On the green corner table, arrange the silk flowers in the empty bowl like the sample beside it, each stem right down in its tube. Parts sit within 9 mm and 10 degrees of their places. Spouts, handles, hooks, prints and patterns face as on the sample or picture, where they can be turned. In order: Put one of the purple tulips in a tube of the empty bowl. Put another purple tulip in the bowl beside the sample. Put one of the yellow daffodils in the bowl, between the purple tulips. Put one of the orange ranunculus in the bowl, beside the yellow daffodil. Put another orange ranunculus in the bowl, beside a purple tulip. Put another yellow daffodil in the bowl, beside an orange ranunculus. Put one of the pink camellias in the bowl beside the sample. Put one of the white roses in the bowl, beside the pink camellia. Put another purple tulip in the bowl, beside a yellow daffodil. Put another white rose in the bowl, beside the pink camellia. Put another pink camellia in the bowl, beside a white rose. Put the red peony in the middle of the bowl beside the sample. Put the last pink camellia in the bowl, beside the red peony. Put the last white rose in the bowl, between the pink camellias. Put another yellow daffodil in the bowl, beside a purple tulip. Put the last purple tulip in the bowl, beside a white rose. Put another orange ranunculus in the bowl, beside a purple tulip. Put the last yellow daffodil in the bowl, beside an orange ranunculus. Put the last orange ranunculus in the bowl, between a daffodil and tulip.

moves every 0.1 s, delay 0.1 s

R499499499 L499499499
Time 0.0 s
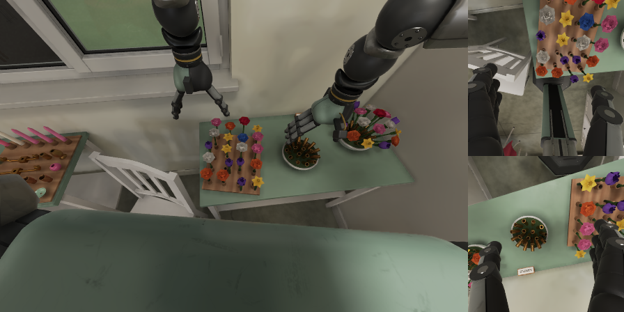C560 R562596321500600500400500509126t500425645i523574647m500574647r477574647e617503276 L476584336500600500600500492126t500576645i523426647m500426647r477426647e412493299 E504560

R499497499 L499497499
R500492499e499493502 L500492499e501493501
R500485498e499485502 L500485498e501486502
R500478498e499479501 L500479498e501480501
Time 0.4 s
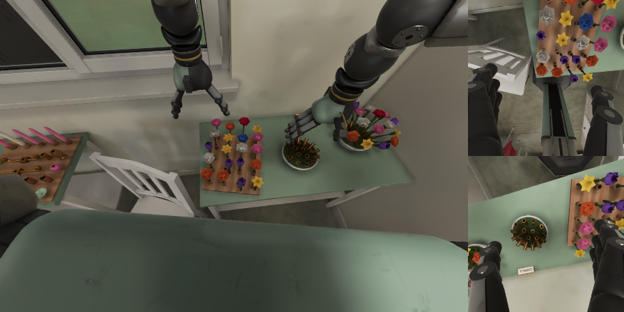C560 R562596321500600500400500509126t500425645i523574647m500574647r477574647e617503276 L476584336500600500600500492126t500576645i523426647m500426647r477426647e412493299 E504560

R499474498e499478500 L499475498e501478499
R499473499e499478501 L499473499e502478499
R499477499e499480502 L499477499e501480501
R500480499e499480502 L499480499e501480502
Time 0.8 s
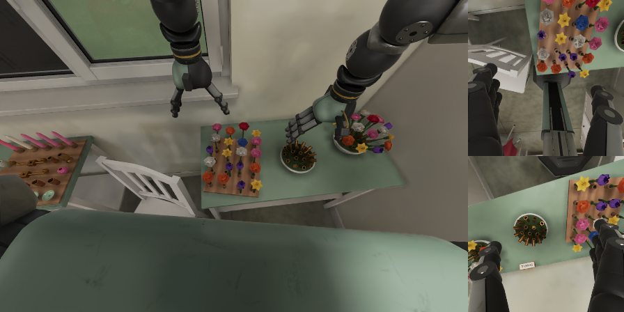C560 R562594321500600500400500509126t500425645i523574647m500574647r477574647e617503275 L476582336500600500600500492126t500576645i523426647m500426647r477426647e412493299 E504560

R500479499e499479502 L500479499e501479501
R499478499e499479502 L500478499e502479501
R499478499e499480502 L500478498e501480501
R499479499e499479502 L499479498e501480501
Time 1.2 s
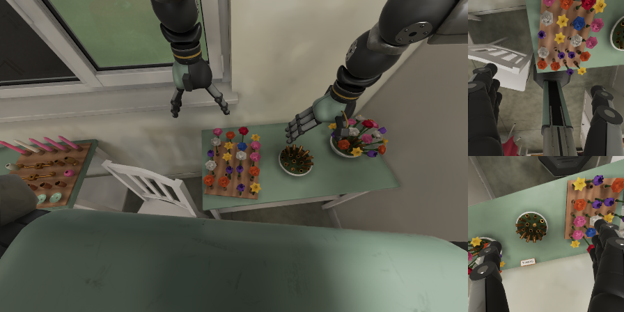C560 R562595321500600500400500509126t500425645i523574647m500574647r477574647e617503275 L476582336500600500600500492126t500576645i523426647m500426647r477426647e412493299 E504560

R499480499e499480502 L499480499e501481502
R499480498e499480502 L499480499e501481502
R500483499e499481503 L499483499e501482503
R500489499e499486504 L499489499e501487503
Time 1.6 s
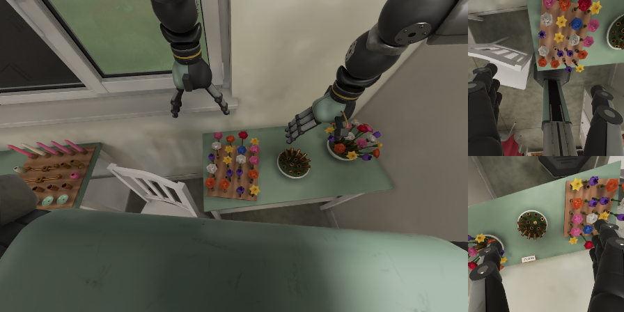C560 R562595321500600500400500509126t500425645i523574647m500574647r477574647e617503275 L476583336500600500600500492126t500576645i523426647m500426647r477426647e412493299 E504560

hold
hold
L500500498
hold
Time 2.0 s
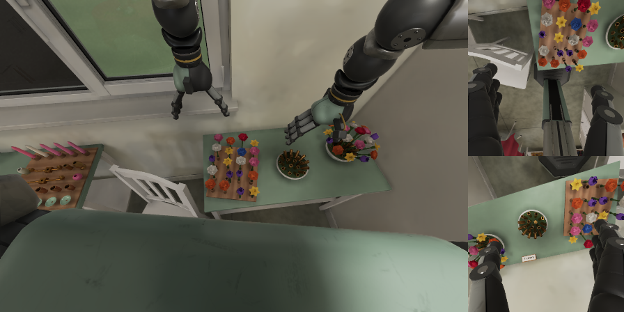C560 R562597321500600500400500509126t500425645i523574647m500574647r477574647e617503276 L476584336500600500600500492126t500576645i523426647m500426647r477426647e412493299 E504560

hold
B500499502
B499496510
B497490522
B495484535
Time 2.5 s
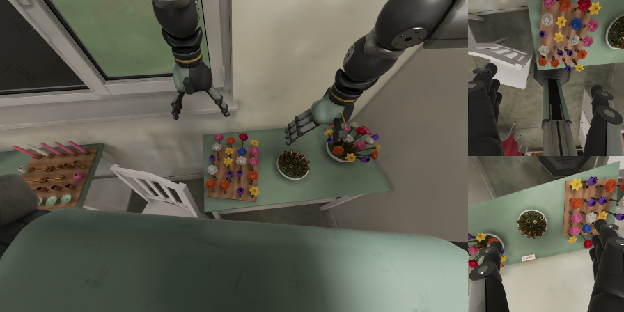C560 R562596321500600500400500509126t500425645i523574647m500574647r477574647e617503276 L476584336500600500600500492126t500576645i523426647m500426647r477426647e412493299 E504560

B494479547
B493475557
B492471565
B491468572
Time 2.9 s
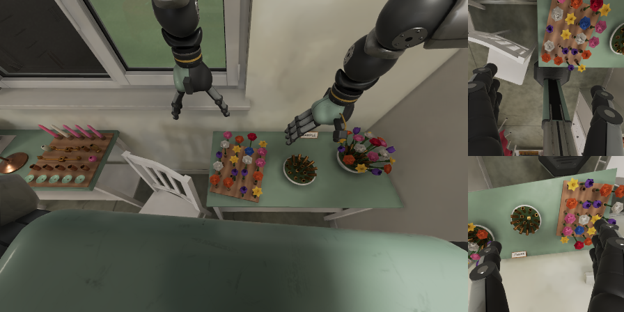C560 R562596321500600500400500509126t500425645i523574647m500574647r477574647e618503275 L476584335500600500600500492126t500576645i523426647m500426647r477426647e412493299 E504560

B491467575
B491467575
B491467575
B492469572
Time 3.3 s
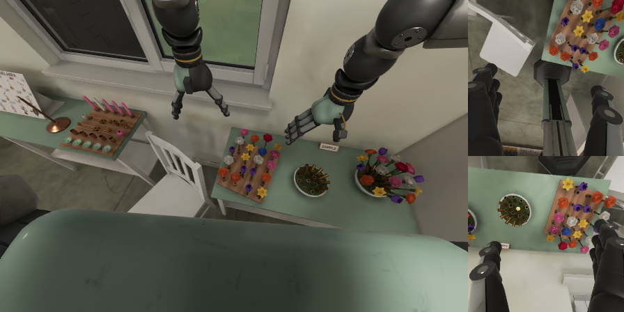C560 R562596321500600500400500509126t500425645i523574647m500574647r477574647e617503276 L476584336500600500600500492126t500576645i523426647m500426647r477426647e412493300 E504560

B493471566
B493475557
B494480547
B495485536
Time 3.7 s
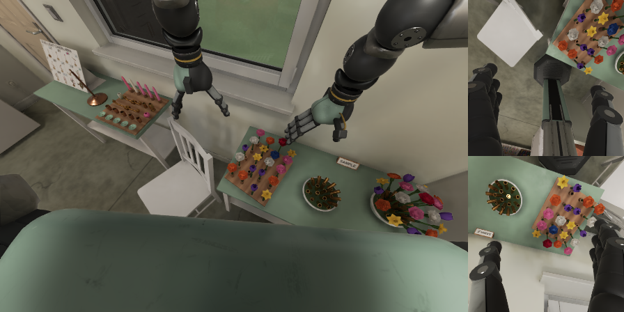C560 R562596321500600500400500509126t500425645i523574647m500574647r477574647e617503276 L476584336500600500600500492126t500576645i523426647m500426647r477426647e412493300 E504560

B497490523
B499496510
hold
hold
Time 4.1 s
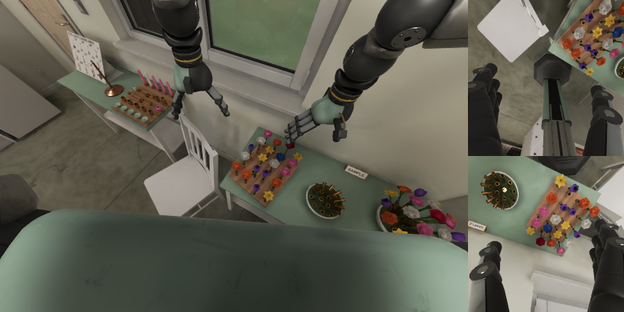C560 R562596321500600500400500509126t500425645i523574647m500574647r477574647e617503276 L476584336500600500600500492126t500576645i523426647m500426647r477426647e411493300 E504560

hold
hold
hold
hold
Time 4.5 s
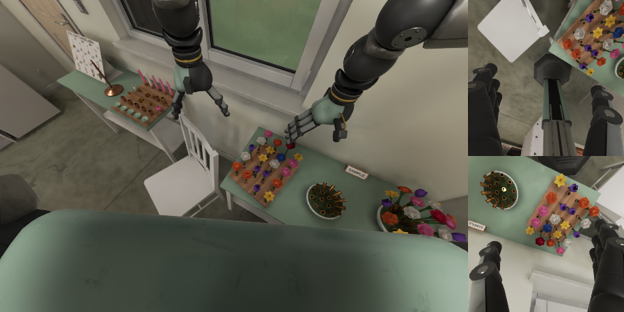C560 R562596321500600500400500509126t500425645i523574647m500574647r477574647e617503275 L476584335500600500600500492126t500576645i523426647m500426647r477426647e412493299 E504560

hold
hold
E499500
E484500
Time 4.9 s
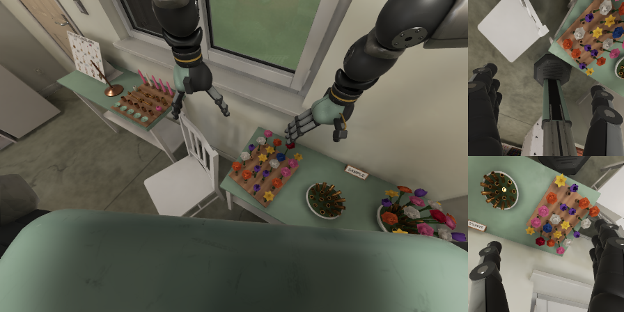C560 R562596321500600500400500509126t500425645i523574647m500574647r477574647e617503276 L476584336500600500600500492126t500576645i523426647m500426647r477426647e412493299 E504560

E455500
E421499
E394499
E384499
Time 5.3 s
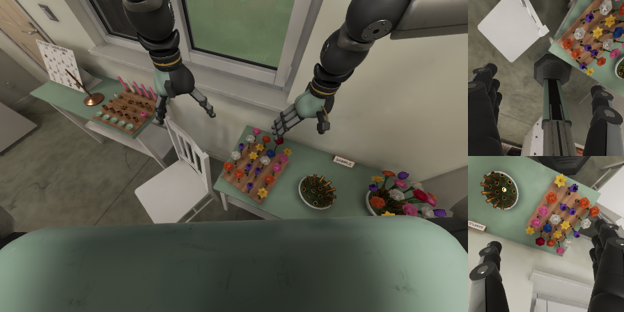C560 R547596329500600500400500493126t500425645i523574647m500574647r477574647e609503293 L460584331500600500600500507126t500576645i523426647m500426647r477426647e402493285 E495560

E394499
E421499
hold
hold
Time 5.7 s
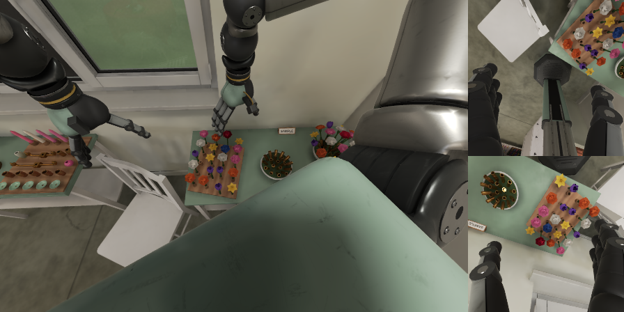C560 R499597340500600500413500450126t500425645i523574647m500574647r477574647e570503335 L420584303500600500586500550126t500576645i523426647m500426647r477426647e388493236 E469559

hold
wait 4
Ri500502499r500502499
Ri500509496r500509496
Ri500514493r500514493
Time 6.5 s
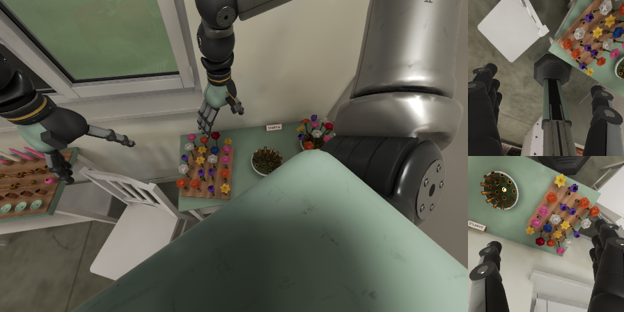C560 R491597340500600500417500444126t500425645i523574647m500574647r477574647e563503339 L415584297500600500583500556126t500576645i523426647m500426647r477426647e388493229 E465559

Ri500522487r500522487
hold
Ri500513491r500513491
Ri500508493r500508493
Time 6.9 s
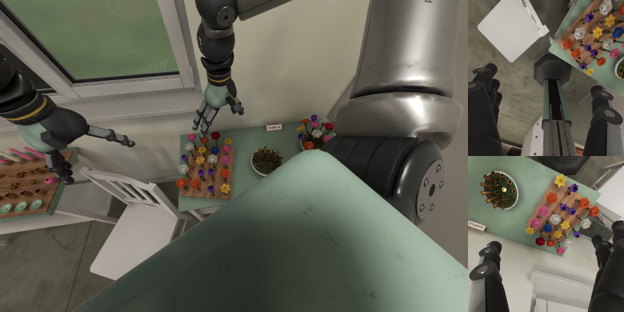C560 R491597340500600500417500444126t500425645i523594636m500574647r477594636e563503339 L415584297500600500583500556126t500576645i523426647m500426647r477426647e388493229 E465559

hold
Ri500503497r500503497
R498500499t500503500m500497500 L498499497
R493503500t500507500m500494500 L493499495
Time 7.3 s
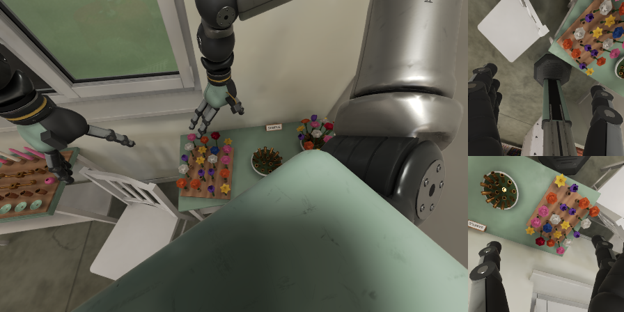C560 R491597340500600500417500444126t500424645i523601629m500574647r477601629e563503339 L415584297500600500583500556126t500576645i523426647m500426647r477426647e388493229 E465559

R487509501500501500500t500509500i500501500m500491500r500501500 L486500491
R480517502t500511500m500490500 L478500488
R474526503501502501500t500510500m500490500 L471499484
R468535505502503501500t500508500m500489500 L464499481
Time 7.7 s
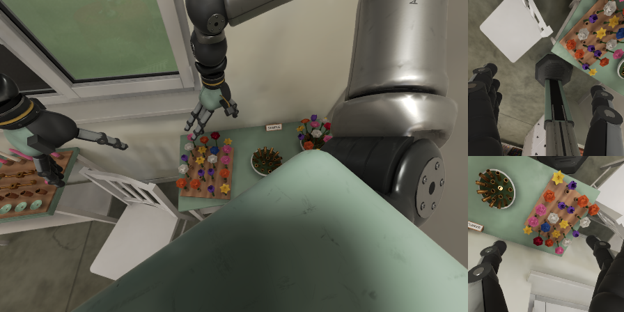C560 R486601341500600500417500445112t500434645i523604628m500564647r477604628e556504341 L409584294500600500583500556126t500576645i523426647m500426647r477426647e385494225 E465559

R466540505502503501500t500506499m500489499e456518510 L460500478
R466541505501504501500t500506499m500489499e456521508 L459500478
R466542505501504501500t500506499m500490499e457524506 L463499479
R467543506501504501500t500507500m500489495 L469499482
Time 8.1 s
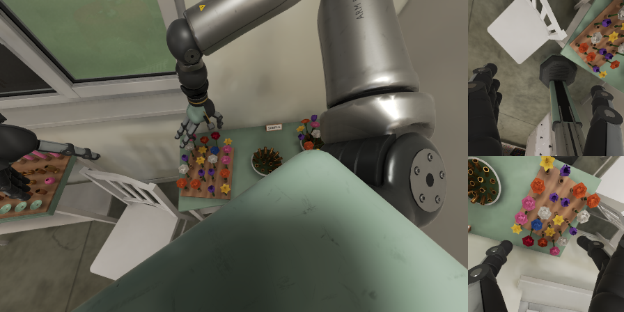C560 R472618344500600502414500449091t500442645i523603629m500551646r477603629e539512346 L393585287500600501583499556126t500576645i523426647m500426647r477426647e380496213 E465559

R468543506502504502500t500508500m500494498 L476499487
R469544506502504502500t500509500m500496496 L484499490e499500494
R469544506502504501500t500509497 L491499494
R469543506502504501500t500505497m500497499 L497499497
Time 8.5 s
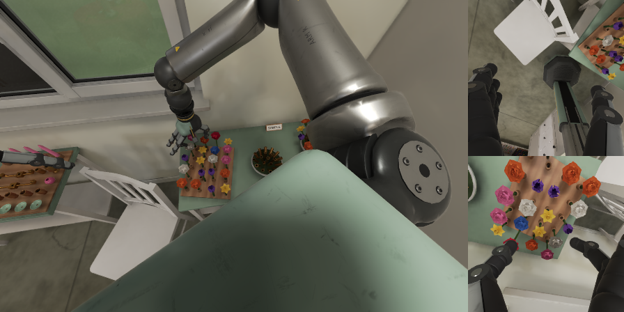C560 R457637347499600503411500454073t500450645i523603629m500541643r477603629e522525347 L382585281500600501583500556126t500576645i523426647m500426647r477426647e378498206 E465559

R469544506501504502500t500507500i500498502m500486497r500498502e464535491
R470544506501504502500t500498502i500499500m500501500r500499500e465536488
R472540505502503501500t500501499m500503500e471543488 L502498500e500500503
R477536504502502501500t500504499m500501500e477543488 Le501500504
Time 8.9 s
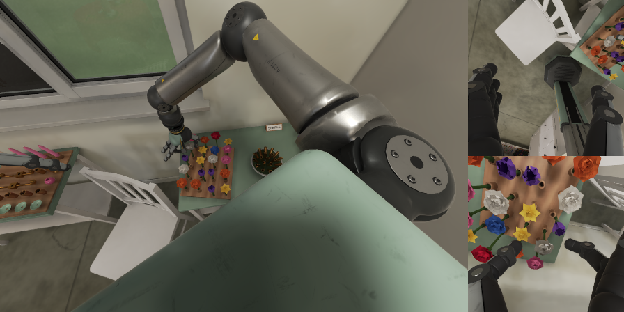C560 R444656350498600505408500460059t500456644i523601630m500533641r477601630e506540343 L380585280500600501583500556126t500576645i523426647m500426647r477426647e378498206 E465559

R484529503t500513498i500499500m500486497r500499500e482533488
R490521503500501501500t500501497i500504496m500502500r500504496e486521489
R496512502i500504496r500504496
R499505500t500496497i500505496r500505496
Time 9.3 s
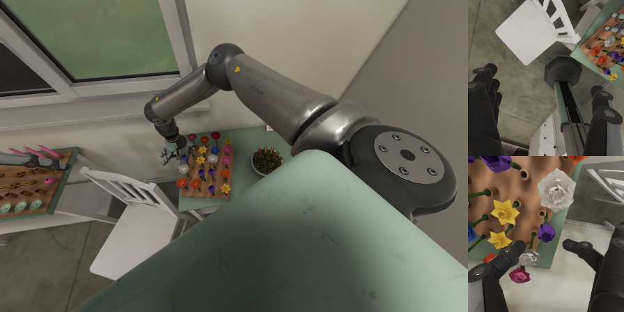C560 R435670351498600506407501462049t500463642i523596635m500530640r477596635e498554338 L380584280500600501583500556126t500576645i523426647m500426647r477426647e379498206 E465559

R501501499501500501500
Rt500499499m500502500
Ri500504497r500504497
hold
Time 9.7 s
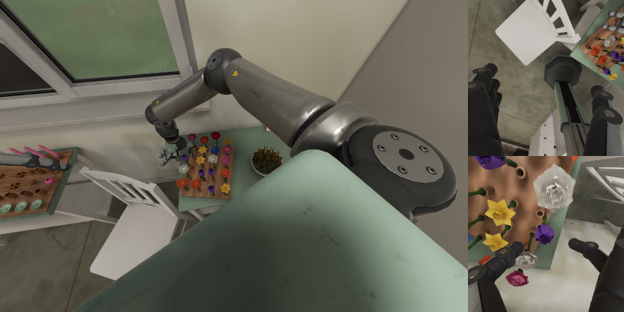C560 R435671351497600507407500462062t500459640i523600631m500539641r477600631e497555338 L380584280500600501583500556126t500576645i523426647m500426647r477426647e379498206 E465559

hold
R503498499i500502498r500502498 L503498499
hold
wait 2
R502499500 L502499500
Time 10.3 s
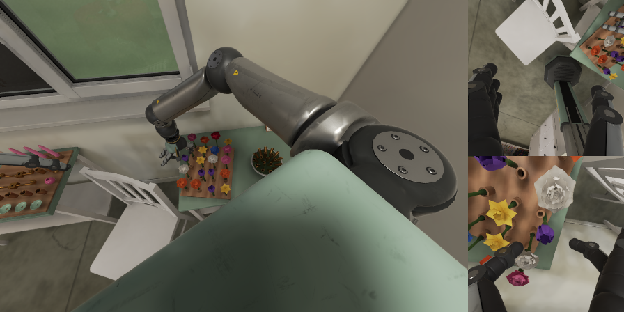C560 R435671351497600507407500462063t500459640i523601631m500540641r477601631e497555338 L381584280500600501583500556126t500576645i523426647m500426647r477426647e379498206 E465559

hold
R502502501
R501506502
R501511503
R500514504
R500513505e496519495
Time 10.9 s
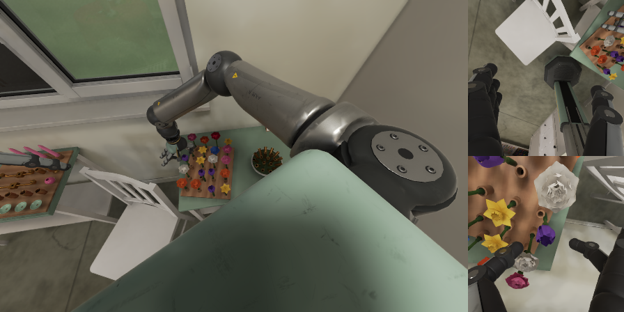C560 R435674352497600507407500463063t500459640i523601631m500540641r477601631e497557337 L381584280500600501583500556126t500576645i523426647m500426647r477426647e379498206 E465559

R501509503e497515496
R502504502e498508497
Re498505498
hold
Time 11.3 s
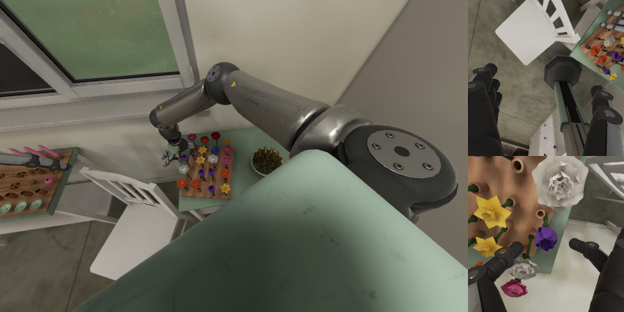C560 R435679354497600507407500462063t500459640i523601631m500540641r477601631e496562336 L381584280500600501583500556126t500576645i523426647m500426647r477426647e379498206 E465559

hold
R501515499t500501498i500502498m500499498r500502498
R501530499t500505493m500495493
R501534499
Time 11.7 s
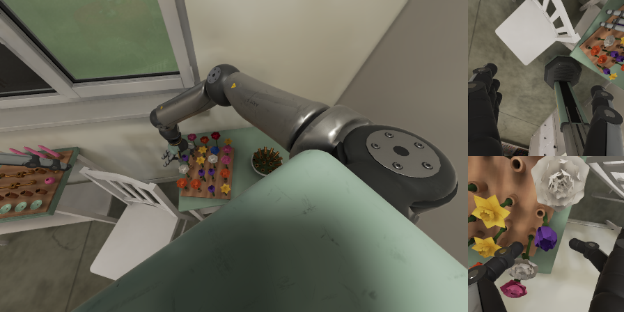C560 R434681354497600507407500463062t500459639i523601631m500539641r477601631e495564335 L381584280500600501583500556126t500576645i523426647m500426647r477426647e379498206 E465559

R500528500m500496493
R500518499t500501497m500496495
R500510498t500501498m500495497
R500503498t500501498m500495498
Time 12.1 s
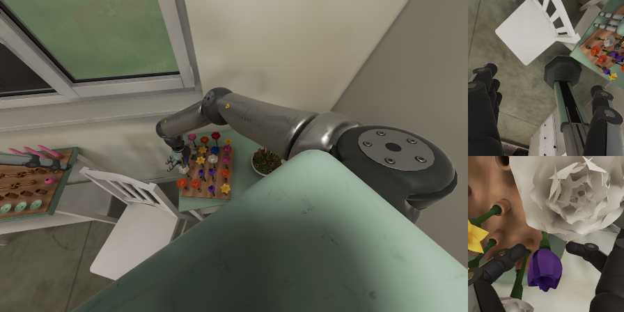C560 R434694354498600506407500463050t500465632i523600631m500533632r477600631e492575329 L381584280500600500583500556126t500576645i523426647m500426647r477426647e379498206 E465559

Rt500502497
Rt500503499m500495500
Rt500504499m500495500
Rm500495500
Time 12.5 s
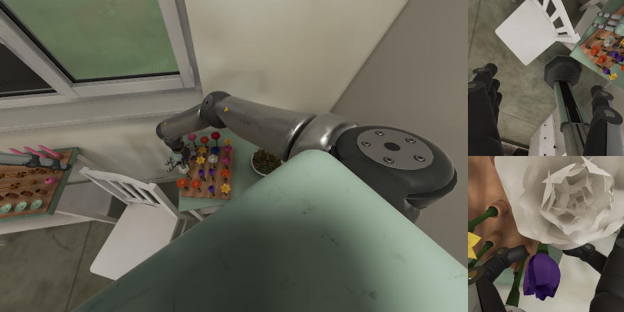C560 R434695354497600507407500462043t500467629i523600631m500528631r477600631e492576328 L381584280500600501583500556126t500576645i523426647m500426647r477426647e379498206 E465559

Rt500503500m500495500
Rt500505500m500495500
Rt500506500m500495500
Rt500505500m500495500
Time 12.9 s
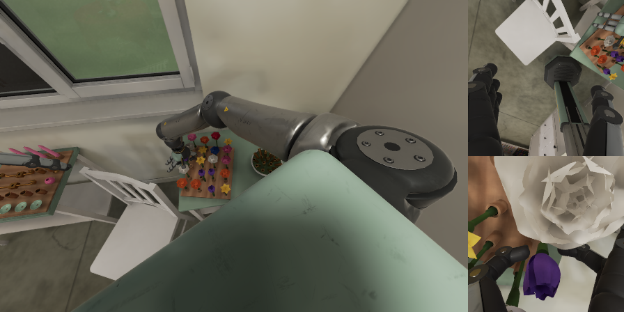C560 R434695354497600507407500462034t500470629i523600631m500522631r477600631e492576328 L381584280500600500583500556126t500576645i523426647m500426647r477426647e379498206 E465559

Rt500504500m500495500
Rt500504500m500495500
Rt500504500m500495500
Rt500504500m500495500
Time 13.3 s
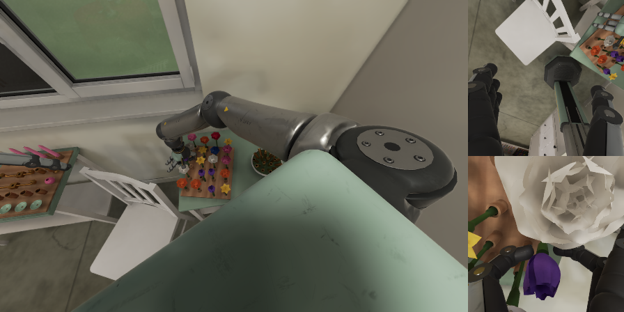C560 R434695354497600507407500462023t500475629i523600631m500516631r477600631e492576328 L381584280500600501583500556126t500576645i523426647m500426647r477426647e379498206 E465559

Rt500505500m500495500
Rt500505500
Rt500505500
Rt500501499i500502498m500499499r500502498
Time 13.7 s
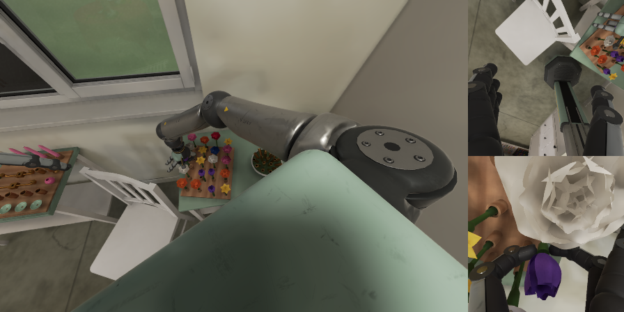C560 R434695354497600507407500462013t500480629i523600631m500511631r477600631e492576328 L381584280500600501583500556126t500576645i523426647m500426647r477426647e379498206 E465559

Ri500501499m500498499r500501499
Ri500499500r500499500
Rt500501499m500496498
R502498500m500497499
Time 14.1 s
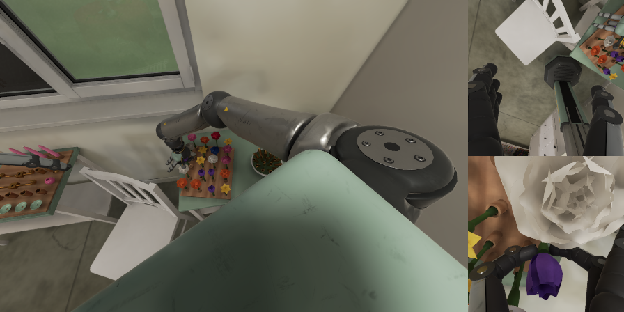C560 R434695354497600507407500462012t500481629i523599633m500511631r477599633e492576328 L381584280500600501583500556126t500576645i523426647m500426647r477426647e379498206 E465559

R502493499
R502486499
R502477500
R502470499
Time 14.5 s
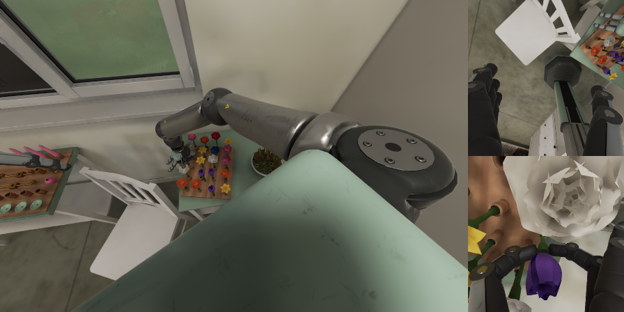C560 R434692354497600507407500462012t500481629i523595635m500510631r477595635e493574330 L381584280500600501583500556126t500576645i523426647m500426647r477426647e379498206 E465559

R505461499501499501500
R510456498503498501500
R519454496504498501500
R527454494504497502500
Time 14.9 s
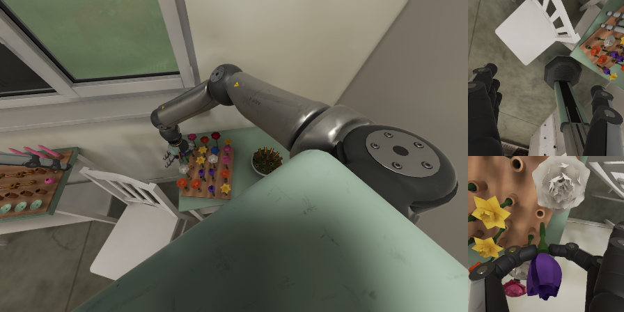C560 R435677353496600509408500461011t500481629i523595636m500510631r477595636e499562338 L381584280500600500583500556126t500576645i523426647m500426647r477426647e379498206 E465559

R536461492504496502500
R543469490505496502500
R548477489506496502500
R552482489506496502500
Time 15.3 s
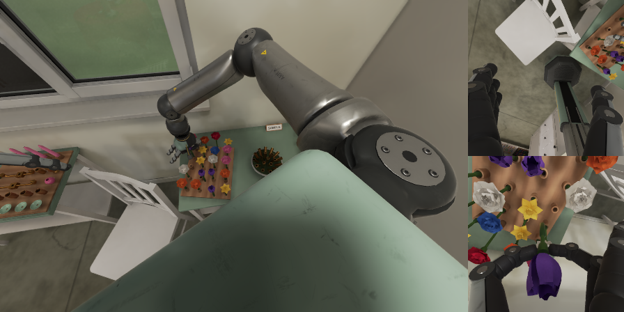C560 R449660350492598516410500457011t500481629i523595636m500510631r477595636e516548348 L381584280500600500583500556126t500576645i523426647m500426647r477426647e379498206 E465559

R553488489506496502500
R554492489506496502500e541490507
R554496488506496502500e542496505
R554498488506496502500e551508503
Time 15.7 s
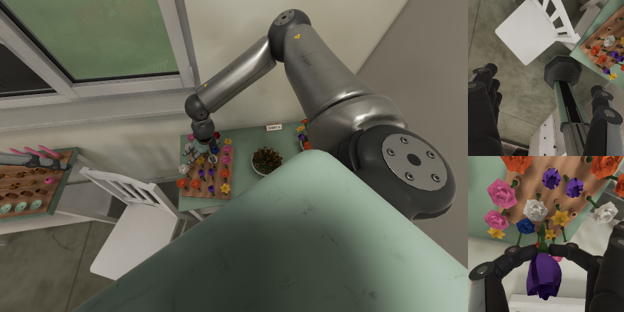C560 R471654346488596525413501451011t500481629i523595636m500510631r477595636e536542353 L381584280500600500583500556126t500576645i523426647m500426647r477426647e378498206 E465559

R553501489506495503500e561520500
R553503489507495503500e566526494 Le500501503
R553504489507496503500e573528485
R552506490507496503500e579521475
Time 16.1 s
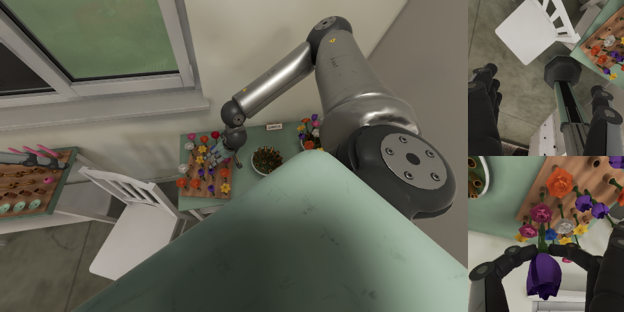C560 R494653341482593533416503445011t500481629i523595636m500510631r477595636e562548352 L381583280500600500583500556126t500576645i523426647m500426647r477426647e379497206 E465559

R546508491507496502500e575516469
R538506492506496502500e569509462
R533506492504496502500
R531506493504497502500
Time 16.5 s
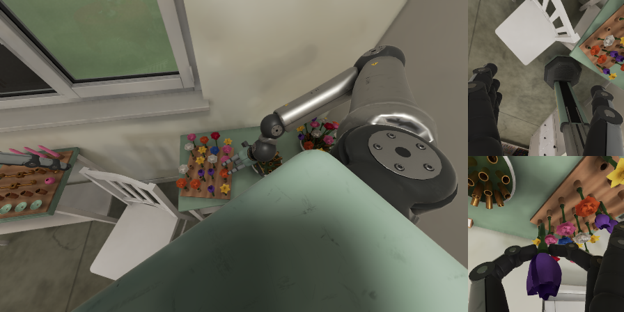C560 R513657338477588540419506441011t500481629i523595636m500510631r477595636e593556339 L380584280500600500583500556126t500576645i523426647m500426647r477426647e378498206 E465559

R532506494505497503500
R533507494505497503500
R538509494506496503500
R546512494507496503500e519491477 L500500499
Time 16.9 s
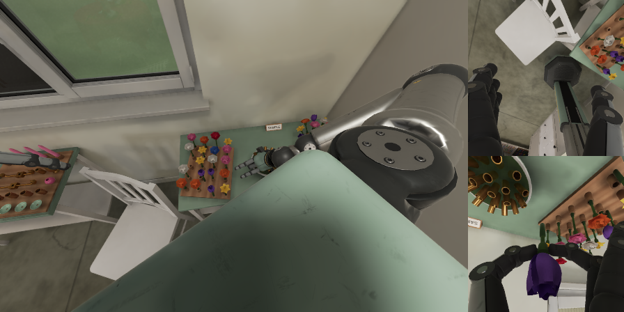C560 R527660335473586544421507439011t500481629i523595636m500510631r477595636e614555321 L380584280500600500583500556126t500576645i523426647m500426647r477426647e378498206 E465559

R551514494508496503500e510489486 Le500499502
R551516493507496503500e505492495
R553520493507496502500e502497499
R554522493507496502500e499504503
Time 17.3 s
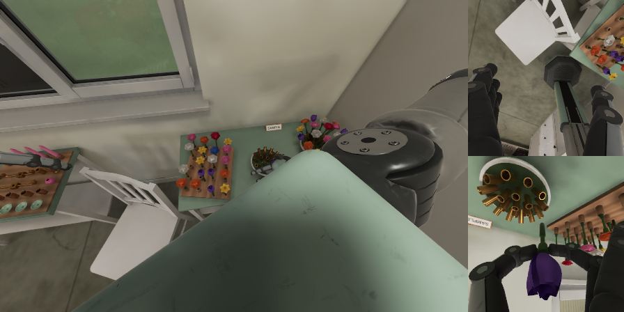C559 R546666333467580550425510435011t500481629i523595636m500510631r477595636e619552314 L380584281500600500583500556126t500576645i523426647m500426647r477426647e378498207 E465559

R542521495505497502500
R533520497503498501500
R522518500502499501500
R511515502502500500500
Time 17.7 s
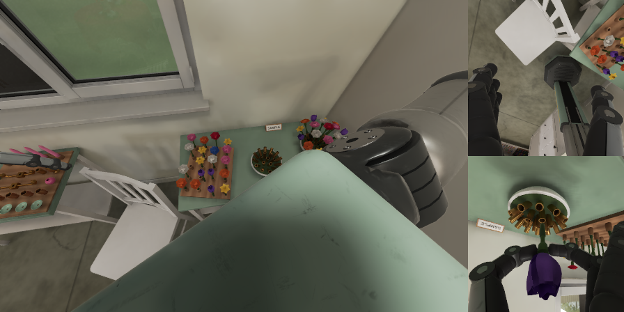C560 R566676331463576554428513432011t500481629i523595636m500510631r477595636e618555315 L380584281500600500583500556126t500576645i523426647m500426647r477426647e377498207 E465559

R503509502501500500500
R501503500
hold
R500499498
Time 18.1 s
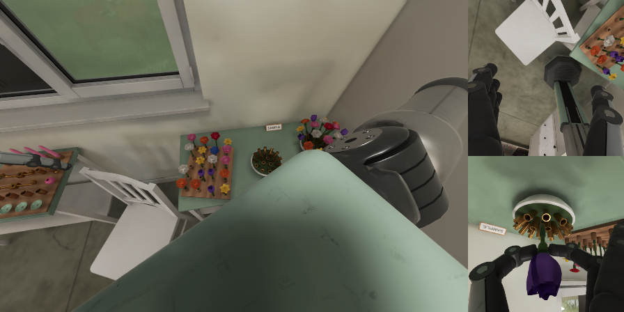C560 R569680332462575555428513432011t500481629i523595636m500510631r477595636e616559316 L380584281500600500583500556126t500576645i523426647m500426647r477426647e378498207 E465559

hold
hold
R499499499
R498499499
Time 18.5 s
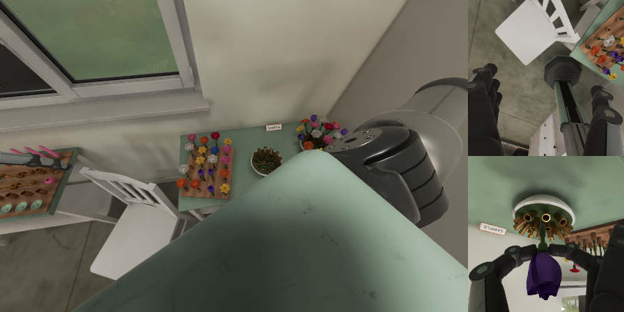C560 R569680332462575555428513432011t500481629i523595636m500510631r477595636e616559316 L380584281500600500583500556126t500576645i523426647m500426647r477426647e378498207 E465559

hold
hold
R500501497499499500500
R500503496498499500500
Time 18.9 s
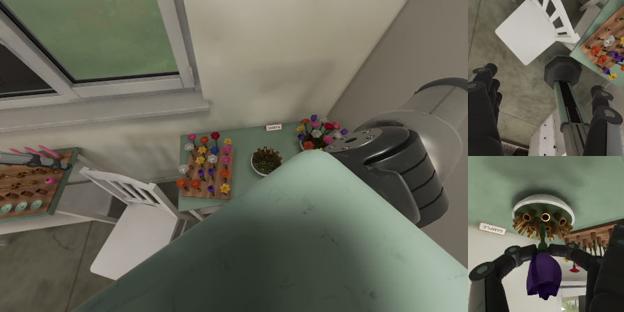C560 R569680332462575554428513432011t500481629i523595636m500510631r477595636e616559316 L380584281500600500583500556126t500576645i523426647m500426647r477426647e378498207 E465559

R501503496497499501500
R500503496497498501500
R500502497
hold
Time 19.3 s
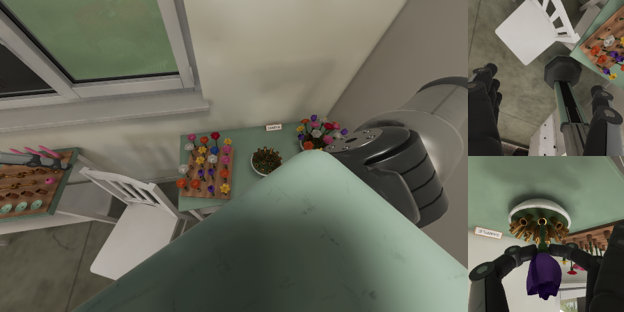C560 R569682331460576551430510430011t500481629i523595636m500510631r477595636e617559316 L380584281500600500583500556126t500576645i523426647m500426647r477426647e378498207 E465559

hold
hold
R500502501
R498505503
R497507504
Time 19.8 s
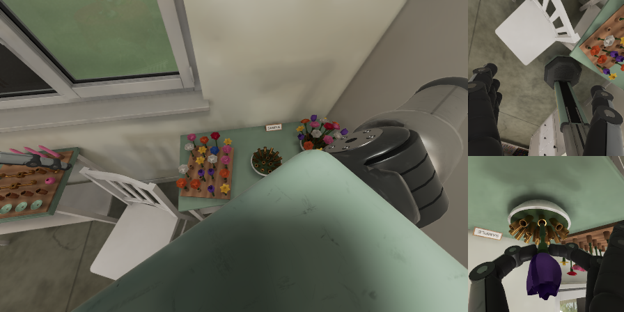C559 R569683331460577550430510429011t500481629i523595636m500510631r477595636e616559316 L380584281500600500583500556126t500576645i523426647m500426647r477426647e378498207 E465559

R497506504
R498503502
hold
hold
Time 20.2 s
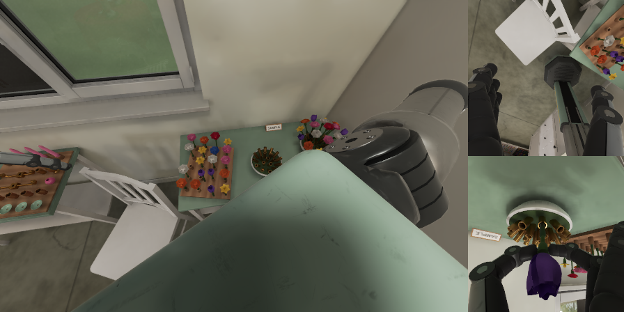C560 R568685333460577550430510429011t500481629i523595636m500510631r477595636e615561317 L380584280500600500583500556126t500576645i523426647m500426647r477426647e378498207 E465559

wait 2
R497506503t500501500i500502498m500499499r500502498
R495512507t500501500i500501500m500499500r500501500
R494513507t500499500m500501500
R495509506m500501500e498508500
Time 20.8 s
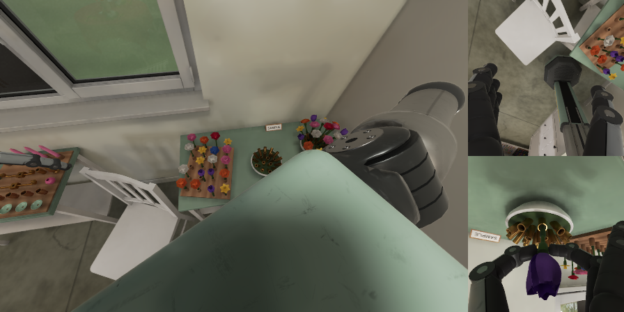C559 R567688334460576551430510429012t500481629i523594637m500510631r477594637e614564319 L380584281500600500583500556126t500576645i523426647m500426647r477426647e378498207 E465559

R497505503t500498500i500500501m500502500r500500501e501503498
Rt500498500i500498502r500498502
R500500499t500495500i500499501m500505500r500499501
Rt500492500i500504497m500511500r500504497
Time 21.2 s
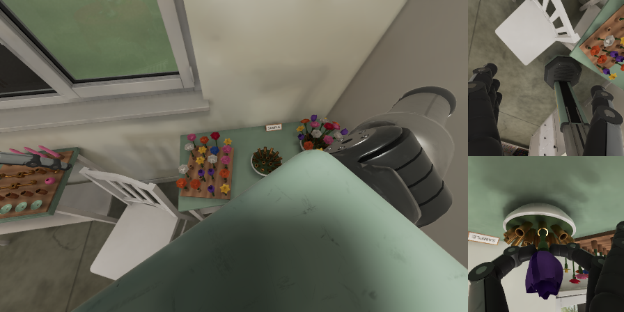C560 R565691336460577550430510429015t500479629i523595636m500512631r477595636e614566318 L380584280500600500583500556126t500576645i523426647m500426647r477426647e378498206 E465559

R499500499t500490500i500507494m500514500r500507494
R500499499t500489502i500505495m500514500r500505495
R502494496t500489506i500504496m500513501r500504496
R505487492t500488510m500512506
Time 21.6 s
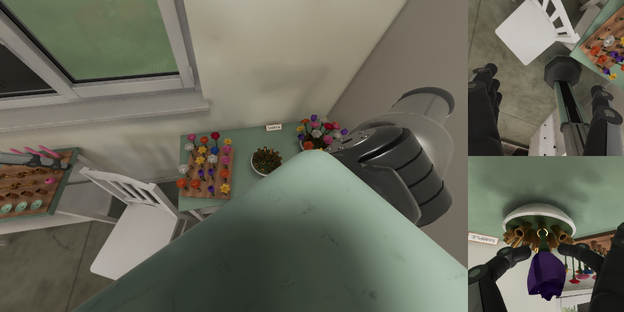C560 R565691336460577550430510429037t500470629i523598634m500525631r477598634e613566318 L380584281500600500583500556126t500576645i523426647m500426647r477426647e378498207 E465559

R508480486t500490512i500503498m500511510r500503498
R510475482m500508508
R505471480t500498503i500504497r500504497
R496470479t500499500i500504496r500504496
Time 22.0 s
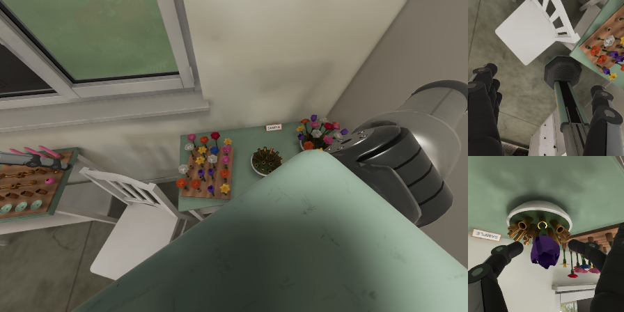C560 R568683331460577550430510429063t500458641i523598633m500539640r477598633e616560316 L380584280500600500583500556126t500576645i523426647m500426647r477426647e378498207 E465559

R481473479t500500498
R468477480t500501498i500503497r500503497
R458482483t500502498i500502498r500502498
R452485485500499500500
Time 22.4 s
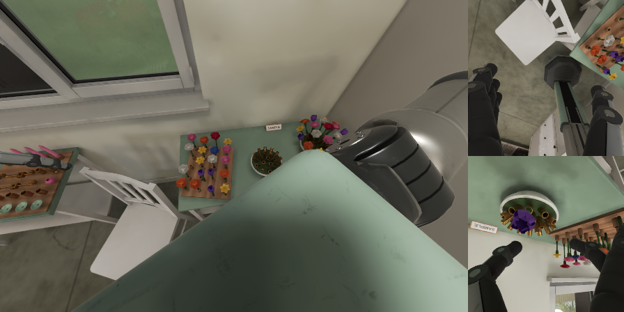C559 R561672323460577550430510429066t500457641i523599633m500540641r477599633e618555315 L380584281500600500583500556126t500576645i523426647m500426647r477426647e377498207 E465559

R448489487498497498500
R448492489497494497500
R448494490496493497500i500503498r500503498
R448496490495492496500
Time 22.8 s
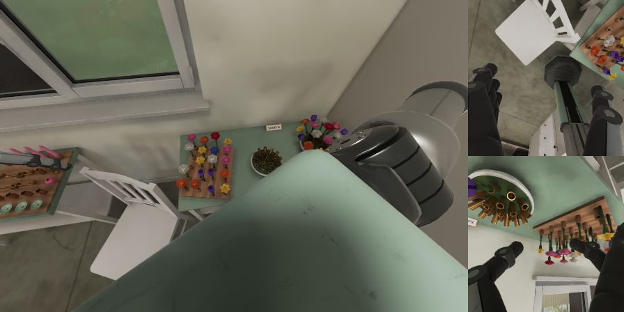C559 R539667318460579546433510426064t500459640i523598633m500540641r477598633e615563317 L380584281500600500583500556126t500576645i523426647m500426647r477426647e378498207 E465559

R448498491494491495500i500504496r500504496
R448500492494491495500i500503497r500503497e477516520
R455500493495492496500e475512522
R463501494495493496500
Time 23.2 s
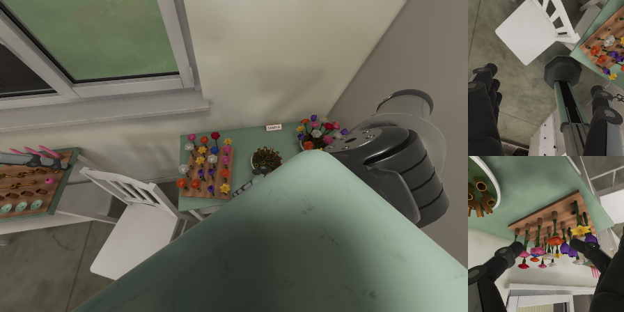C559 R516667314461585535444508418063t500459640i523601630m500540641r477601630e607572324 L380584281500600500583500556126t500576645i523426647m500426647r477426647e378498207 E465559

R466502494495494496500
R468503494496494496500
R468505495496494496500
R467506496496494496500
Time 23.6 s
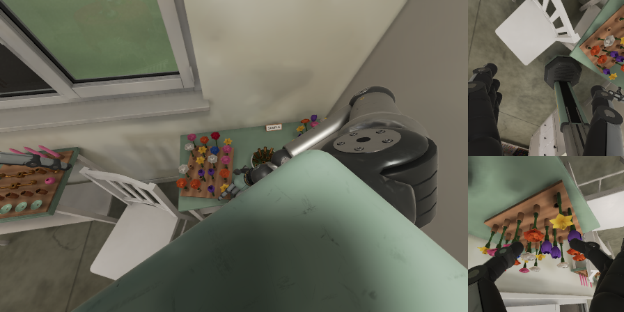C560 R500668313462589526452506413063t500459640i523602629m500540641r477602629e594576333 L380584280500600500583500556126t500576645i523426647m500426647r477426647e378498206 E465559

R462508496495493495500
R457512495495493495500
R460514495496494496500
R468515496497496497500
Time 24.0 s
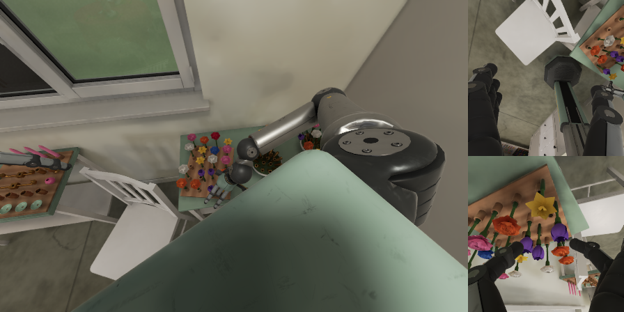C560 R483671311465592517461502408063t500459640i523602629m500540641r477602629e570584342 L380584280500600500583500556126t500576645i523426647m500426647r477426647e378498206 E465559

R480515497497497497500
R491513498
R498508499e494501500
R501503499500499500500
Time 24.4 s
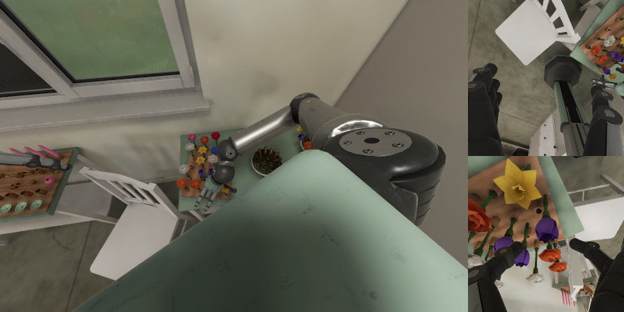C560 R473678311468594512465500406063t500459640i523602629m500540641r477602629e558589343 L381584280500600500583500556126t500576645i523426647m500426647r477426647e379498206 E465559

hold
hold
hold
hold
hold
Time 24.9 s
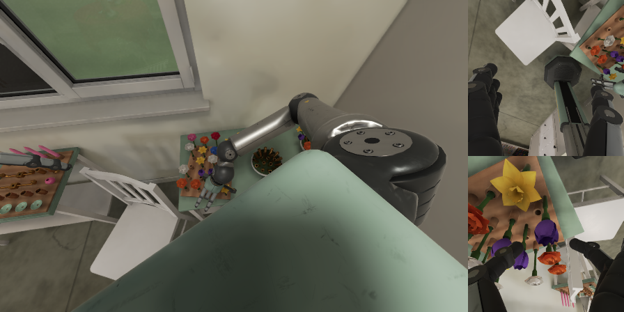C560 R473679310468594512466500406063t500459640i523602629m500540641r477602629e558589343 L381585280500600500583500556126t500576645i523426647m500426647r477426647e378498206 E465559

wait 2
R501515498t500503496m500496496
R501530497t500505493m500494493
R502534497
R501528498500500501500t500502495m500496493
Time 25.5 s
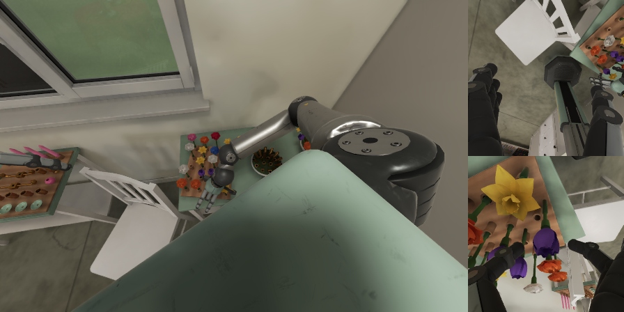C560 R473685310469594512466500406057t500462637i523602629m500536637r477602629e558592341 L381585280500600500583500556126t500576645i523426647m500426647r477426647e378498206 E465559

R500519498t500501497m500496495
R500511497m500496497
R500504497t500501498m500495500
Rt500502498m500495500
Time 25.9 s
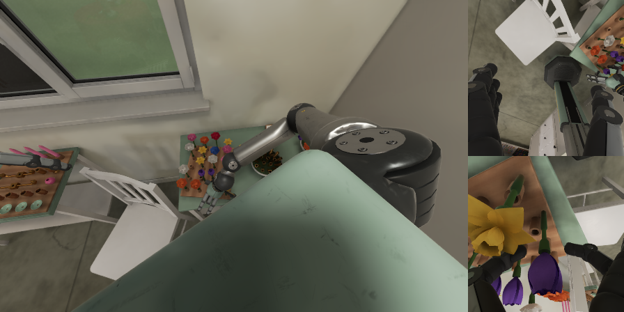C560 R473695309468594512466500406048t500465631i523602629m500531630r477602629e558596339 L380584280500600500583500556126t500576645i523426647m500426647r477426647e378498206 E465559

Rt500504499m500495500
R501499500t500504500m500495500
Rm500495500
Rt500503500m500495500
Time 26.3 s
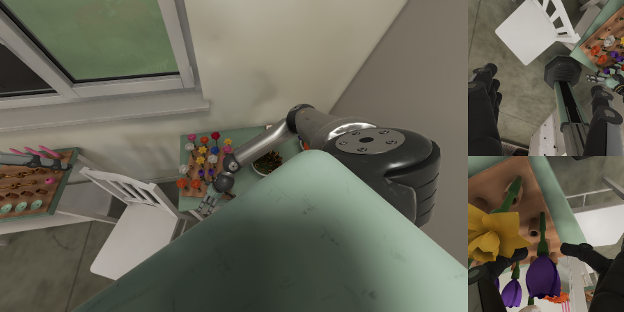C560 R473695309468594512466500406039t500468629i523602629m500525631r477602629e558596339 L380585280500600500583500556126t500576645i523426647m500426647r477426647e378498206 E465559

Rt500506500m500495500
Rm500495500
Rt500505500m500495500
Rt500504500m500495500
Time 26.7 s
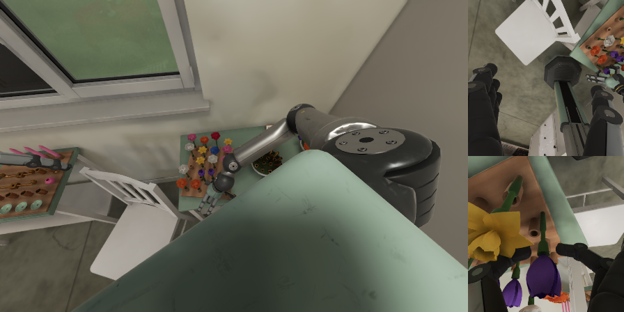C560 R473695309468594512466500406029t500473629i523602629m500520631r477602629e558596339 L380585280500600500583500556126t500576645i523426647m500426647r477426647e378498206 E465559

Rt500504500m500495500
Rt500504499m500495500
Rt500505499m500495500
Rt500505499m500496500
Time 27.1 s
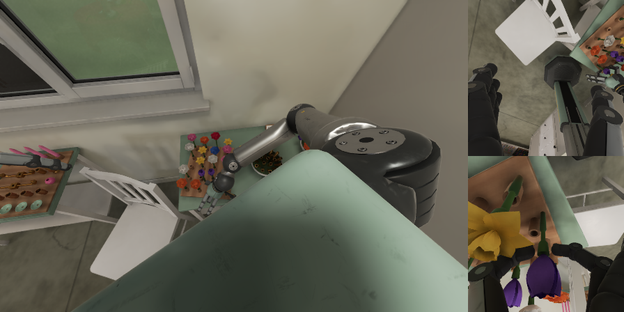C560 R473695309468594512466500406019t500477630i523602629m500514631r477602629e558596339 L380585280500600500583500556126t500576645i523426647m500426647r477426647e378498206 E465559

Rt500505500m500497500
Rt500505500
Rt500500499i500499501m500498498r500499501
Ri500497503m500498498r500497503
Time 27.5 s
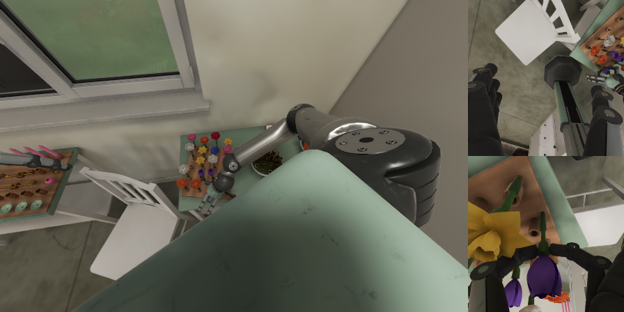C560 R473695309468594512466500406012t500481630i523602629m500511631r477602629e558596339 L380585280500600500583500556126t500576645i523426647m500426647r477426647e378498206 E465559

R500500500i500496504r500496504
Ri500496504m500498499r500496504
Rt500502500i500499501m500497500r500499501
R501495499
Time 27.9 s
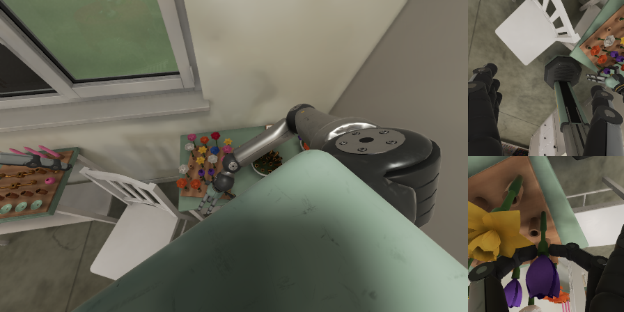C560 R473695309468594512466500406013t500480629i523599632m500511630r477599632e558596339 L380585280500600500583500556126t500576645i523426647m500426647r477426647e378498206 E465559

R501488499
R501480500m500498499e499491506
R501473500e498488508
R502464500499504500500
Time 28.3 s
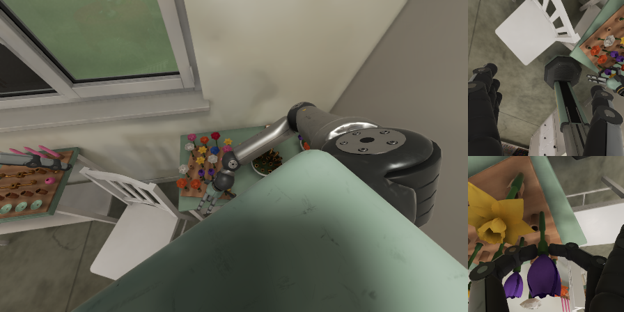C560 R473690309468594512466500406011t500481629i523599632m500510631r477599632e558594340 L380584280500600500583500556126t500576645i523426647m500426647r477426647e378498206 E465559

R503456501496509499500
R507452504495513499500
R512450507494516498500
R518454511494518498500e501473513
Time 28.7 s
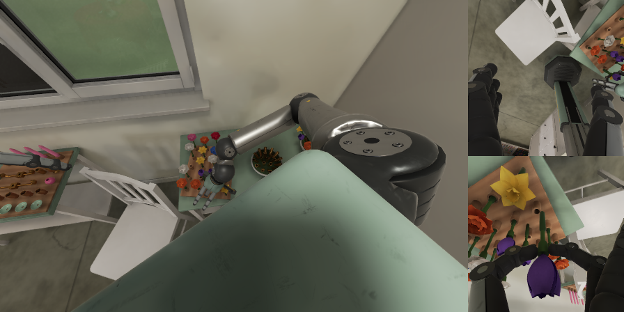C560 R474672310469594511455496411011t500481629i523599632m500510631r477599632e558588343 L380584280500600500583500556126t500576645i523426647m500426647r477426647e378498206 E465559

R523459515494518498500e509464514
R527467517493518498500e520463510
R531473518493518498500e531469504
R533480519493518499500e538476496
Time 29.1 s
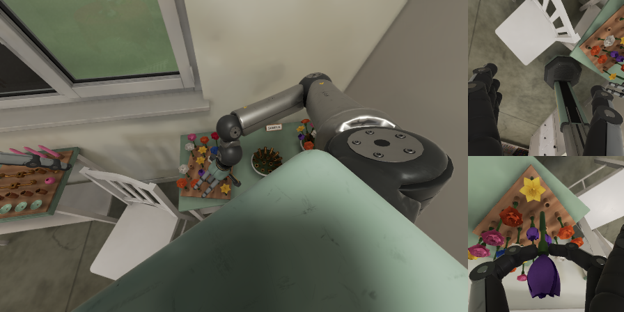C560 R483655316473596510433489426011t500481629i523599632m500510631r477599632e563574348 L381584280500600500583500556126t500576645i523426647m500426647r477426647e378498206 E465559

R533485521493518499500e542479492
R532490521493517499500
R532494521493517499500
R532497520494517499500
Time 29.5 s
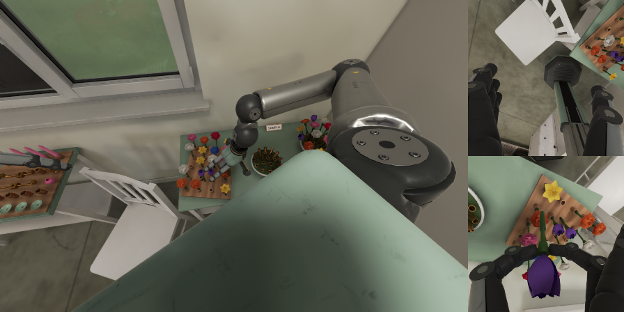C560 R497648325477597506416483448011t500481629i523599632m500510631r477599632e581564345 L380584280500600500583500556126t500576645i523426647m500426647r477426647e378498206 E465559

R532500520494518498500
R531502520494518499500
R531503521493518499500
R531505520493517499500
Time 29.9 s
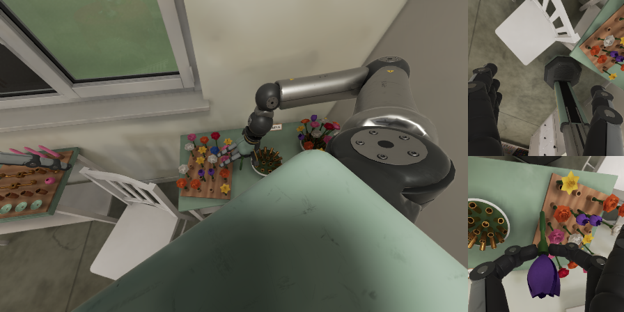C560 R511648334480598503405481474011t500481629i523599632m500510631r477599632e596559337 L380584280500600500583500556126t500576645i523426647m500426647r477426647e378498206 E465559

R530506519494517499500
R531507519494518499500
R530507519494517499500
R530509519494517499500
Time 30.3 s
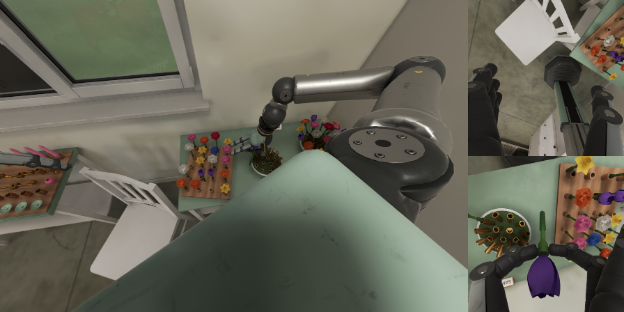C560 R524651343481598498402481502011t500481629i523599632m500510631r477599632e606555330 L380584280500600500583500556126t500576645i523426647m500426647r477426647e378498206 E465559

R530510519493518499500
R530511519493518499500
R531512520494518499500
R530512519494517499500
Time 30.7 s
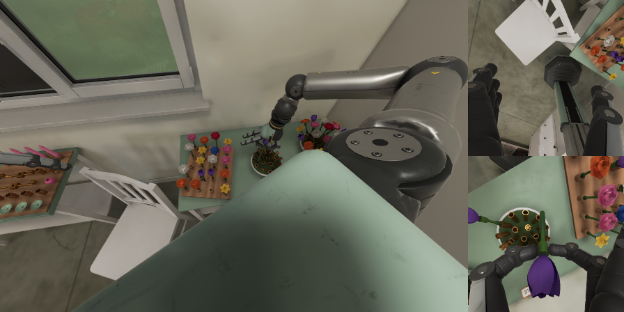C560 R538655351481598493406484530011t500481629i523599632m500510631r477599632e610553325 L380584280500600500583500556126t500576645i523426647m500426647r477426647e378498206 E465559

R531513520494517499500
R531515520494517499500
R533516521494518499500
R534518521494518499500
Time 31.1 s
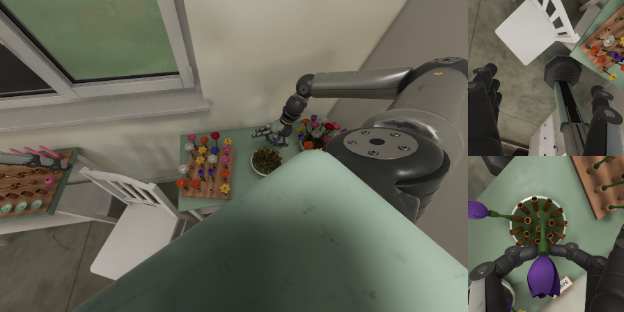C560 R551661360480597489417489554011t500481629i523599632m500510631r477599632e611553324 L380584280500600500583500556126t500576645i523426647m500426647r477426647e378498206 E465559

R535519522494518499500
R536521522494517499500
R535523523494517499500
R533523521495515498500
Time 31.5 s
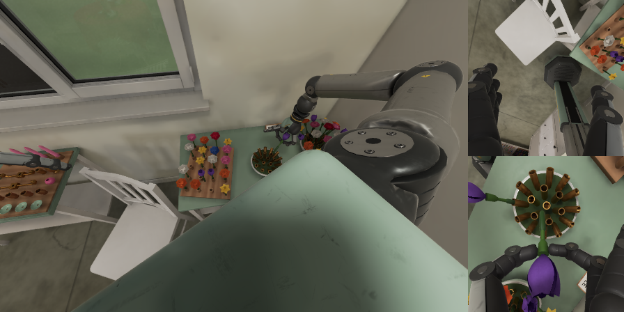C560 R566670370477596485434496575011t500481629i523599632m500510631r477599632e609556326 L380584280500600500583500556126t500576645i523426647m500426647r477426647e378498206 E465559

R528521518496512499500
R522517513497509499500
R514513507498506499500
R507509503
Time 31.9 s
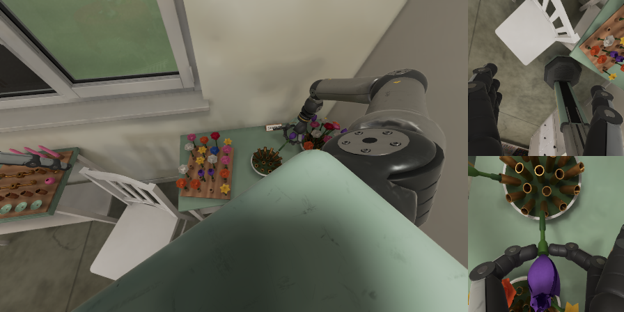C560 R579679378475595482449503586011t500481629i523599632m500510631r477599632e602564331 L380584280500600500583500556126t500576645i523426647m500426647r477426647e378498206 E465559

R502503500500501500500
R500499499501501500500
hold
hold
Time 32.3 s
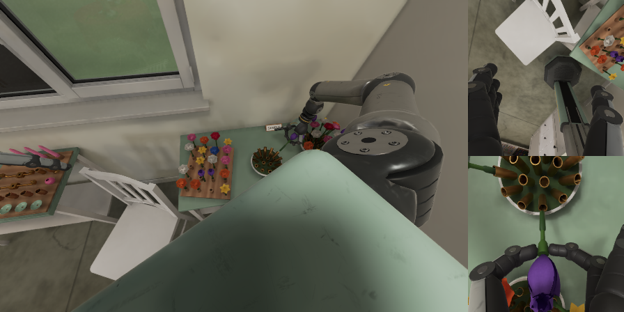C560 R581682379475595482452504588011t500481629i523599632m500510631r477599632e600566332 L380584280500600500583500556126t500576645i523426647m500426647r477426647e378498206 E465559

R496501496501500498500
R492503495502500497500
R492505495
R494505495e497500502
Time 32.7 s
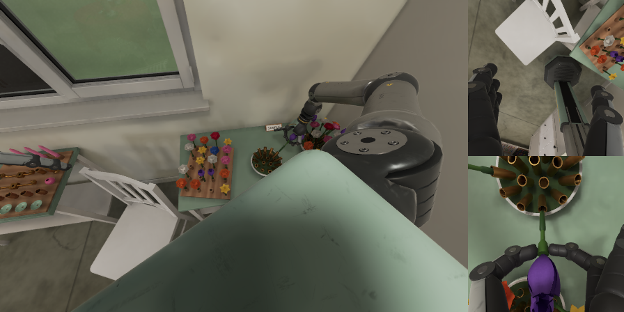C560 R579683378477596484452503588011t500481629i523599632m500510631r477599632e601566331 L380584280500600500583500556126t500576645i523426647m500426647r477426647e378498206 E465559

R497503496
R499500498
hold
hold
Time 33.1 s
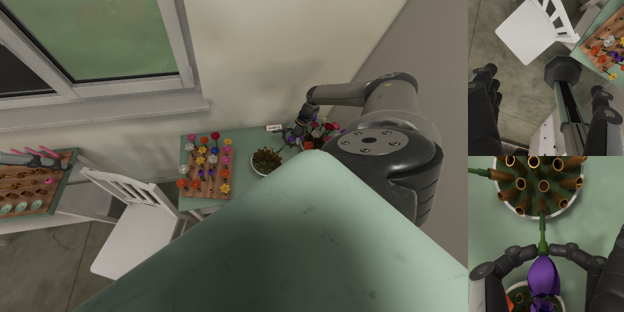C560 R578685377477596484453503588011t500481629i523599632m500510631r477599632e601566331 L380585280500600500583500556126t500576645i523426647m500426647r477426647e378498206 E465559

hold
hold
hold
R499498498
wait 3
R495505496t500501500m500499499
R491511493t500501500m500499500
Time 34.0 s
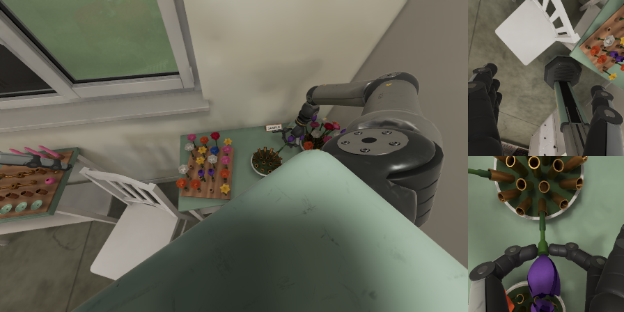C560 R577685377477596484453503588011t500481629i523599632m500510631r477599632e601566331 L380584280500600500583500556126t500576645i523426647m500426647r477426647e378498206 E465559

R491512493t500499500m500501500
R493509494
R496505496t500498500m500501500
R498502497t500498500m500502500
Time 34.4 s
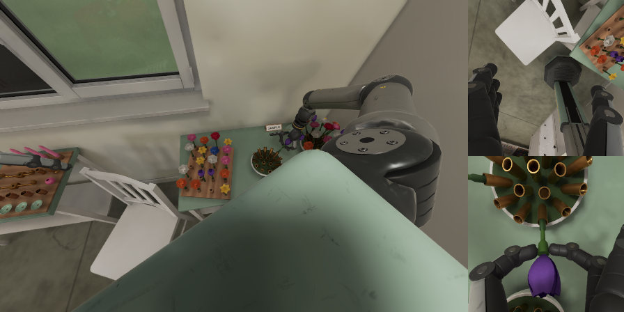C560 R574690375477596484452503588013t500480629i523599632m500511631r477599632e600568332 L380585280500600500583500556126t500576645i523426647m500426647r477426647e378498206 E465559

Rt500495500m500505500
Rt500492500i500502499m500511499r500502499
Rt500490500i500502498m500513499r500502498
Rt500489501i500502498m500514499r500502498
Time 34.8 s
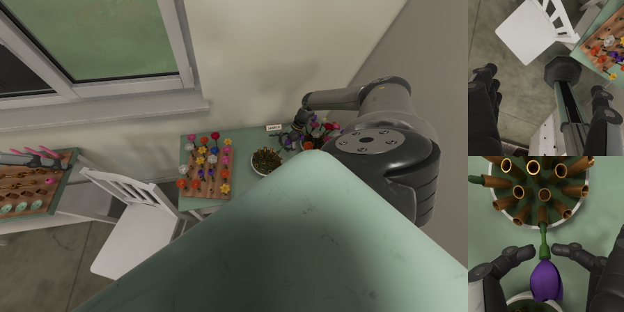C560 R574691375477596484452503588022t500476629i523600632m500516631r477600632e600568332 L380584280500600500583500556126t500576645i523426647m500426647r477426647e378498206 E465559

R503494501t500489505i500503497m500513501r500503497
R507488503t500488510m500512506
R511481506t500489513m500511510
R513477507t500490511m500510511
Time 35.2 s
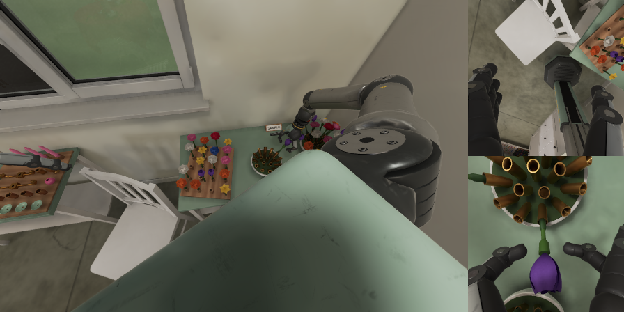C560 R575689376477596484452503588050t500464634i523599632m500532632r477599632e600567331 L380585280500600500583500556126t500576645i523426647m500426647r477426647e378498206 E465559

R509478504501499500500t500495507m500506508
R501480498501498499500t500499502
R488484489502496499500t500502499
R478486481503494499500
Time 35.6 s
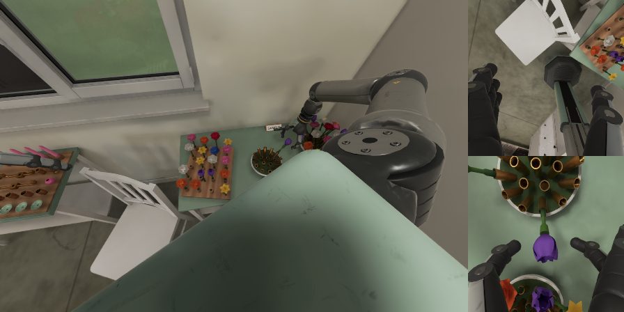C560 R578680378478596485451502587070t500454645i523599632m500542644r477599632e603563330 L380584280500600500583500556126t500576645i523426647m500426647r477426647e377498206 E465559

R468489474504491498500t500502498
R461490469505489497500t500501498
R458492466505487497500
R457494466506486497500
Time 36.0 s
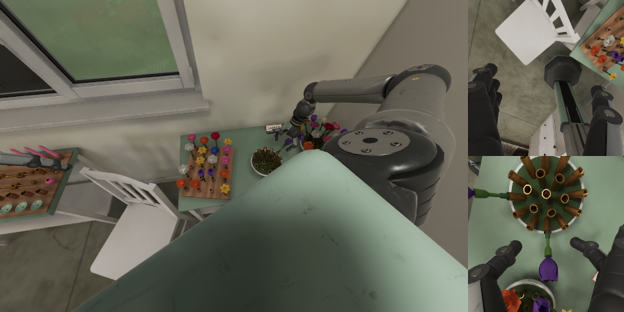C560 R566675368483598488441499581068t500456643i523599632m500542644r477599632e608558326 L380584280500600500583500556126t500576645i523426647m500426647r477426647e377498206 E465559

R457496466506485497500
R456497465507484497500
R456497464507484496500e485510513
R457498465507484496500e479513517
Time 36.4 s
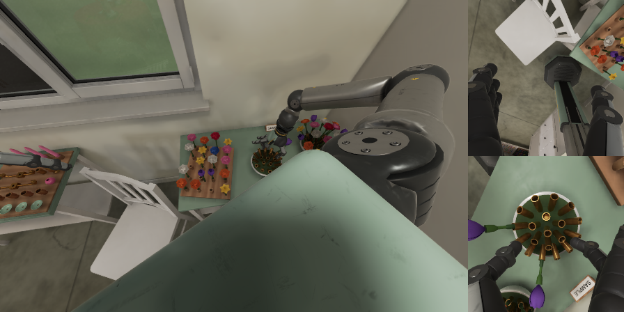C560 R547674354490599494424496565067t500457642i523599632m500542644r477599632e607559327 L380585280500600500583500556126t500576645i523426647m500426647r477426647e378498206 E465559

R457498467507484496500
R457499465507483496500i500504496r500504496
R458500466507484496500
R458501466507485497500i500503497r500503497
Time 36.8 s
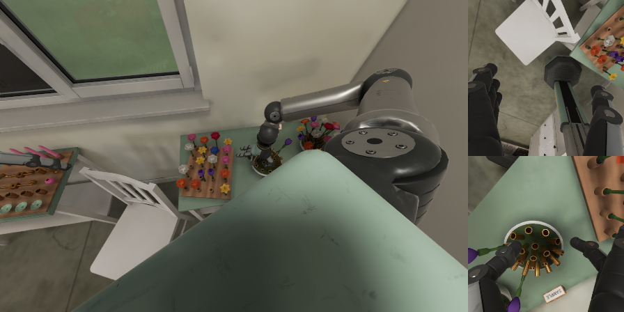C560 R528673340496600503410495544067t500457642i523600632m500542644r477600632e596566335 L380584280500600500583500556126t500576645i523426647m500426647r477426647e378498206 E465559

R456502465507484497500
R457502465506485496500e432523521
R458503466506487496500i500503498r500503498e420511522
R459504467506488497500e413502517
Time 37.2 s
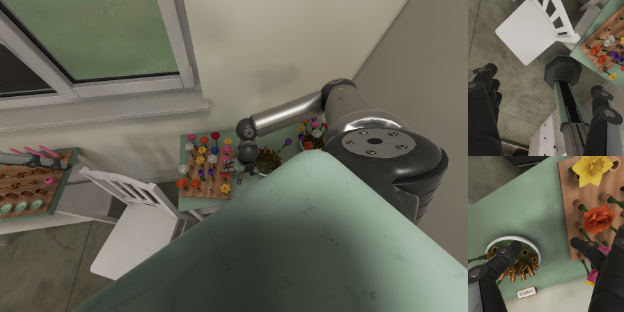C560 R510674326499599513402497522067t500457642i523599632m500542644r477599632e573578344 L380584280500600500583500556126t500576645i523426647m500426647r477426647e378498206 E465559

R465505471504490497500i500504497r500504497e420497509
R472505476503493498500i500502498r500502498e432494502
R481506483502495499500e450492499
R488506489501497499500e465493498
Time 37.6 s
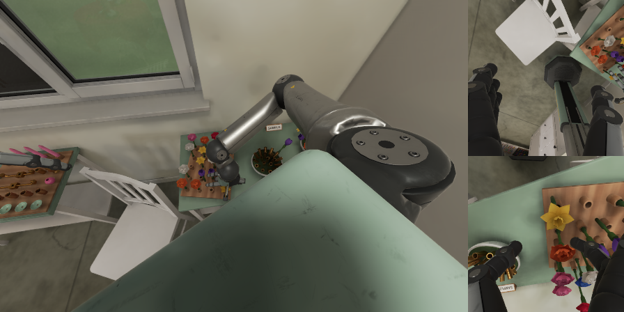C560 R495676314501598520400500507067t500457642i523602629m500542644r477602629e540577348 L381585280500600500583500556126t500576645i523426647m500426647r477426647e379498206 E465559

R496503495i500502498r500502498e484497498
R500501498500499500500i500503497r500503497e497499500
R501500499
hold
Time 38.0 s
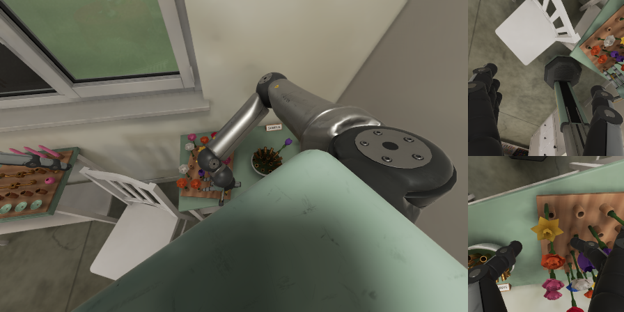C560 R491678312501598521400500503067t500457642i523600631m500542644r477600631e531575348 L381584280500600501583500556126t500576645i523426647m500426647r477426647e378498206 E465559

R501501499t500502497i500502498m500498498r500502498
R499513499t500505493m500495493
R498525499t500505493
R499528499t500504494m500496493
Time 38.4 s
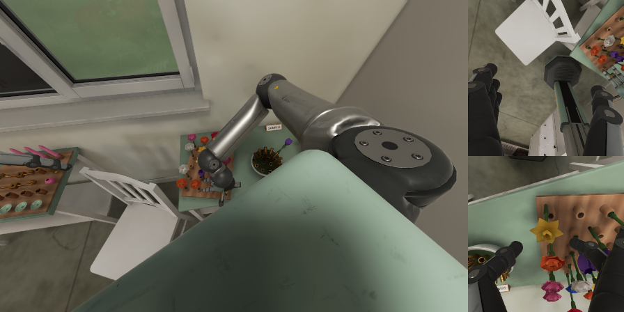C560 R490681312501598521400500503062t500459640i523600632m500539642r477600632e530577347 L381584280500600500583500556126t500576645i523426647m500426647r477426647e378498206 E465559

R500525499m500496493r500503497
R499518499500500501500t500501498m500496494
R498509500t500501498m500496496
R499503499t500502497m500496498
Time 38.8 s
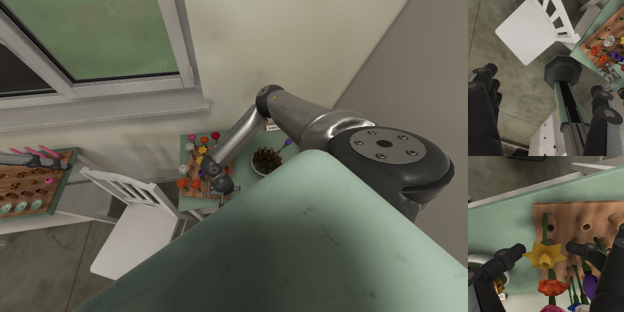C560 R490691311501598521400500503051t500464633i523599632m500533633r477599632e531583345 L381584280500600500583500556126t500576645i523426647m500426647r477426647e378498206 E465559

Rt500503496m500496499
Rt500503498m500495500
Rt500503499m500495500
Rt500503500m500495500
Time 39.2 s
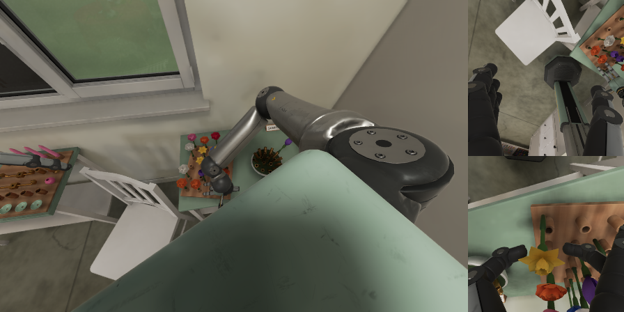C560 R489692311501598521400500503044t500467629i523599632m500528631r477599632e531584344 L381584280500600500583500556126t500576645i523426647m500426647r477426647e378498206 E465559

Rt500503500m500495500
R501500500t500504500m500495500
R502500501t500506500m500495500
Rm500495500
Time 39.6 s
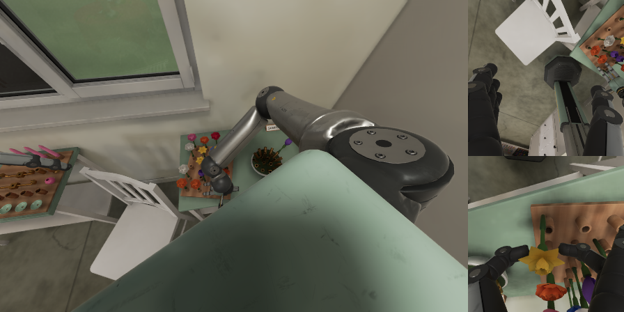C560 R489692311501598521400500503035t500470629i523599632m500523631r477599632e531584344 L381584280500600500583500556126t500576645i523426647m500426647r477426647e378498206 E465559

Rt500505500m500495500
Rt500504500m500495500
Rt500504500m500495500
Rt500504500m500495500
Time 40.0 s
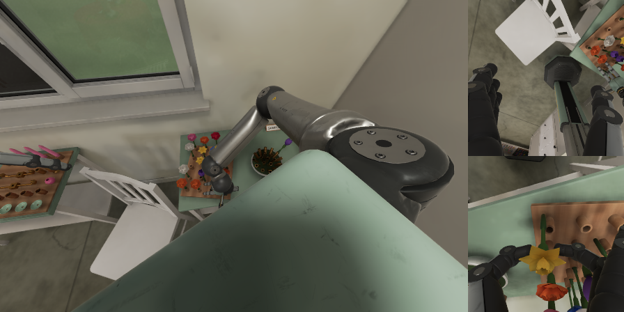C560 R489692312501598521400500503024t500475629i523599632m500517631r477599632e531584345 L381584280500600500583500556126t500576645i523426647m500426647r477426647e378498206 E465559

Rt500505500m500495500
Rt500505500m500496500
R500499499t500505500m500497500
Rt500505500
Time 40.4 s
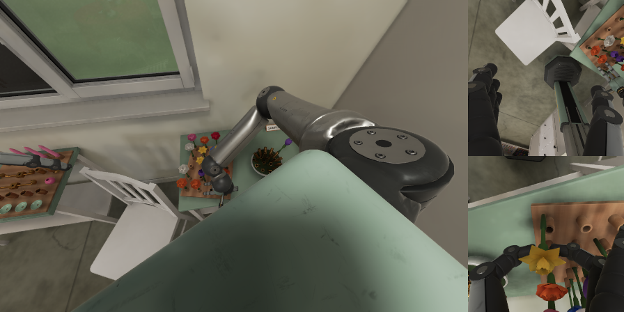C560 R489692312501598521400500503014t500480630i523599632m500511631r477599632e531584345 L381584280500600500583500556126t500576645i523426647m500426647r477426647e378498206 E465559

Rt500501499m500498499r500503497
Ri500501499m500497498r500502498
Rr500501499
R501498499i500500499
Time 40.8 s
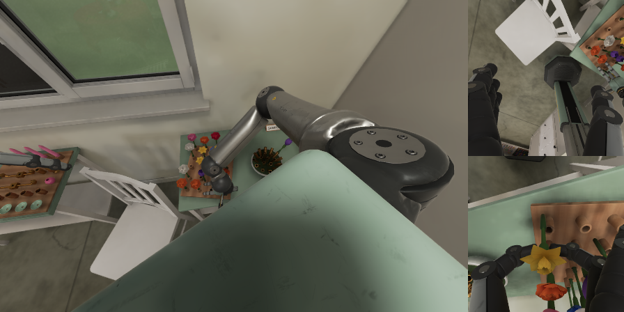C560 R489692312501598521400500503011t500482630i523599632m500511631r477598633e531584345 L381584280500600500583500556126t500576645i523426647m500426647r477426647e378498206 E465559

R501492499e497494502
R501484499e496489504
R502476500
R504472501500501501500
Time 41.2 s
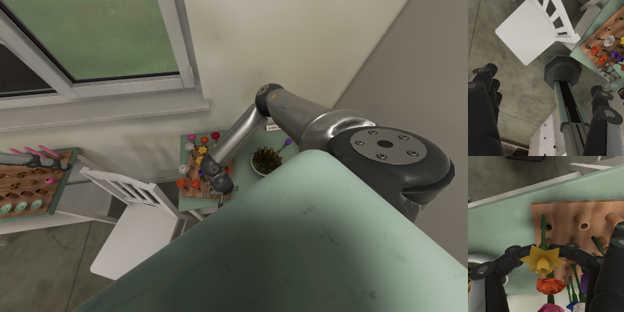C560 R489689311501598521400500503011t500481629i523596635m500510630r477597634e530582345 L381584280500600500583500556126t500576645i523426647m500426647r477426647e378498206 E465559

R512474505499502502500i500504497m500499499r500502498
R522478510499503504500
R533483516498505507500
R542487520498506510500t500501499m500498499e588477504
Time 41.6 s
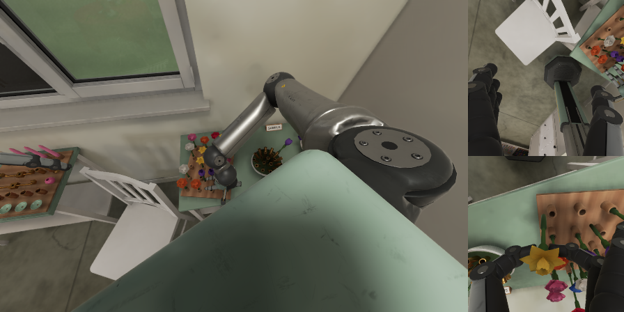C560 R494678314498598520400496506011t500481629i523597634m500510630r477596635e539575349 L381585280500600501583500556126t500576645i523426647m500426647r477426647e379498206 E465559

R545492521497506511500e598474492
R542494521497506511500e601477478
R541495520497507512500e597478463
R542496521497508513500e591477452
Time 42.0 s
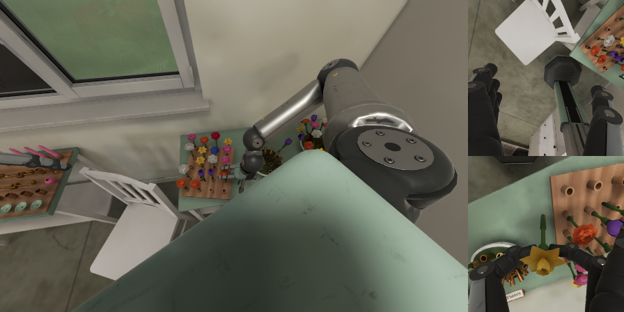C560 R511674322485597517403483515011t500481629i523599632m500510630r477595636e578565346 L380584280500600500583500556126t500576645i523426647m500426647r477426647e378498206 E465559

R544497522497508514500e580479443
R547499524497508514500
R550499526497509514500
R551499526497509514500
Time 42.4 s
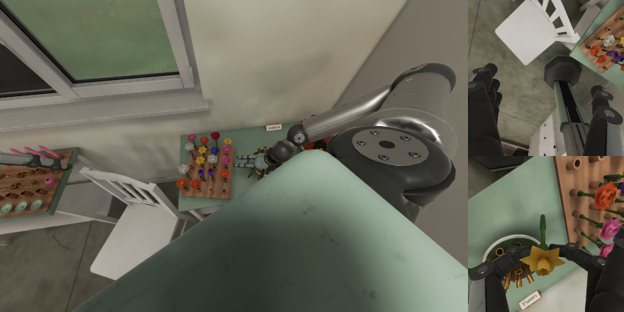C560 R530673332468594515410465528011t500481629i523599632m500510630r477595636e612556323 L380584280500600500583500556126t500576645i523426647m500426647r477426647e378498206 E465559

R550501526497508513500
R550502525497507512500
R549503524498506511500
R549503524498505508500
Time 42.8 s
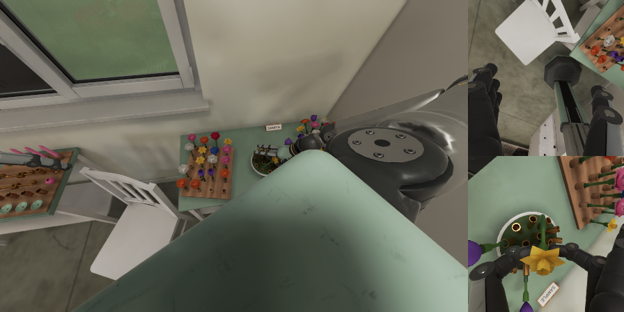C560 R551673344453587516423451540011t500481629i523599632m500510630r477595636e622548309 L380584281500600500583500556126t500576645i523426647m500426647r477426647e378498207 E465559

R548504524499503504500
R547504524
R543505522500500501500
R536505519
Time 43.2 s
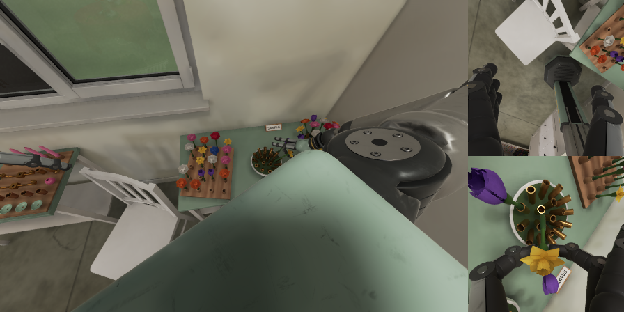C560 R572675354447583517429446545011t500481629i523599632m500510630r477595636e623547307 L380584280500600500583500556126t500576645i523426647m500426647r477426647e377498207 E465559

R527506515
R517506510
R509505506
hold
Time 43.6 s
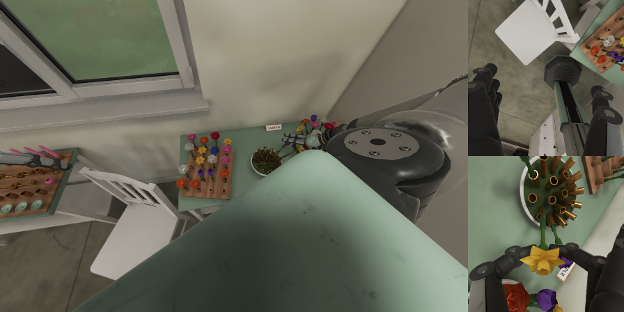C560 R585678361446583516429445545011t500481629i523599632m500510630r477595636e621549310 L380584280500600500583500556126t500576645i523426647m500426647r477426647e377498206 E465559

hold
R500499498
hold
R500501499
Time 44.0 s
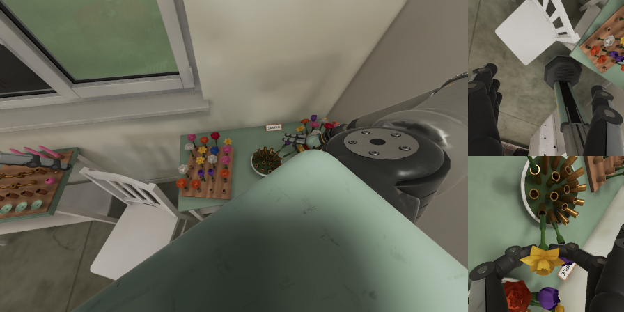C560 R586679362446583517429445545011t500481629i523599632m500510630r477595636e620550311 L380584280500600500583500556126t500576645i523426647m500426647r477426647e377498206 E465559

R498505499
R496508499501501501500
R494508498
R494507497500500501500
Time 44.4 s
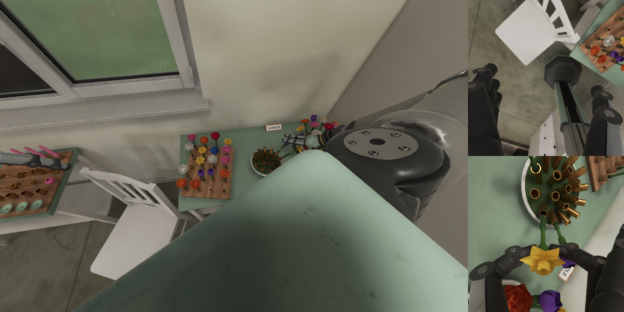C560 R585681362446582517430445545011t500481629i523599632m500510630r477595636e619551313 L380584280500600500583500556126t500576645i523426647m500426647r477426647e377498207 E465559

hold
hold
hold
hold
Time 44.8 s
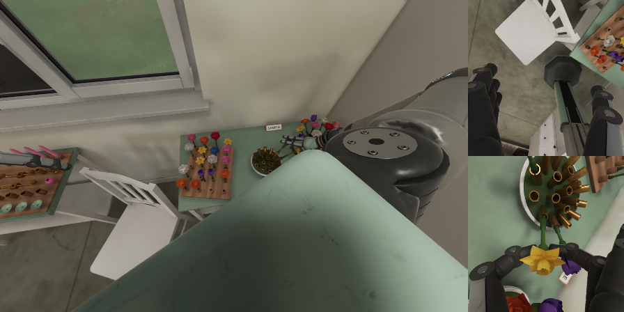C560 R584683362445582517430444545011t500481629i523599632m500510630r477595636e618553315 L380584280500600500583500556126t500576645i523426647m500426647r477426647e378498206 E465559

R500499499
R499499499
hold
hold
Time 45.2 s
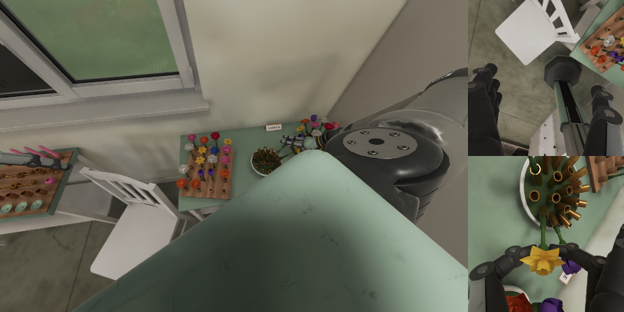C560 R584683362445582517430444545011t500481629i523599632m500510630r477595636e618553315 L380584280500600500583500556126t500576645i523426647m500426647r477426647e377498206 E465559

hold
R495505498t500501500r500502498
R490511498t500501500m500499500r500501500
R489512498t500499500m500501500
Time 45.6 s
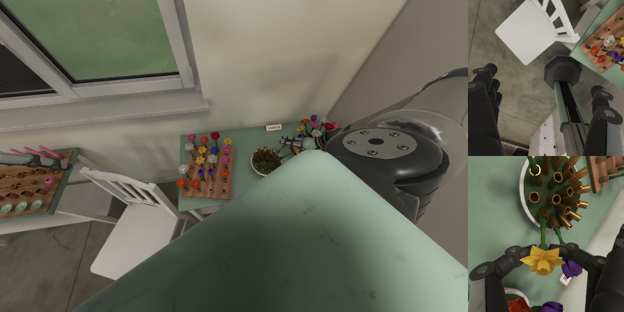C560 R582685362445582517430444545011t500481629i523599632m500510630r477594636e617554316 L380584280500600500583500556126t500576645i523426647m500426647r477426647e377498207 E465559

R492509498r500501499
R495505498t500498500m500502500
Rt500498500r500498502
Rt500495500m500504500
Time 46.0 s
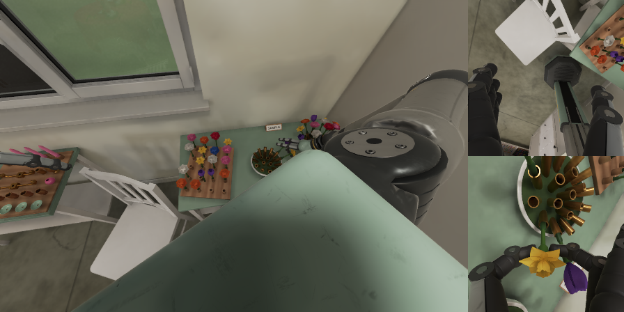C560 R579689362445582517430444545014t500480629i523599632m500512630r477595636e615557319 L380584280500600500583500556126t500576645i523426647m500426647r477426647e378498206 E465559

R499500498t500493500i500502499m500510500r500504497
Rt500491500i500502498m500513500r500506495
R500498499t500489500i500503497m500514500r500507495
R504493499t500488505m500513502r500504496
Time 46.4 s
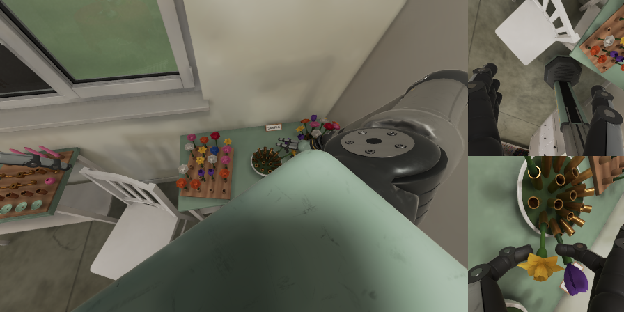C560 R579689362445582517430444545031t500473629i523599632m500522630r477598634e614557320 L380584280500600500583500556126t500576645i523426647m500426647r477426647e377498206 E465559

R509488499t500488510i500504496m500513506r500504496
R514480500t500488513m500512510
R517474500t500489512m500508511e511482486 Le500501502
R514471498501498499500t500493508m500507509e511478484
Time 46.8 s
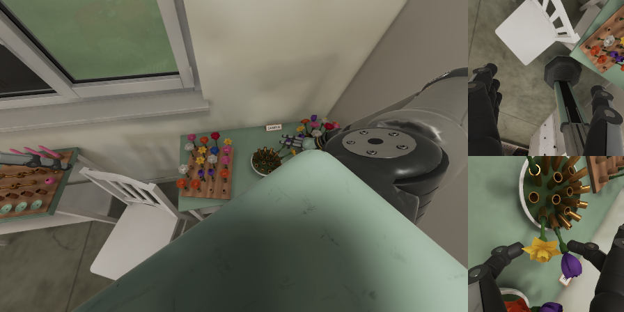C560 R584683362445582517430444545061t500459639i523599632m500538638r477602630e617554316 L380584280500600500583500556126t500576645i523426647m500426647r477426647e378498206 E465559

R508468495502495497500t500498504
R492467494504493496500t500499501
R477470489504492495500t500501499
R464475485505491494500t500502498
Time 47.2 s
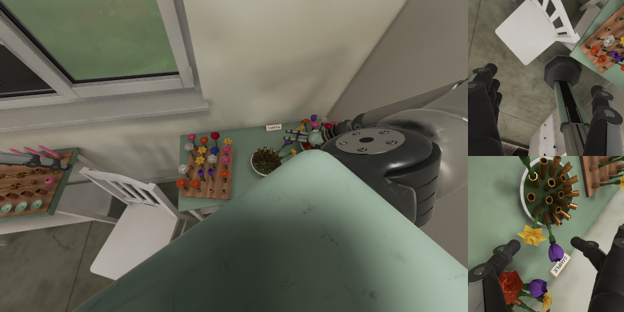C560 R584670360448584517425446537072t500453645i523599632m500543645r477602629e622543308 L380584280500600500583500556126t500576645i523426647m500426647r477426647e377498206 E465559

R456479483506489493500
R451484483507487493500
R450489483507486492500
R449493483508486492500
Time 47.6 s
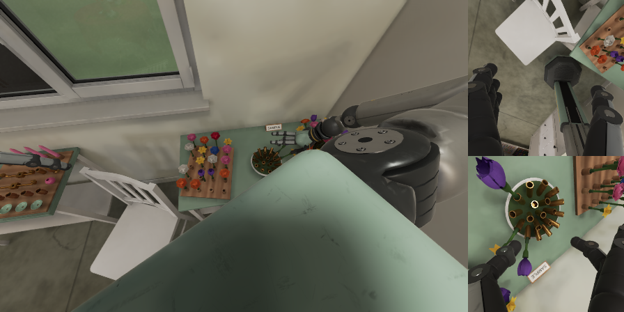C559 R565662354454588516414452519070t500455644i523599632m500543645r477602629e624537304 L380584281500600500583500556126t500576645i523426647m500426647r477426647e378498207 E465559

R449496483508486492500
R450499484508486491500
R452500484507486491500
R452502484507486491500
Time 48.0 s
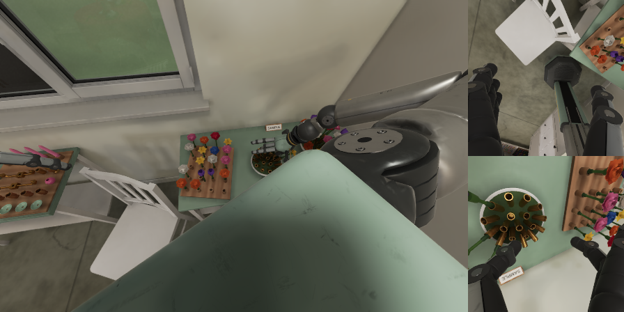C560 R543661347463591517407463494070t500455644i523599632m500543645r477602629e621542310 L380584280500600500583500556126t500576645i523426647m500426647r477426647e378498207 E465559

R451505485508486492500
R451507485508486492500
R450509484508486491500
R450511484508487491500e451542539
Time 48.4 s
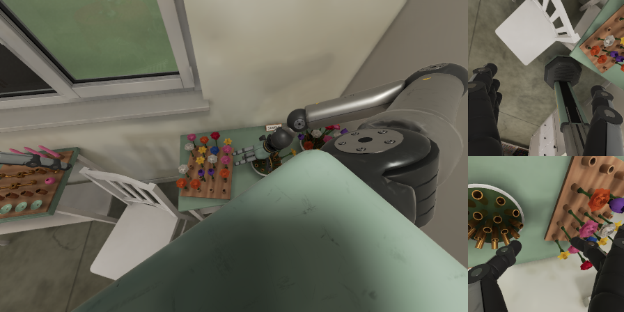C560 R522664341471593521407477471070t500455644i523599632m500543645r477602629e612556323 L380584280500600500583500556126t500576645i523426647m500426647r477426647e378498207 E465559

R450513484507488492500
R451515485507488492500
R454517485506489493500
R461516487505491495500
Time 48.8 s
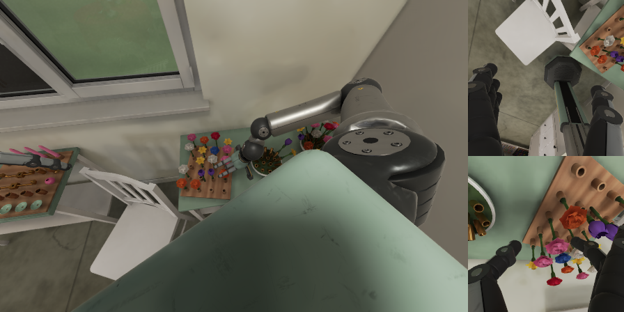C560 R501670335478594526412492452070t500455644i523599632m500543645r477602629e589573338 L380584280500600500583500556126t500576645i523426647m500426647r477426647e378498206 E465559

R470515489504494496500
R480514492502496497500
R487511495501497498500e477509503
R495506497
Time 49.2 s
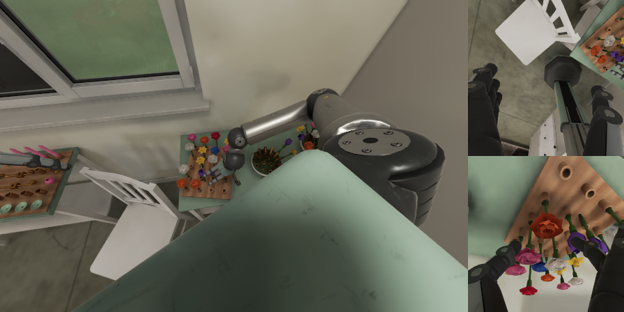C560 R489677332481594528417500445070t500455644i523599632m500543645r477602629e570584342 L381584280500600500583500556126t500576645i523426647m500426647r477426647e378498206 E465559

hold
R502500499500500500500
hold
hold
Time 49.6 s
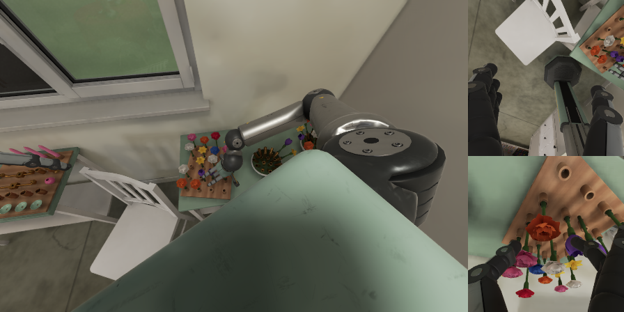C560 R488678332481594528417500444070t500455644i523599632m500543645r477602629e567585343 L380584280500600500583500556126t500576645i523426647m500426647r477426647e378498206 E465559

R500499499
R500507499t500504495i500504497m500497495
R500520500t500507491m500493491
R501527500t500510487m500491487
R501527500t500510489m500490490
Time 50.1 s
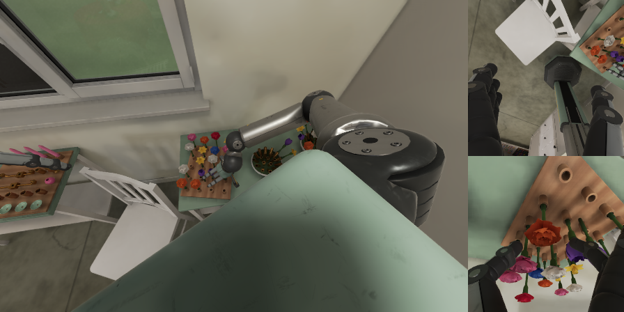C560 R488682332481594528417500444062t500459640i523601630m500539641r477602629e568587342 L380584280500600500583500556126t500576645i523426647m500426647r477426647e378498206 E465559

R500521499t500508493m500490494
R499513498m500490497
R498505498t500503499m500491499
Rt500503500m500490499
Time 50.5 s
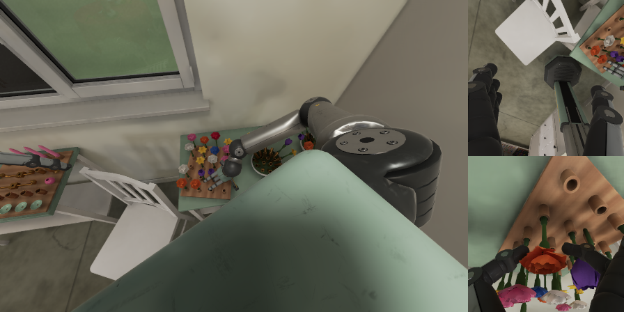C560 R488692331481594528417500444039t500470629i523603629m500527631r477602629e567590340 L380584280500600500583500556126t500576645i523426647m500426647r477426647e378498206 E465559

Rt500505501m500489500
Rt500508501m500489500
Rt500510500m500495500
Rt500511500m500496500
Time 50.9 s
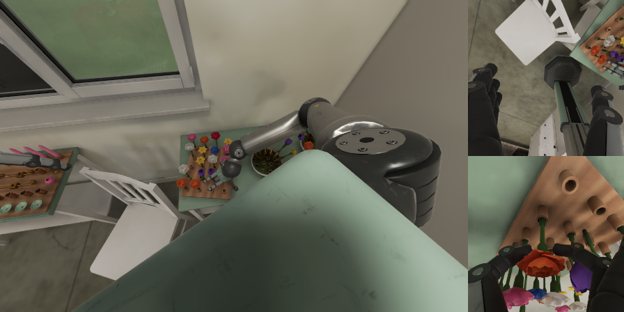C560 R488692331481594528417500444022t500475629i523603629m500515631r477602629e567591340 L380584280500600500583500556126t500576645i523426647m500426647r477426647e378498206 E465559

Rt500510500
R501500500t500498499i500499501m500497499r500499501
Ri500497502r500497503
Rt500495499i500497503
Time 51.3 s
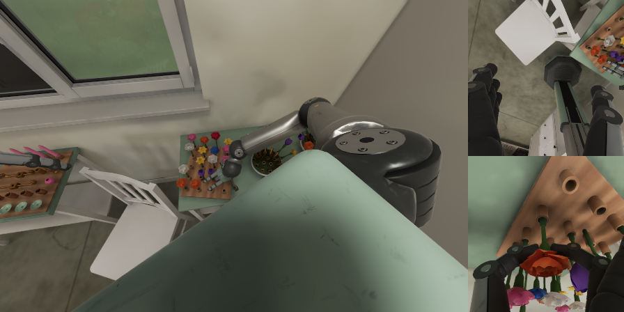C560 R488692331481594528417500444011t500483630i523603629m500512631r477602629e567591340 L380584280500600500583500556126t500576645i523426647m500426647r477426647e378498206 E465559

Rt500500499i500496503m500496499r500496504
Rt500501500i500496503m500498500r500496503
Ri500498502m500497500r500498501
R501499499t500502500i500499501
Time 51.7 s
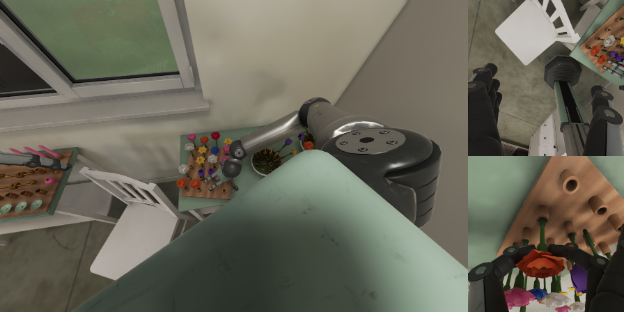C560 R488692331481594528417500444012t500479628i523598633m500509630r477598633e567591340 L380584280500600500583500556126t500576645i523426647m500426647r477426647e378498206 E465559

Ri500499501r500499500
Ri500499500
hold
Ri500499500
hold
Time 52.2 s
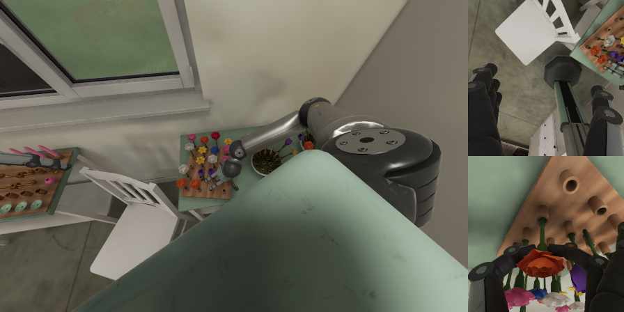C560 R488692331481594528417500444011t500480629i523596634m500509631r477596634e567591340 L380584280500600500583500556126t500576645i523426647m500426647r477426647e378498206 E465559

R501498499
R501492499
R501484500e499493504
R500476500e499490506
R502470500500501501500e502489505
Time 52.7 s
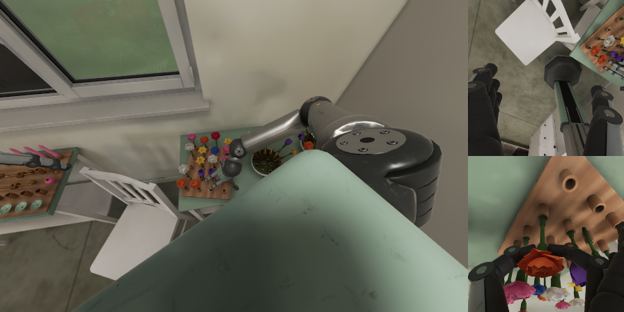C560 R488689331481594528417500444011t500480629i523595634m500509631r477596634e567589340 L380584280500600500583500556126t500576645i523426647m500426647r477426647e378498206 E465559

R509466500501503503500e513486503
R519466501501504504500
R533471502501506506500
R544478503501508509500
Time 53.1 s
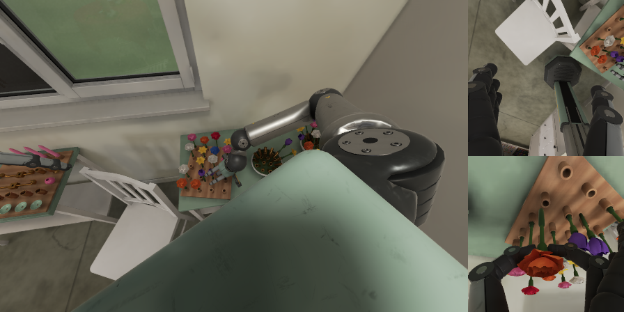C560 R492675332479593530415497447011t500480629i523595634m500509631r477596634e574583341 L381584280500600500583500556126t500576645i523426647m500426647r477426647e378498206 E465559

R551486504501509510500e577467467
R553491505501509511500e571465458
R551495506502509511500
R551497507503509511500
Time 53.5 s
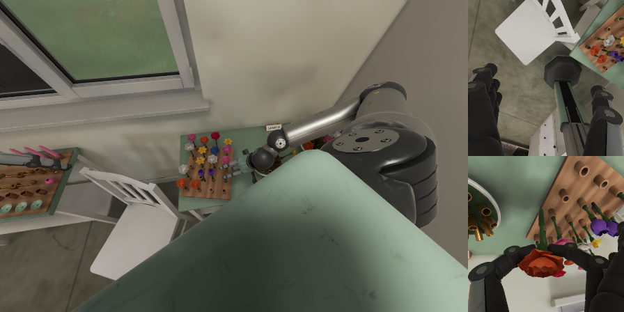C560 R512669333470589534410486458011t500480629i523595634m500509631r477596634e603570329 L380584280500600500583500556126t500576645i523426647m500426647r477426647e377498206 E465559

R551500507503510512500
R553502507503511513500
R555504507503511513500
R556506507503511513500
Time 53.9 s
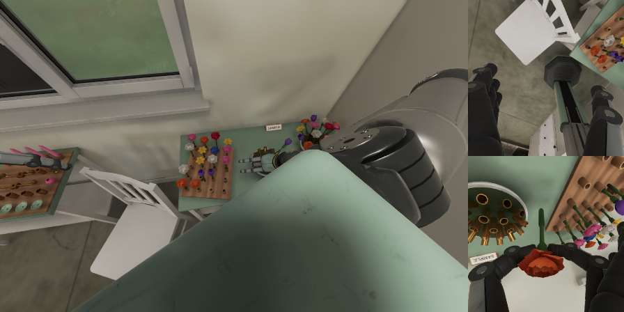C560 R534669337461582542409472471011t500480629i523595634m500509631r477596634e616554318 L380585281500600500583500556126t500576645i523426647m500426647r477426647e378498207 E465559

R556507507503511512500
R554508506502511511500
R552510506502510511500
R551511506502509510500
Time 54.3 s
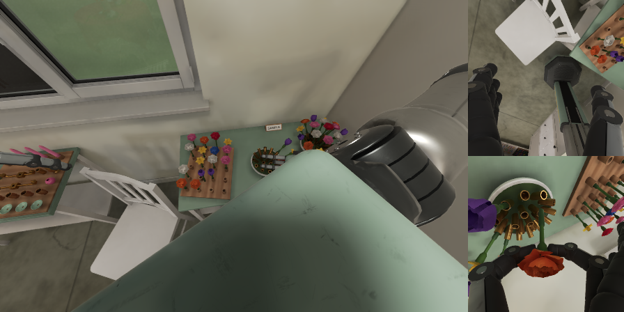C560 R558671340455573551411456484011t500480629i523595634m500509631r477596634e618550315 L380584280500600500583500556126t500576645i523426647m500426647r477426647e377498207 E465559

R544511505502507508500
R537511505501506506500
R526510504501504504500
R516509503501503502500
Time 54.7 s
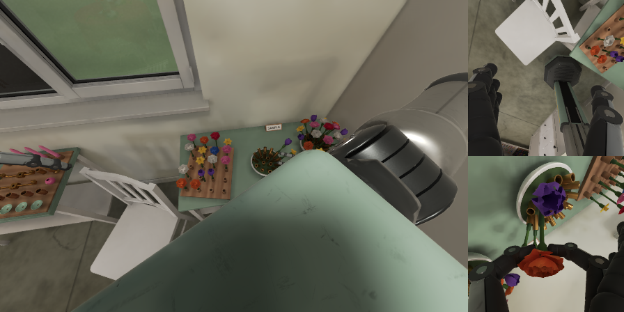C560 R578676343452566557417445493011t500480629i523595634m500509631r477596634e618557315 L380584281500600500583500556126t500576645i523426647m500426647r477426647e377498207 E465559

R508506502
hold
hold
hold
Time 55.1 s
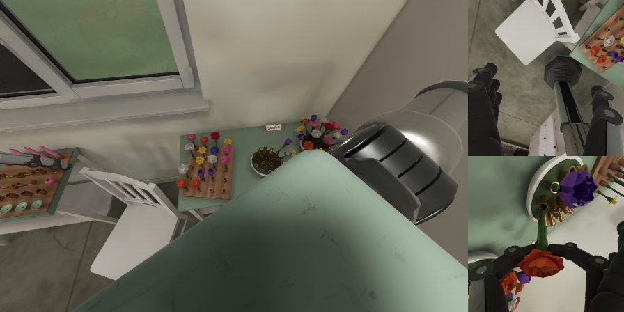C560 R582679344452565559418444494011t500480629i523595634m500509631r477596634e617560315 L380584281500600500583500556126t500576645i523426647m500426647r477426647e377498207 E465559

hold
hold
R499499498
hold
hold
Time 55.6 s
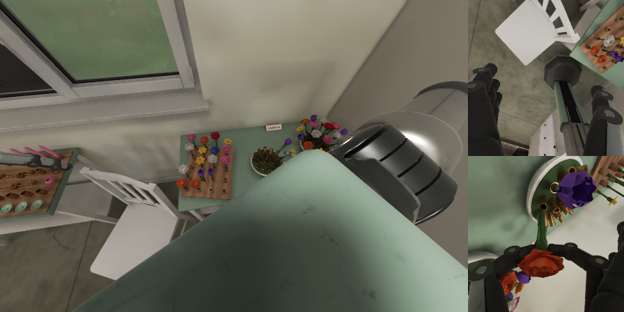C560 R582679344452565559417444494011t500480629i523595634m500509631r477596634e617560315 L380584281500600500583500556126t500576645i523426647m500426647r477426647e377498207 E465559

R499500500500500502500
R497501501501500503500
R496502501
R496504501
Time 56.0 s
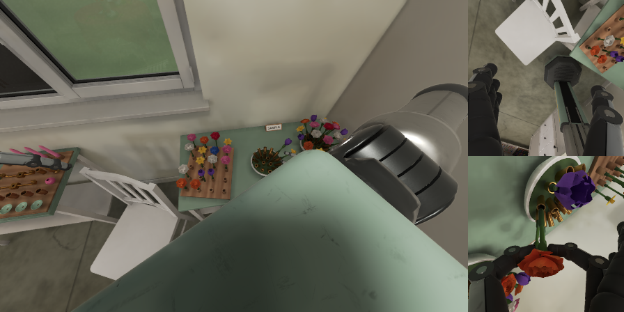C560 R581680344450563560419442494011t500480629i523595634m500509631r477596634e617562315 L380584281500600500583500556126t500576645i523426647m500426647r477426647e377498207 E465559

R496505501
R496505500
hold
hold
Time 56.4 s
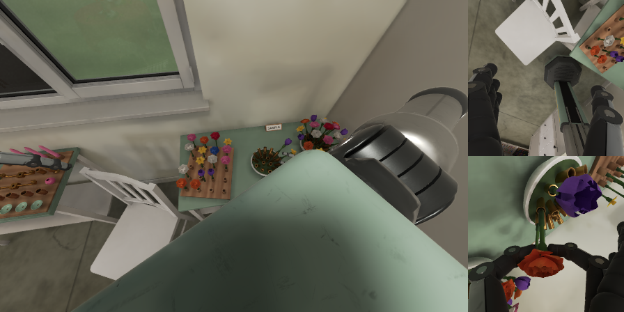C560 R580682345450563560419442494011t500480629i523595634m500509631r477596634e616564315 L380584281500600500583500556126t500576645i523426647m500426647r477426647e377498207 E465559

R500499499
hold
R499500499t500501500
R496505501m500499500
R492510503t500499500m500501500
R491511503
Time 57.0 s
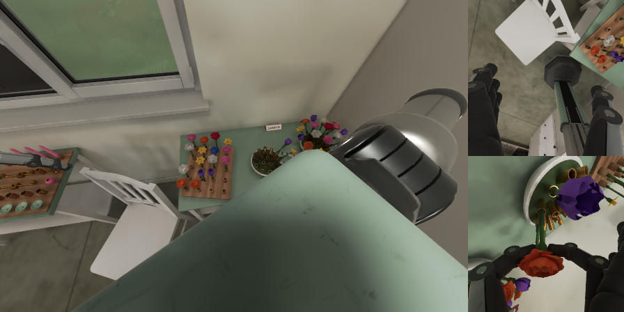C560 R579683346450563560419442494011t500480629i523595634m500509631r477596634e616566315 L380584281500600500583500556126t500576645i523426647m500426647r477426647e377498207 E465559

R492510503t500498500m500501500
R496505502m500501500
R498502499t500497500m500503500
R499500498t500494500i500502498m500509500r500502499
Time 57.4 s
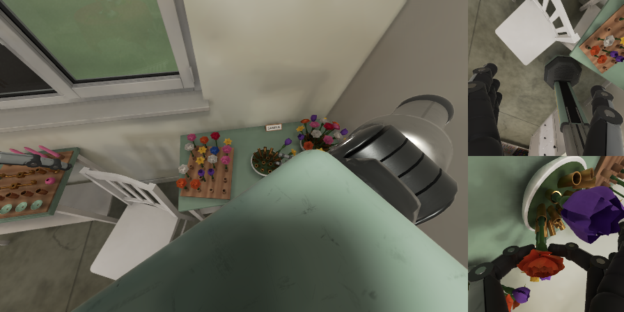C560 R576687347450563560419442494014t500478629i523595634m500510631r477596634e615570316 L380584281500600500583500556126t500576645i523426647m500426647r477426647e377498207 E465559

R499500499t500492500i500505497m500513499r500504497
Rt500490500m500515499r500505497
R500498499t500489504i500504497m500514500r500504497
R504493497t500488508i500502498m500513503r500503498
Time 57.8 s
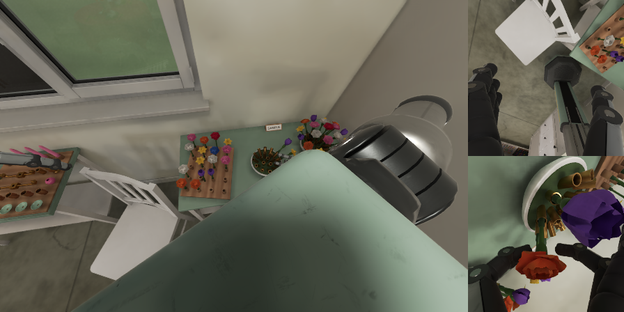C560 R576688347450563560419442494032t500472629i523600631m500522630r477599632e614570316 L380584281500600500583500556126t500576645i523426647m500426647r477426647e377498207 E465559

R508487495t500488512m500512508
R513480491t500489512i500504497m500508510r500502498
R516474489500499500500t500491509m500506510
R510470488500498499500t500496505i500503497m500506508r500501499
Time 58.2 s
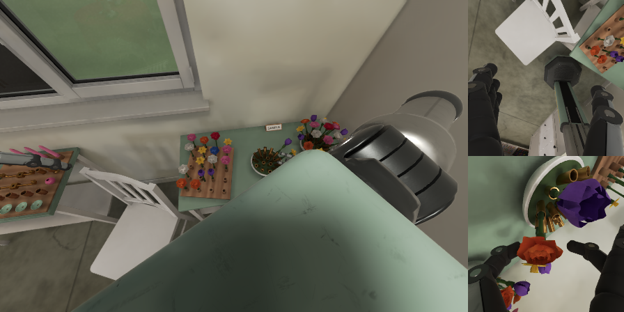C560 R579683345451563560419442494062t500458640i523600631m500537638r477602630e616565315 L380584280500600500583500556126t500576645i523426647m500426647r477426647e377498207 E465559

R498470487500497498500t500500502i500501499r500502498
R481472487500496497500t500502500
R467475487500495496500t500503498
R456478487500494495500
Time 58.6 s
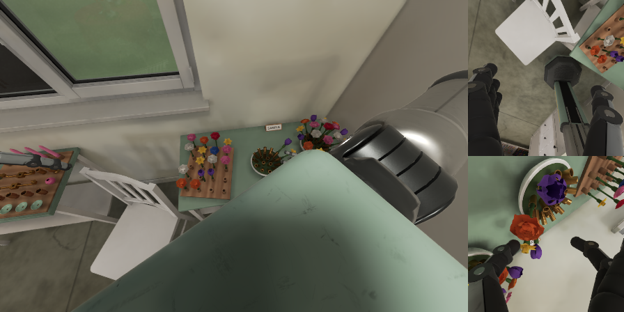C560 R578671341450565558417445491072t500453645i523603629m500543645r477601631e618552314 L380584281500600500583500556126t500576645i523426647m500426647r477426647e377498207 E465559

R451482487500493494500
R447485487500492493500
R447488488500491493500
R446491489500491493500
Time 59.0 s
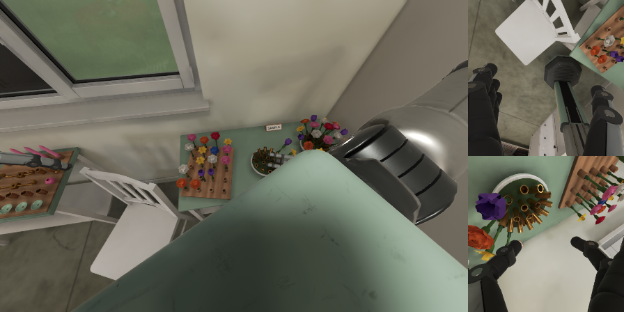C560 R558663335451570553414453483070t500456644i523603629m500543646r477601631e619546314 L380585281500600500583500556126t500576645i523426647m500426647r477426647e378498207 E465559

R446493490499491493500
R445495490499491493500
R446497490500491492500
R446499490500491492500
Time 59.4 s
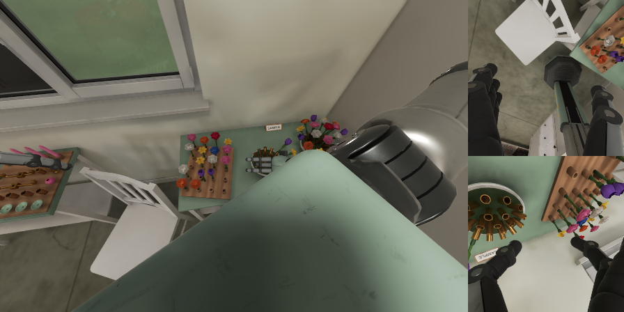C560 R534661331453575546412462472069t500456643i523603629m500543646r477601631e617551316 L380584281500600500583500556126t500576645i523426647m500426647r477426647e377498207 E465559

R445500490499490492500
R446501490499490492500e475537520
R446502490499491492500e464537527
R450503491500491492500e455532532
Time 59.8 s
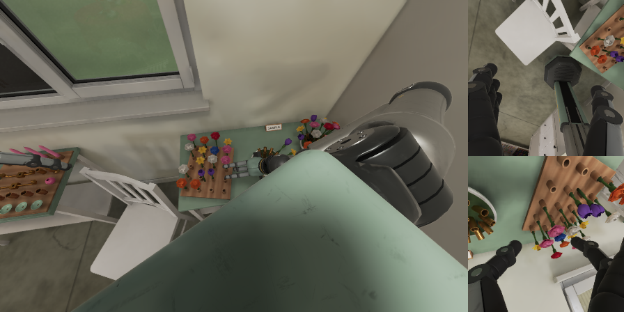C560 R510661328456581539413473459069t500456643i523603629m500543646r477601631e610567323 L380584280500600500583500556126t500576645i523426647m500426647r477426647e378498207 E465559

R456504492500492492500e446526535
R457506492499492493500e432520538
R456507492499492492500e419517537
R454508493500492491500e413518528
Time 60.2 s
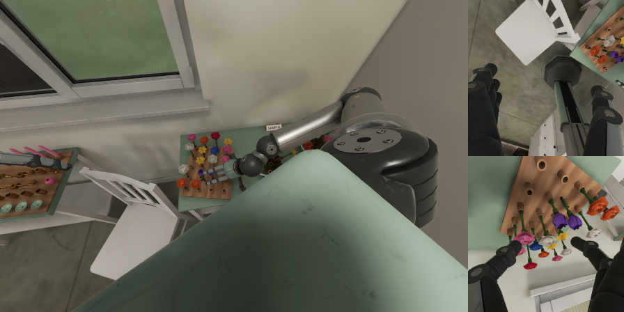C560 R489663325460586533416481449070t500456643i523603629m500543646r477601631e587579337 L380584280500600500583500556126t500576645i523426647m500426647r477426647e378498206 E465559

R451509492500492491500
R448511491499492492500
R449511492499493492500
R449512492499493493500
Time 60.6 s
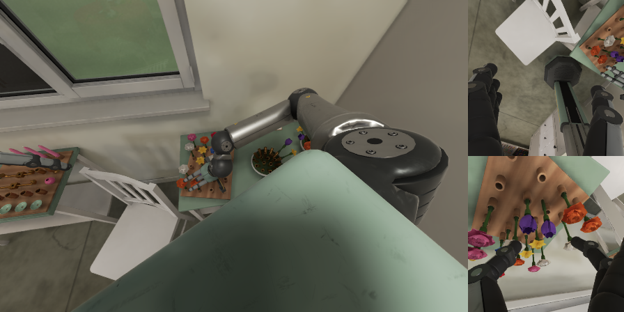C560 R468667322467590529422491439069t500456643i523603629m500543646r477601631e553587344 L381584280500600500583500556126t500576645i523426647m500426647r477426647e378498206 E465559

R450514491500493494500
R453515492500494495500e446504487
R460514494500495496500
R469512496500496497500
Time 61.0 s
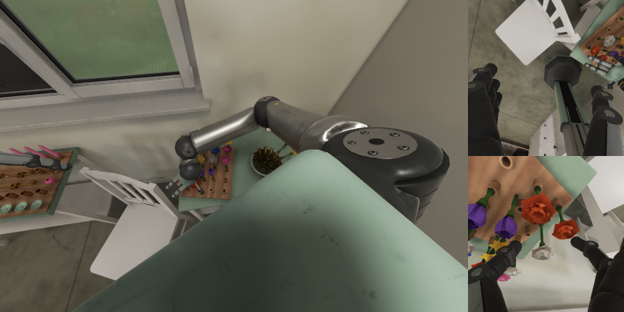C560 R446673319473593525427498431069t500456643i523603629m500543646r477601631e526590340 L381584280500600500583500556126t500576645i523426647m500426647r477426647e378498206 E465559

R479511497500497498500
R489508498
R497503498
R500500499
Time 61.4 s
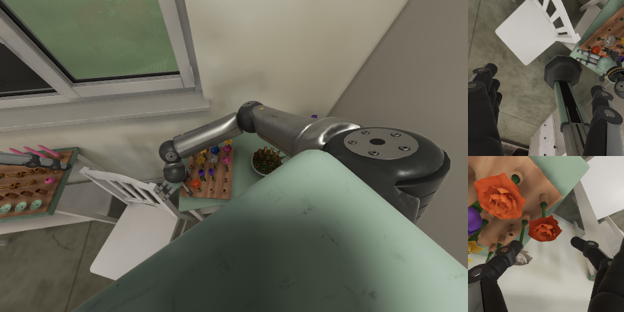C560 R435678318476594524430501428069t500456643i523603629m500543646r477601631e516591336 L381584280500600501583500556126t500576645i523426647m500426647r477426647e379498206 E465559

R501499500499500500500
hold
R501499500500500500500
hold
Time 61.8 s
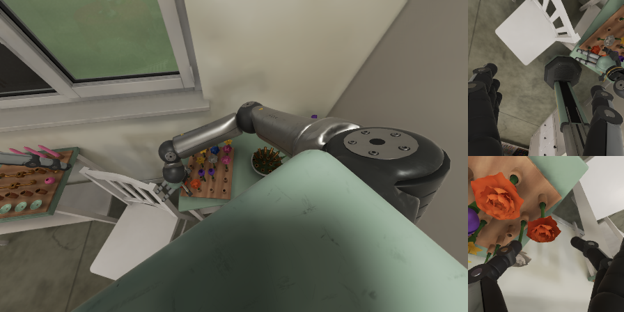C560 R435678318476594523430500428069t500456643i523603629m500543646r477601631e516591336 L381584280500600501583500556126t500576645i523426647m500426647r477426647e378498206 E465559

hold
R503499500
hold
hold
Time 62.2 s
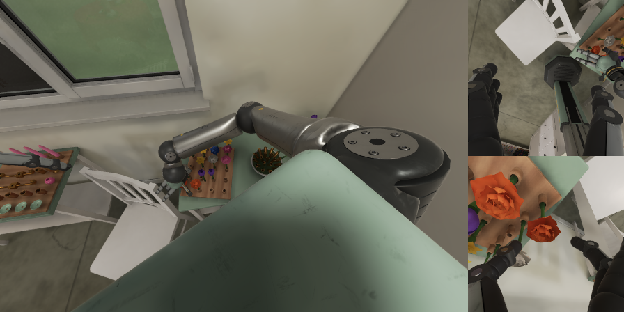C560 R435678318476594524430500428069t500456643i523603629m500543646r477601631e516591336 L381584280500600501583500556126t500576645i523426647m500426647r477426647e379498206 E465559

hold
R501513501t500502496m500497496r500502498
R501526502t500506492m500494492
R501530502t500509488m500491488
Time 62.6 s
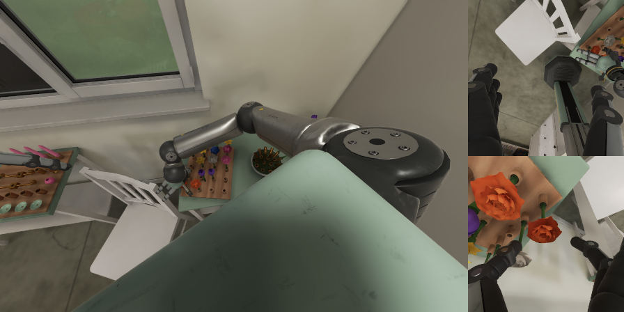C560 R435680318476594524430500428068t500456643i523603629m500542645r477601631e516592336 L381584280500600501583500556126t500576645i523426647m500426647r477426647e378498206 E465559

R501525501t500510489m500491489r500502498
R500517499t500509492m500490493
R500509498m500490497
R500502498t500503498m500491499
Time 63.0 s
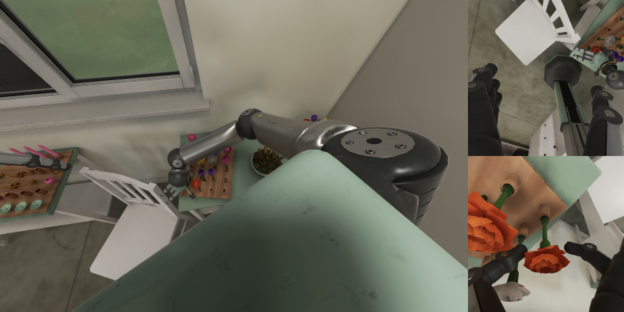C560 R435691319476594524430500428045t500467631i523603629m500530632r477600631e516596333 L381584280500600500583500556126t500576645i523426647m500426647r477426647e378498206 E465559

Rt500502500m500490499
Rt500504501m500490499
Rt500508501m500489499
Rt500510501m500495500
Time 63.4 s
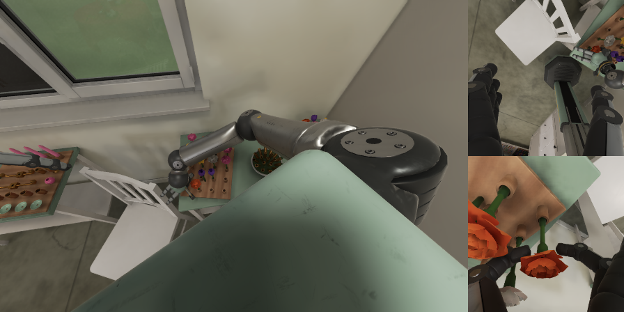C560 R434692318476594524430500428029t500472628i523603629m500519631r477600631e516596333 L381584280500600501583500556126t500576645i523426647m500426647r477426647e379498206 E465559

Rt500511500m500495500
Rt500510500
Rt500498499m500498499r500502498
Rt500497499i500497503m500497499r500501499
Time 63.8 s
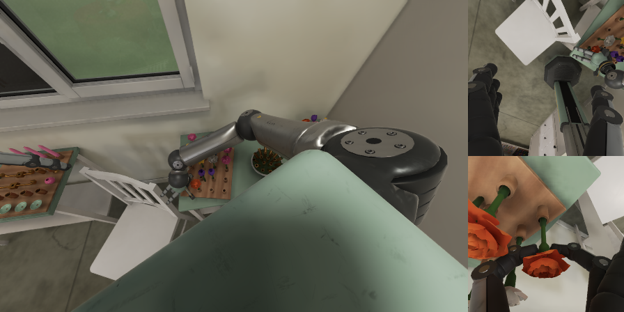C560 R434692318476594524430500428012t500482629i523603629m500512631r477600631e516596332 L381584280500600500583500556126t500576645i523426647m500426647r477426647e378498206 E465559

Rt500498499i500495504m500496499r500500499
Ri500496503r500500499
Ri500498502r500500499
R502498500t500502500i500498502m500497500
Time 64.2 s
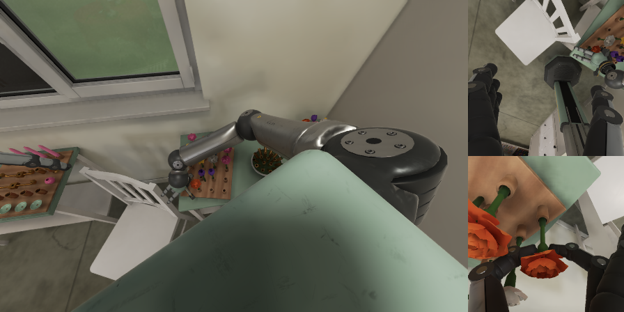C560 R434692318476594524430500428012t500480629i523599632m500510630r477597634e516596332 L381584280500600500583500556126t500576645i523426647m500426647r477426647e378498206 E465559

hold
R501499500i500499500r500504497
Ri500501499
R501498500i500501499m500498498
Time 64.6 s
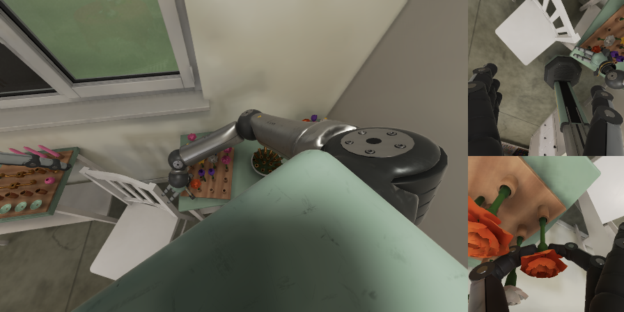C560 R435692318476594524430500428011t500480629i523597634m500509631r477595636e516596333 L381584280500600501583500556126t500576645i523426647m500426647r477426647e378498206 E465559

R502492500i500499501
R502484500e499492505
R501475500
R502467500
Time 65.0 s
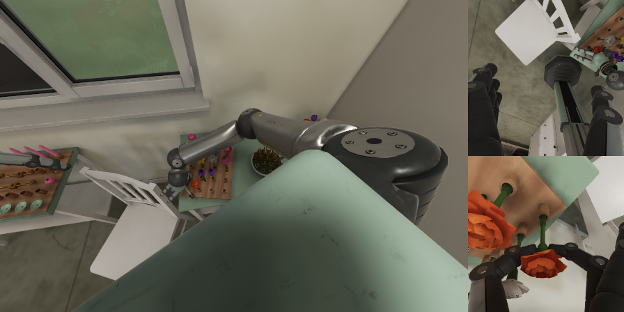C560 R435689318476594524430500428011t500480629i523597634m500509630r477599633e516595334 L381584280500600500583500556126t500576645i523426647m500426647r477426647e378498206 E465559

R505459502498501500500
R510453505497502501500
R518452510496503501500e513471521
R526455514496503501500e517456527
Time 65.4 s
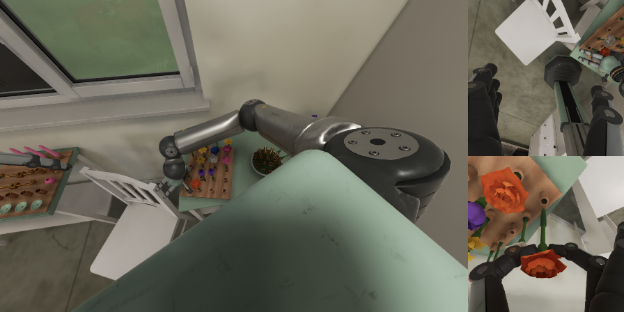C560 R436672320475594522429498429011t500480629i523596635m500509630r477599633e519589338 L381584280500600501583500556126t500576645i523426647m500426647r477426647e379498206 E465559

R533459519495503501500e527449529
R538467521494503501500e539458524
R543473523494504501500e550472517
R545479524494504501500e558482511
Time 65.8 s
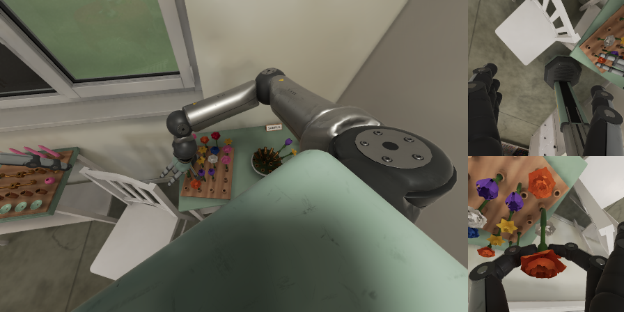C560 R449655327474595517426491433011t500481629i523596635m500509630r477599633e531571349 L381584280500600500583500556126t500576645i523426647m500426647r477426647e379498206 E465559

R546484526493504501500
R548488528493504501500
R548493528493504502500
R548496527493504502500
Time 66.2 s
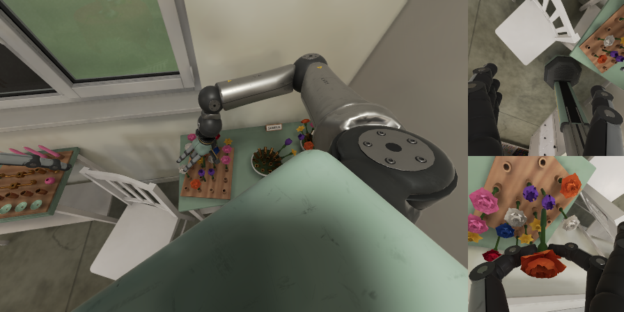C560 R468648338472596509423484439011t500481629i523596635m500509630r477599633e557564351 L381584280500600501583500556126t500576645i523426647m500426647r477426647e378498206 E465559

R547499526494504502500
R547501527494504502500
R547504527493504502500
R547505527493504502500
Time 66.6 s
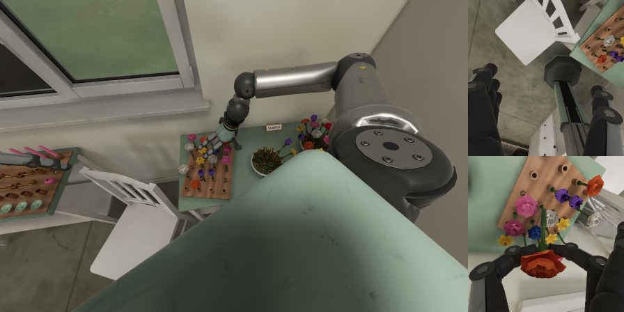C560 R489647350470595501420475446011t500481629i523596635m500509630r477599633e582561345 L380584280500600500583500556126t500576645i523426647m500426647r477426647e378498206 E465559

R547508527493505501500
R547509527493505502500
R546512526493504502500
R546513526494504502500
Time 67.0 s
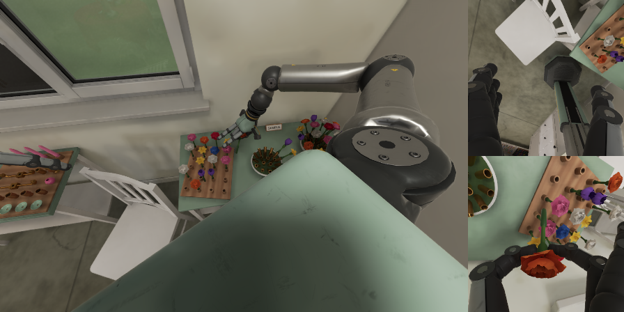C560 R509651361467594493417467454011t500481629i523596635m500509630r477599633e597558336 L380584280500600500583500556126t500576645i523426647m500426647r477426647e378498206 E465559

R545514524494504501500
R544515524494504501500
R545518525494504501500
R545519525495504501500
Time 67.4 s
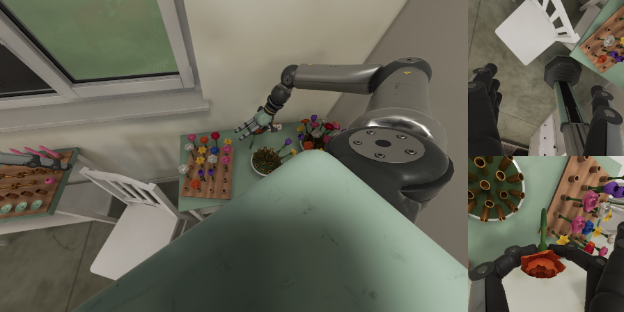C560 R529657372464592486416461463011t500481629i523596635m500509630r477599633e601558333 L380584280500600500583500556126t500576645i523426647m500426647r477426647e378498206 E465559

R544521524495504501500
R542521523495504502500e483510512
R542523522495503501500
R540523522496503501500
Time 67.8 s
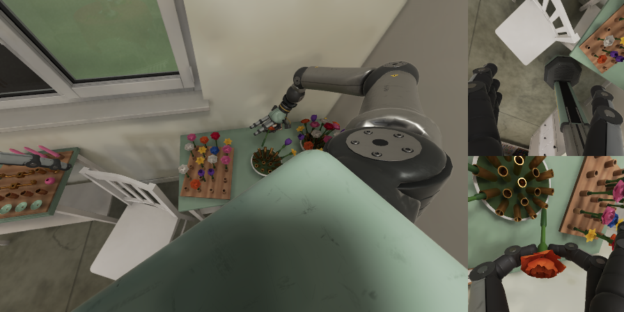C560 R548666383460589480415456471011t500481629i523596635m500509630r477599633e598561335 L380584280500600500583500556126t500576645i523426647m500426647r477426647e378498206 E465559

R533523516497503500500
R527520513498502500500e460522515
R519515508499501500500
R511510504
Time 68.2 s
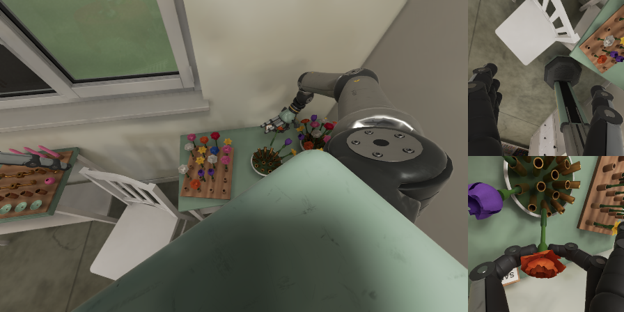C560 R563676390458587476415453477011t500481629i523596635m500509630r477599633e583570342 L380584280500600500583500556126t500576645i523426647m500426647r477426647e378498206 E465559

R506505500
hold
hold
hold
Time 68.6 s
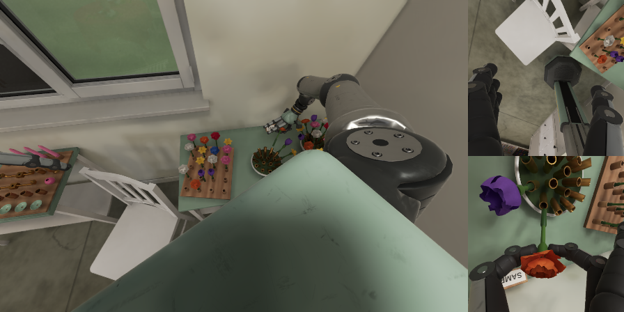C560 R567679392458588477415453477011t500481629i523596635m500509630r477599633e577574343 L380584280500600500583500556126t500576645i523426647m500426647r477426647e378498206 E465559

hold
Rt500502499m500499500
R498498497
hold
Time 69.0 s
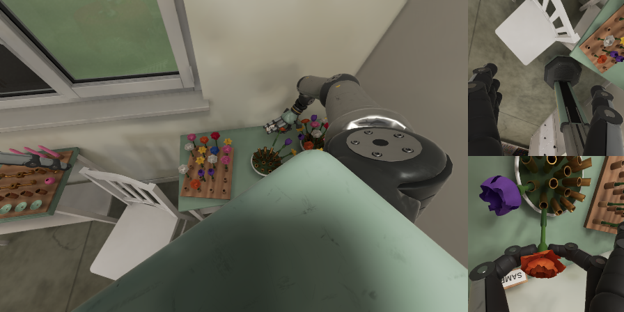C560 R567679392458588477415453477011t500481629i523596635m500509630r477599633e577574343 L380584280500600500583500556126t500576645i523426647m500426647r477426647e378498206 E465559

R499498497
hold
hold
R498502495499501501500
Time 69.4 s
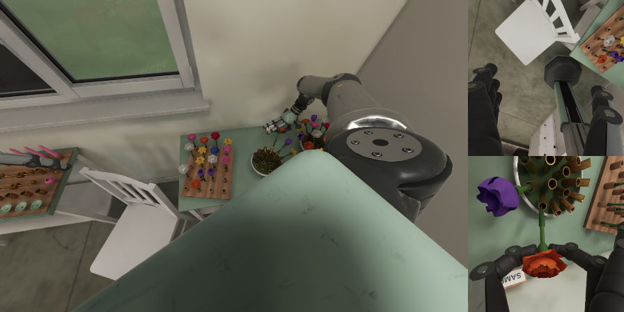C560 R566679392458588477415453477011t500481629i523596635m500510631r477599633e578573343 L380584280500600500583500556126t500576645i523426647m500426647r477426647e378498206 E465559

R497505493498501502500
R497506492499501502500
R496505493
R498503495
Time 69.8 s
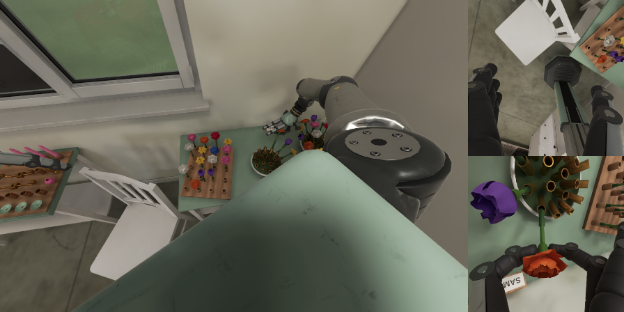C560 R565681390456586476416451479011t500481629i523596635m500510631r477599633e578575343 L380584280500600500583500556126t500576645i523426647m500426647r477426647e378498206 E465559

R499500497
hold
hold
hold
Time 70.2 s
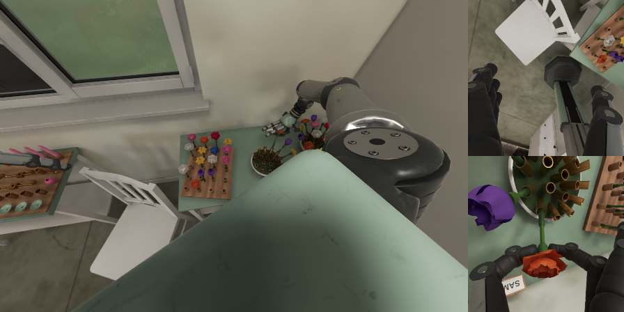C560 R565682389455586476416451479011t500481629i523596635m500510631r477599633e578576342 L380584280500600500583500556126t500576645i523426647m500426647r477426647e378498206 E465559

R498505494t500501499m500498499
R496511490m500499500
R495511489t500499500m500501500
R496508491
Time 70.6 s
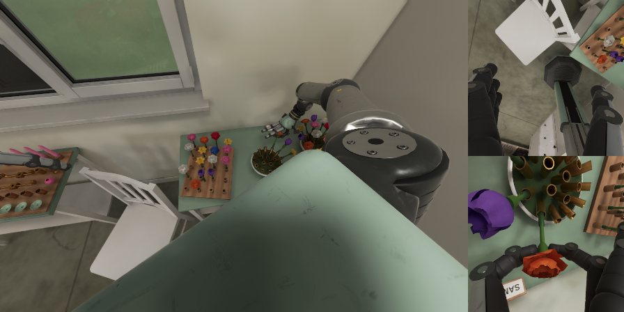C560 R564685387456586476416451479011t500481629i523596635m500510631r477599633e579577341 L380584280500600500583500556126t500576645i523426647m500426647r477426647e378498206 E465559

R498505494t500499500m500501500
R498502496t500498500m500501500
Rt500497500m500502500
R499499497t500494500i500501499m500507500
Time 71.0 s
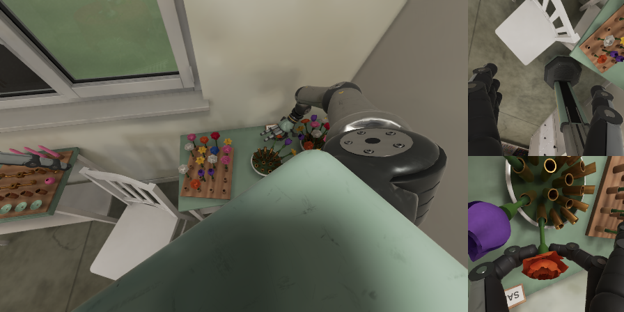C560 R563688385456586476416451479013t500480629i523596635m500511631r477599633e580578340 L380584280500600500583500556126t500576645i523426647m500426647r477426647e378498206 E465559

Rt500492500i500504497m500512499r500502498
R500498499t500491500i500505496m500514499r500503497
R502493502t500490502i500504496m500513500
R503487506t500489506i500502498m500512502r500504496
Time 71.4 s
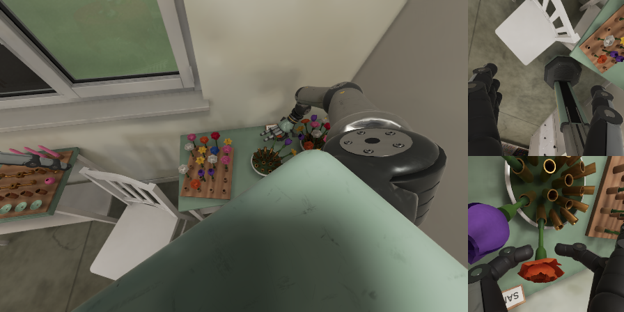C560 R563688385456586476416451479030t500473629i523600632m500521630r477599633e581578340 L380584280500600500583500556126t500576645i523426647m500426647r477426647e378498206 E465559

R506480511t500488511i500502498m500512507r500504496
R508473516501498500500t500489513m500512511r500503498
R507467520503493502500t500491511m500508510
R502465520505487504500i500504496m500505506r500504496
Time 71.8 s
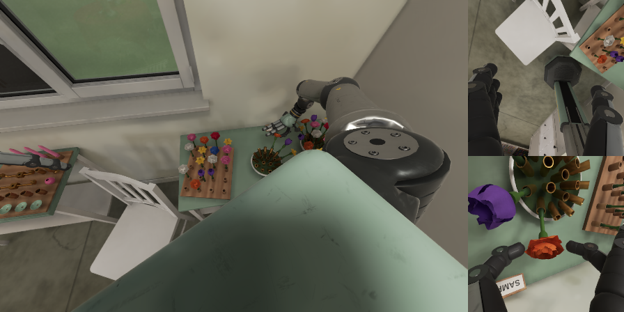C560 R565680391456586476416451478059t500460638i523600632m500537637r477599632e577575343 L380584280500600500583500556126t500576645i523426647m500426647r477426647e378498206 E465559

R494467517507484504500t500499503m500502503
R485472512508483504500t500499500r500502498
R477479505507483504500t500502498
R473485501507483504500t500503496
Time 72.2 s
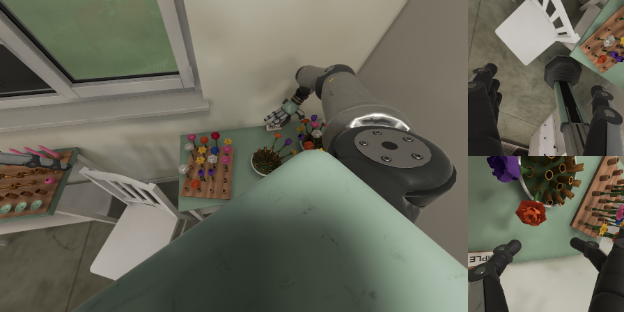C560 R563667399456586474426449456070t500454645i523600631m500542644r477602629e572568347 L380584280500600500583500556126t500576645i523426647m500426647r477426647e378498206 E465559

R471490498507484504500t500502497
R471494496507484504500
R472496494507483504500
R472498494508483505500
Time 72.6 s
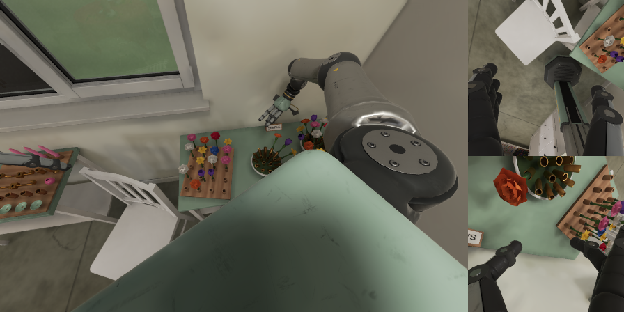C560 R551663399458586472443451434068t500456642i523600631m500542644r477603629e572562348 L380584280500600500583500556126t500576645i523426647m500426647r477426647e378498206 E465559

R473499493508483505500
R475500492507484504500
R474500493507484504500
R474502492507484504500
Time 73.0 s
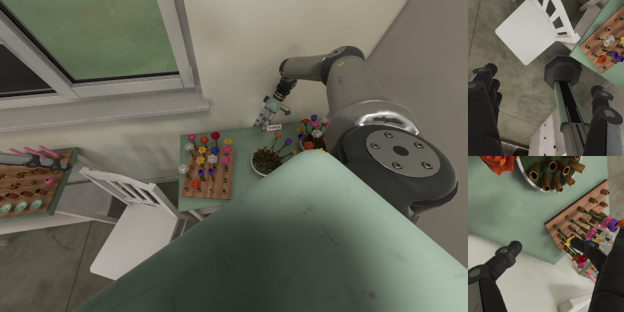C560 R540663397459587471466456417068t500456642i523600631m500542644r477603629e572559349 L380584280500600500583500556126t500576645i523426647m500426647r477426647e378498206 E465559

R474503491507483505500
R475502492508483505500
R475503492508483504500
R475503491507484504500
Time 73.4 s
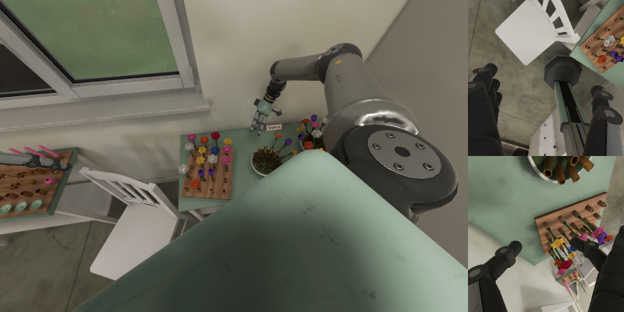C560 R529665394461587471491465407068t500456642i523600631m500542644r477603629e570558349 L381584280500600500583500556126t500576645i523426647m500426647r477426647e378498206 E465559

R475504490507484504500
R475505490507484504500
R474506491507483505500
R474506490507483505500
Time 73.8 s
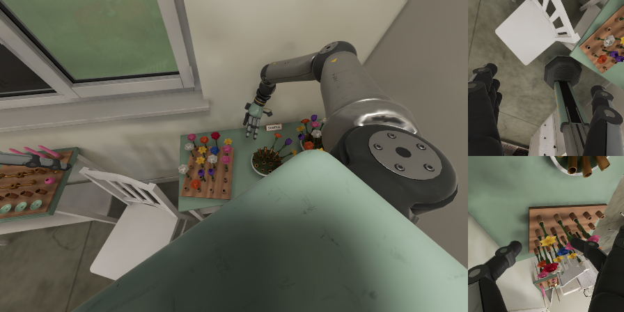C560 R518667391463588470517475405068t500456642i523600631m500542644r477603629e566557351 L381584280500600500583500556126t500576645i523426647m500426647r477426647e378498206 E465559

R473507490508483505500
R472507489507484504500
R472509488507485504500
R471510488507485504500
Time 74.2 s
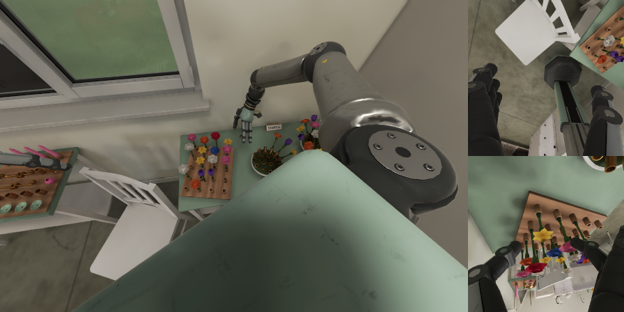C560 R506670388465589471542487410068t500456642i523600631m500542644r477603629e560558352 L381584280500600500583500556126t500576645i523426647m500426647r477426647e378498206 E465559

R473511489506486504500
R476510490505488503500
R482510492504491502500
R489508494503495502500
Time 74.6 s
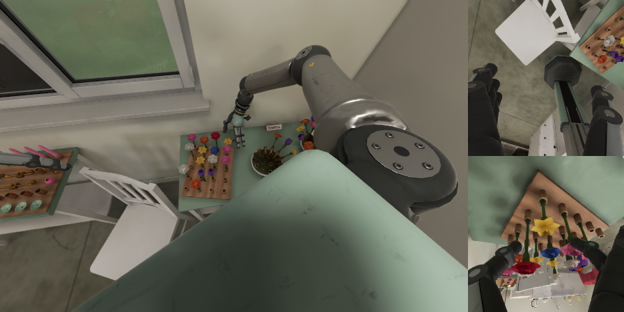C560 R494676383466590471560497420068t500456642i523600631m500542644r477603629e553561352 L381584280500600500583500556126t500576645i523426647m500426647r477426647e378498206 E465559

R496504497
hold
R501499499500500500500
hold
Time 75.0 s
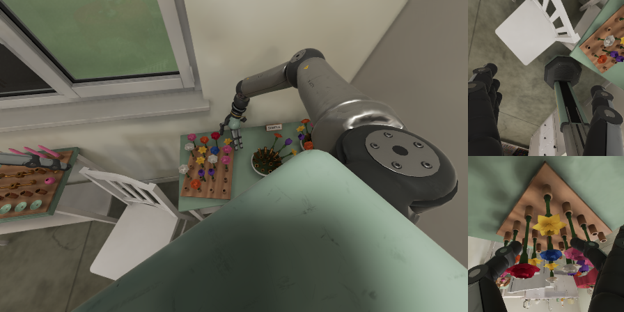C560 R491678382466590472564500423068t500456642i523600631m500542644r477603629e551562352 L381584280500600500583500556126t500576645i523426647m500426647r477426647e378498206 E465559

R500501498t500502497i500503498m500498498
R502512497t500506493m500495493
R504524495
R505529495t500504494m500496493
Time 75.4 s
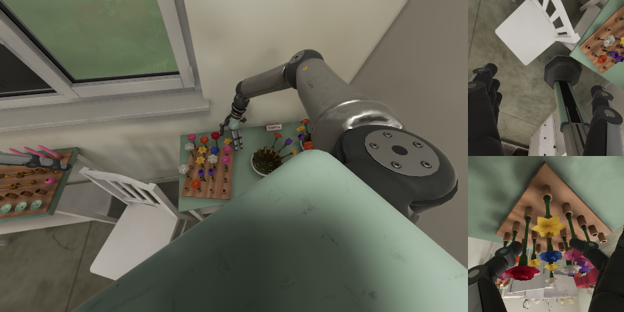C560 R491680382466590472564500423063t500459640i523601630m500539641r477603629e550564352 L381584280500600500583500556126t500576645i523426647m500426647r477426647e378498206 E465559

R503526497t500502496m500496493
R502517497m500495494
R502508497t500501498m500495496
R501502498t500501497m500495498
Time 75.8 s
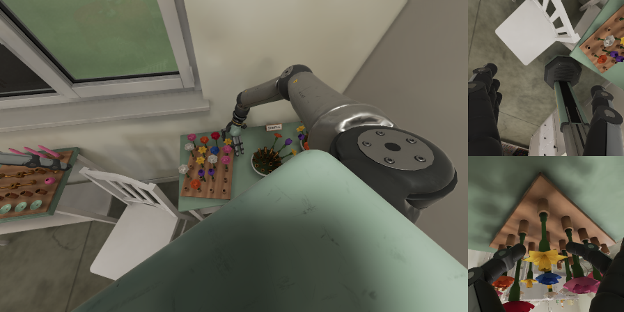C560 R493691380466590471564499423051t500464633i523602629m500533632r477603629e547572350 L381584280500600500583500556126t500576645i523426647m500426647r477426647e378498206 E465559

Rt500503497
Rt500503498m500495500
Rt500504499m500495500
Rm500495500
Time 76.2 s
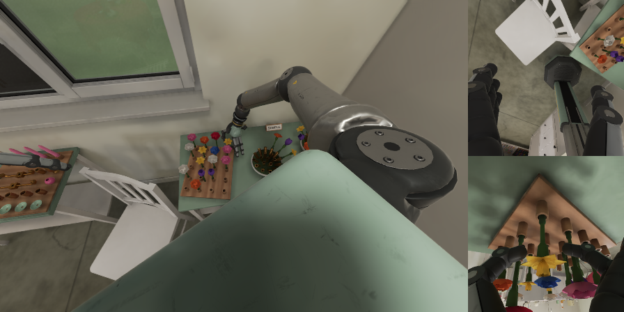C560 R493692380466590472564500423044t500466629i523603629m500528630r477603629e547572350 L381584280500600500583500556126t500576645i523426647m500426647r477426647e378498206 E465559

Rt500503500m500495500
R501499499t500505500m500495500
R502499499t500506500m500495500
Rm500495500
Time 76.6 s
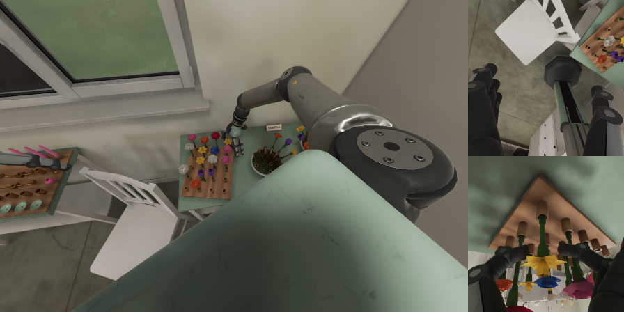C560 R493692380466590472564500423034t500470629i523603629m500522631r477603629e547572350 L381584280500600500583500556126t500576645i523426647m500426647r477426647e378498206 E465559

R501499499t500505500m500495500
Rt500504500m500495500
Rt500504500m500495500
Rt500504500m500495500
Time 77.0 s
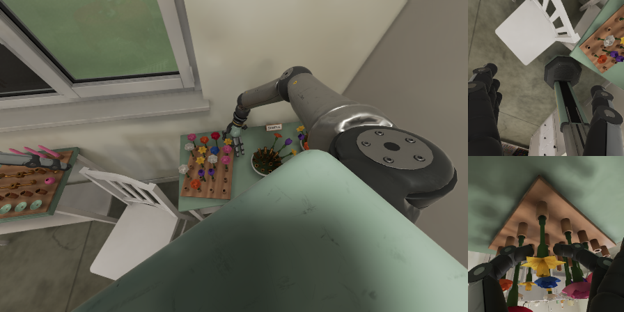C560 R493692381466590472564500423023t500476629i523603629m500516630r477603629e547572350 L381584280500600500583500556126t500576645i523426647m500426647r477426647e378498206 E465559

Rt500505500m500495500
R500498499t500505500
Rt500505499
R500498499t500500499
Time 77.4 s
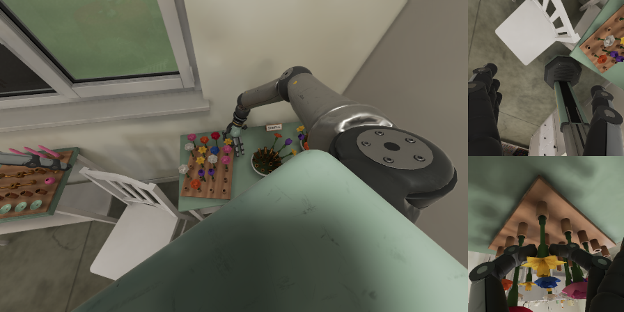C560 R493692381466590472564500423013t500480630i523603629m500511631r477603629e547572350 L381584280500600500583500556126t500576645i523426647m500426647r477426647e378498206 E465559

Rt500500499i500498502m500498499r500498502
Ri500496503r500496504
Rt500502499i500495504m500497498r500495504
R501497499m500497499
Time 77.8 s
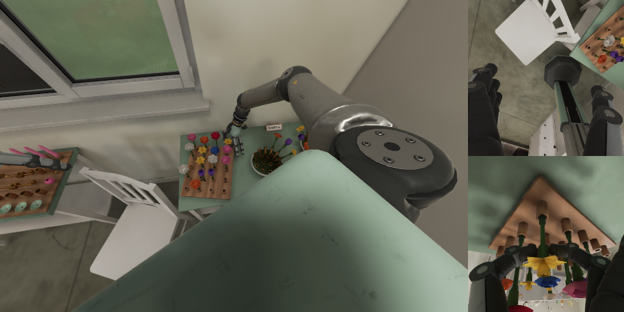C560 R493692381466590472564500423012t500480629i523601631m500510631r477602630e547572350 L381584280500600500583500556126t500576645i523426647m500426647r477426647e378498206 E465559

R501491498i500498502
R500483499r500499501
R500473499r500499501
R503468500499503499500i500499501
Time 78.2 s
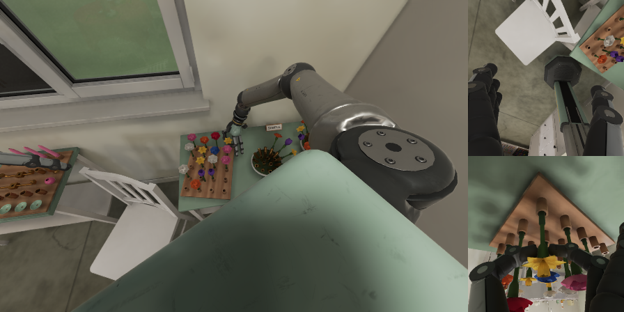C560 R493688380466590472564500423011t500481629i523598633m500510631r477598633e549569351 L381584280500600500583500556126t500576645i523426647m500426647r477426647e378498206 E465559

R509464503497508497500
R515464507495513495500
R520467510494516494500i500501499
R522473511493517493500
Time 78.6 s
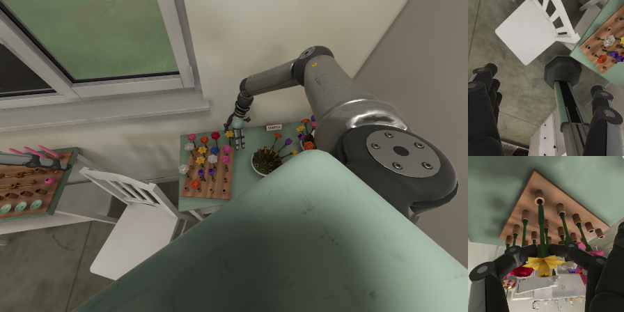C560 R496674382467590472555495417011t500481629i523597634m500510631r477597634e557559352 L381584280500600500583500556126t500576645i523426647m500426647r477426647e378498206 E465559

R524478511493517493500
R523481512494517494500i500499500
R524485511494517494500
R524487511494517494500
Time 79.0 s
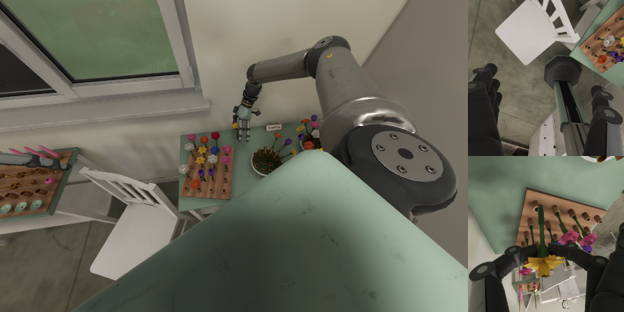C560 R506664388468591472531482407011t500481629i523597634m500510631r477597634e563555352 L381584280500600500583500556126t500576645i523426647m500426647r477426647e378498206 E465559

R524489510493517494500
R525492510493516494500
R525494510494516493500
R525497509494517493500
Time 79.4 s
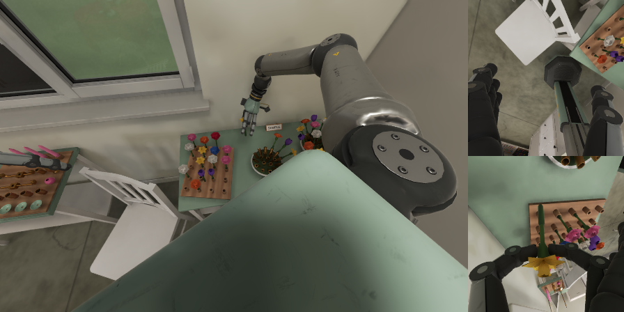C560 R517660393469590471504471404011t500481629i523596634m500510631r477597634e565554351 L381584280500600500583500556126t500576645i523426647m500426647r477426647e378498206 E465559

R526499509494517494500
R527502508494517494500
R527504507494517493500
R526508506494516493500
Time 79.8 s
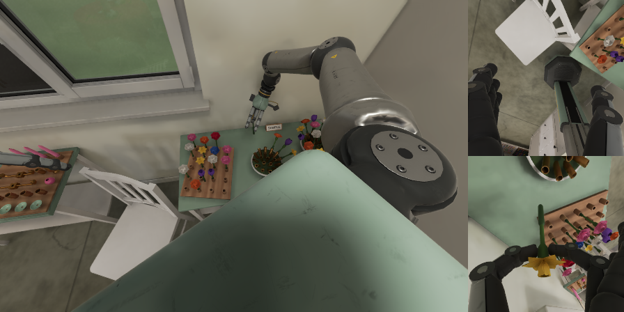C560 R528660397469591471477463410011t500481629i523596634m500510631r477597634e565556351 L381584280500600500583500556126t500576645i523426647m500426647r477426647e378498206 E465559

R526512505494516494500
R525516502494517494500
R524520499494517494500
R522523495494516494500
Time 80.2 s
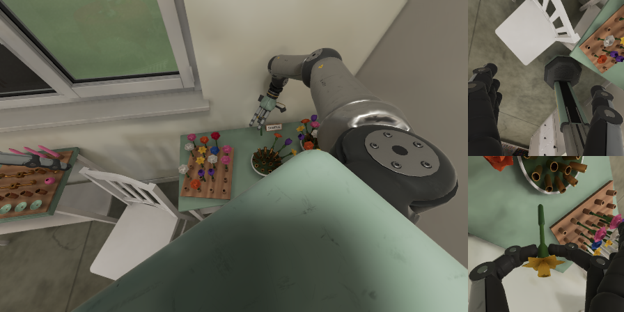C560 R540665400471591469452458423011t500481629i523596634m500510631r477597634e560563351 L381584280500600500583500556126t500576645i523426647m500426647r477426647e378498206 E465559

R517524491495514494500
R512523489497512495500
R506518488498509497500
R504512489498506498500
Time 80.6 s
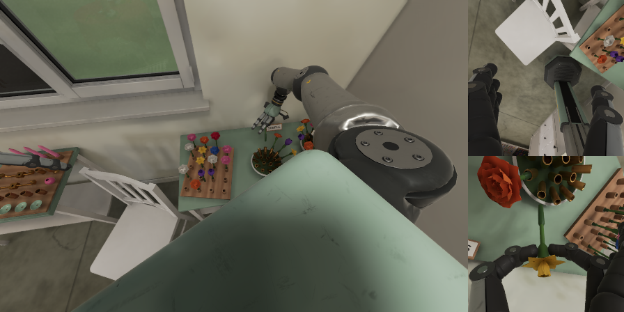C560 R547675397471591469434458438011t500481629i523596634m500510631r477597634e558572349 L381584280500600500583500556126t500576645i523426647m500426647r477426647e378498205 E465559

R501505493
hold
hold
hold
hold
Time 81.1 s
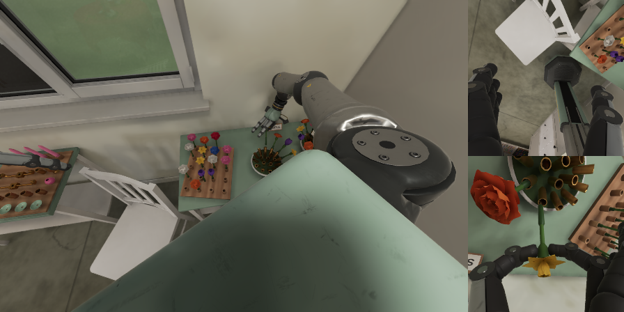C560 R548679395471590469430458443011t500481629i523596634m500510631r477597634e559575348 L381584280500600500583500556126t500576645i523426647m500426647r477426647e378498206 E465559

R499498497
hold
R499498497
hold
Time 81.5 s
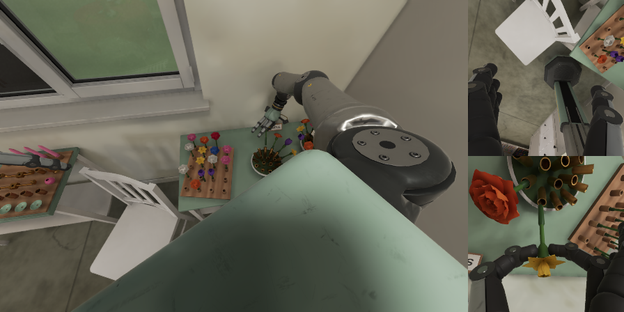C560 R548679395471590469430458443011t500481629i523596634m500510631r477597634e559575348 L381584280500600500583500556126t500576645i523426647m500426647r477426647e378498206 E465559

hold
R500499497
R500502495499501501500
R501505493498502502500
R501507492
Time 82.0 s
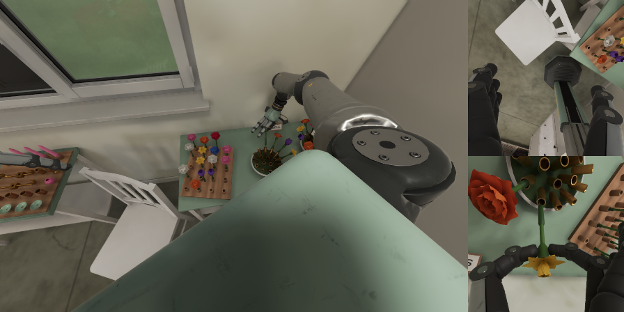C560 R548680394470590468430457443011t500481629i523596634m500510631r477597634e559575348 L381584280500600500583500556126t500576645i523426647m500426647r477426647e378498206 E465559

R500506492500501501500
R500503494
hold
hold
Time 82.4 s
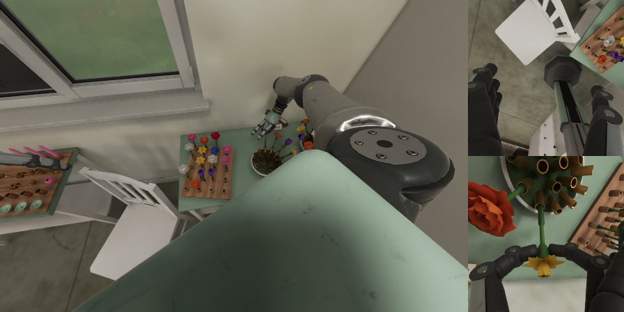C560 R548682392468589468430455445011t500481629i523596634m500510631r477597634e560577347 L381584280500600500583500556126t500576645i523426647m500426647r477426647e378498206 E465559

hold
R500505493t500501500m500499499
R500511488t500499500m500499500
R501511487m500501500
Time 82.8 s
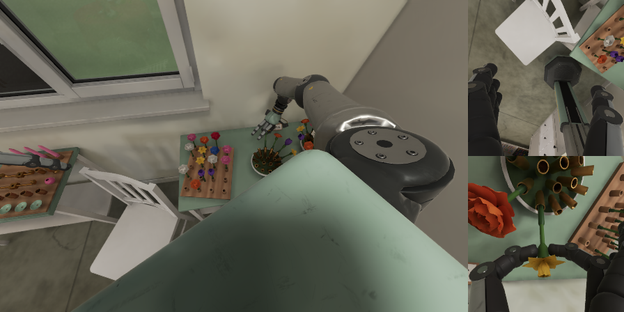C560 R548684391468589468430455445011t500481629i523596634m500510631r477597634e561577347 L381584280500600500583500556126t500576645i523426647m500426647r477426647e378498206 E465559

R501508490t500499500
R500505493t500499500m500502500
Rt500498500m500502500
R499499498t500495500i500501499m500506500r500501499
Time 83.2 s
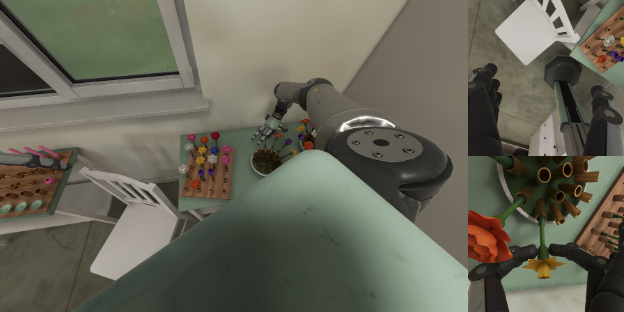C560 R548688388468589468430455445013t500480629i523596634m500511631r477597634e563579346 L380584280500600500583500556126t500576645i523426647m500426647r477426647e378498206 E465559

R500499497t500492501i500503498m500511500r500503497
R500499497t500490501i500505497m500513500r500504496
R500498498t500489502i500504497m500514500r500504497
R499494502t500489505i500503498m500513501r500503498
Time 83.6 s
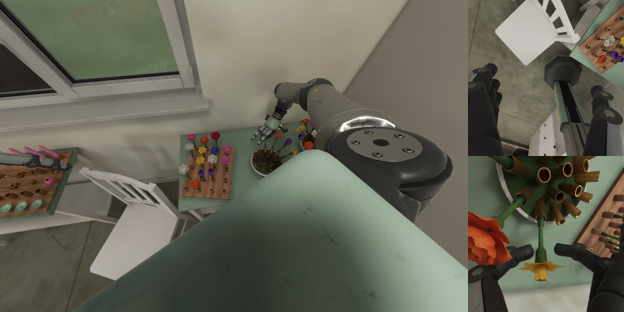C560 R548688388468589468430455445029t500473630i523599632m500520631r477599632e564579346 L381584280500600500583500556126t500576645i523426647m500426647r477426647e378498206 E465559

R499487507t500488509m500512506r500502499
R499480513t500488512m500511510r500501499
R498474516501499500500t500489511m500508511
R495467519503493501500m500507509
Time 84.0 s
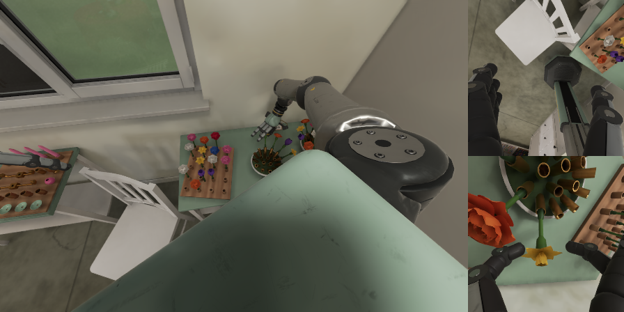C560 R548684391468589468430455445058t500460638i523602629m500536637r477603629e560578347 L380584280500600500583500556126t500576645i523426647m500426647r477426647e378498206 E465559

R492462519504487502500t500498503r500503498
R484463511505484502500t500500501
R478468501506484502500t500503499r500503498
R475476490506484503500
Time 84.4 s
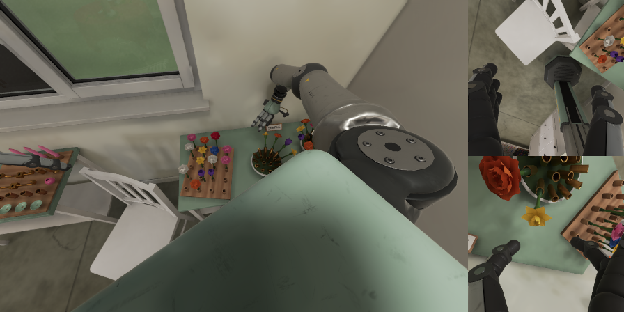C560 R544669399471590468441457432072t500453645i523602629m500543645r477602630e556568350 L381584280500600500583500556126t500576645i523426647m500426647r477426647e378498206 E465559

R474483483506484503500
R474488479506483503500t500501499
R474492478506483503500
R475496477506483503500
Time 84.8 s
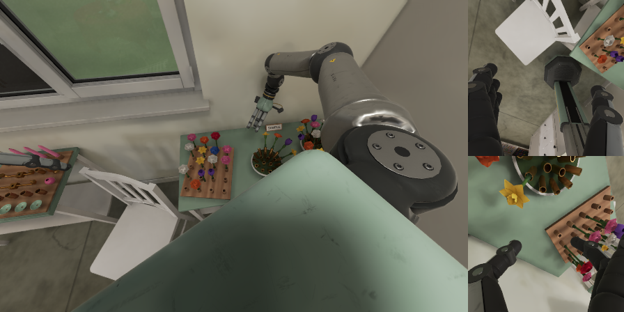C560 R533662394475592470461462416070t500455644i523602630m500543645r477602630e566557351 L381584280500600500583500556126t500576645i523426647m500426647r477426647e378498206 E465559

R476497477506483503500
R477499476506483503500
R478500476506483503500
R479501476506483503500
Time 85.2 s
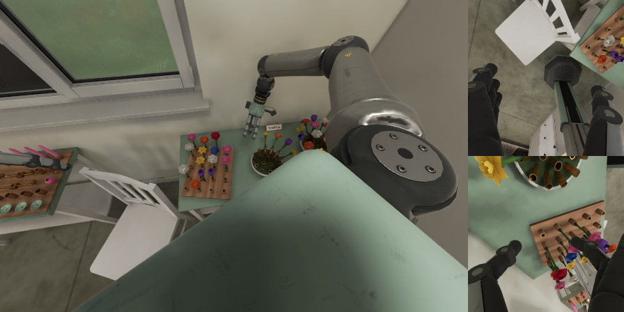C560 R523661385479594472486469406070t500455644i523602630m500543645r477602630e572554349 L381584280500600500583500556126t500576645i523426647m500426647r477426647e378498206 E465559

R480501476506483503500
R480502476506484503500
R479503476506484503500
R479504474506483502500
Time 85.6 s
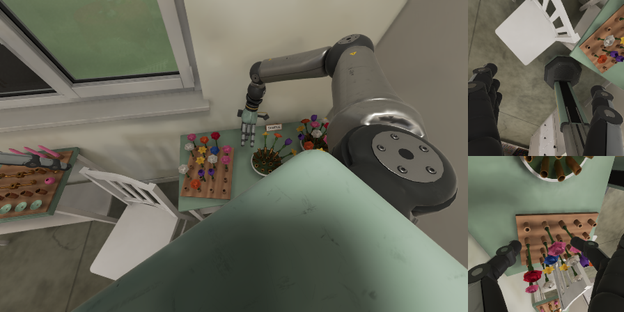C560 R514662376482595476511478403070t500455644i523602630m500543645r477602630e574553349 L381584280500600500583500556126t500576645i523426647m500426647r477426647e378498206 E465559

R480505474506483502500e491498502
R480506474506483503500e490499503
R479507473506484503500e489502503
R478508471505484503500e487505503
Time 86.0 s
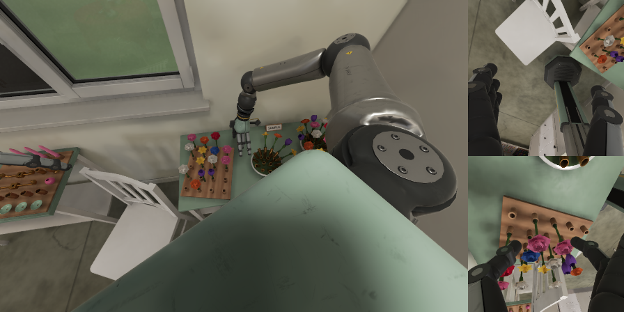C560 R504665365484597481536488408070t500455644i523602630m500543645r477602630e571553350 L381584280500600500583500556126t500576645i523426647m500426647r477426647e378498206 E465559

R478509471505484503500e483504504
R480510472505486503500e483506504
R483510476504489502500
R488510482503492501500
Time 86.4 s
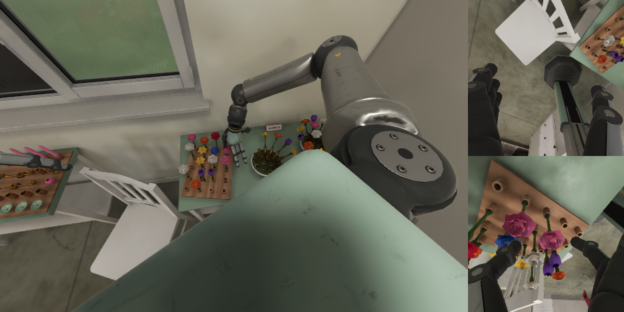C560 R495669354484598485557497418070t500455644i523602630m500543645r477602630e565555351 L381584280500600500583500556126t500576645i523426647m500426647r477426647e378498206 E465559

R492509488502495501500
R497505494501497501500
hold
hold
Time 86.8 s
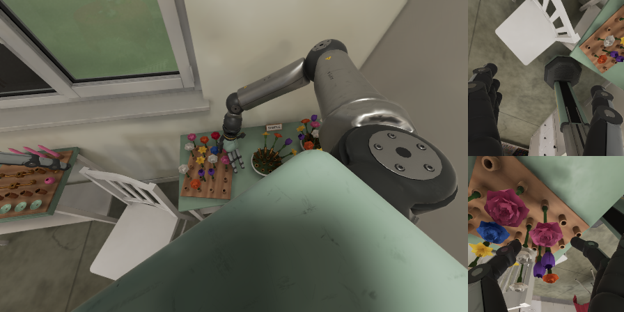C560 R491673348484598487564500423070t500455644i523602630m500543645r477602630e562557352 L381584280500600500583500556126t500576645i523426647m500426647r477426647e378498206 E465559

hold
R500500499
R499507498t500503495m500497495
R498520497t500507491m500493491
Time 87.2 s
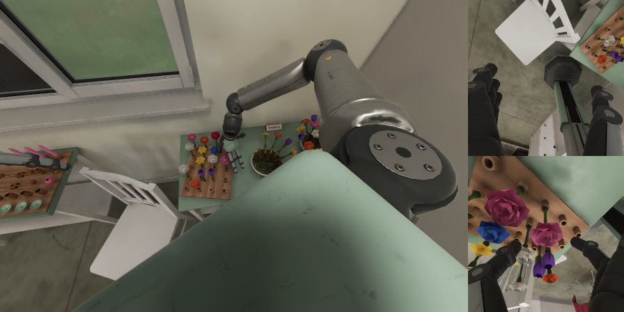C560 R491673348484598487564500424069t500455644i523602630m500543645r477602630e562557352 L381584280500600500583500556126t500576645i523426647m500426647r477426647e378498206 E465559

R499528496t500510487m500491487
R499527498t500511489m500490490
R501521498t500508492m500490493
R502513497t500505496m500490497
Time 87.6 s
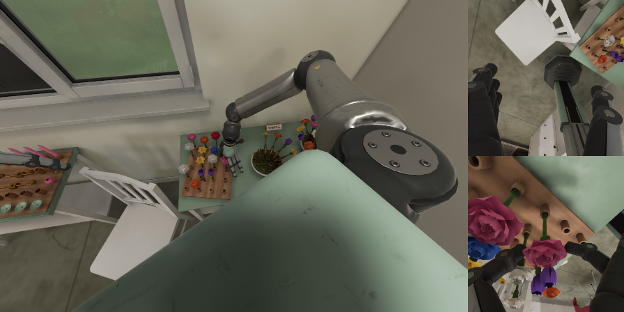C560 R490684348484598486565500424046t500467632i523602630m500531632r477602630e558563352 L381584280500600500583500556126t500576645i523426647m500426647r477426647e378498206 E465559

R502506497m500491499
R501501498t500502500m500490500
Rt500505502m500489500
Rt500508501m500489500
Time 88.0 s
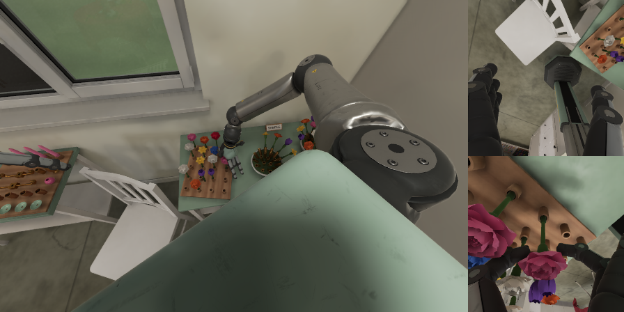C560 R490687347484598487565500424031t500471628i523602630m500520631r477602630e557565351 L381584280500600500583500556126t500576645i523426647m500426647r477426647e378498206 E465559

Rt500511501m500495500
Rt500511500m500496500
R501499500t500510500
R502500501t500498499m500497499r500500499
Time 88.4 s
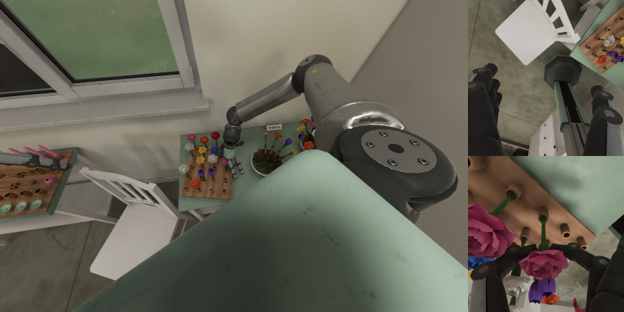C560 R490687347484598487564500424012t500482630i523602630m500512631r477602630e557565351 L381584280500600500583500556126t500576645i523426647m500426647r477426647e378498206 E465559

Ri500498501r500499501
Ri500498502r500499501
Rt500500499i500497502m500496499
Ri500496503m500498500r500499500
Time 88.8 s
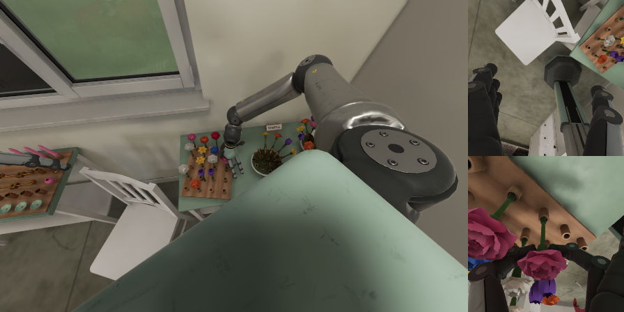C560 R491687347484598487564500424013t500479629i523601631m500510630r477600632e557565351 L381584280500600500583500556126t500576645i523426647m500426647r477426647e378498206 E465559

Rm500497500
R500498499t500502500i500498502
R501498499r500498502
R501498499
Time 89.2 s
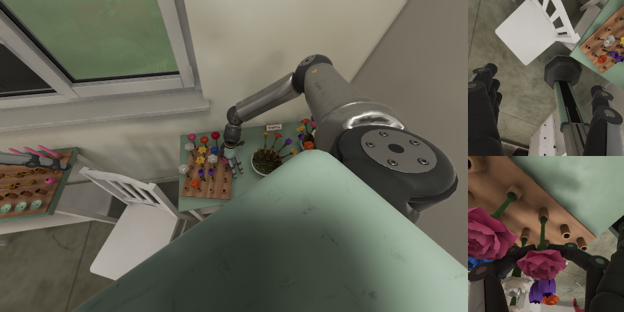C560 R491687347484598487565500424011t500480629i523597634m500509631r477598632e557565351 L381584280500600500583500556126t500576645i523426647m500426647r477426647e378498206 E465559

hold
Ri500500499
hold
R500498500i500499500r500501499
R500493500
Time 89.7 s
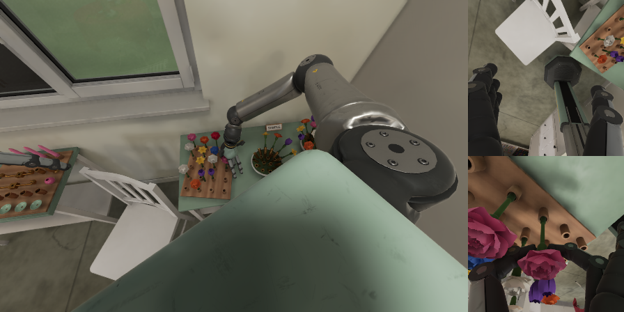C560 R491687347484598487564500424011t500480629i523596634m500509631r477596635e557565351 L381584280500600500583500556126t500576645i523426647m500426647r477426647e378498206 E465559

R501486499
R501478499r500499500
R502473499e505483502
R507472501499501500500
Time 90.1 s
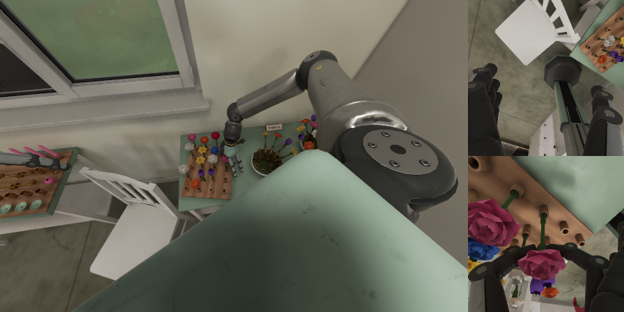C560 R491681347484598487564500423011t500480629i523596634m500509631r477597634e560562351 L381584280500600500583500556126t500576645i523426647m500426647r477426647e378498206 E465559

R515474504498503501500
R525478509498504502500
R536482512497505502500
R544486515496507502500
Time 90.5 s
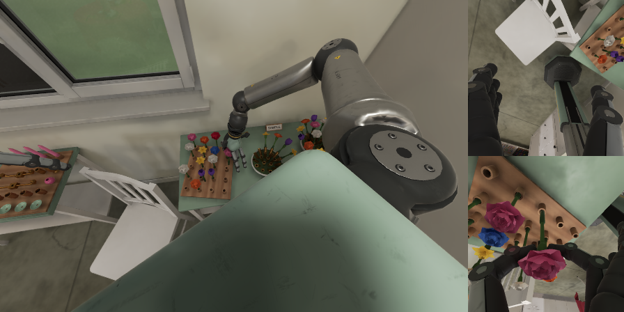C560 R497671350482597486562500421011t500480629i523596634m500509631r477596634e569555350 L381584280500600500583500556126t500576645i523426647m500426647r477426647e378498206 E465559

R547489516495508503500
R548491517494508503500
R548493516494508503500
R549496517495509503500e529496483
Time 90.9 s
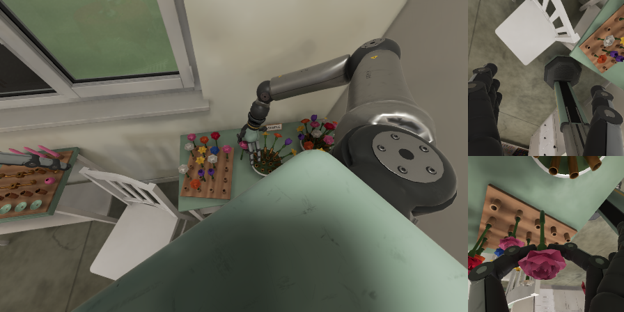C560 R516666356476595481552496415011t500480629i523596634m500509631r477596634e588553343 L380584280500600500583500556126t500576645i523426647m500426647r477426647e378498206 E465559

R549497517495509503500
R548498517495509503500
R548500516495508502500m500497498
R547501515495507502500
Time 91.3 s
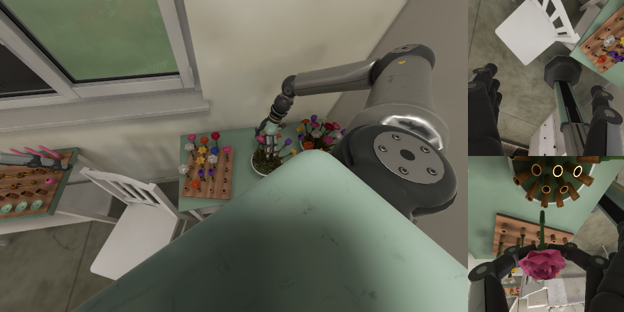C560 R538665364469592477541491409011t500480629i523596634m500509631r477596634e600552335 L380585280500600500583500556126t500576645i523426647m500426647r477426647e378498206 E465559

R545502514496507502500
R539504512497506502500
R531504510498504501500
R522506506499503501500
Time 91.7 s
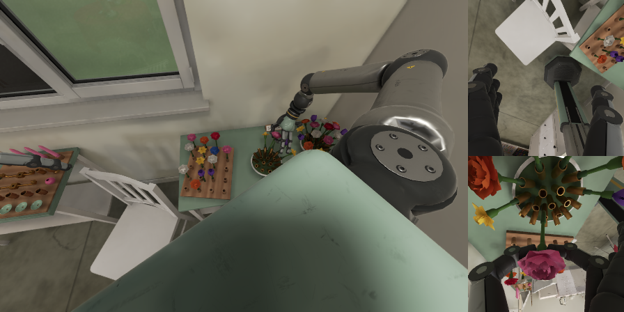C560 R556666370463589475532486406011t500480629i523596634m500508630r477596634e603553332 L380584280500600500583500556126t500576645i523426647m500426647r477426647e377498206 E465559

R512506502
R506503499
hold
R500499499
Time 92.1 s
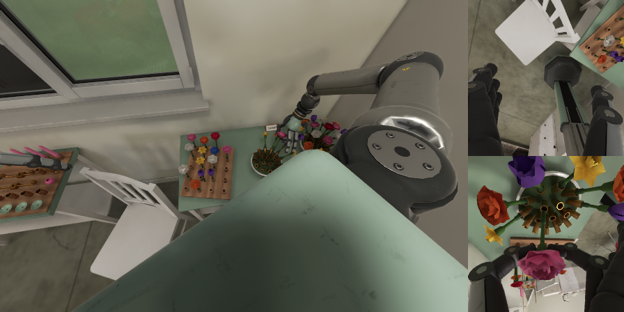C560 R563669372461589475529486405011t500480629i523596634m500508630r477596634e603554332 L380584280500600500583500556126t500576645i523426647m500426647r477426647e377498206 E465559

R499499499500500500500
hold
hold
R498503497
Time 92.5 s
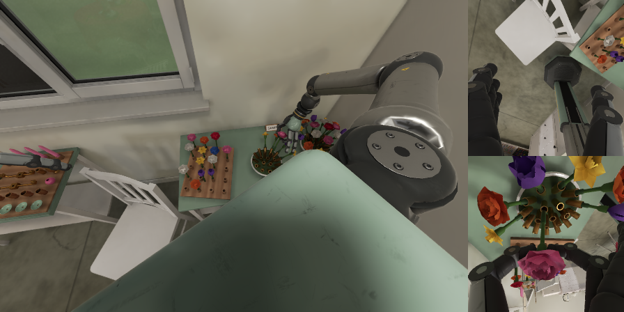C560 R563669372461589475529486405010t500480629i523596634m500508630r477596634e603554332 L380584280500600500583500556126t500576645i523426647m500426647r477426647e377498206 E465559

R497507495499500501500
R497509495
R498508496
R499504497
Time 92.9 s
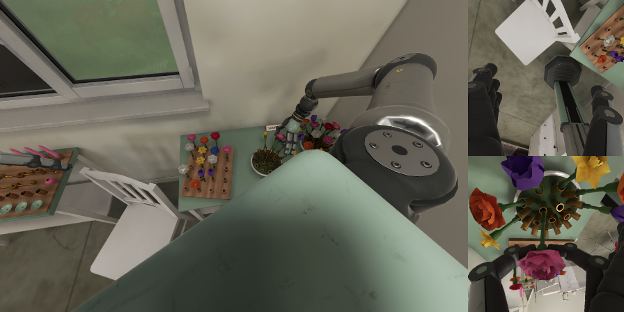C560 R562672371461588474529485406010t500480629i523596634m500508630r477596634e602556333 L380584280500600500583500556126t500576645i523426647m500426647r477426647e378498206 E465559

hold
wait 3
R499499499
hold
hold
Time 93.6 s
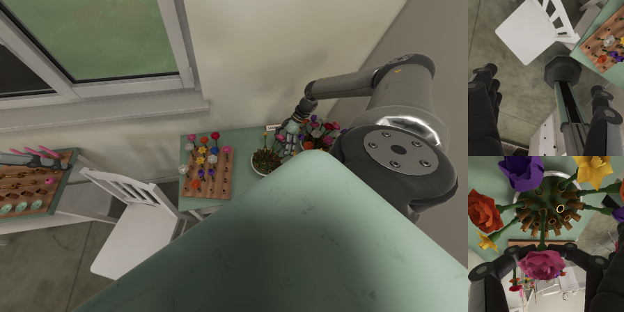C560 R562673371461588474529485406010t500480629i523596634m500508630r477596634e601556333 L380584280500600500583500556126t500576645i523426647m500426647r477426647e377498206 E465559

hold
R498506496t500501500m500499500
R497513495t500500501m500499500
R497515495t500499500m500501500
R497511496
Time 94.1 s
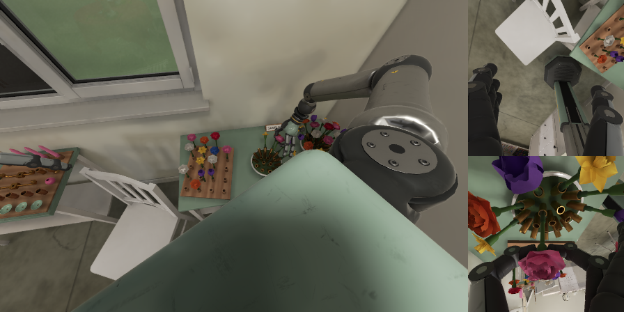C560 R561676370461588474529485406011t500480629i523596634m500509631r477596634e600557334 L380584280500600500583500556126t500576645i523426647m500426647r477426647e377498206 E465559

R498506497t500498499m500502499
R499502498
Rt500495500i500501500m500505500
R500500498t500493500i500504498m500512500r500504498
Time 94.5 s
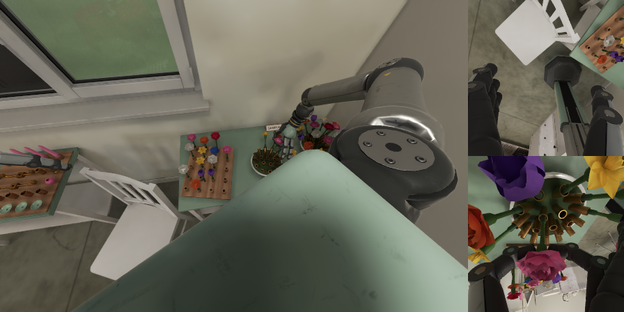C560 R561680369461588474529485406014t500478629i523596634m500510630r477596634e599559334 L380585280500600500583500556126t500576645i523426647m500426647r477426647e378498206 E465559

Rt500491501i500505496m500514500r500505497
R500498499t500490502i500504496m500515500r500505496
R501492500t500489505i500503497m500513501
R502485501t500488510m500513506r500502498
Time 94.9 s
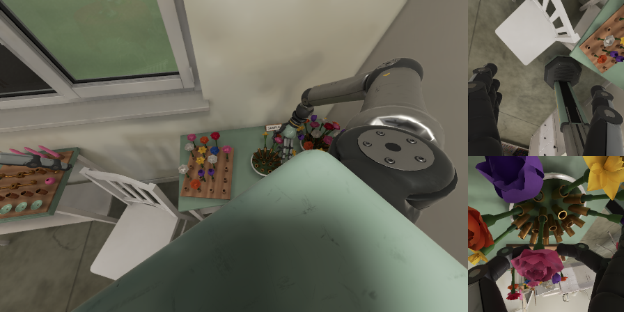C560 R561680369461588474529485406035t500470630i523600631m500524630r477601631e599559335 L380584280500600500583500556126t500576645i523426647m500426647r477426647e378498206 E465559

R504477503t500488513i500502499m500512510r500503497
R505471505t500488511m500510512
R498472503501499499500t500493506m500507509
R488476500501498499500t500498503
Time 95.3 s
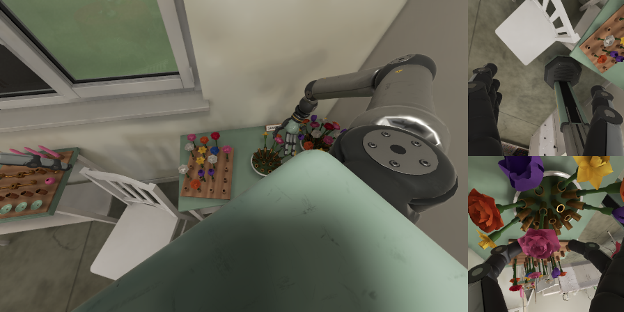C560 R562671371461588474529485406066t500456642i523603629m500539640r477600632e602556332 L380584280500600500583500556126t500576645i523426647m500426647r477426647e378498206 E465559

R474483495502497499500r500504496
R463488491503496498500t500503499
R453492488503495498500r500503498
R448495486504494498500
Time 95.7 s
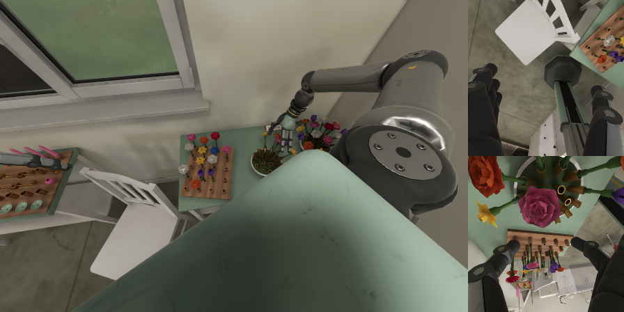C560 R552664370464590475533487406072t500453645i523603629m500543645r477600631e603553331 L380584280500600500583500556126t500576645i523426647m500426647r477426647e377498206 E465559

R447498485504493498500
R446500484505492497500e475501519
R446502484505492497500e469501522
R446502484505492497500e464501523
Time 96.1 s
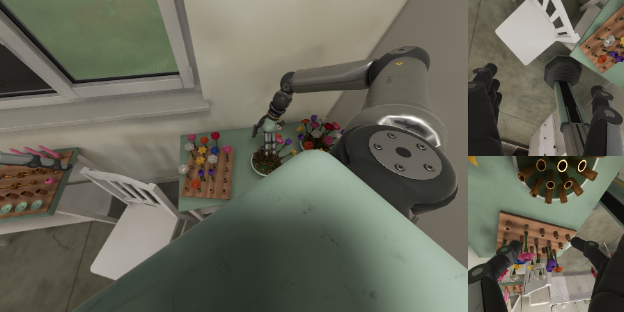C560 R530663365470593477542491410070t500455644i523603629m500543645r477602629e596553337 L380584280500600500583500556126t500576645i523426647m500426647r477426647e378498206 E465559

R447504483505492497500
R448504484505492497500
R448505484505492498500
R449507484505493498500
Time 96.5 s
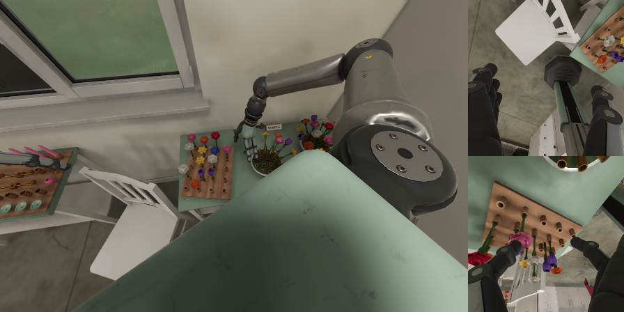C560 R507664359477595481552496415069t500455644i523603629m500543645r477603629e581554346 L380584280500600500583500556126t500576645i523426647m500426647r477426647e378498206 E465559

R449508484504494498500
R450509485504494498500e444506511
R458510487503495498500
R465509489503496499500
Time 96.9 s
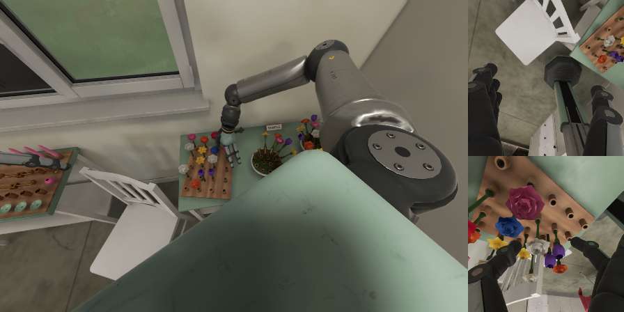C560 R485669353482597485561499420069t500455644i523603629m500543645r477603629e559557352 L381584280500600500583500556126t500576645i523426647m500426647r477426647e378498206 E465559

R477509492502498499500
R486507495501498500500
R495504497
hold
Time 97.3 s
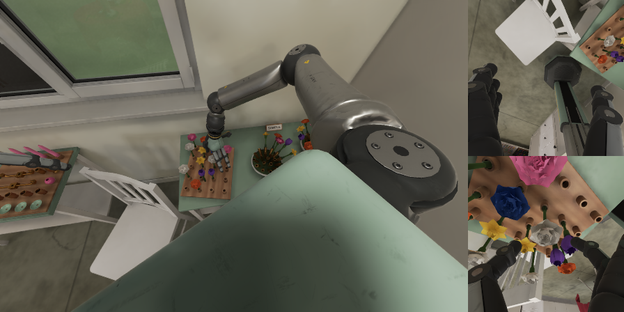C560 R473673349484598486564500423069t500455644i523603629m500543645r477603629e547560353 L381584280500600500583500556126t500576645i523426647m500426647r477426647e379498206 E465559

R501500500
hold
R500501499t500501498m500498498
R500512498t500505493m500495493
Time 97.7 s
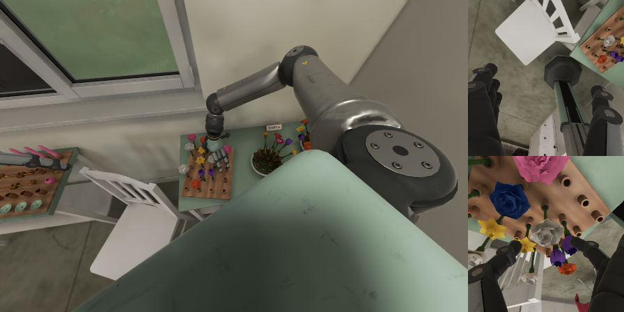C560 R473673349484598486564500424069t500455644i523603629m500543645r477603629e546561353 L381584280500600500583500556126t500576645i523426647m500426647r477426647e378498206 E465559

R500524498t500508489m500492489
R501528498t500510487m500490488
R501525499t500510490m500490492
R502517498m500490496
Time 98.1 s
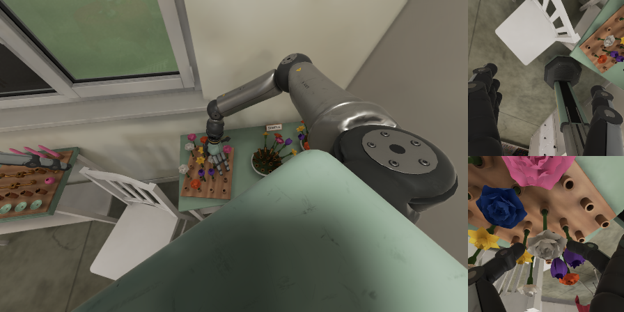C560 R473682349484598486565500424052t500463635i523603629m500534635r477603629e543566352 L381584280500600500583500556126t500576645i523426647m500426647r477426647e378498206 E465559

R502509497m500491499
Rt500503500m500490500
Rt500503501m500489500
R501499499t500506502m500488500
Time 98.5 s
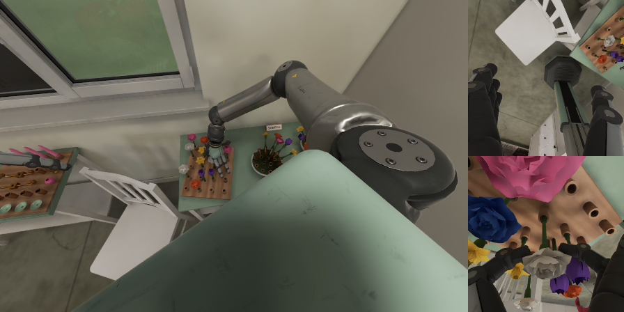C560 R473687348484598486565500424033t500471627i523603629m500522631r477603629e542569351 L381584280500600500583500556126t500576645i523426647m500426647r477426647e378498206 E465559

Rt500509501m500494500
Rt500511500m500495499
Rt500511500
R502499499t500504500
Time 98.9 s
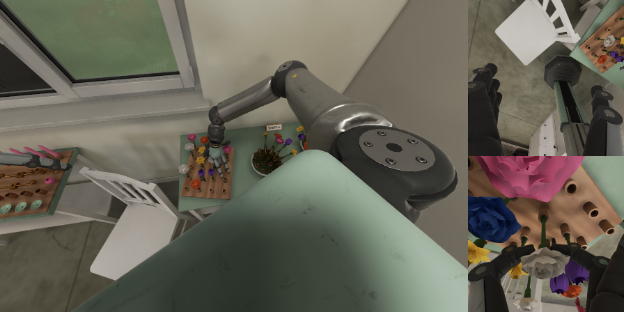C560 R473687348484598487565500424016t500478629i523603629m500513631r477603629e543569351 L381584280500600500583500556126t500576645i523426647m500426647r477426647e378498206 E465559

R502500499t500497499i500499501m500497499r500498502
Ri500498502r500496503
Rt500498499i500497502m500495499r500495504
Rt500501500i500497502m500497500r500496503
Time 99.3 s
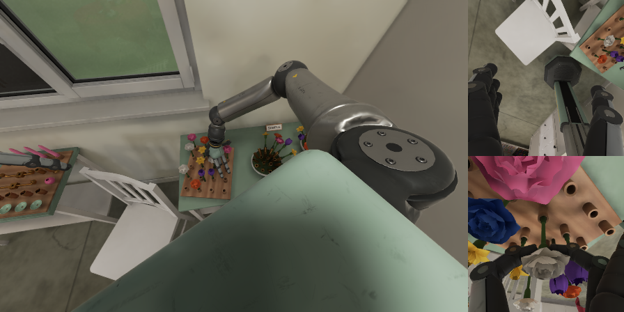C560 R473687348484598487564500424013t500480629i523602630m500511630r477601630e543569351 L381584280500600500583500556126t500576645i523426647m500426647r477426647e378498206 E465559

R501499500t500502500r500498502
Ri500497502m500498500
R501498500r500499501
Ri500498502
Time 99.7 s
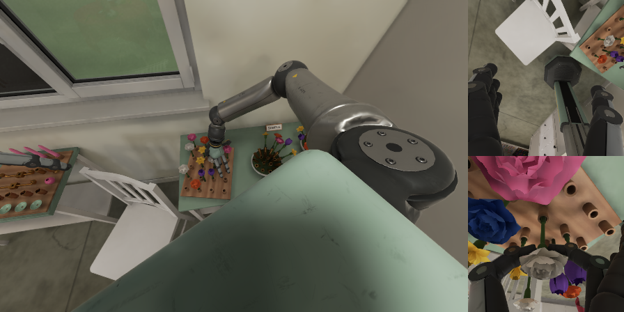C560 R473687348484598486565500424011t500480629i523598632m500509631r477598633e543569351 L381584280500600500583500556126t500576645i523426647m500426647r477426647e378498206 E465559

hold
hold
R501492499
R501483499
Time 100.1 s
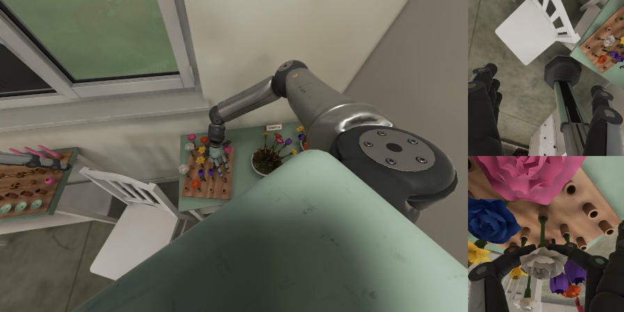C560 R474687348484598486565500424011t500480629i523597634m500509631r477597634e543569351 L381584280500600500583500556126t500576645i523426647m500426647r477426647e378498206 E465559

R501475500
R502469500500502500500
R510465500500505501500
R520465500499507502500e531479502
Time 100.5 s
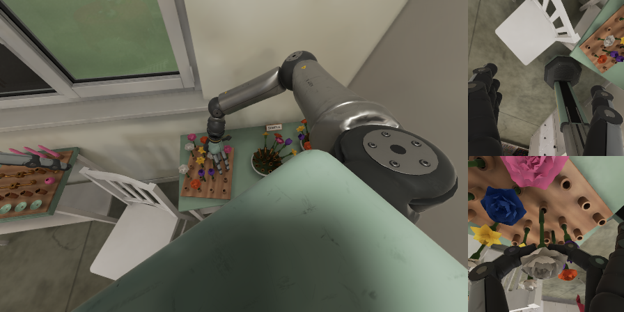C560 R474675349483598487563500422011t500480629i523596634m500509631r477597634e547564352 L381584280500600500583500556126t500576645i523426647m500426647r477426647e378498206 E465559

R533469501499510503500
R544475502499513504500
R551482502498515505500
R555487503498517505500
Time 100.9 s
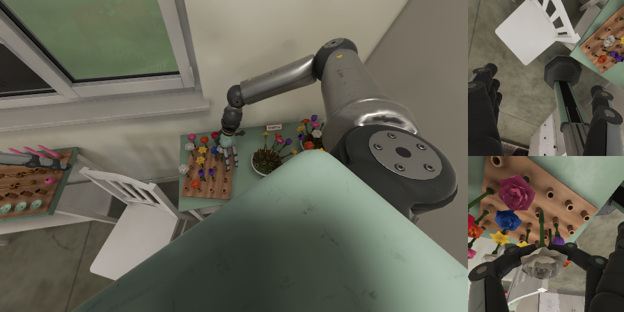C560 R489663349476597489549502413011t500480629i523596634m500509631r477597634e567556351 L381584280500600500583500556126t500576645i523426647m500426647r477426647e378498206 E465559

R556492503498518505500
R553495502498517505500
R553498502498517505500
R552499502498518505500
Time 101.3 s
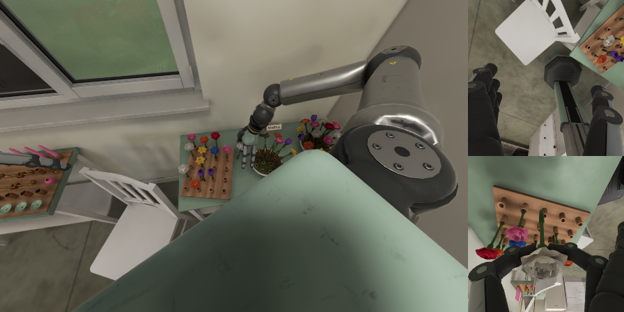C560 R512660351467594494524503403011t500480629i523596634m500509631r477597634e595554338 L380584280500600500583500556126t500576645i523426647m500426647r477426647e378498206 E465559

R553501502498518505500
R554502502498518505500
R554504502498518505500m500497498
R554505503499517505500
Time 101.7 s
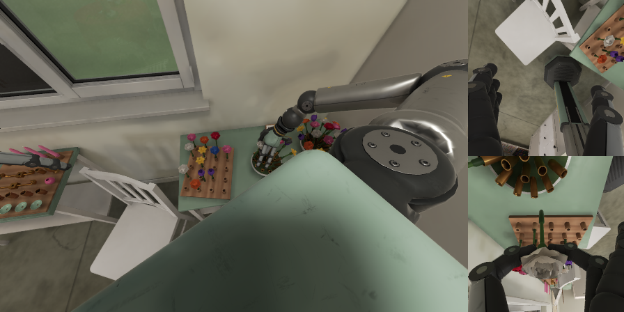C560 R535661352459591502497500400011t500480629i523596634m500509631r477597634e615552319 L380584280500600500583500556126t500576645i523426647m500426647r477426647e378498206 E465559

R554507503499516505500e522495463 Le500499502
R551508503499514505500e517497468
R545509502499512504500e511498476
R537509501499509502500
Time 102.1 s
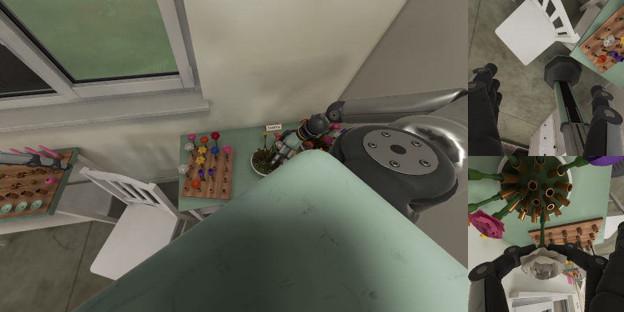C560 R558664354454588510474498403011t500480629i523596634m500508631r477597634e625549303 L380584280500600500583500556126t500576645i523426647m500426647r477426647e377498207 E465559

R525509501500506501500
R515509500500504501500
R507505500
hold
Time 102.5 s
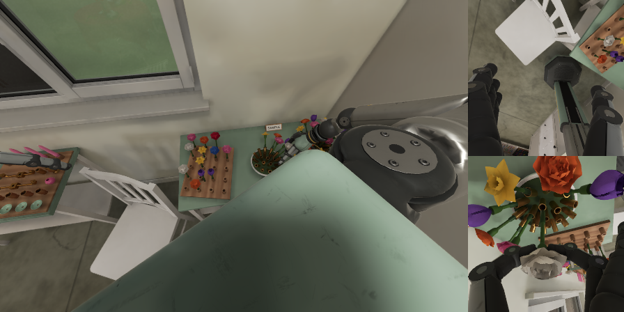C560 R568669355453587513466496406011t500480629i523596634m500508631r477597634e626549299 L380584281500600500583500556126t500576645i523426647m500426647r477426647e377498207 E465559

hold
hold
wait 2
R498498499
hold
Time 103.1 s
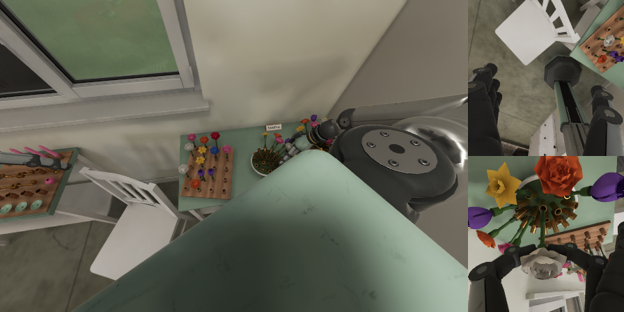C560 R568669355453587513466496406011t500480629i523596634m500508631r477597634e626549300 L380584280500600500583500556126t500576645i523426647m500426647r477426647e378498207 E465559

hold
hold
R500504498
R500508499
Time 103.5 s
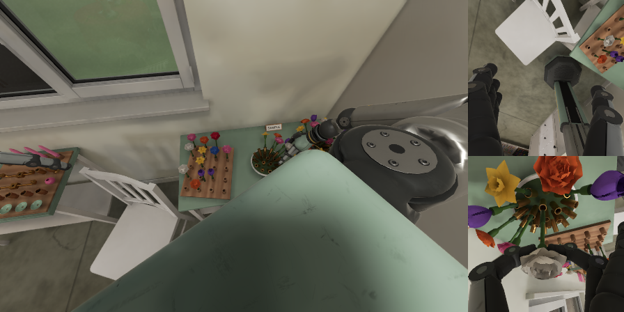C560 R568668355453587513466496406011t500480629i523596634m500508631r477597634e626549299 L380584280500600500583500556126t500576645i523426647m500426647r477426647e378498207 E465559

R499510499e495501513
R497509499e494499513
hold
hold
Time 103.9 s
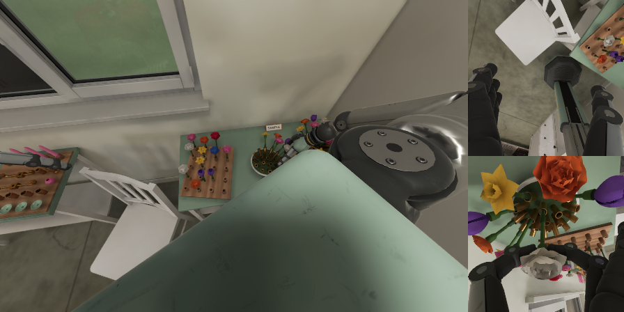C560 R567673355453587513467496406011t500480629i523596634m500508631r477597634e624549304 L380584280500600500583500556126t500576645i523426647m500426647r477426647e377498207 E465559

R500499498
hold
R500500499m500498499
R497507500t500501500m500499500
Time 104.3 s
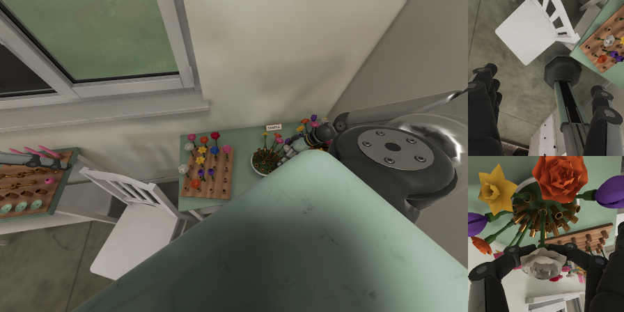C560 R567673355453587513466496406011t500480629i523596634m500508631r477597634e624549304 L380584280500600500583500556126t500576645i523426647m500426647r477426647e378498207 E465559

R495513500t500499500m500501500e491503519
R495514500
R496512499t500498500m500501500
R497506499m500501500
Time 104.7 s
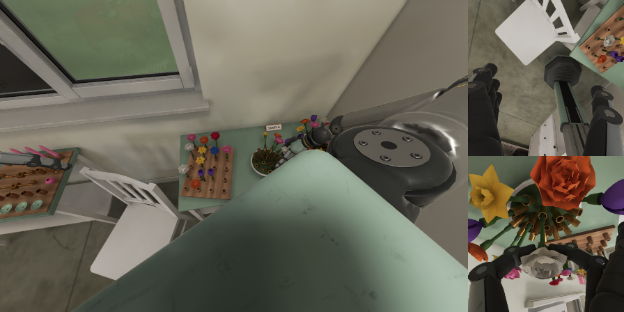C560 R566678355453587513467496406012t500479629i523596634m500510631r477597634e621550310 L380584281500600500583500556126t500576645i523426647m500426647r477426647e377498207 E465559

R499502498t500497500m500503500
Rt500494500i500502498m500509500r500502498
R500500498t500492500i500504497m500513500r500504497
Rt500490500i500505496m500515500r500505496
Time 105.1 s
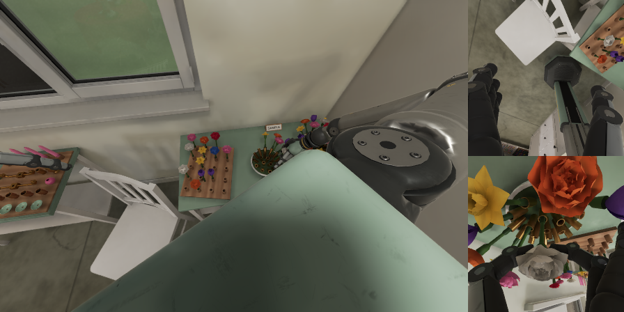C560 R565680355453587513467496406018t500477629i523597634m500513631r477597634e620551312 L380584280500600500583500556126t500576645i523426647m500426647r477426647e377498206 E465559

R500498499t500489503i500504497m500514500
R502492499t500488508m500513503r500502498
R504486498t500488512i500502498m500512507
R506478497t500490513i500501499m500512512r500502498e508489485 Le500500500
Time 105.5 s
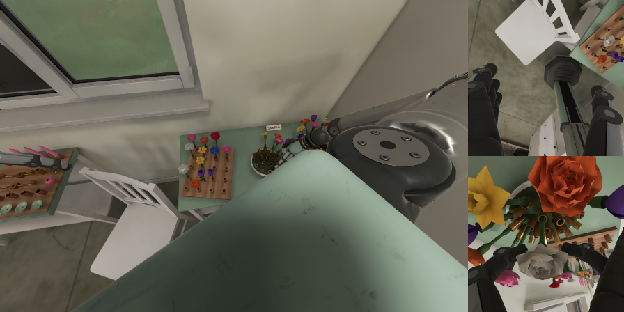C560 R565679355453587513466496406046t500465632i523601630m500529632r477601631e621551311 L380584280500600500583500556126t500576645i523426647m500426647r477426647e378498206 E465559

R506472496t500493509i500501499r500503497
R501474495t500497505i500502498m500504506
R493478495t500500501m500501502
R480484493500499500500t500502498
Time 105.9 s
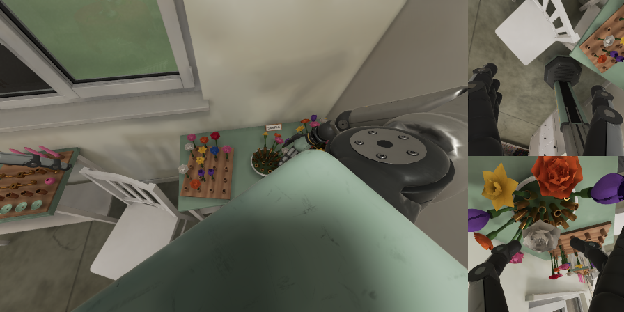C560 R567669354453587514466496406070t500454645i523601631m500542643r477601631e625546303 L380584280500600500583500556126t500576645i523426647m500426647r477426647e377498207 E465559

R467489490500498500500t500503497
R457494489501497499500t500503497
R452498487501497499500t500501498
R448500486500497499500
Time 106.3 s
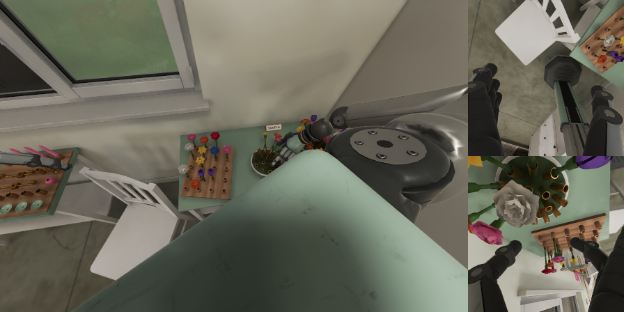C560 R555664351453587513469497405068t500456643i523601631m500542644r477601631e624545304 L380584281500600500583500556126t500576645i523426647m500426647r477426647e377498207 E465559

R448502487500497499500
R448503487500497499500
R448504487501496499500
R448505487501496499500
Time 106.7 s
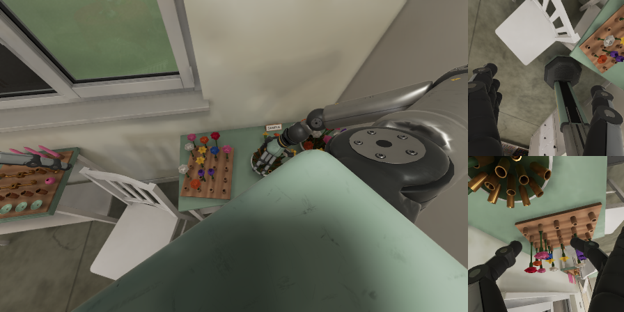C560 R532666346454588511473498404068t500456642i523601631m500542644r477601631e617551316 L380584280500600500583500556126t500576645i523426647m500426647r477426647e378498207 E465559

R449506487500497499500
R450507488500497499500e462518535
R449507488501496499500e456517535
R449508489501496499500
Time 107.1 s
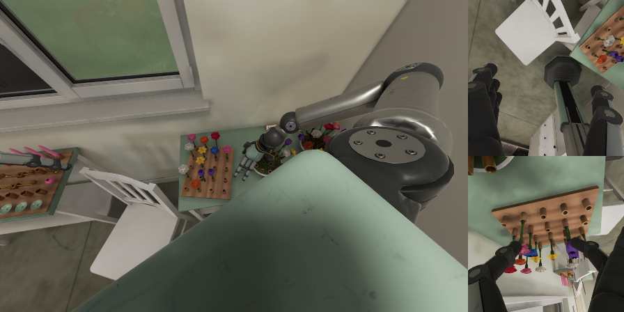C560 R510669341455589509478499402068t500456642i523601631m500542644r477601631e604559331 L380584280500600500583500556126t500576645i523426647m500426647r477426647e378498206 E465559

R450509488500497499500
R451510488500497499500
R452511488500497499500
R459511489500498499500
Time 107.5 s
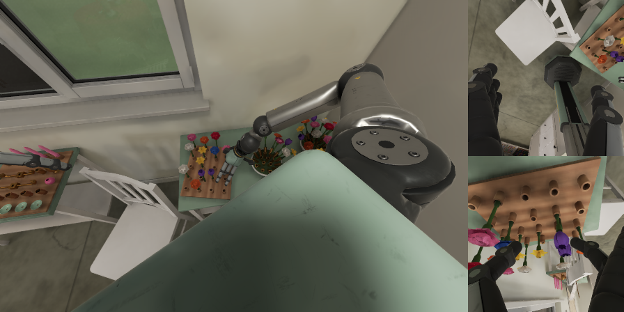C560 R488673337456589507483500401068t500456642i523601631m500542644r477601631e583567343 L380584280500600500583500556126t500576645i523426647m500426647r477426647e378498206 E465559

R466510492e460511510
R477509494501499500500
R486508496
hold
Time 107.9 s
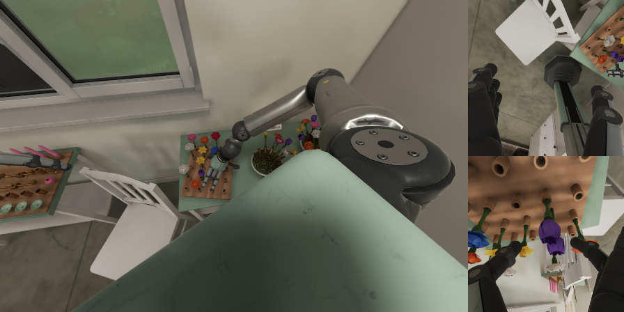C560 R473678334457590506485500401068t500456642i523601631m500542644r477601631e567573347 L381585280500600500583500556126t500576645i523426647m500426647r477426647e378498206 E465559

R499500499
R501499500
hold
hold
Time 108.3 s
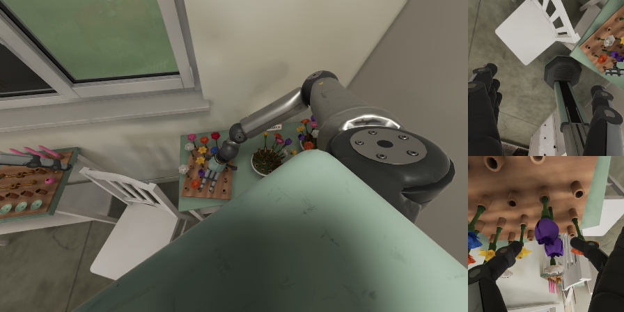C560 R471679333457590507486500401068t500456642i523601630m500542644r477601631e565574348 L381584280500600500583500556126t500576645i523426647m500426647r477426647e378498206 E465559

hold
R502500500
hold
hold
hold
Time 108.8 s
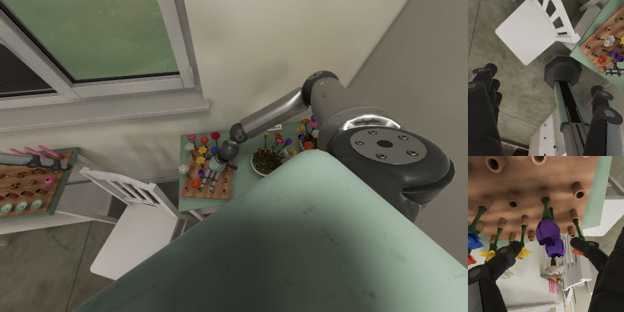C560 R471679333457590507486500401068t500456642i523601630m500542644r477601631e565574347 L381584280500600500583500556126t500576645i523426647m500426647r477426647e378498206 E465559

R500515498t500504495i500501499m500496495r500502498
R499530496t500508490m500493491
R499534496t500510488m500491488
R499528498t500510491m500490491
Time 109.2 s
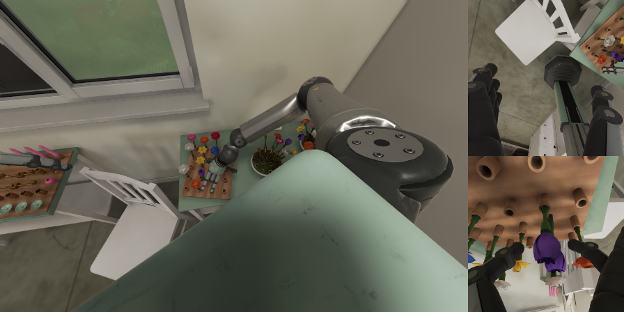C560 R471688333457590506486500401056t500462636i523601631m500536638r477600631e563578347 L380584280500600500583500556126t500576645i523426647m500426647r477426647e378498206 E465559

R500519497i500502498m500490495
R501510496500500500500m500490498
R501503497t500503499m500490499
Rt500503501m500490500
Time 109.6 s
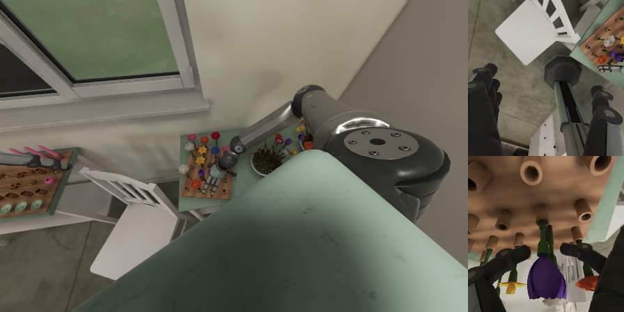C560 R471695332457590506486500401035t500471628i523600631m500524631r477600632e561583345 L381584280500600500583500556126t500576645i523426647m500426647r477426647e378498206 E465559

Rt500505501m500489500
Rt500508501m500495500
Rt500511500m500495500
Rt500511500m500496500
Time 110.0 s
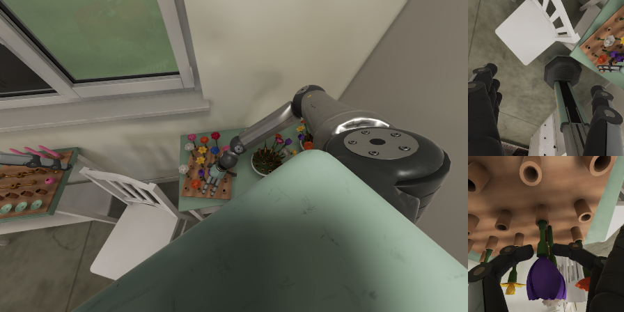C560 R471695332457590506486500401020t500476629i523600631m500514631r477600632e561584345 L380584280500600500583500556126t500576645i523426647m500426647r477426647e378498206 E465559

Rt500510500
Rt500498499i500501499m500497499r500502499
Rr500500499
Ri500499500r500499500
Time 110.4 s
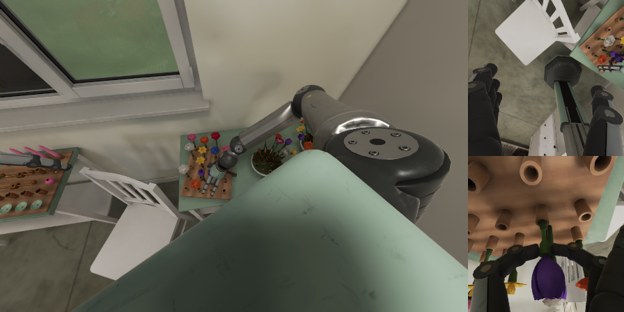C560 R471695332457590506486500401012t500482630i523600632m500512631r477600631e561583345 L381584280500600500583500556126t500576645i523426647m500426647r477426647e378498206 E465559

Rt500500499m500496499r500497502
hold
hold
Rt500502500r500498502
Ri500504497
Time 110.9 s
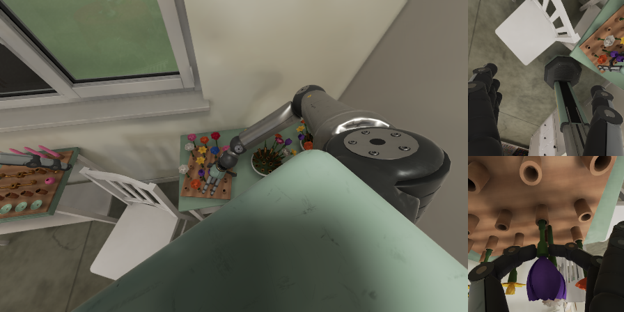C560 R471695332457590506486500401012t500480629i523595636m500510630r477597633e561584345 L381584280500600500583500556126t500576645i523426647m500426647r477426647e378498206 E465559

R501495499
R501488499
R500480500
R501473500e504484506
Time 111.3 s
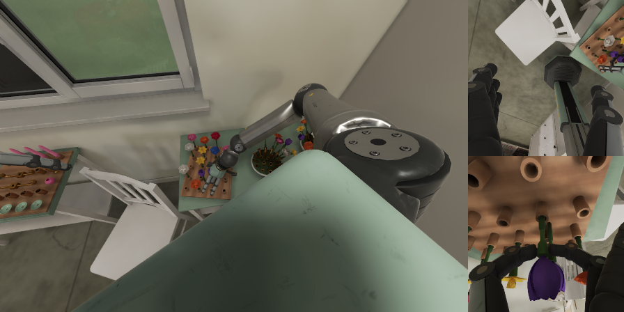C560 R471692332457590506486500401011t500480629i523598633m500510631r477596634e561582345 L381584280500600500583500556126t500576645i523426647m500426647r477426647e378498206 E465559

R504467502498500499500e506479507
R509464507497501497500e509477506
R517467516495502496500e514476504
R526473526493503494500e517474503
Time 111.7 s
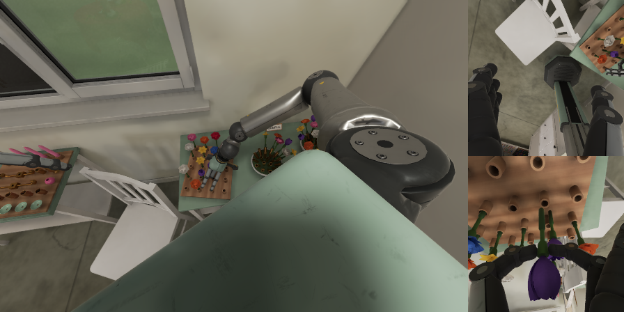C560 R473678334459591504485498401011t500480629i523599633m500510631r477596634e565574348 L381584280500600500583500556126t500576645i523426647m500426647r477426647e378498206 E465559

R534481533491503493500
R537488538491503493500
R538495539490504492500
R539499540489504491500
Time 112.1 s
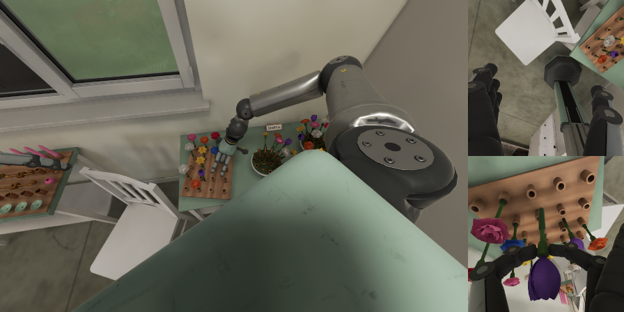C560 R488671349468595494479487403011t500480629i523599633m500510631r477596634e574564348 L380584280500600500583500556126t500576645i523426647m500426647r477426647e378498206 E465559

R539502538489504491500
R539504538490504491500e489495505
R538506538490504491500e482497506
R538508537490504492500e476502507
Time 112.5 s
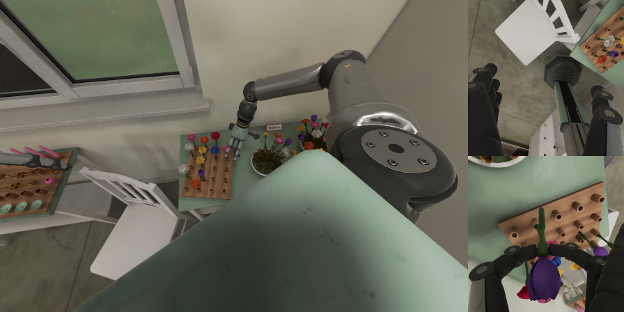C560 R505672365479596479471474408011t500480629i523599633m500510631r477596634e574561348 L380584280500600500583500556126t500576645i523426647m500426647r477426647e378498206 E465559

R538510535491504492500
R539512535492503492500
R536513531493503493500
R531512526494503495500
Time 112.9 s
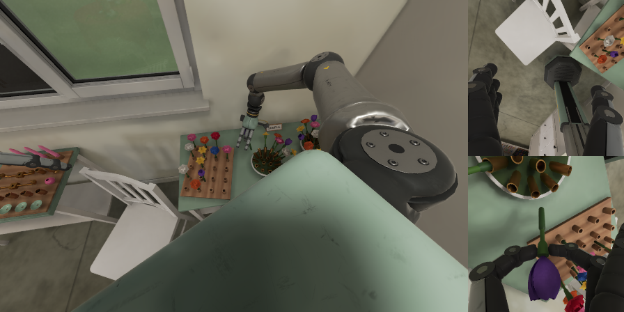C560 R522677380488594467463465414011t500480629i523599633m500510631r477596634e563563350 L380584280500600500583500556126t500576645i523426647m500426647r477426647e378498206 E465559

R524511518496502496500
R517509510
R510506504500500498500
R505502501
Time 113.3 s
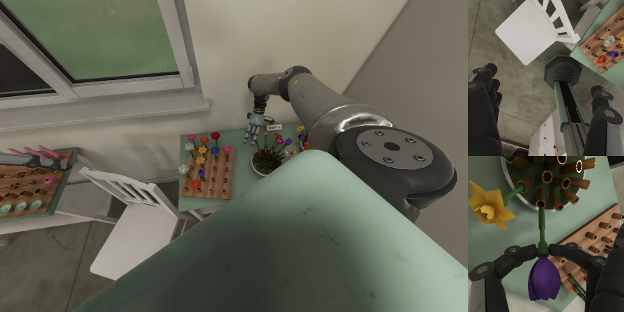C560 R532682387492592462459462417011t500480629i523599633m500510631r477596634e547572350 L381584280500600500583500556126t500576645i523426647m500426647r477426647e378498205 E465559

hold
hold
hold
hold
R501498497
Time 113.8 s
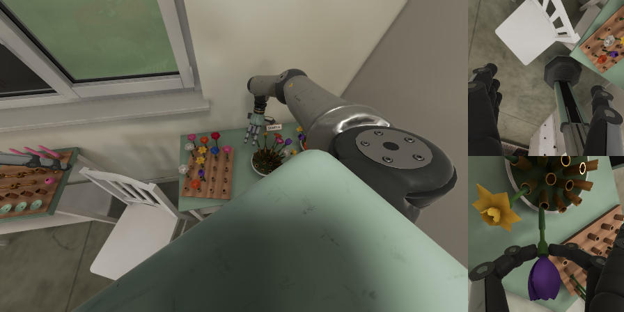C560 R532682388492592462459462417011t500480629i523599633m500510631r477596634e544574349 L381584280500600500583500556126t500576645i523426647m500426647r477426647e378498206 E465559

R500497496
hold
hold
R501499497
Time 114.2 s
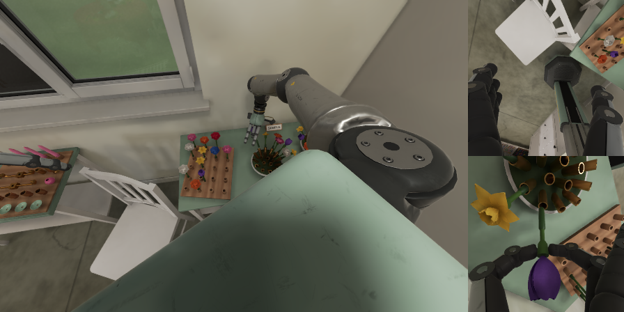C560 R532682388492592462459462417011t500480629i523599633m500510631r477596634e545573350 L381584280500600500583500556126t500576645i523426647m500426647r477426647e378498206 E465559

hold
hold
R500500496500501502500
R500501494500502503500
R501502494
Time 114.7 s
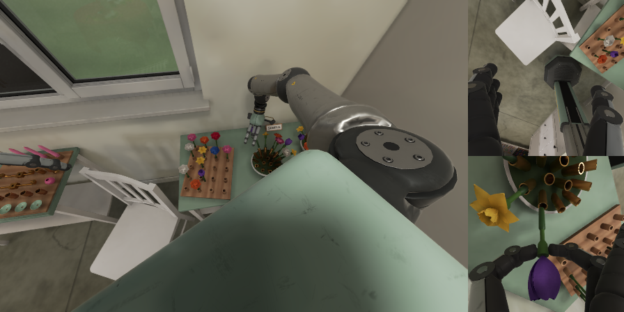C560 R532682387491592462459462417011t500480629i523599633m500510631r477596634e546573350 L381584280500600500583500556126t500576645i523426647m500426647r477426647e378498206 E465559

R502503495
R503504494
R502504494501500500500
R501502496
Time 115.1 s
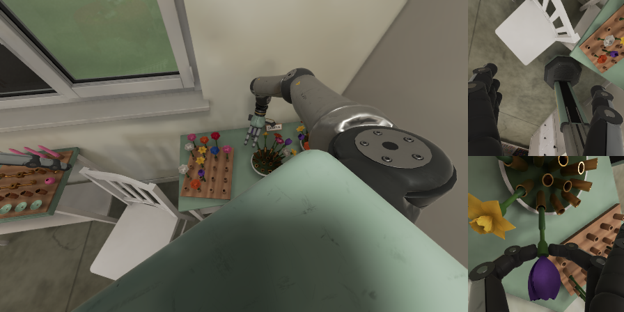C560 R532684385489592462458461418011t500480629i523599633m500510631r477596634e549574350 L381584280500600500583500556126t500576645i523426647m500426647r477426647e378498206 E465559

R501500497
hold
hold
R503505494
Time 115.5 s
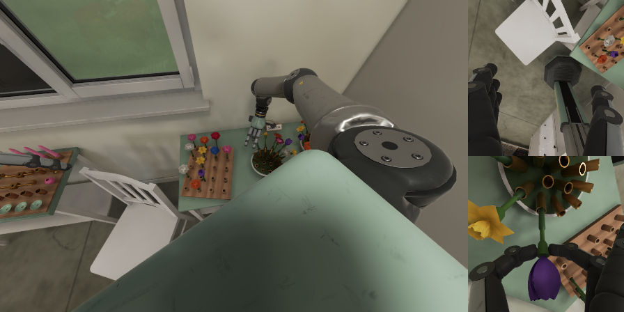C560 R533685385489592462458462418011t500480629i523599633m500510631r477596634e551574349 L381584280500600500583500556126t500576645i523426647m500426647r477426647e378498206 E465559

R505511490t500501500m500499500
R506512489t500499500m500501500
R505509491
R503505494t500498500m500501500
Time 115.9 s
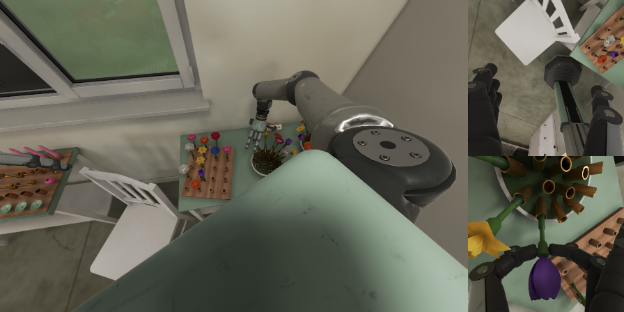C560 R534689382489592462458462418012t500480629i523599633m500510631r477596634e553575349 L381584280500600500583500556126t500576645i523426647m500426647r477426647e378498206 E465559

R501501497m500501500
R500499498t500497500m500503500
R500499497t500494500i500501499m500509500r500502498
Rt500492500i500503498m500513500r500504497
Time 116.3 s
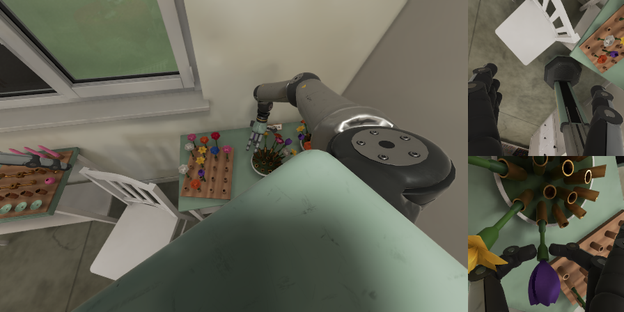C560 R535691381489592462458462418015t500479629i523599633m500512631r477596634e554576348 L381584280500600500583500556126t500576645i523426647m500426647r477426647e378498206 E465559

R500498499t500490500i500503497m500514499r500505496
R498494502t500489503i500503497m500513499r500504496
R495487506t500488508m500512504r500503498
R492479511t500488512m500512509
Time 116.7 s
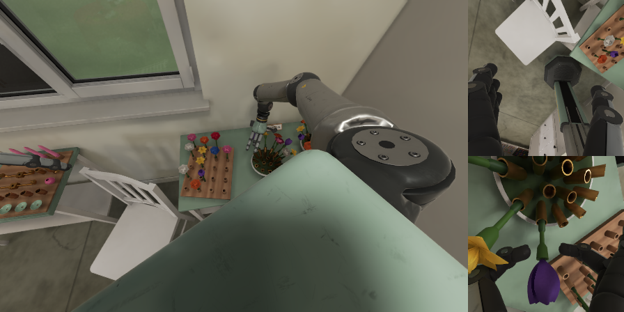C560 R535690382489592462458462418039t500469630i523601631m500526630r477600631e554576349 L381584280500600500583500556126t500576645i523426647m500426647r477426647e378498206 E465559

R488473514t500489513i500501499m500512513
R479468514503502500500t500492509
R471467511506504500500t500496505m500505506
R462470504508506500500t500500502
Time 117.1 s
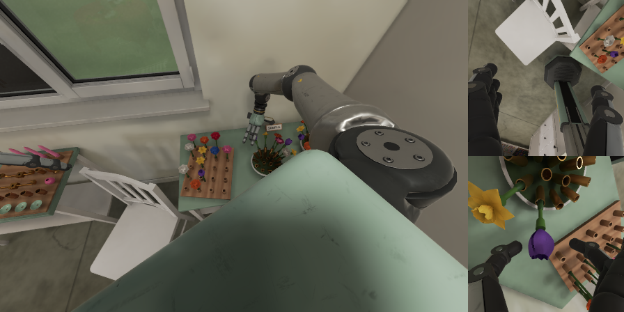C560 R529680388489593464457463417068t500455643i523602629m500541643r477603629e550570350 L381584280500600500583500556126t500576645i523426647m500426647r477426647e378498206 E465559

R455474497509507500500t500501499
R450478493510507500500t500503498
R448482490511508500500e504490501
R447487487511508500500t500501499e498494500
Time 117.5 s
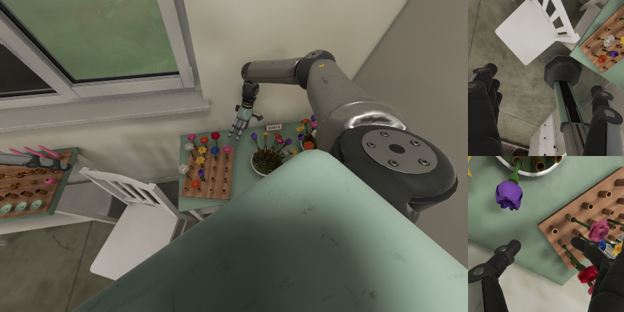C560 R510669389486597478449474418071t500454645i523602629m500543645r477602629e558562352 L381584280500600500583500556126t500576645i523426647m500426647r477426647e378498206 E465559

R448490485511508501500e492498501
R448492484511508501500
R448494483511508500500
R449497482510507500500
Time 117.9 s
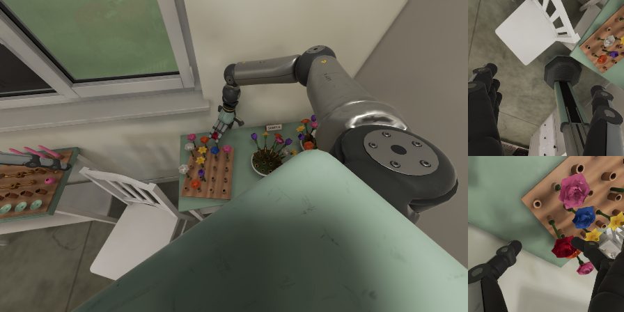C560 R487664384485599497439488421070t500456644i523602629m500543645r477602629e556561352 L381584280500600500583500556126t500576645i523426647m500426647r477426647e378498206 E465559

R448498481510507501500
R449500481508505501500
R448503480506504500500e451505495
R451506481
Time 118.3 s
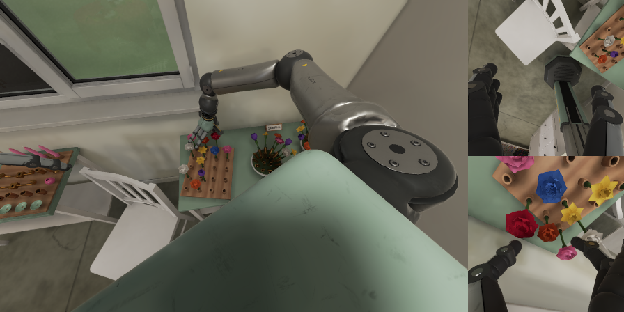C560 R464664377485598512432498427070t500456644i523602629m500543645r477602629e541564352 L381584280500600500583500556126t500576645i523426647m500426647r477426647e378498206 E465559

R453508482
R461512484
R469514487
R482514492
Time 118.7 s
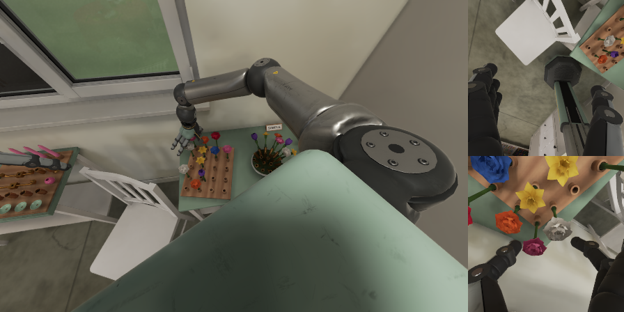C560 R444668370486598514431501428070t500456644i523602629m500543645r477602629e521567348 L381584280500600500583500556126t500576645i523426647m500426647r477426647e379498206 E465559

R492512496
R498507498
R501502499
hold
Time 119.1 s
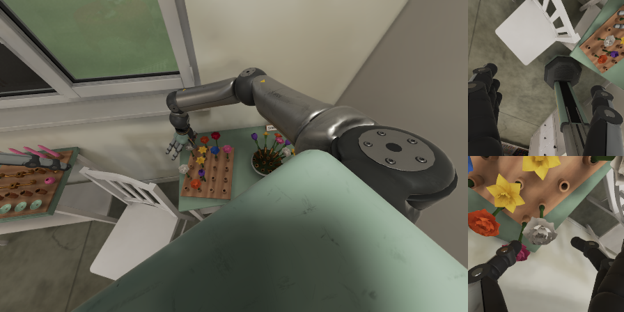C560 R438673368486598515431501428070t500456644i523602629m500543645r477602629e515570344 L381584280500600501583500556126t500576645i523426647m500426647r477426647e379498206 E465559

hold
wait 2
R502499500
R502499501
hold
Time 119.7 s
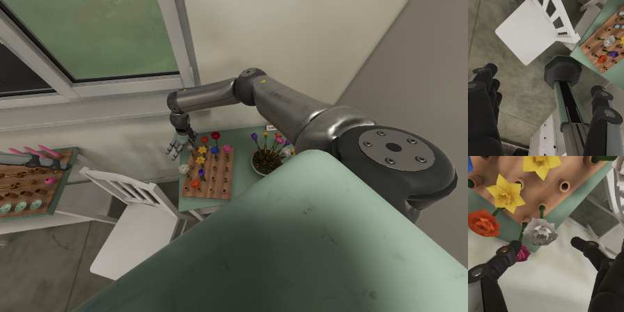C560 R438673368485598515431500428070t500456644i523602629m500543645r477602629e515570345 L381584280500600500583500556126t500576645i523426647m500426647r477426647e379498206 E465559

R502500500
hold
R502499499
R502505500t500503496m500496496
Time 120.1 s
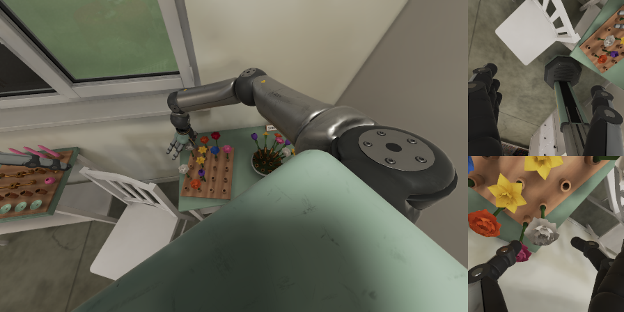C560 R439673368485598515431500428070t500456644i523602629m500543645r477602629e515570345 L381584280500600500583500556126t500576645i523426647m500426647r477426647e379498206 E465559

R503517501t500506491m500493491
R504527501t500509487m500491487
R503527501t500510488m500491489
R501522500t500509492m500490494
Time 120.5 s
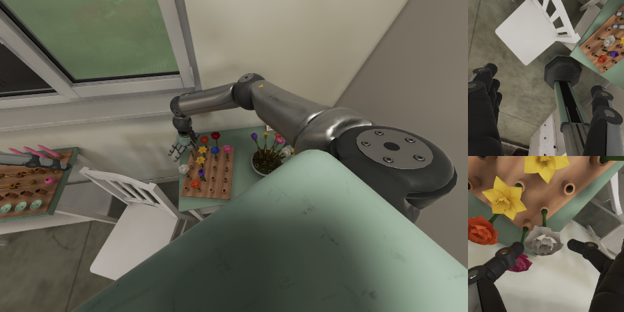C560 R439680369486598515431501428056t500461637i523602629m500535637r477602629e514574343 L381584280500600501583500556126t500576645i523426647m500426647r477426647e379498206 E465559

R500512498m500490498
R499506497m500490500
Rt500502501m500489500
Rt500505502m500489500
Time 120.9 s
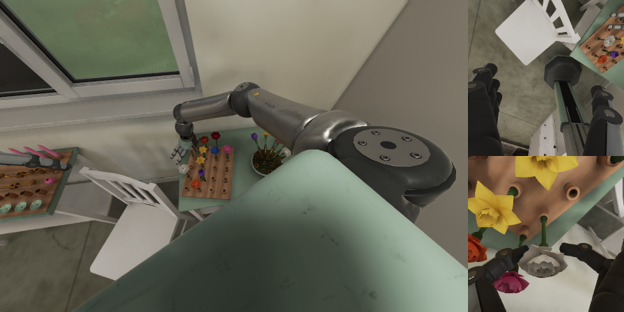C560 R439687369486598515431500428035t500471627i523602629m500524631r477602629e512578340 L381584280500600500583500556126t500576645i523426647m500426647r477426647e379498206 E465559

Rt500508501
Rt500511500m500494499
Rt500511500m500496500
Rt500510500m500497500
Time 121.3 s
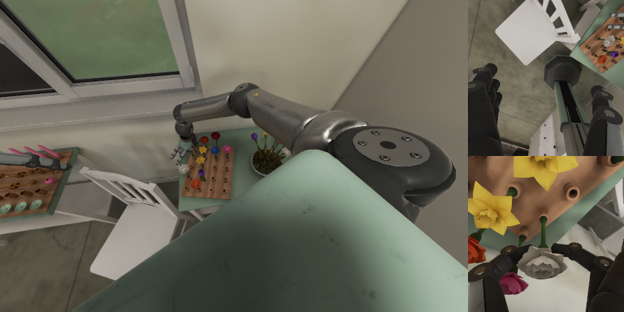C560 R439687369485598515431501428018t500477629i523602629m500513631r477602629e511578340 L381584280500600501583500556126t500576645i523426647m500426647r477426647e379498206 E465559

R502498499t500498499i500499501m500497499r500499501
R502497499i500497503r500497502
Ri500496504r500497503
Rt500500499i500496504m500496499r500497503
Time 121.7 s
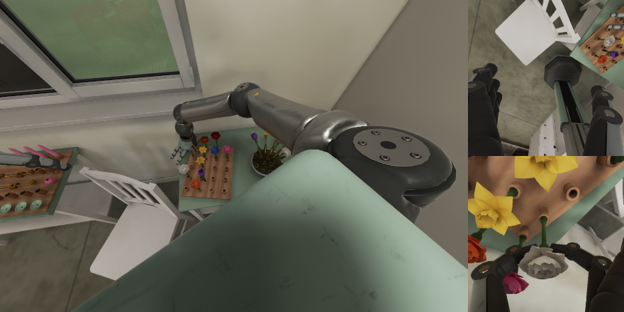C560 R439687369485598515431501428013t500481629i523602630m500511631r477601630e512578340 L381584280500600500583500556126t500576645i523426647m500426647r477426647e379498206 E465559

Ri500498502m500498500r500497503
Rm500497500r500499501
Rt500502500i500501499
Rm500497499
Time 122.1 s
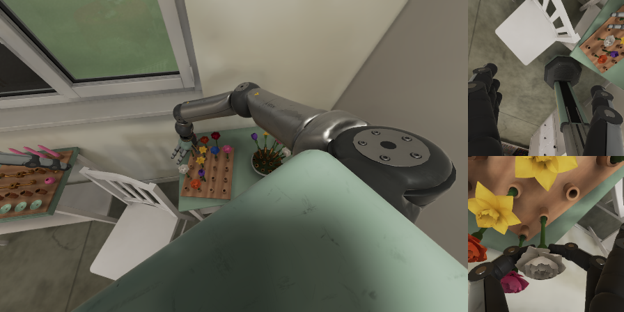C560 R439687369485598515431501428012t500480628i523599633m500509631r477598633e512578340 L381584280500600500583500556126t500576645i523426647m500426647r477426647e379498206 E465559

R501498499
R501492499i500501499
R501484499
R502475500
R502467500e505479509
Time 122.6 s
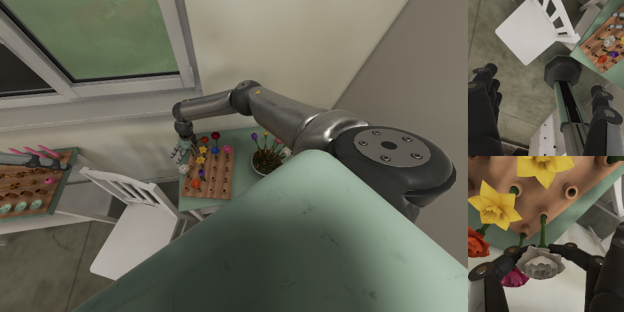C560 R439684369486598515431501428011t500480629i523597634m500509631r477599633e513577342 L381584280500600500583500556126t500576645i523426647m500426647r477426647e379498206 E465559

R505459500499500500500
R509451500498500499500
R518450501497500499500
R526452503497500499500
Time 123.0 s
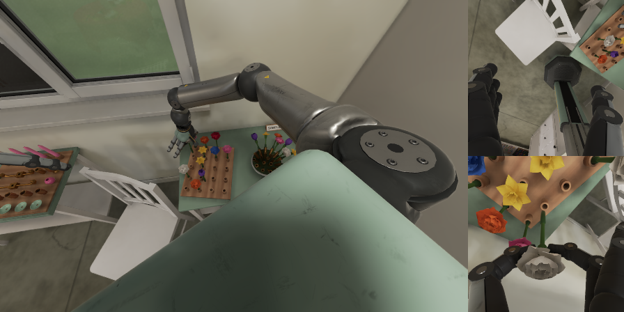C560 R441667369486598514431500428011t500480629i523596635m500509631r477599633e518566347 L381584280500600500583500556126t500576645i523426647m500426647r477426647e379498206 E465559

R537458505496500499500
R545465505496500499500
R550475505496500498500
R553483506496500498500
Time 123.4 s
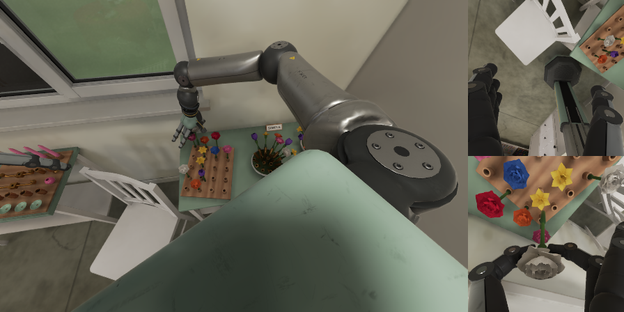C560 R455649370486599509431497428011t500480629i523596635m500509631r477599633e534557352 L381584280500600500583500556126t500576645i523426647m500426647r477426647e379498206 E465559

R555490506495500498500e546491501
R555495506495500499500e544493499
R556500506496500499500
R556504505496500498500
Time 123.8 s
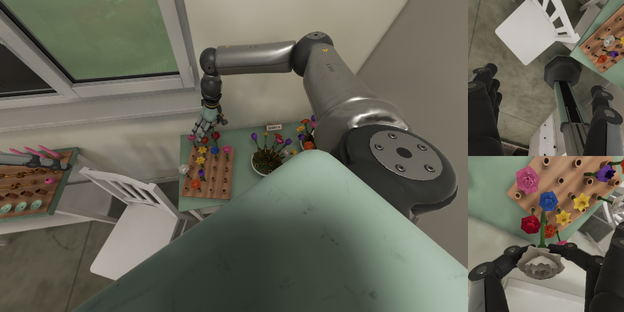C560 R477644373488599503431494428011t500480629i523596635m500509631r477599633e554553353 L381584280500600500583500556126t500576645i523426647m500426647r477426647e378498206 E465559

R556507505496500498500
R554509505496500499500
R554512505496500498500
R553514504496500498500
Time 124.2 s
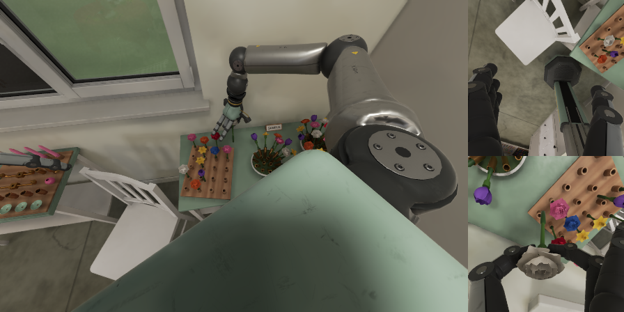C560 R502647375490599497430491429011t500480629i523596635m500509631r477599633e573554349 L381584280500600500583500556126t500576645i523426647m500426647r477426647e378498206 E465559

R552516503496500498500
R551518503496501499500
R550521503497500499500e520502490
R547524502498500499500e516503491
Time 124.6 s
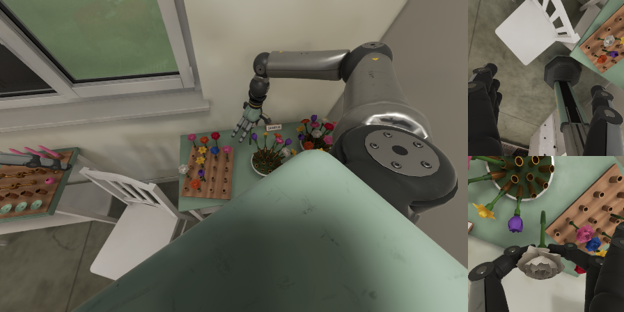C560 R524654377492599490430488430011t500480629i523596635m500509631r477599633e585555344 L380584280500600500583500556126t500576645i523426647m500426647r477426647e378498206 E465559

R538523500498500499500e510504494
R530522498
R519518497499500500500
R510514496
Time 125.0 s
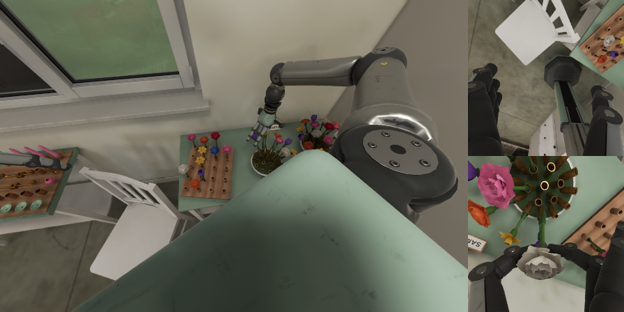C560 R541664377493599487430486430011t500480629i523596635m500509631r477599633e591556340 L380584280500600500583500556126t500576645i523426647m500426647r477426647e378498206 E465559

R504507498
R501501498
R500499498
hold
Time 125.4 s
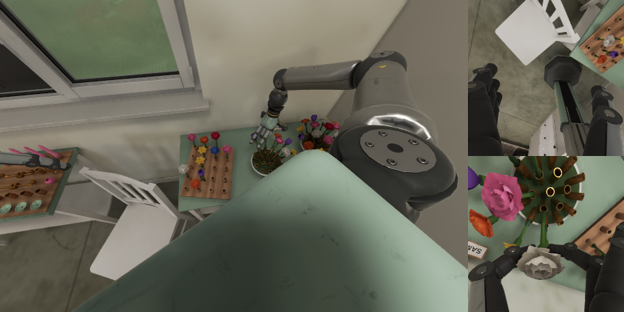C560 R544668377493599487430486430011t500480629i523597634m500509631r477599633e592558340 L380584280500600500583500556126t500576645i523426647m500426647r477426647e378498206 E465559

hold
hold
R499498499
R498498498
hold
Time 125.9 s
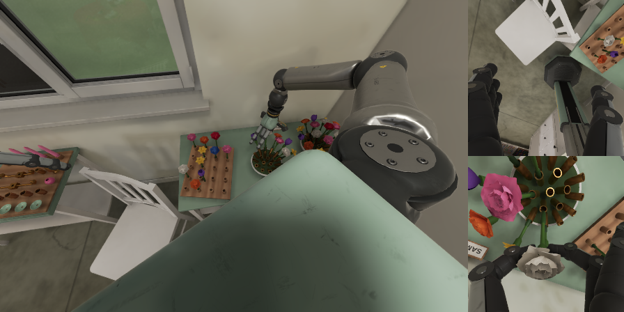C560 R544668377493599487430486430011t500480629i523597634m500509631r477599633e592558340 L380584280500600500583500556126t500576645i523426647m500426647r477426647e378498206 E465559

hold
hold
R501504497500500499500
R502508496
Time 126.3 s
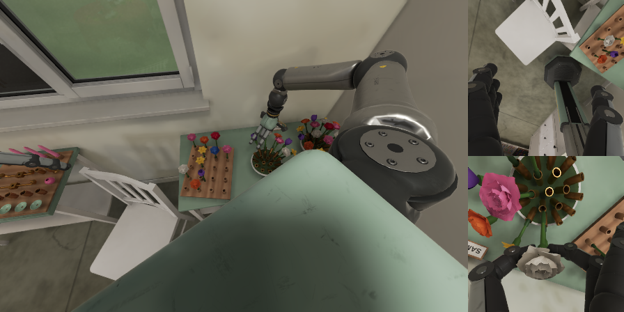C560 R544668376493599487430486430011t500480629i523597634m500509631r477599633e592558340 L380584280500600500583500556126t500576645i523426647m500426647r477426647e378498206 E465559

R502510495500500499500
R501508496
R501505497
hold
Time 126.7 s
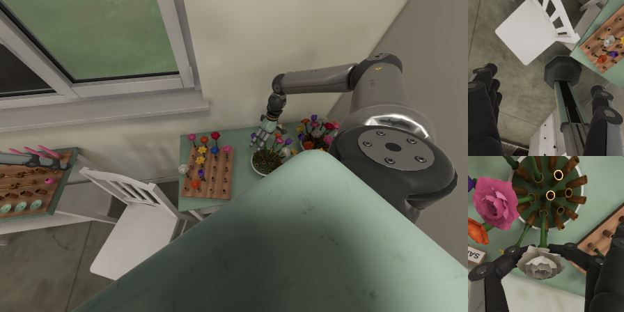C560 R545673375495599486430487430011t500480629i523597634m500509631r477599633e591559340 L380584280500600500583500556126t500576645i523426647m500426647r477426647e378498206 E465559

hold
hold
hold
R500506496t500501500i500501499m500499499
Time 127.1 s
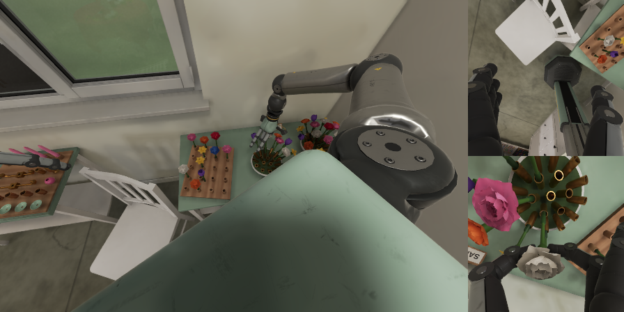C560 R545673375495599486430487430011t500480629i523597634m500509631r477599633e591559340 L380584280500600500583500556126t500576645i523426647m500426647r477426647e378498206 E465559

R501514494t500501500i500501500m500499500
R501515494t500499500m500501500
R502512495i500501499
R501506497t500498500i500500501m500501500
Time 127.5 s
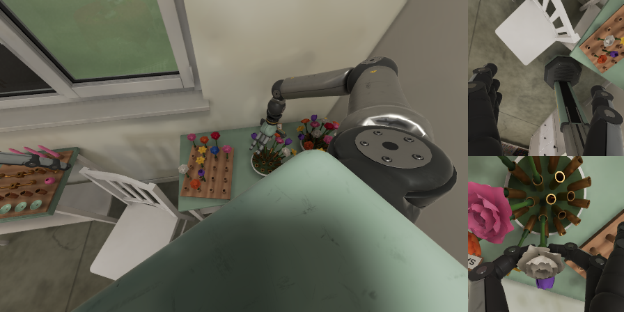C560 R545678373495599486430487430012t500480629i523596634m500509631r477599633e590561340 L380584280500600500583500556126t500576645i523426647m500426647r477426647e378498206 E465559

R500502498t500498500i500498502m500502500
R500500498t500495500i500499501m500505500
Rt500493500i500503498m500511500r500502498
Rt500491501i500505496m500514500r500503497
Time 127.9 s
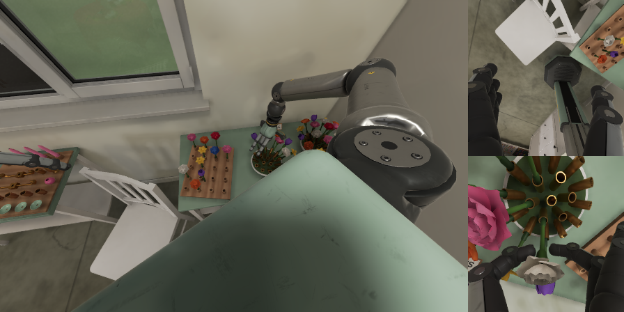C560 R546680373495599486430487430018t500477629i523596635m500512631r477599633e590562340 L380584280500600500583500556126t500576645i523426647m500426647r477426647e378498206 E465559

R500498499t500490501m500514500r500503497
R499493501t500489505i500504496m500513500r500504496
R498486503t500488509i500503497m500512504r500504496
R498477505t500489512i500503497m500512509
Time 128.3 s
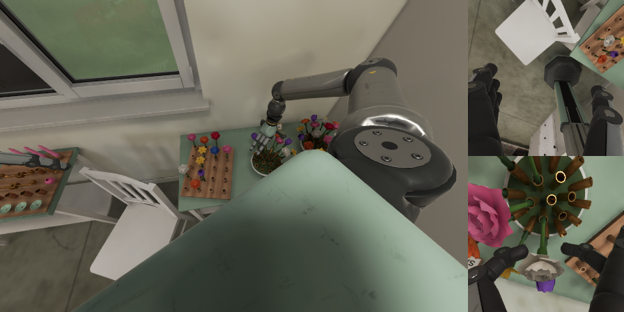C560 R545678374495599487430487430045t500466632i523599632m500529631r477598633e590562340 L380584280500600500583500556126t500576645i523426647m500426647r477426647e378498206 E465559

R497471506t500489511i500503498m500508511
R490472507501499501500m500508510
R481477506502498501500t500497504i500503497m500505506r500504496
R468483506502497501500t500501501
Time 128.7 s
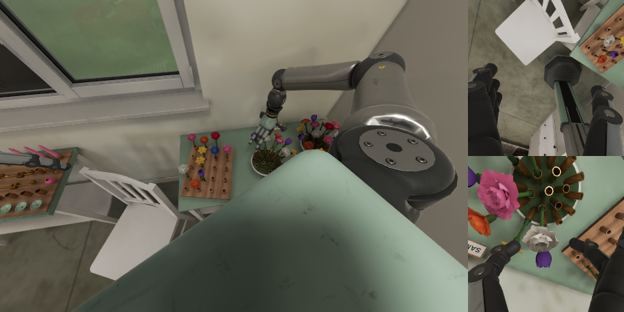C560 R542667377494599487431487429070t500453644i523601631m500541644r477598633e591558340 L380584280500600500583500556126t500576645i523426647m500426647r477426647e378498206 E465559

R457487506503496502500t500503500
R452493505504495503500t500504498r500506494e475499512
R448495504505494504500t500502498e471500513
R447496503505494504500t500501499
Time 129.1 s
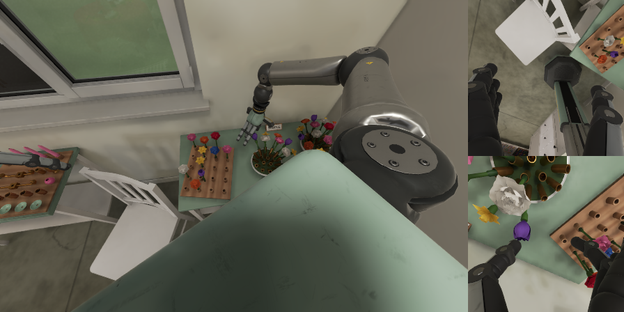C560 R524663380491599492436488424070t500455644i523602629m500543645r477598633e584558344 L380584280500600500583500556126t500576645i523426647m500426647r477426647e378498206 E465559

R448499502505494505500r500504496
R448501502505494505500
R447501502506493505500
R448502502506493505500
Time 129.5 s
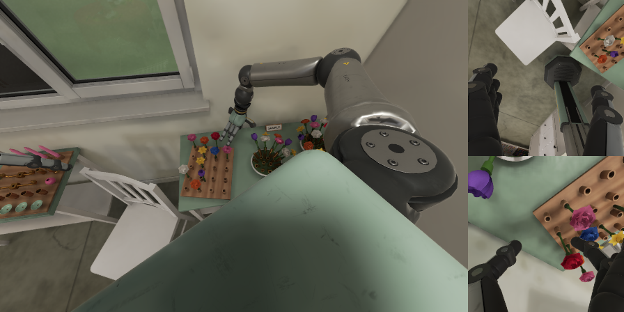C560 R500664382485599498444490418070t500455644i523602629m500543645r477599633e571560349 L381585280500600500583500556126t500576645i523426647m500426647r477426647e378498206 E465559

R448503502506493505500
R449504502506494505500r500504496e464506505
R449504501506494505500e462504504
R447504502506494505500e460509501
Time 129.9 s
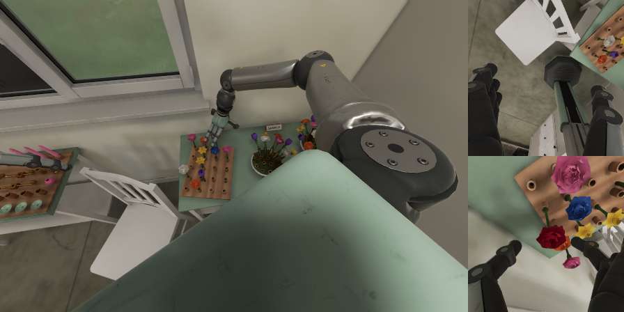C560 R478665384478597505453494412070t500455644i523602629m500543645r477598633e557563351 L381584280500600500583500556126t500576645i523426647m500426647r477426647e378498206 E465559

R448505502505494504500e458510498
R450508501505494504500r500504496e457510496
R453509501505495504500
R459508501504496503500
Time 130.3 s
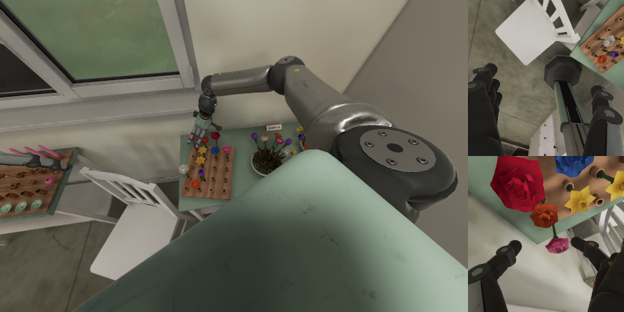C560 R455669385472595509462498408070t500455644i523602629m500543645r477598633e540566351 L381584280500600500583500556126t500576645i523426647m500426647r477426647e378498206 E465559

R467507501503497503500
R477508500502498502500r500504496
R486508500
R494504500
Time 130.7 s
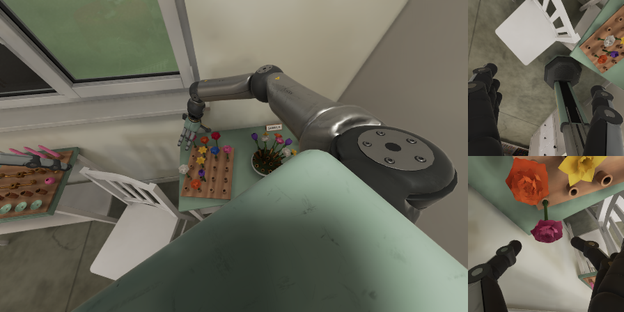C560 R442673386469594511466500406070t500455644i523602629m500543645r477598633e526570348 L381585280500600500583500556126t500576645i523426647m500426647r477426647e379498206 E465559

R500500500501500501500
Rr500504496
R502499499
hold
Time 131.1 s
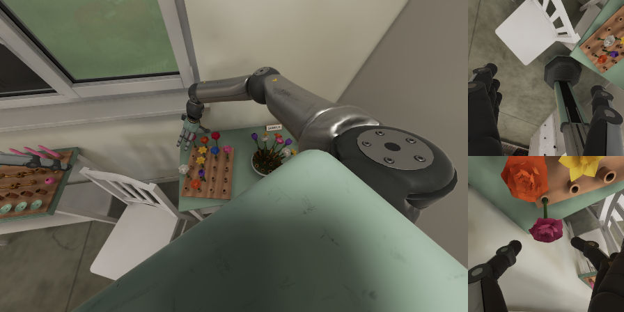C560 R441673386468594512466500406070t500455644i523602629m500543645r477598634e524571347 L381584280500600500583500556126t500576645i523426647m500426647r477426647e378498206 E465559

hold
Rr500504496
R502499499
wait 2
Rr500504497
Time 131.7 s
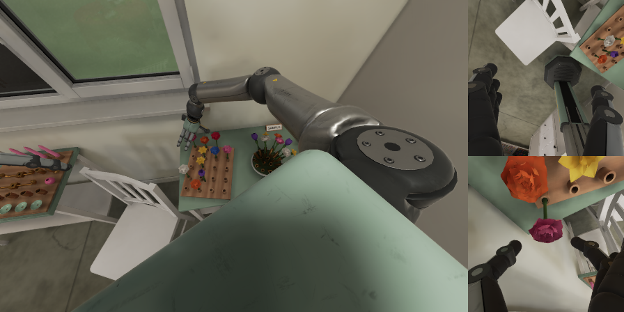C560 R441673386468594512466500406070t500455644i523602629m500543645r477597634e525571347 L381584280500600500583500556126t500576645i523426647m500426647r477426647e378498206 E465559

hold
R500507499t500503495m500496495r500505495
R499520499t500507491m500493491
R499528498t500510487m500491487
R499527499t500510489m500490490
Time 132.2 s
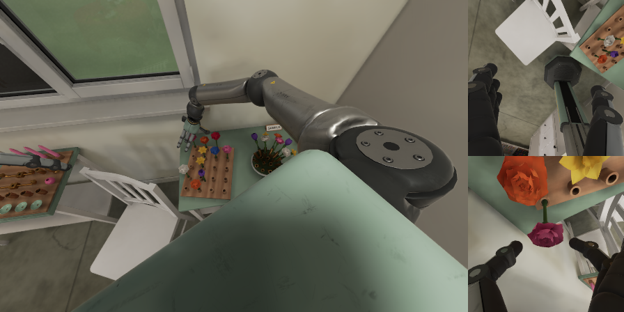C560 R440678386468594512466500406062t500459640i523602629m500539641r477599632e522574346 L381584280500600500583500556126t500576645i523426647m500426647r477426647e378498206 E465559

R500521498t500508492m500490494
R500512497t500505496m500490498
R501505497m500490499
Rt500503500m500490499
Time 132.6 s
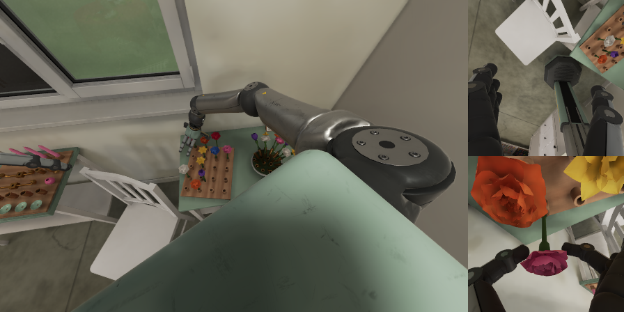C560 R440687386468594512466500406038t500470628i523602629m500527631r477598633e518580342 L381585280500600500583500556126t500576645i523426647m500426647r477426647e379498206 E465559

R501499499500500500500t500505502m500489500
Rt500508501m500490500
Rt500510501m500495500
Rt500511500m500496500
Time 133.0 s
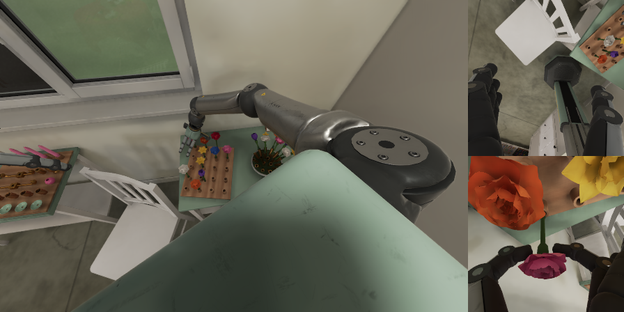C560 R440688385468594512466500406022t500474629i523602629m500515631r477598633e518580342 L381584280500600501583500556126t500576645i523426647m500426647r477426647e378498206 E465559

Rt500510500
R502498499t500498499i500499501m500497499r500504497
Rt500496499i500497503m500497499r500503498
R501498499i500496504m500496498r500501499
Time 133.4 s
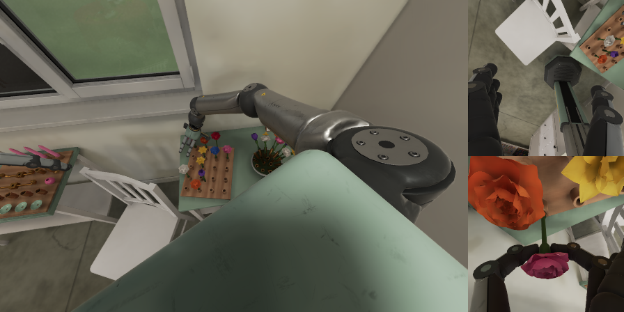C560 R440687385468594512466500406011t500483630i523602629m500512631r477599633e518580342 L381584280500600500583500556126t500576645i523426647m500426647r477426647e378498206 E465559

R501498499t500500499i500496504m500496499
Ri500499501
Rr500501499
Rt500502500
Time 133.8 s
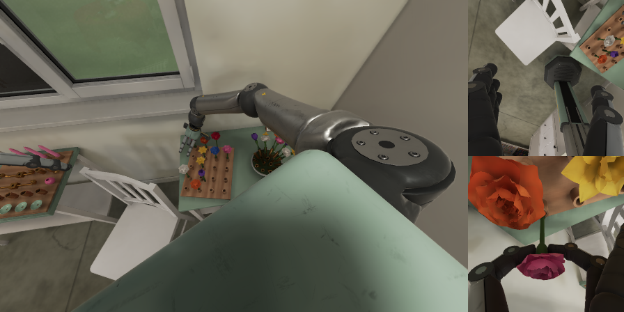C560 R440687385468594512466500406011t500479629i523599632m500509630r477597634e518580342 L381584280500600500583500556126t500576645i523426647m500426647r477426647e378498206 E465559

Rm500498500
Ri500499500
Rm500497499
hold
Ri500498502
R502498499
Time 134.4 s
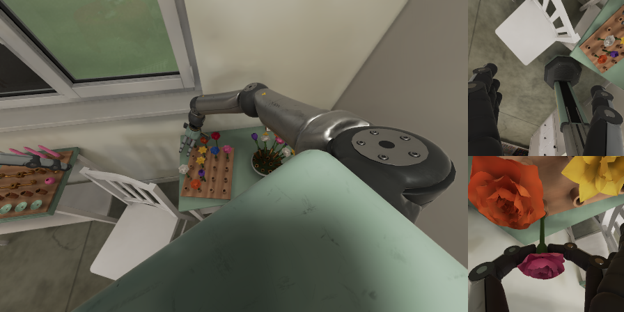C560 R440687385468594512466500406010t500480629i523598633m500508631r477596635e518580342 L381584280500600500583500556126t500576645i523426647m500426647r477426647e378498206 E465559

hold
hold
R501492499i500500499
R501484499
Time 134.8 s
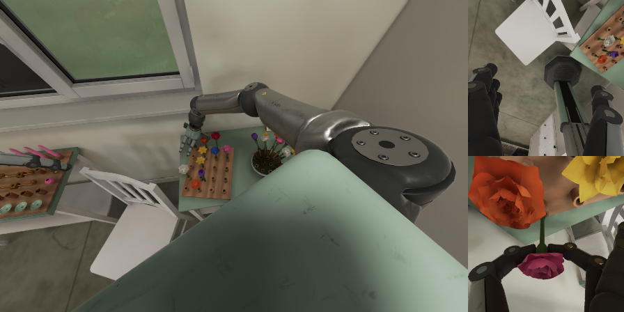C560 R440687385468594512466500406010t500480629i523596635m500508631r477596635e518580342 L381584280500600500583500556126t500576645i523426647m500426647r477426647e378498206 E465559

R502476500i500500499
R503470499
R504460499499498499500
R506452498499497498500e509470511
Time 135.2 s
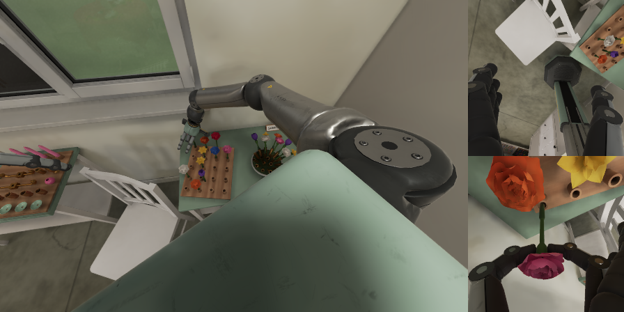C560 R440678385468594512466500406010t500480629i523596634m500508631r477596635e523575346 L381584280500600500583500556126t500576645i523426647m500426647r477426647e378498206 E465559

R512450496499496497500
R519451494498496497500
R527453493498495497500
R534458492498495497500
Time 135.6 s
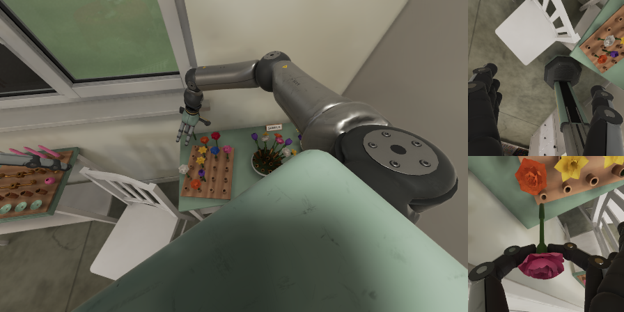C560 R445657384471595509471500404010t500480629i523596634m500508631r477596635e531561351 L381584280500600500583500556126t500576645i523426647m500426647r477426647e379498206 E465559

R541465490498495496500
R546474489498494496500
R550482488498494496500
R552490487498494496500e538488499
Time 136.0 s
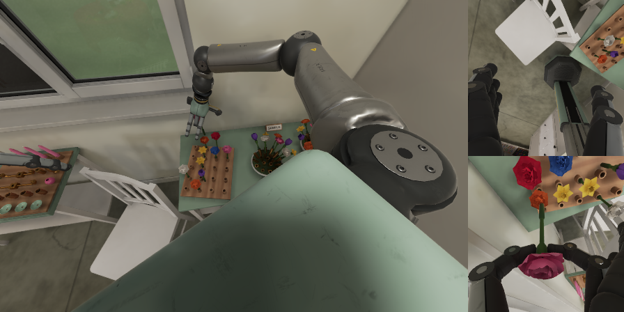C560 R461642380475597505478499402010t500480629i523596634m500508631r477596635e547552353 L381584280500600500583500556126t500576645i523426647m500426647r477426647e378498206 E465559

R553497487497494496500
R552503487497494496500
R552509486498494496500
R550513487498494496500
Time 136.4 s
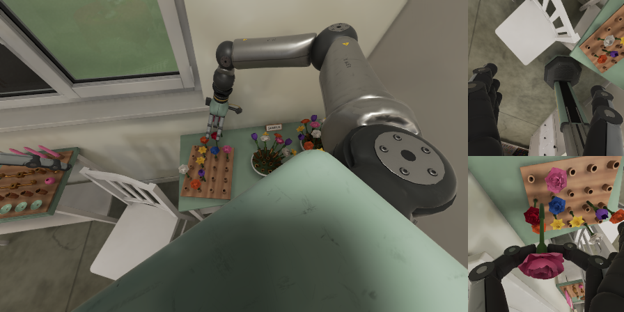C560 R483640375480598500487497401010t500480629i523596634m500508631r477597634e565549352 L381584280500600500583500556126t500576645i523426647m500426647r477426647e378498206 E465559

R550517487498494496500
R548520487498494496500
R546523488498495496500
R545525489498495496500
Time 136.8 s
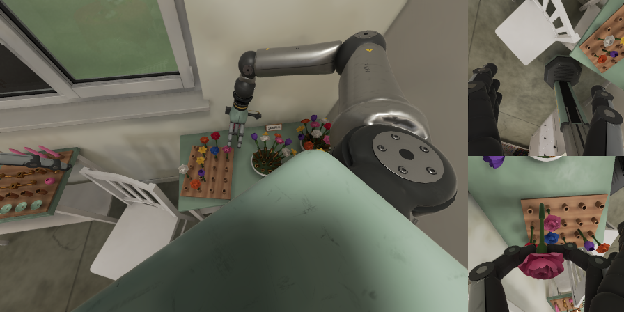C560 R505648369486599495496495400010t500480629i523596634m500508631r477597634e579551347 L381584280500600500583500556126t500576645i523426647m500426647r477426647e378498206 E465559

R543527489498495497500
R541529489499496497500
R534527491499497498500
R527524493499497498500
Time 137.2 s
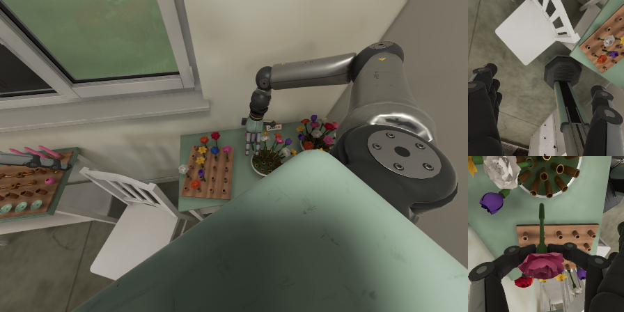C560 R523660364491599492502492400010t500480629i523596634m500508631r477597634e589554342 L380584280500600500583500556126t500576645i523426647m500426647r477426647e378498206 E465559

R519518494
R511513496500499499500
R505506498
R501501498
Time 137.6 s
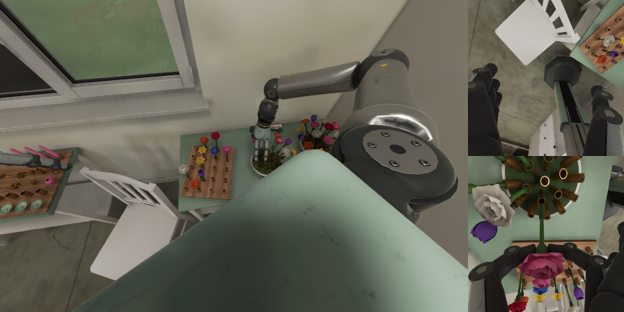C560 R532669362494599490505491401010t500480629i523596634m500508631r477597634e592557340 L380584280500600500583500556126t500576645i523426647m500426647r477426647e378498206 E465559

hold
hold
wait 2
R499499499
hold
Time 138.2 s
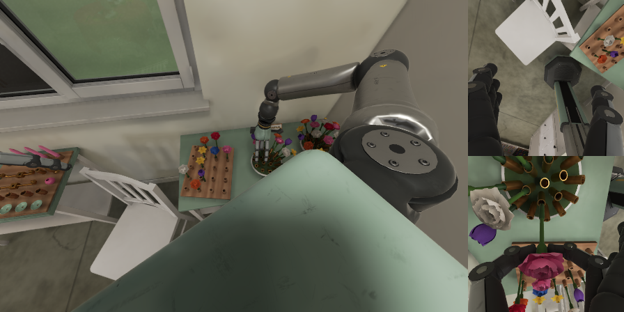C560 R533669362494599490505491401010t500480629i523596634m500508631r477597634e592557340 L380584280500600500583500556126t500576645i523426647m500426647r477426647e378498206 E465559

R499499499
hold
hold
hold
R501503499e497498502
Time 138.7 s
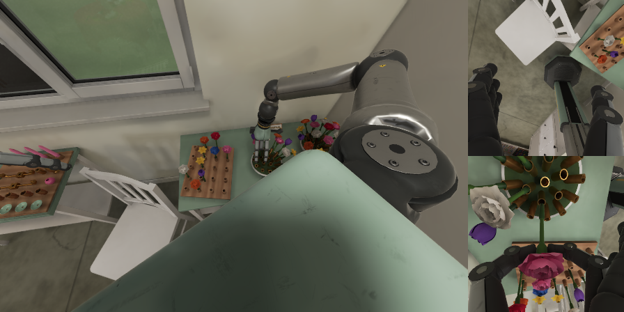C560 R532669362494599490505491401010t500480629i523596634m500508631r477597634e592557340 L380584280500600500583500556126t500576645i523426647m500426647r477426647e378498206 E465559

R501508499
R502509499
R502508498
R502505498
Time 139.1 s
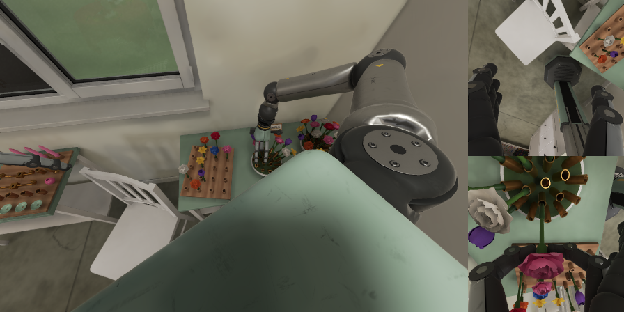C560 R533672362494599490505491401010t500480629i523596634m500508631r477597634e591557341 L380584280500600500583500556126t500576645i523426647m500426647r477426647e378498206 E465559

hold
hold
hold
R502506499m500498499r500501499
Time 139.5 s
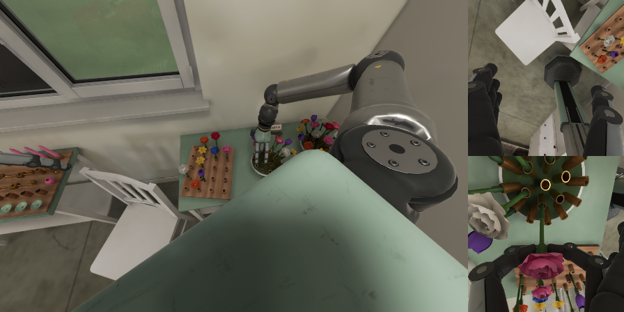C560 R533674362494599490505491401010t500480629i523596634m500508631r477597634e591558341 L380584280500600500583500556126t500576645i523426647m500426647r477426647e378498206 E465559

R504513498t500501500m500499500
R505515498t500499500m500501500r500501500
R504512498r500501499
R503507498t500498500m500501500
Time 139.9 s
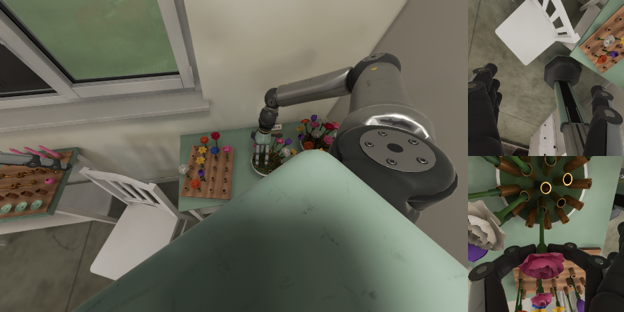C560 R535678362494599490506491401011t500480629i523596634m500508631r477596635e590560341 L380584280500600500583500556126t500576645i523426647m500426647r477426647e378498206 E465559

Rm500501500
R500500498t500496500m500503500r500499501
R500500499t500494500i500502499m500509500r500502498
Rt500492500i500504497m500513499r500504497
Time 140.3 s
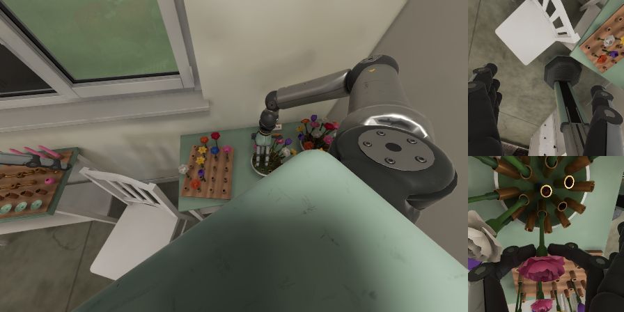C560 R535680361494599490505491401014t500478629i523596634m500510631r477597634e590560341 L380584280500600500583500556126t500576645i523426647m500426647r477426647e378498206 E465559

R500498499t500491500i500504497m500515499r500505496
R498493499t500490503i500504497m500514500
R496486500t500489508m500513503r500502498
R494477500t500488512i500502498m500512507
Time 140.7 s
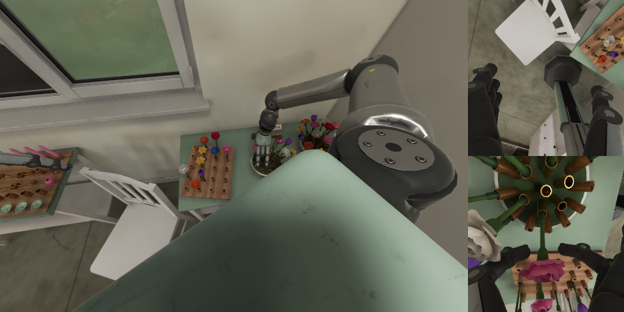C560 R535679362494599490505491401038t500469630i523600631m500525630r477601630e590560341 L380584280500600500583500556126t500576645i523426647m500426647r477426647e378498206 E465559

R491470501500501500500t500489513i500501499m500510510
R485465502501505501500t500491509m500507510r500503497
R478462505502509501500m500506508
R469467508502513501500t500499502
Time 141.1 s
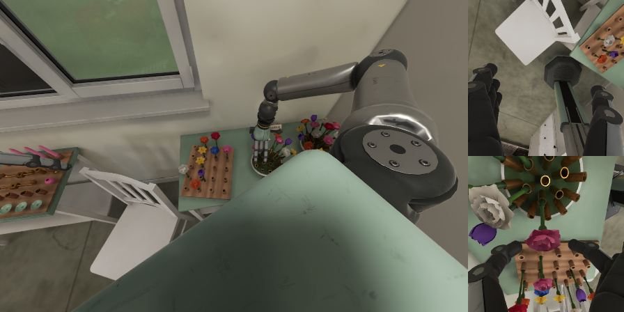C560 R531668363493599491503492400066t500455643i523602629m500539641r477600632e592556340 L380584280500600500583500556126t500576645i523426647m500426647r477426647e378498206 E465559

R461474512502516502500t500502500m500502502e478494513
R458484513502517502500t500504499e474496514
R458491513503517502500t500504497e471500514
R458497513503518502500t500501498e469505513
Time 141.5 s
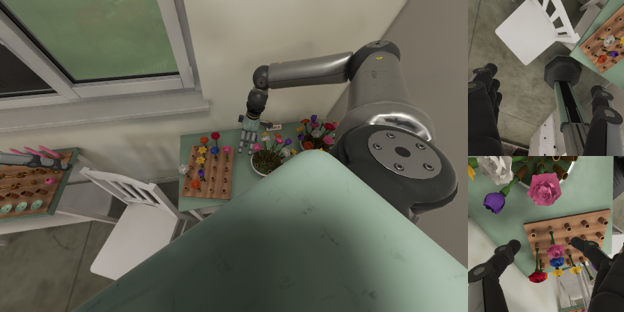C560 R515657368489599497481495402071t500454645i523602629m500543645r477601631e585554344 L380584280500600500583500556126t500576645i523426647m500426647r477426647e378498206 E465559

R460500513503518502500t500500499e468504512
R460504513503518502500
R459506514504517502500
R458510514503517502500
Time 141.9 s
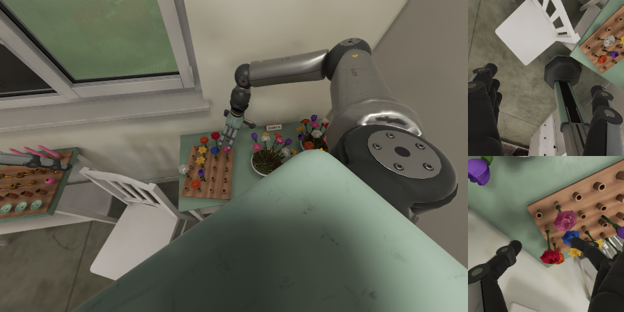C560 R497657375486599505455498411069t500456644i523602629m500543645r477601631e571555349 L381584280500600500583500556126t500576645i523426647m500426647r477426647e378498206 E465559

R459513514503516503500
R464514512503513502500
R471514509502510501500
R481512506502506501500
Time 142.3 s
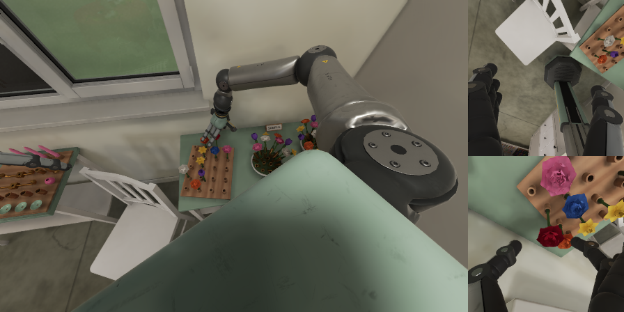C560 R480662381486598512436500423069t500456644i523602629m500543645r477601631e555561352 L381584280500600500583500556126t500576645i523426647m500426647r477426647e378498206 E465559

R490510503502504501500
R496505501501502501500
R500501500
hold
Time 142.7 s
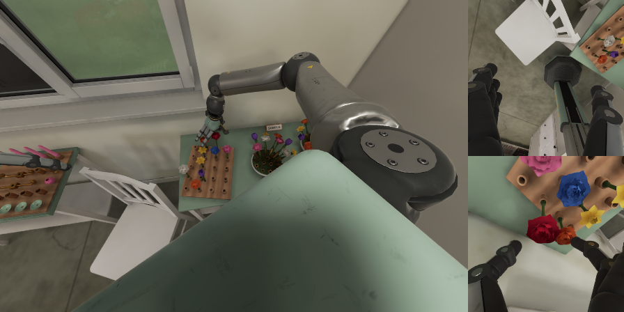C560 R474667383486598515430500428069t500456644i523602629m500543645r477601631e549564352 L381584280500600500583500556126t500576645i523426647m500426647r477426647e378498206 E465559

hold
hold
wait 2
R502499499
hold
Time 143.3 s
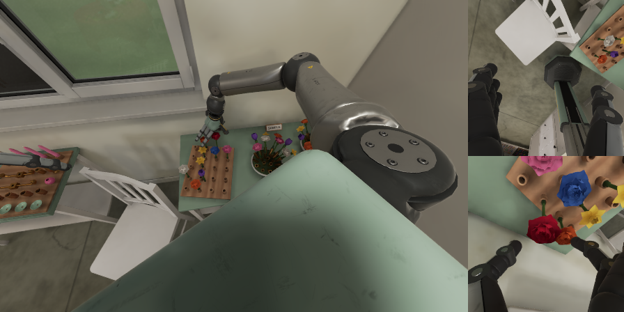C560 R474667384485598515431500428069t500456644i523602629m500543645r477601631e549564352 L381584280500600500583500556126t500576645i523426647m500426647r477426647e378498206 E465559

hold
hold
R501513498t500503495m500496495r500502498
R502526498t500507491m500493491
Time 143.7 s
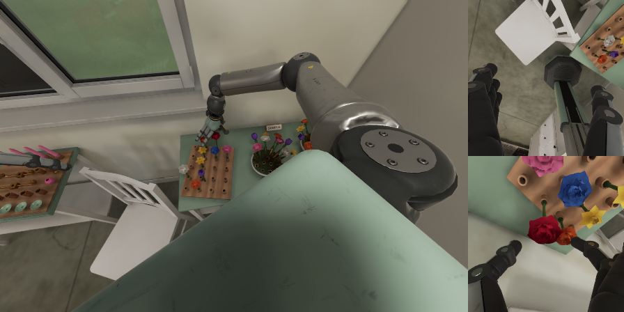C560 R474667384485598515431500428069t500456644i523602629m500543645r477601631e549564352 L381584280500600500583500556126t500576645i523426647m500426647r477426647e378498206 E465559

R502530499t500510487m500491487
R501524500t500510489m500490490
R500517498t500508492m500490494e491507498
R499509496t500505496m500490498
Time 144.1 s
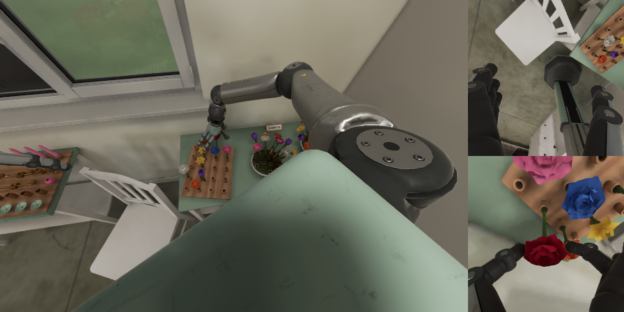C560 R475679383486598514431500428049t500465633i523602629m500532633r477600632e546571351 L381584280500600500583500556126t500576645i523426647m500426647r477426647e378498206 E465559

R498502497t500503499m500490500
Rt500503501m500490500
Rt500505502m500489500
Rt500508501m500494499
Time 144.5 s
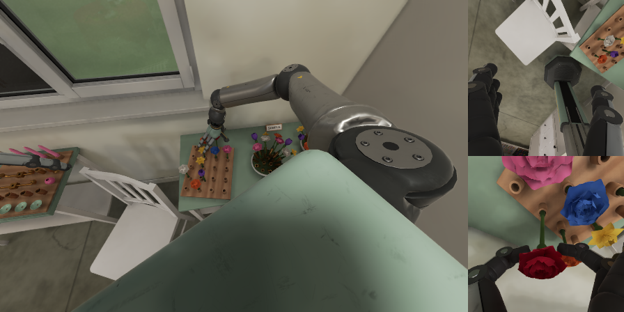C560 R474681383485598515431500428031t500471628i523602629m500521631r477600632e545571350 L381584280500600500583500556126t500576645i523426647m500426647r477426647e378498206 E465559

Rt500510500m500494499
Rt500511500m500496500
R502498500t500510500
Rt500498499i500499501m500498499r500502498
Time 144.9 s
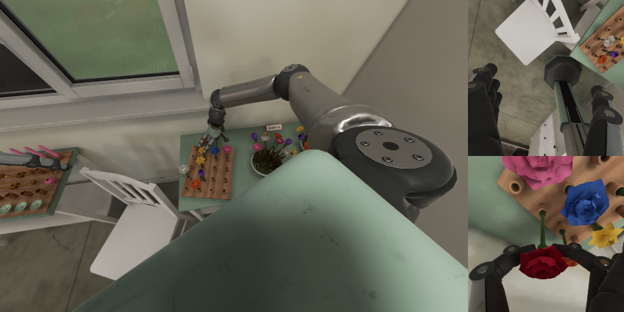C560 R474681383485598515431500428014t500480629i523602629m500513630r477600632e545571350 L381584280500600500583500556126t500576645i523426647m500426647r477426647e378498206 E465559

R502498500t500496499i500498502m500497499r500501499
Ri500497503m500497498r500500499
Rt500500499i500496503m500496499
Ri500496503m500498499r500501499
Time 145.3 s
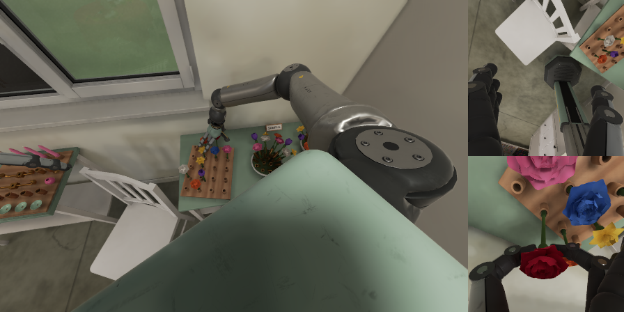C560 R475681383485598515431500428013t500480629i523601630m500511630r477598633e546571351 L381584280500600500583500556126t500576645i523426647m500426647r477426647e378498206 E465559

Ri500497503m500498500
Rt500502500m500498500
hold
R501493499i500501499
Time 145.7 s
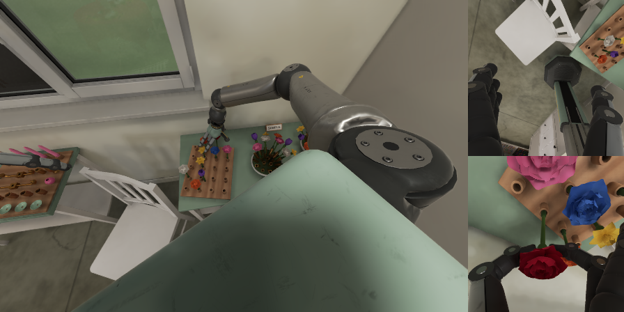C560 R475681383485598515431500428012t500480629i523598633m500509630r477596635e546571350 L381584280500600500583500556126t500576645i523426647m500426647r477426647e378498206 E465559

R501485499
R501475499t500502499
R502469498m500497499
R509461497500502500500
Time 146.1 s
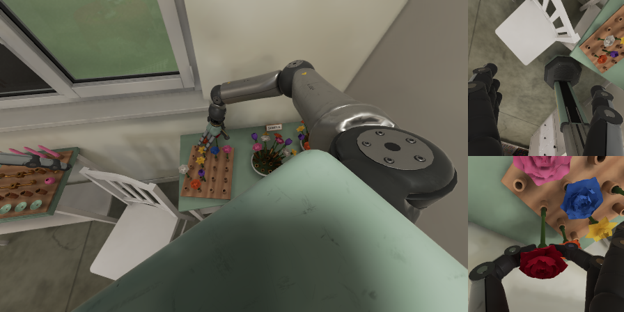C560 R475675383485598515431500428011t500480629i523596635m500509631r477596635e548568351 L381584280500600500583500556126t500576645i523426647m500426647r477426647e378498206 E465559

R518456494500503500500
R526454492500504500500
R532454489500505500500e535477498
R536457488499505500500e537477495
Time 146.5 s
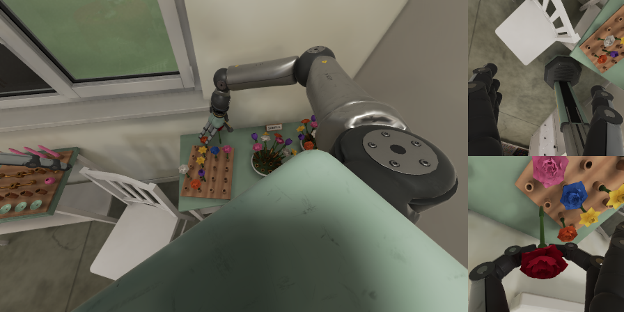C560 R482657381486598516428500431010t500481629i523596635m500509631r477596635e559560352 L381584280500600500583500556126t500576645i523426647m500426647r477426647e378498206 E465559

R538460488499506500500
R541463487499506500500
R542467486500506499500
R545469486500507499500
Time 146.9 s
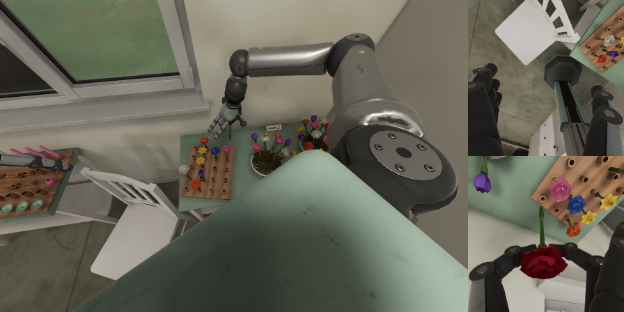C560 R497641376486598516422500437010t500481629i523596635m500509631r477596635e576552348 L381585280500600500583500556126t500576645i523426647m500426647r477426647e378498206 E465559

R547474485500507500500
R551480484499507500500
R551487483499506500500
R552498483499506500500
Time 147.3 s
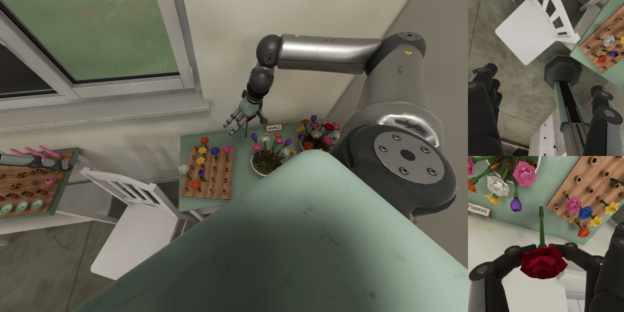C560 R518630370488598518416500445010t500481629i523596635m500509631r477596635e595548338 L381585280500600500583500556126t500576645i523426647m500426647r477426647e378498206 E465559

R550509484500507500500
R546521485500507499500
R539532487500506499500e524506472
R530542490500505500500
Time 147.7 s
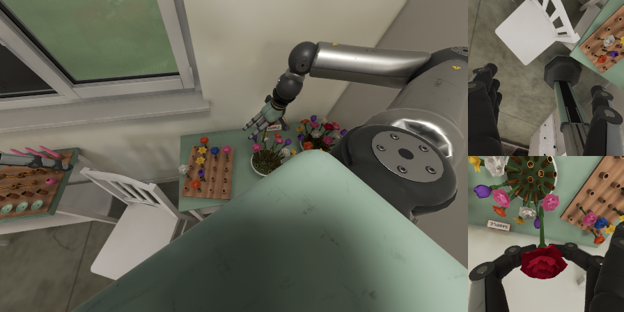C560 R539633363490598519411499454010t500481629i523596635m500509631r477596635e612549323 L380585280500600500583500556126t500576645i523426647m500426647r477426647e377498206 E465559

R521546493500505501500
R513543495500504500500
R508538496500503500500
R503529497
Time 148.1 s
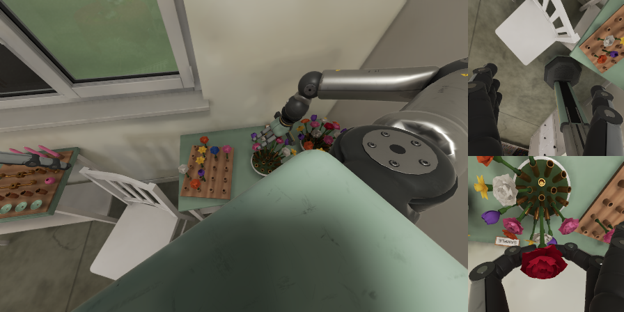C560 R549651360491598519408499461010t500481629i523596635m500509631r477596635e616550318 L380584280500600500583500556126t500576645i523426647m500426647r477426647e378498206 E465559

R501520498500501500500
R500510498501501500500
hold
R500499498
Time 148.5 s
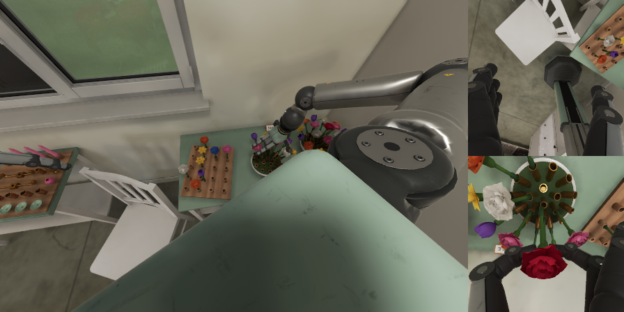C560 R550661360492598519407500462010t500481629i523596635m500509631r477596635e615551320 L380584280500600500583500556126t500576645i523426647m500426647r477426647e378498206 E465559

hold
R500499499
hold
R499499499
hold
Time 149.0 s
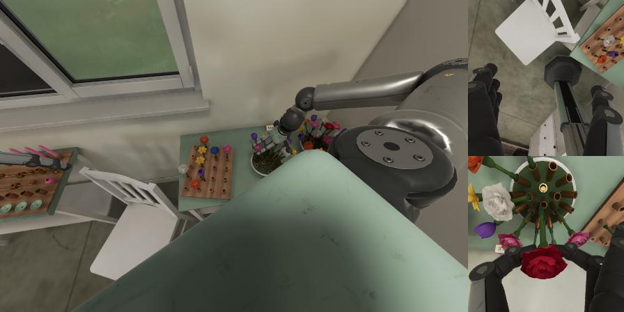C560 R550661360492598520407500462010t500481629i523596635m500509631r477596635e615551320 L380584280500600500583500556126t500576645i523426647m500426647r477426647e378498206 E465559

R499498499
hold
hold
hold
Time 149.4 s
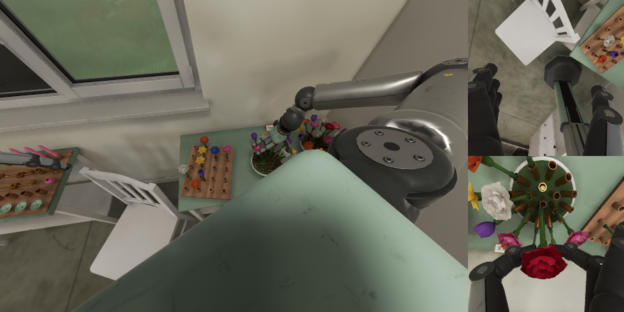C560 R550661360492598520407500462010t500481629i523596635m500509631r477596635e615551320 L380584280500600500583500556126t500576645i523426647m500426647r477426647e378498206 E465559

R501501497499500502500
R501502497499500503500
R501505497499500502500
R500507498
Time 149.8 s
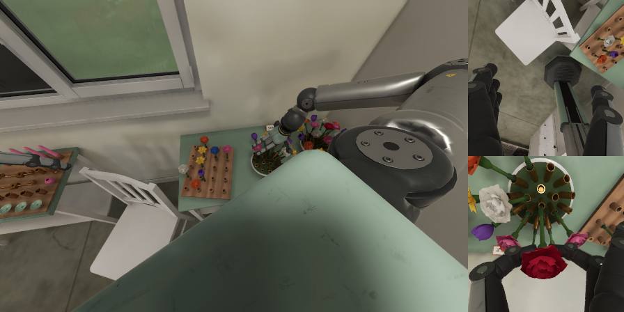C560 R550662359489598519407497463010t500481629i523596635m500509631r477596635e615551319 L380584280500600500583500556126t500576645i523426647m500426647r477426647e378498206 E465559

R500508499
R500507499
R500504499
hold
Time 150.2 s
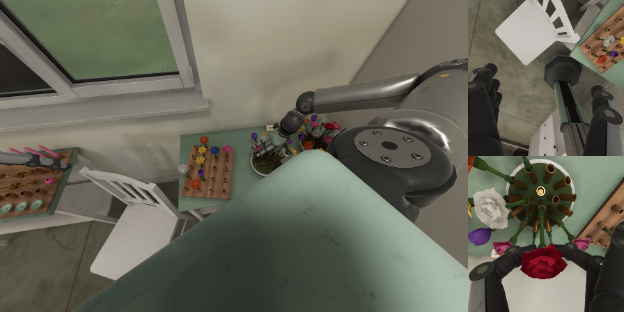C560 R550665359489598518407496462010t500481629i523596635m500509631r477596635e615552320 L380584280500600500583500556126t500576645i523426647m500426647r477426647e378498206 E465559

hold
hold
hold
R500507498t500501500i500502498m500498499r500502498
R500514499i500501499m500499500r500501499
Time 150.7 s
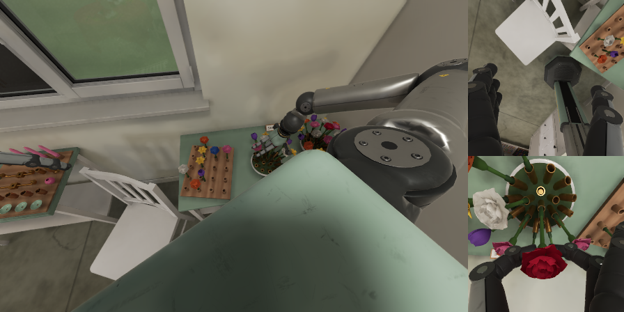C560 R550666359489598518407496462010t500481629i523596635m500509631r477596635e614552320 L380584280500600500583500556126t500576645i523426647m500426647r477426647e378498206 E465559

R500515499t500499500i500501500m500501500r500501500
R499512499
R500507499t500498500m500501500
Ri500501500m500501500r500501500
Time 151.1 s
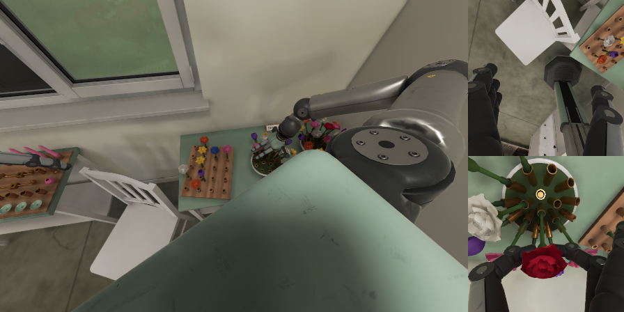C560 R550672359489598518407496462012t500480629i523595635m500510631r477596635e612554323 L380584280500600500583500556126t500576645i523426647m500426647r477426647e378498206 E465559

R500500498t500497500m500503500r500498502
R500500498t500494500i500502498m500509500r500502498
Rt500492500i500504497m500513499r500504497
R500498499t500490500i500504496m500514499
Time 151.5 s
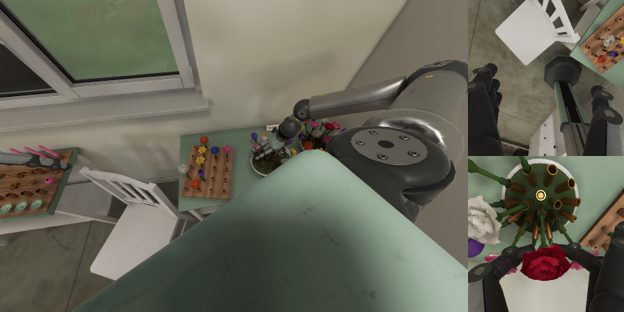C560 R550673359489598518407496462021t500476629i523595635m500515631r477595635e612554323 L380584280500600500583500556126t500576645i523426647m500426647r477426647e378498206 E465559

R500493499t500489503m500514500r500507494
R500486499t500488508i500504497m500513503r500504497
R500478498t500487512i500503498m500512508r500504496
R500472499t500489513m500508510
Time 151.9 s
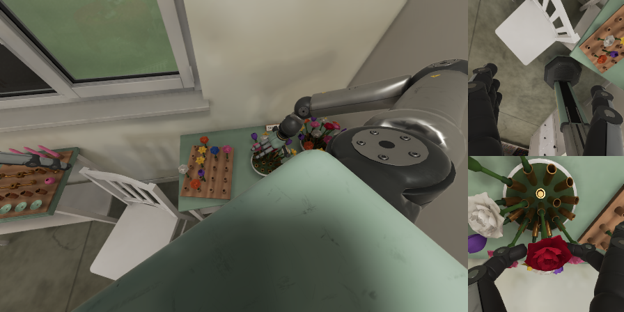C560 R550669359489598518407496462050t500464634i523597634m500532632r477600631e613553322 L380584280500600500583500556126t500576645i523426647m500426647r477426647e378498206 E465559

R496472499500499500500t500491509i500504496m500506510
R490475500500498500500t500496505i500504496m500506508
R478483502500496500500t500500502
R467490503500494499500t500502500
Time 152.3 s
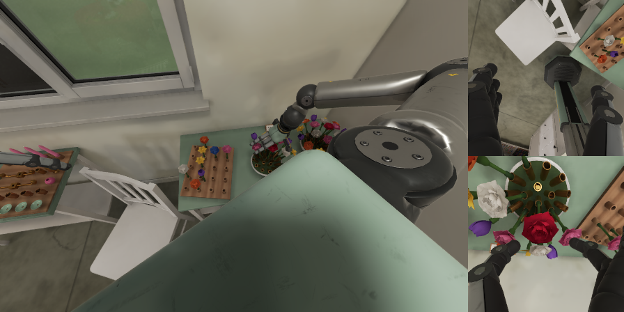C559 R547658360488598518408496460071t500453645i523601631m500542644r477602629e615551319 L380584280500600500583500556126t500576645i523426647m500426647r477426647e378498207 E465559

R458498504501492499500t500503498e470506533
R453503504501491499500t500503498e463505536
R450506505501490499500t500501499
R451510503500490499500
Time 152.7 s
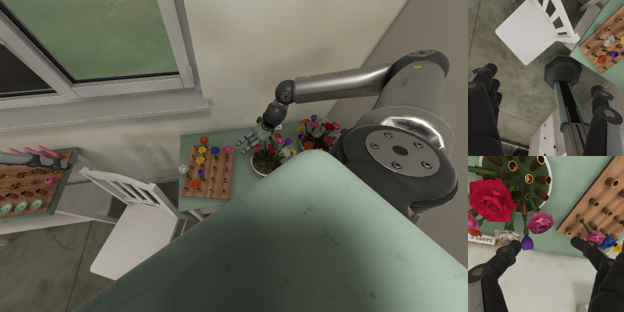C560 R528658362487598517414498449069t500456644i523602629m500543646r477602629e604553331 L380584280500600500583500556126t500576645i523426647m500426647r477426647e378498206 E465559

R452512503501489499500
R453514503501489499500
R454516503501490500500
R457516503501491500500
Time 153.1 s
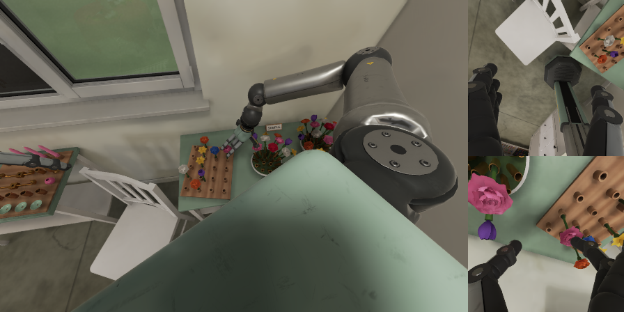C560 R508664364486598516423500436069t500456644i523602629m500543646r477602629e585557344 L380584280500600500583500556126t500576645i523426647m500426647r477426647e378498206 E465559

R463516502500493500500
R471515502500495500500e466508509
R481513501501496500500
R489510500
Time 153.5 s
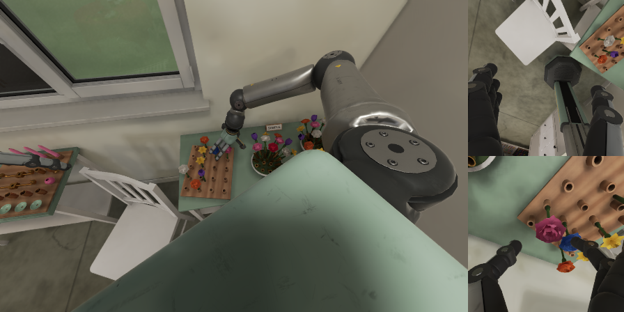C560 R493671366485598515430500429069t500456644i523602629m500543646r477602629e569562349 L381584280500600500583500556126t500576645i523426647m500426647r477426647e378498206 E465559

R497505499500499500500
R499501499
hold
hold
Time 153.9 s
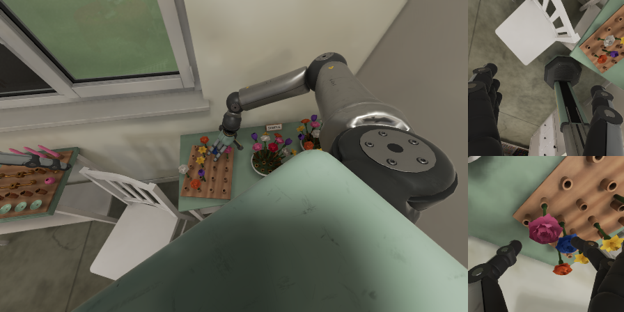C560 R490673366485598514431500428069t500456644i523602629m500543646r477602629e565564350 L381584280500600500583500556126t500576645i523426647m500426647r477426647e378498206 E465559

hold
hold
R502499500
hold
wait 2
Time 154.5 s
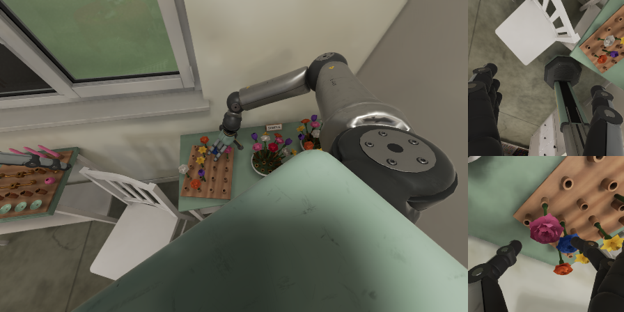C560 R491673366485598514431500428069t500456644i523602629m500543646r477602629e565564350 L381584280500600500583500556126t500576645i523426647m500426647r477426647e378498206 E465559

R501513497t500503495m500497495
R501526496t500506491m500493491
R502529496t500509487m500491487
R501525498t500510488m500490489
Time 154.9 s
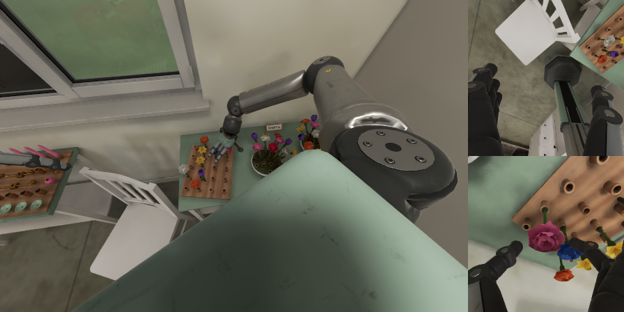C560 R491679365485598514431500428062t500459641i523602629m500539641r477602629e564567350 L381584280500600500583500556126t500576645i523426647m500426647r477426647e378498206 E465559

R500517498t500508492m500490493
R498508497t500506496m500490497
R499502497m500490500
R500500498t500503500m500489500
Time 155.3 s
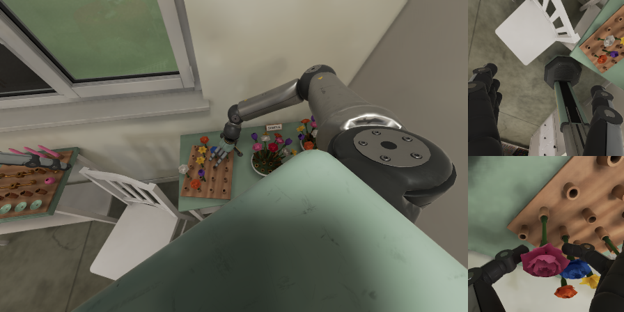C560 R491687365485598514431500428039t500470628i523602629m500527630r477602629e562571349 L381584280500600500583500556126t500576645i523426647m500426647r477426647e378498206 E465559

Rt500505502m500489500
Rt500508502m500493500
Rt500510501m500495500
Rt500511500m500496500
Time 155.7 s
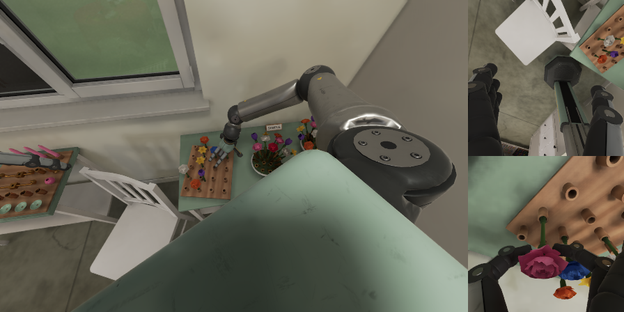C560 R491687365485598515431500428022t500475629i523602629m500515631r477602629e562571349 L381584280500600500583500556126t500576645i523426647m500426647r477426647e378498206 E465559

Rt500510499
R501498499t500499499i500499501m500497499r500499502
R501498500i500497503r500497503
Rr500495504
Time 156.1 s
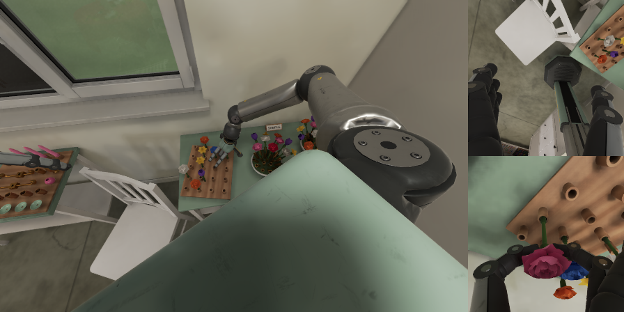C560 R491687365485598514431500428011t500483630i523602629m500512631r477603629e562571349 L381584280500600500583500556126t500576645i523426647m500426647r477426647e378498206 E465559

Rt500500499i500496504m500496499r500497502
Ri500496503
Ri500498501r500503497
Rt500502499
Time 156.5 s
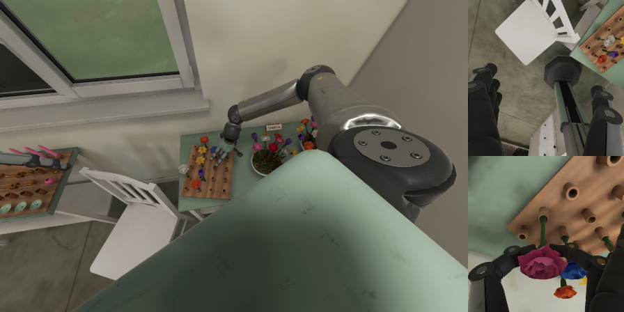C560 R491687365485598515431500428012t500480629i523598633m500510630r477595635e562571349 L381584280500600500583500556126t500576645i523426647m500426647r477426647e378498206 E465559

Ri500499500
R500495499
R500489499t500502500
R501481499
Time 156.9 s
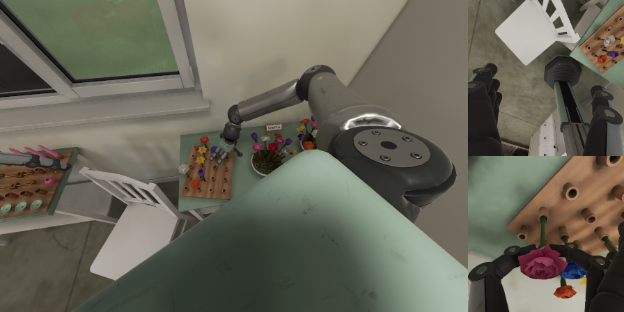C560 R491686365485598514431500428011t500480629i523596634m500509630r477595636e562571349 L381584280500600500583500556126t500576645i523426647m500426647r477426647e378498206 E465559

R501474499e504484503
R505471497501501500500
R512472495501504501500
R523475491502507502500
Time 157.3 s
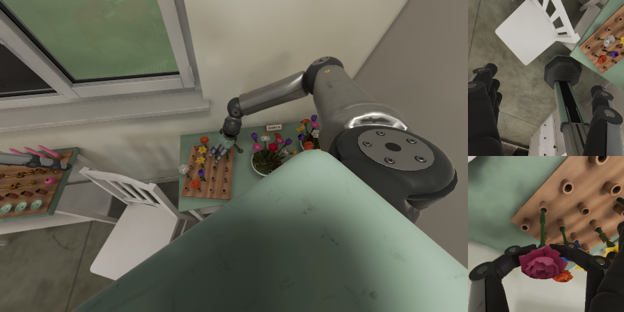C560 R491677364485598515430501428011t500481629i523596634m500510631r477595636e565565350 L381584280500600500583500556126t500576645i523426647m500426647r477426647e378498206 E465559

R534479487504509503500
R543484483505511503500
R549488481505513504500
R549492481505514505500
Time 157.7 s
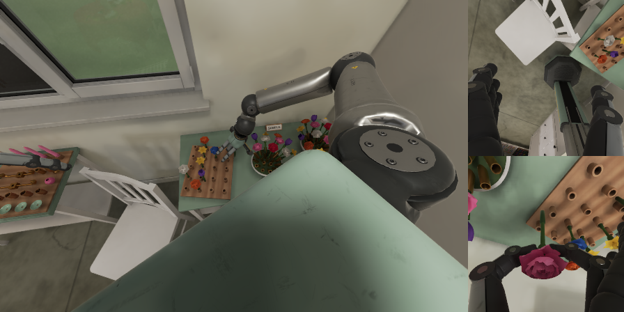C560 R505668359484596522421501438011t500481629i523596634m500510631r477595636e582561345 L381584280500600500583500556126t500576645i523426647m500426647r477426647e378498206 E465559

R551494480506515505500
R549496481506515505500
R549498481506515504500
R548500481506514504500
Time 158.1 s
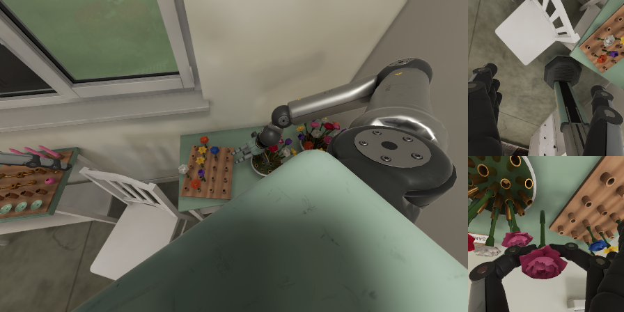C560 R526665352483593534410499457011t500481629i523596634m500510631r477595636e604558330 L380584280500600500583500556126t500576645i523426647m500426647r477426647e378498206 E465559

R548502481505513505500
R544503484504511504500
R537504488504509503500
R527506491503506502500
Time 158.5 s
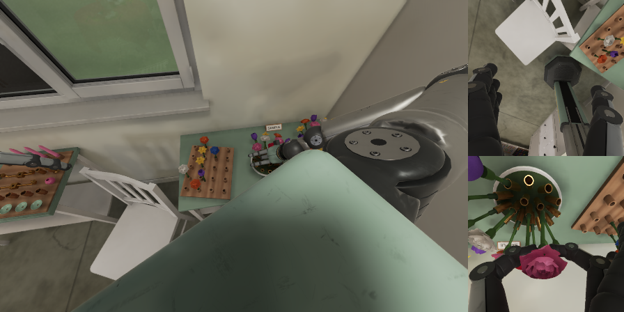C559 R547666344486589544403497475011t500481629i523596634m500510631r477595636e619551314 L380584280500600500583500556126t500576645i523426647m500426647r477426647e378498207 E465559

R518507495502504501500
R510506498502502501500
hold
hold
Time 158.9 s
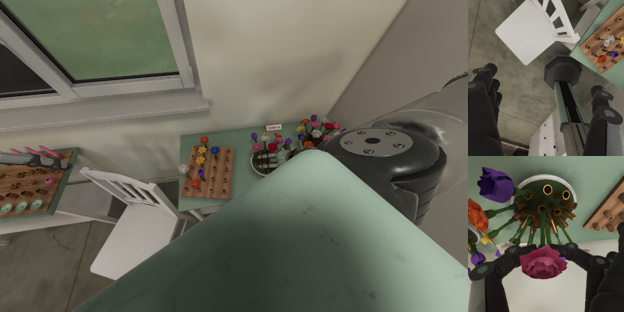C560 R556669342487587547402496482011t500481629i523596634m500510631r477595636e621549311 L380584281500600500583500556126t500576645i523426647m500426647r477426647e378498207 E465559

hold
hold
hold
R499499498
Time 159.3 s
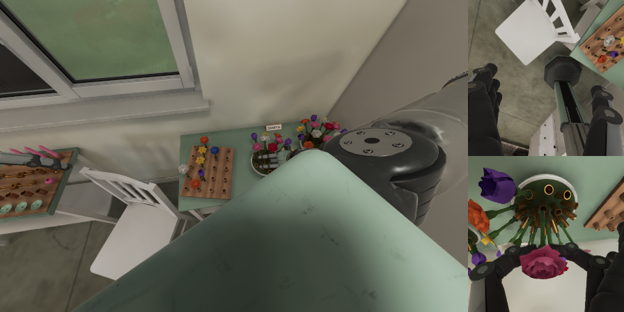C560 R556669342487587548402496481011t500481629i523596634m500510631r477595636e621549311 L380584280500600500583500556126t500576645i523426647m500426647r477426647e378498207 E465559

hold
hold
hold
R500503500500500501500
R500508502
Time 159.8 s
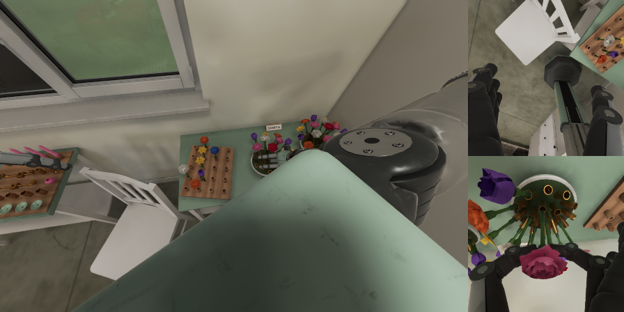C560 R556669342487587548402495481011t500481629i523596634m500510631r477595636e621549311 L380584280500600500583500556126t500576645i523426647m500426647r477426647e378498207 E465559

R499509502
R499509502
hold
R500501499
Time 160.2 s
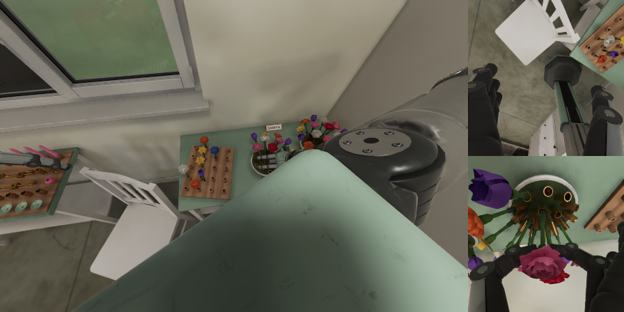C560 R555673343486587548402495481011t500481629i523596634m500510631r477595636e619551314 L380584280500600500583500556126t500576645i523426647m500426647r477426647e378498207 E465559

Rt500501500m500497499
hold
hold
hold
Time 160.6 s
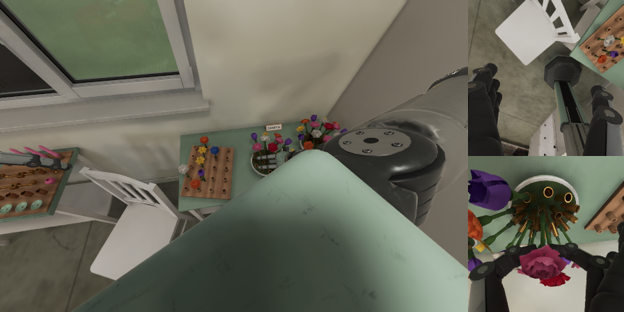C560 R555673343486587548402495481011t500481629i523596634m500509631r477595636e619552314 L380584280500600500583500556126t500576645i523426647m500426647r477426647e378498207 E465559

R500507501m500499499r500502498
R499514503t500500499m500501500r500501500
R498515503t500499500
R499511503m500501500
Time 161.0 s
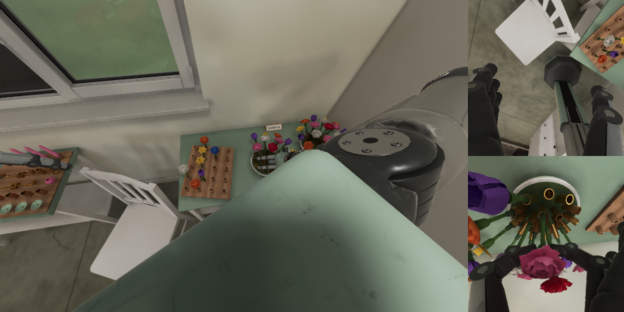C559 R555676344486587548402495481011t500481629i523596634m500510631r477593637e617554317 L380584281500600500583500556126t500576645i523426647m500426647r477426647e378498207 E465559

R500507501t500498500m500501500r500501500
Rt500498500m500501500r500498502
R500500498t500495500m500505500r500499501
R500500499t500493500i500504498m500511500r500504497
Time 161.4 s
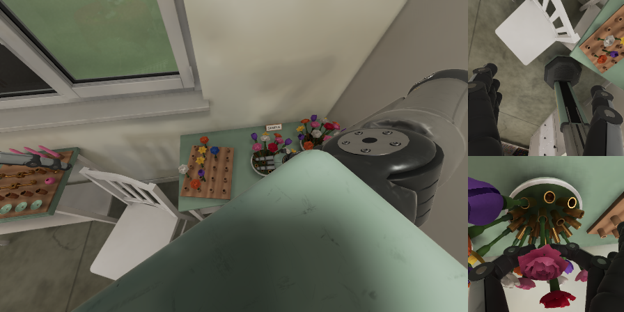C560 R555680345486587548402495481014t500479629i523596634m500511631r477595636e615556319 L380584280500600500583500556126t500576645i523426647m500426647r477426647e378498206 E465559

R500500499t500490501i500504497m500514499r500507494
R500498499t500490500i500505496m500514499r500505495
R501493497t500489505m500513501r500504496
R501485495t500488510i500502498m500512506
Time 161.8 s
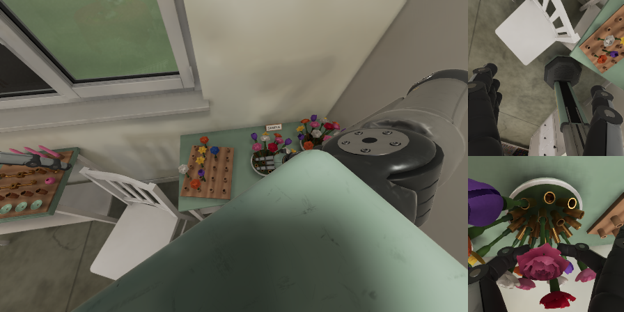C560 R555680345486587548402495481035t500471630i523599633m500524630r477597634e615556319 L380584280500600500583500556126t500576645i523426647m500426647r477426647e378498206 E465559

R502475491t500489512m500512510r500506495
R501468489t500489511m500512513
R494466488499499500500t500494507i500503498
R484469489498498499500t500498504
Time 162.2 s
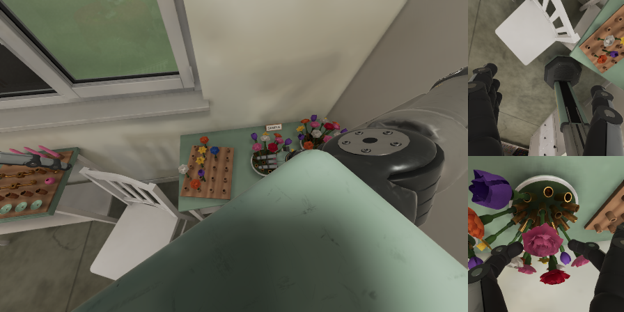C560 R555670342486587548402495481065t500457641i523597634m500540640r477600632e620550313 L380584280500600500583500556126t500576645i523426647m500426647r477426647e378498206 E465559

R470475490497498499500t500501501i500504496
R457481490496497498500t500502499i500504496
R453488493496497498500t500503498i500503497
R454494495496497497500t500501499
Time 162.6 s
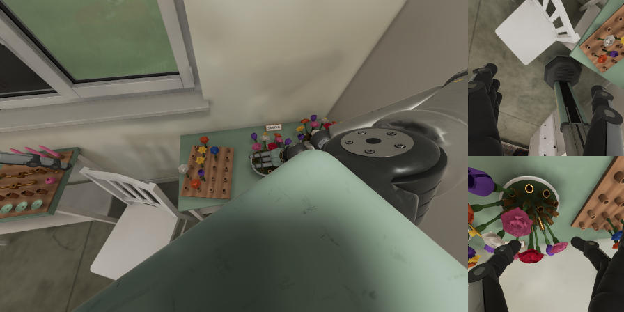C559 R543660338486589543402495478071t500454645i523601631m500543645r477602630e619549314 L380584281500600500583500556126t500576645i523426647m500426647r477426647e377498207 E465559

R452497495495497497500
R450498496495496497500e427527559
R448500496495496496500e419521553
R447501497495497495500
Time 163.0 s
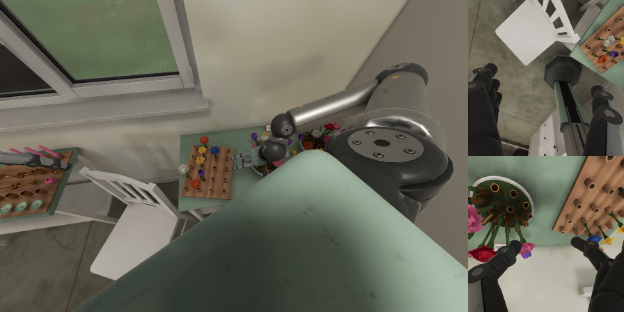C560 R522657336486592537404496473070t500455644i523602629m500543645r477602629e598561335 L380584280499600500583500556126t500576645i523426647m500426647r477426647e378498206 E465559

R446504495494497496500e422507531
R446505496494496496500e425494524
R446505497495496497500e428486517
R445506497495496497500e433491509
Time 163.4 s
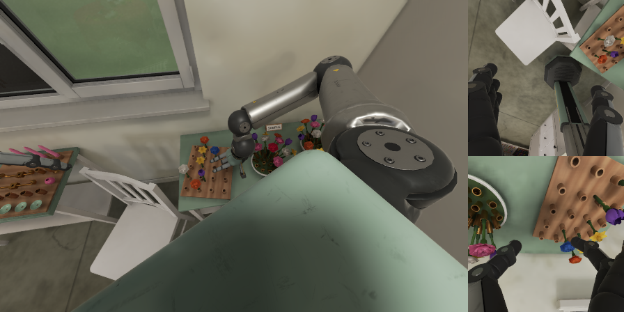C560 R499659335490595528405499468070t500455644i523602629m500543645r477602629e565564350 L381584280500600500583500556126t500576645i523426647m500426647r477426647e378498206 E465559

R446508497495497498500e442499502
R447508498496497498500e449507497
R446508498497498499500e450509493
R446510497498499500500e451509490
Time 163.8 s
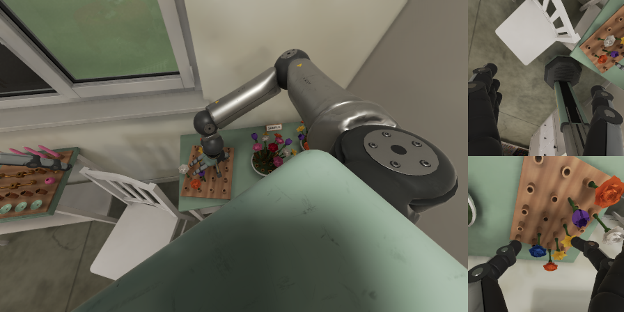C560 R475663335492597522407501464070t500455644i523602629m500543645r477602629e539563352 L381584280500600500583500556126t500576645i523426647m500426647r477426647e378498206 E465559

R447511498499499500500e453509487
R449512498e455510484
R454512498e459509483
R461511499
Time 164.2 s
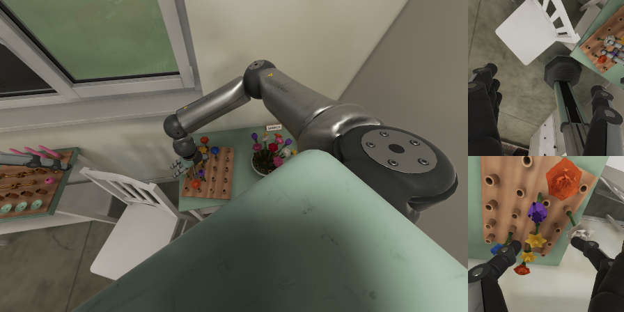C560 R452668334493598519407501462070t500455644i523602629m500543645r477602629e518567347 L381585280500600500583500556126t500576645i523426647m500426647r477426647e378498206 E465559

R472510499
R482509499
R492506500
R498502500
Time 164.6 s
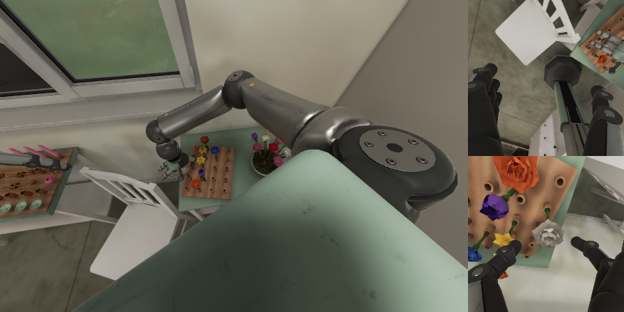C560 R438673334493598519407501463070t500455644i523602629m500543645r477602629e506570341 L381584280500600501583500556126t500576645i523426647m500426647r477426647e379498206 E465559

R501500500500500501500
hold
hold
hold
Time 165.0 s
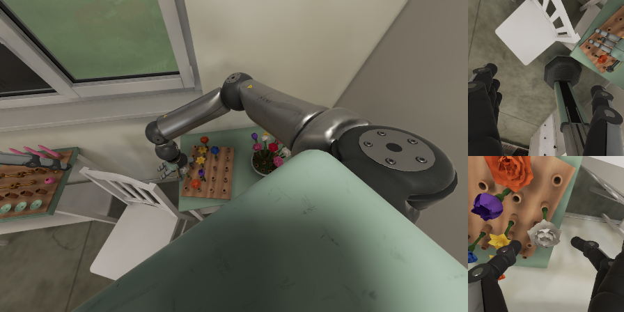C560 R437673334493598519407500462070t500455644i523602629m500543645r477602629e505571340 L381584280500600501583500556126t500576645i523426647m500426647r477426647e379498206 E465559

hold
R503499500
R504499501
hold
hold
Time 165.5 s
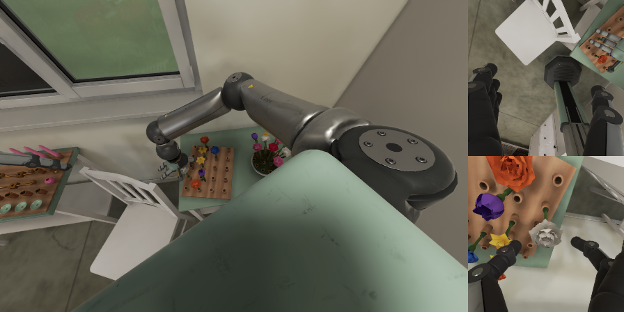C560 R438673335493598519407500463070t500455644i523602629m500543645r477602629e506571340 L381584280500600501583500556126t500576645i523426647m500426647r477426647e379498206 E465559

R501499499
R501500499t500501498m500498498
R499511501t500505494m500495494
R498524504t500508489m500492489
R499528503t500510486m500491487
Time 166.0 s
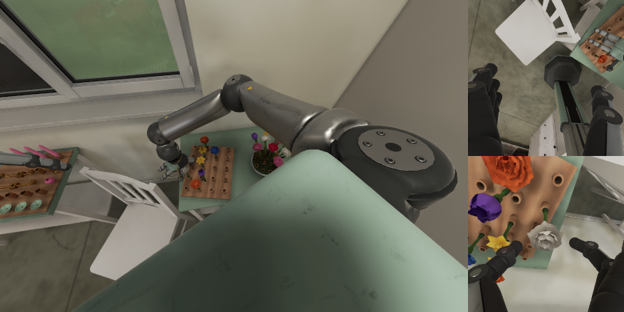C560 R437677335493598519407501462063t500458641i523602629m500539642r477602629e506572340 L381584280500600501583500556126t500576645i523426647m500426647r477426647e379498206 E465559

R500525502t500510490m500490491
R500518500t500507494m500490496
R499510499m500490499
Rt500503499m500489499
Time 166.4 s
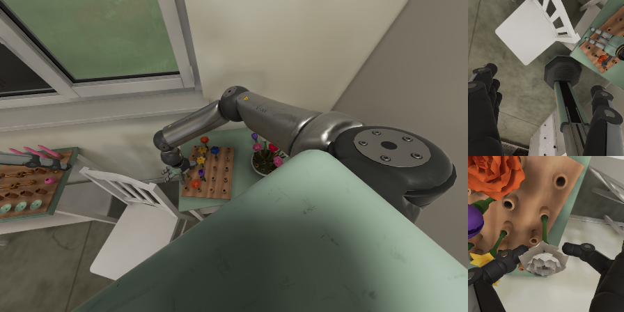C560 R436687336493598519407501463039t500470629i523602629m500527631r477602629e504578336 L381584280500600500583500556126t500576645i523426647m500426647r477426647e379498206 E465559

Rt500503501m500489500
R501499499t500505502m500489500
Rt500508501m500495500
Rt500511500m500495499
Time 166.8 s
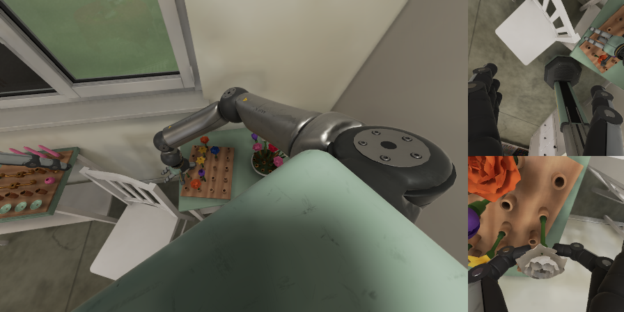C560 R436687336493598520407500462023t500474629i523602629m500514631r477602629e503579336 L381584280500600501583500556126t500576645i523426647m500426647r477426647e379498206 E465559

Rt500511500m500497500
Rt500507500m500499500
Rt500498499i500498502m500497499r500499501
Ri500497503r500498502
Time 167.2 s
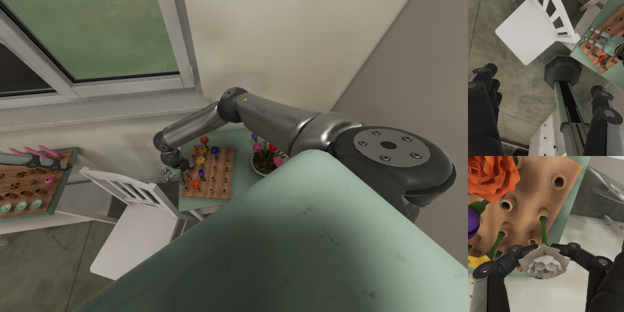C560 R436687336493598520407500462011t500483630i523602629m500513631r477602629e503579336 L381584280500600501583500556126t500576645i523426647m500426647r477426647e379498206 E465559

R502498499t500498499i500496504m500495499
Ri500496504r500498502
R502498499t500502500i500498502
hold
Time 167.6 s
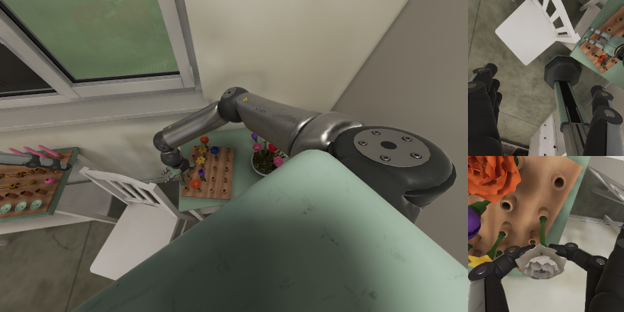C560 R436687335493598520407500462011t500480629i523599633m500509630r477600631e504579336 L381584280500600500583500556126t500576645i523426647m500426647r477426647e379498206 E465559

Ri500501499m500498499r500499501
Rt500502499
hold
hold
R501492500
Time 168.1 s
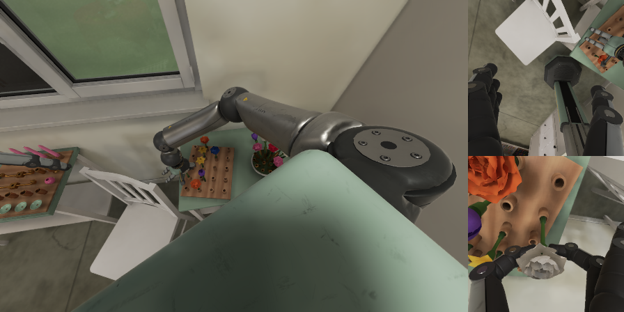C560 R436687335493598520407500462011t500481629i523597634m500509631r477599632e504579336 L381584280500600501583500556126t500576645i523426647m500426647r477426647e379498206 E465559

R501484500e498490503
R502476500e500485506
R503470500e503483508
R504461500501500499500e504479509
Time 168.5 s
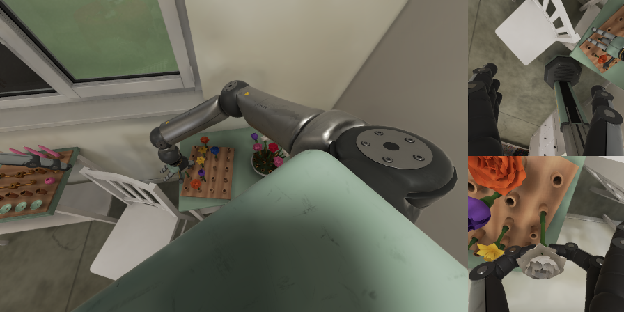C560 R436680335492598520407500462011t500481629i523597634m500509631r477599632e504575338 L381584280500600501583500556126t500576645i523426647m500426647r477426647e379498206 E465559

R507454500e503476509
R515452501502500498500e505467511
R524454501503500498500e507456512
R534460502503500497500e511449512
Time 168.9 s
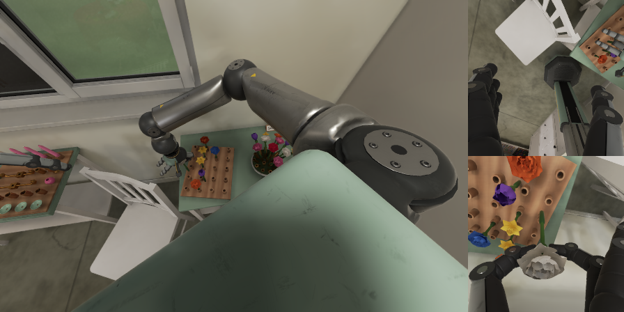C560 R440661336494597522407503462011t500481629i523597634m500509631r477599632e507564342 L381585280500600500583500556126t500576645i523426647m500426647r477426647e379498206 E465559

R543467503502500497500e515447510 Le500501503
R550476505502501497500e521457509
R553485505503501497500e526476509
R555493505503500496500e531487510
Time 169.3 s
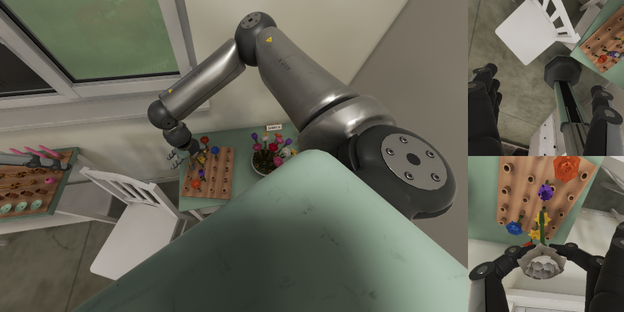C560 R458648337497596526407507463011t500481629i523597634m500509631r477599632e514542348 L381584280500600501583500556126t500576645i523426647m500426647r477426647e379498206 E465559

R554499505503500496500
R553502505503500497500
R554505505503500497500
R554509505503500497500
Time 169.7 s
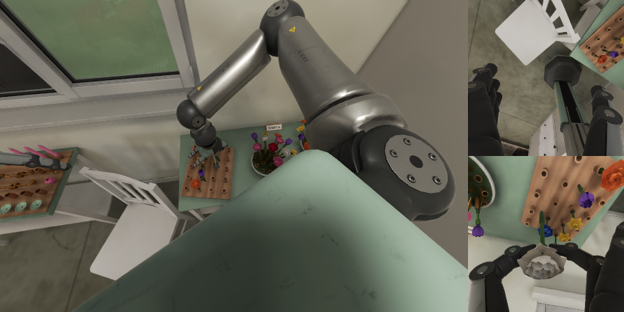C560 R481647339501595531408513463010t500481629i523597634m500509631r477599632e528539351 L381584280500600500583500556126t500576645i523426647m500426647r477426647e378498206 E465559

R553511504503500497500e531505504
R552513504503500497500
R551514505503500497500
R551517505503500497500e542519501
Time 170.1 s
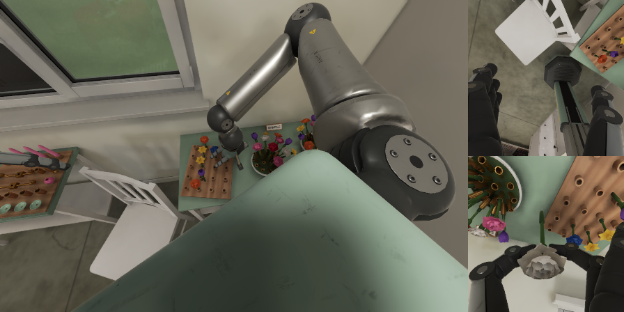C560 R504652342505594535409519464010t500481629i523597634m500509631r477599632e543541353 L381584280500600500583500556126t500576645i523426647m500426647r477426647e378497206 E465559

R550518504503500497500e543519498
R548519504503500498500
R546520504503500498500e552522489
R540520504e557524484
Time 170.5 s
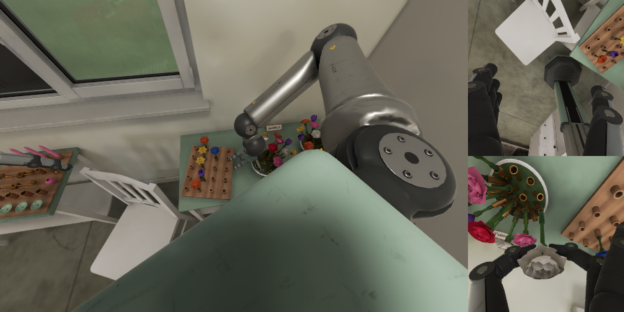C560 R525661344509592539410524465010t500481629i523597634m500509631r477599632e562549352 L381585280500600500583500556126t500576645i523426647m500426647r477426647e378498206 E465559

R532517504502501499500e551523482
R522513503e537518484
R513510502e524511488
R506505501
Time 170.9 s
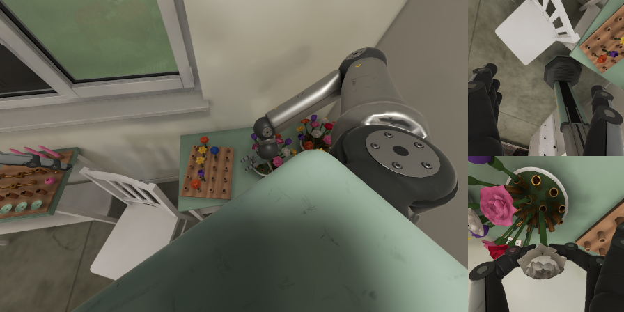C560 R537668345511591540410526466010t500481629i523597634m500509631r477599632e583558345 L380584280500600500583500556126t500576645i523426647m500426647r477426647e377498206 E465559

hold
hold
hold
hold
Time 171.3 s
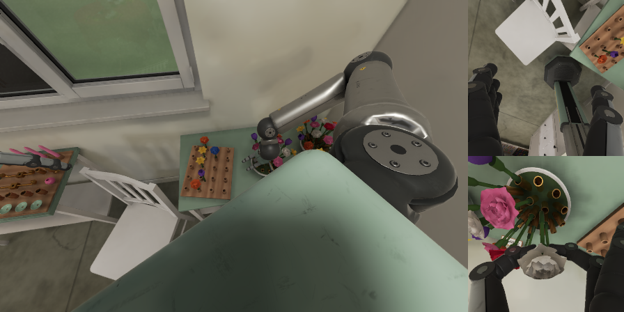C560 R538669346511591540410526466010t500481629i523597634m500509631r477599632e587559343 L380584280500600500583500556126t500576645i523426647m500426647r477426647e378498206 E465559

hold
R499499498
hold
hold
R500500499
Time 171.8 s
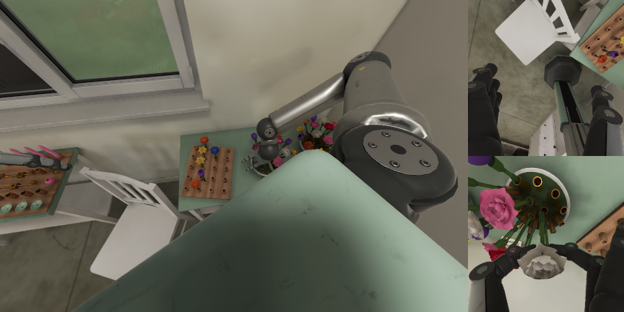C560 R538669346511591540410526466010t500481629i523597634m500509631r477599632e586559343 L380584280500600500583500556126t500576645i523426647m500426647r477426647e378498206 E465559

hold
hold
R500500500499499501500
R499502501498499503500e515501491
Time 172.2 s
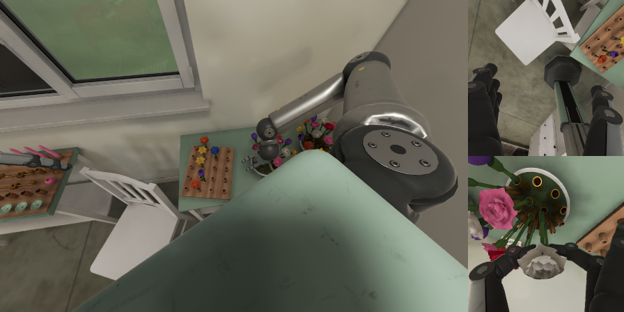C560 R538669346511591540410526466010t500481629i523597634m500509631r477599632e586560343 L380584280500600500583500556126t500576645i523426647m500426647r477426647e378498206 E465559

R500504502
R502507502
R501507502e502504498
R501506501e502504498
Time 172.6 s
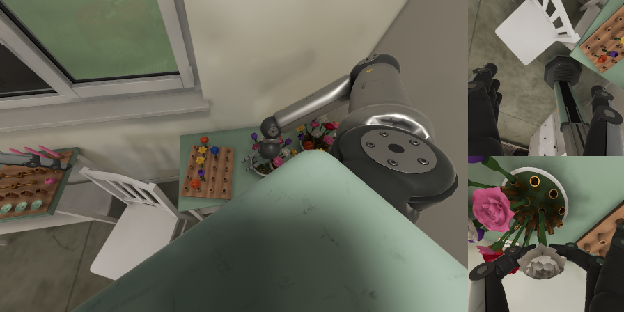C560 R538671347508592539409523465010t500481629i523597634m500509631r477599632e590560341 L380584280500600500583500556126t500576645i523426647m500426647r477426647e378498206 E465559

R501503499e501503499
hold
hold
R500499499
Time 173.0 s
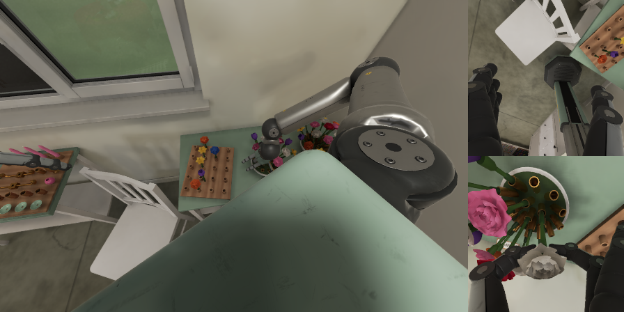C560 R538673347508592539409523465010t500481629i523597634m500509631r477599632e591561340 L380584280500600500583500556126t500576645i523426647m500426647r477426647e378498206 E465559

hold
R500501499t500501500i500502499
R502506501i500501499m500499500
R503513502t500499500i500499500m500501500
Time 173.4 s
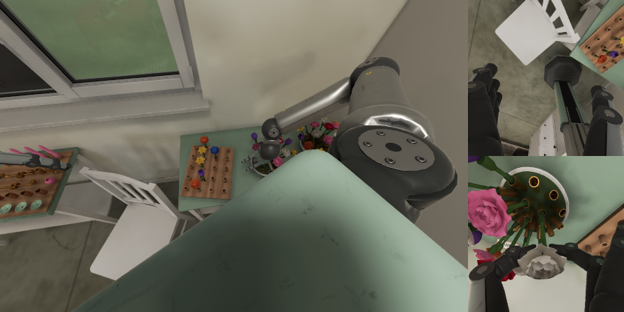C560 R538673347508592539409523465010t500481629i523597634m500509631r477599632e591561340 L380584280500600500583500556126t500576645i523426647m500426647r477426647e378498206 E465559

R504514502i500499500
R503512502t500499500i500498502m500501500
R502507501t500498500i500498502m500501500
R500503500t500497500m500503500
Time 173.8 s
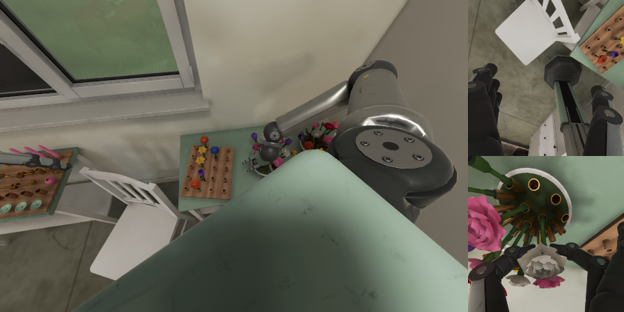C560 R540679348509592539409523465013t500480629i523596634m500510631r477599632e591563340 L380584280500600500583500556126t500576645i523426647m500426647r477426647e378498206 E465559

Rt500494500i500502498m500508500r500501499
R500500499t500491501i500506495m500512500r500502498
Rt500490501m500514500r500503498
Rt500489503i500505496m500514500r500504497
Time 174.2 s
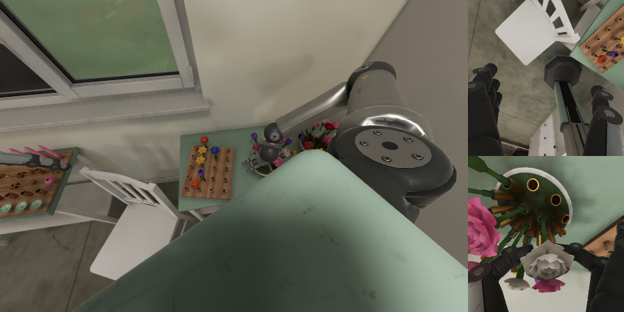C560 R540680349508592539409523465024t500475629i523597634m500517631r477599632e591564340 L380584280500600500583500556126t500576645i523426647m500426647r477426647e378498206 E465559

R500493497t500489507m500513503
R498486496t500488511i500502498m500512507
R496477494t500488512m500512511
R494471493t500492509m500509509r500502498
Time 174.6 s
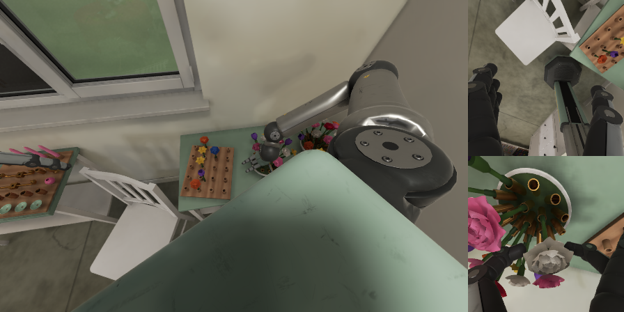C560 R539678348508592539409523464053t500462636i523602630m500533634r477601630e591563339 L380584280500600500583500556126t500576645i523426647m500426647r477426647e378498206 E465559

R487472493500499500500i500503498m500505506
R479478495499498500500t500499501
R468484497498496501500t500502498i500502498m500500501e468496517
R457490500497495501500t500502498
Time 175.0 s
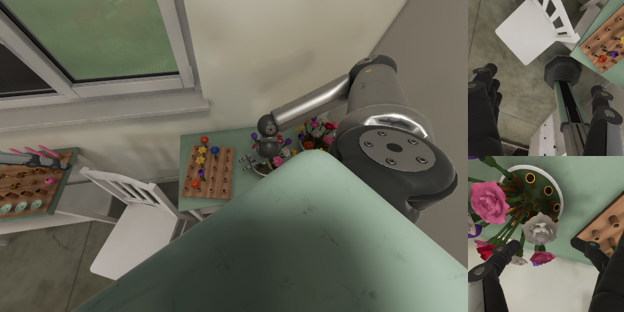C560 R533667346507592538410522463071t500454645i523602630m500543644r477601631e588560342 L380584280500600500583500556126t500576645i523426647m500426647r477426647e378498206 E465559

R451496501496493501500t500503498
R447500501495492502500t500502499
R447502502495492503500t500501499
R447504502495492503500
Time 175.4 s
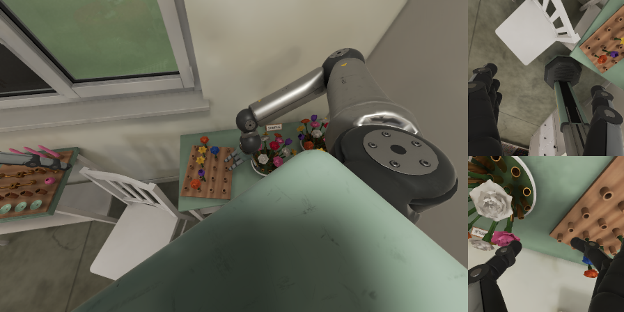C560 R513664346501594533414518453068t500456643i523603629m500543644r477601631e571561349 L380584280500600500583500556126t500576645i523426647m500426647r477426647e378498206 E465559

R448506502495491503500e463503506
R448507503495491503500
R448509504496491503500
R449510504496492503500
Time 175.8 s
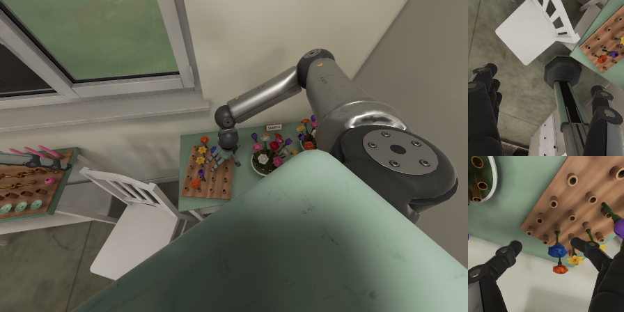C560 R489667348494597525420510441068t500456642i523603629m500543644r477601631e555562352 L381584280500600501583500556126t500576645i523426647m500426647r477426647e378498206 E465559

R450511504496492503500
R452512504496493503500
R458512503497494502500e465508495
R465512502498495502500e467507494
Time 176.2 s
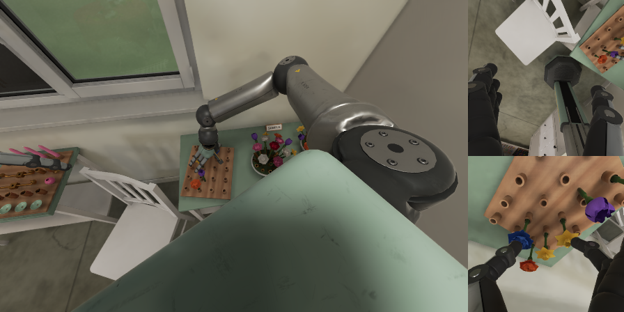C560 R468673350488598518427504432068t500456642i523603629m500543644r477601631e540567351 L381584280500600500583500556126t500576645i523426647m500426647r477426647e378498206 E465559

R476511502498497501500
R486509501499499501500
R494505500500499501500
hold
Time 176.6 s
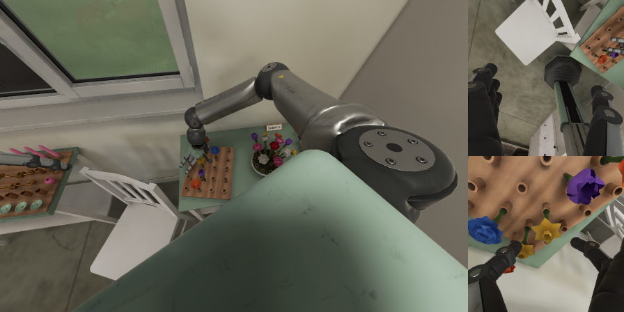C560 R456678351486598515430501428068t500456642i523603629m500543644r477601631e530570349 L381584280500600500583500556126t500576645i523426647m500426647r477426647e379498206 E465559

hold
hold
hold
hold
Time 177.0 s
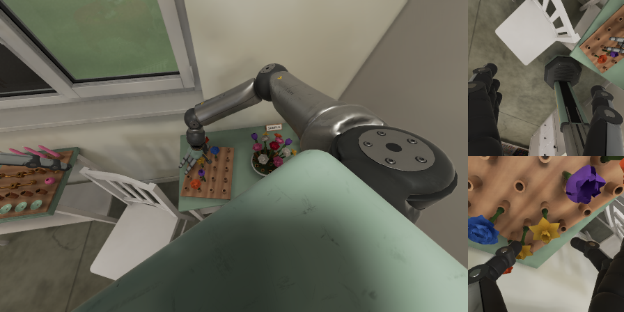C560 R455679351485598515431501428068t500456642i523603629m500543644r477601630e529570349 L381584280500600500583500556126t500576645i523426647m500426647r477426647e378498206 E465559

R501499500
R502499500
hold
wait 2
R500513500t500504495m500496496r500501499
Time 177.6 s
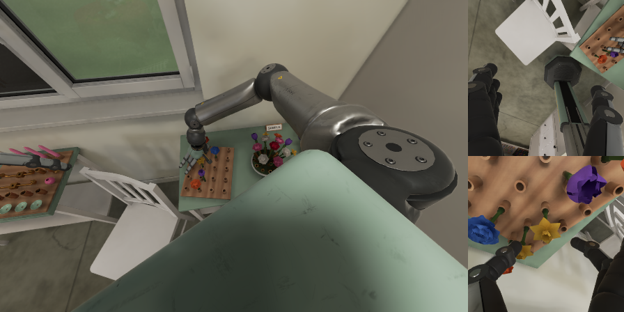C560 R455679351485598515431501428068t500456642i523603629m500543644r477601630e530570349 L381584280500600500583500556126t500576645i523426647m500426647r477426647e378498206 E465559

R499526499t500507490m500493491
R500530499t500510487m500490487
R501524500t500510490m500490490r500502498
R500516498m500490495
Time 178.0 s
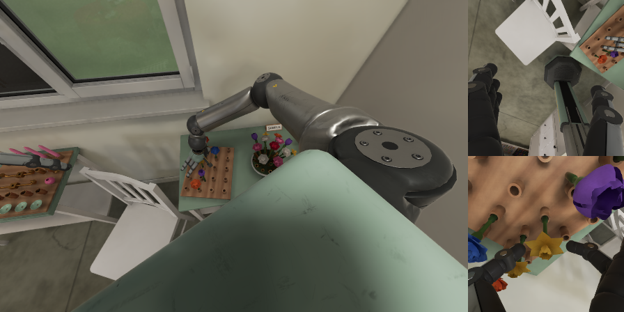C560 R455689351486598515431501428050t500465633i523603629m500533633r477601631e528575347 L381584280500600500583500556126t500576645i523426647m500426647r477426647e378498206 E465559

R499509497t500504498m500490499
R500503498t500503500m500489500
Rt500503501m500489500
Rt500505502m500488500
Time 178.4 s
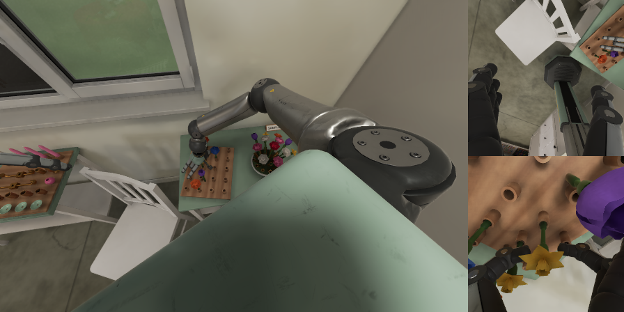C560 R455693351486598515431501428032t500471628i523603629m500521631r477600631e526578346 L381584280500600500583500556126t500576645i523426647m500426647r477426647e378498206 E465559

Rt500508501m500495500
Rt500511501m500495500
Rt500511500m500497500
Rm500499500
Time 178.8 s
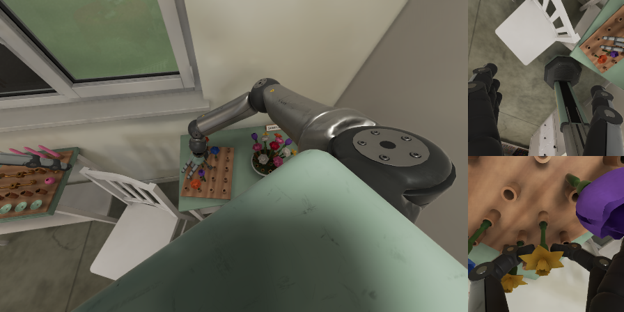C560 R455693351486598515431501428015t500479630i523603629m500513631r477600631e526578346 L381584280500600500583500556126t500576645i523426647m500426647r477426647e378498206 E465559

R501498499t500499499i500498502m500497499r500501499
Ri500496503m500496498r500500499
Rt500498499i500496504m500494498r500499500
Rt500500499i500496503m500496499
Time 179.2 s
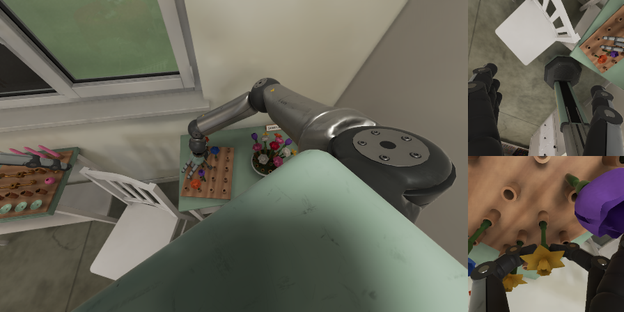C560 R454692351485598515431501428012t500481629i523600631m500511630r477598633e526578346 L381584280500600500583500556126t500576645i523426647m500426647r477426647e378498206 E465559

Ri500497502
Rr500503497
Ri500499501
hold
R501496499
R501490499
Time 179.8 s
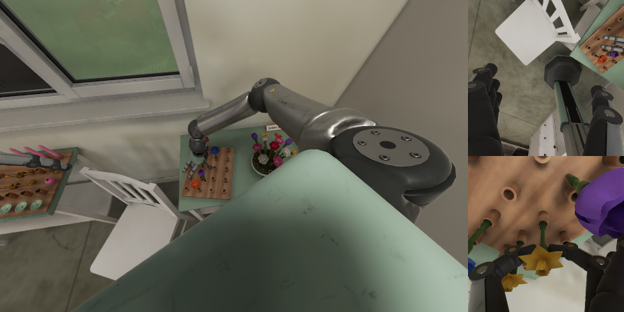C560 R455692351486598515431501428011t500480629i523597634m500509631r477594636e526578346 L381584280500600500583500556126t500576645i523426647m500426647r477426647e378498206 E465559

R501481500
R502473500e503484506
R504466499501497499500e504478508
R508460497502492498500e506473509
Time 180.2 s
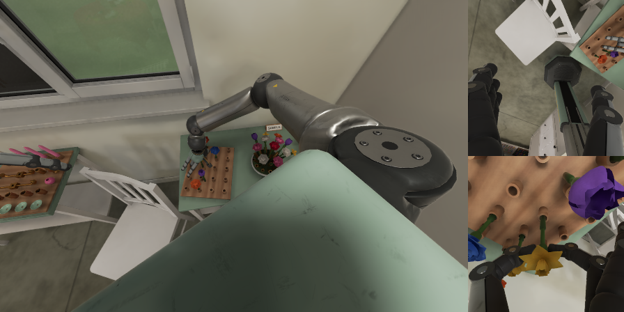C560 R455685351485598515431501428011t500480629i523596634m500509631r477594636e528574348 L381584280500600500583500556126t500576645i523426647m500426647r477426647e378498206 E465559

R516459495504488496500
R526462492505485495500
R535471489505483494500
R539479488505483494500
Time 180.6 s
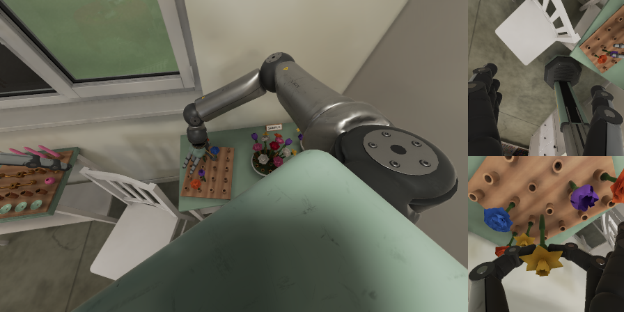C560 R461669348487598518444508418011t500480629i523596634m500509631r477594636e534563351 L381584280500600500583500556126t500576645i523426647m500426647r477426647e379498206 E465559

R539487488506483494500
R539492488506483494500
R537496488505484494500
R537498488505484494500
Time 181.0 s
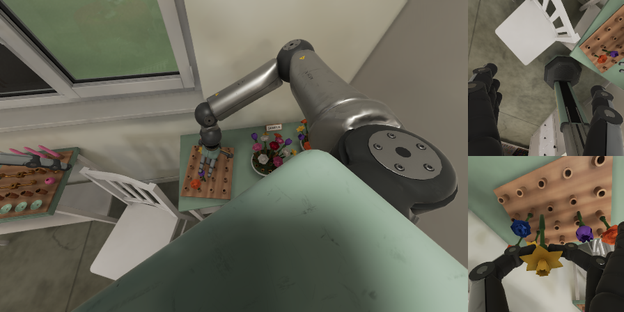C560 R477662344491597523468519407011t500480629i523596634m500509631r477594636e543557353 L381584280500600500583500556126t500576645i523426647m500426647r477426647e378498206 E465559

R536500489505483495500e518494500
R536502489506483495500e518497500
R535503489506484494500
R535504489505484494500
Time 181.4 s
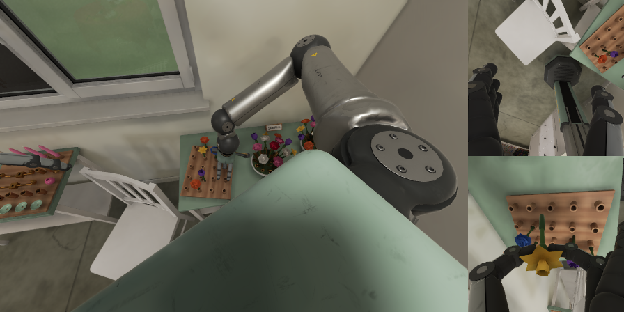C560 R493662339492595529494528404011t500480629i523596634m500509631r477594636e552555353 L381584280500600500583500556126t500576645i523426647m500426647r477426647e378498206 E465559

R534504489505483494500
R534505489506483494500e527511496
R535506489506483495500e537517490
R535507489505484495500e546518487
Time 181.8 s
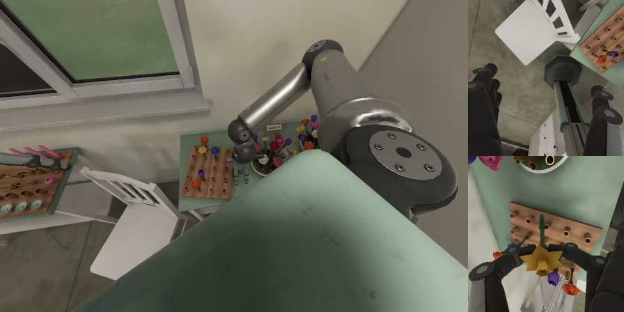C560 R507664334492594534521535409011t500480629i523596634m500509631r477594636e561558352 L381585280500600500583500556126t500576645i523426647m500426647r477426647e378498206 E465559

R534508489505485495500
R530507491505486496500
R525506492504487497500
R523506492503488497500
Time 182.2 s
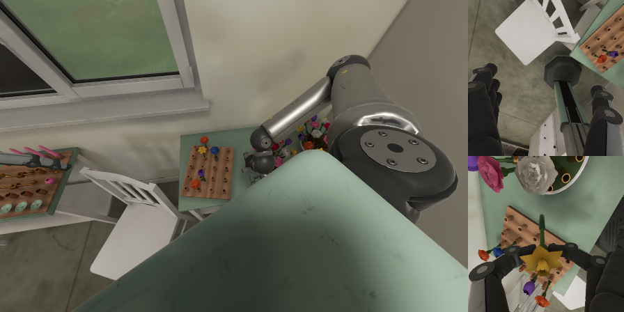C560 R521667330491592539543539419011t500480629i523596634m500509631r477594636e580563345 L380584280500600501583500556126t500576645i523426647m500426647r477426647e378498206 E465559

R520506493503490498500
R518505494503491498500
R517504495503491498500
R519505495503491498500e522502481
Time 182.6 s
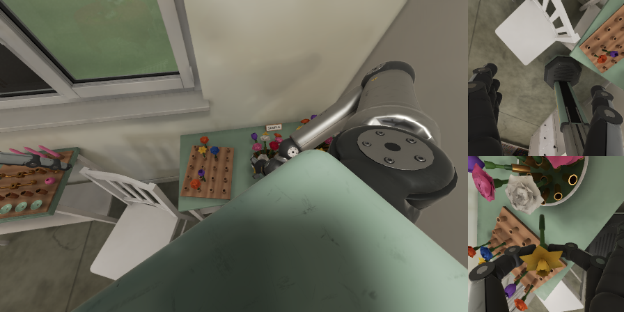C560 R531670328490590542557540428011t500480629i523596634m500509631r477594636e599561335 L380584280500600500583500556126t500576645i523426647m500426647r477426647e378498206 E465559

R523507495504490498500e519507481
R526509494505489498500e515509484
R529510494505489497500e512507486
R530512495505490497500e511504489
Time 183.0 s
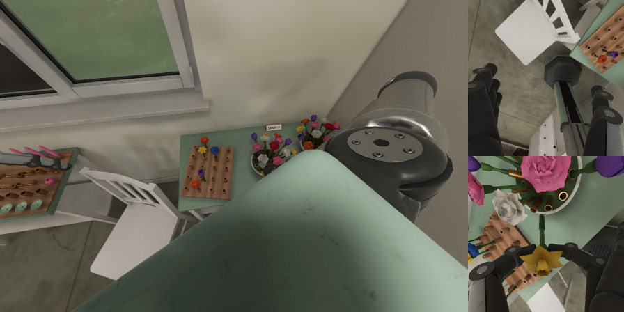C560 R541674325487589544568540438011t500480629i523596634m500509631r477594636e607563327 L380584280500600500583500556126t500576645i523426647m500426647r477426647e378498206 E465559

R528513495504491497500e510503489
R520512497503493498500
R512508499502495499500
hold
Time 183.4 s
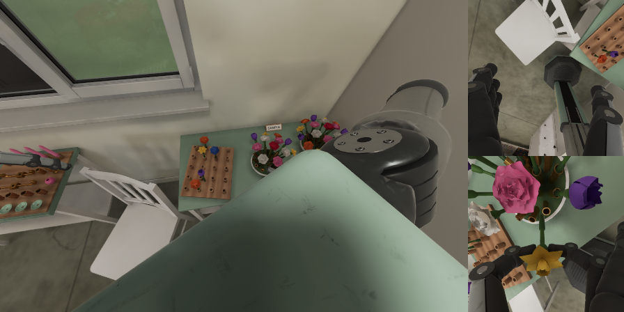C559 R552679324485587546577540450011t500480629i523596634m500509631r477594636e611565323 L380584281500600500583500556126t500576645i523426647m500426647r477426647e377498207 E465559

R501500499
hold
hold
hold
hold
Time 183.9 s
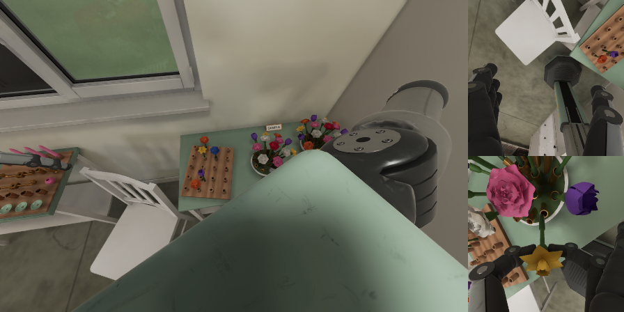C560 R553680324485587547578540452011t500480629i523596634m500509631r477594636e611565322 L380584280500600500583500556126t500576645i523426647m500426647r477426647e378498207 E465559

R499500498
hold
hold
hold
R500500499499501499500
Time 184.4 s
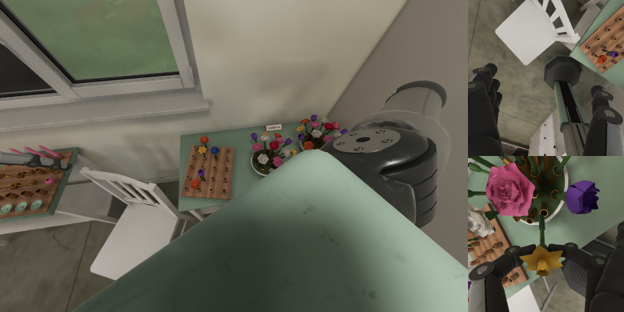C560 R553680324485587547578540452011t500480629i523596634m500509631r477594636e611565322 L380584280500600500583500556126t500576645i523426647m500426647r477426647e378498207 E465559

R500502500498501498500
R500503502498501498500e503497497
R501504503e503499497
R501505503e500502499
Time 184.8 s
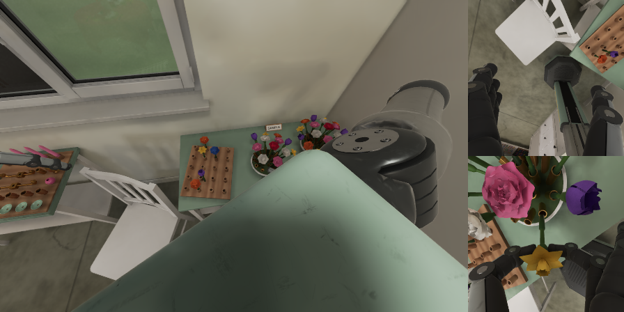C560 R553682324487588545578537450011t500480629i523596634m500509631r477594636e611564322 L380584280500600500583500556126t500576645i523426647m500426647r477426647e378498207 E465559

R500505503e500502499
R500503501e500500500
hold
hold
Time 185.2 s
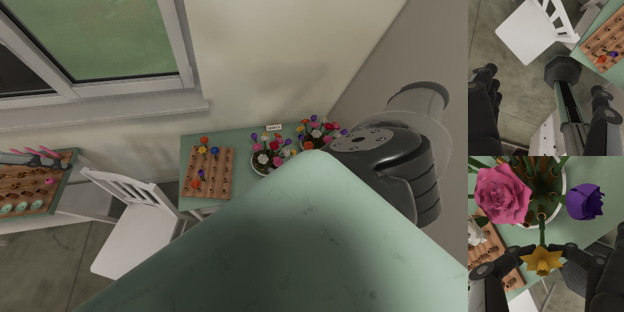C560 R553684326487588545578537450011t500480629i523596634m500509631r477594636e611565322 L380584280500600500583500556126t500576645i523426647m500426647r477426647e378498207 E465559

hold
R500506503r500504497
R500512508m500499500r500501499
R500512509t500499500m500501500r500499500
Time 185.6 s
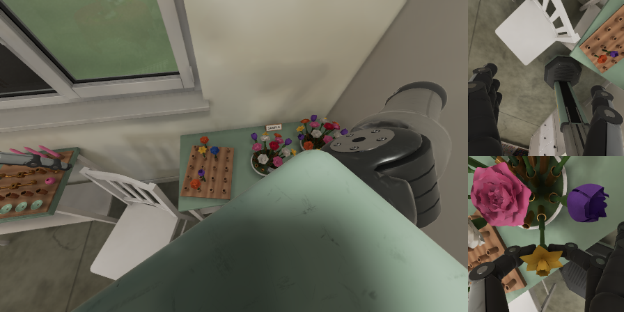C559 R553686327487588545578537450011t500480629i523596634m500509631r477595635e611565322 L380584280500600500583500556126t500576645i523426647m500426647r477426647e378498207 E465559

R499509507r500499501e499504500
R499505504t500498500m500501500
R501502500m500501500
R500500500t500496500m500503500
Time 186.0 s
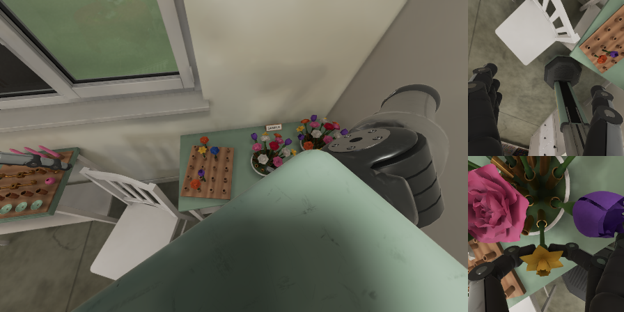C560 R553689330487588545578537450013t500479629i523596634m500510631r477595635e610567322 L380585280500600500583500556126t500576645i523426647m500426647r477426647e378498206 E465559

Rt500494500i500502498m500509500r500502498
Rt500492500i500504497m500513500r500505496
R500498498t500490501i500505496m500514500
R500494495t500489504i500504497m500514500r500507494
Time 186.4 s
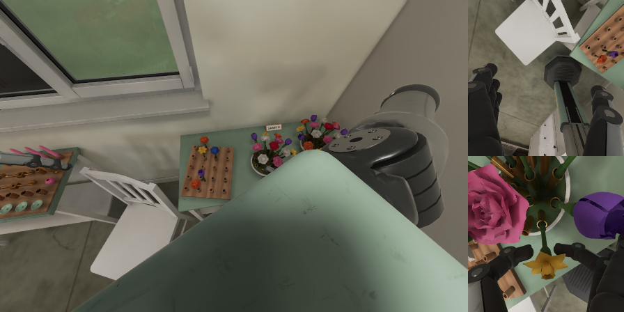C560 R553690330487588545578537450029t500473629i523599632m500520631r477596635e610568323 L380585280500600500583500556126t500576645i523426647m500426647r477426647e378498207 E465559

R501488490t500488508i500502498m500513503
R501481484t500488512m500512508
R500476480t500490512m500509510r500503497
R493477482499501501500t500495508i500503497m500507508
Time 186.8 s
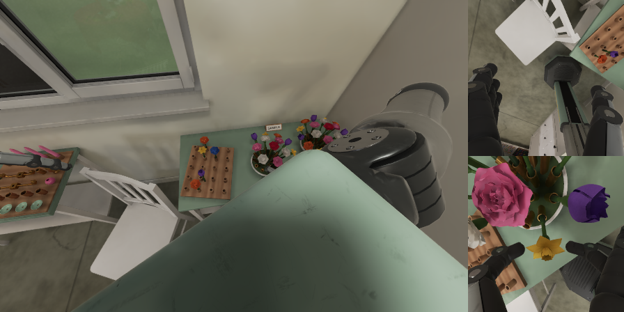C560 R553683325487589545578537450058t500460638i523600631m500536636r477600632e611566321 L380585280500600500583500556126t500576645i523426647m500426647r477426647e378498206 E465559

R483480487497502502500t500499502r500503497
R471485492494503502500r500504497
R461489495492503502500t500501497
R461492498492503502500t500502497r500502498
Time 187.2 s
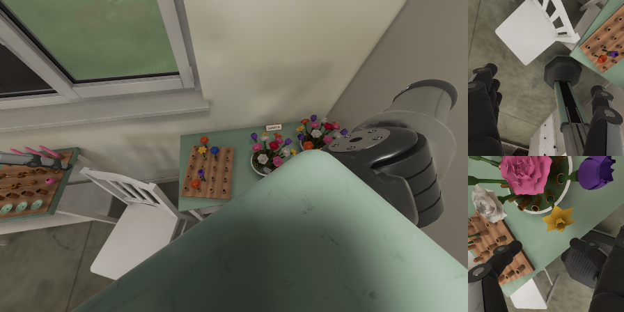C559 R543676321486591539576535445067t500456643i523600631m500541642r477601630e612563321 L380584281500600500583500556126t500576645i523426647m500426647r477426647e377498207 E465559

R466494500493503502500
R469496500493503502500t500501499
R467497501492504502500
R463498502490505502500e459516531
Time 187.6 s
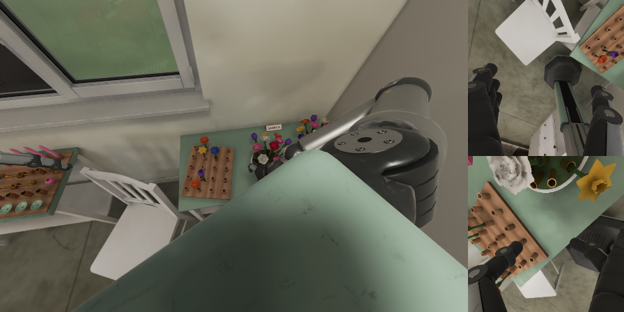C560 R528674321484594531572532438065t500458641i523600631m500541642r477602629e606566327 L380585280500600500583500556126t500576645i523426647m500426647r477426647e378498207 E465559

R458498504489506503500e453514530
R452499506488506503500
R449500506486507503500
R448500506486507503500
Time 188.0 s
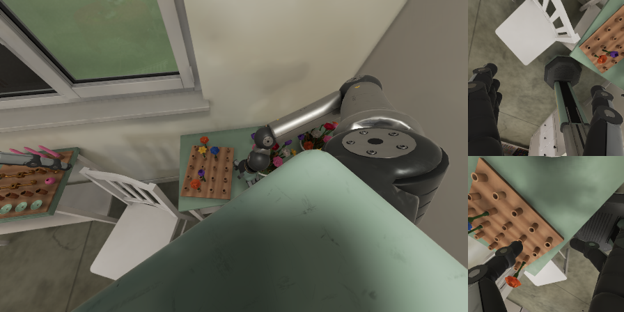C560 R508673323481597516564525427065t500458641i523600631m500541642r477602629e589572339 L380585280500600500583500556126t500576645i523426647m500426647r477426647e378498206 E465559

R446501506486507504500
R447502506487506504500
R446503507488506504500
R448504508489506504500
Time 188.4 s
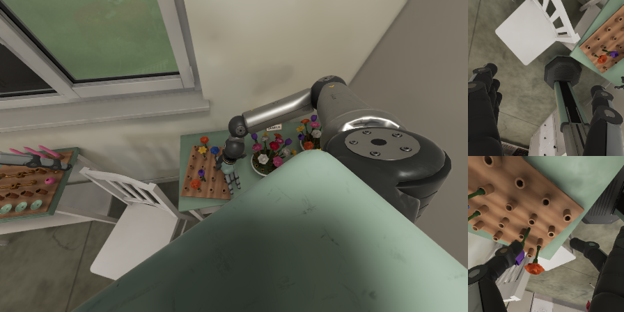C560 R485674326477597499555512418065t500458641i523600631m500541642r477602629e571576345 L380584280500600500583500556126t500576645i523426647m500426647r477426647e378498206 E465559

R450505508490505504500
R457506506492504503500
R465506505494503502500
R476507503496502502500e478505500
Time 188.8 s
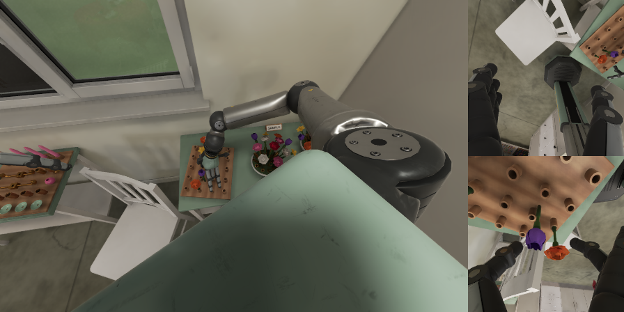C560 R464677329472595487549502413065t500458641i523600631m500541642r477602629e556581347 L381585280500600500583500556126t500576645i523426647m500426647r477426647e378498206 E465559

R486507502498501502500
R495504501499501501500
hold
R501499499
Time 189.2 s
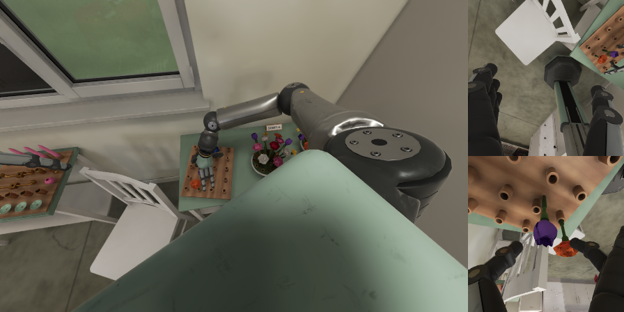C560 R459679331470594484547500412065t500458641i523600631m500541642r477602629e549583346 L381584280500600500583500556126t500576645i523426647m500426647r477426647e378498206 E465559

hold
R501503499t500502497i500502498m500498497
R501516499t500505493m500495493
R501529499m500495493
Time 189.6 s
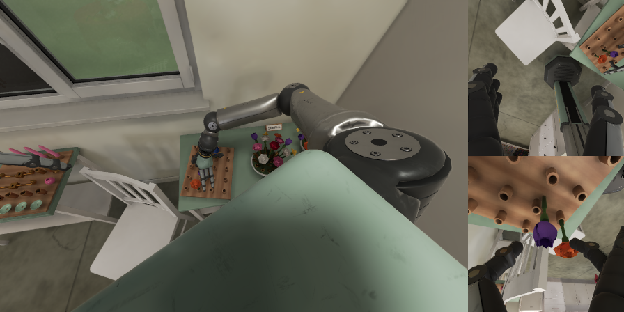C560 R459680331470594484547500412063t500459640i523600631m500539641r477602629e549583346 L381584280500600500583500556126t500576645i523426647m500426647r477426647e378498206 E465559

R501532500t500503494m500495493
R502528500m500495494
R502519498t500501498m500495496
R502510497t500501498m500496498
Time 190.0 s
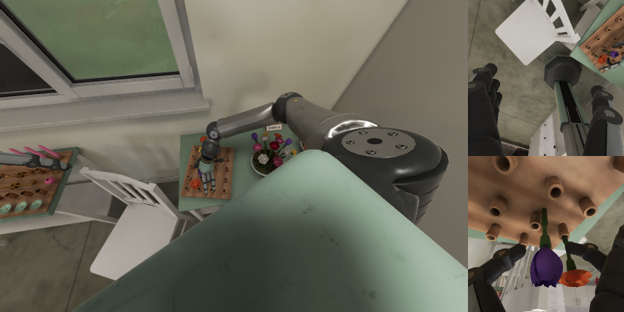C560 R459693330470594484547500412050t500464633i523600632m500532632r477602629e547589343 L381584280500600500583500556126t500576645i523426647m500426647r477426647e378498206 E465559

R502503498t500502497m500496499
Rt500503498m500495500
R501499499t500504499m500495500
Rt500504500m500495500
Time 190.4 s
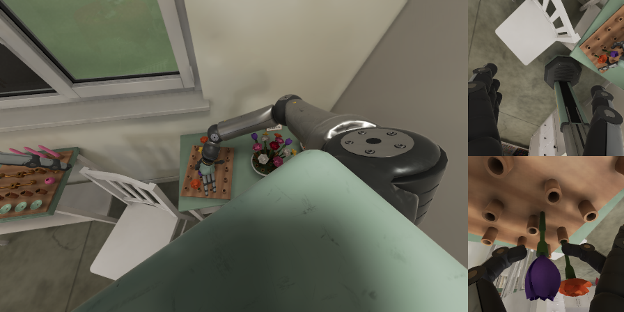C560 R459695330470594484547500412043t500466629i523600632m500527631r477602629e546590343 L381584280500600500583500556126t500576645i523426647m500426647r477426647e378498206 E465559

Rm500495500
Rt500503500m500495500
R501499500t500506500m500495500
Rm500495500
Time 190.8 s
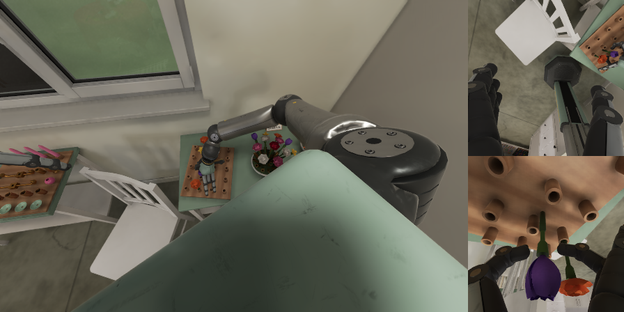C560 R459695330470594484547500412033t500470629i523600632m500521631r477602629e546590343 L381584280500600500583500556126t500576645i523426647m500426647r477426647e378498206 E465559

Rt500505500m500495500
R501499500t500504500m500495500
Rt500504500m500495500
Rt500505499m500495500
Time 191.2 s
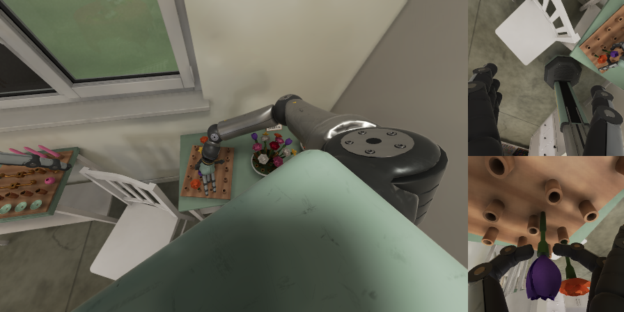C560 R459695330470594484547500412022t500475630i523600632m500516631r477602629e546590343 L381584280500600500583500556126t500576645i523426647m500426647r477426647e378498206 E465559

Rt500505499m500495500
Rt500505499m500496500
R501499499t500505500
Rt500500499
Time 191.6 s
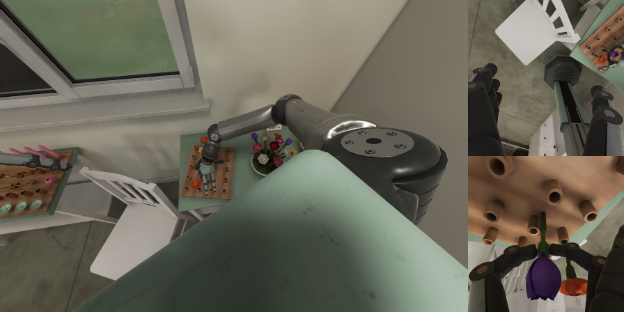C560 R459695330470594484547500412013t500480629i523600632m500511631r477602629e546590343 L381584280500600500583500556126t500576645i523426647m500426647r477426647e378498206 E465559

Rt500500499i500502498m500498498r500498502
R501499499i500501499r500496503
Rt500502500m500496499
Ri500501499m500497500r500497502
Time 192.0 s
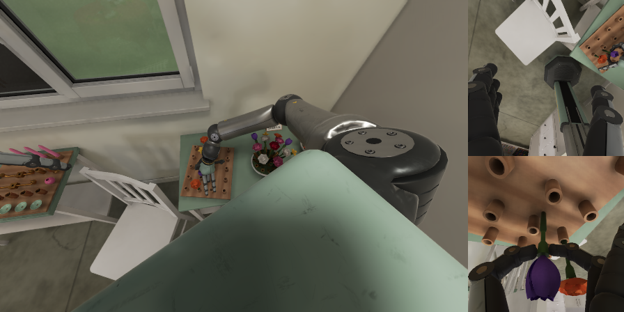C560 R459695330470594484547500412012t500480629i523598633m500510630r477600632e546590343 L381584280500600500583500556126t500576645i523426647m500426647r477426647e378498206 E465559

R501498500i500501499r500498502
R501492500m500498499
R501484499
R501476499
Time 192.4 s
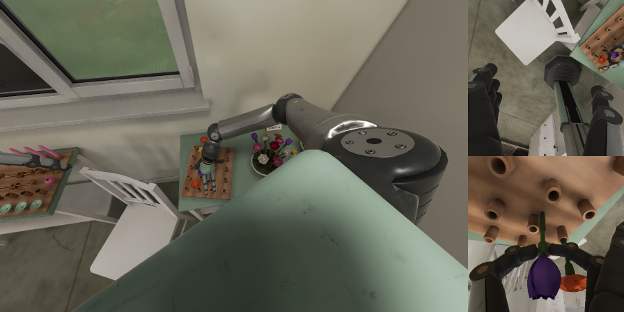C560 R460693330470594484547500412011t500481629i523597634m500510631r477598633e547590343 L381584280500600500583500556126t500576645i523426647m500426647r477426647e378498206 E465559

R502470499501501499500
R510465500503504497500
R520464502506506495500
R533468503508509493500e517478508
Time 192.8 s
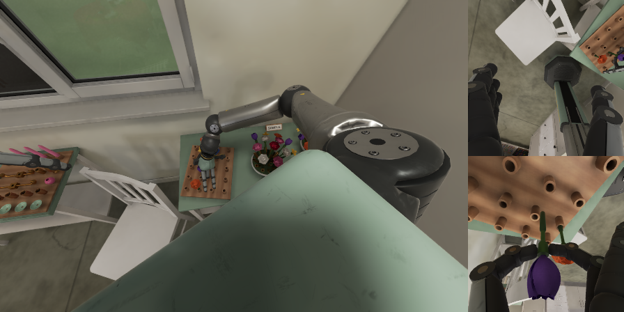C560 R462680330472595489543502410011t500481629i523597634m500510631r477597634e550584346 L381584280500600500583500556126t500576645i523426647m500426647r477426647e378498206 E465559

R541473504509511492500
R544480505510512492500
R545488505511513491500
R545495505511513490500
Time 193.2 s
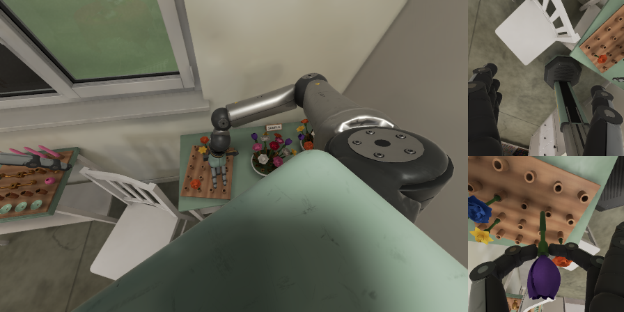C560 R480669333482598506528511405011t500481629i523597634m500510631r477597634e559576348 L381584280500600500583500556126t500576645i523426647m500426647r477426647e378498206 E465559

R544500506511513490500e500493503
R543505506511513491500e492486506
R544509505511513491500e485483507
R544514505510512491500e479485506
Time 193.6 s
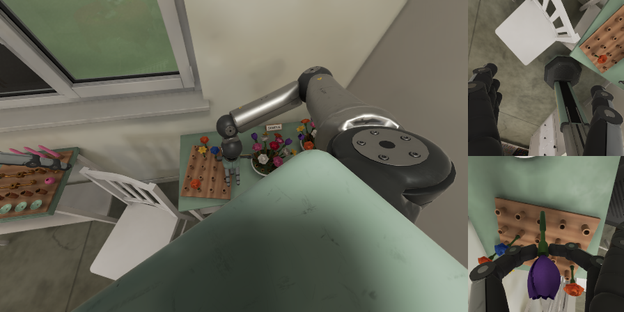C560 R499670336499597524512524404011t500481629i523597634m500510631r477597634e560572349 L380584280500600500583500556126t500576645i523426647m500426647r477426647e378498206 E465559

R545518506510512490500e474489506
R539520507508510492500e479497502
R532519506507508494500e489507499
R522516504505506496500e496510499
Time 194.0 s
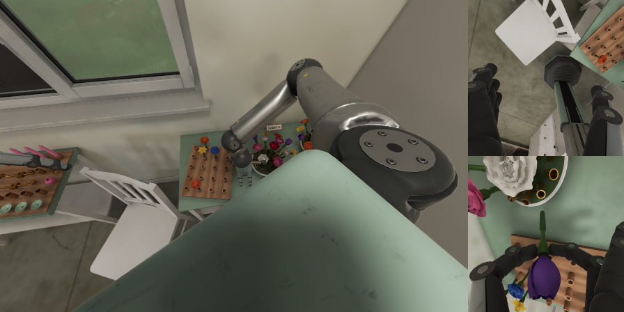C560 R517678339515592536501536407011t500481629i523597634m500510631r477597634e552568351 L381584280500600500583500556126t500576645i523426647m500426647r477426647e378498206 E465559

R515512502503504498500e498508498
R507506501
R503501500500500499500
hold
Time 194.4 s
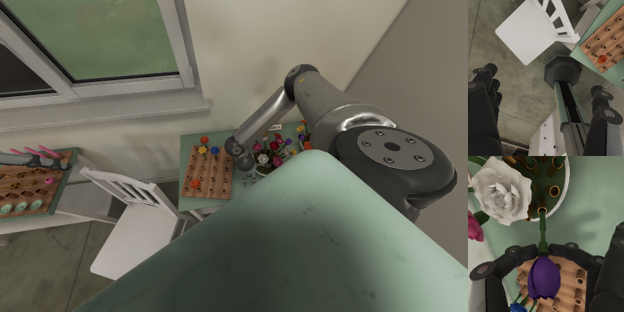C560 R522682340519590539497540408011t500481629i523597634m500510631r477597634e551571350 L380584280500600500583500556126t500576645i523426647m500426647r477426647e378498206 E465559

R500499499
hold
hold
R500501500500500502500
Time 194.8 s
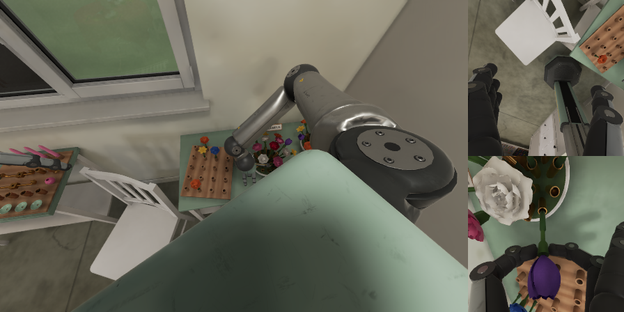C560 R522682340520590539498540408011t500481629i523597634m500510631r477597634e551571351 L381584280500600500583500556126t500576645i523426647m500426647r477426647e378498206 E465559

R500503501499499504500
R502504502
R503504502
R504504502
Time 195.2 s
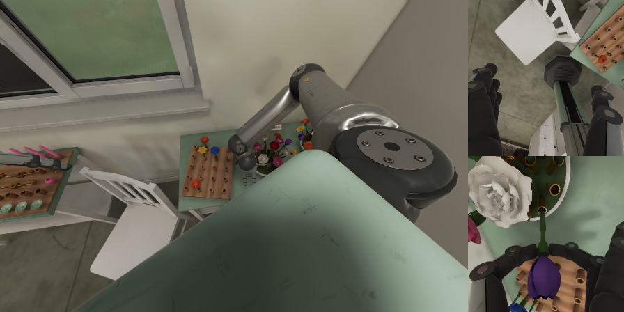C560 R522684341516591538497539408011t500481629i523597634m500510631r477597634e555571350 L380584280500600500583500556126t500576645i523426647m500426647r477426647e378498206 E465559

R504504501
R502503500
hold
hold
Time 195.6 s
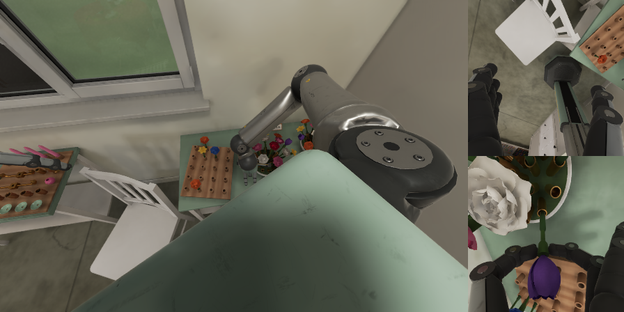C560 R524685342516591538497539408011t500481629i523597634m500510631r477597634e556571350 L380584280500600500583500556126t500576645i523426647m500426647r477426647e378498206 E465559

hold
R505505502t500501499i500501499m500499499e509505497
R508511505t500500501i500501500m500499500e517509495
R510512505t500499500m500501500e515508495
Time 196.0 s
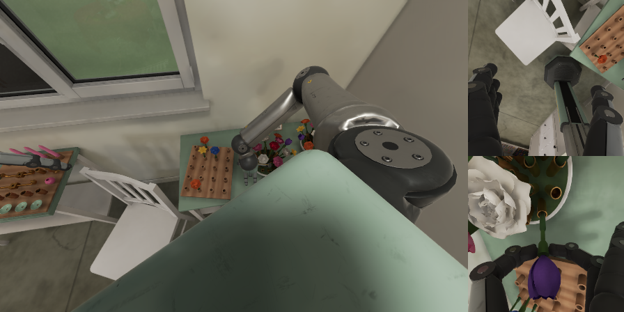C560 R525687343517591538497539408011t500481629i523596635m500510631r477597634e558572350 L381584280500600500583500556126t500576645i523426647m500426647r477426647e378498206 E465559

R508509504i500501499
R504506502t500498500i500500501m500501500
R502502500i500501500m500502500
R501500499t500495500m500505500
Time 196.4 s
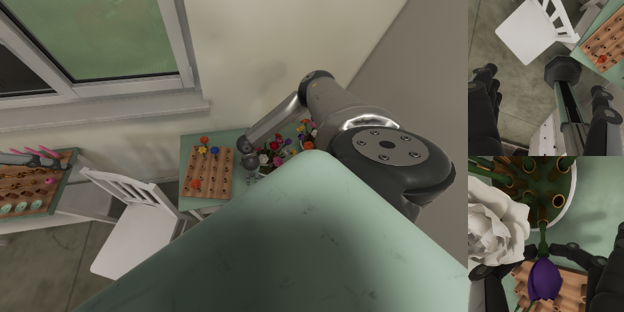C560 R527691344516591538497539408014t500480630i523597634m500511631r477597634e562574348 L380584280500600500583500556126t500576645i523426647m500426647r477426647e378498206 E465559

R501500499t500492500i500503497m500511499r500503498
Rt500490500i500505496m500513499r500504496
R500499499t500489501i500505496m500514499r500504496
R497494497t500489505m500513501r500504496
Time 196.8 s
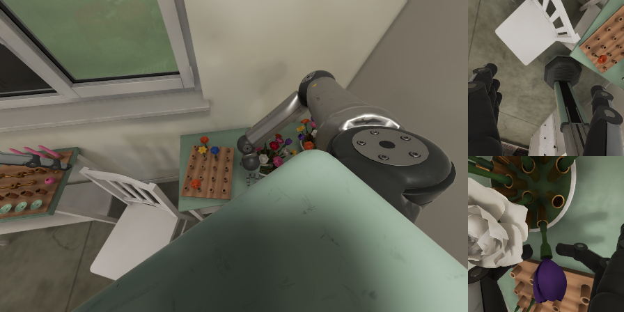C560 R527691344516591538497539408032t500472630i523600631m500522631r477598633e563574348 L380584280500600500583500556126t500576645i523426647m500426647r477426647e378498206 E465559

R493487494t500488509i500501499m500512505r500504496
R488480491t500490512m500511510r500506494
R482474489500501501500t500490511m500511513r500504496e478492505
R475470491500505503500i500502498e473487507
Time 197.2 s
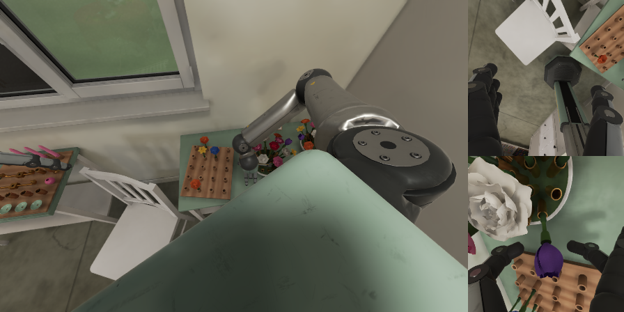C560 R523685342516591538497539408061t500459639i523601631m500538638r477598633e560573349 L380584280500600500583500556126t500576645i523426647m500426647r477426647e378498206 E465559

R469469497500510506500t500498504e473482507
R464474506500514508500t500500501e474478507
R461480514499516509500t500501499r500506494e478477506
R462486518499516510500t500503498e485484503
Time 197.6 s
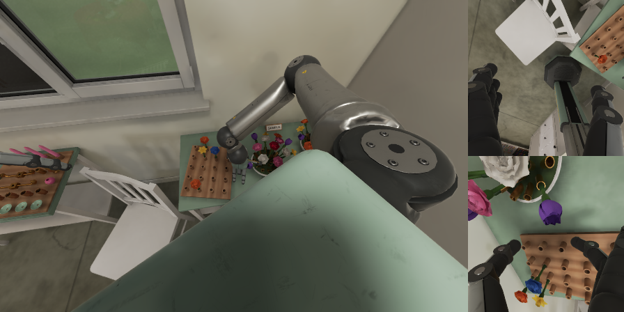C560 R509673343513593535478537410071t500454645i523601631m500543645r477598633e550566352 L381584280500600500583500556126t500576645i523426647m500426647r477426647e378498206 E465559

R466491520499515510500t500501498e493492501
R468494522500515510500t500501499r500504496
R469496523500515510500
R470499523499515511500
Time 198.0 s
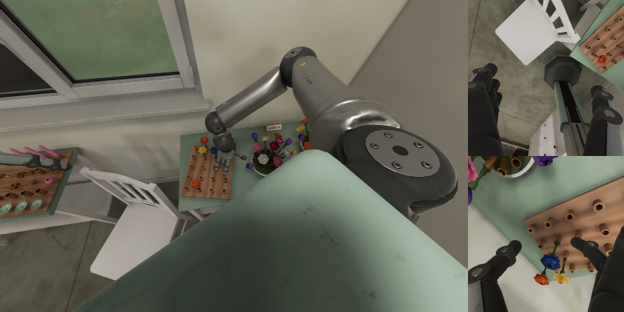C560 R494670352507594532453532418070t500455644i523601631m500543645r477599632e545561353 L381584280500600500583500556126t500576645i523426647m500426647r477426647e378498206 E465559

R470500524499516511500
R472500524500516510500
R472501524500515510500r500504496
R471503525500515511500
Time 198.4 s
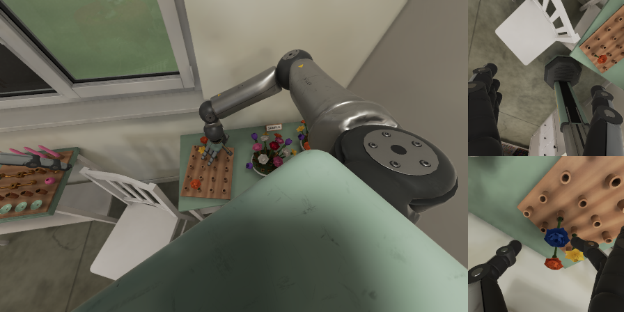C560 R481670362500595531431522431070t500455644i523601631m500543645r477598633e543563352 L381584280500600500583500556126t500576645i523426647m500426647r477426647e378498206 E465559

R470504527499515511500
R470506528499515510500
R469507530500515510500r500504496
R472509527500513509500
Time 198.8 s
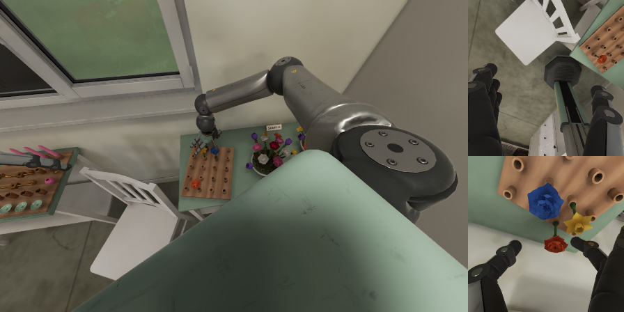C560 R467673375493595530414510449070t500455644i523601631m500543645r477598633e539567351 L381584280500600500583500556126t500576645i523426647m500426647r477426647e378498206 E465559

R476509524500510507500
R484510516500506505500
R490508509500504504500r500504496
R497505503
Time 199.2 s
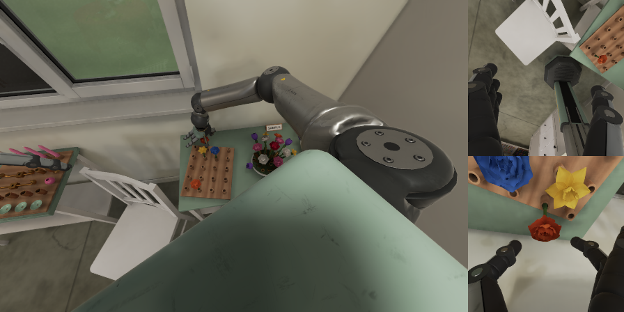C560 R458677384488594531408501461070t500455644i523601631m500543645r477598633e532572349 L381584280500600500583500556126t500576645i523426647m500426647r477426647e379498206 E465559

hold
R501499500501500500500
Rr500504496
R501501500t500502498i500502498m500498498r500505496
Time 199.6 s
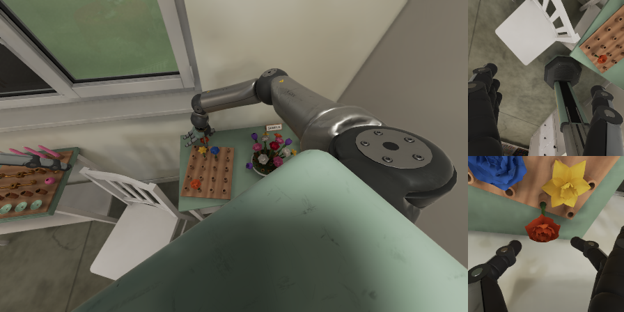C560 R457678385488594532407500462070t500455644i523601631m500543645r477598633e530573348 L381584280500600501583500556126t500576645i523426647m500426647r477426647e378498206 E465559

R502512501t500505493m500495493
R502524501t500508489m500492489
R502529500t500510487m500491488
R501525500t500509491m500490492
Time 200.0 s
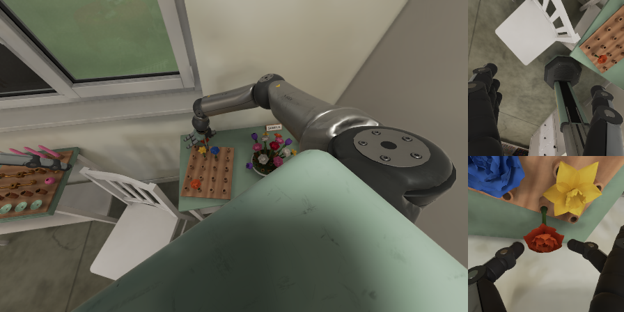C560 R458685386488594532407501462056t500462637i523600632m500535637r477601631e529576347 L381584280500600500583500556126t500576645i523426647m500426647r477426647e378498206 E465559

R500517499t500507495m500490496
R499509498t500504498m500490499
Rt500503499m500490499
R500500499t500503500m500490499
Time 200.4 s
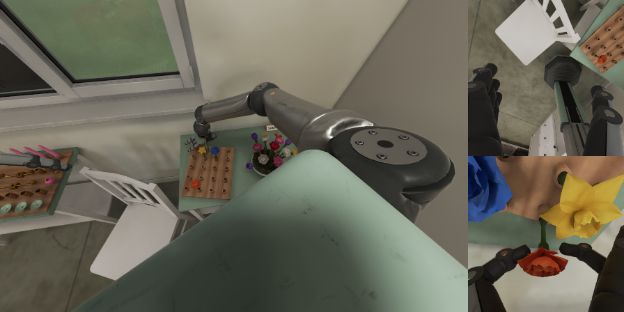C560 R457692385488594532407501462035t500471628i523600632m500524631r477602630e526581344 L381584280500600500583500556126t500576645i523426647m500426647r477426647e378498206 E465559

Rt500505501m500489499
Rt500508501m500495500
Rt500511500m500495500
Rt500511500m500497500
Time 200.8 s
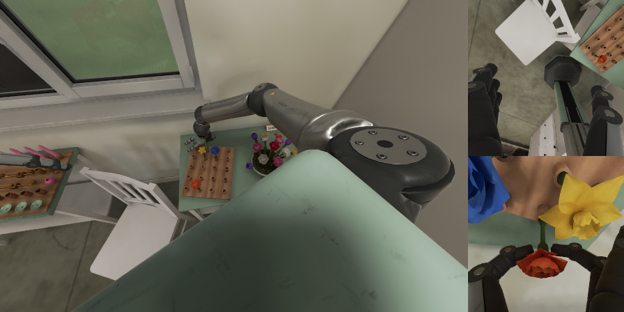C560 R457692385488594532407501462020t500476629i523600632m500514630r477602630e526581344 L381584280500600500583500556126t500576645i523426647m500426647r477426647e378498206 E465559

R501498498t500507500m500499500
Rt500498499i500501499m500498499r500499500e497497500
R501498498t500496499m500497499r500499501
Rt500498499i500500499m500495499r500499501
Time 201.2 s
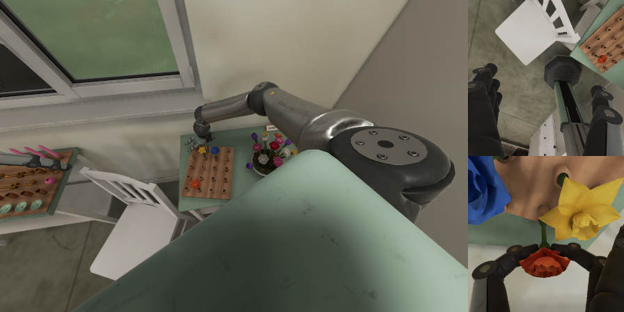C560 R457692385488594532407501462012t500482629i523599632m500512630r477600632e526581345 L381584280500600500583500556126t500576645i523426647m500426647r477426647e378498206 E465559

Ri500500499m500497500
Rt500501500i500501499m500497500
Rt500502500r500499500
hold
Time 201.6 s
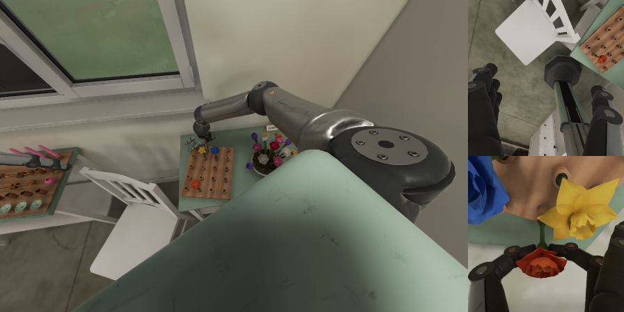C560 R457692385488594532407501462011t500480629i523596635m500509631r477600632e526580345 L381584280500600500583500556126t500576645i523426647m500426647r477426647e378498206 E465559

hold
R502495499i500503498m500497499r500498502
R502489499
R501481499
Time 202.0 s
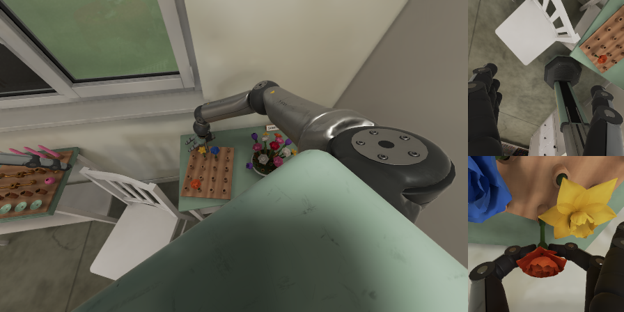C560 R457691385488594532407501462010t500481629i523597634m500509631r477598633e526580345 L381584280500600500583500556126t500576645i523426647m500426647r477426647e378498206 E465559

R501475499
R504473500499500499500
R510475499498500497500r500501499
R520476498497500495500
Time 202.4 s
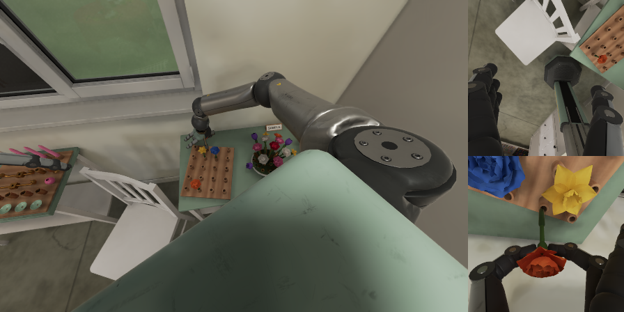C560 R458681385488594531407501462010t500481629i523599633m500509631r477596635e529575348 L381584280500600500583500556126t500576645i523426647m500426647r477426647e378498206 E465559

R530477495496500492500
R540479495495500489500i500499500r500499500e510483506
R545483495494500487500e507483505
R547488495493500486500i500498501
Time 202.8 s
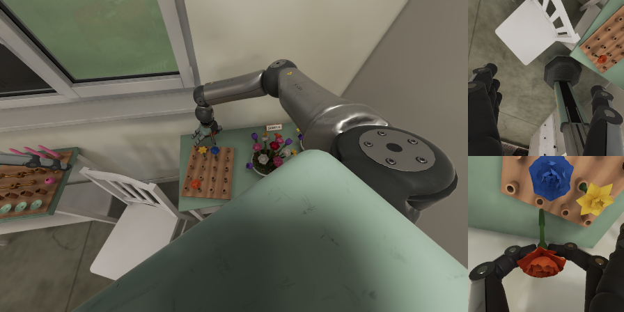C560 R472672383501597525408511462010t500481629i523598633m500509631r477596634e535568350 L381584280500600500583500556126t500576645i523426647m500426647r477426647e378498206 E465559

R549492494492500485500
R550498493492500485500e497491502
R550504493493501485500e493488501
R548509494493501485500e491494499
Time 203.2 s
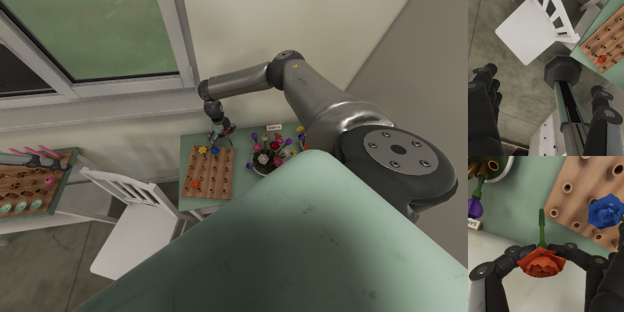C560 R493670380521597514412525460010t500481629i523597634m500509631r477596634e538563352 L381584280500600500583500556126t500576645i523426647m500426647r477426647e378498206 E465559

R546513494493500486500e493505498
R541515494494500488500e496511497
R532515494496500492500e496512498
R524514494497500494500
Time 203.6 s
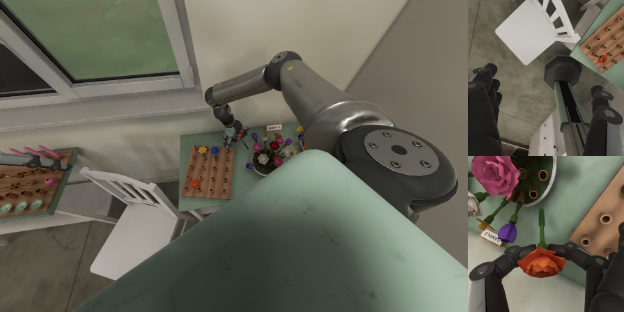C560 R512675378539592505418537457010t500481629i523597634m500509631r477596634e537563352 L381584280500600500583500556126t500576645i523426647m500426647r477426647e378498206 E465559

R516512495498500496500
R509507497
hold
hold
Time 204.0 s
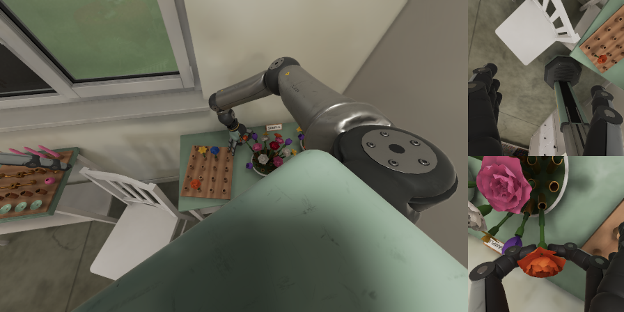C560 R518680376543590503419540456010t500481629i523597634m500509631r477596634e537567351 L381584280500600500583500556126t500576645i523426647m500426647r477426647e378498206 E465559

R501499499
R503502498500501501500
R506505498499502502500
R507507497
R506507497
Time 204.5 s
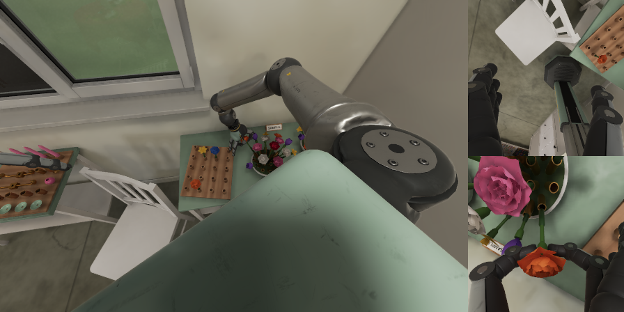C560 R519681376542591502418539457010t500481629i523597634m500509631r477596634e538567351 L381584280500600500583500556126t500576645i523426647m500426647r477426647e378498206 E465559

R504504497
hold
hold
hold
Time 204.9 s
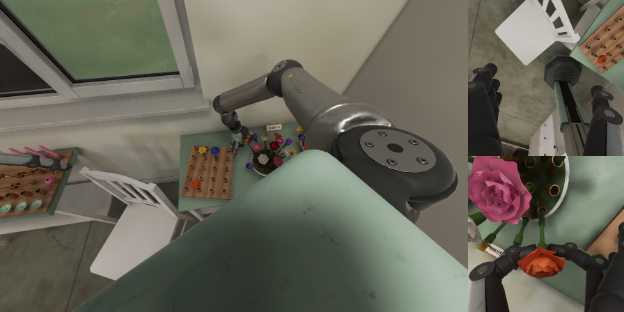C560 R521683375542591502418538457010t500481629i523597634m500509631r477596634e539568351 L381584280500600500583500556126t500576645i523426647m500426647r477426647e378498206 E465559

R505506497t500501500m500499499
R509512495t500499500m500499500
R510512494m500501500
R508509495t500499500m500501500
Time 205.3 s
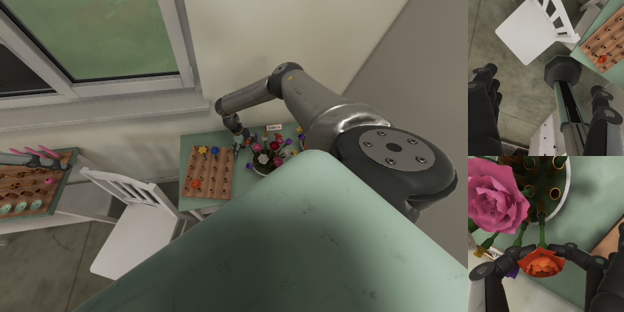C560 R523686374542591502418538457011t500480629i523597634m500509631r477596634e540570351 L381584280500600500583500556126t500576645i523426647m500426647r477426647e378498206 E465559

R505505497t500499500m500502500
R502502498t500498500
R501500499t500495500m500505500
R501500499t500492500i500503498m500511499r500504498
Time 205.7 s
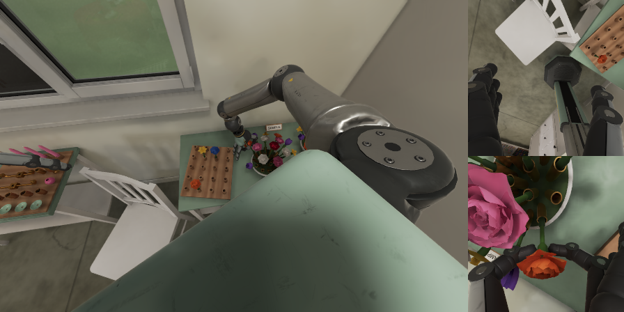C560 R524689373542591502418538457014t500479629i523597634m500511631r477596634e541571350 L381584280500600500583500556126t500576645i523426647m500426647r477426647e378498206 E465559

Rt500491500i500504497m500514499r500505497
R500498499t500489502i500504497m500514500r500505496
R497494501t500489505i500503497m500513501
R493488503t500488509m500512505r500502498
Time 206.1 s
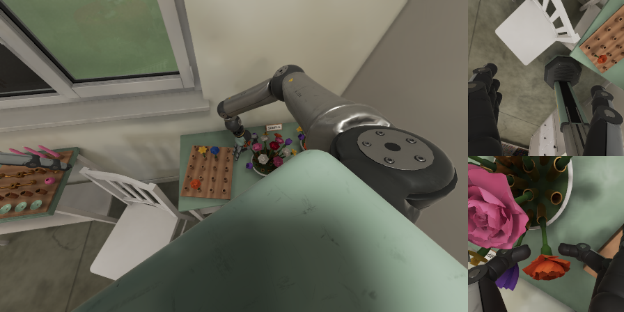C560 R524689373542591502418538457038t500469630i523601631m500525631r477601631e541571350 L381584280500600500583500556126t500576645i523426647m500426647r477426647e378498206 E465559

R487480506t500490511m500512509r500503497
R481473507500499501500t500490511i500501499m500511512
R473468508500497504500t500494507
R466467507501495507500t500498504r500504496
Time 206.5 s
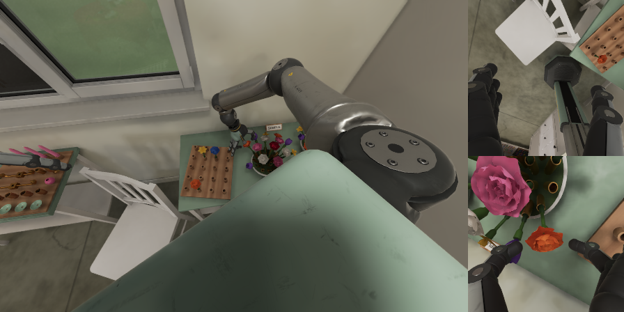C560 R517679376540592502418537456066t500456642i523602629m500540641r477600632e539567351 L381584280500600500583500556126t500576645i523426647m500426647r477426647e378498206 E465559

R459472503502493510500t500501500
R454480498502491512500t500502498e493485502
R450488494502490514500t500503497
R448494491502490514500t500502498
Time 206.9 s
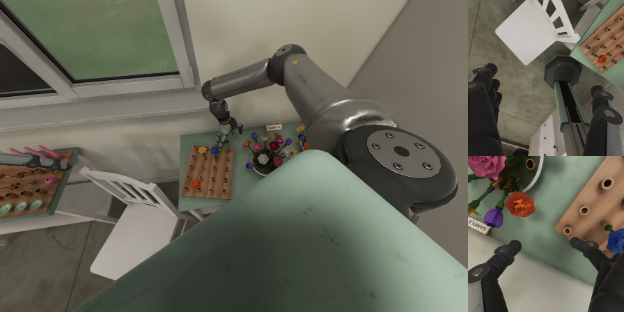C560 R498669378525596508419526448069t500455644i523602629m500542644r477600631e538560352 L381584280500600500583500556126t500576645i523426647m500426647r477426647e378498206 E465559

R449499490502490514500t500501499
R449503488502490515500
R452508487502490514500
R453511486501491513500
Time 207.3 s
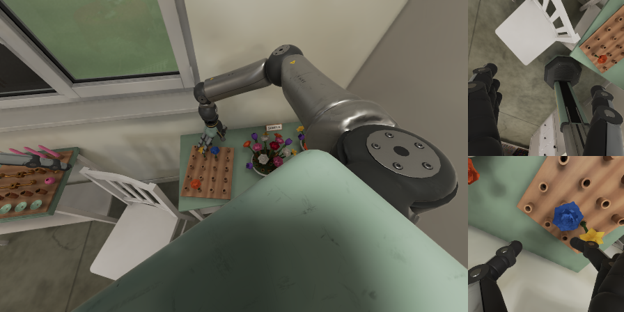C560 R475670374503599513424511436067t500457642i523602629m500542644r477600631e536560352 L381584280500600500583500556126t500576645i523426647m500426647r477426647e378498206 E465559

R461513488501493510500e486512495
R468514489501494508500e486511495
R479513492501496506500e489510496
R489511495501498504500e494508497
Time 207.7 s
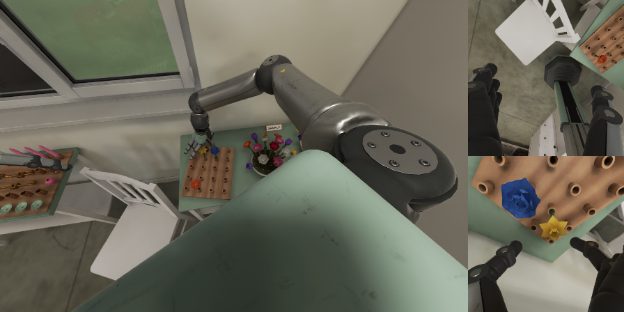C560 R459676369488598514430502429067t500457642i523602629m500542644r477600631e531565350 L381585280500600500583500556126t500576645i523426647m500426647r477426647e378498206 E465559

R496506498
hold
hold
hold
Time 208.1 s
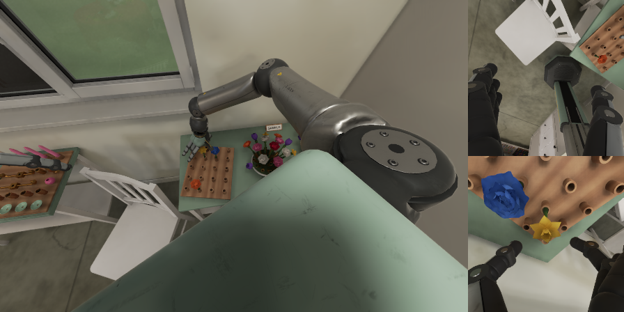C560 R456679369486598515431501428067t500457642i523602629m500542644r477600631e529567350 L381585280500600500583500556126t500576645i523426647m500426647r477426647e378498206 E465559

R501512498t500502497m500499498r500502498
R501525497t500505492m500495493
R501530497t500509488m500492489
R501525500t500510489m500490489r500503497
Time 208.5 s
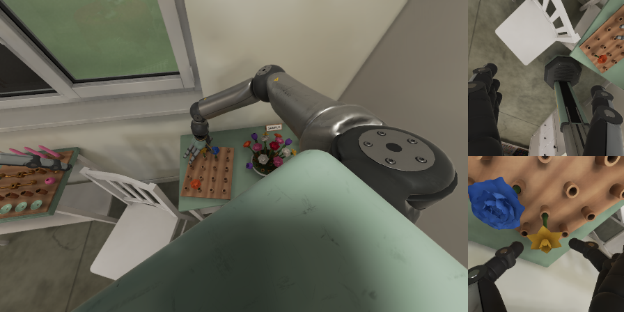C560 R456686368486598515431501428060t500460638i523602629m500538640r477599632e528570349 L381585280500600501583500556126t500576645i523426647m500426647r477426647e378498206 E465559

R500517498t500509493m500490493
R500508497t500505496m500490497
R500502498t500503499m500491499
Rt500502500m500490499
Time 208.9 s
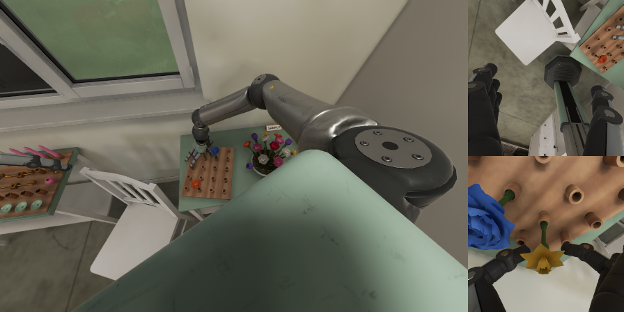C560 R456692368486598515431501428037t500471628i523602629m500526631r477599632e525576346 L381585280500600500583500556126t500576645i523426647m500426647r477426647e378498206 E465559

R501500499t500505502m500489500
Rt500508501m500489500
Rt500510501m500495500
Rt500511500m500495500
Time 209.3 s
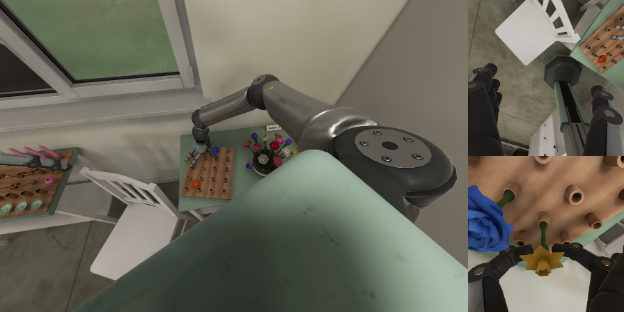C560 R456693368486598515431501428020t500476629i523602629m500514631r477599632e525576346 L381585280500600500583500556126t500576645i523426647m500426647r477426647e378498206 E465559

Rt500510500
R500498499t500498499i500500501m500497499r500503497
Rt500496498i500499501m500497498r500502498
Ri500497503r500501499
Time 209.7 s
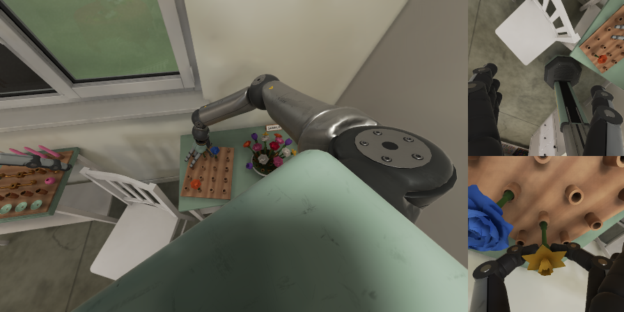C560 R456692367486598515431501428012t500482630i523603629m500512631r477598633e525576346 L381585280500600500583500556126t500576645i523426647m500426647r477426647e378498206 E465559

Rt500501499i500495504m500496499
Ri500496504
Rt500502500r500502498
Ri500498502
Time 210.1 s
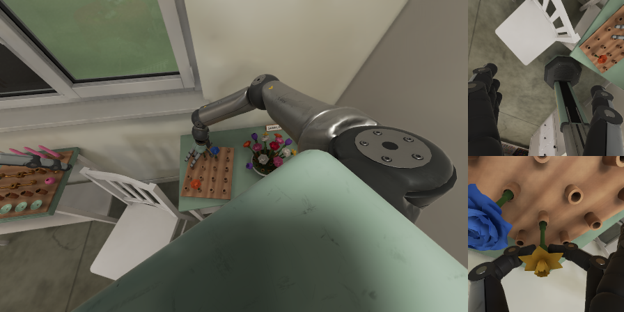C560 R456692367486598515431501428011t500480629i523599633m500509630r477597634e525576346 L381585280500600500583500556126t500576645i523426647m500426647r477426647e378498206 E465559

Ri500501499m500497499
R501496499i500501499
R501490499
R501482500
R501475500
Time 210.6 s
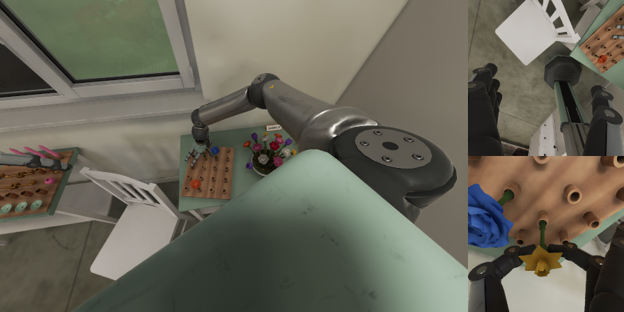C560 R456691367486598515431501428011t500480629i523597634m500509630r477595635e526575347 L381585280500600500583500556126t500576645i523426647m500426647r477426647e378498206 E465559

R504472497500500499500e504483506
R507473491500500497500e502483505
R515477485500500494500e501485504
R523482477500500491500e500487503
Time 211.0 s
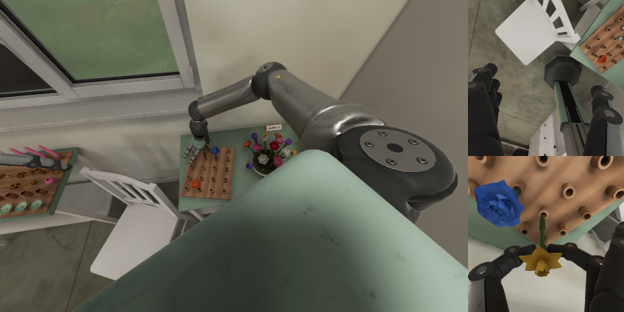C560 R457680366487598515431502428011t500480629i523596635m500509630r477595636e528568349 L381585280500600500583500556126t500576645i523426647m500426647r477426647e378498206 E465559

R532487473501500488500
R539491474501500486500
R544495479501501485500
R549499483500500483500e493497499
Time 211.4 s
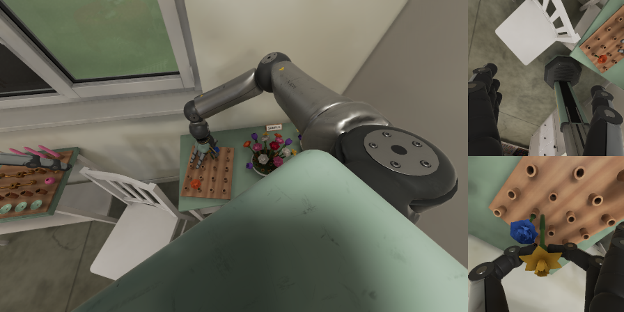C560 R470674356503599516432514428010t500480629i523596635m500508630r477595636e530563351 L381584280500600500583500556126t500576645i523426647m500426647r477426647e378498206 E465559

R550502489500500483500e489492499
R549504496501500483500e491493499
R549505503501500484500e495500499
R547507508501500485500e496500499
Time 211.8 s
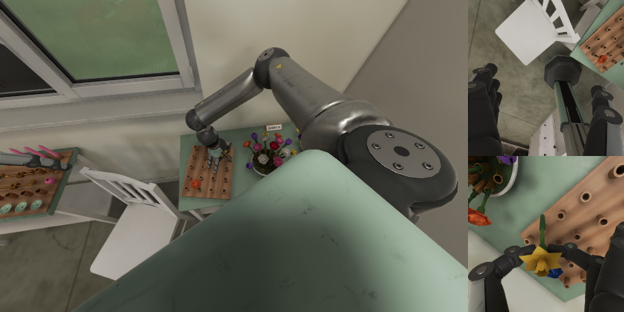C560 R491674351527595517437531428010t500480629i523596635m500508630r477595636e527561351 L381584280500600500583500556126t500576645i523426647m500426647r477426647e378498206 E465559

R543508511501501487500e495498499
R535507512500501491500e496501499
R526507510500500493500
R518507506
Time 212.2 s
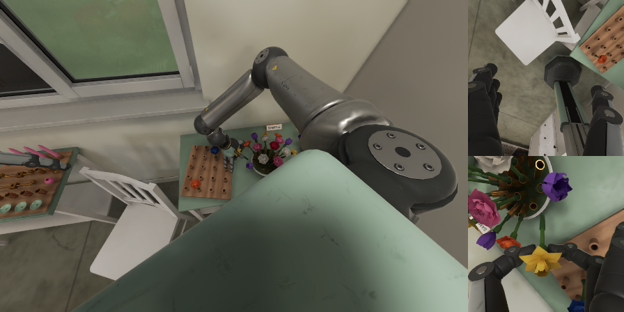C560 R509677355544588517444542429010t500480629i523596635m500508630r477595636e527560351 L381584280500600500583500556126t500576645i523426647m500426647r477426647e378498206 E465559

R510505503501500498500
R505502502
hold
hold
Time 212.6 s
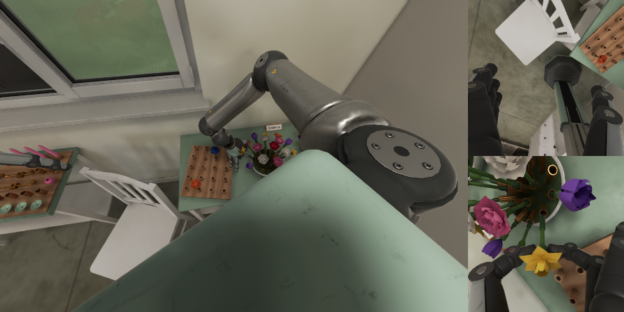C560 R515680357548586518446545429010t500480629i523596635m500508630r477595636e527562350 L381584280500600500583500556126t500576645i523426647m500426647r477426647e378498206 E465559

hold
R503503498
R506506498500500501500
R507508499
R507507500
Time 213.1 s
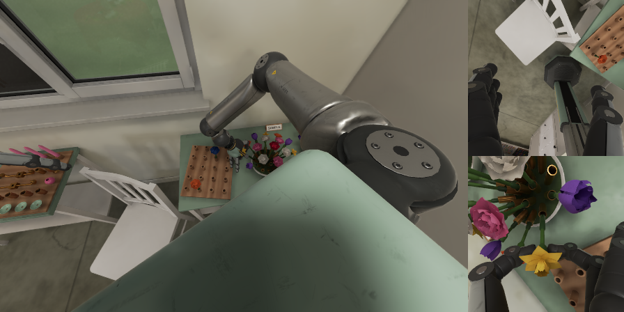C560 R516681357547586518445545429010t500480629i523596635m500508630r477595636e528563350 L381584280500600500583500556126t500576645i523426647m500426647r477426647e378498206 E465559

R505504500
hold
hold
R501500499m500498499
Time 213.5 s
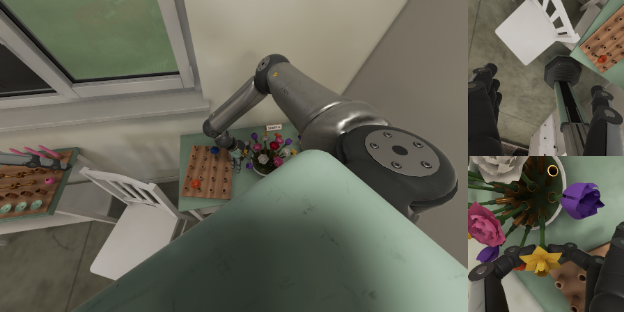C560 R517683357547586518445545429010t500480629i523597634m500508630r477595636e529564350 L381584280500600500583500556126t500576645i523426647m500426647r477426647e378498206 E465559

R505505499t500501500i500501499m500499500r500502499
R510511500t500499500i500501500m500500501r500501500
R511512500m500501500
R509510500i500501499
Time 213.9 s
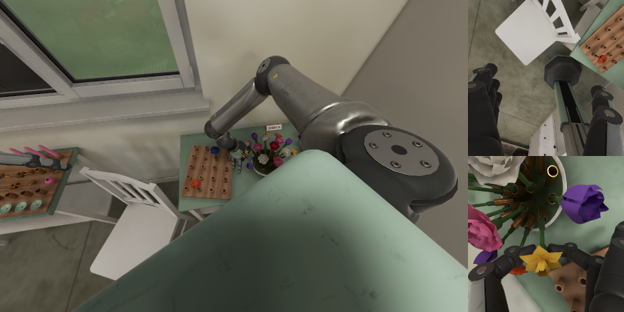C560 R519686357547586518445545429011t500480629i523596635m500509631r477596635e530566350 L381584280500600500583500556126t500576645i523426647m500426647r477426647e378498206 E465559

R506505500t500499500i500500501m500501499
R503502499t500498500i500498502m500502500
Rt500495500i500501500m500506500
R501500499t500492500i500503497m500512500r500505496
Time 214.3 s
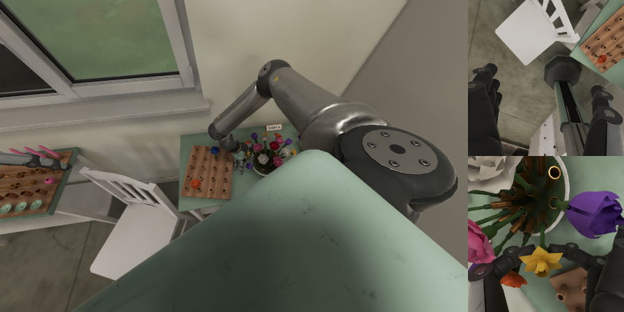C560 R521689358547586518445545429014t500479629i523596635m500510631r477595636e531568350 L381584280500600500583500556126t500576645i523426647m500426647r477426647e378498206 E465559

Rt500490500i500505495m500514500
R501499499t500489502i500504497m500515500
R497494499t500489506i500506495m500513501r500504496
R492487499t500488511i500506494m500513506r500504497
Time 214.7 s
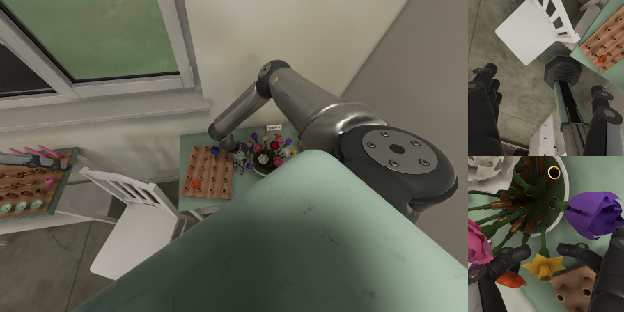C560 R522689357547586518445545429036t500470629i523597634m500524631r477599633e531568350 L381584280500600500583500556126t500576645i523426647m500426647r477426647e378498206 E465559

R485480499t500489513i500504497m500511510
R479474497499499501500t500490510i500502498m500508511
R471469493498496504500t500495506m500507509
R465468489497492507500e494476502
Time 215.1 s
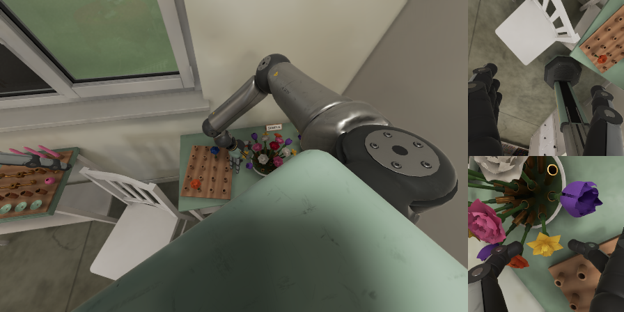C560 R515681357546587518445544428065t500456642i523601630m500539640r477602630e529563350 L381584280500600500583500556126t500576645i523426647m500426647r477426647e378498206 E465559

R460473482496490510500t500501501e496476502
R458480476496489512500t500502499
R459487473495488513500t500503498
R459492472495487513500t500502499
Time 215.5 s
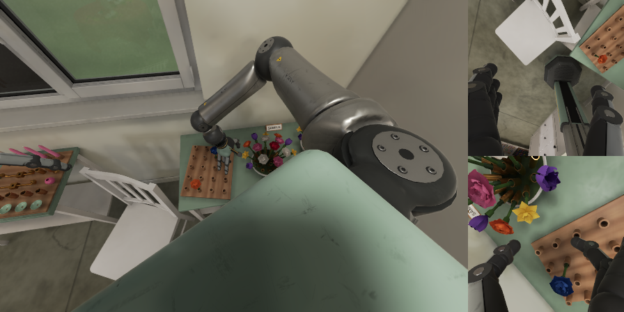C560 R498670350531593519451533419071t500454645i523602629m500543645r477602629e528554351 L381584280500600500583500556126t500576645i523426647m500426647r477426647e378498206 E465559

R462497472495487513500t500501499
R463500471495487513500
R463503470494487513500e496503499
R463506469494487513500
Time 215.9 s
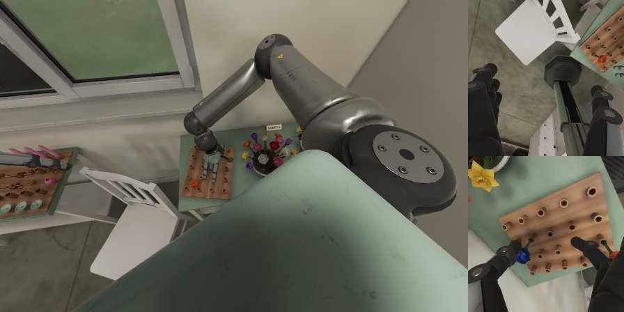C560 R480669338509598516463518409070t500456644i523603629m500543645r477602629e527554351 L381584280500600500583500556126t500576645i523426647m500426647r477426647e378498206 E465559

R463508468495488513500
R463510468495489513500
R468512471496490510500
R475513477497493508500e488513494
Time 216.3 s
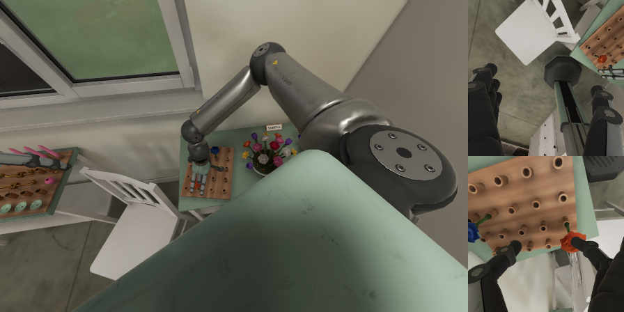C560 R463672325489599508478505403070t500456644i523603629m500543645r477602629e524559350 L381584280500600500583500556126t500576645i523426647m500426647r477426647e378498206 E465559

R483512484498495506500e491511495
R491510491499497504500
R497506495
hold
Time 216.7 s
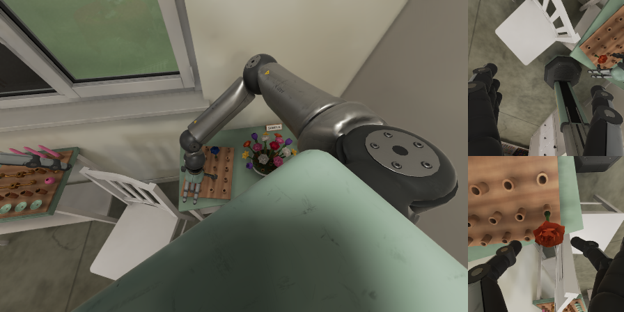C560 R454678317480598504486501401070t500456644i523603629m500543645r477602629e520564348 L381584280500600500583500556126t500576645i523426647m500426647r477426647e379498206 E465559

hold
hold
hold
hold
R498513499t500503495m500497495
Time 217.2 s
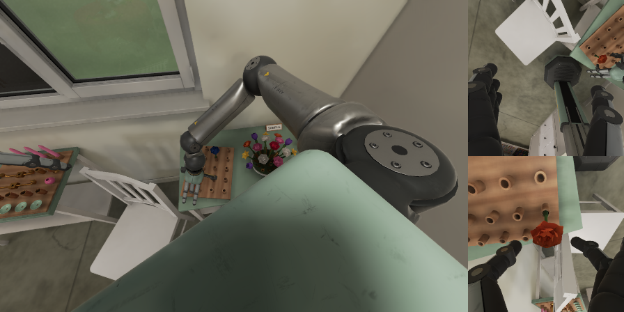C560 R454678317480598503486500401070t500456644i523603629m500543645r477602629e520564348 L381584280500600501583500556126t500576645i523426647m500426647r477426647e378498206 E465559

R496526499t500507491m500493491
R497529498t500510487m500491487
R499525499t500510489m500490490
R501517498t500508493m500490494
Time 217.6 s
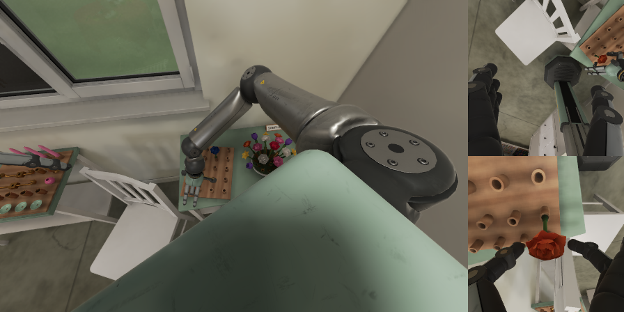C560 R452687317480598503486500401055t500462636i523603629m500536637r477602629e518570346 L381584280500600500583500556126t500576645i523426647m500426647r477426647e378498206 E465559

R501508497m500490497
R501503497t500503499m500491499
Rt500503500m500490499
Rt500505501m500489500
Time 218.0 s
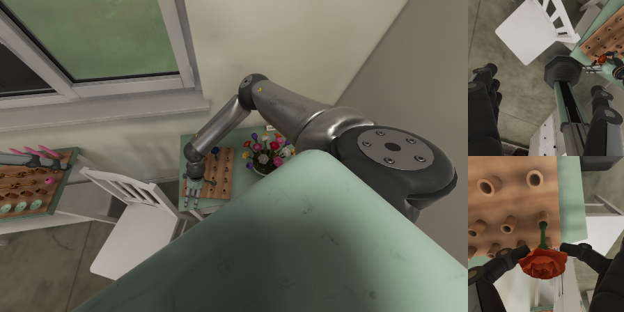C560 R452692316480598503486500401035t500471628i523603629m500524631r477602629e517574344 L381584280500600500583500556126t500576645i523426647m500426647r477426647e378498206 E465559

Rt500508501m500489500
Rt500510500m500495500
Rt500511500m500496500
Rt500510500
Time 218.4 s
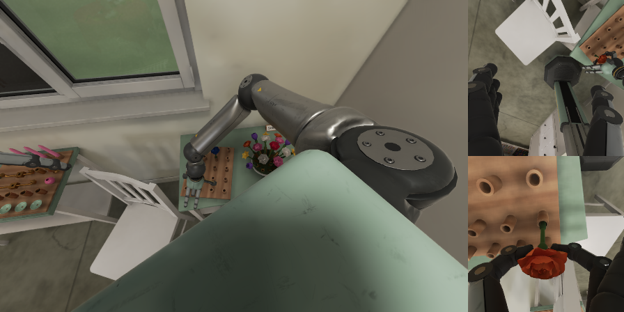C560 R452692316480598503486500401017t500477629i523603629m500513631r477602629e517574344 L381584280500600501583500556126t500576645i523426647m500426647r477426647e378498206 E465559

R502499500t500498499i500499501m500497499r500499501
R502498501i500497503r500497502
Ri500496504r500496503
Rt500500499m500496499r500496503
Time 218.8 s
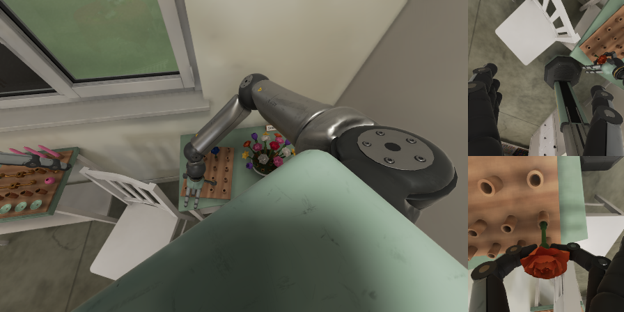C560 R452692316480598503486500401013t500481629i523602630m500511631r477601630e517574345 L381584280500600500583500556126t500576645i523426647m500426647r477426647e378498206 E465559

Ri500499501m500498500r500497502
Rm500497500r500498502
Rt500502500
Rm500497499
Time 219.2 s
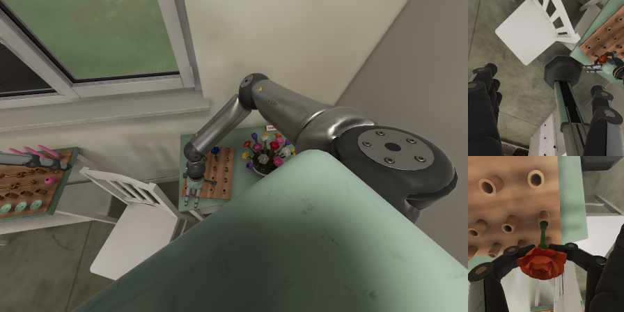C560 R452692317480598503486500401012t500480628i523599632m500509630r477597633e517574345 L381584280500600500583500556126t500576645i523426647m500426647r477426647e378498206 E465559

R501496499r500499501
R501489499
R501481500e499486504
R502474500
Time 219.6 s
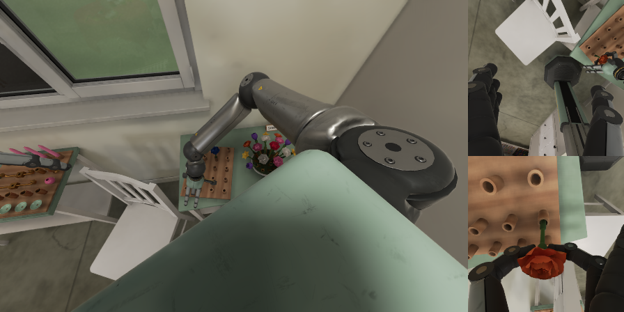C560 R452690316480598503486500401011t500480629i523600632m500509631r477597634e518573345 L381584280500600500583500556126t500576645i523426647m500426647r477426647e378498206 E465559

R506471500501499499500
R515474500502497497500
R526479501504495496500
R538484503506493494500
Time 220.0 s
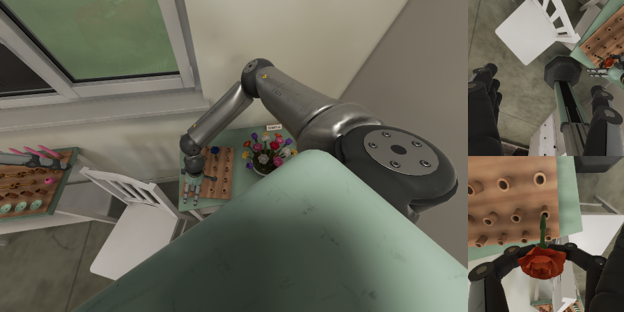C560 R455679317481598504488502401011t500480629i523600632m500509631r477596634e519565348 L381584280500600500583500556126t500576645i523426647m500426647r477426647e379498206 E465559

R547489504507491493500e511483506
R552492505508489492500
R555495505509488491500e515496504
R554498504509488490500e517507503
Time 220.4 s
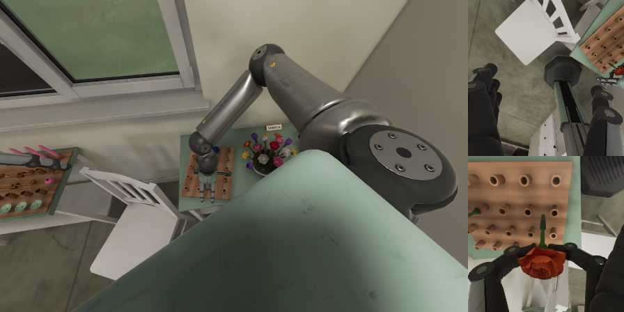C560 R474674318490599513502513401011t500480629i523600632m500509631r477596634e525558350 L381584280500600501583500556126t500576645i523426647m500426647r477426647e378498206 E465559

R553500504509488490500e520516501
R553501505510488490500e514514500
R553503505510488490500
R553504505510488490500
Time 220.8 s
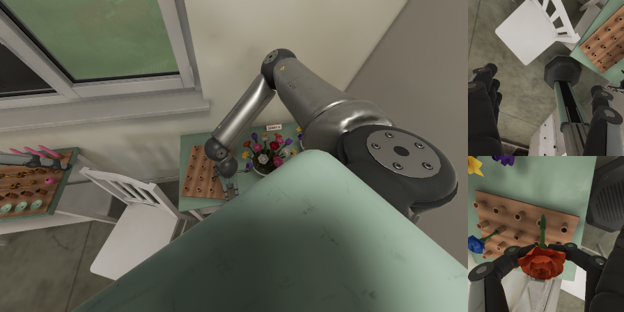C560 R497673321501597525522524406011t500480629i523600632m500509631r477596634e533562352 L381584280500600500583500556126t500576645i523426647m500426647r477426647e378498206 E465559

R554505505510488490500
R552506506509490491500
R548507506507491493500
R541508506506493494500e508510499
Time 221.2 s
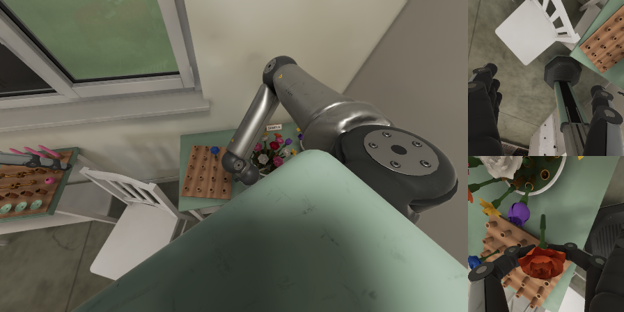C560 R520676323508592539543532415011t500480629i523600632m500509631r477596635e535567351 L381584280500600500583500556126t500576645i523426647m500426647r477426647e378498206 E465559

R533508505505495495500e507508500
R521507505503497497500e508504500
R512505504
hold
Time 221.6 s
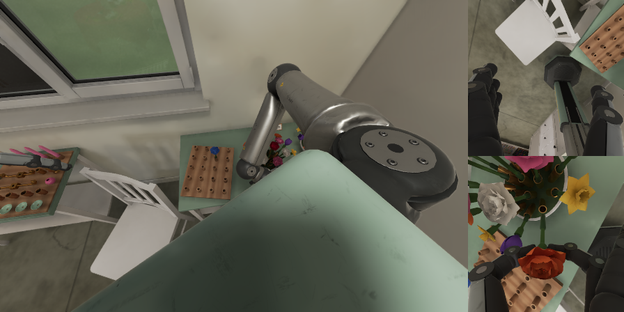C560 R533679326511588546552534422011t500480629i523600632m500509631r477596635e539571351 L380585280500600500583500556126t500576645i523426647m500426647r477426647e378498206 E465559

hold
hold
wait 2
R500499498
R500500498
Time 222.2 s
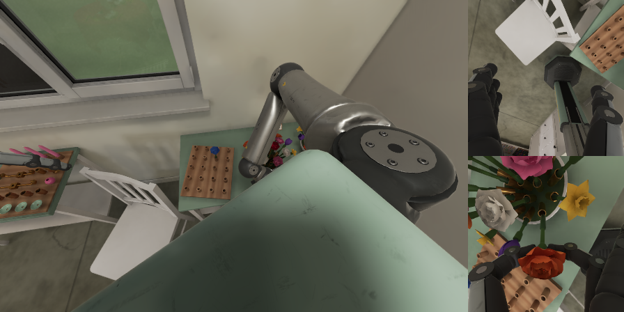C560 R535680327511588546552534422011t500480629i523600632m500509631r477596635e540570351 L380584280500600500583500556126t500576645i523426647m500426647r477426647e378498206 E465559

R500500498
hold
hold
hold
R501502502501499500500e506502499
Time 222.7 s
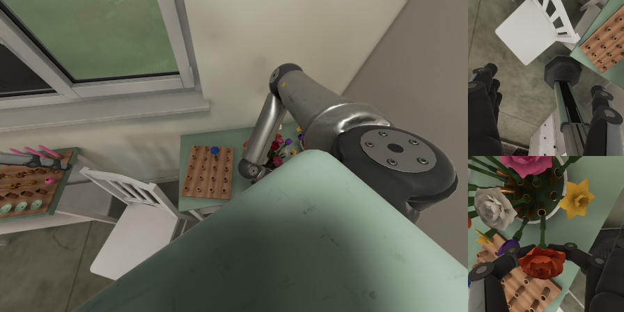C560 R535680326511588546552534422011t500480629i523600632m500509631r477596635e540571351 L380584280500600500583500556126t500576645i523426647m500426647r477426647e378498206 E465559

R502505505e513502499
R503507506501500500500e517502500
R503507505e517501500
R502504502e512500500
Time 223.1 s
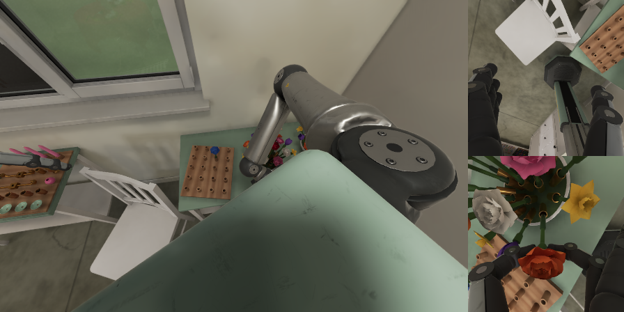C560 R535682329511588547552535422011t500480629i523600632m500509631r477596635e544572351 L381584280500600500583500556126t500576645i523426647m500426647r477426647e378498206 E465559

Re505498501
R500499499
hold
R501500500t500501500m500498499
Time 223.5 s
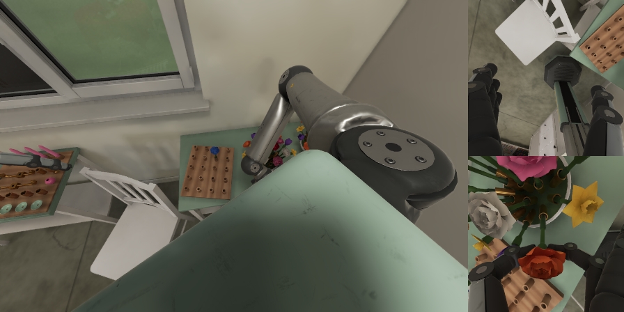C560 R535683329511588547552535422011t500480629i523600632m500509631r477596635e547572350 L380585280500600500583500556126t500576645i523426647m500426647r477426647e378498206 E465559

R503506503m500499500e513500500
R505511507t500499500m500501500e524500499
R505512507e522499500
R504509507t500498500m500501500e516497500
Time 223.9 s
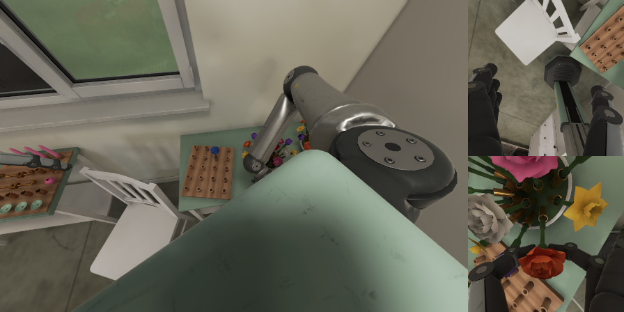C560 R537686331512587547552535422011t500480629i523600632m500509631r477596635e553572350 L381585280500600500583500556126t500576645i523426647m500426647r477426647e378498206 E465559

R502505503m500501500e511499500
R500501501t500497500m500503500e508499500
R500500499t500494500i500501499m500509500r500502498e501499500
R501500499t500492500i500502498m500513499r500504497e495497502
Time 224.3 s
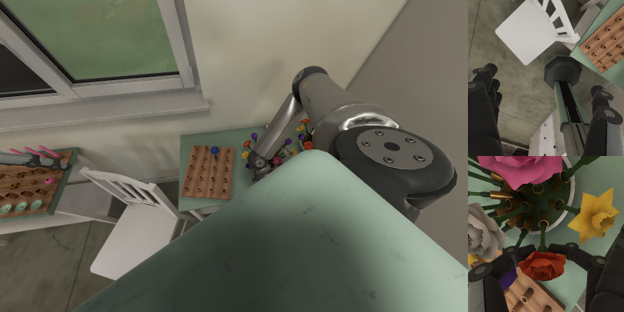C560 R537688333511588547552535422015t500478629i523600632m500511631r477596635e558572350 L380584280500600500583500556126t500576645i523426647m500426647r477426647e378498206 E465559

Rt500490501m500515500r500505496e495497502
R499499499t500489504i500503497m500514500r500504497
R499494496t500488508i500504496m500513503r500502498
R497489492t500488512m500512508
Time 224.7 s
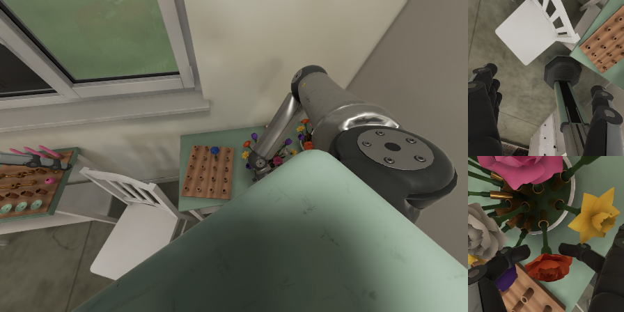C560 R538689333511587547552535422039t500469630i523599632m500526631r477601631e556572350 L380584280500600500583500556126t500576645i523426647m500426647r477426647e378498206 E465559

R495482486t500489512i500503498m500509510
R492477483m500508510r500501499e480512498
R490472484499502498500t500497505i500504497e445496503
R490469488499503495500t500500501i500502498e419476505
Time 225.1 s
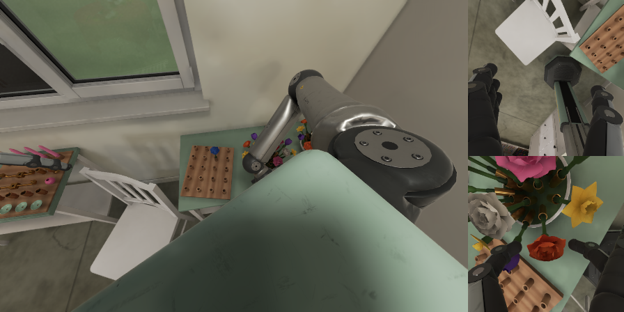C560 R535682328511588547552535422066t500455643i523601631m500540641r477602630e553575349 L380584280500600500583500556126t500576645i523426647m500426647r477426647e378498206 E465559

R491463496499505491500t500500499e423459501
R492456501498508488500t500502497i500501499e443443500
R493451505496509486500t500503497e459429497
R494450509495510485500e475425494
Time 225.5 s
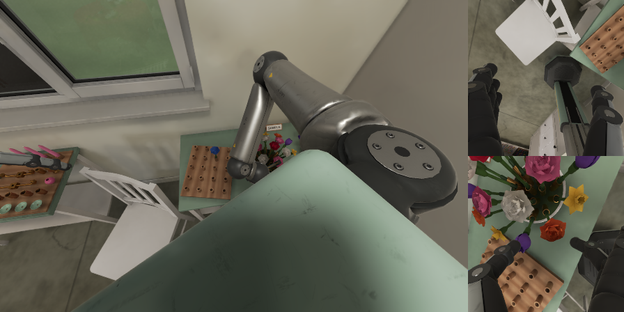C560 R531666326523588543550527418070t500454644i523601631m500542644r477602629e525559350 L381585280500600500583500556126t500576645i523426647m500426647r477426647e379498206 E465559

R495452512495510485500t500501499e489432492
R494454514495510486500e497440490
R494457514495509487500e503453491
R495463513496506490500e505465492
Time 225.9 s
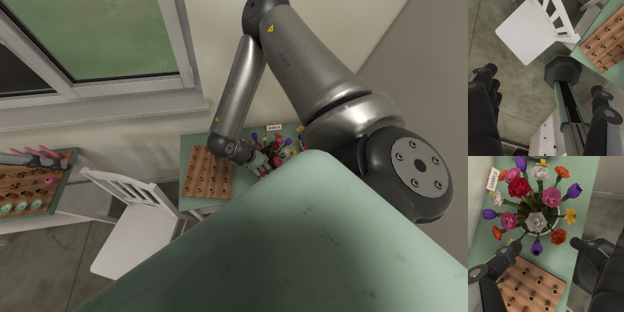C560 R528646331546583532541511410067t500456642i523602630m500542644r477602629e518530347 L381584280500600500583500556126t500576645i523426647m500426647r477426647e378498206 E465559

R497472511498504493500e499470490
R499480508499503496500e495476489
R500487505499502497500e497486493
hold
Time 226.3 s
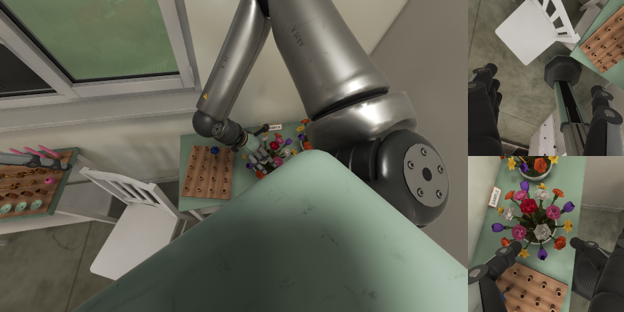C560 R527633335557578524536503407067t500456642i523602630m500542644r477602629e518516343 L381584280500600500583500556126t500576645i523426647m500426647r477426647e378498206 E465559

hold
hold
hold
hold
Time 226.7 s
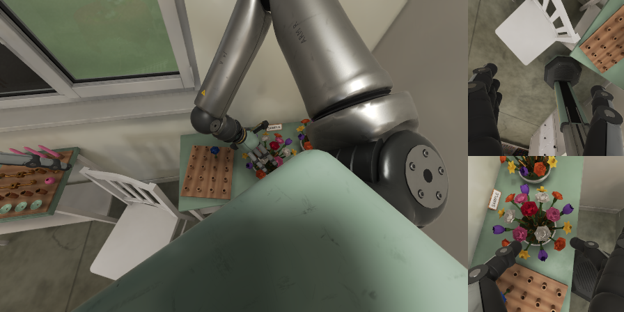C560 R527631336558578523535502406067t500456642i523602630m500542644r477602629e518515342 L381584280500600500583500556126t500576645i523426647m500426647r477426647e378498206 E465559

R502500500
hold
hold
hold
hold
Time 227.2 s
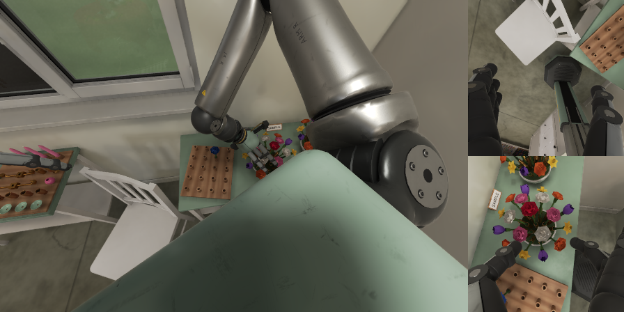C560 R527631336558578523535502406067t500456642i523602630m500542644r477602629e518515342 L381584280500600500583500556126t500576645i523426647m500426647r477426647e378498206 E465559

hold
hold
hold
hold
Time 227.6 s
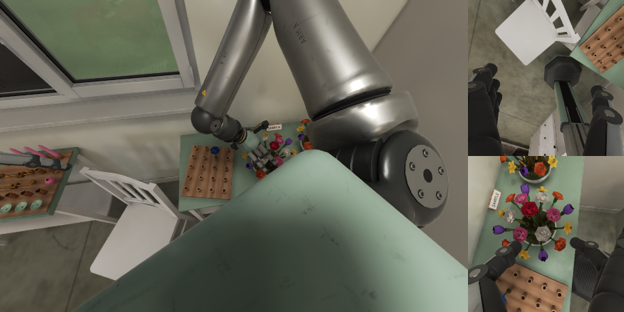C560 R527631336558578523535502406067t500456642i523602630m500542644r477602629e518515342 L381584280500600500583500556126t500576645i523426647m500426647r477426647e378498206 E465559

hold
hold
hold
hold
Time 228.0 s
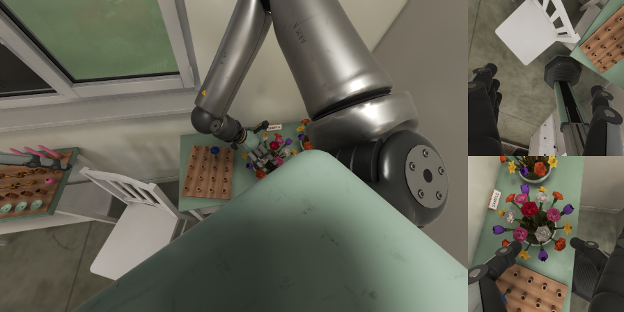C560 R527631336558578523535502406067t500456642i523602630m500542644r477602629e518515342 L381584280500600500583500556126t500576645i523426647m500426647r477426647e378498206 E465559

done
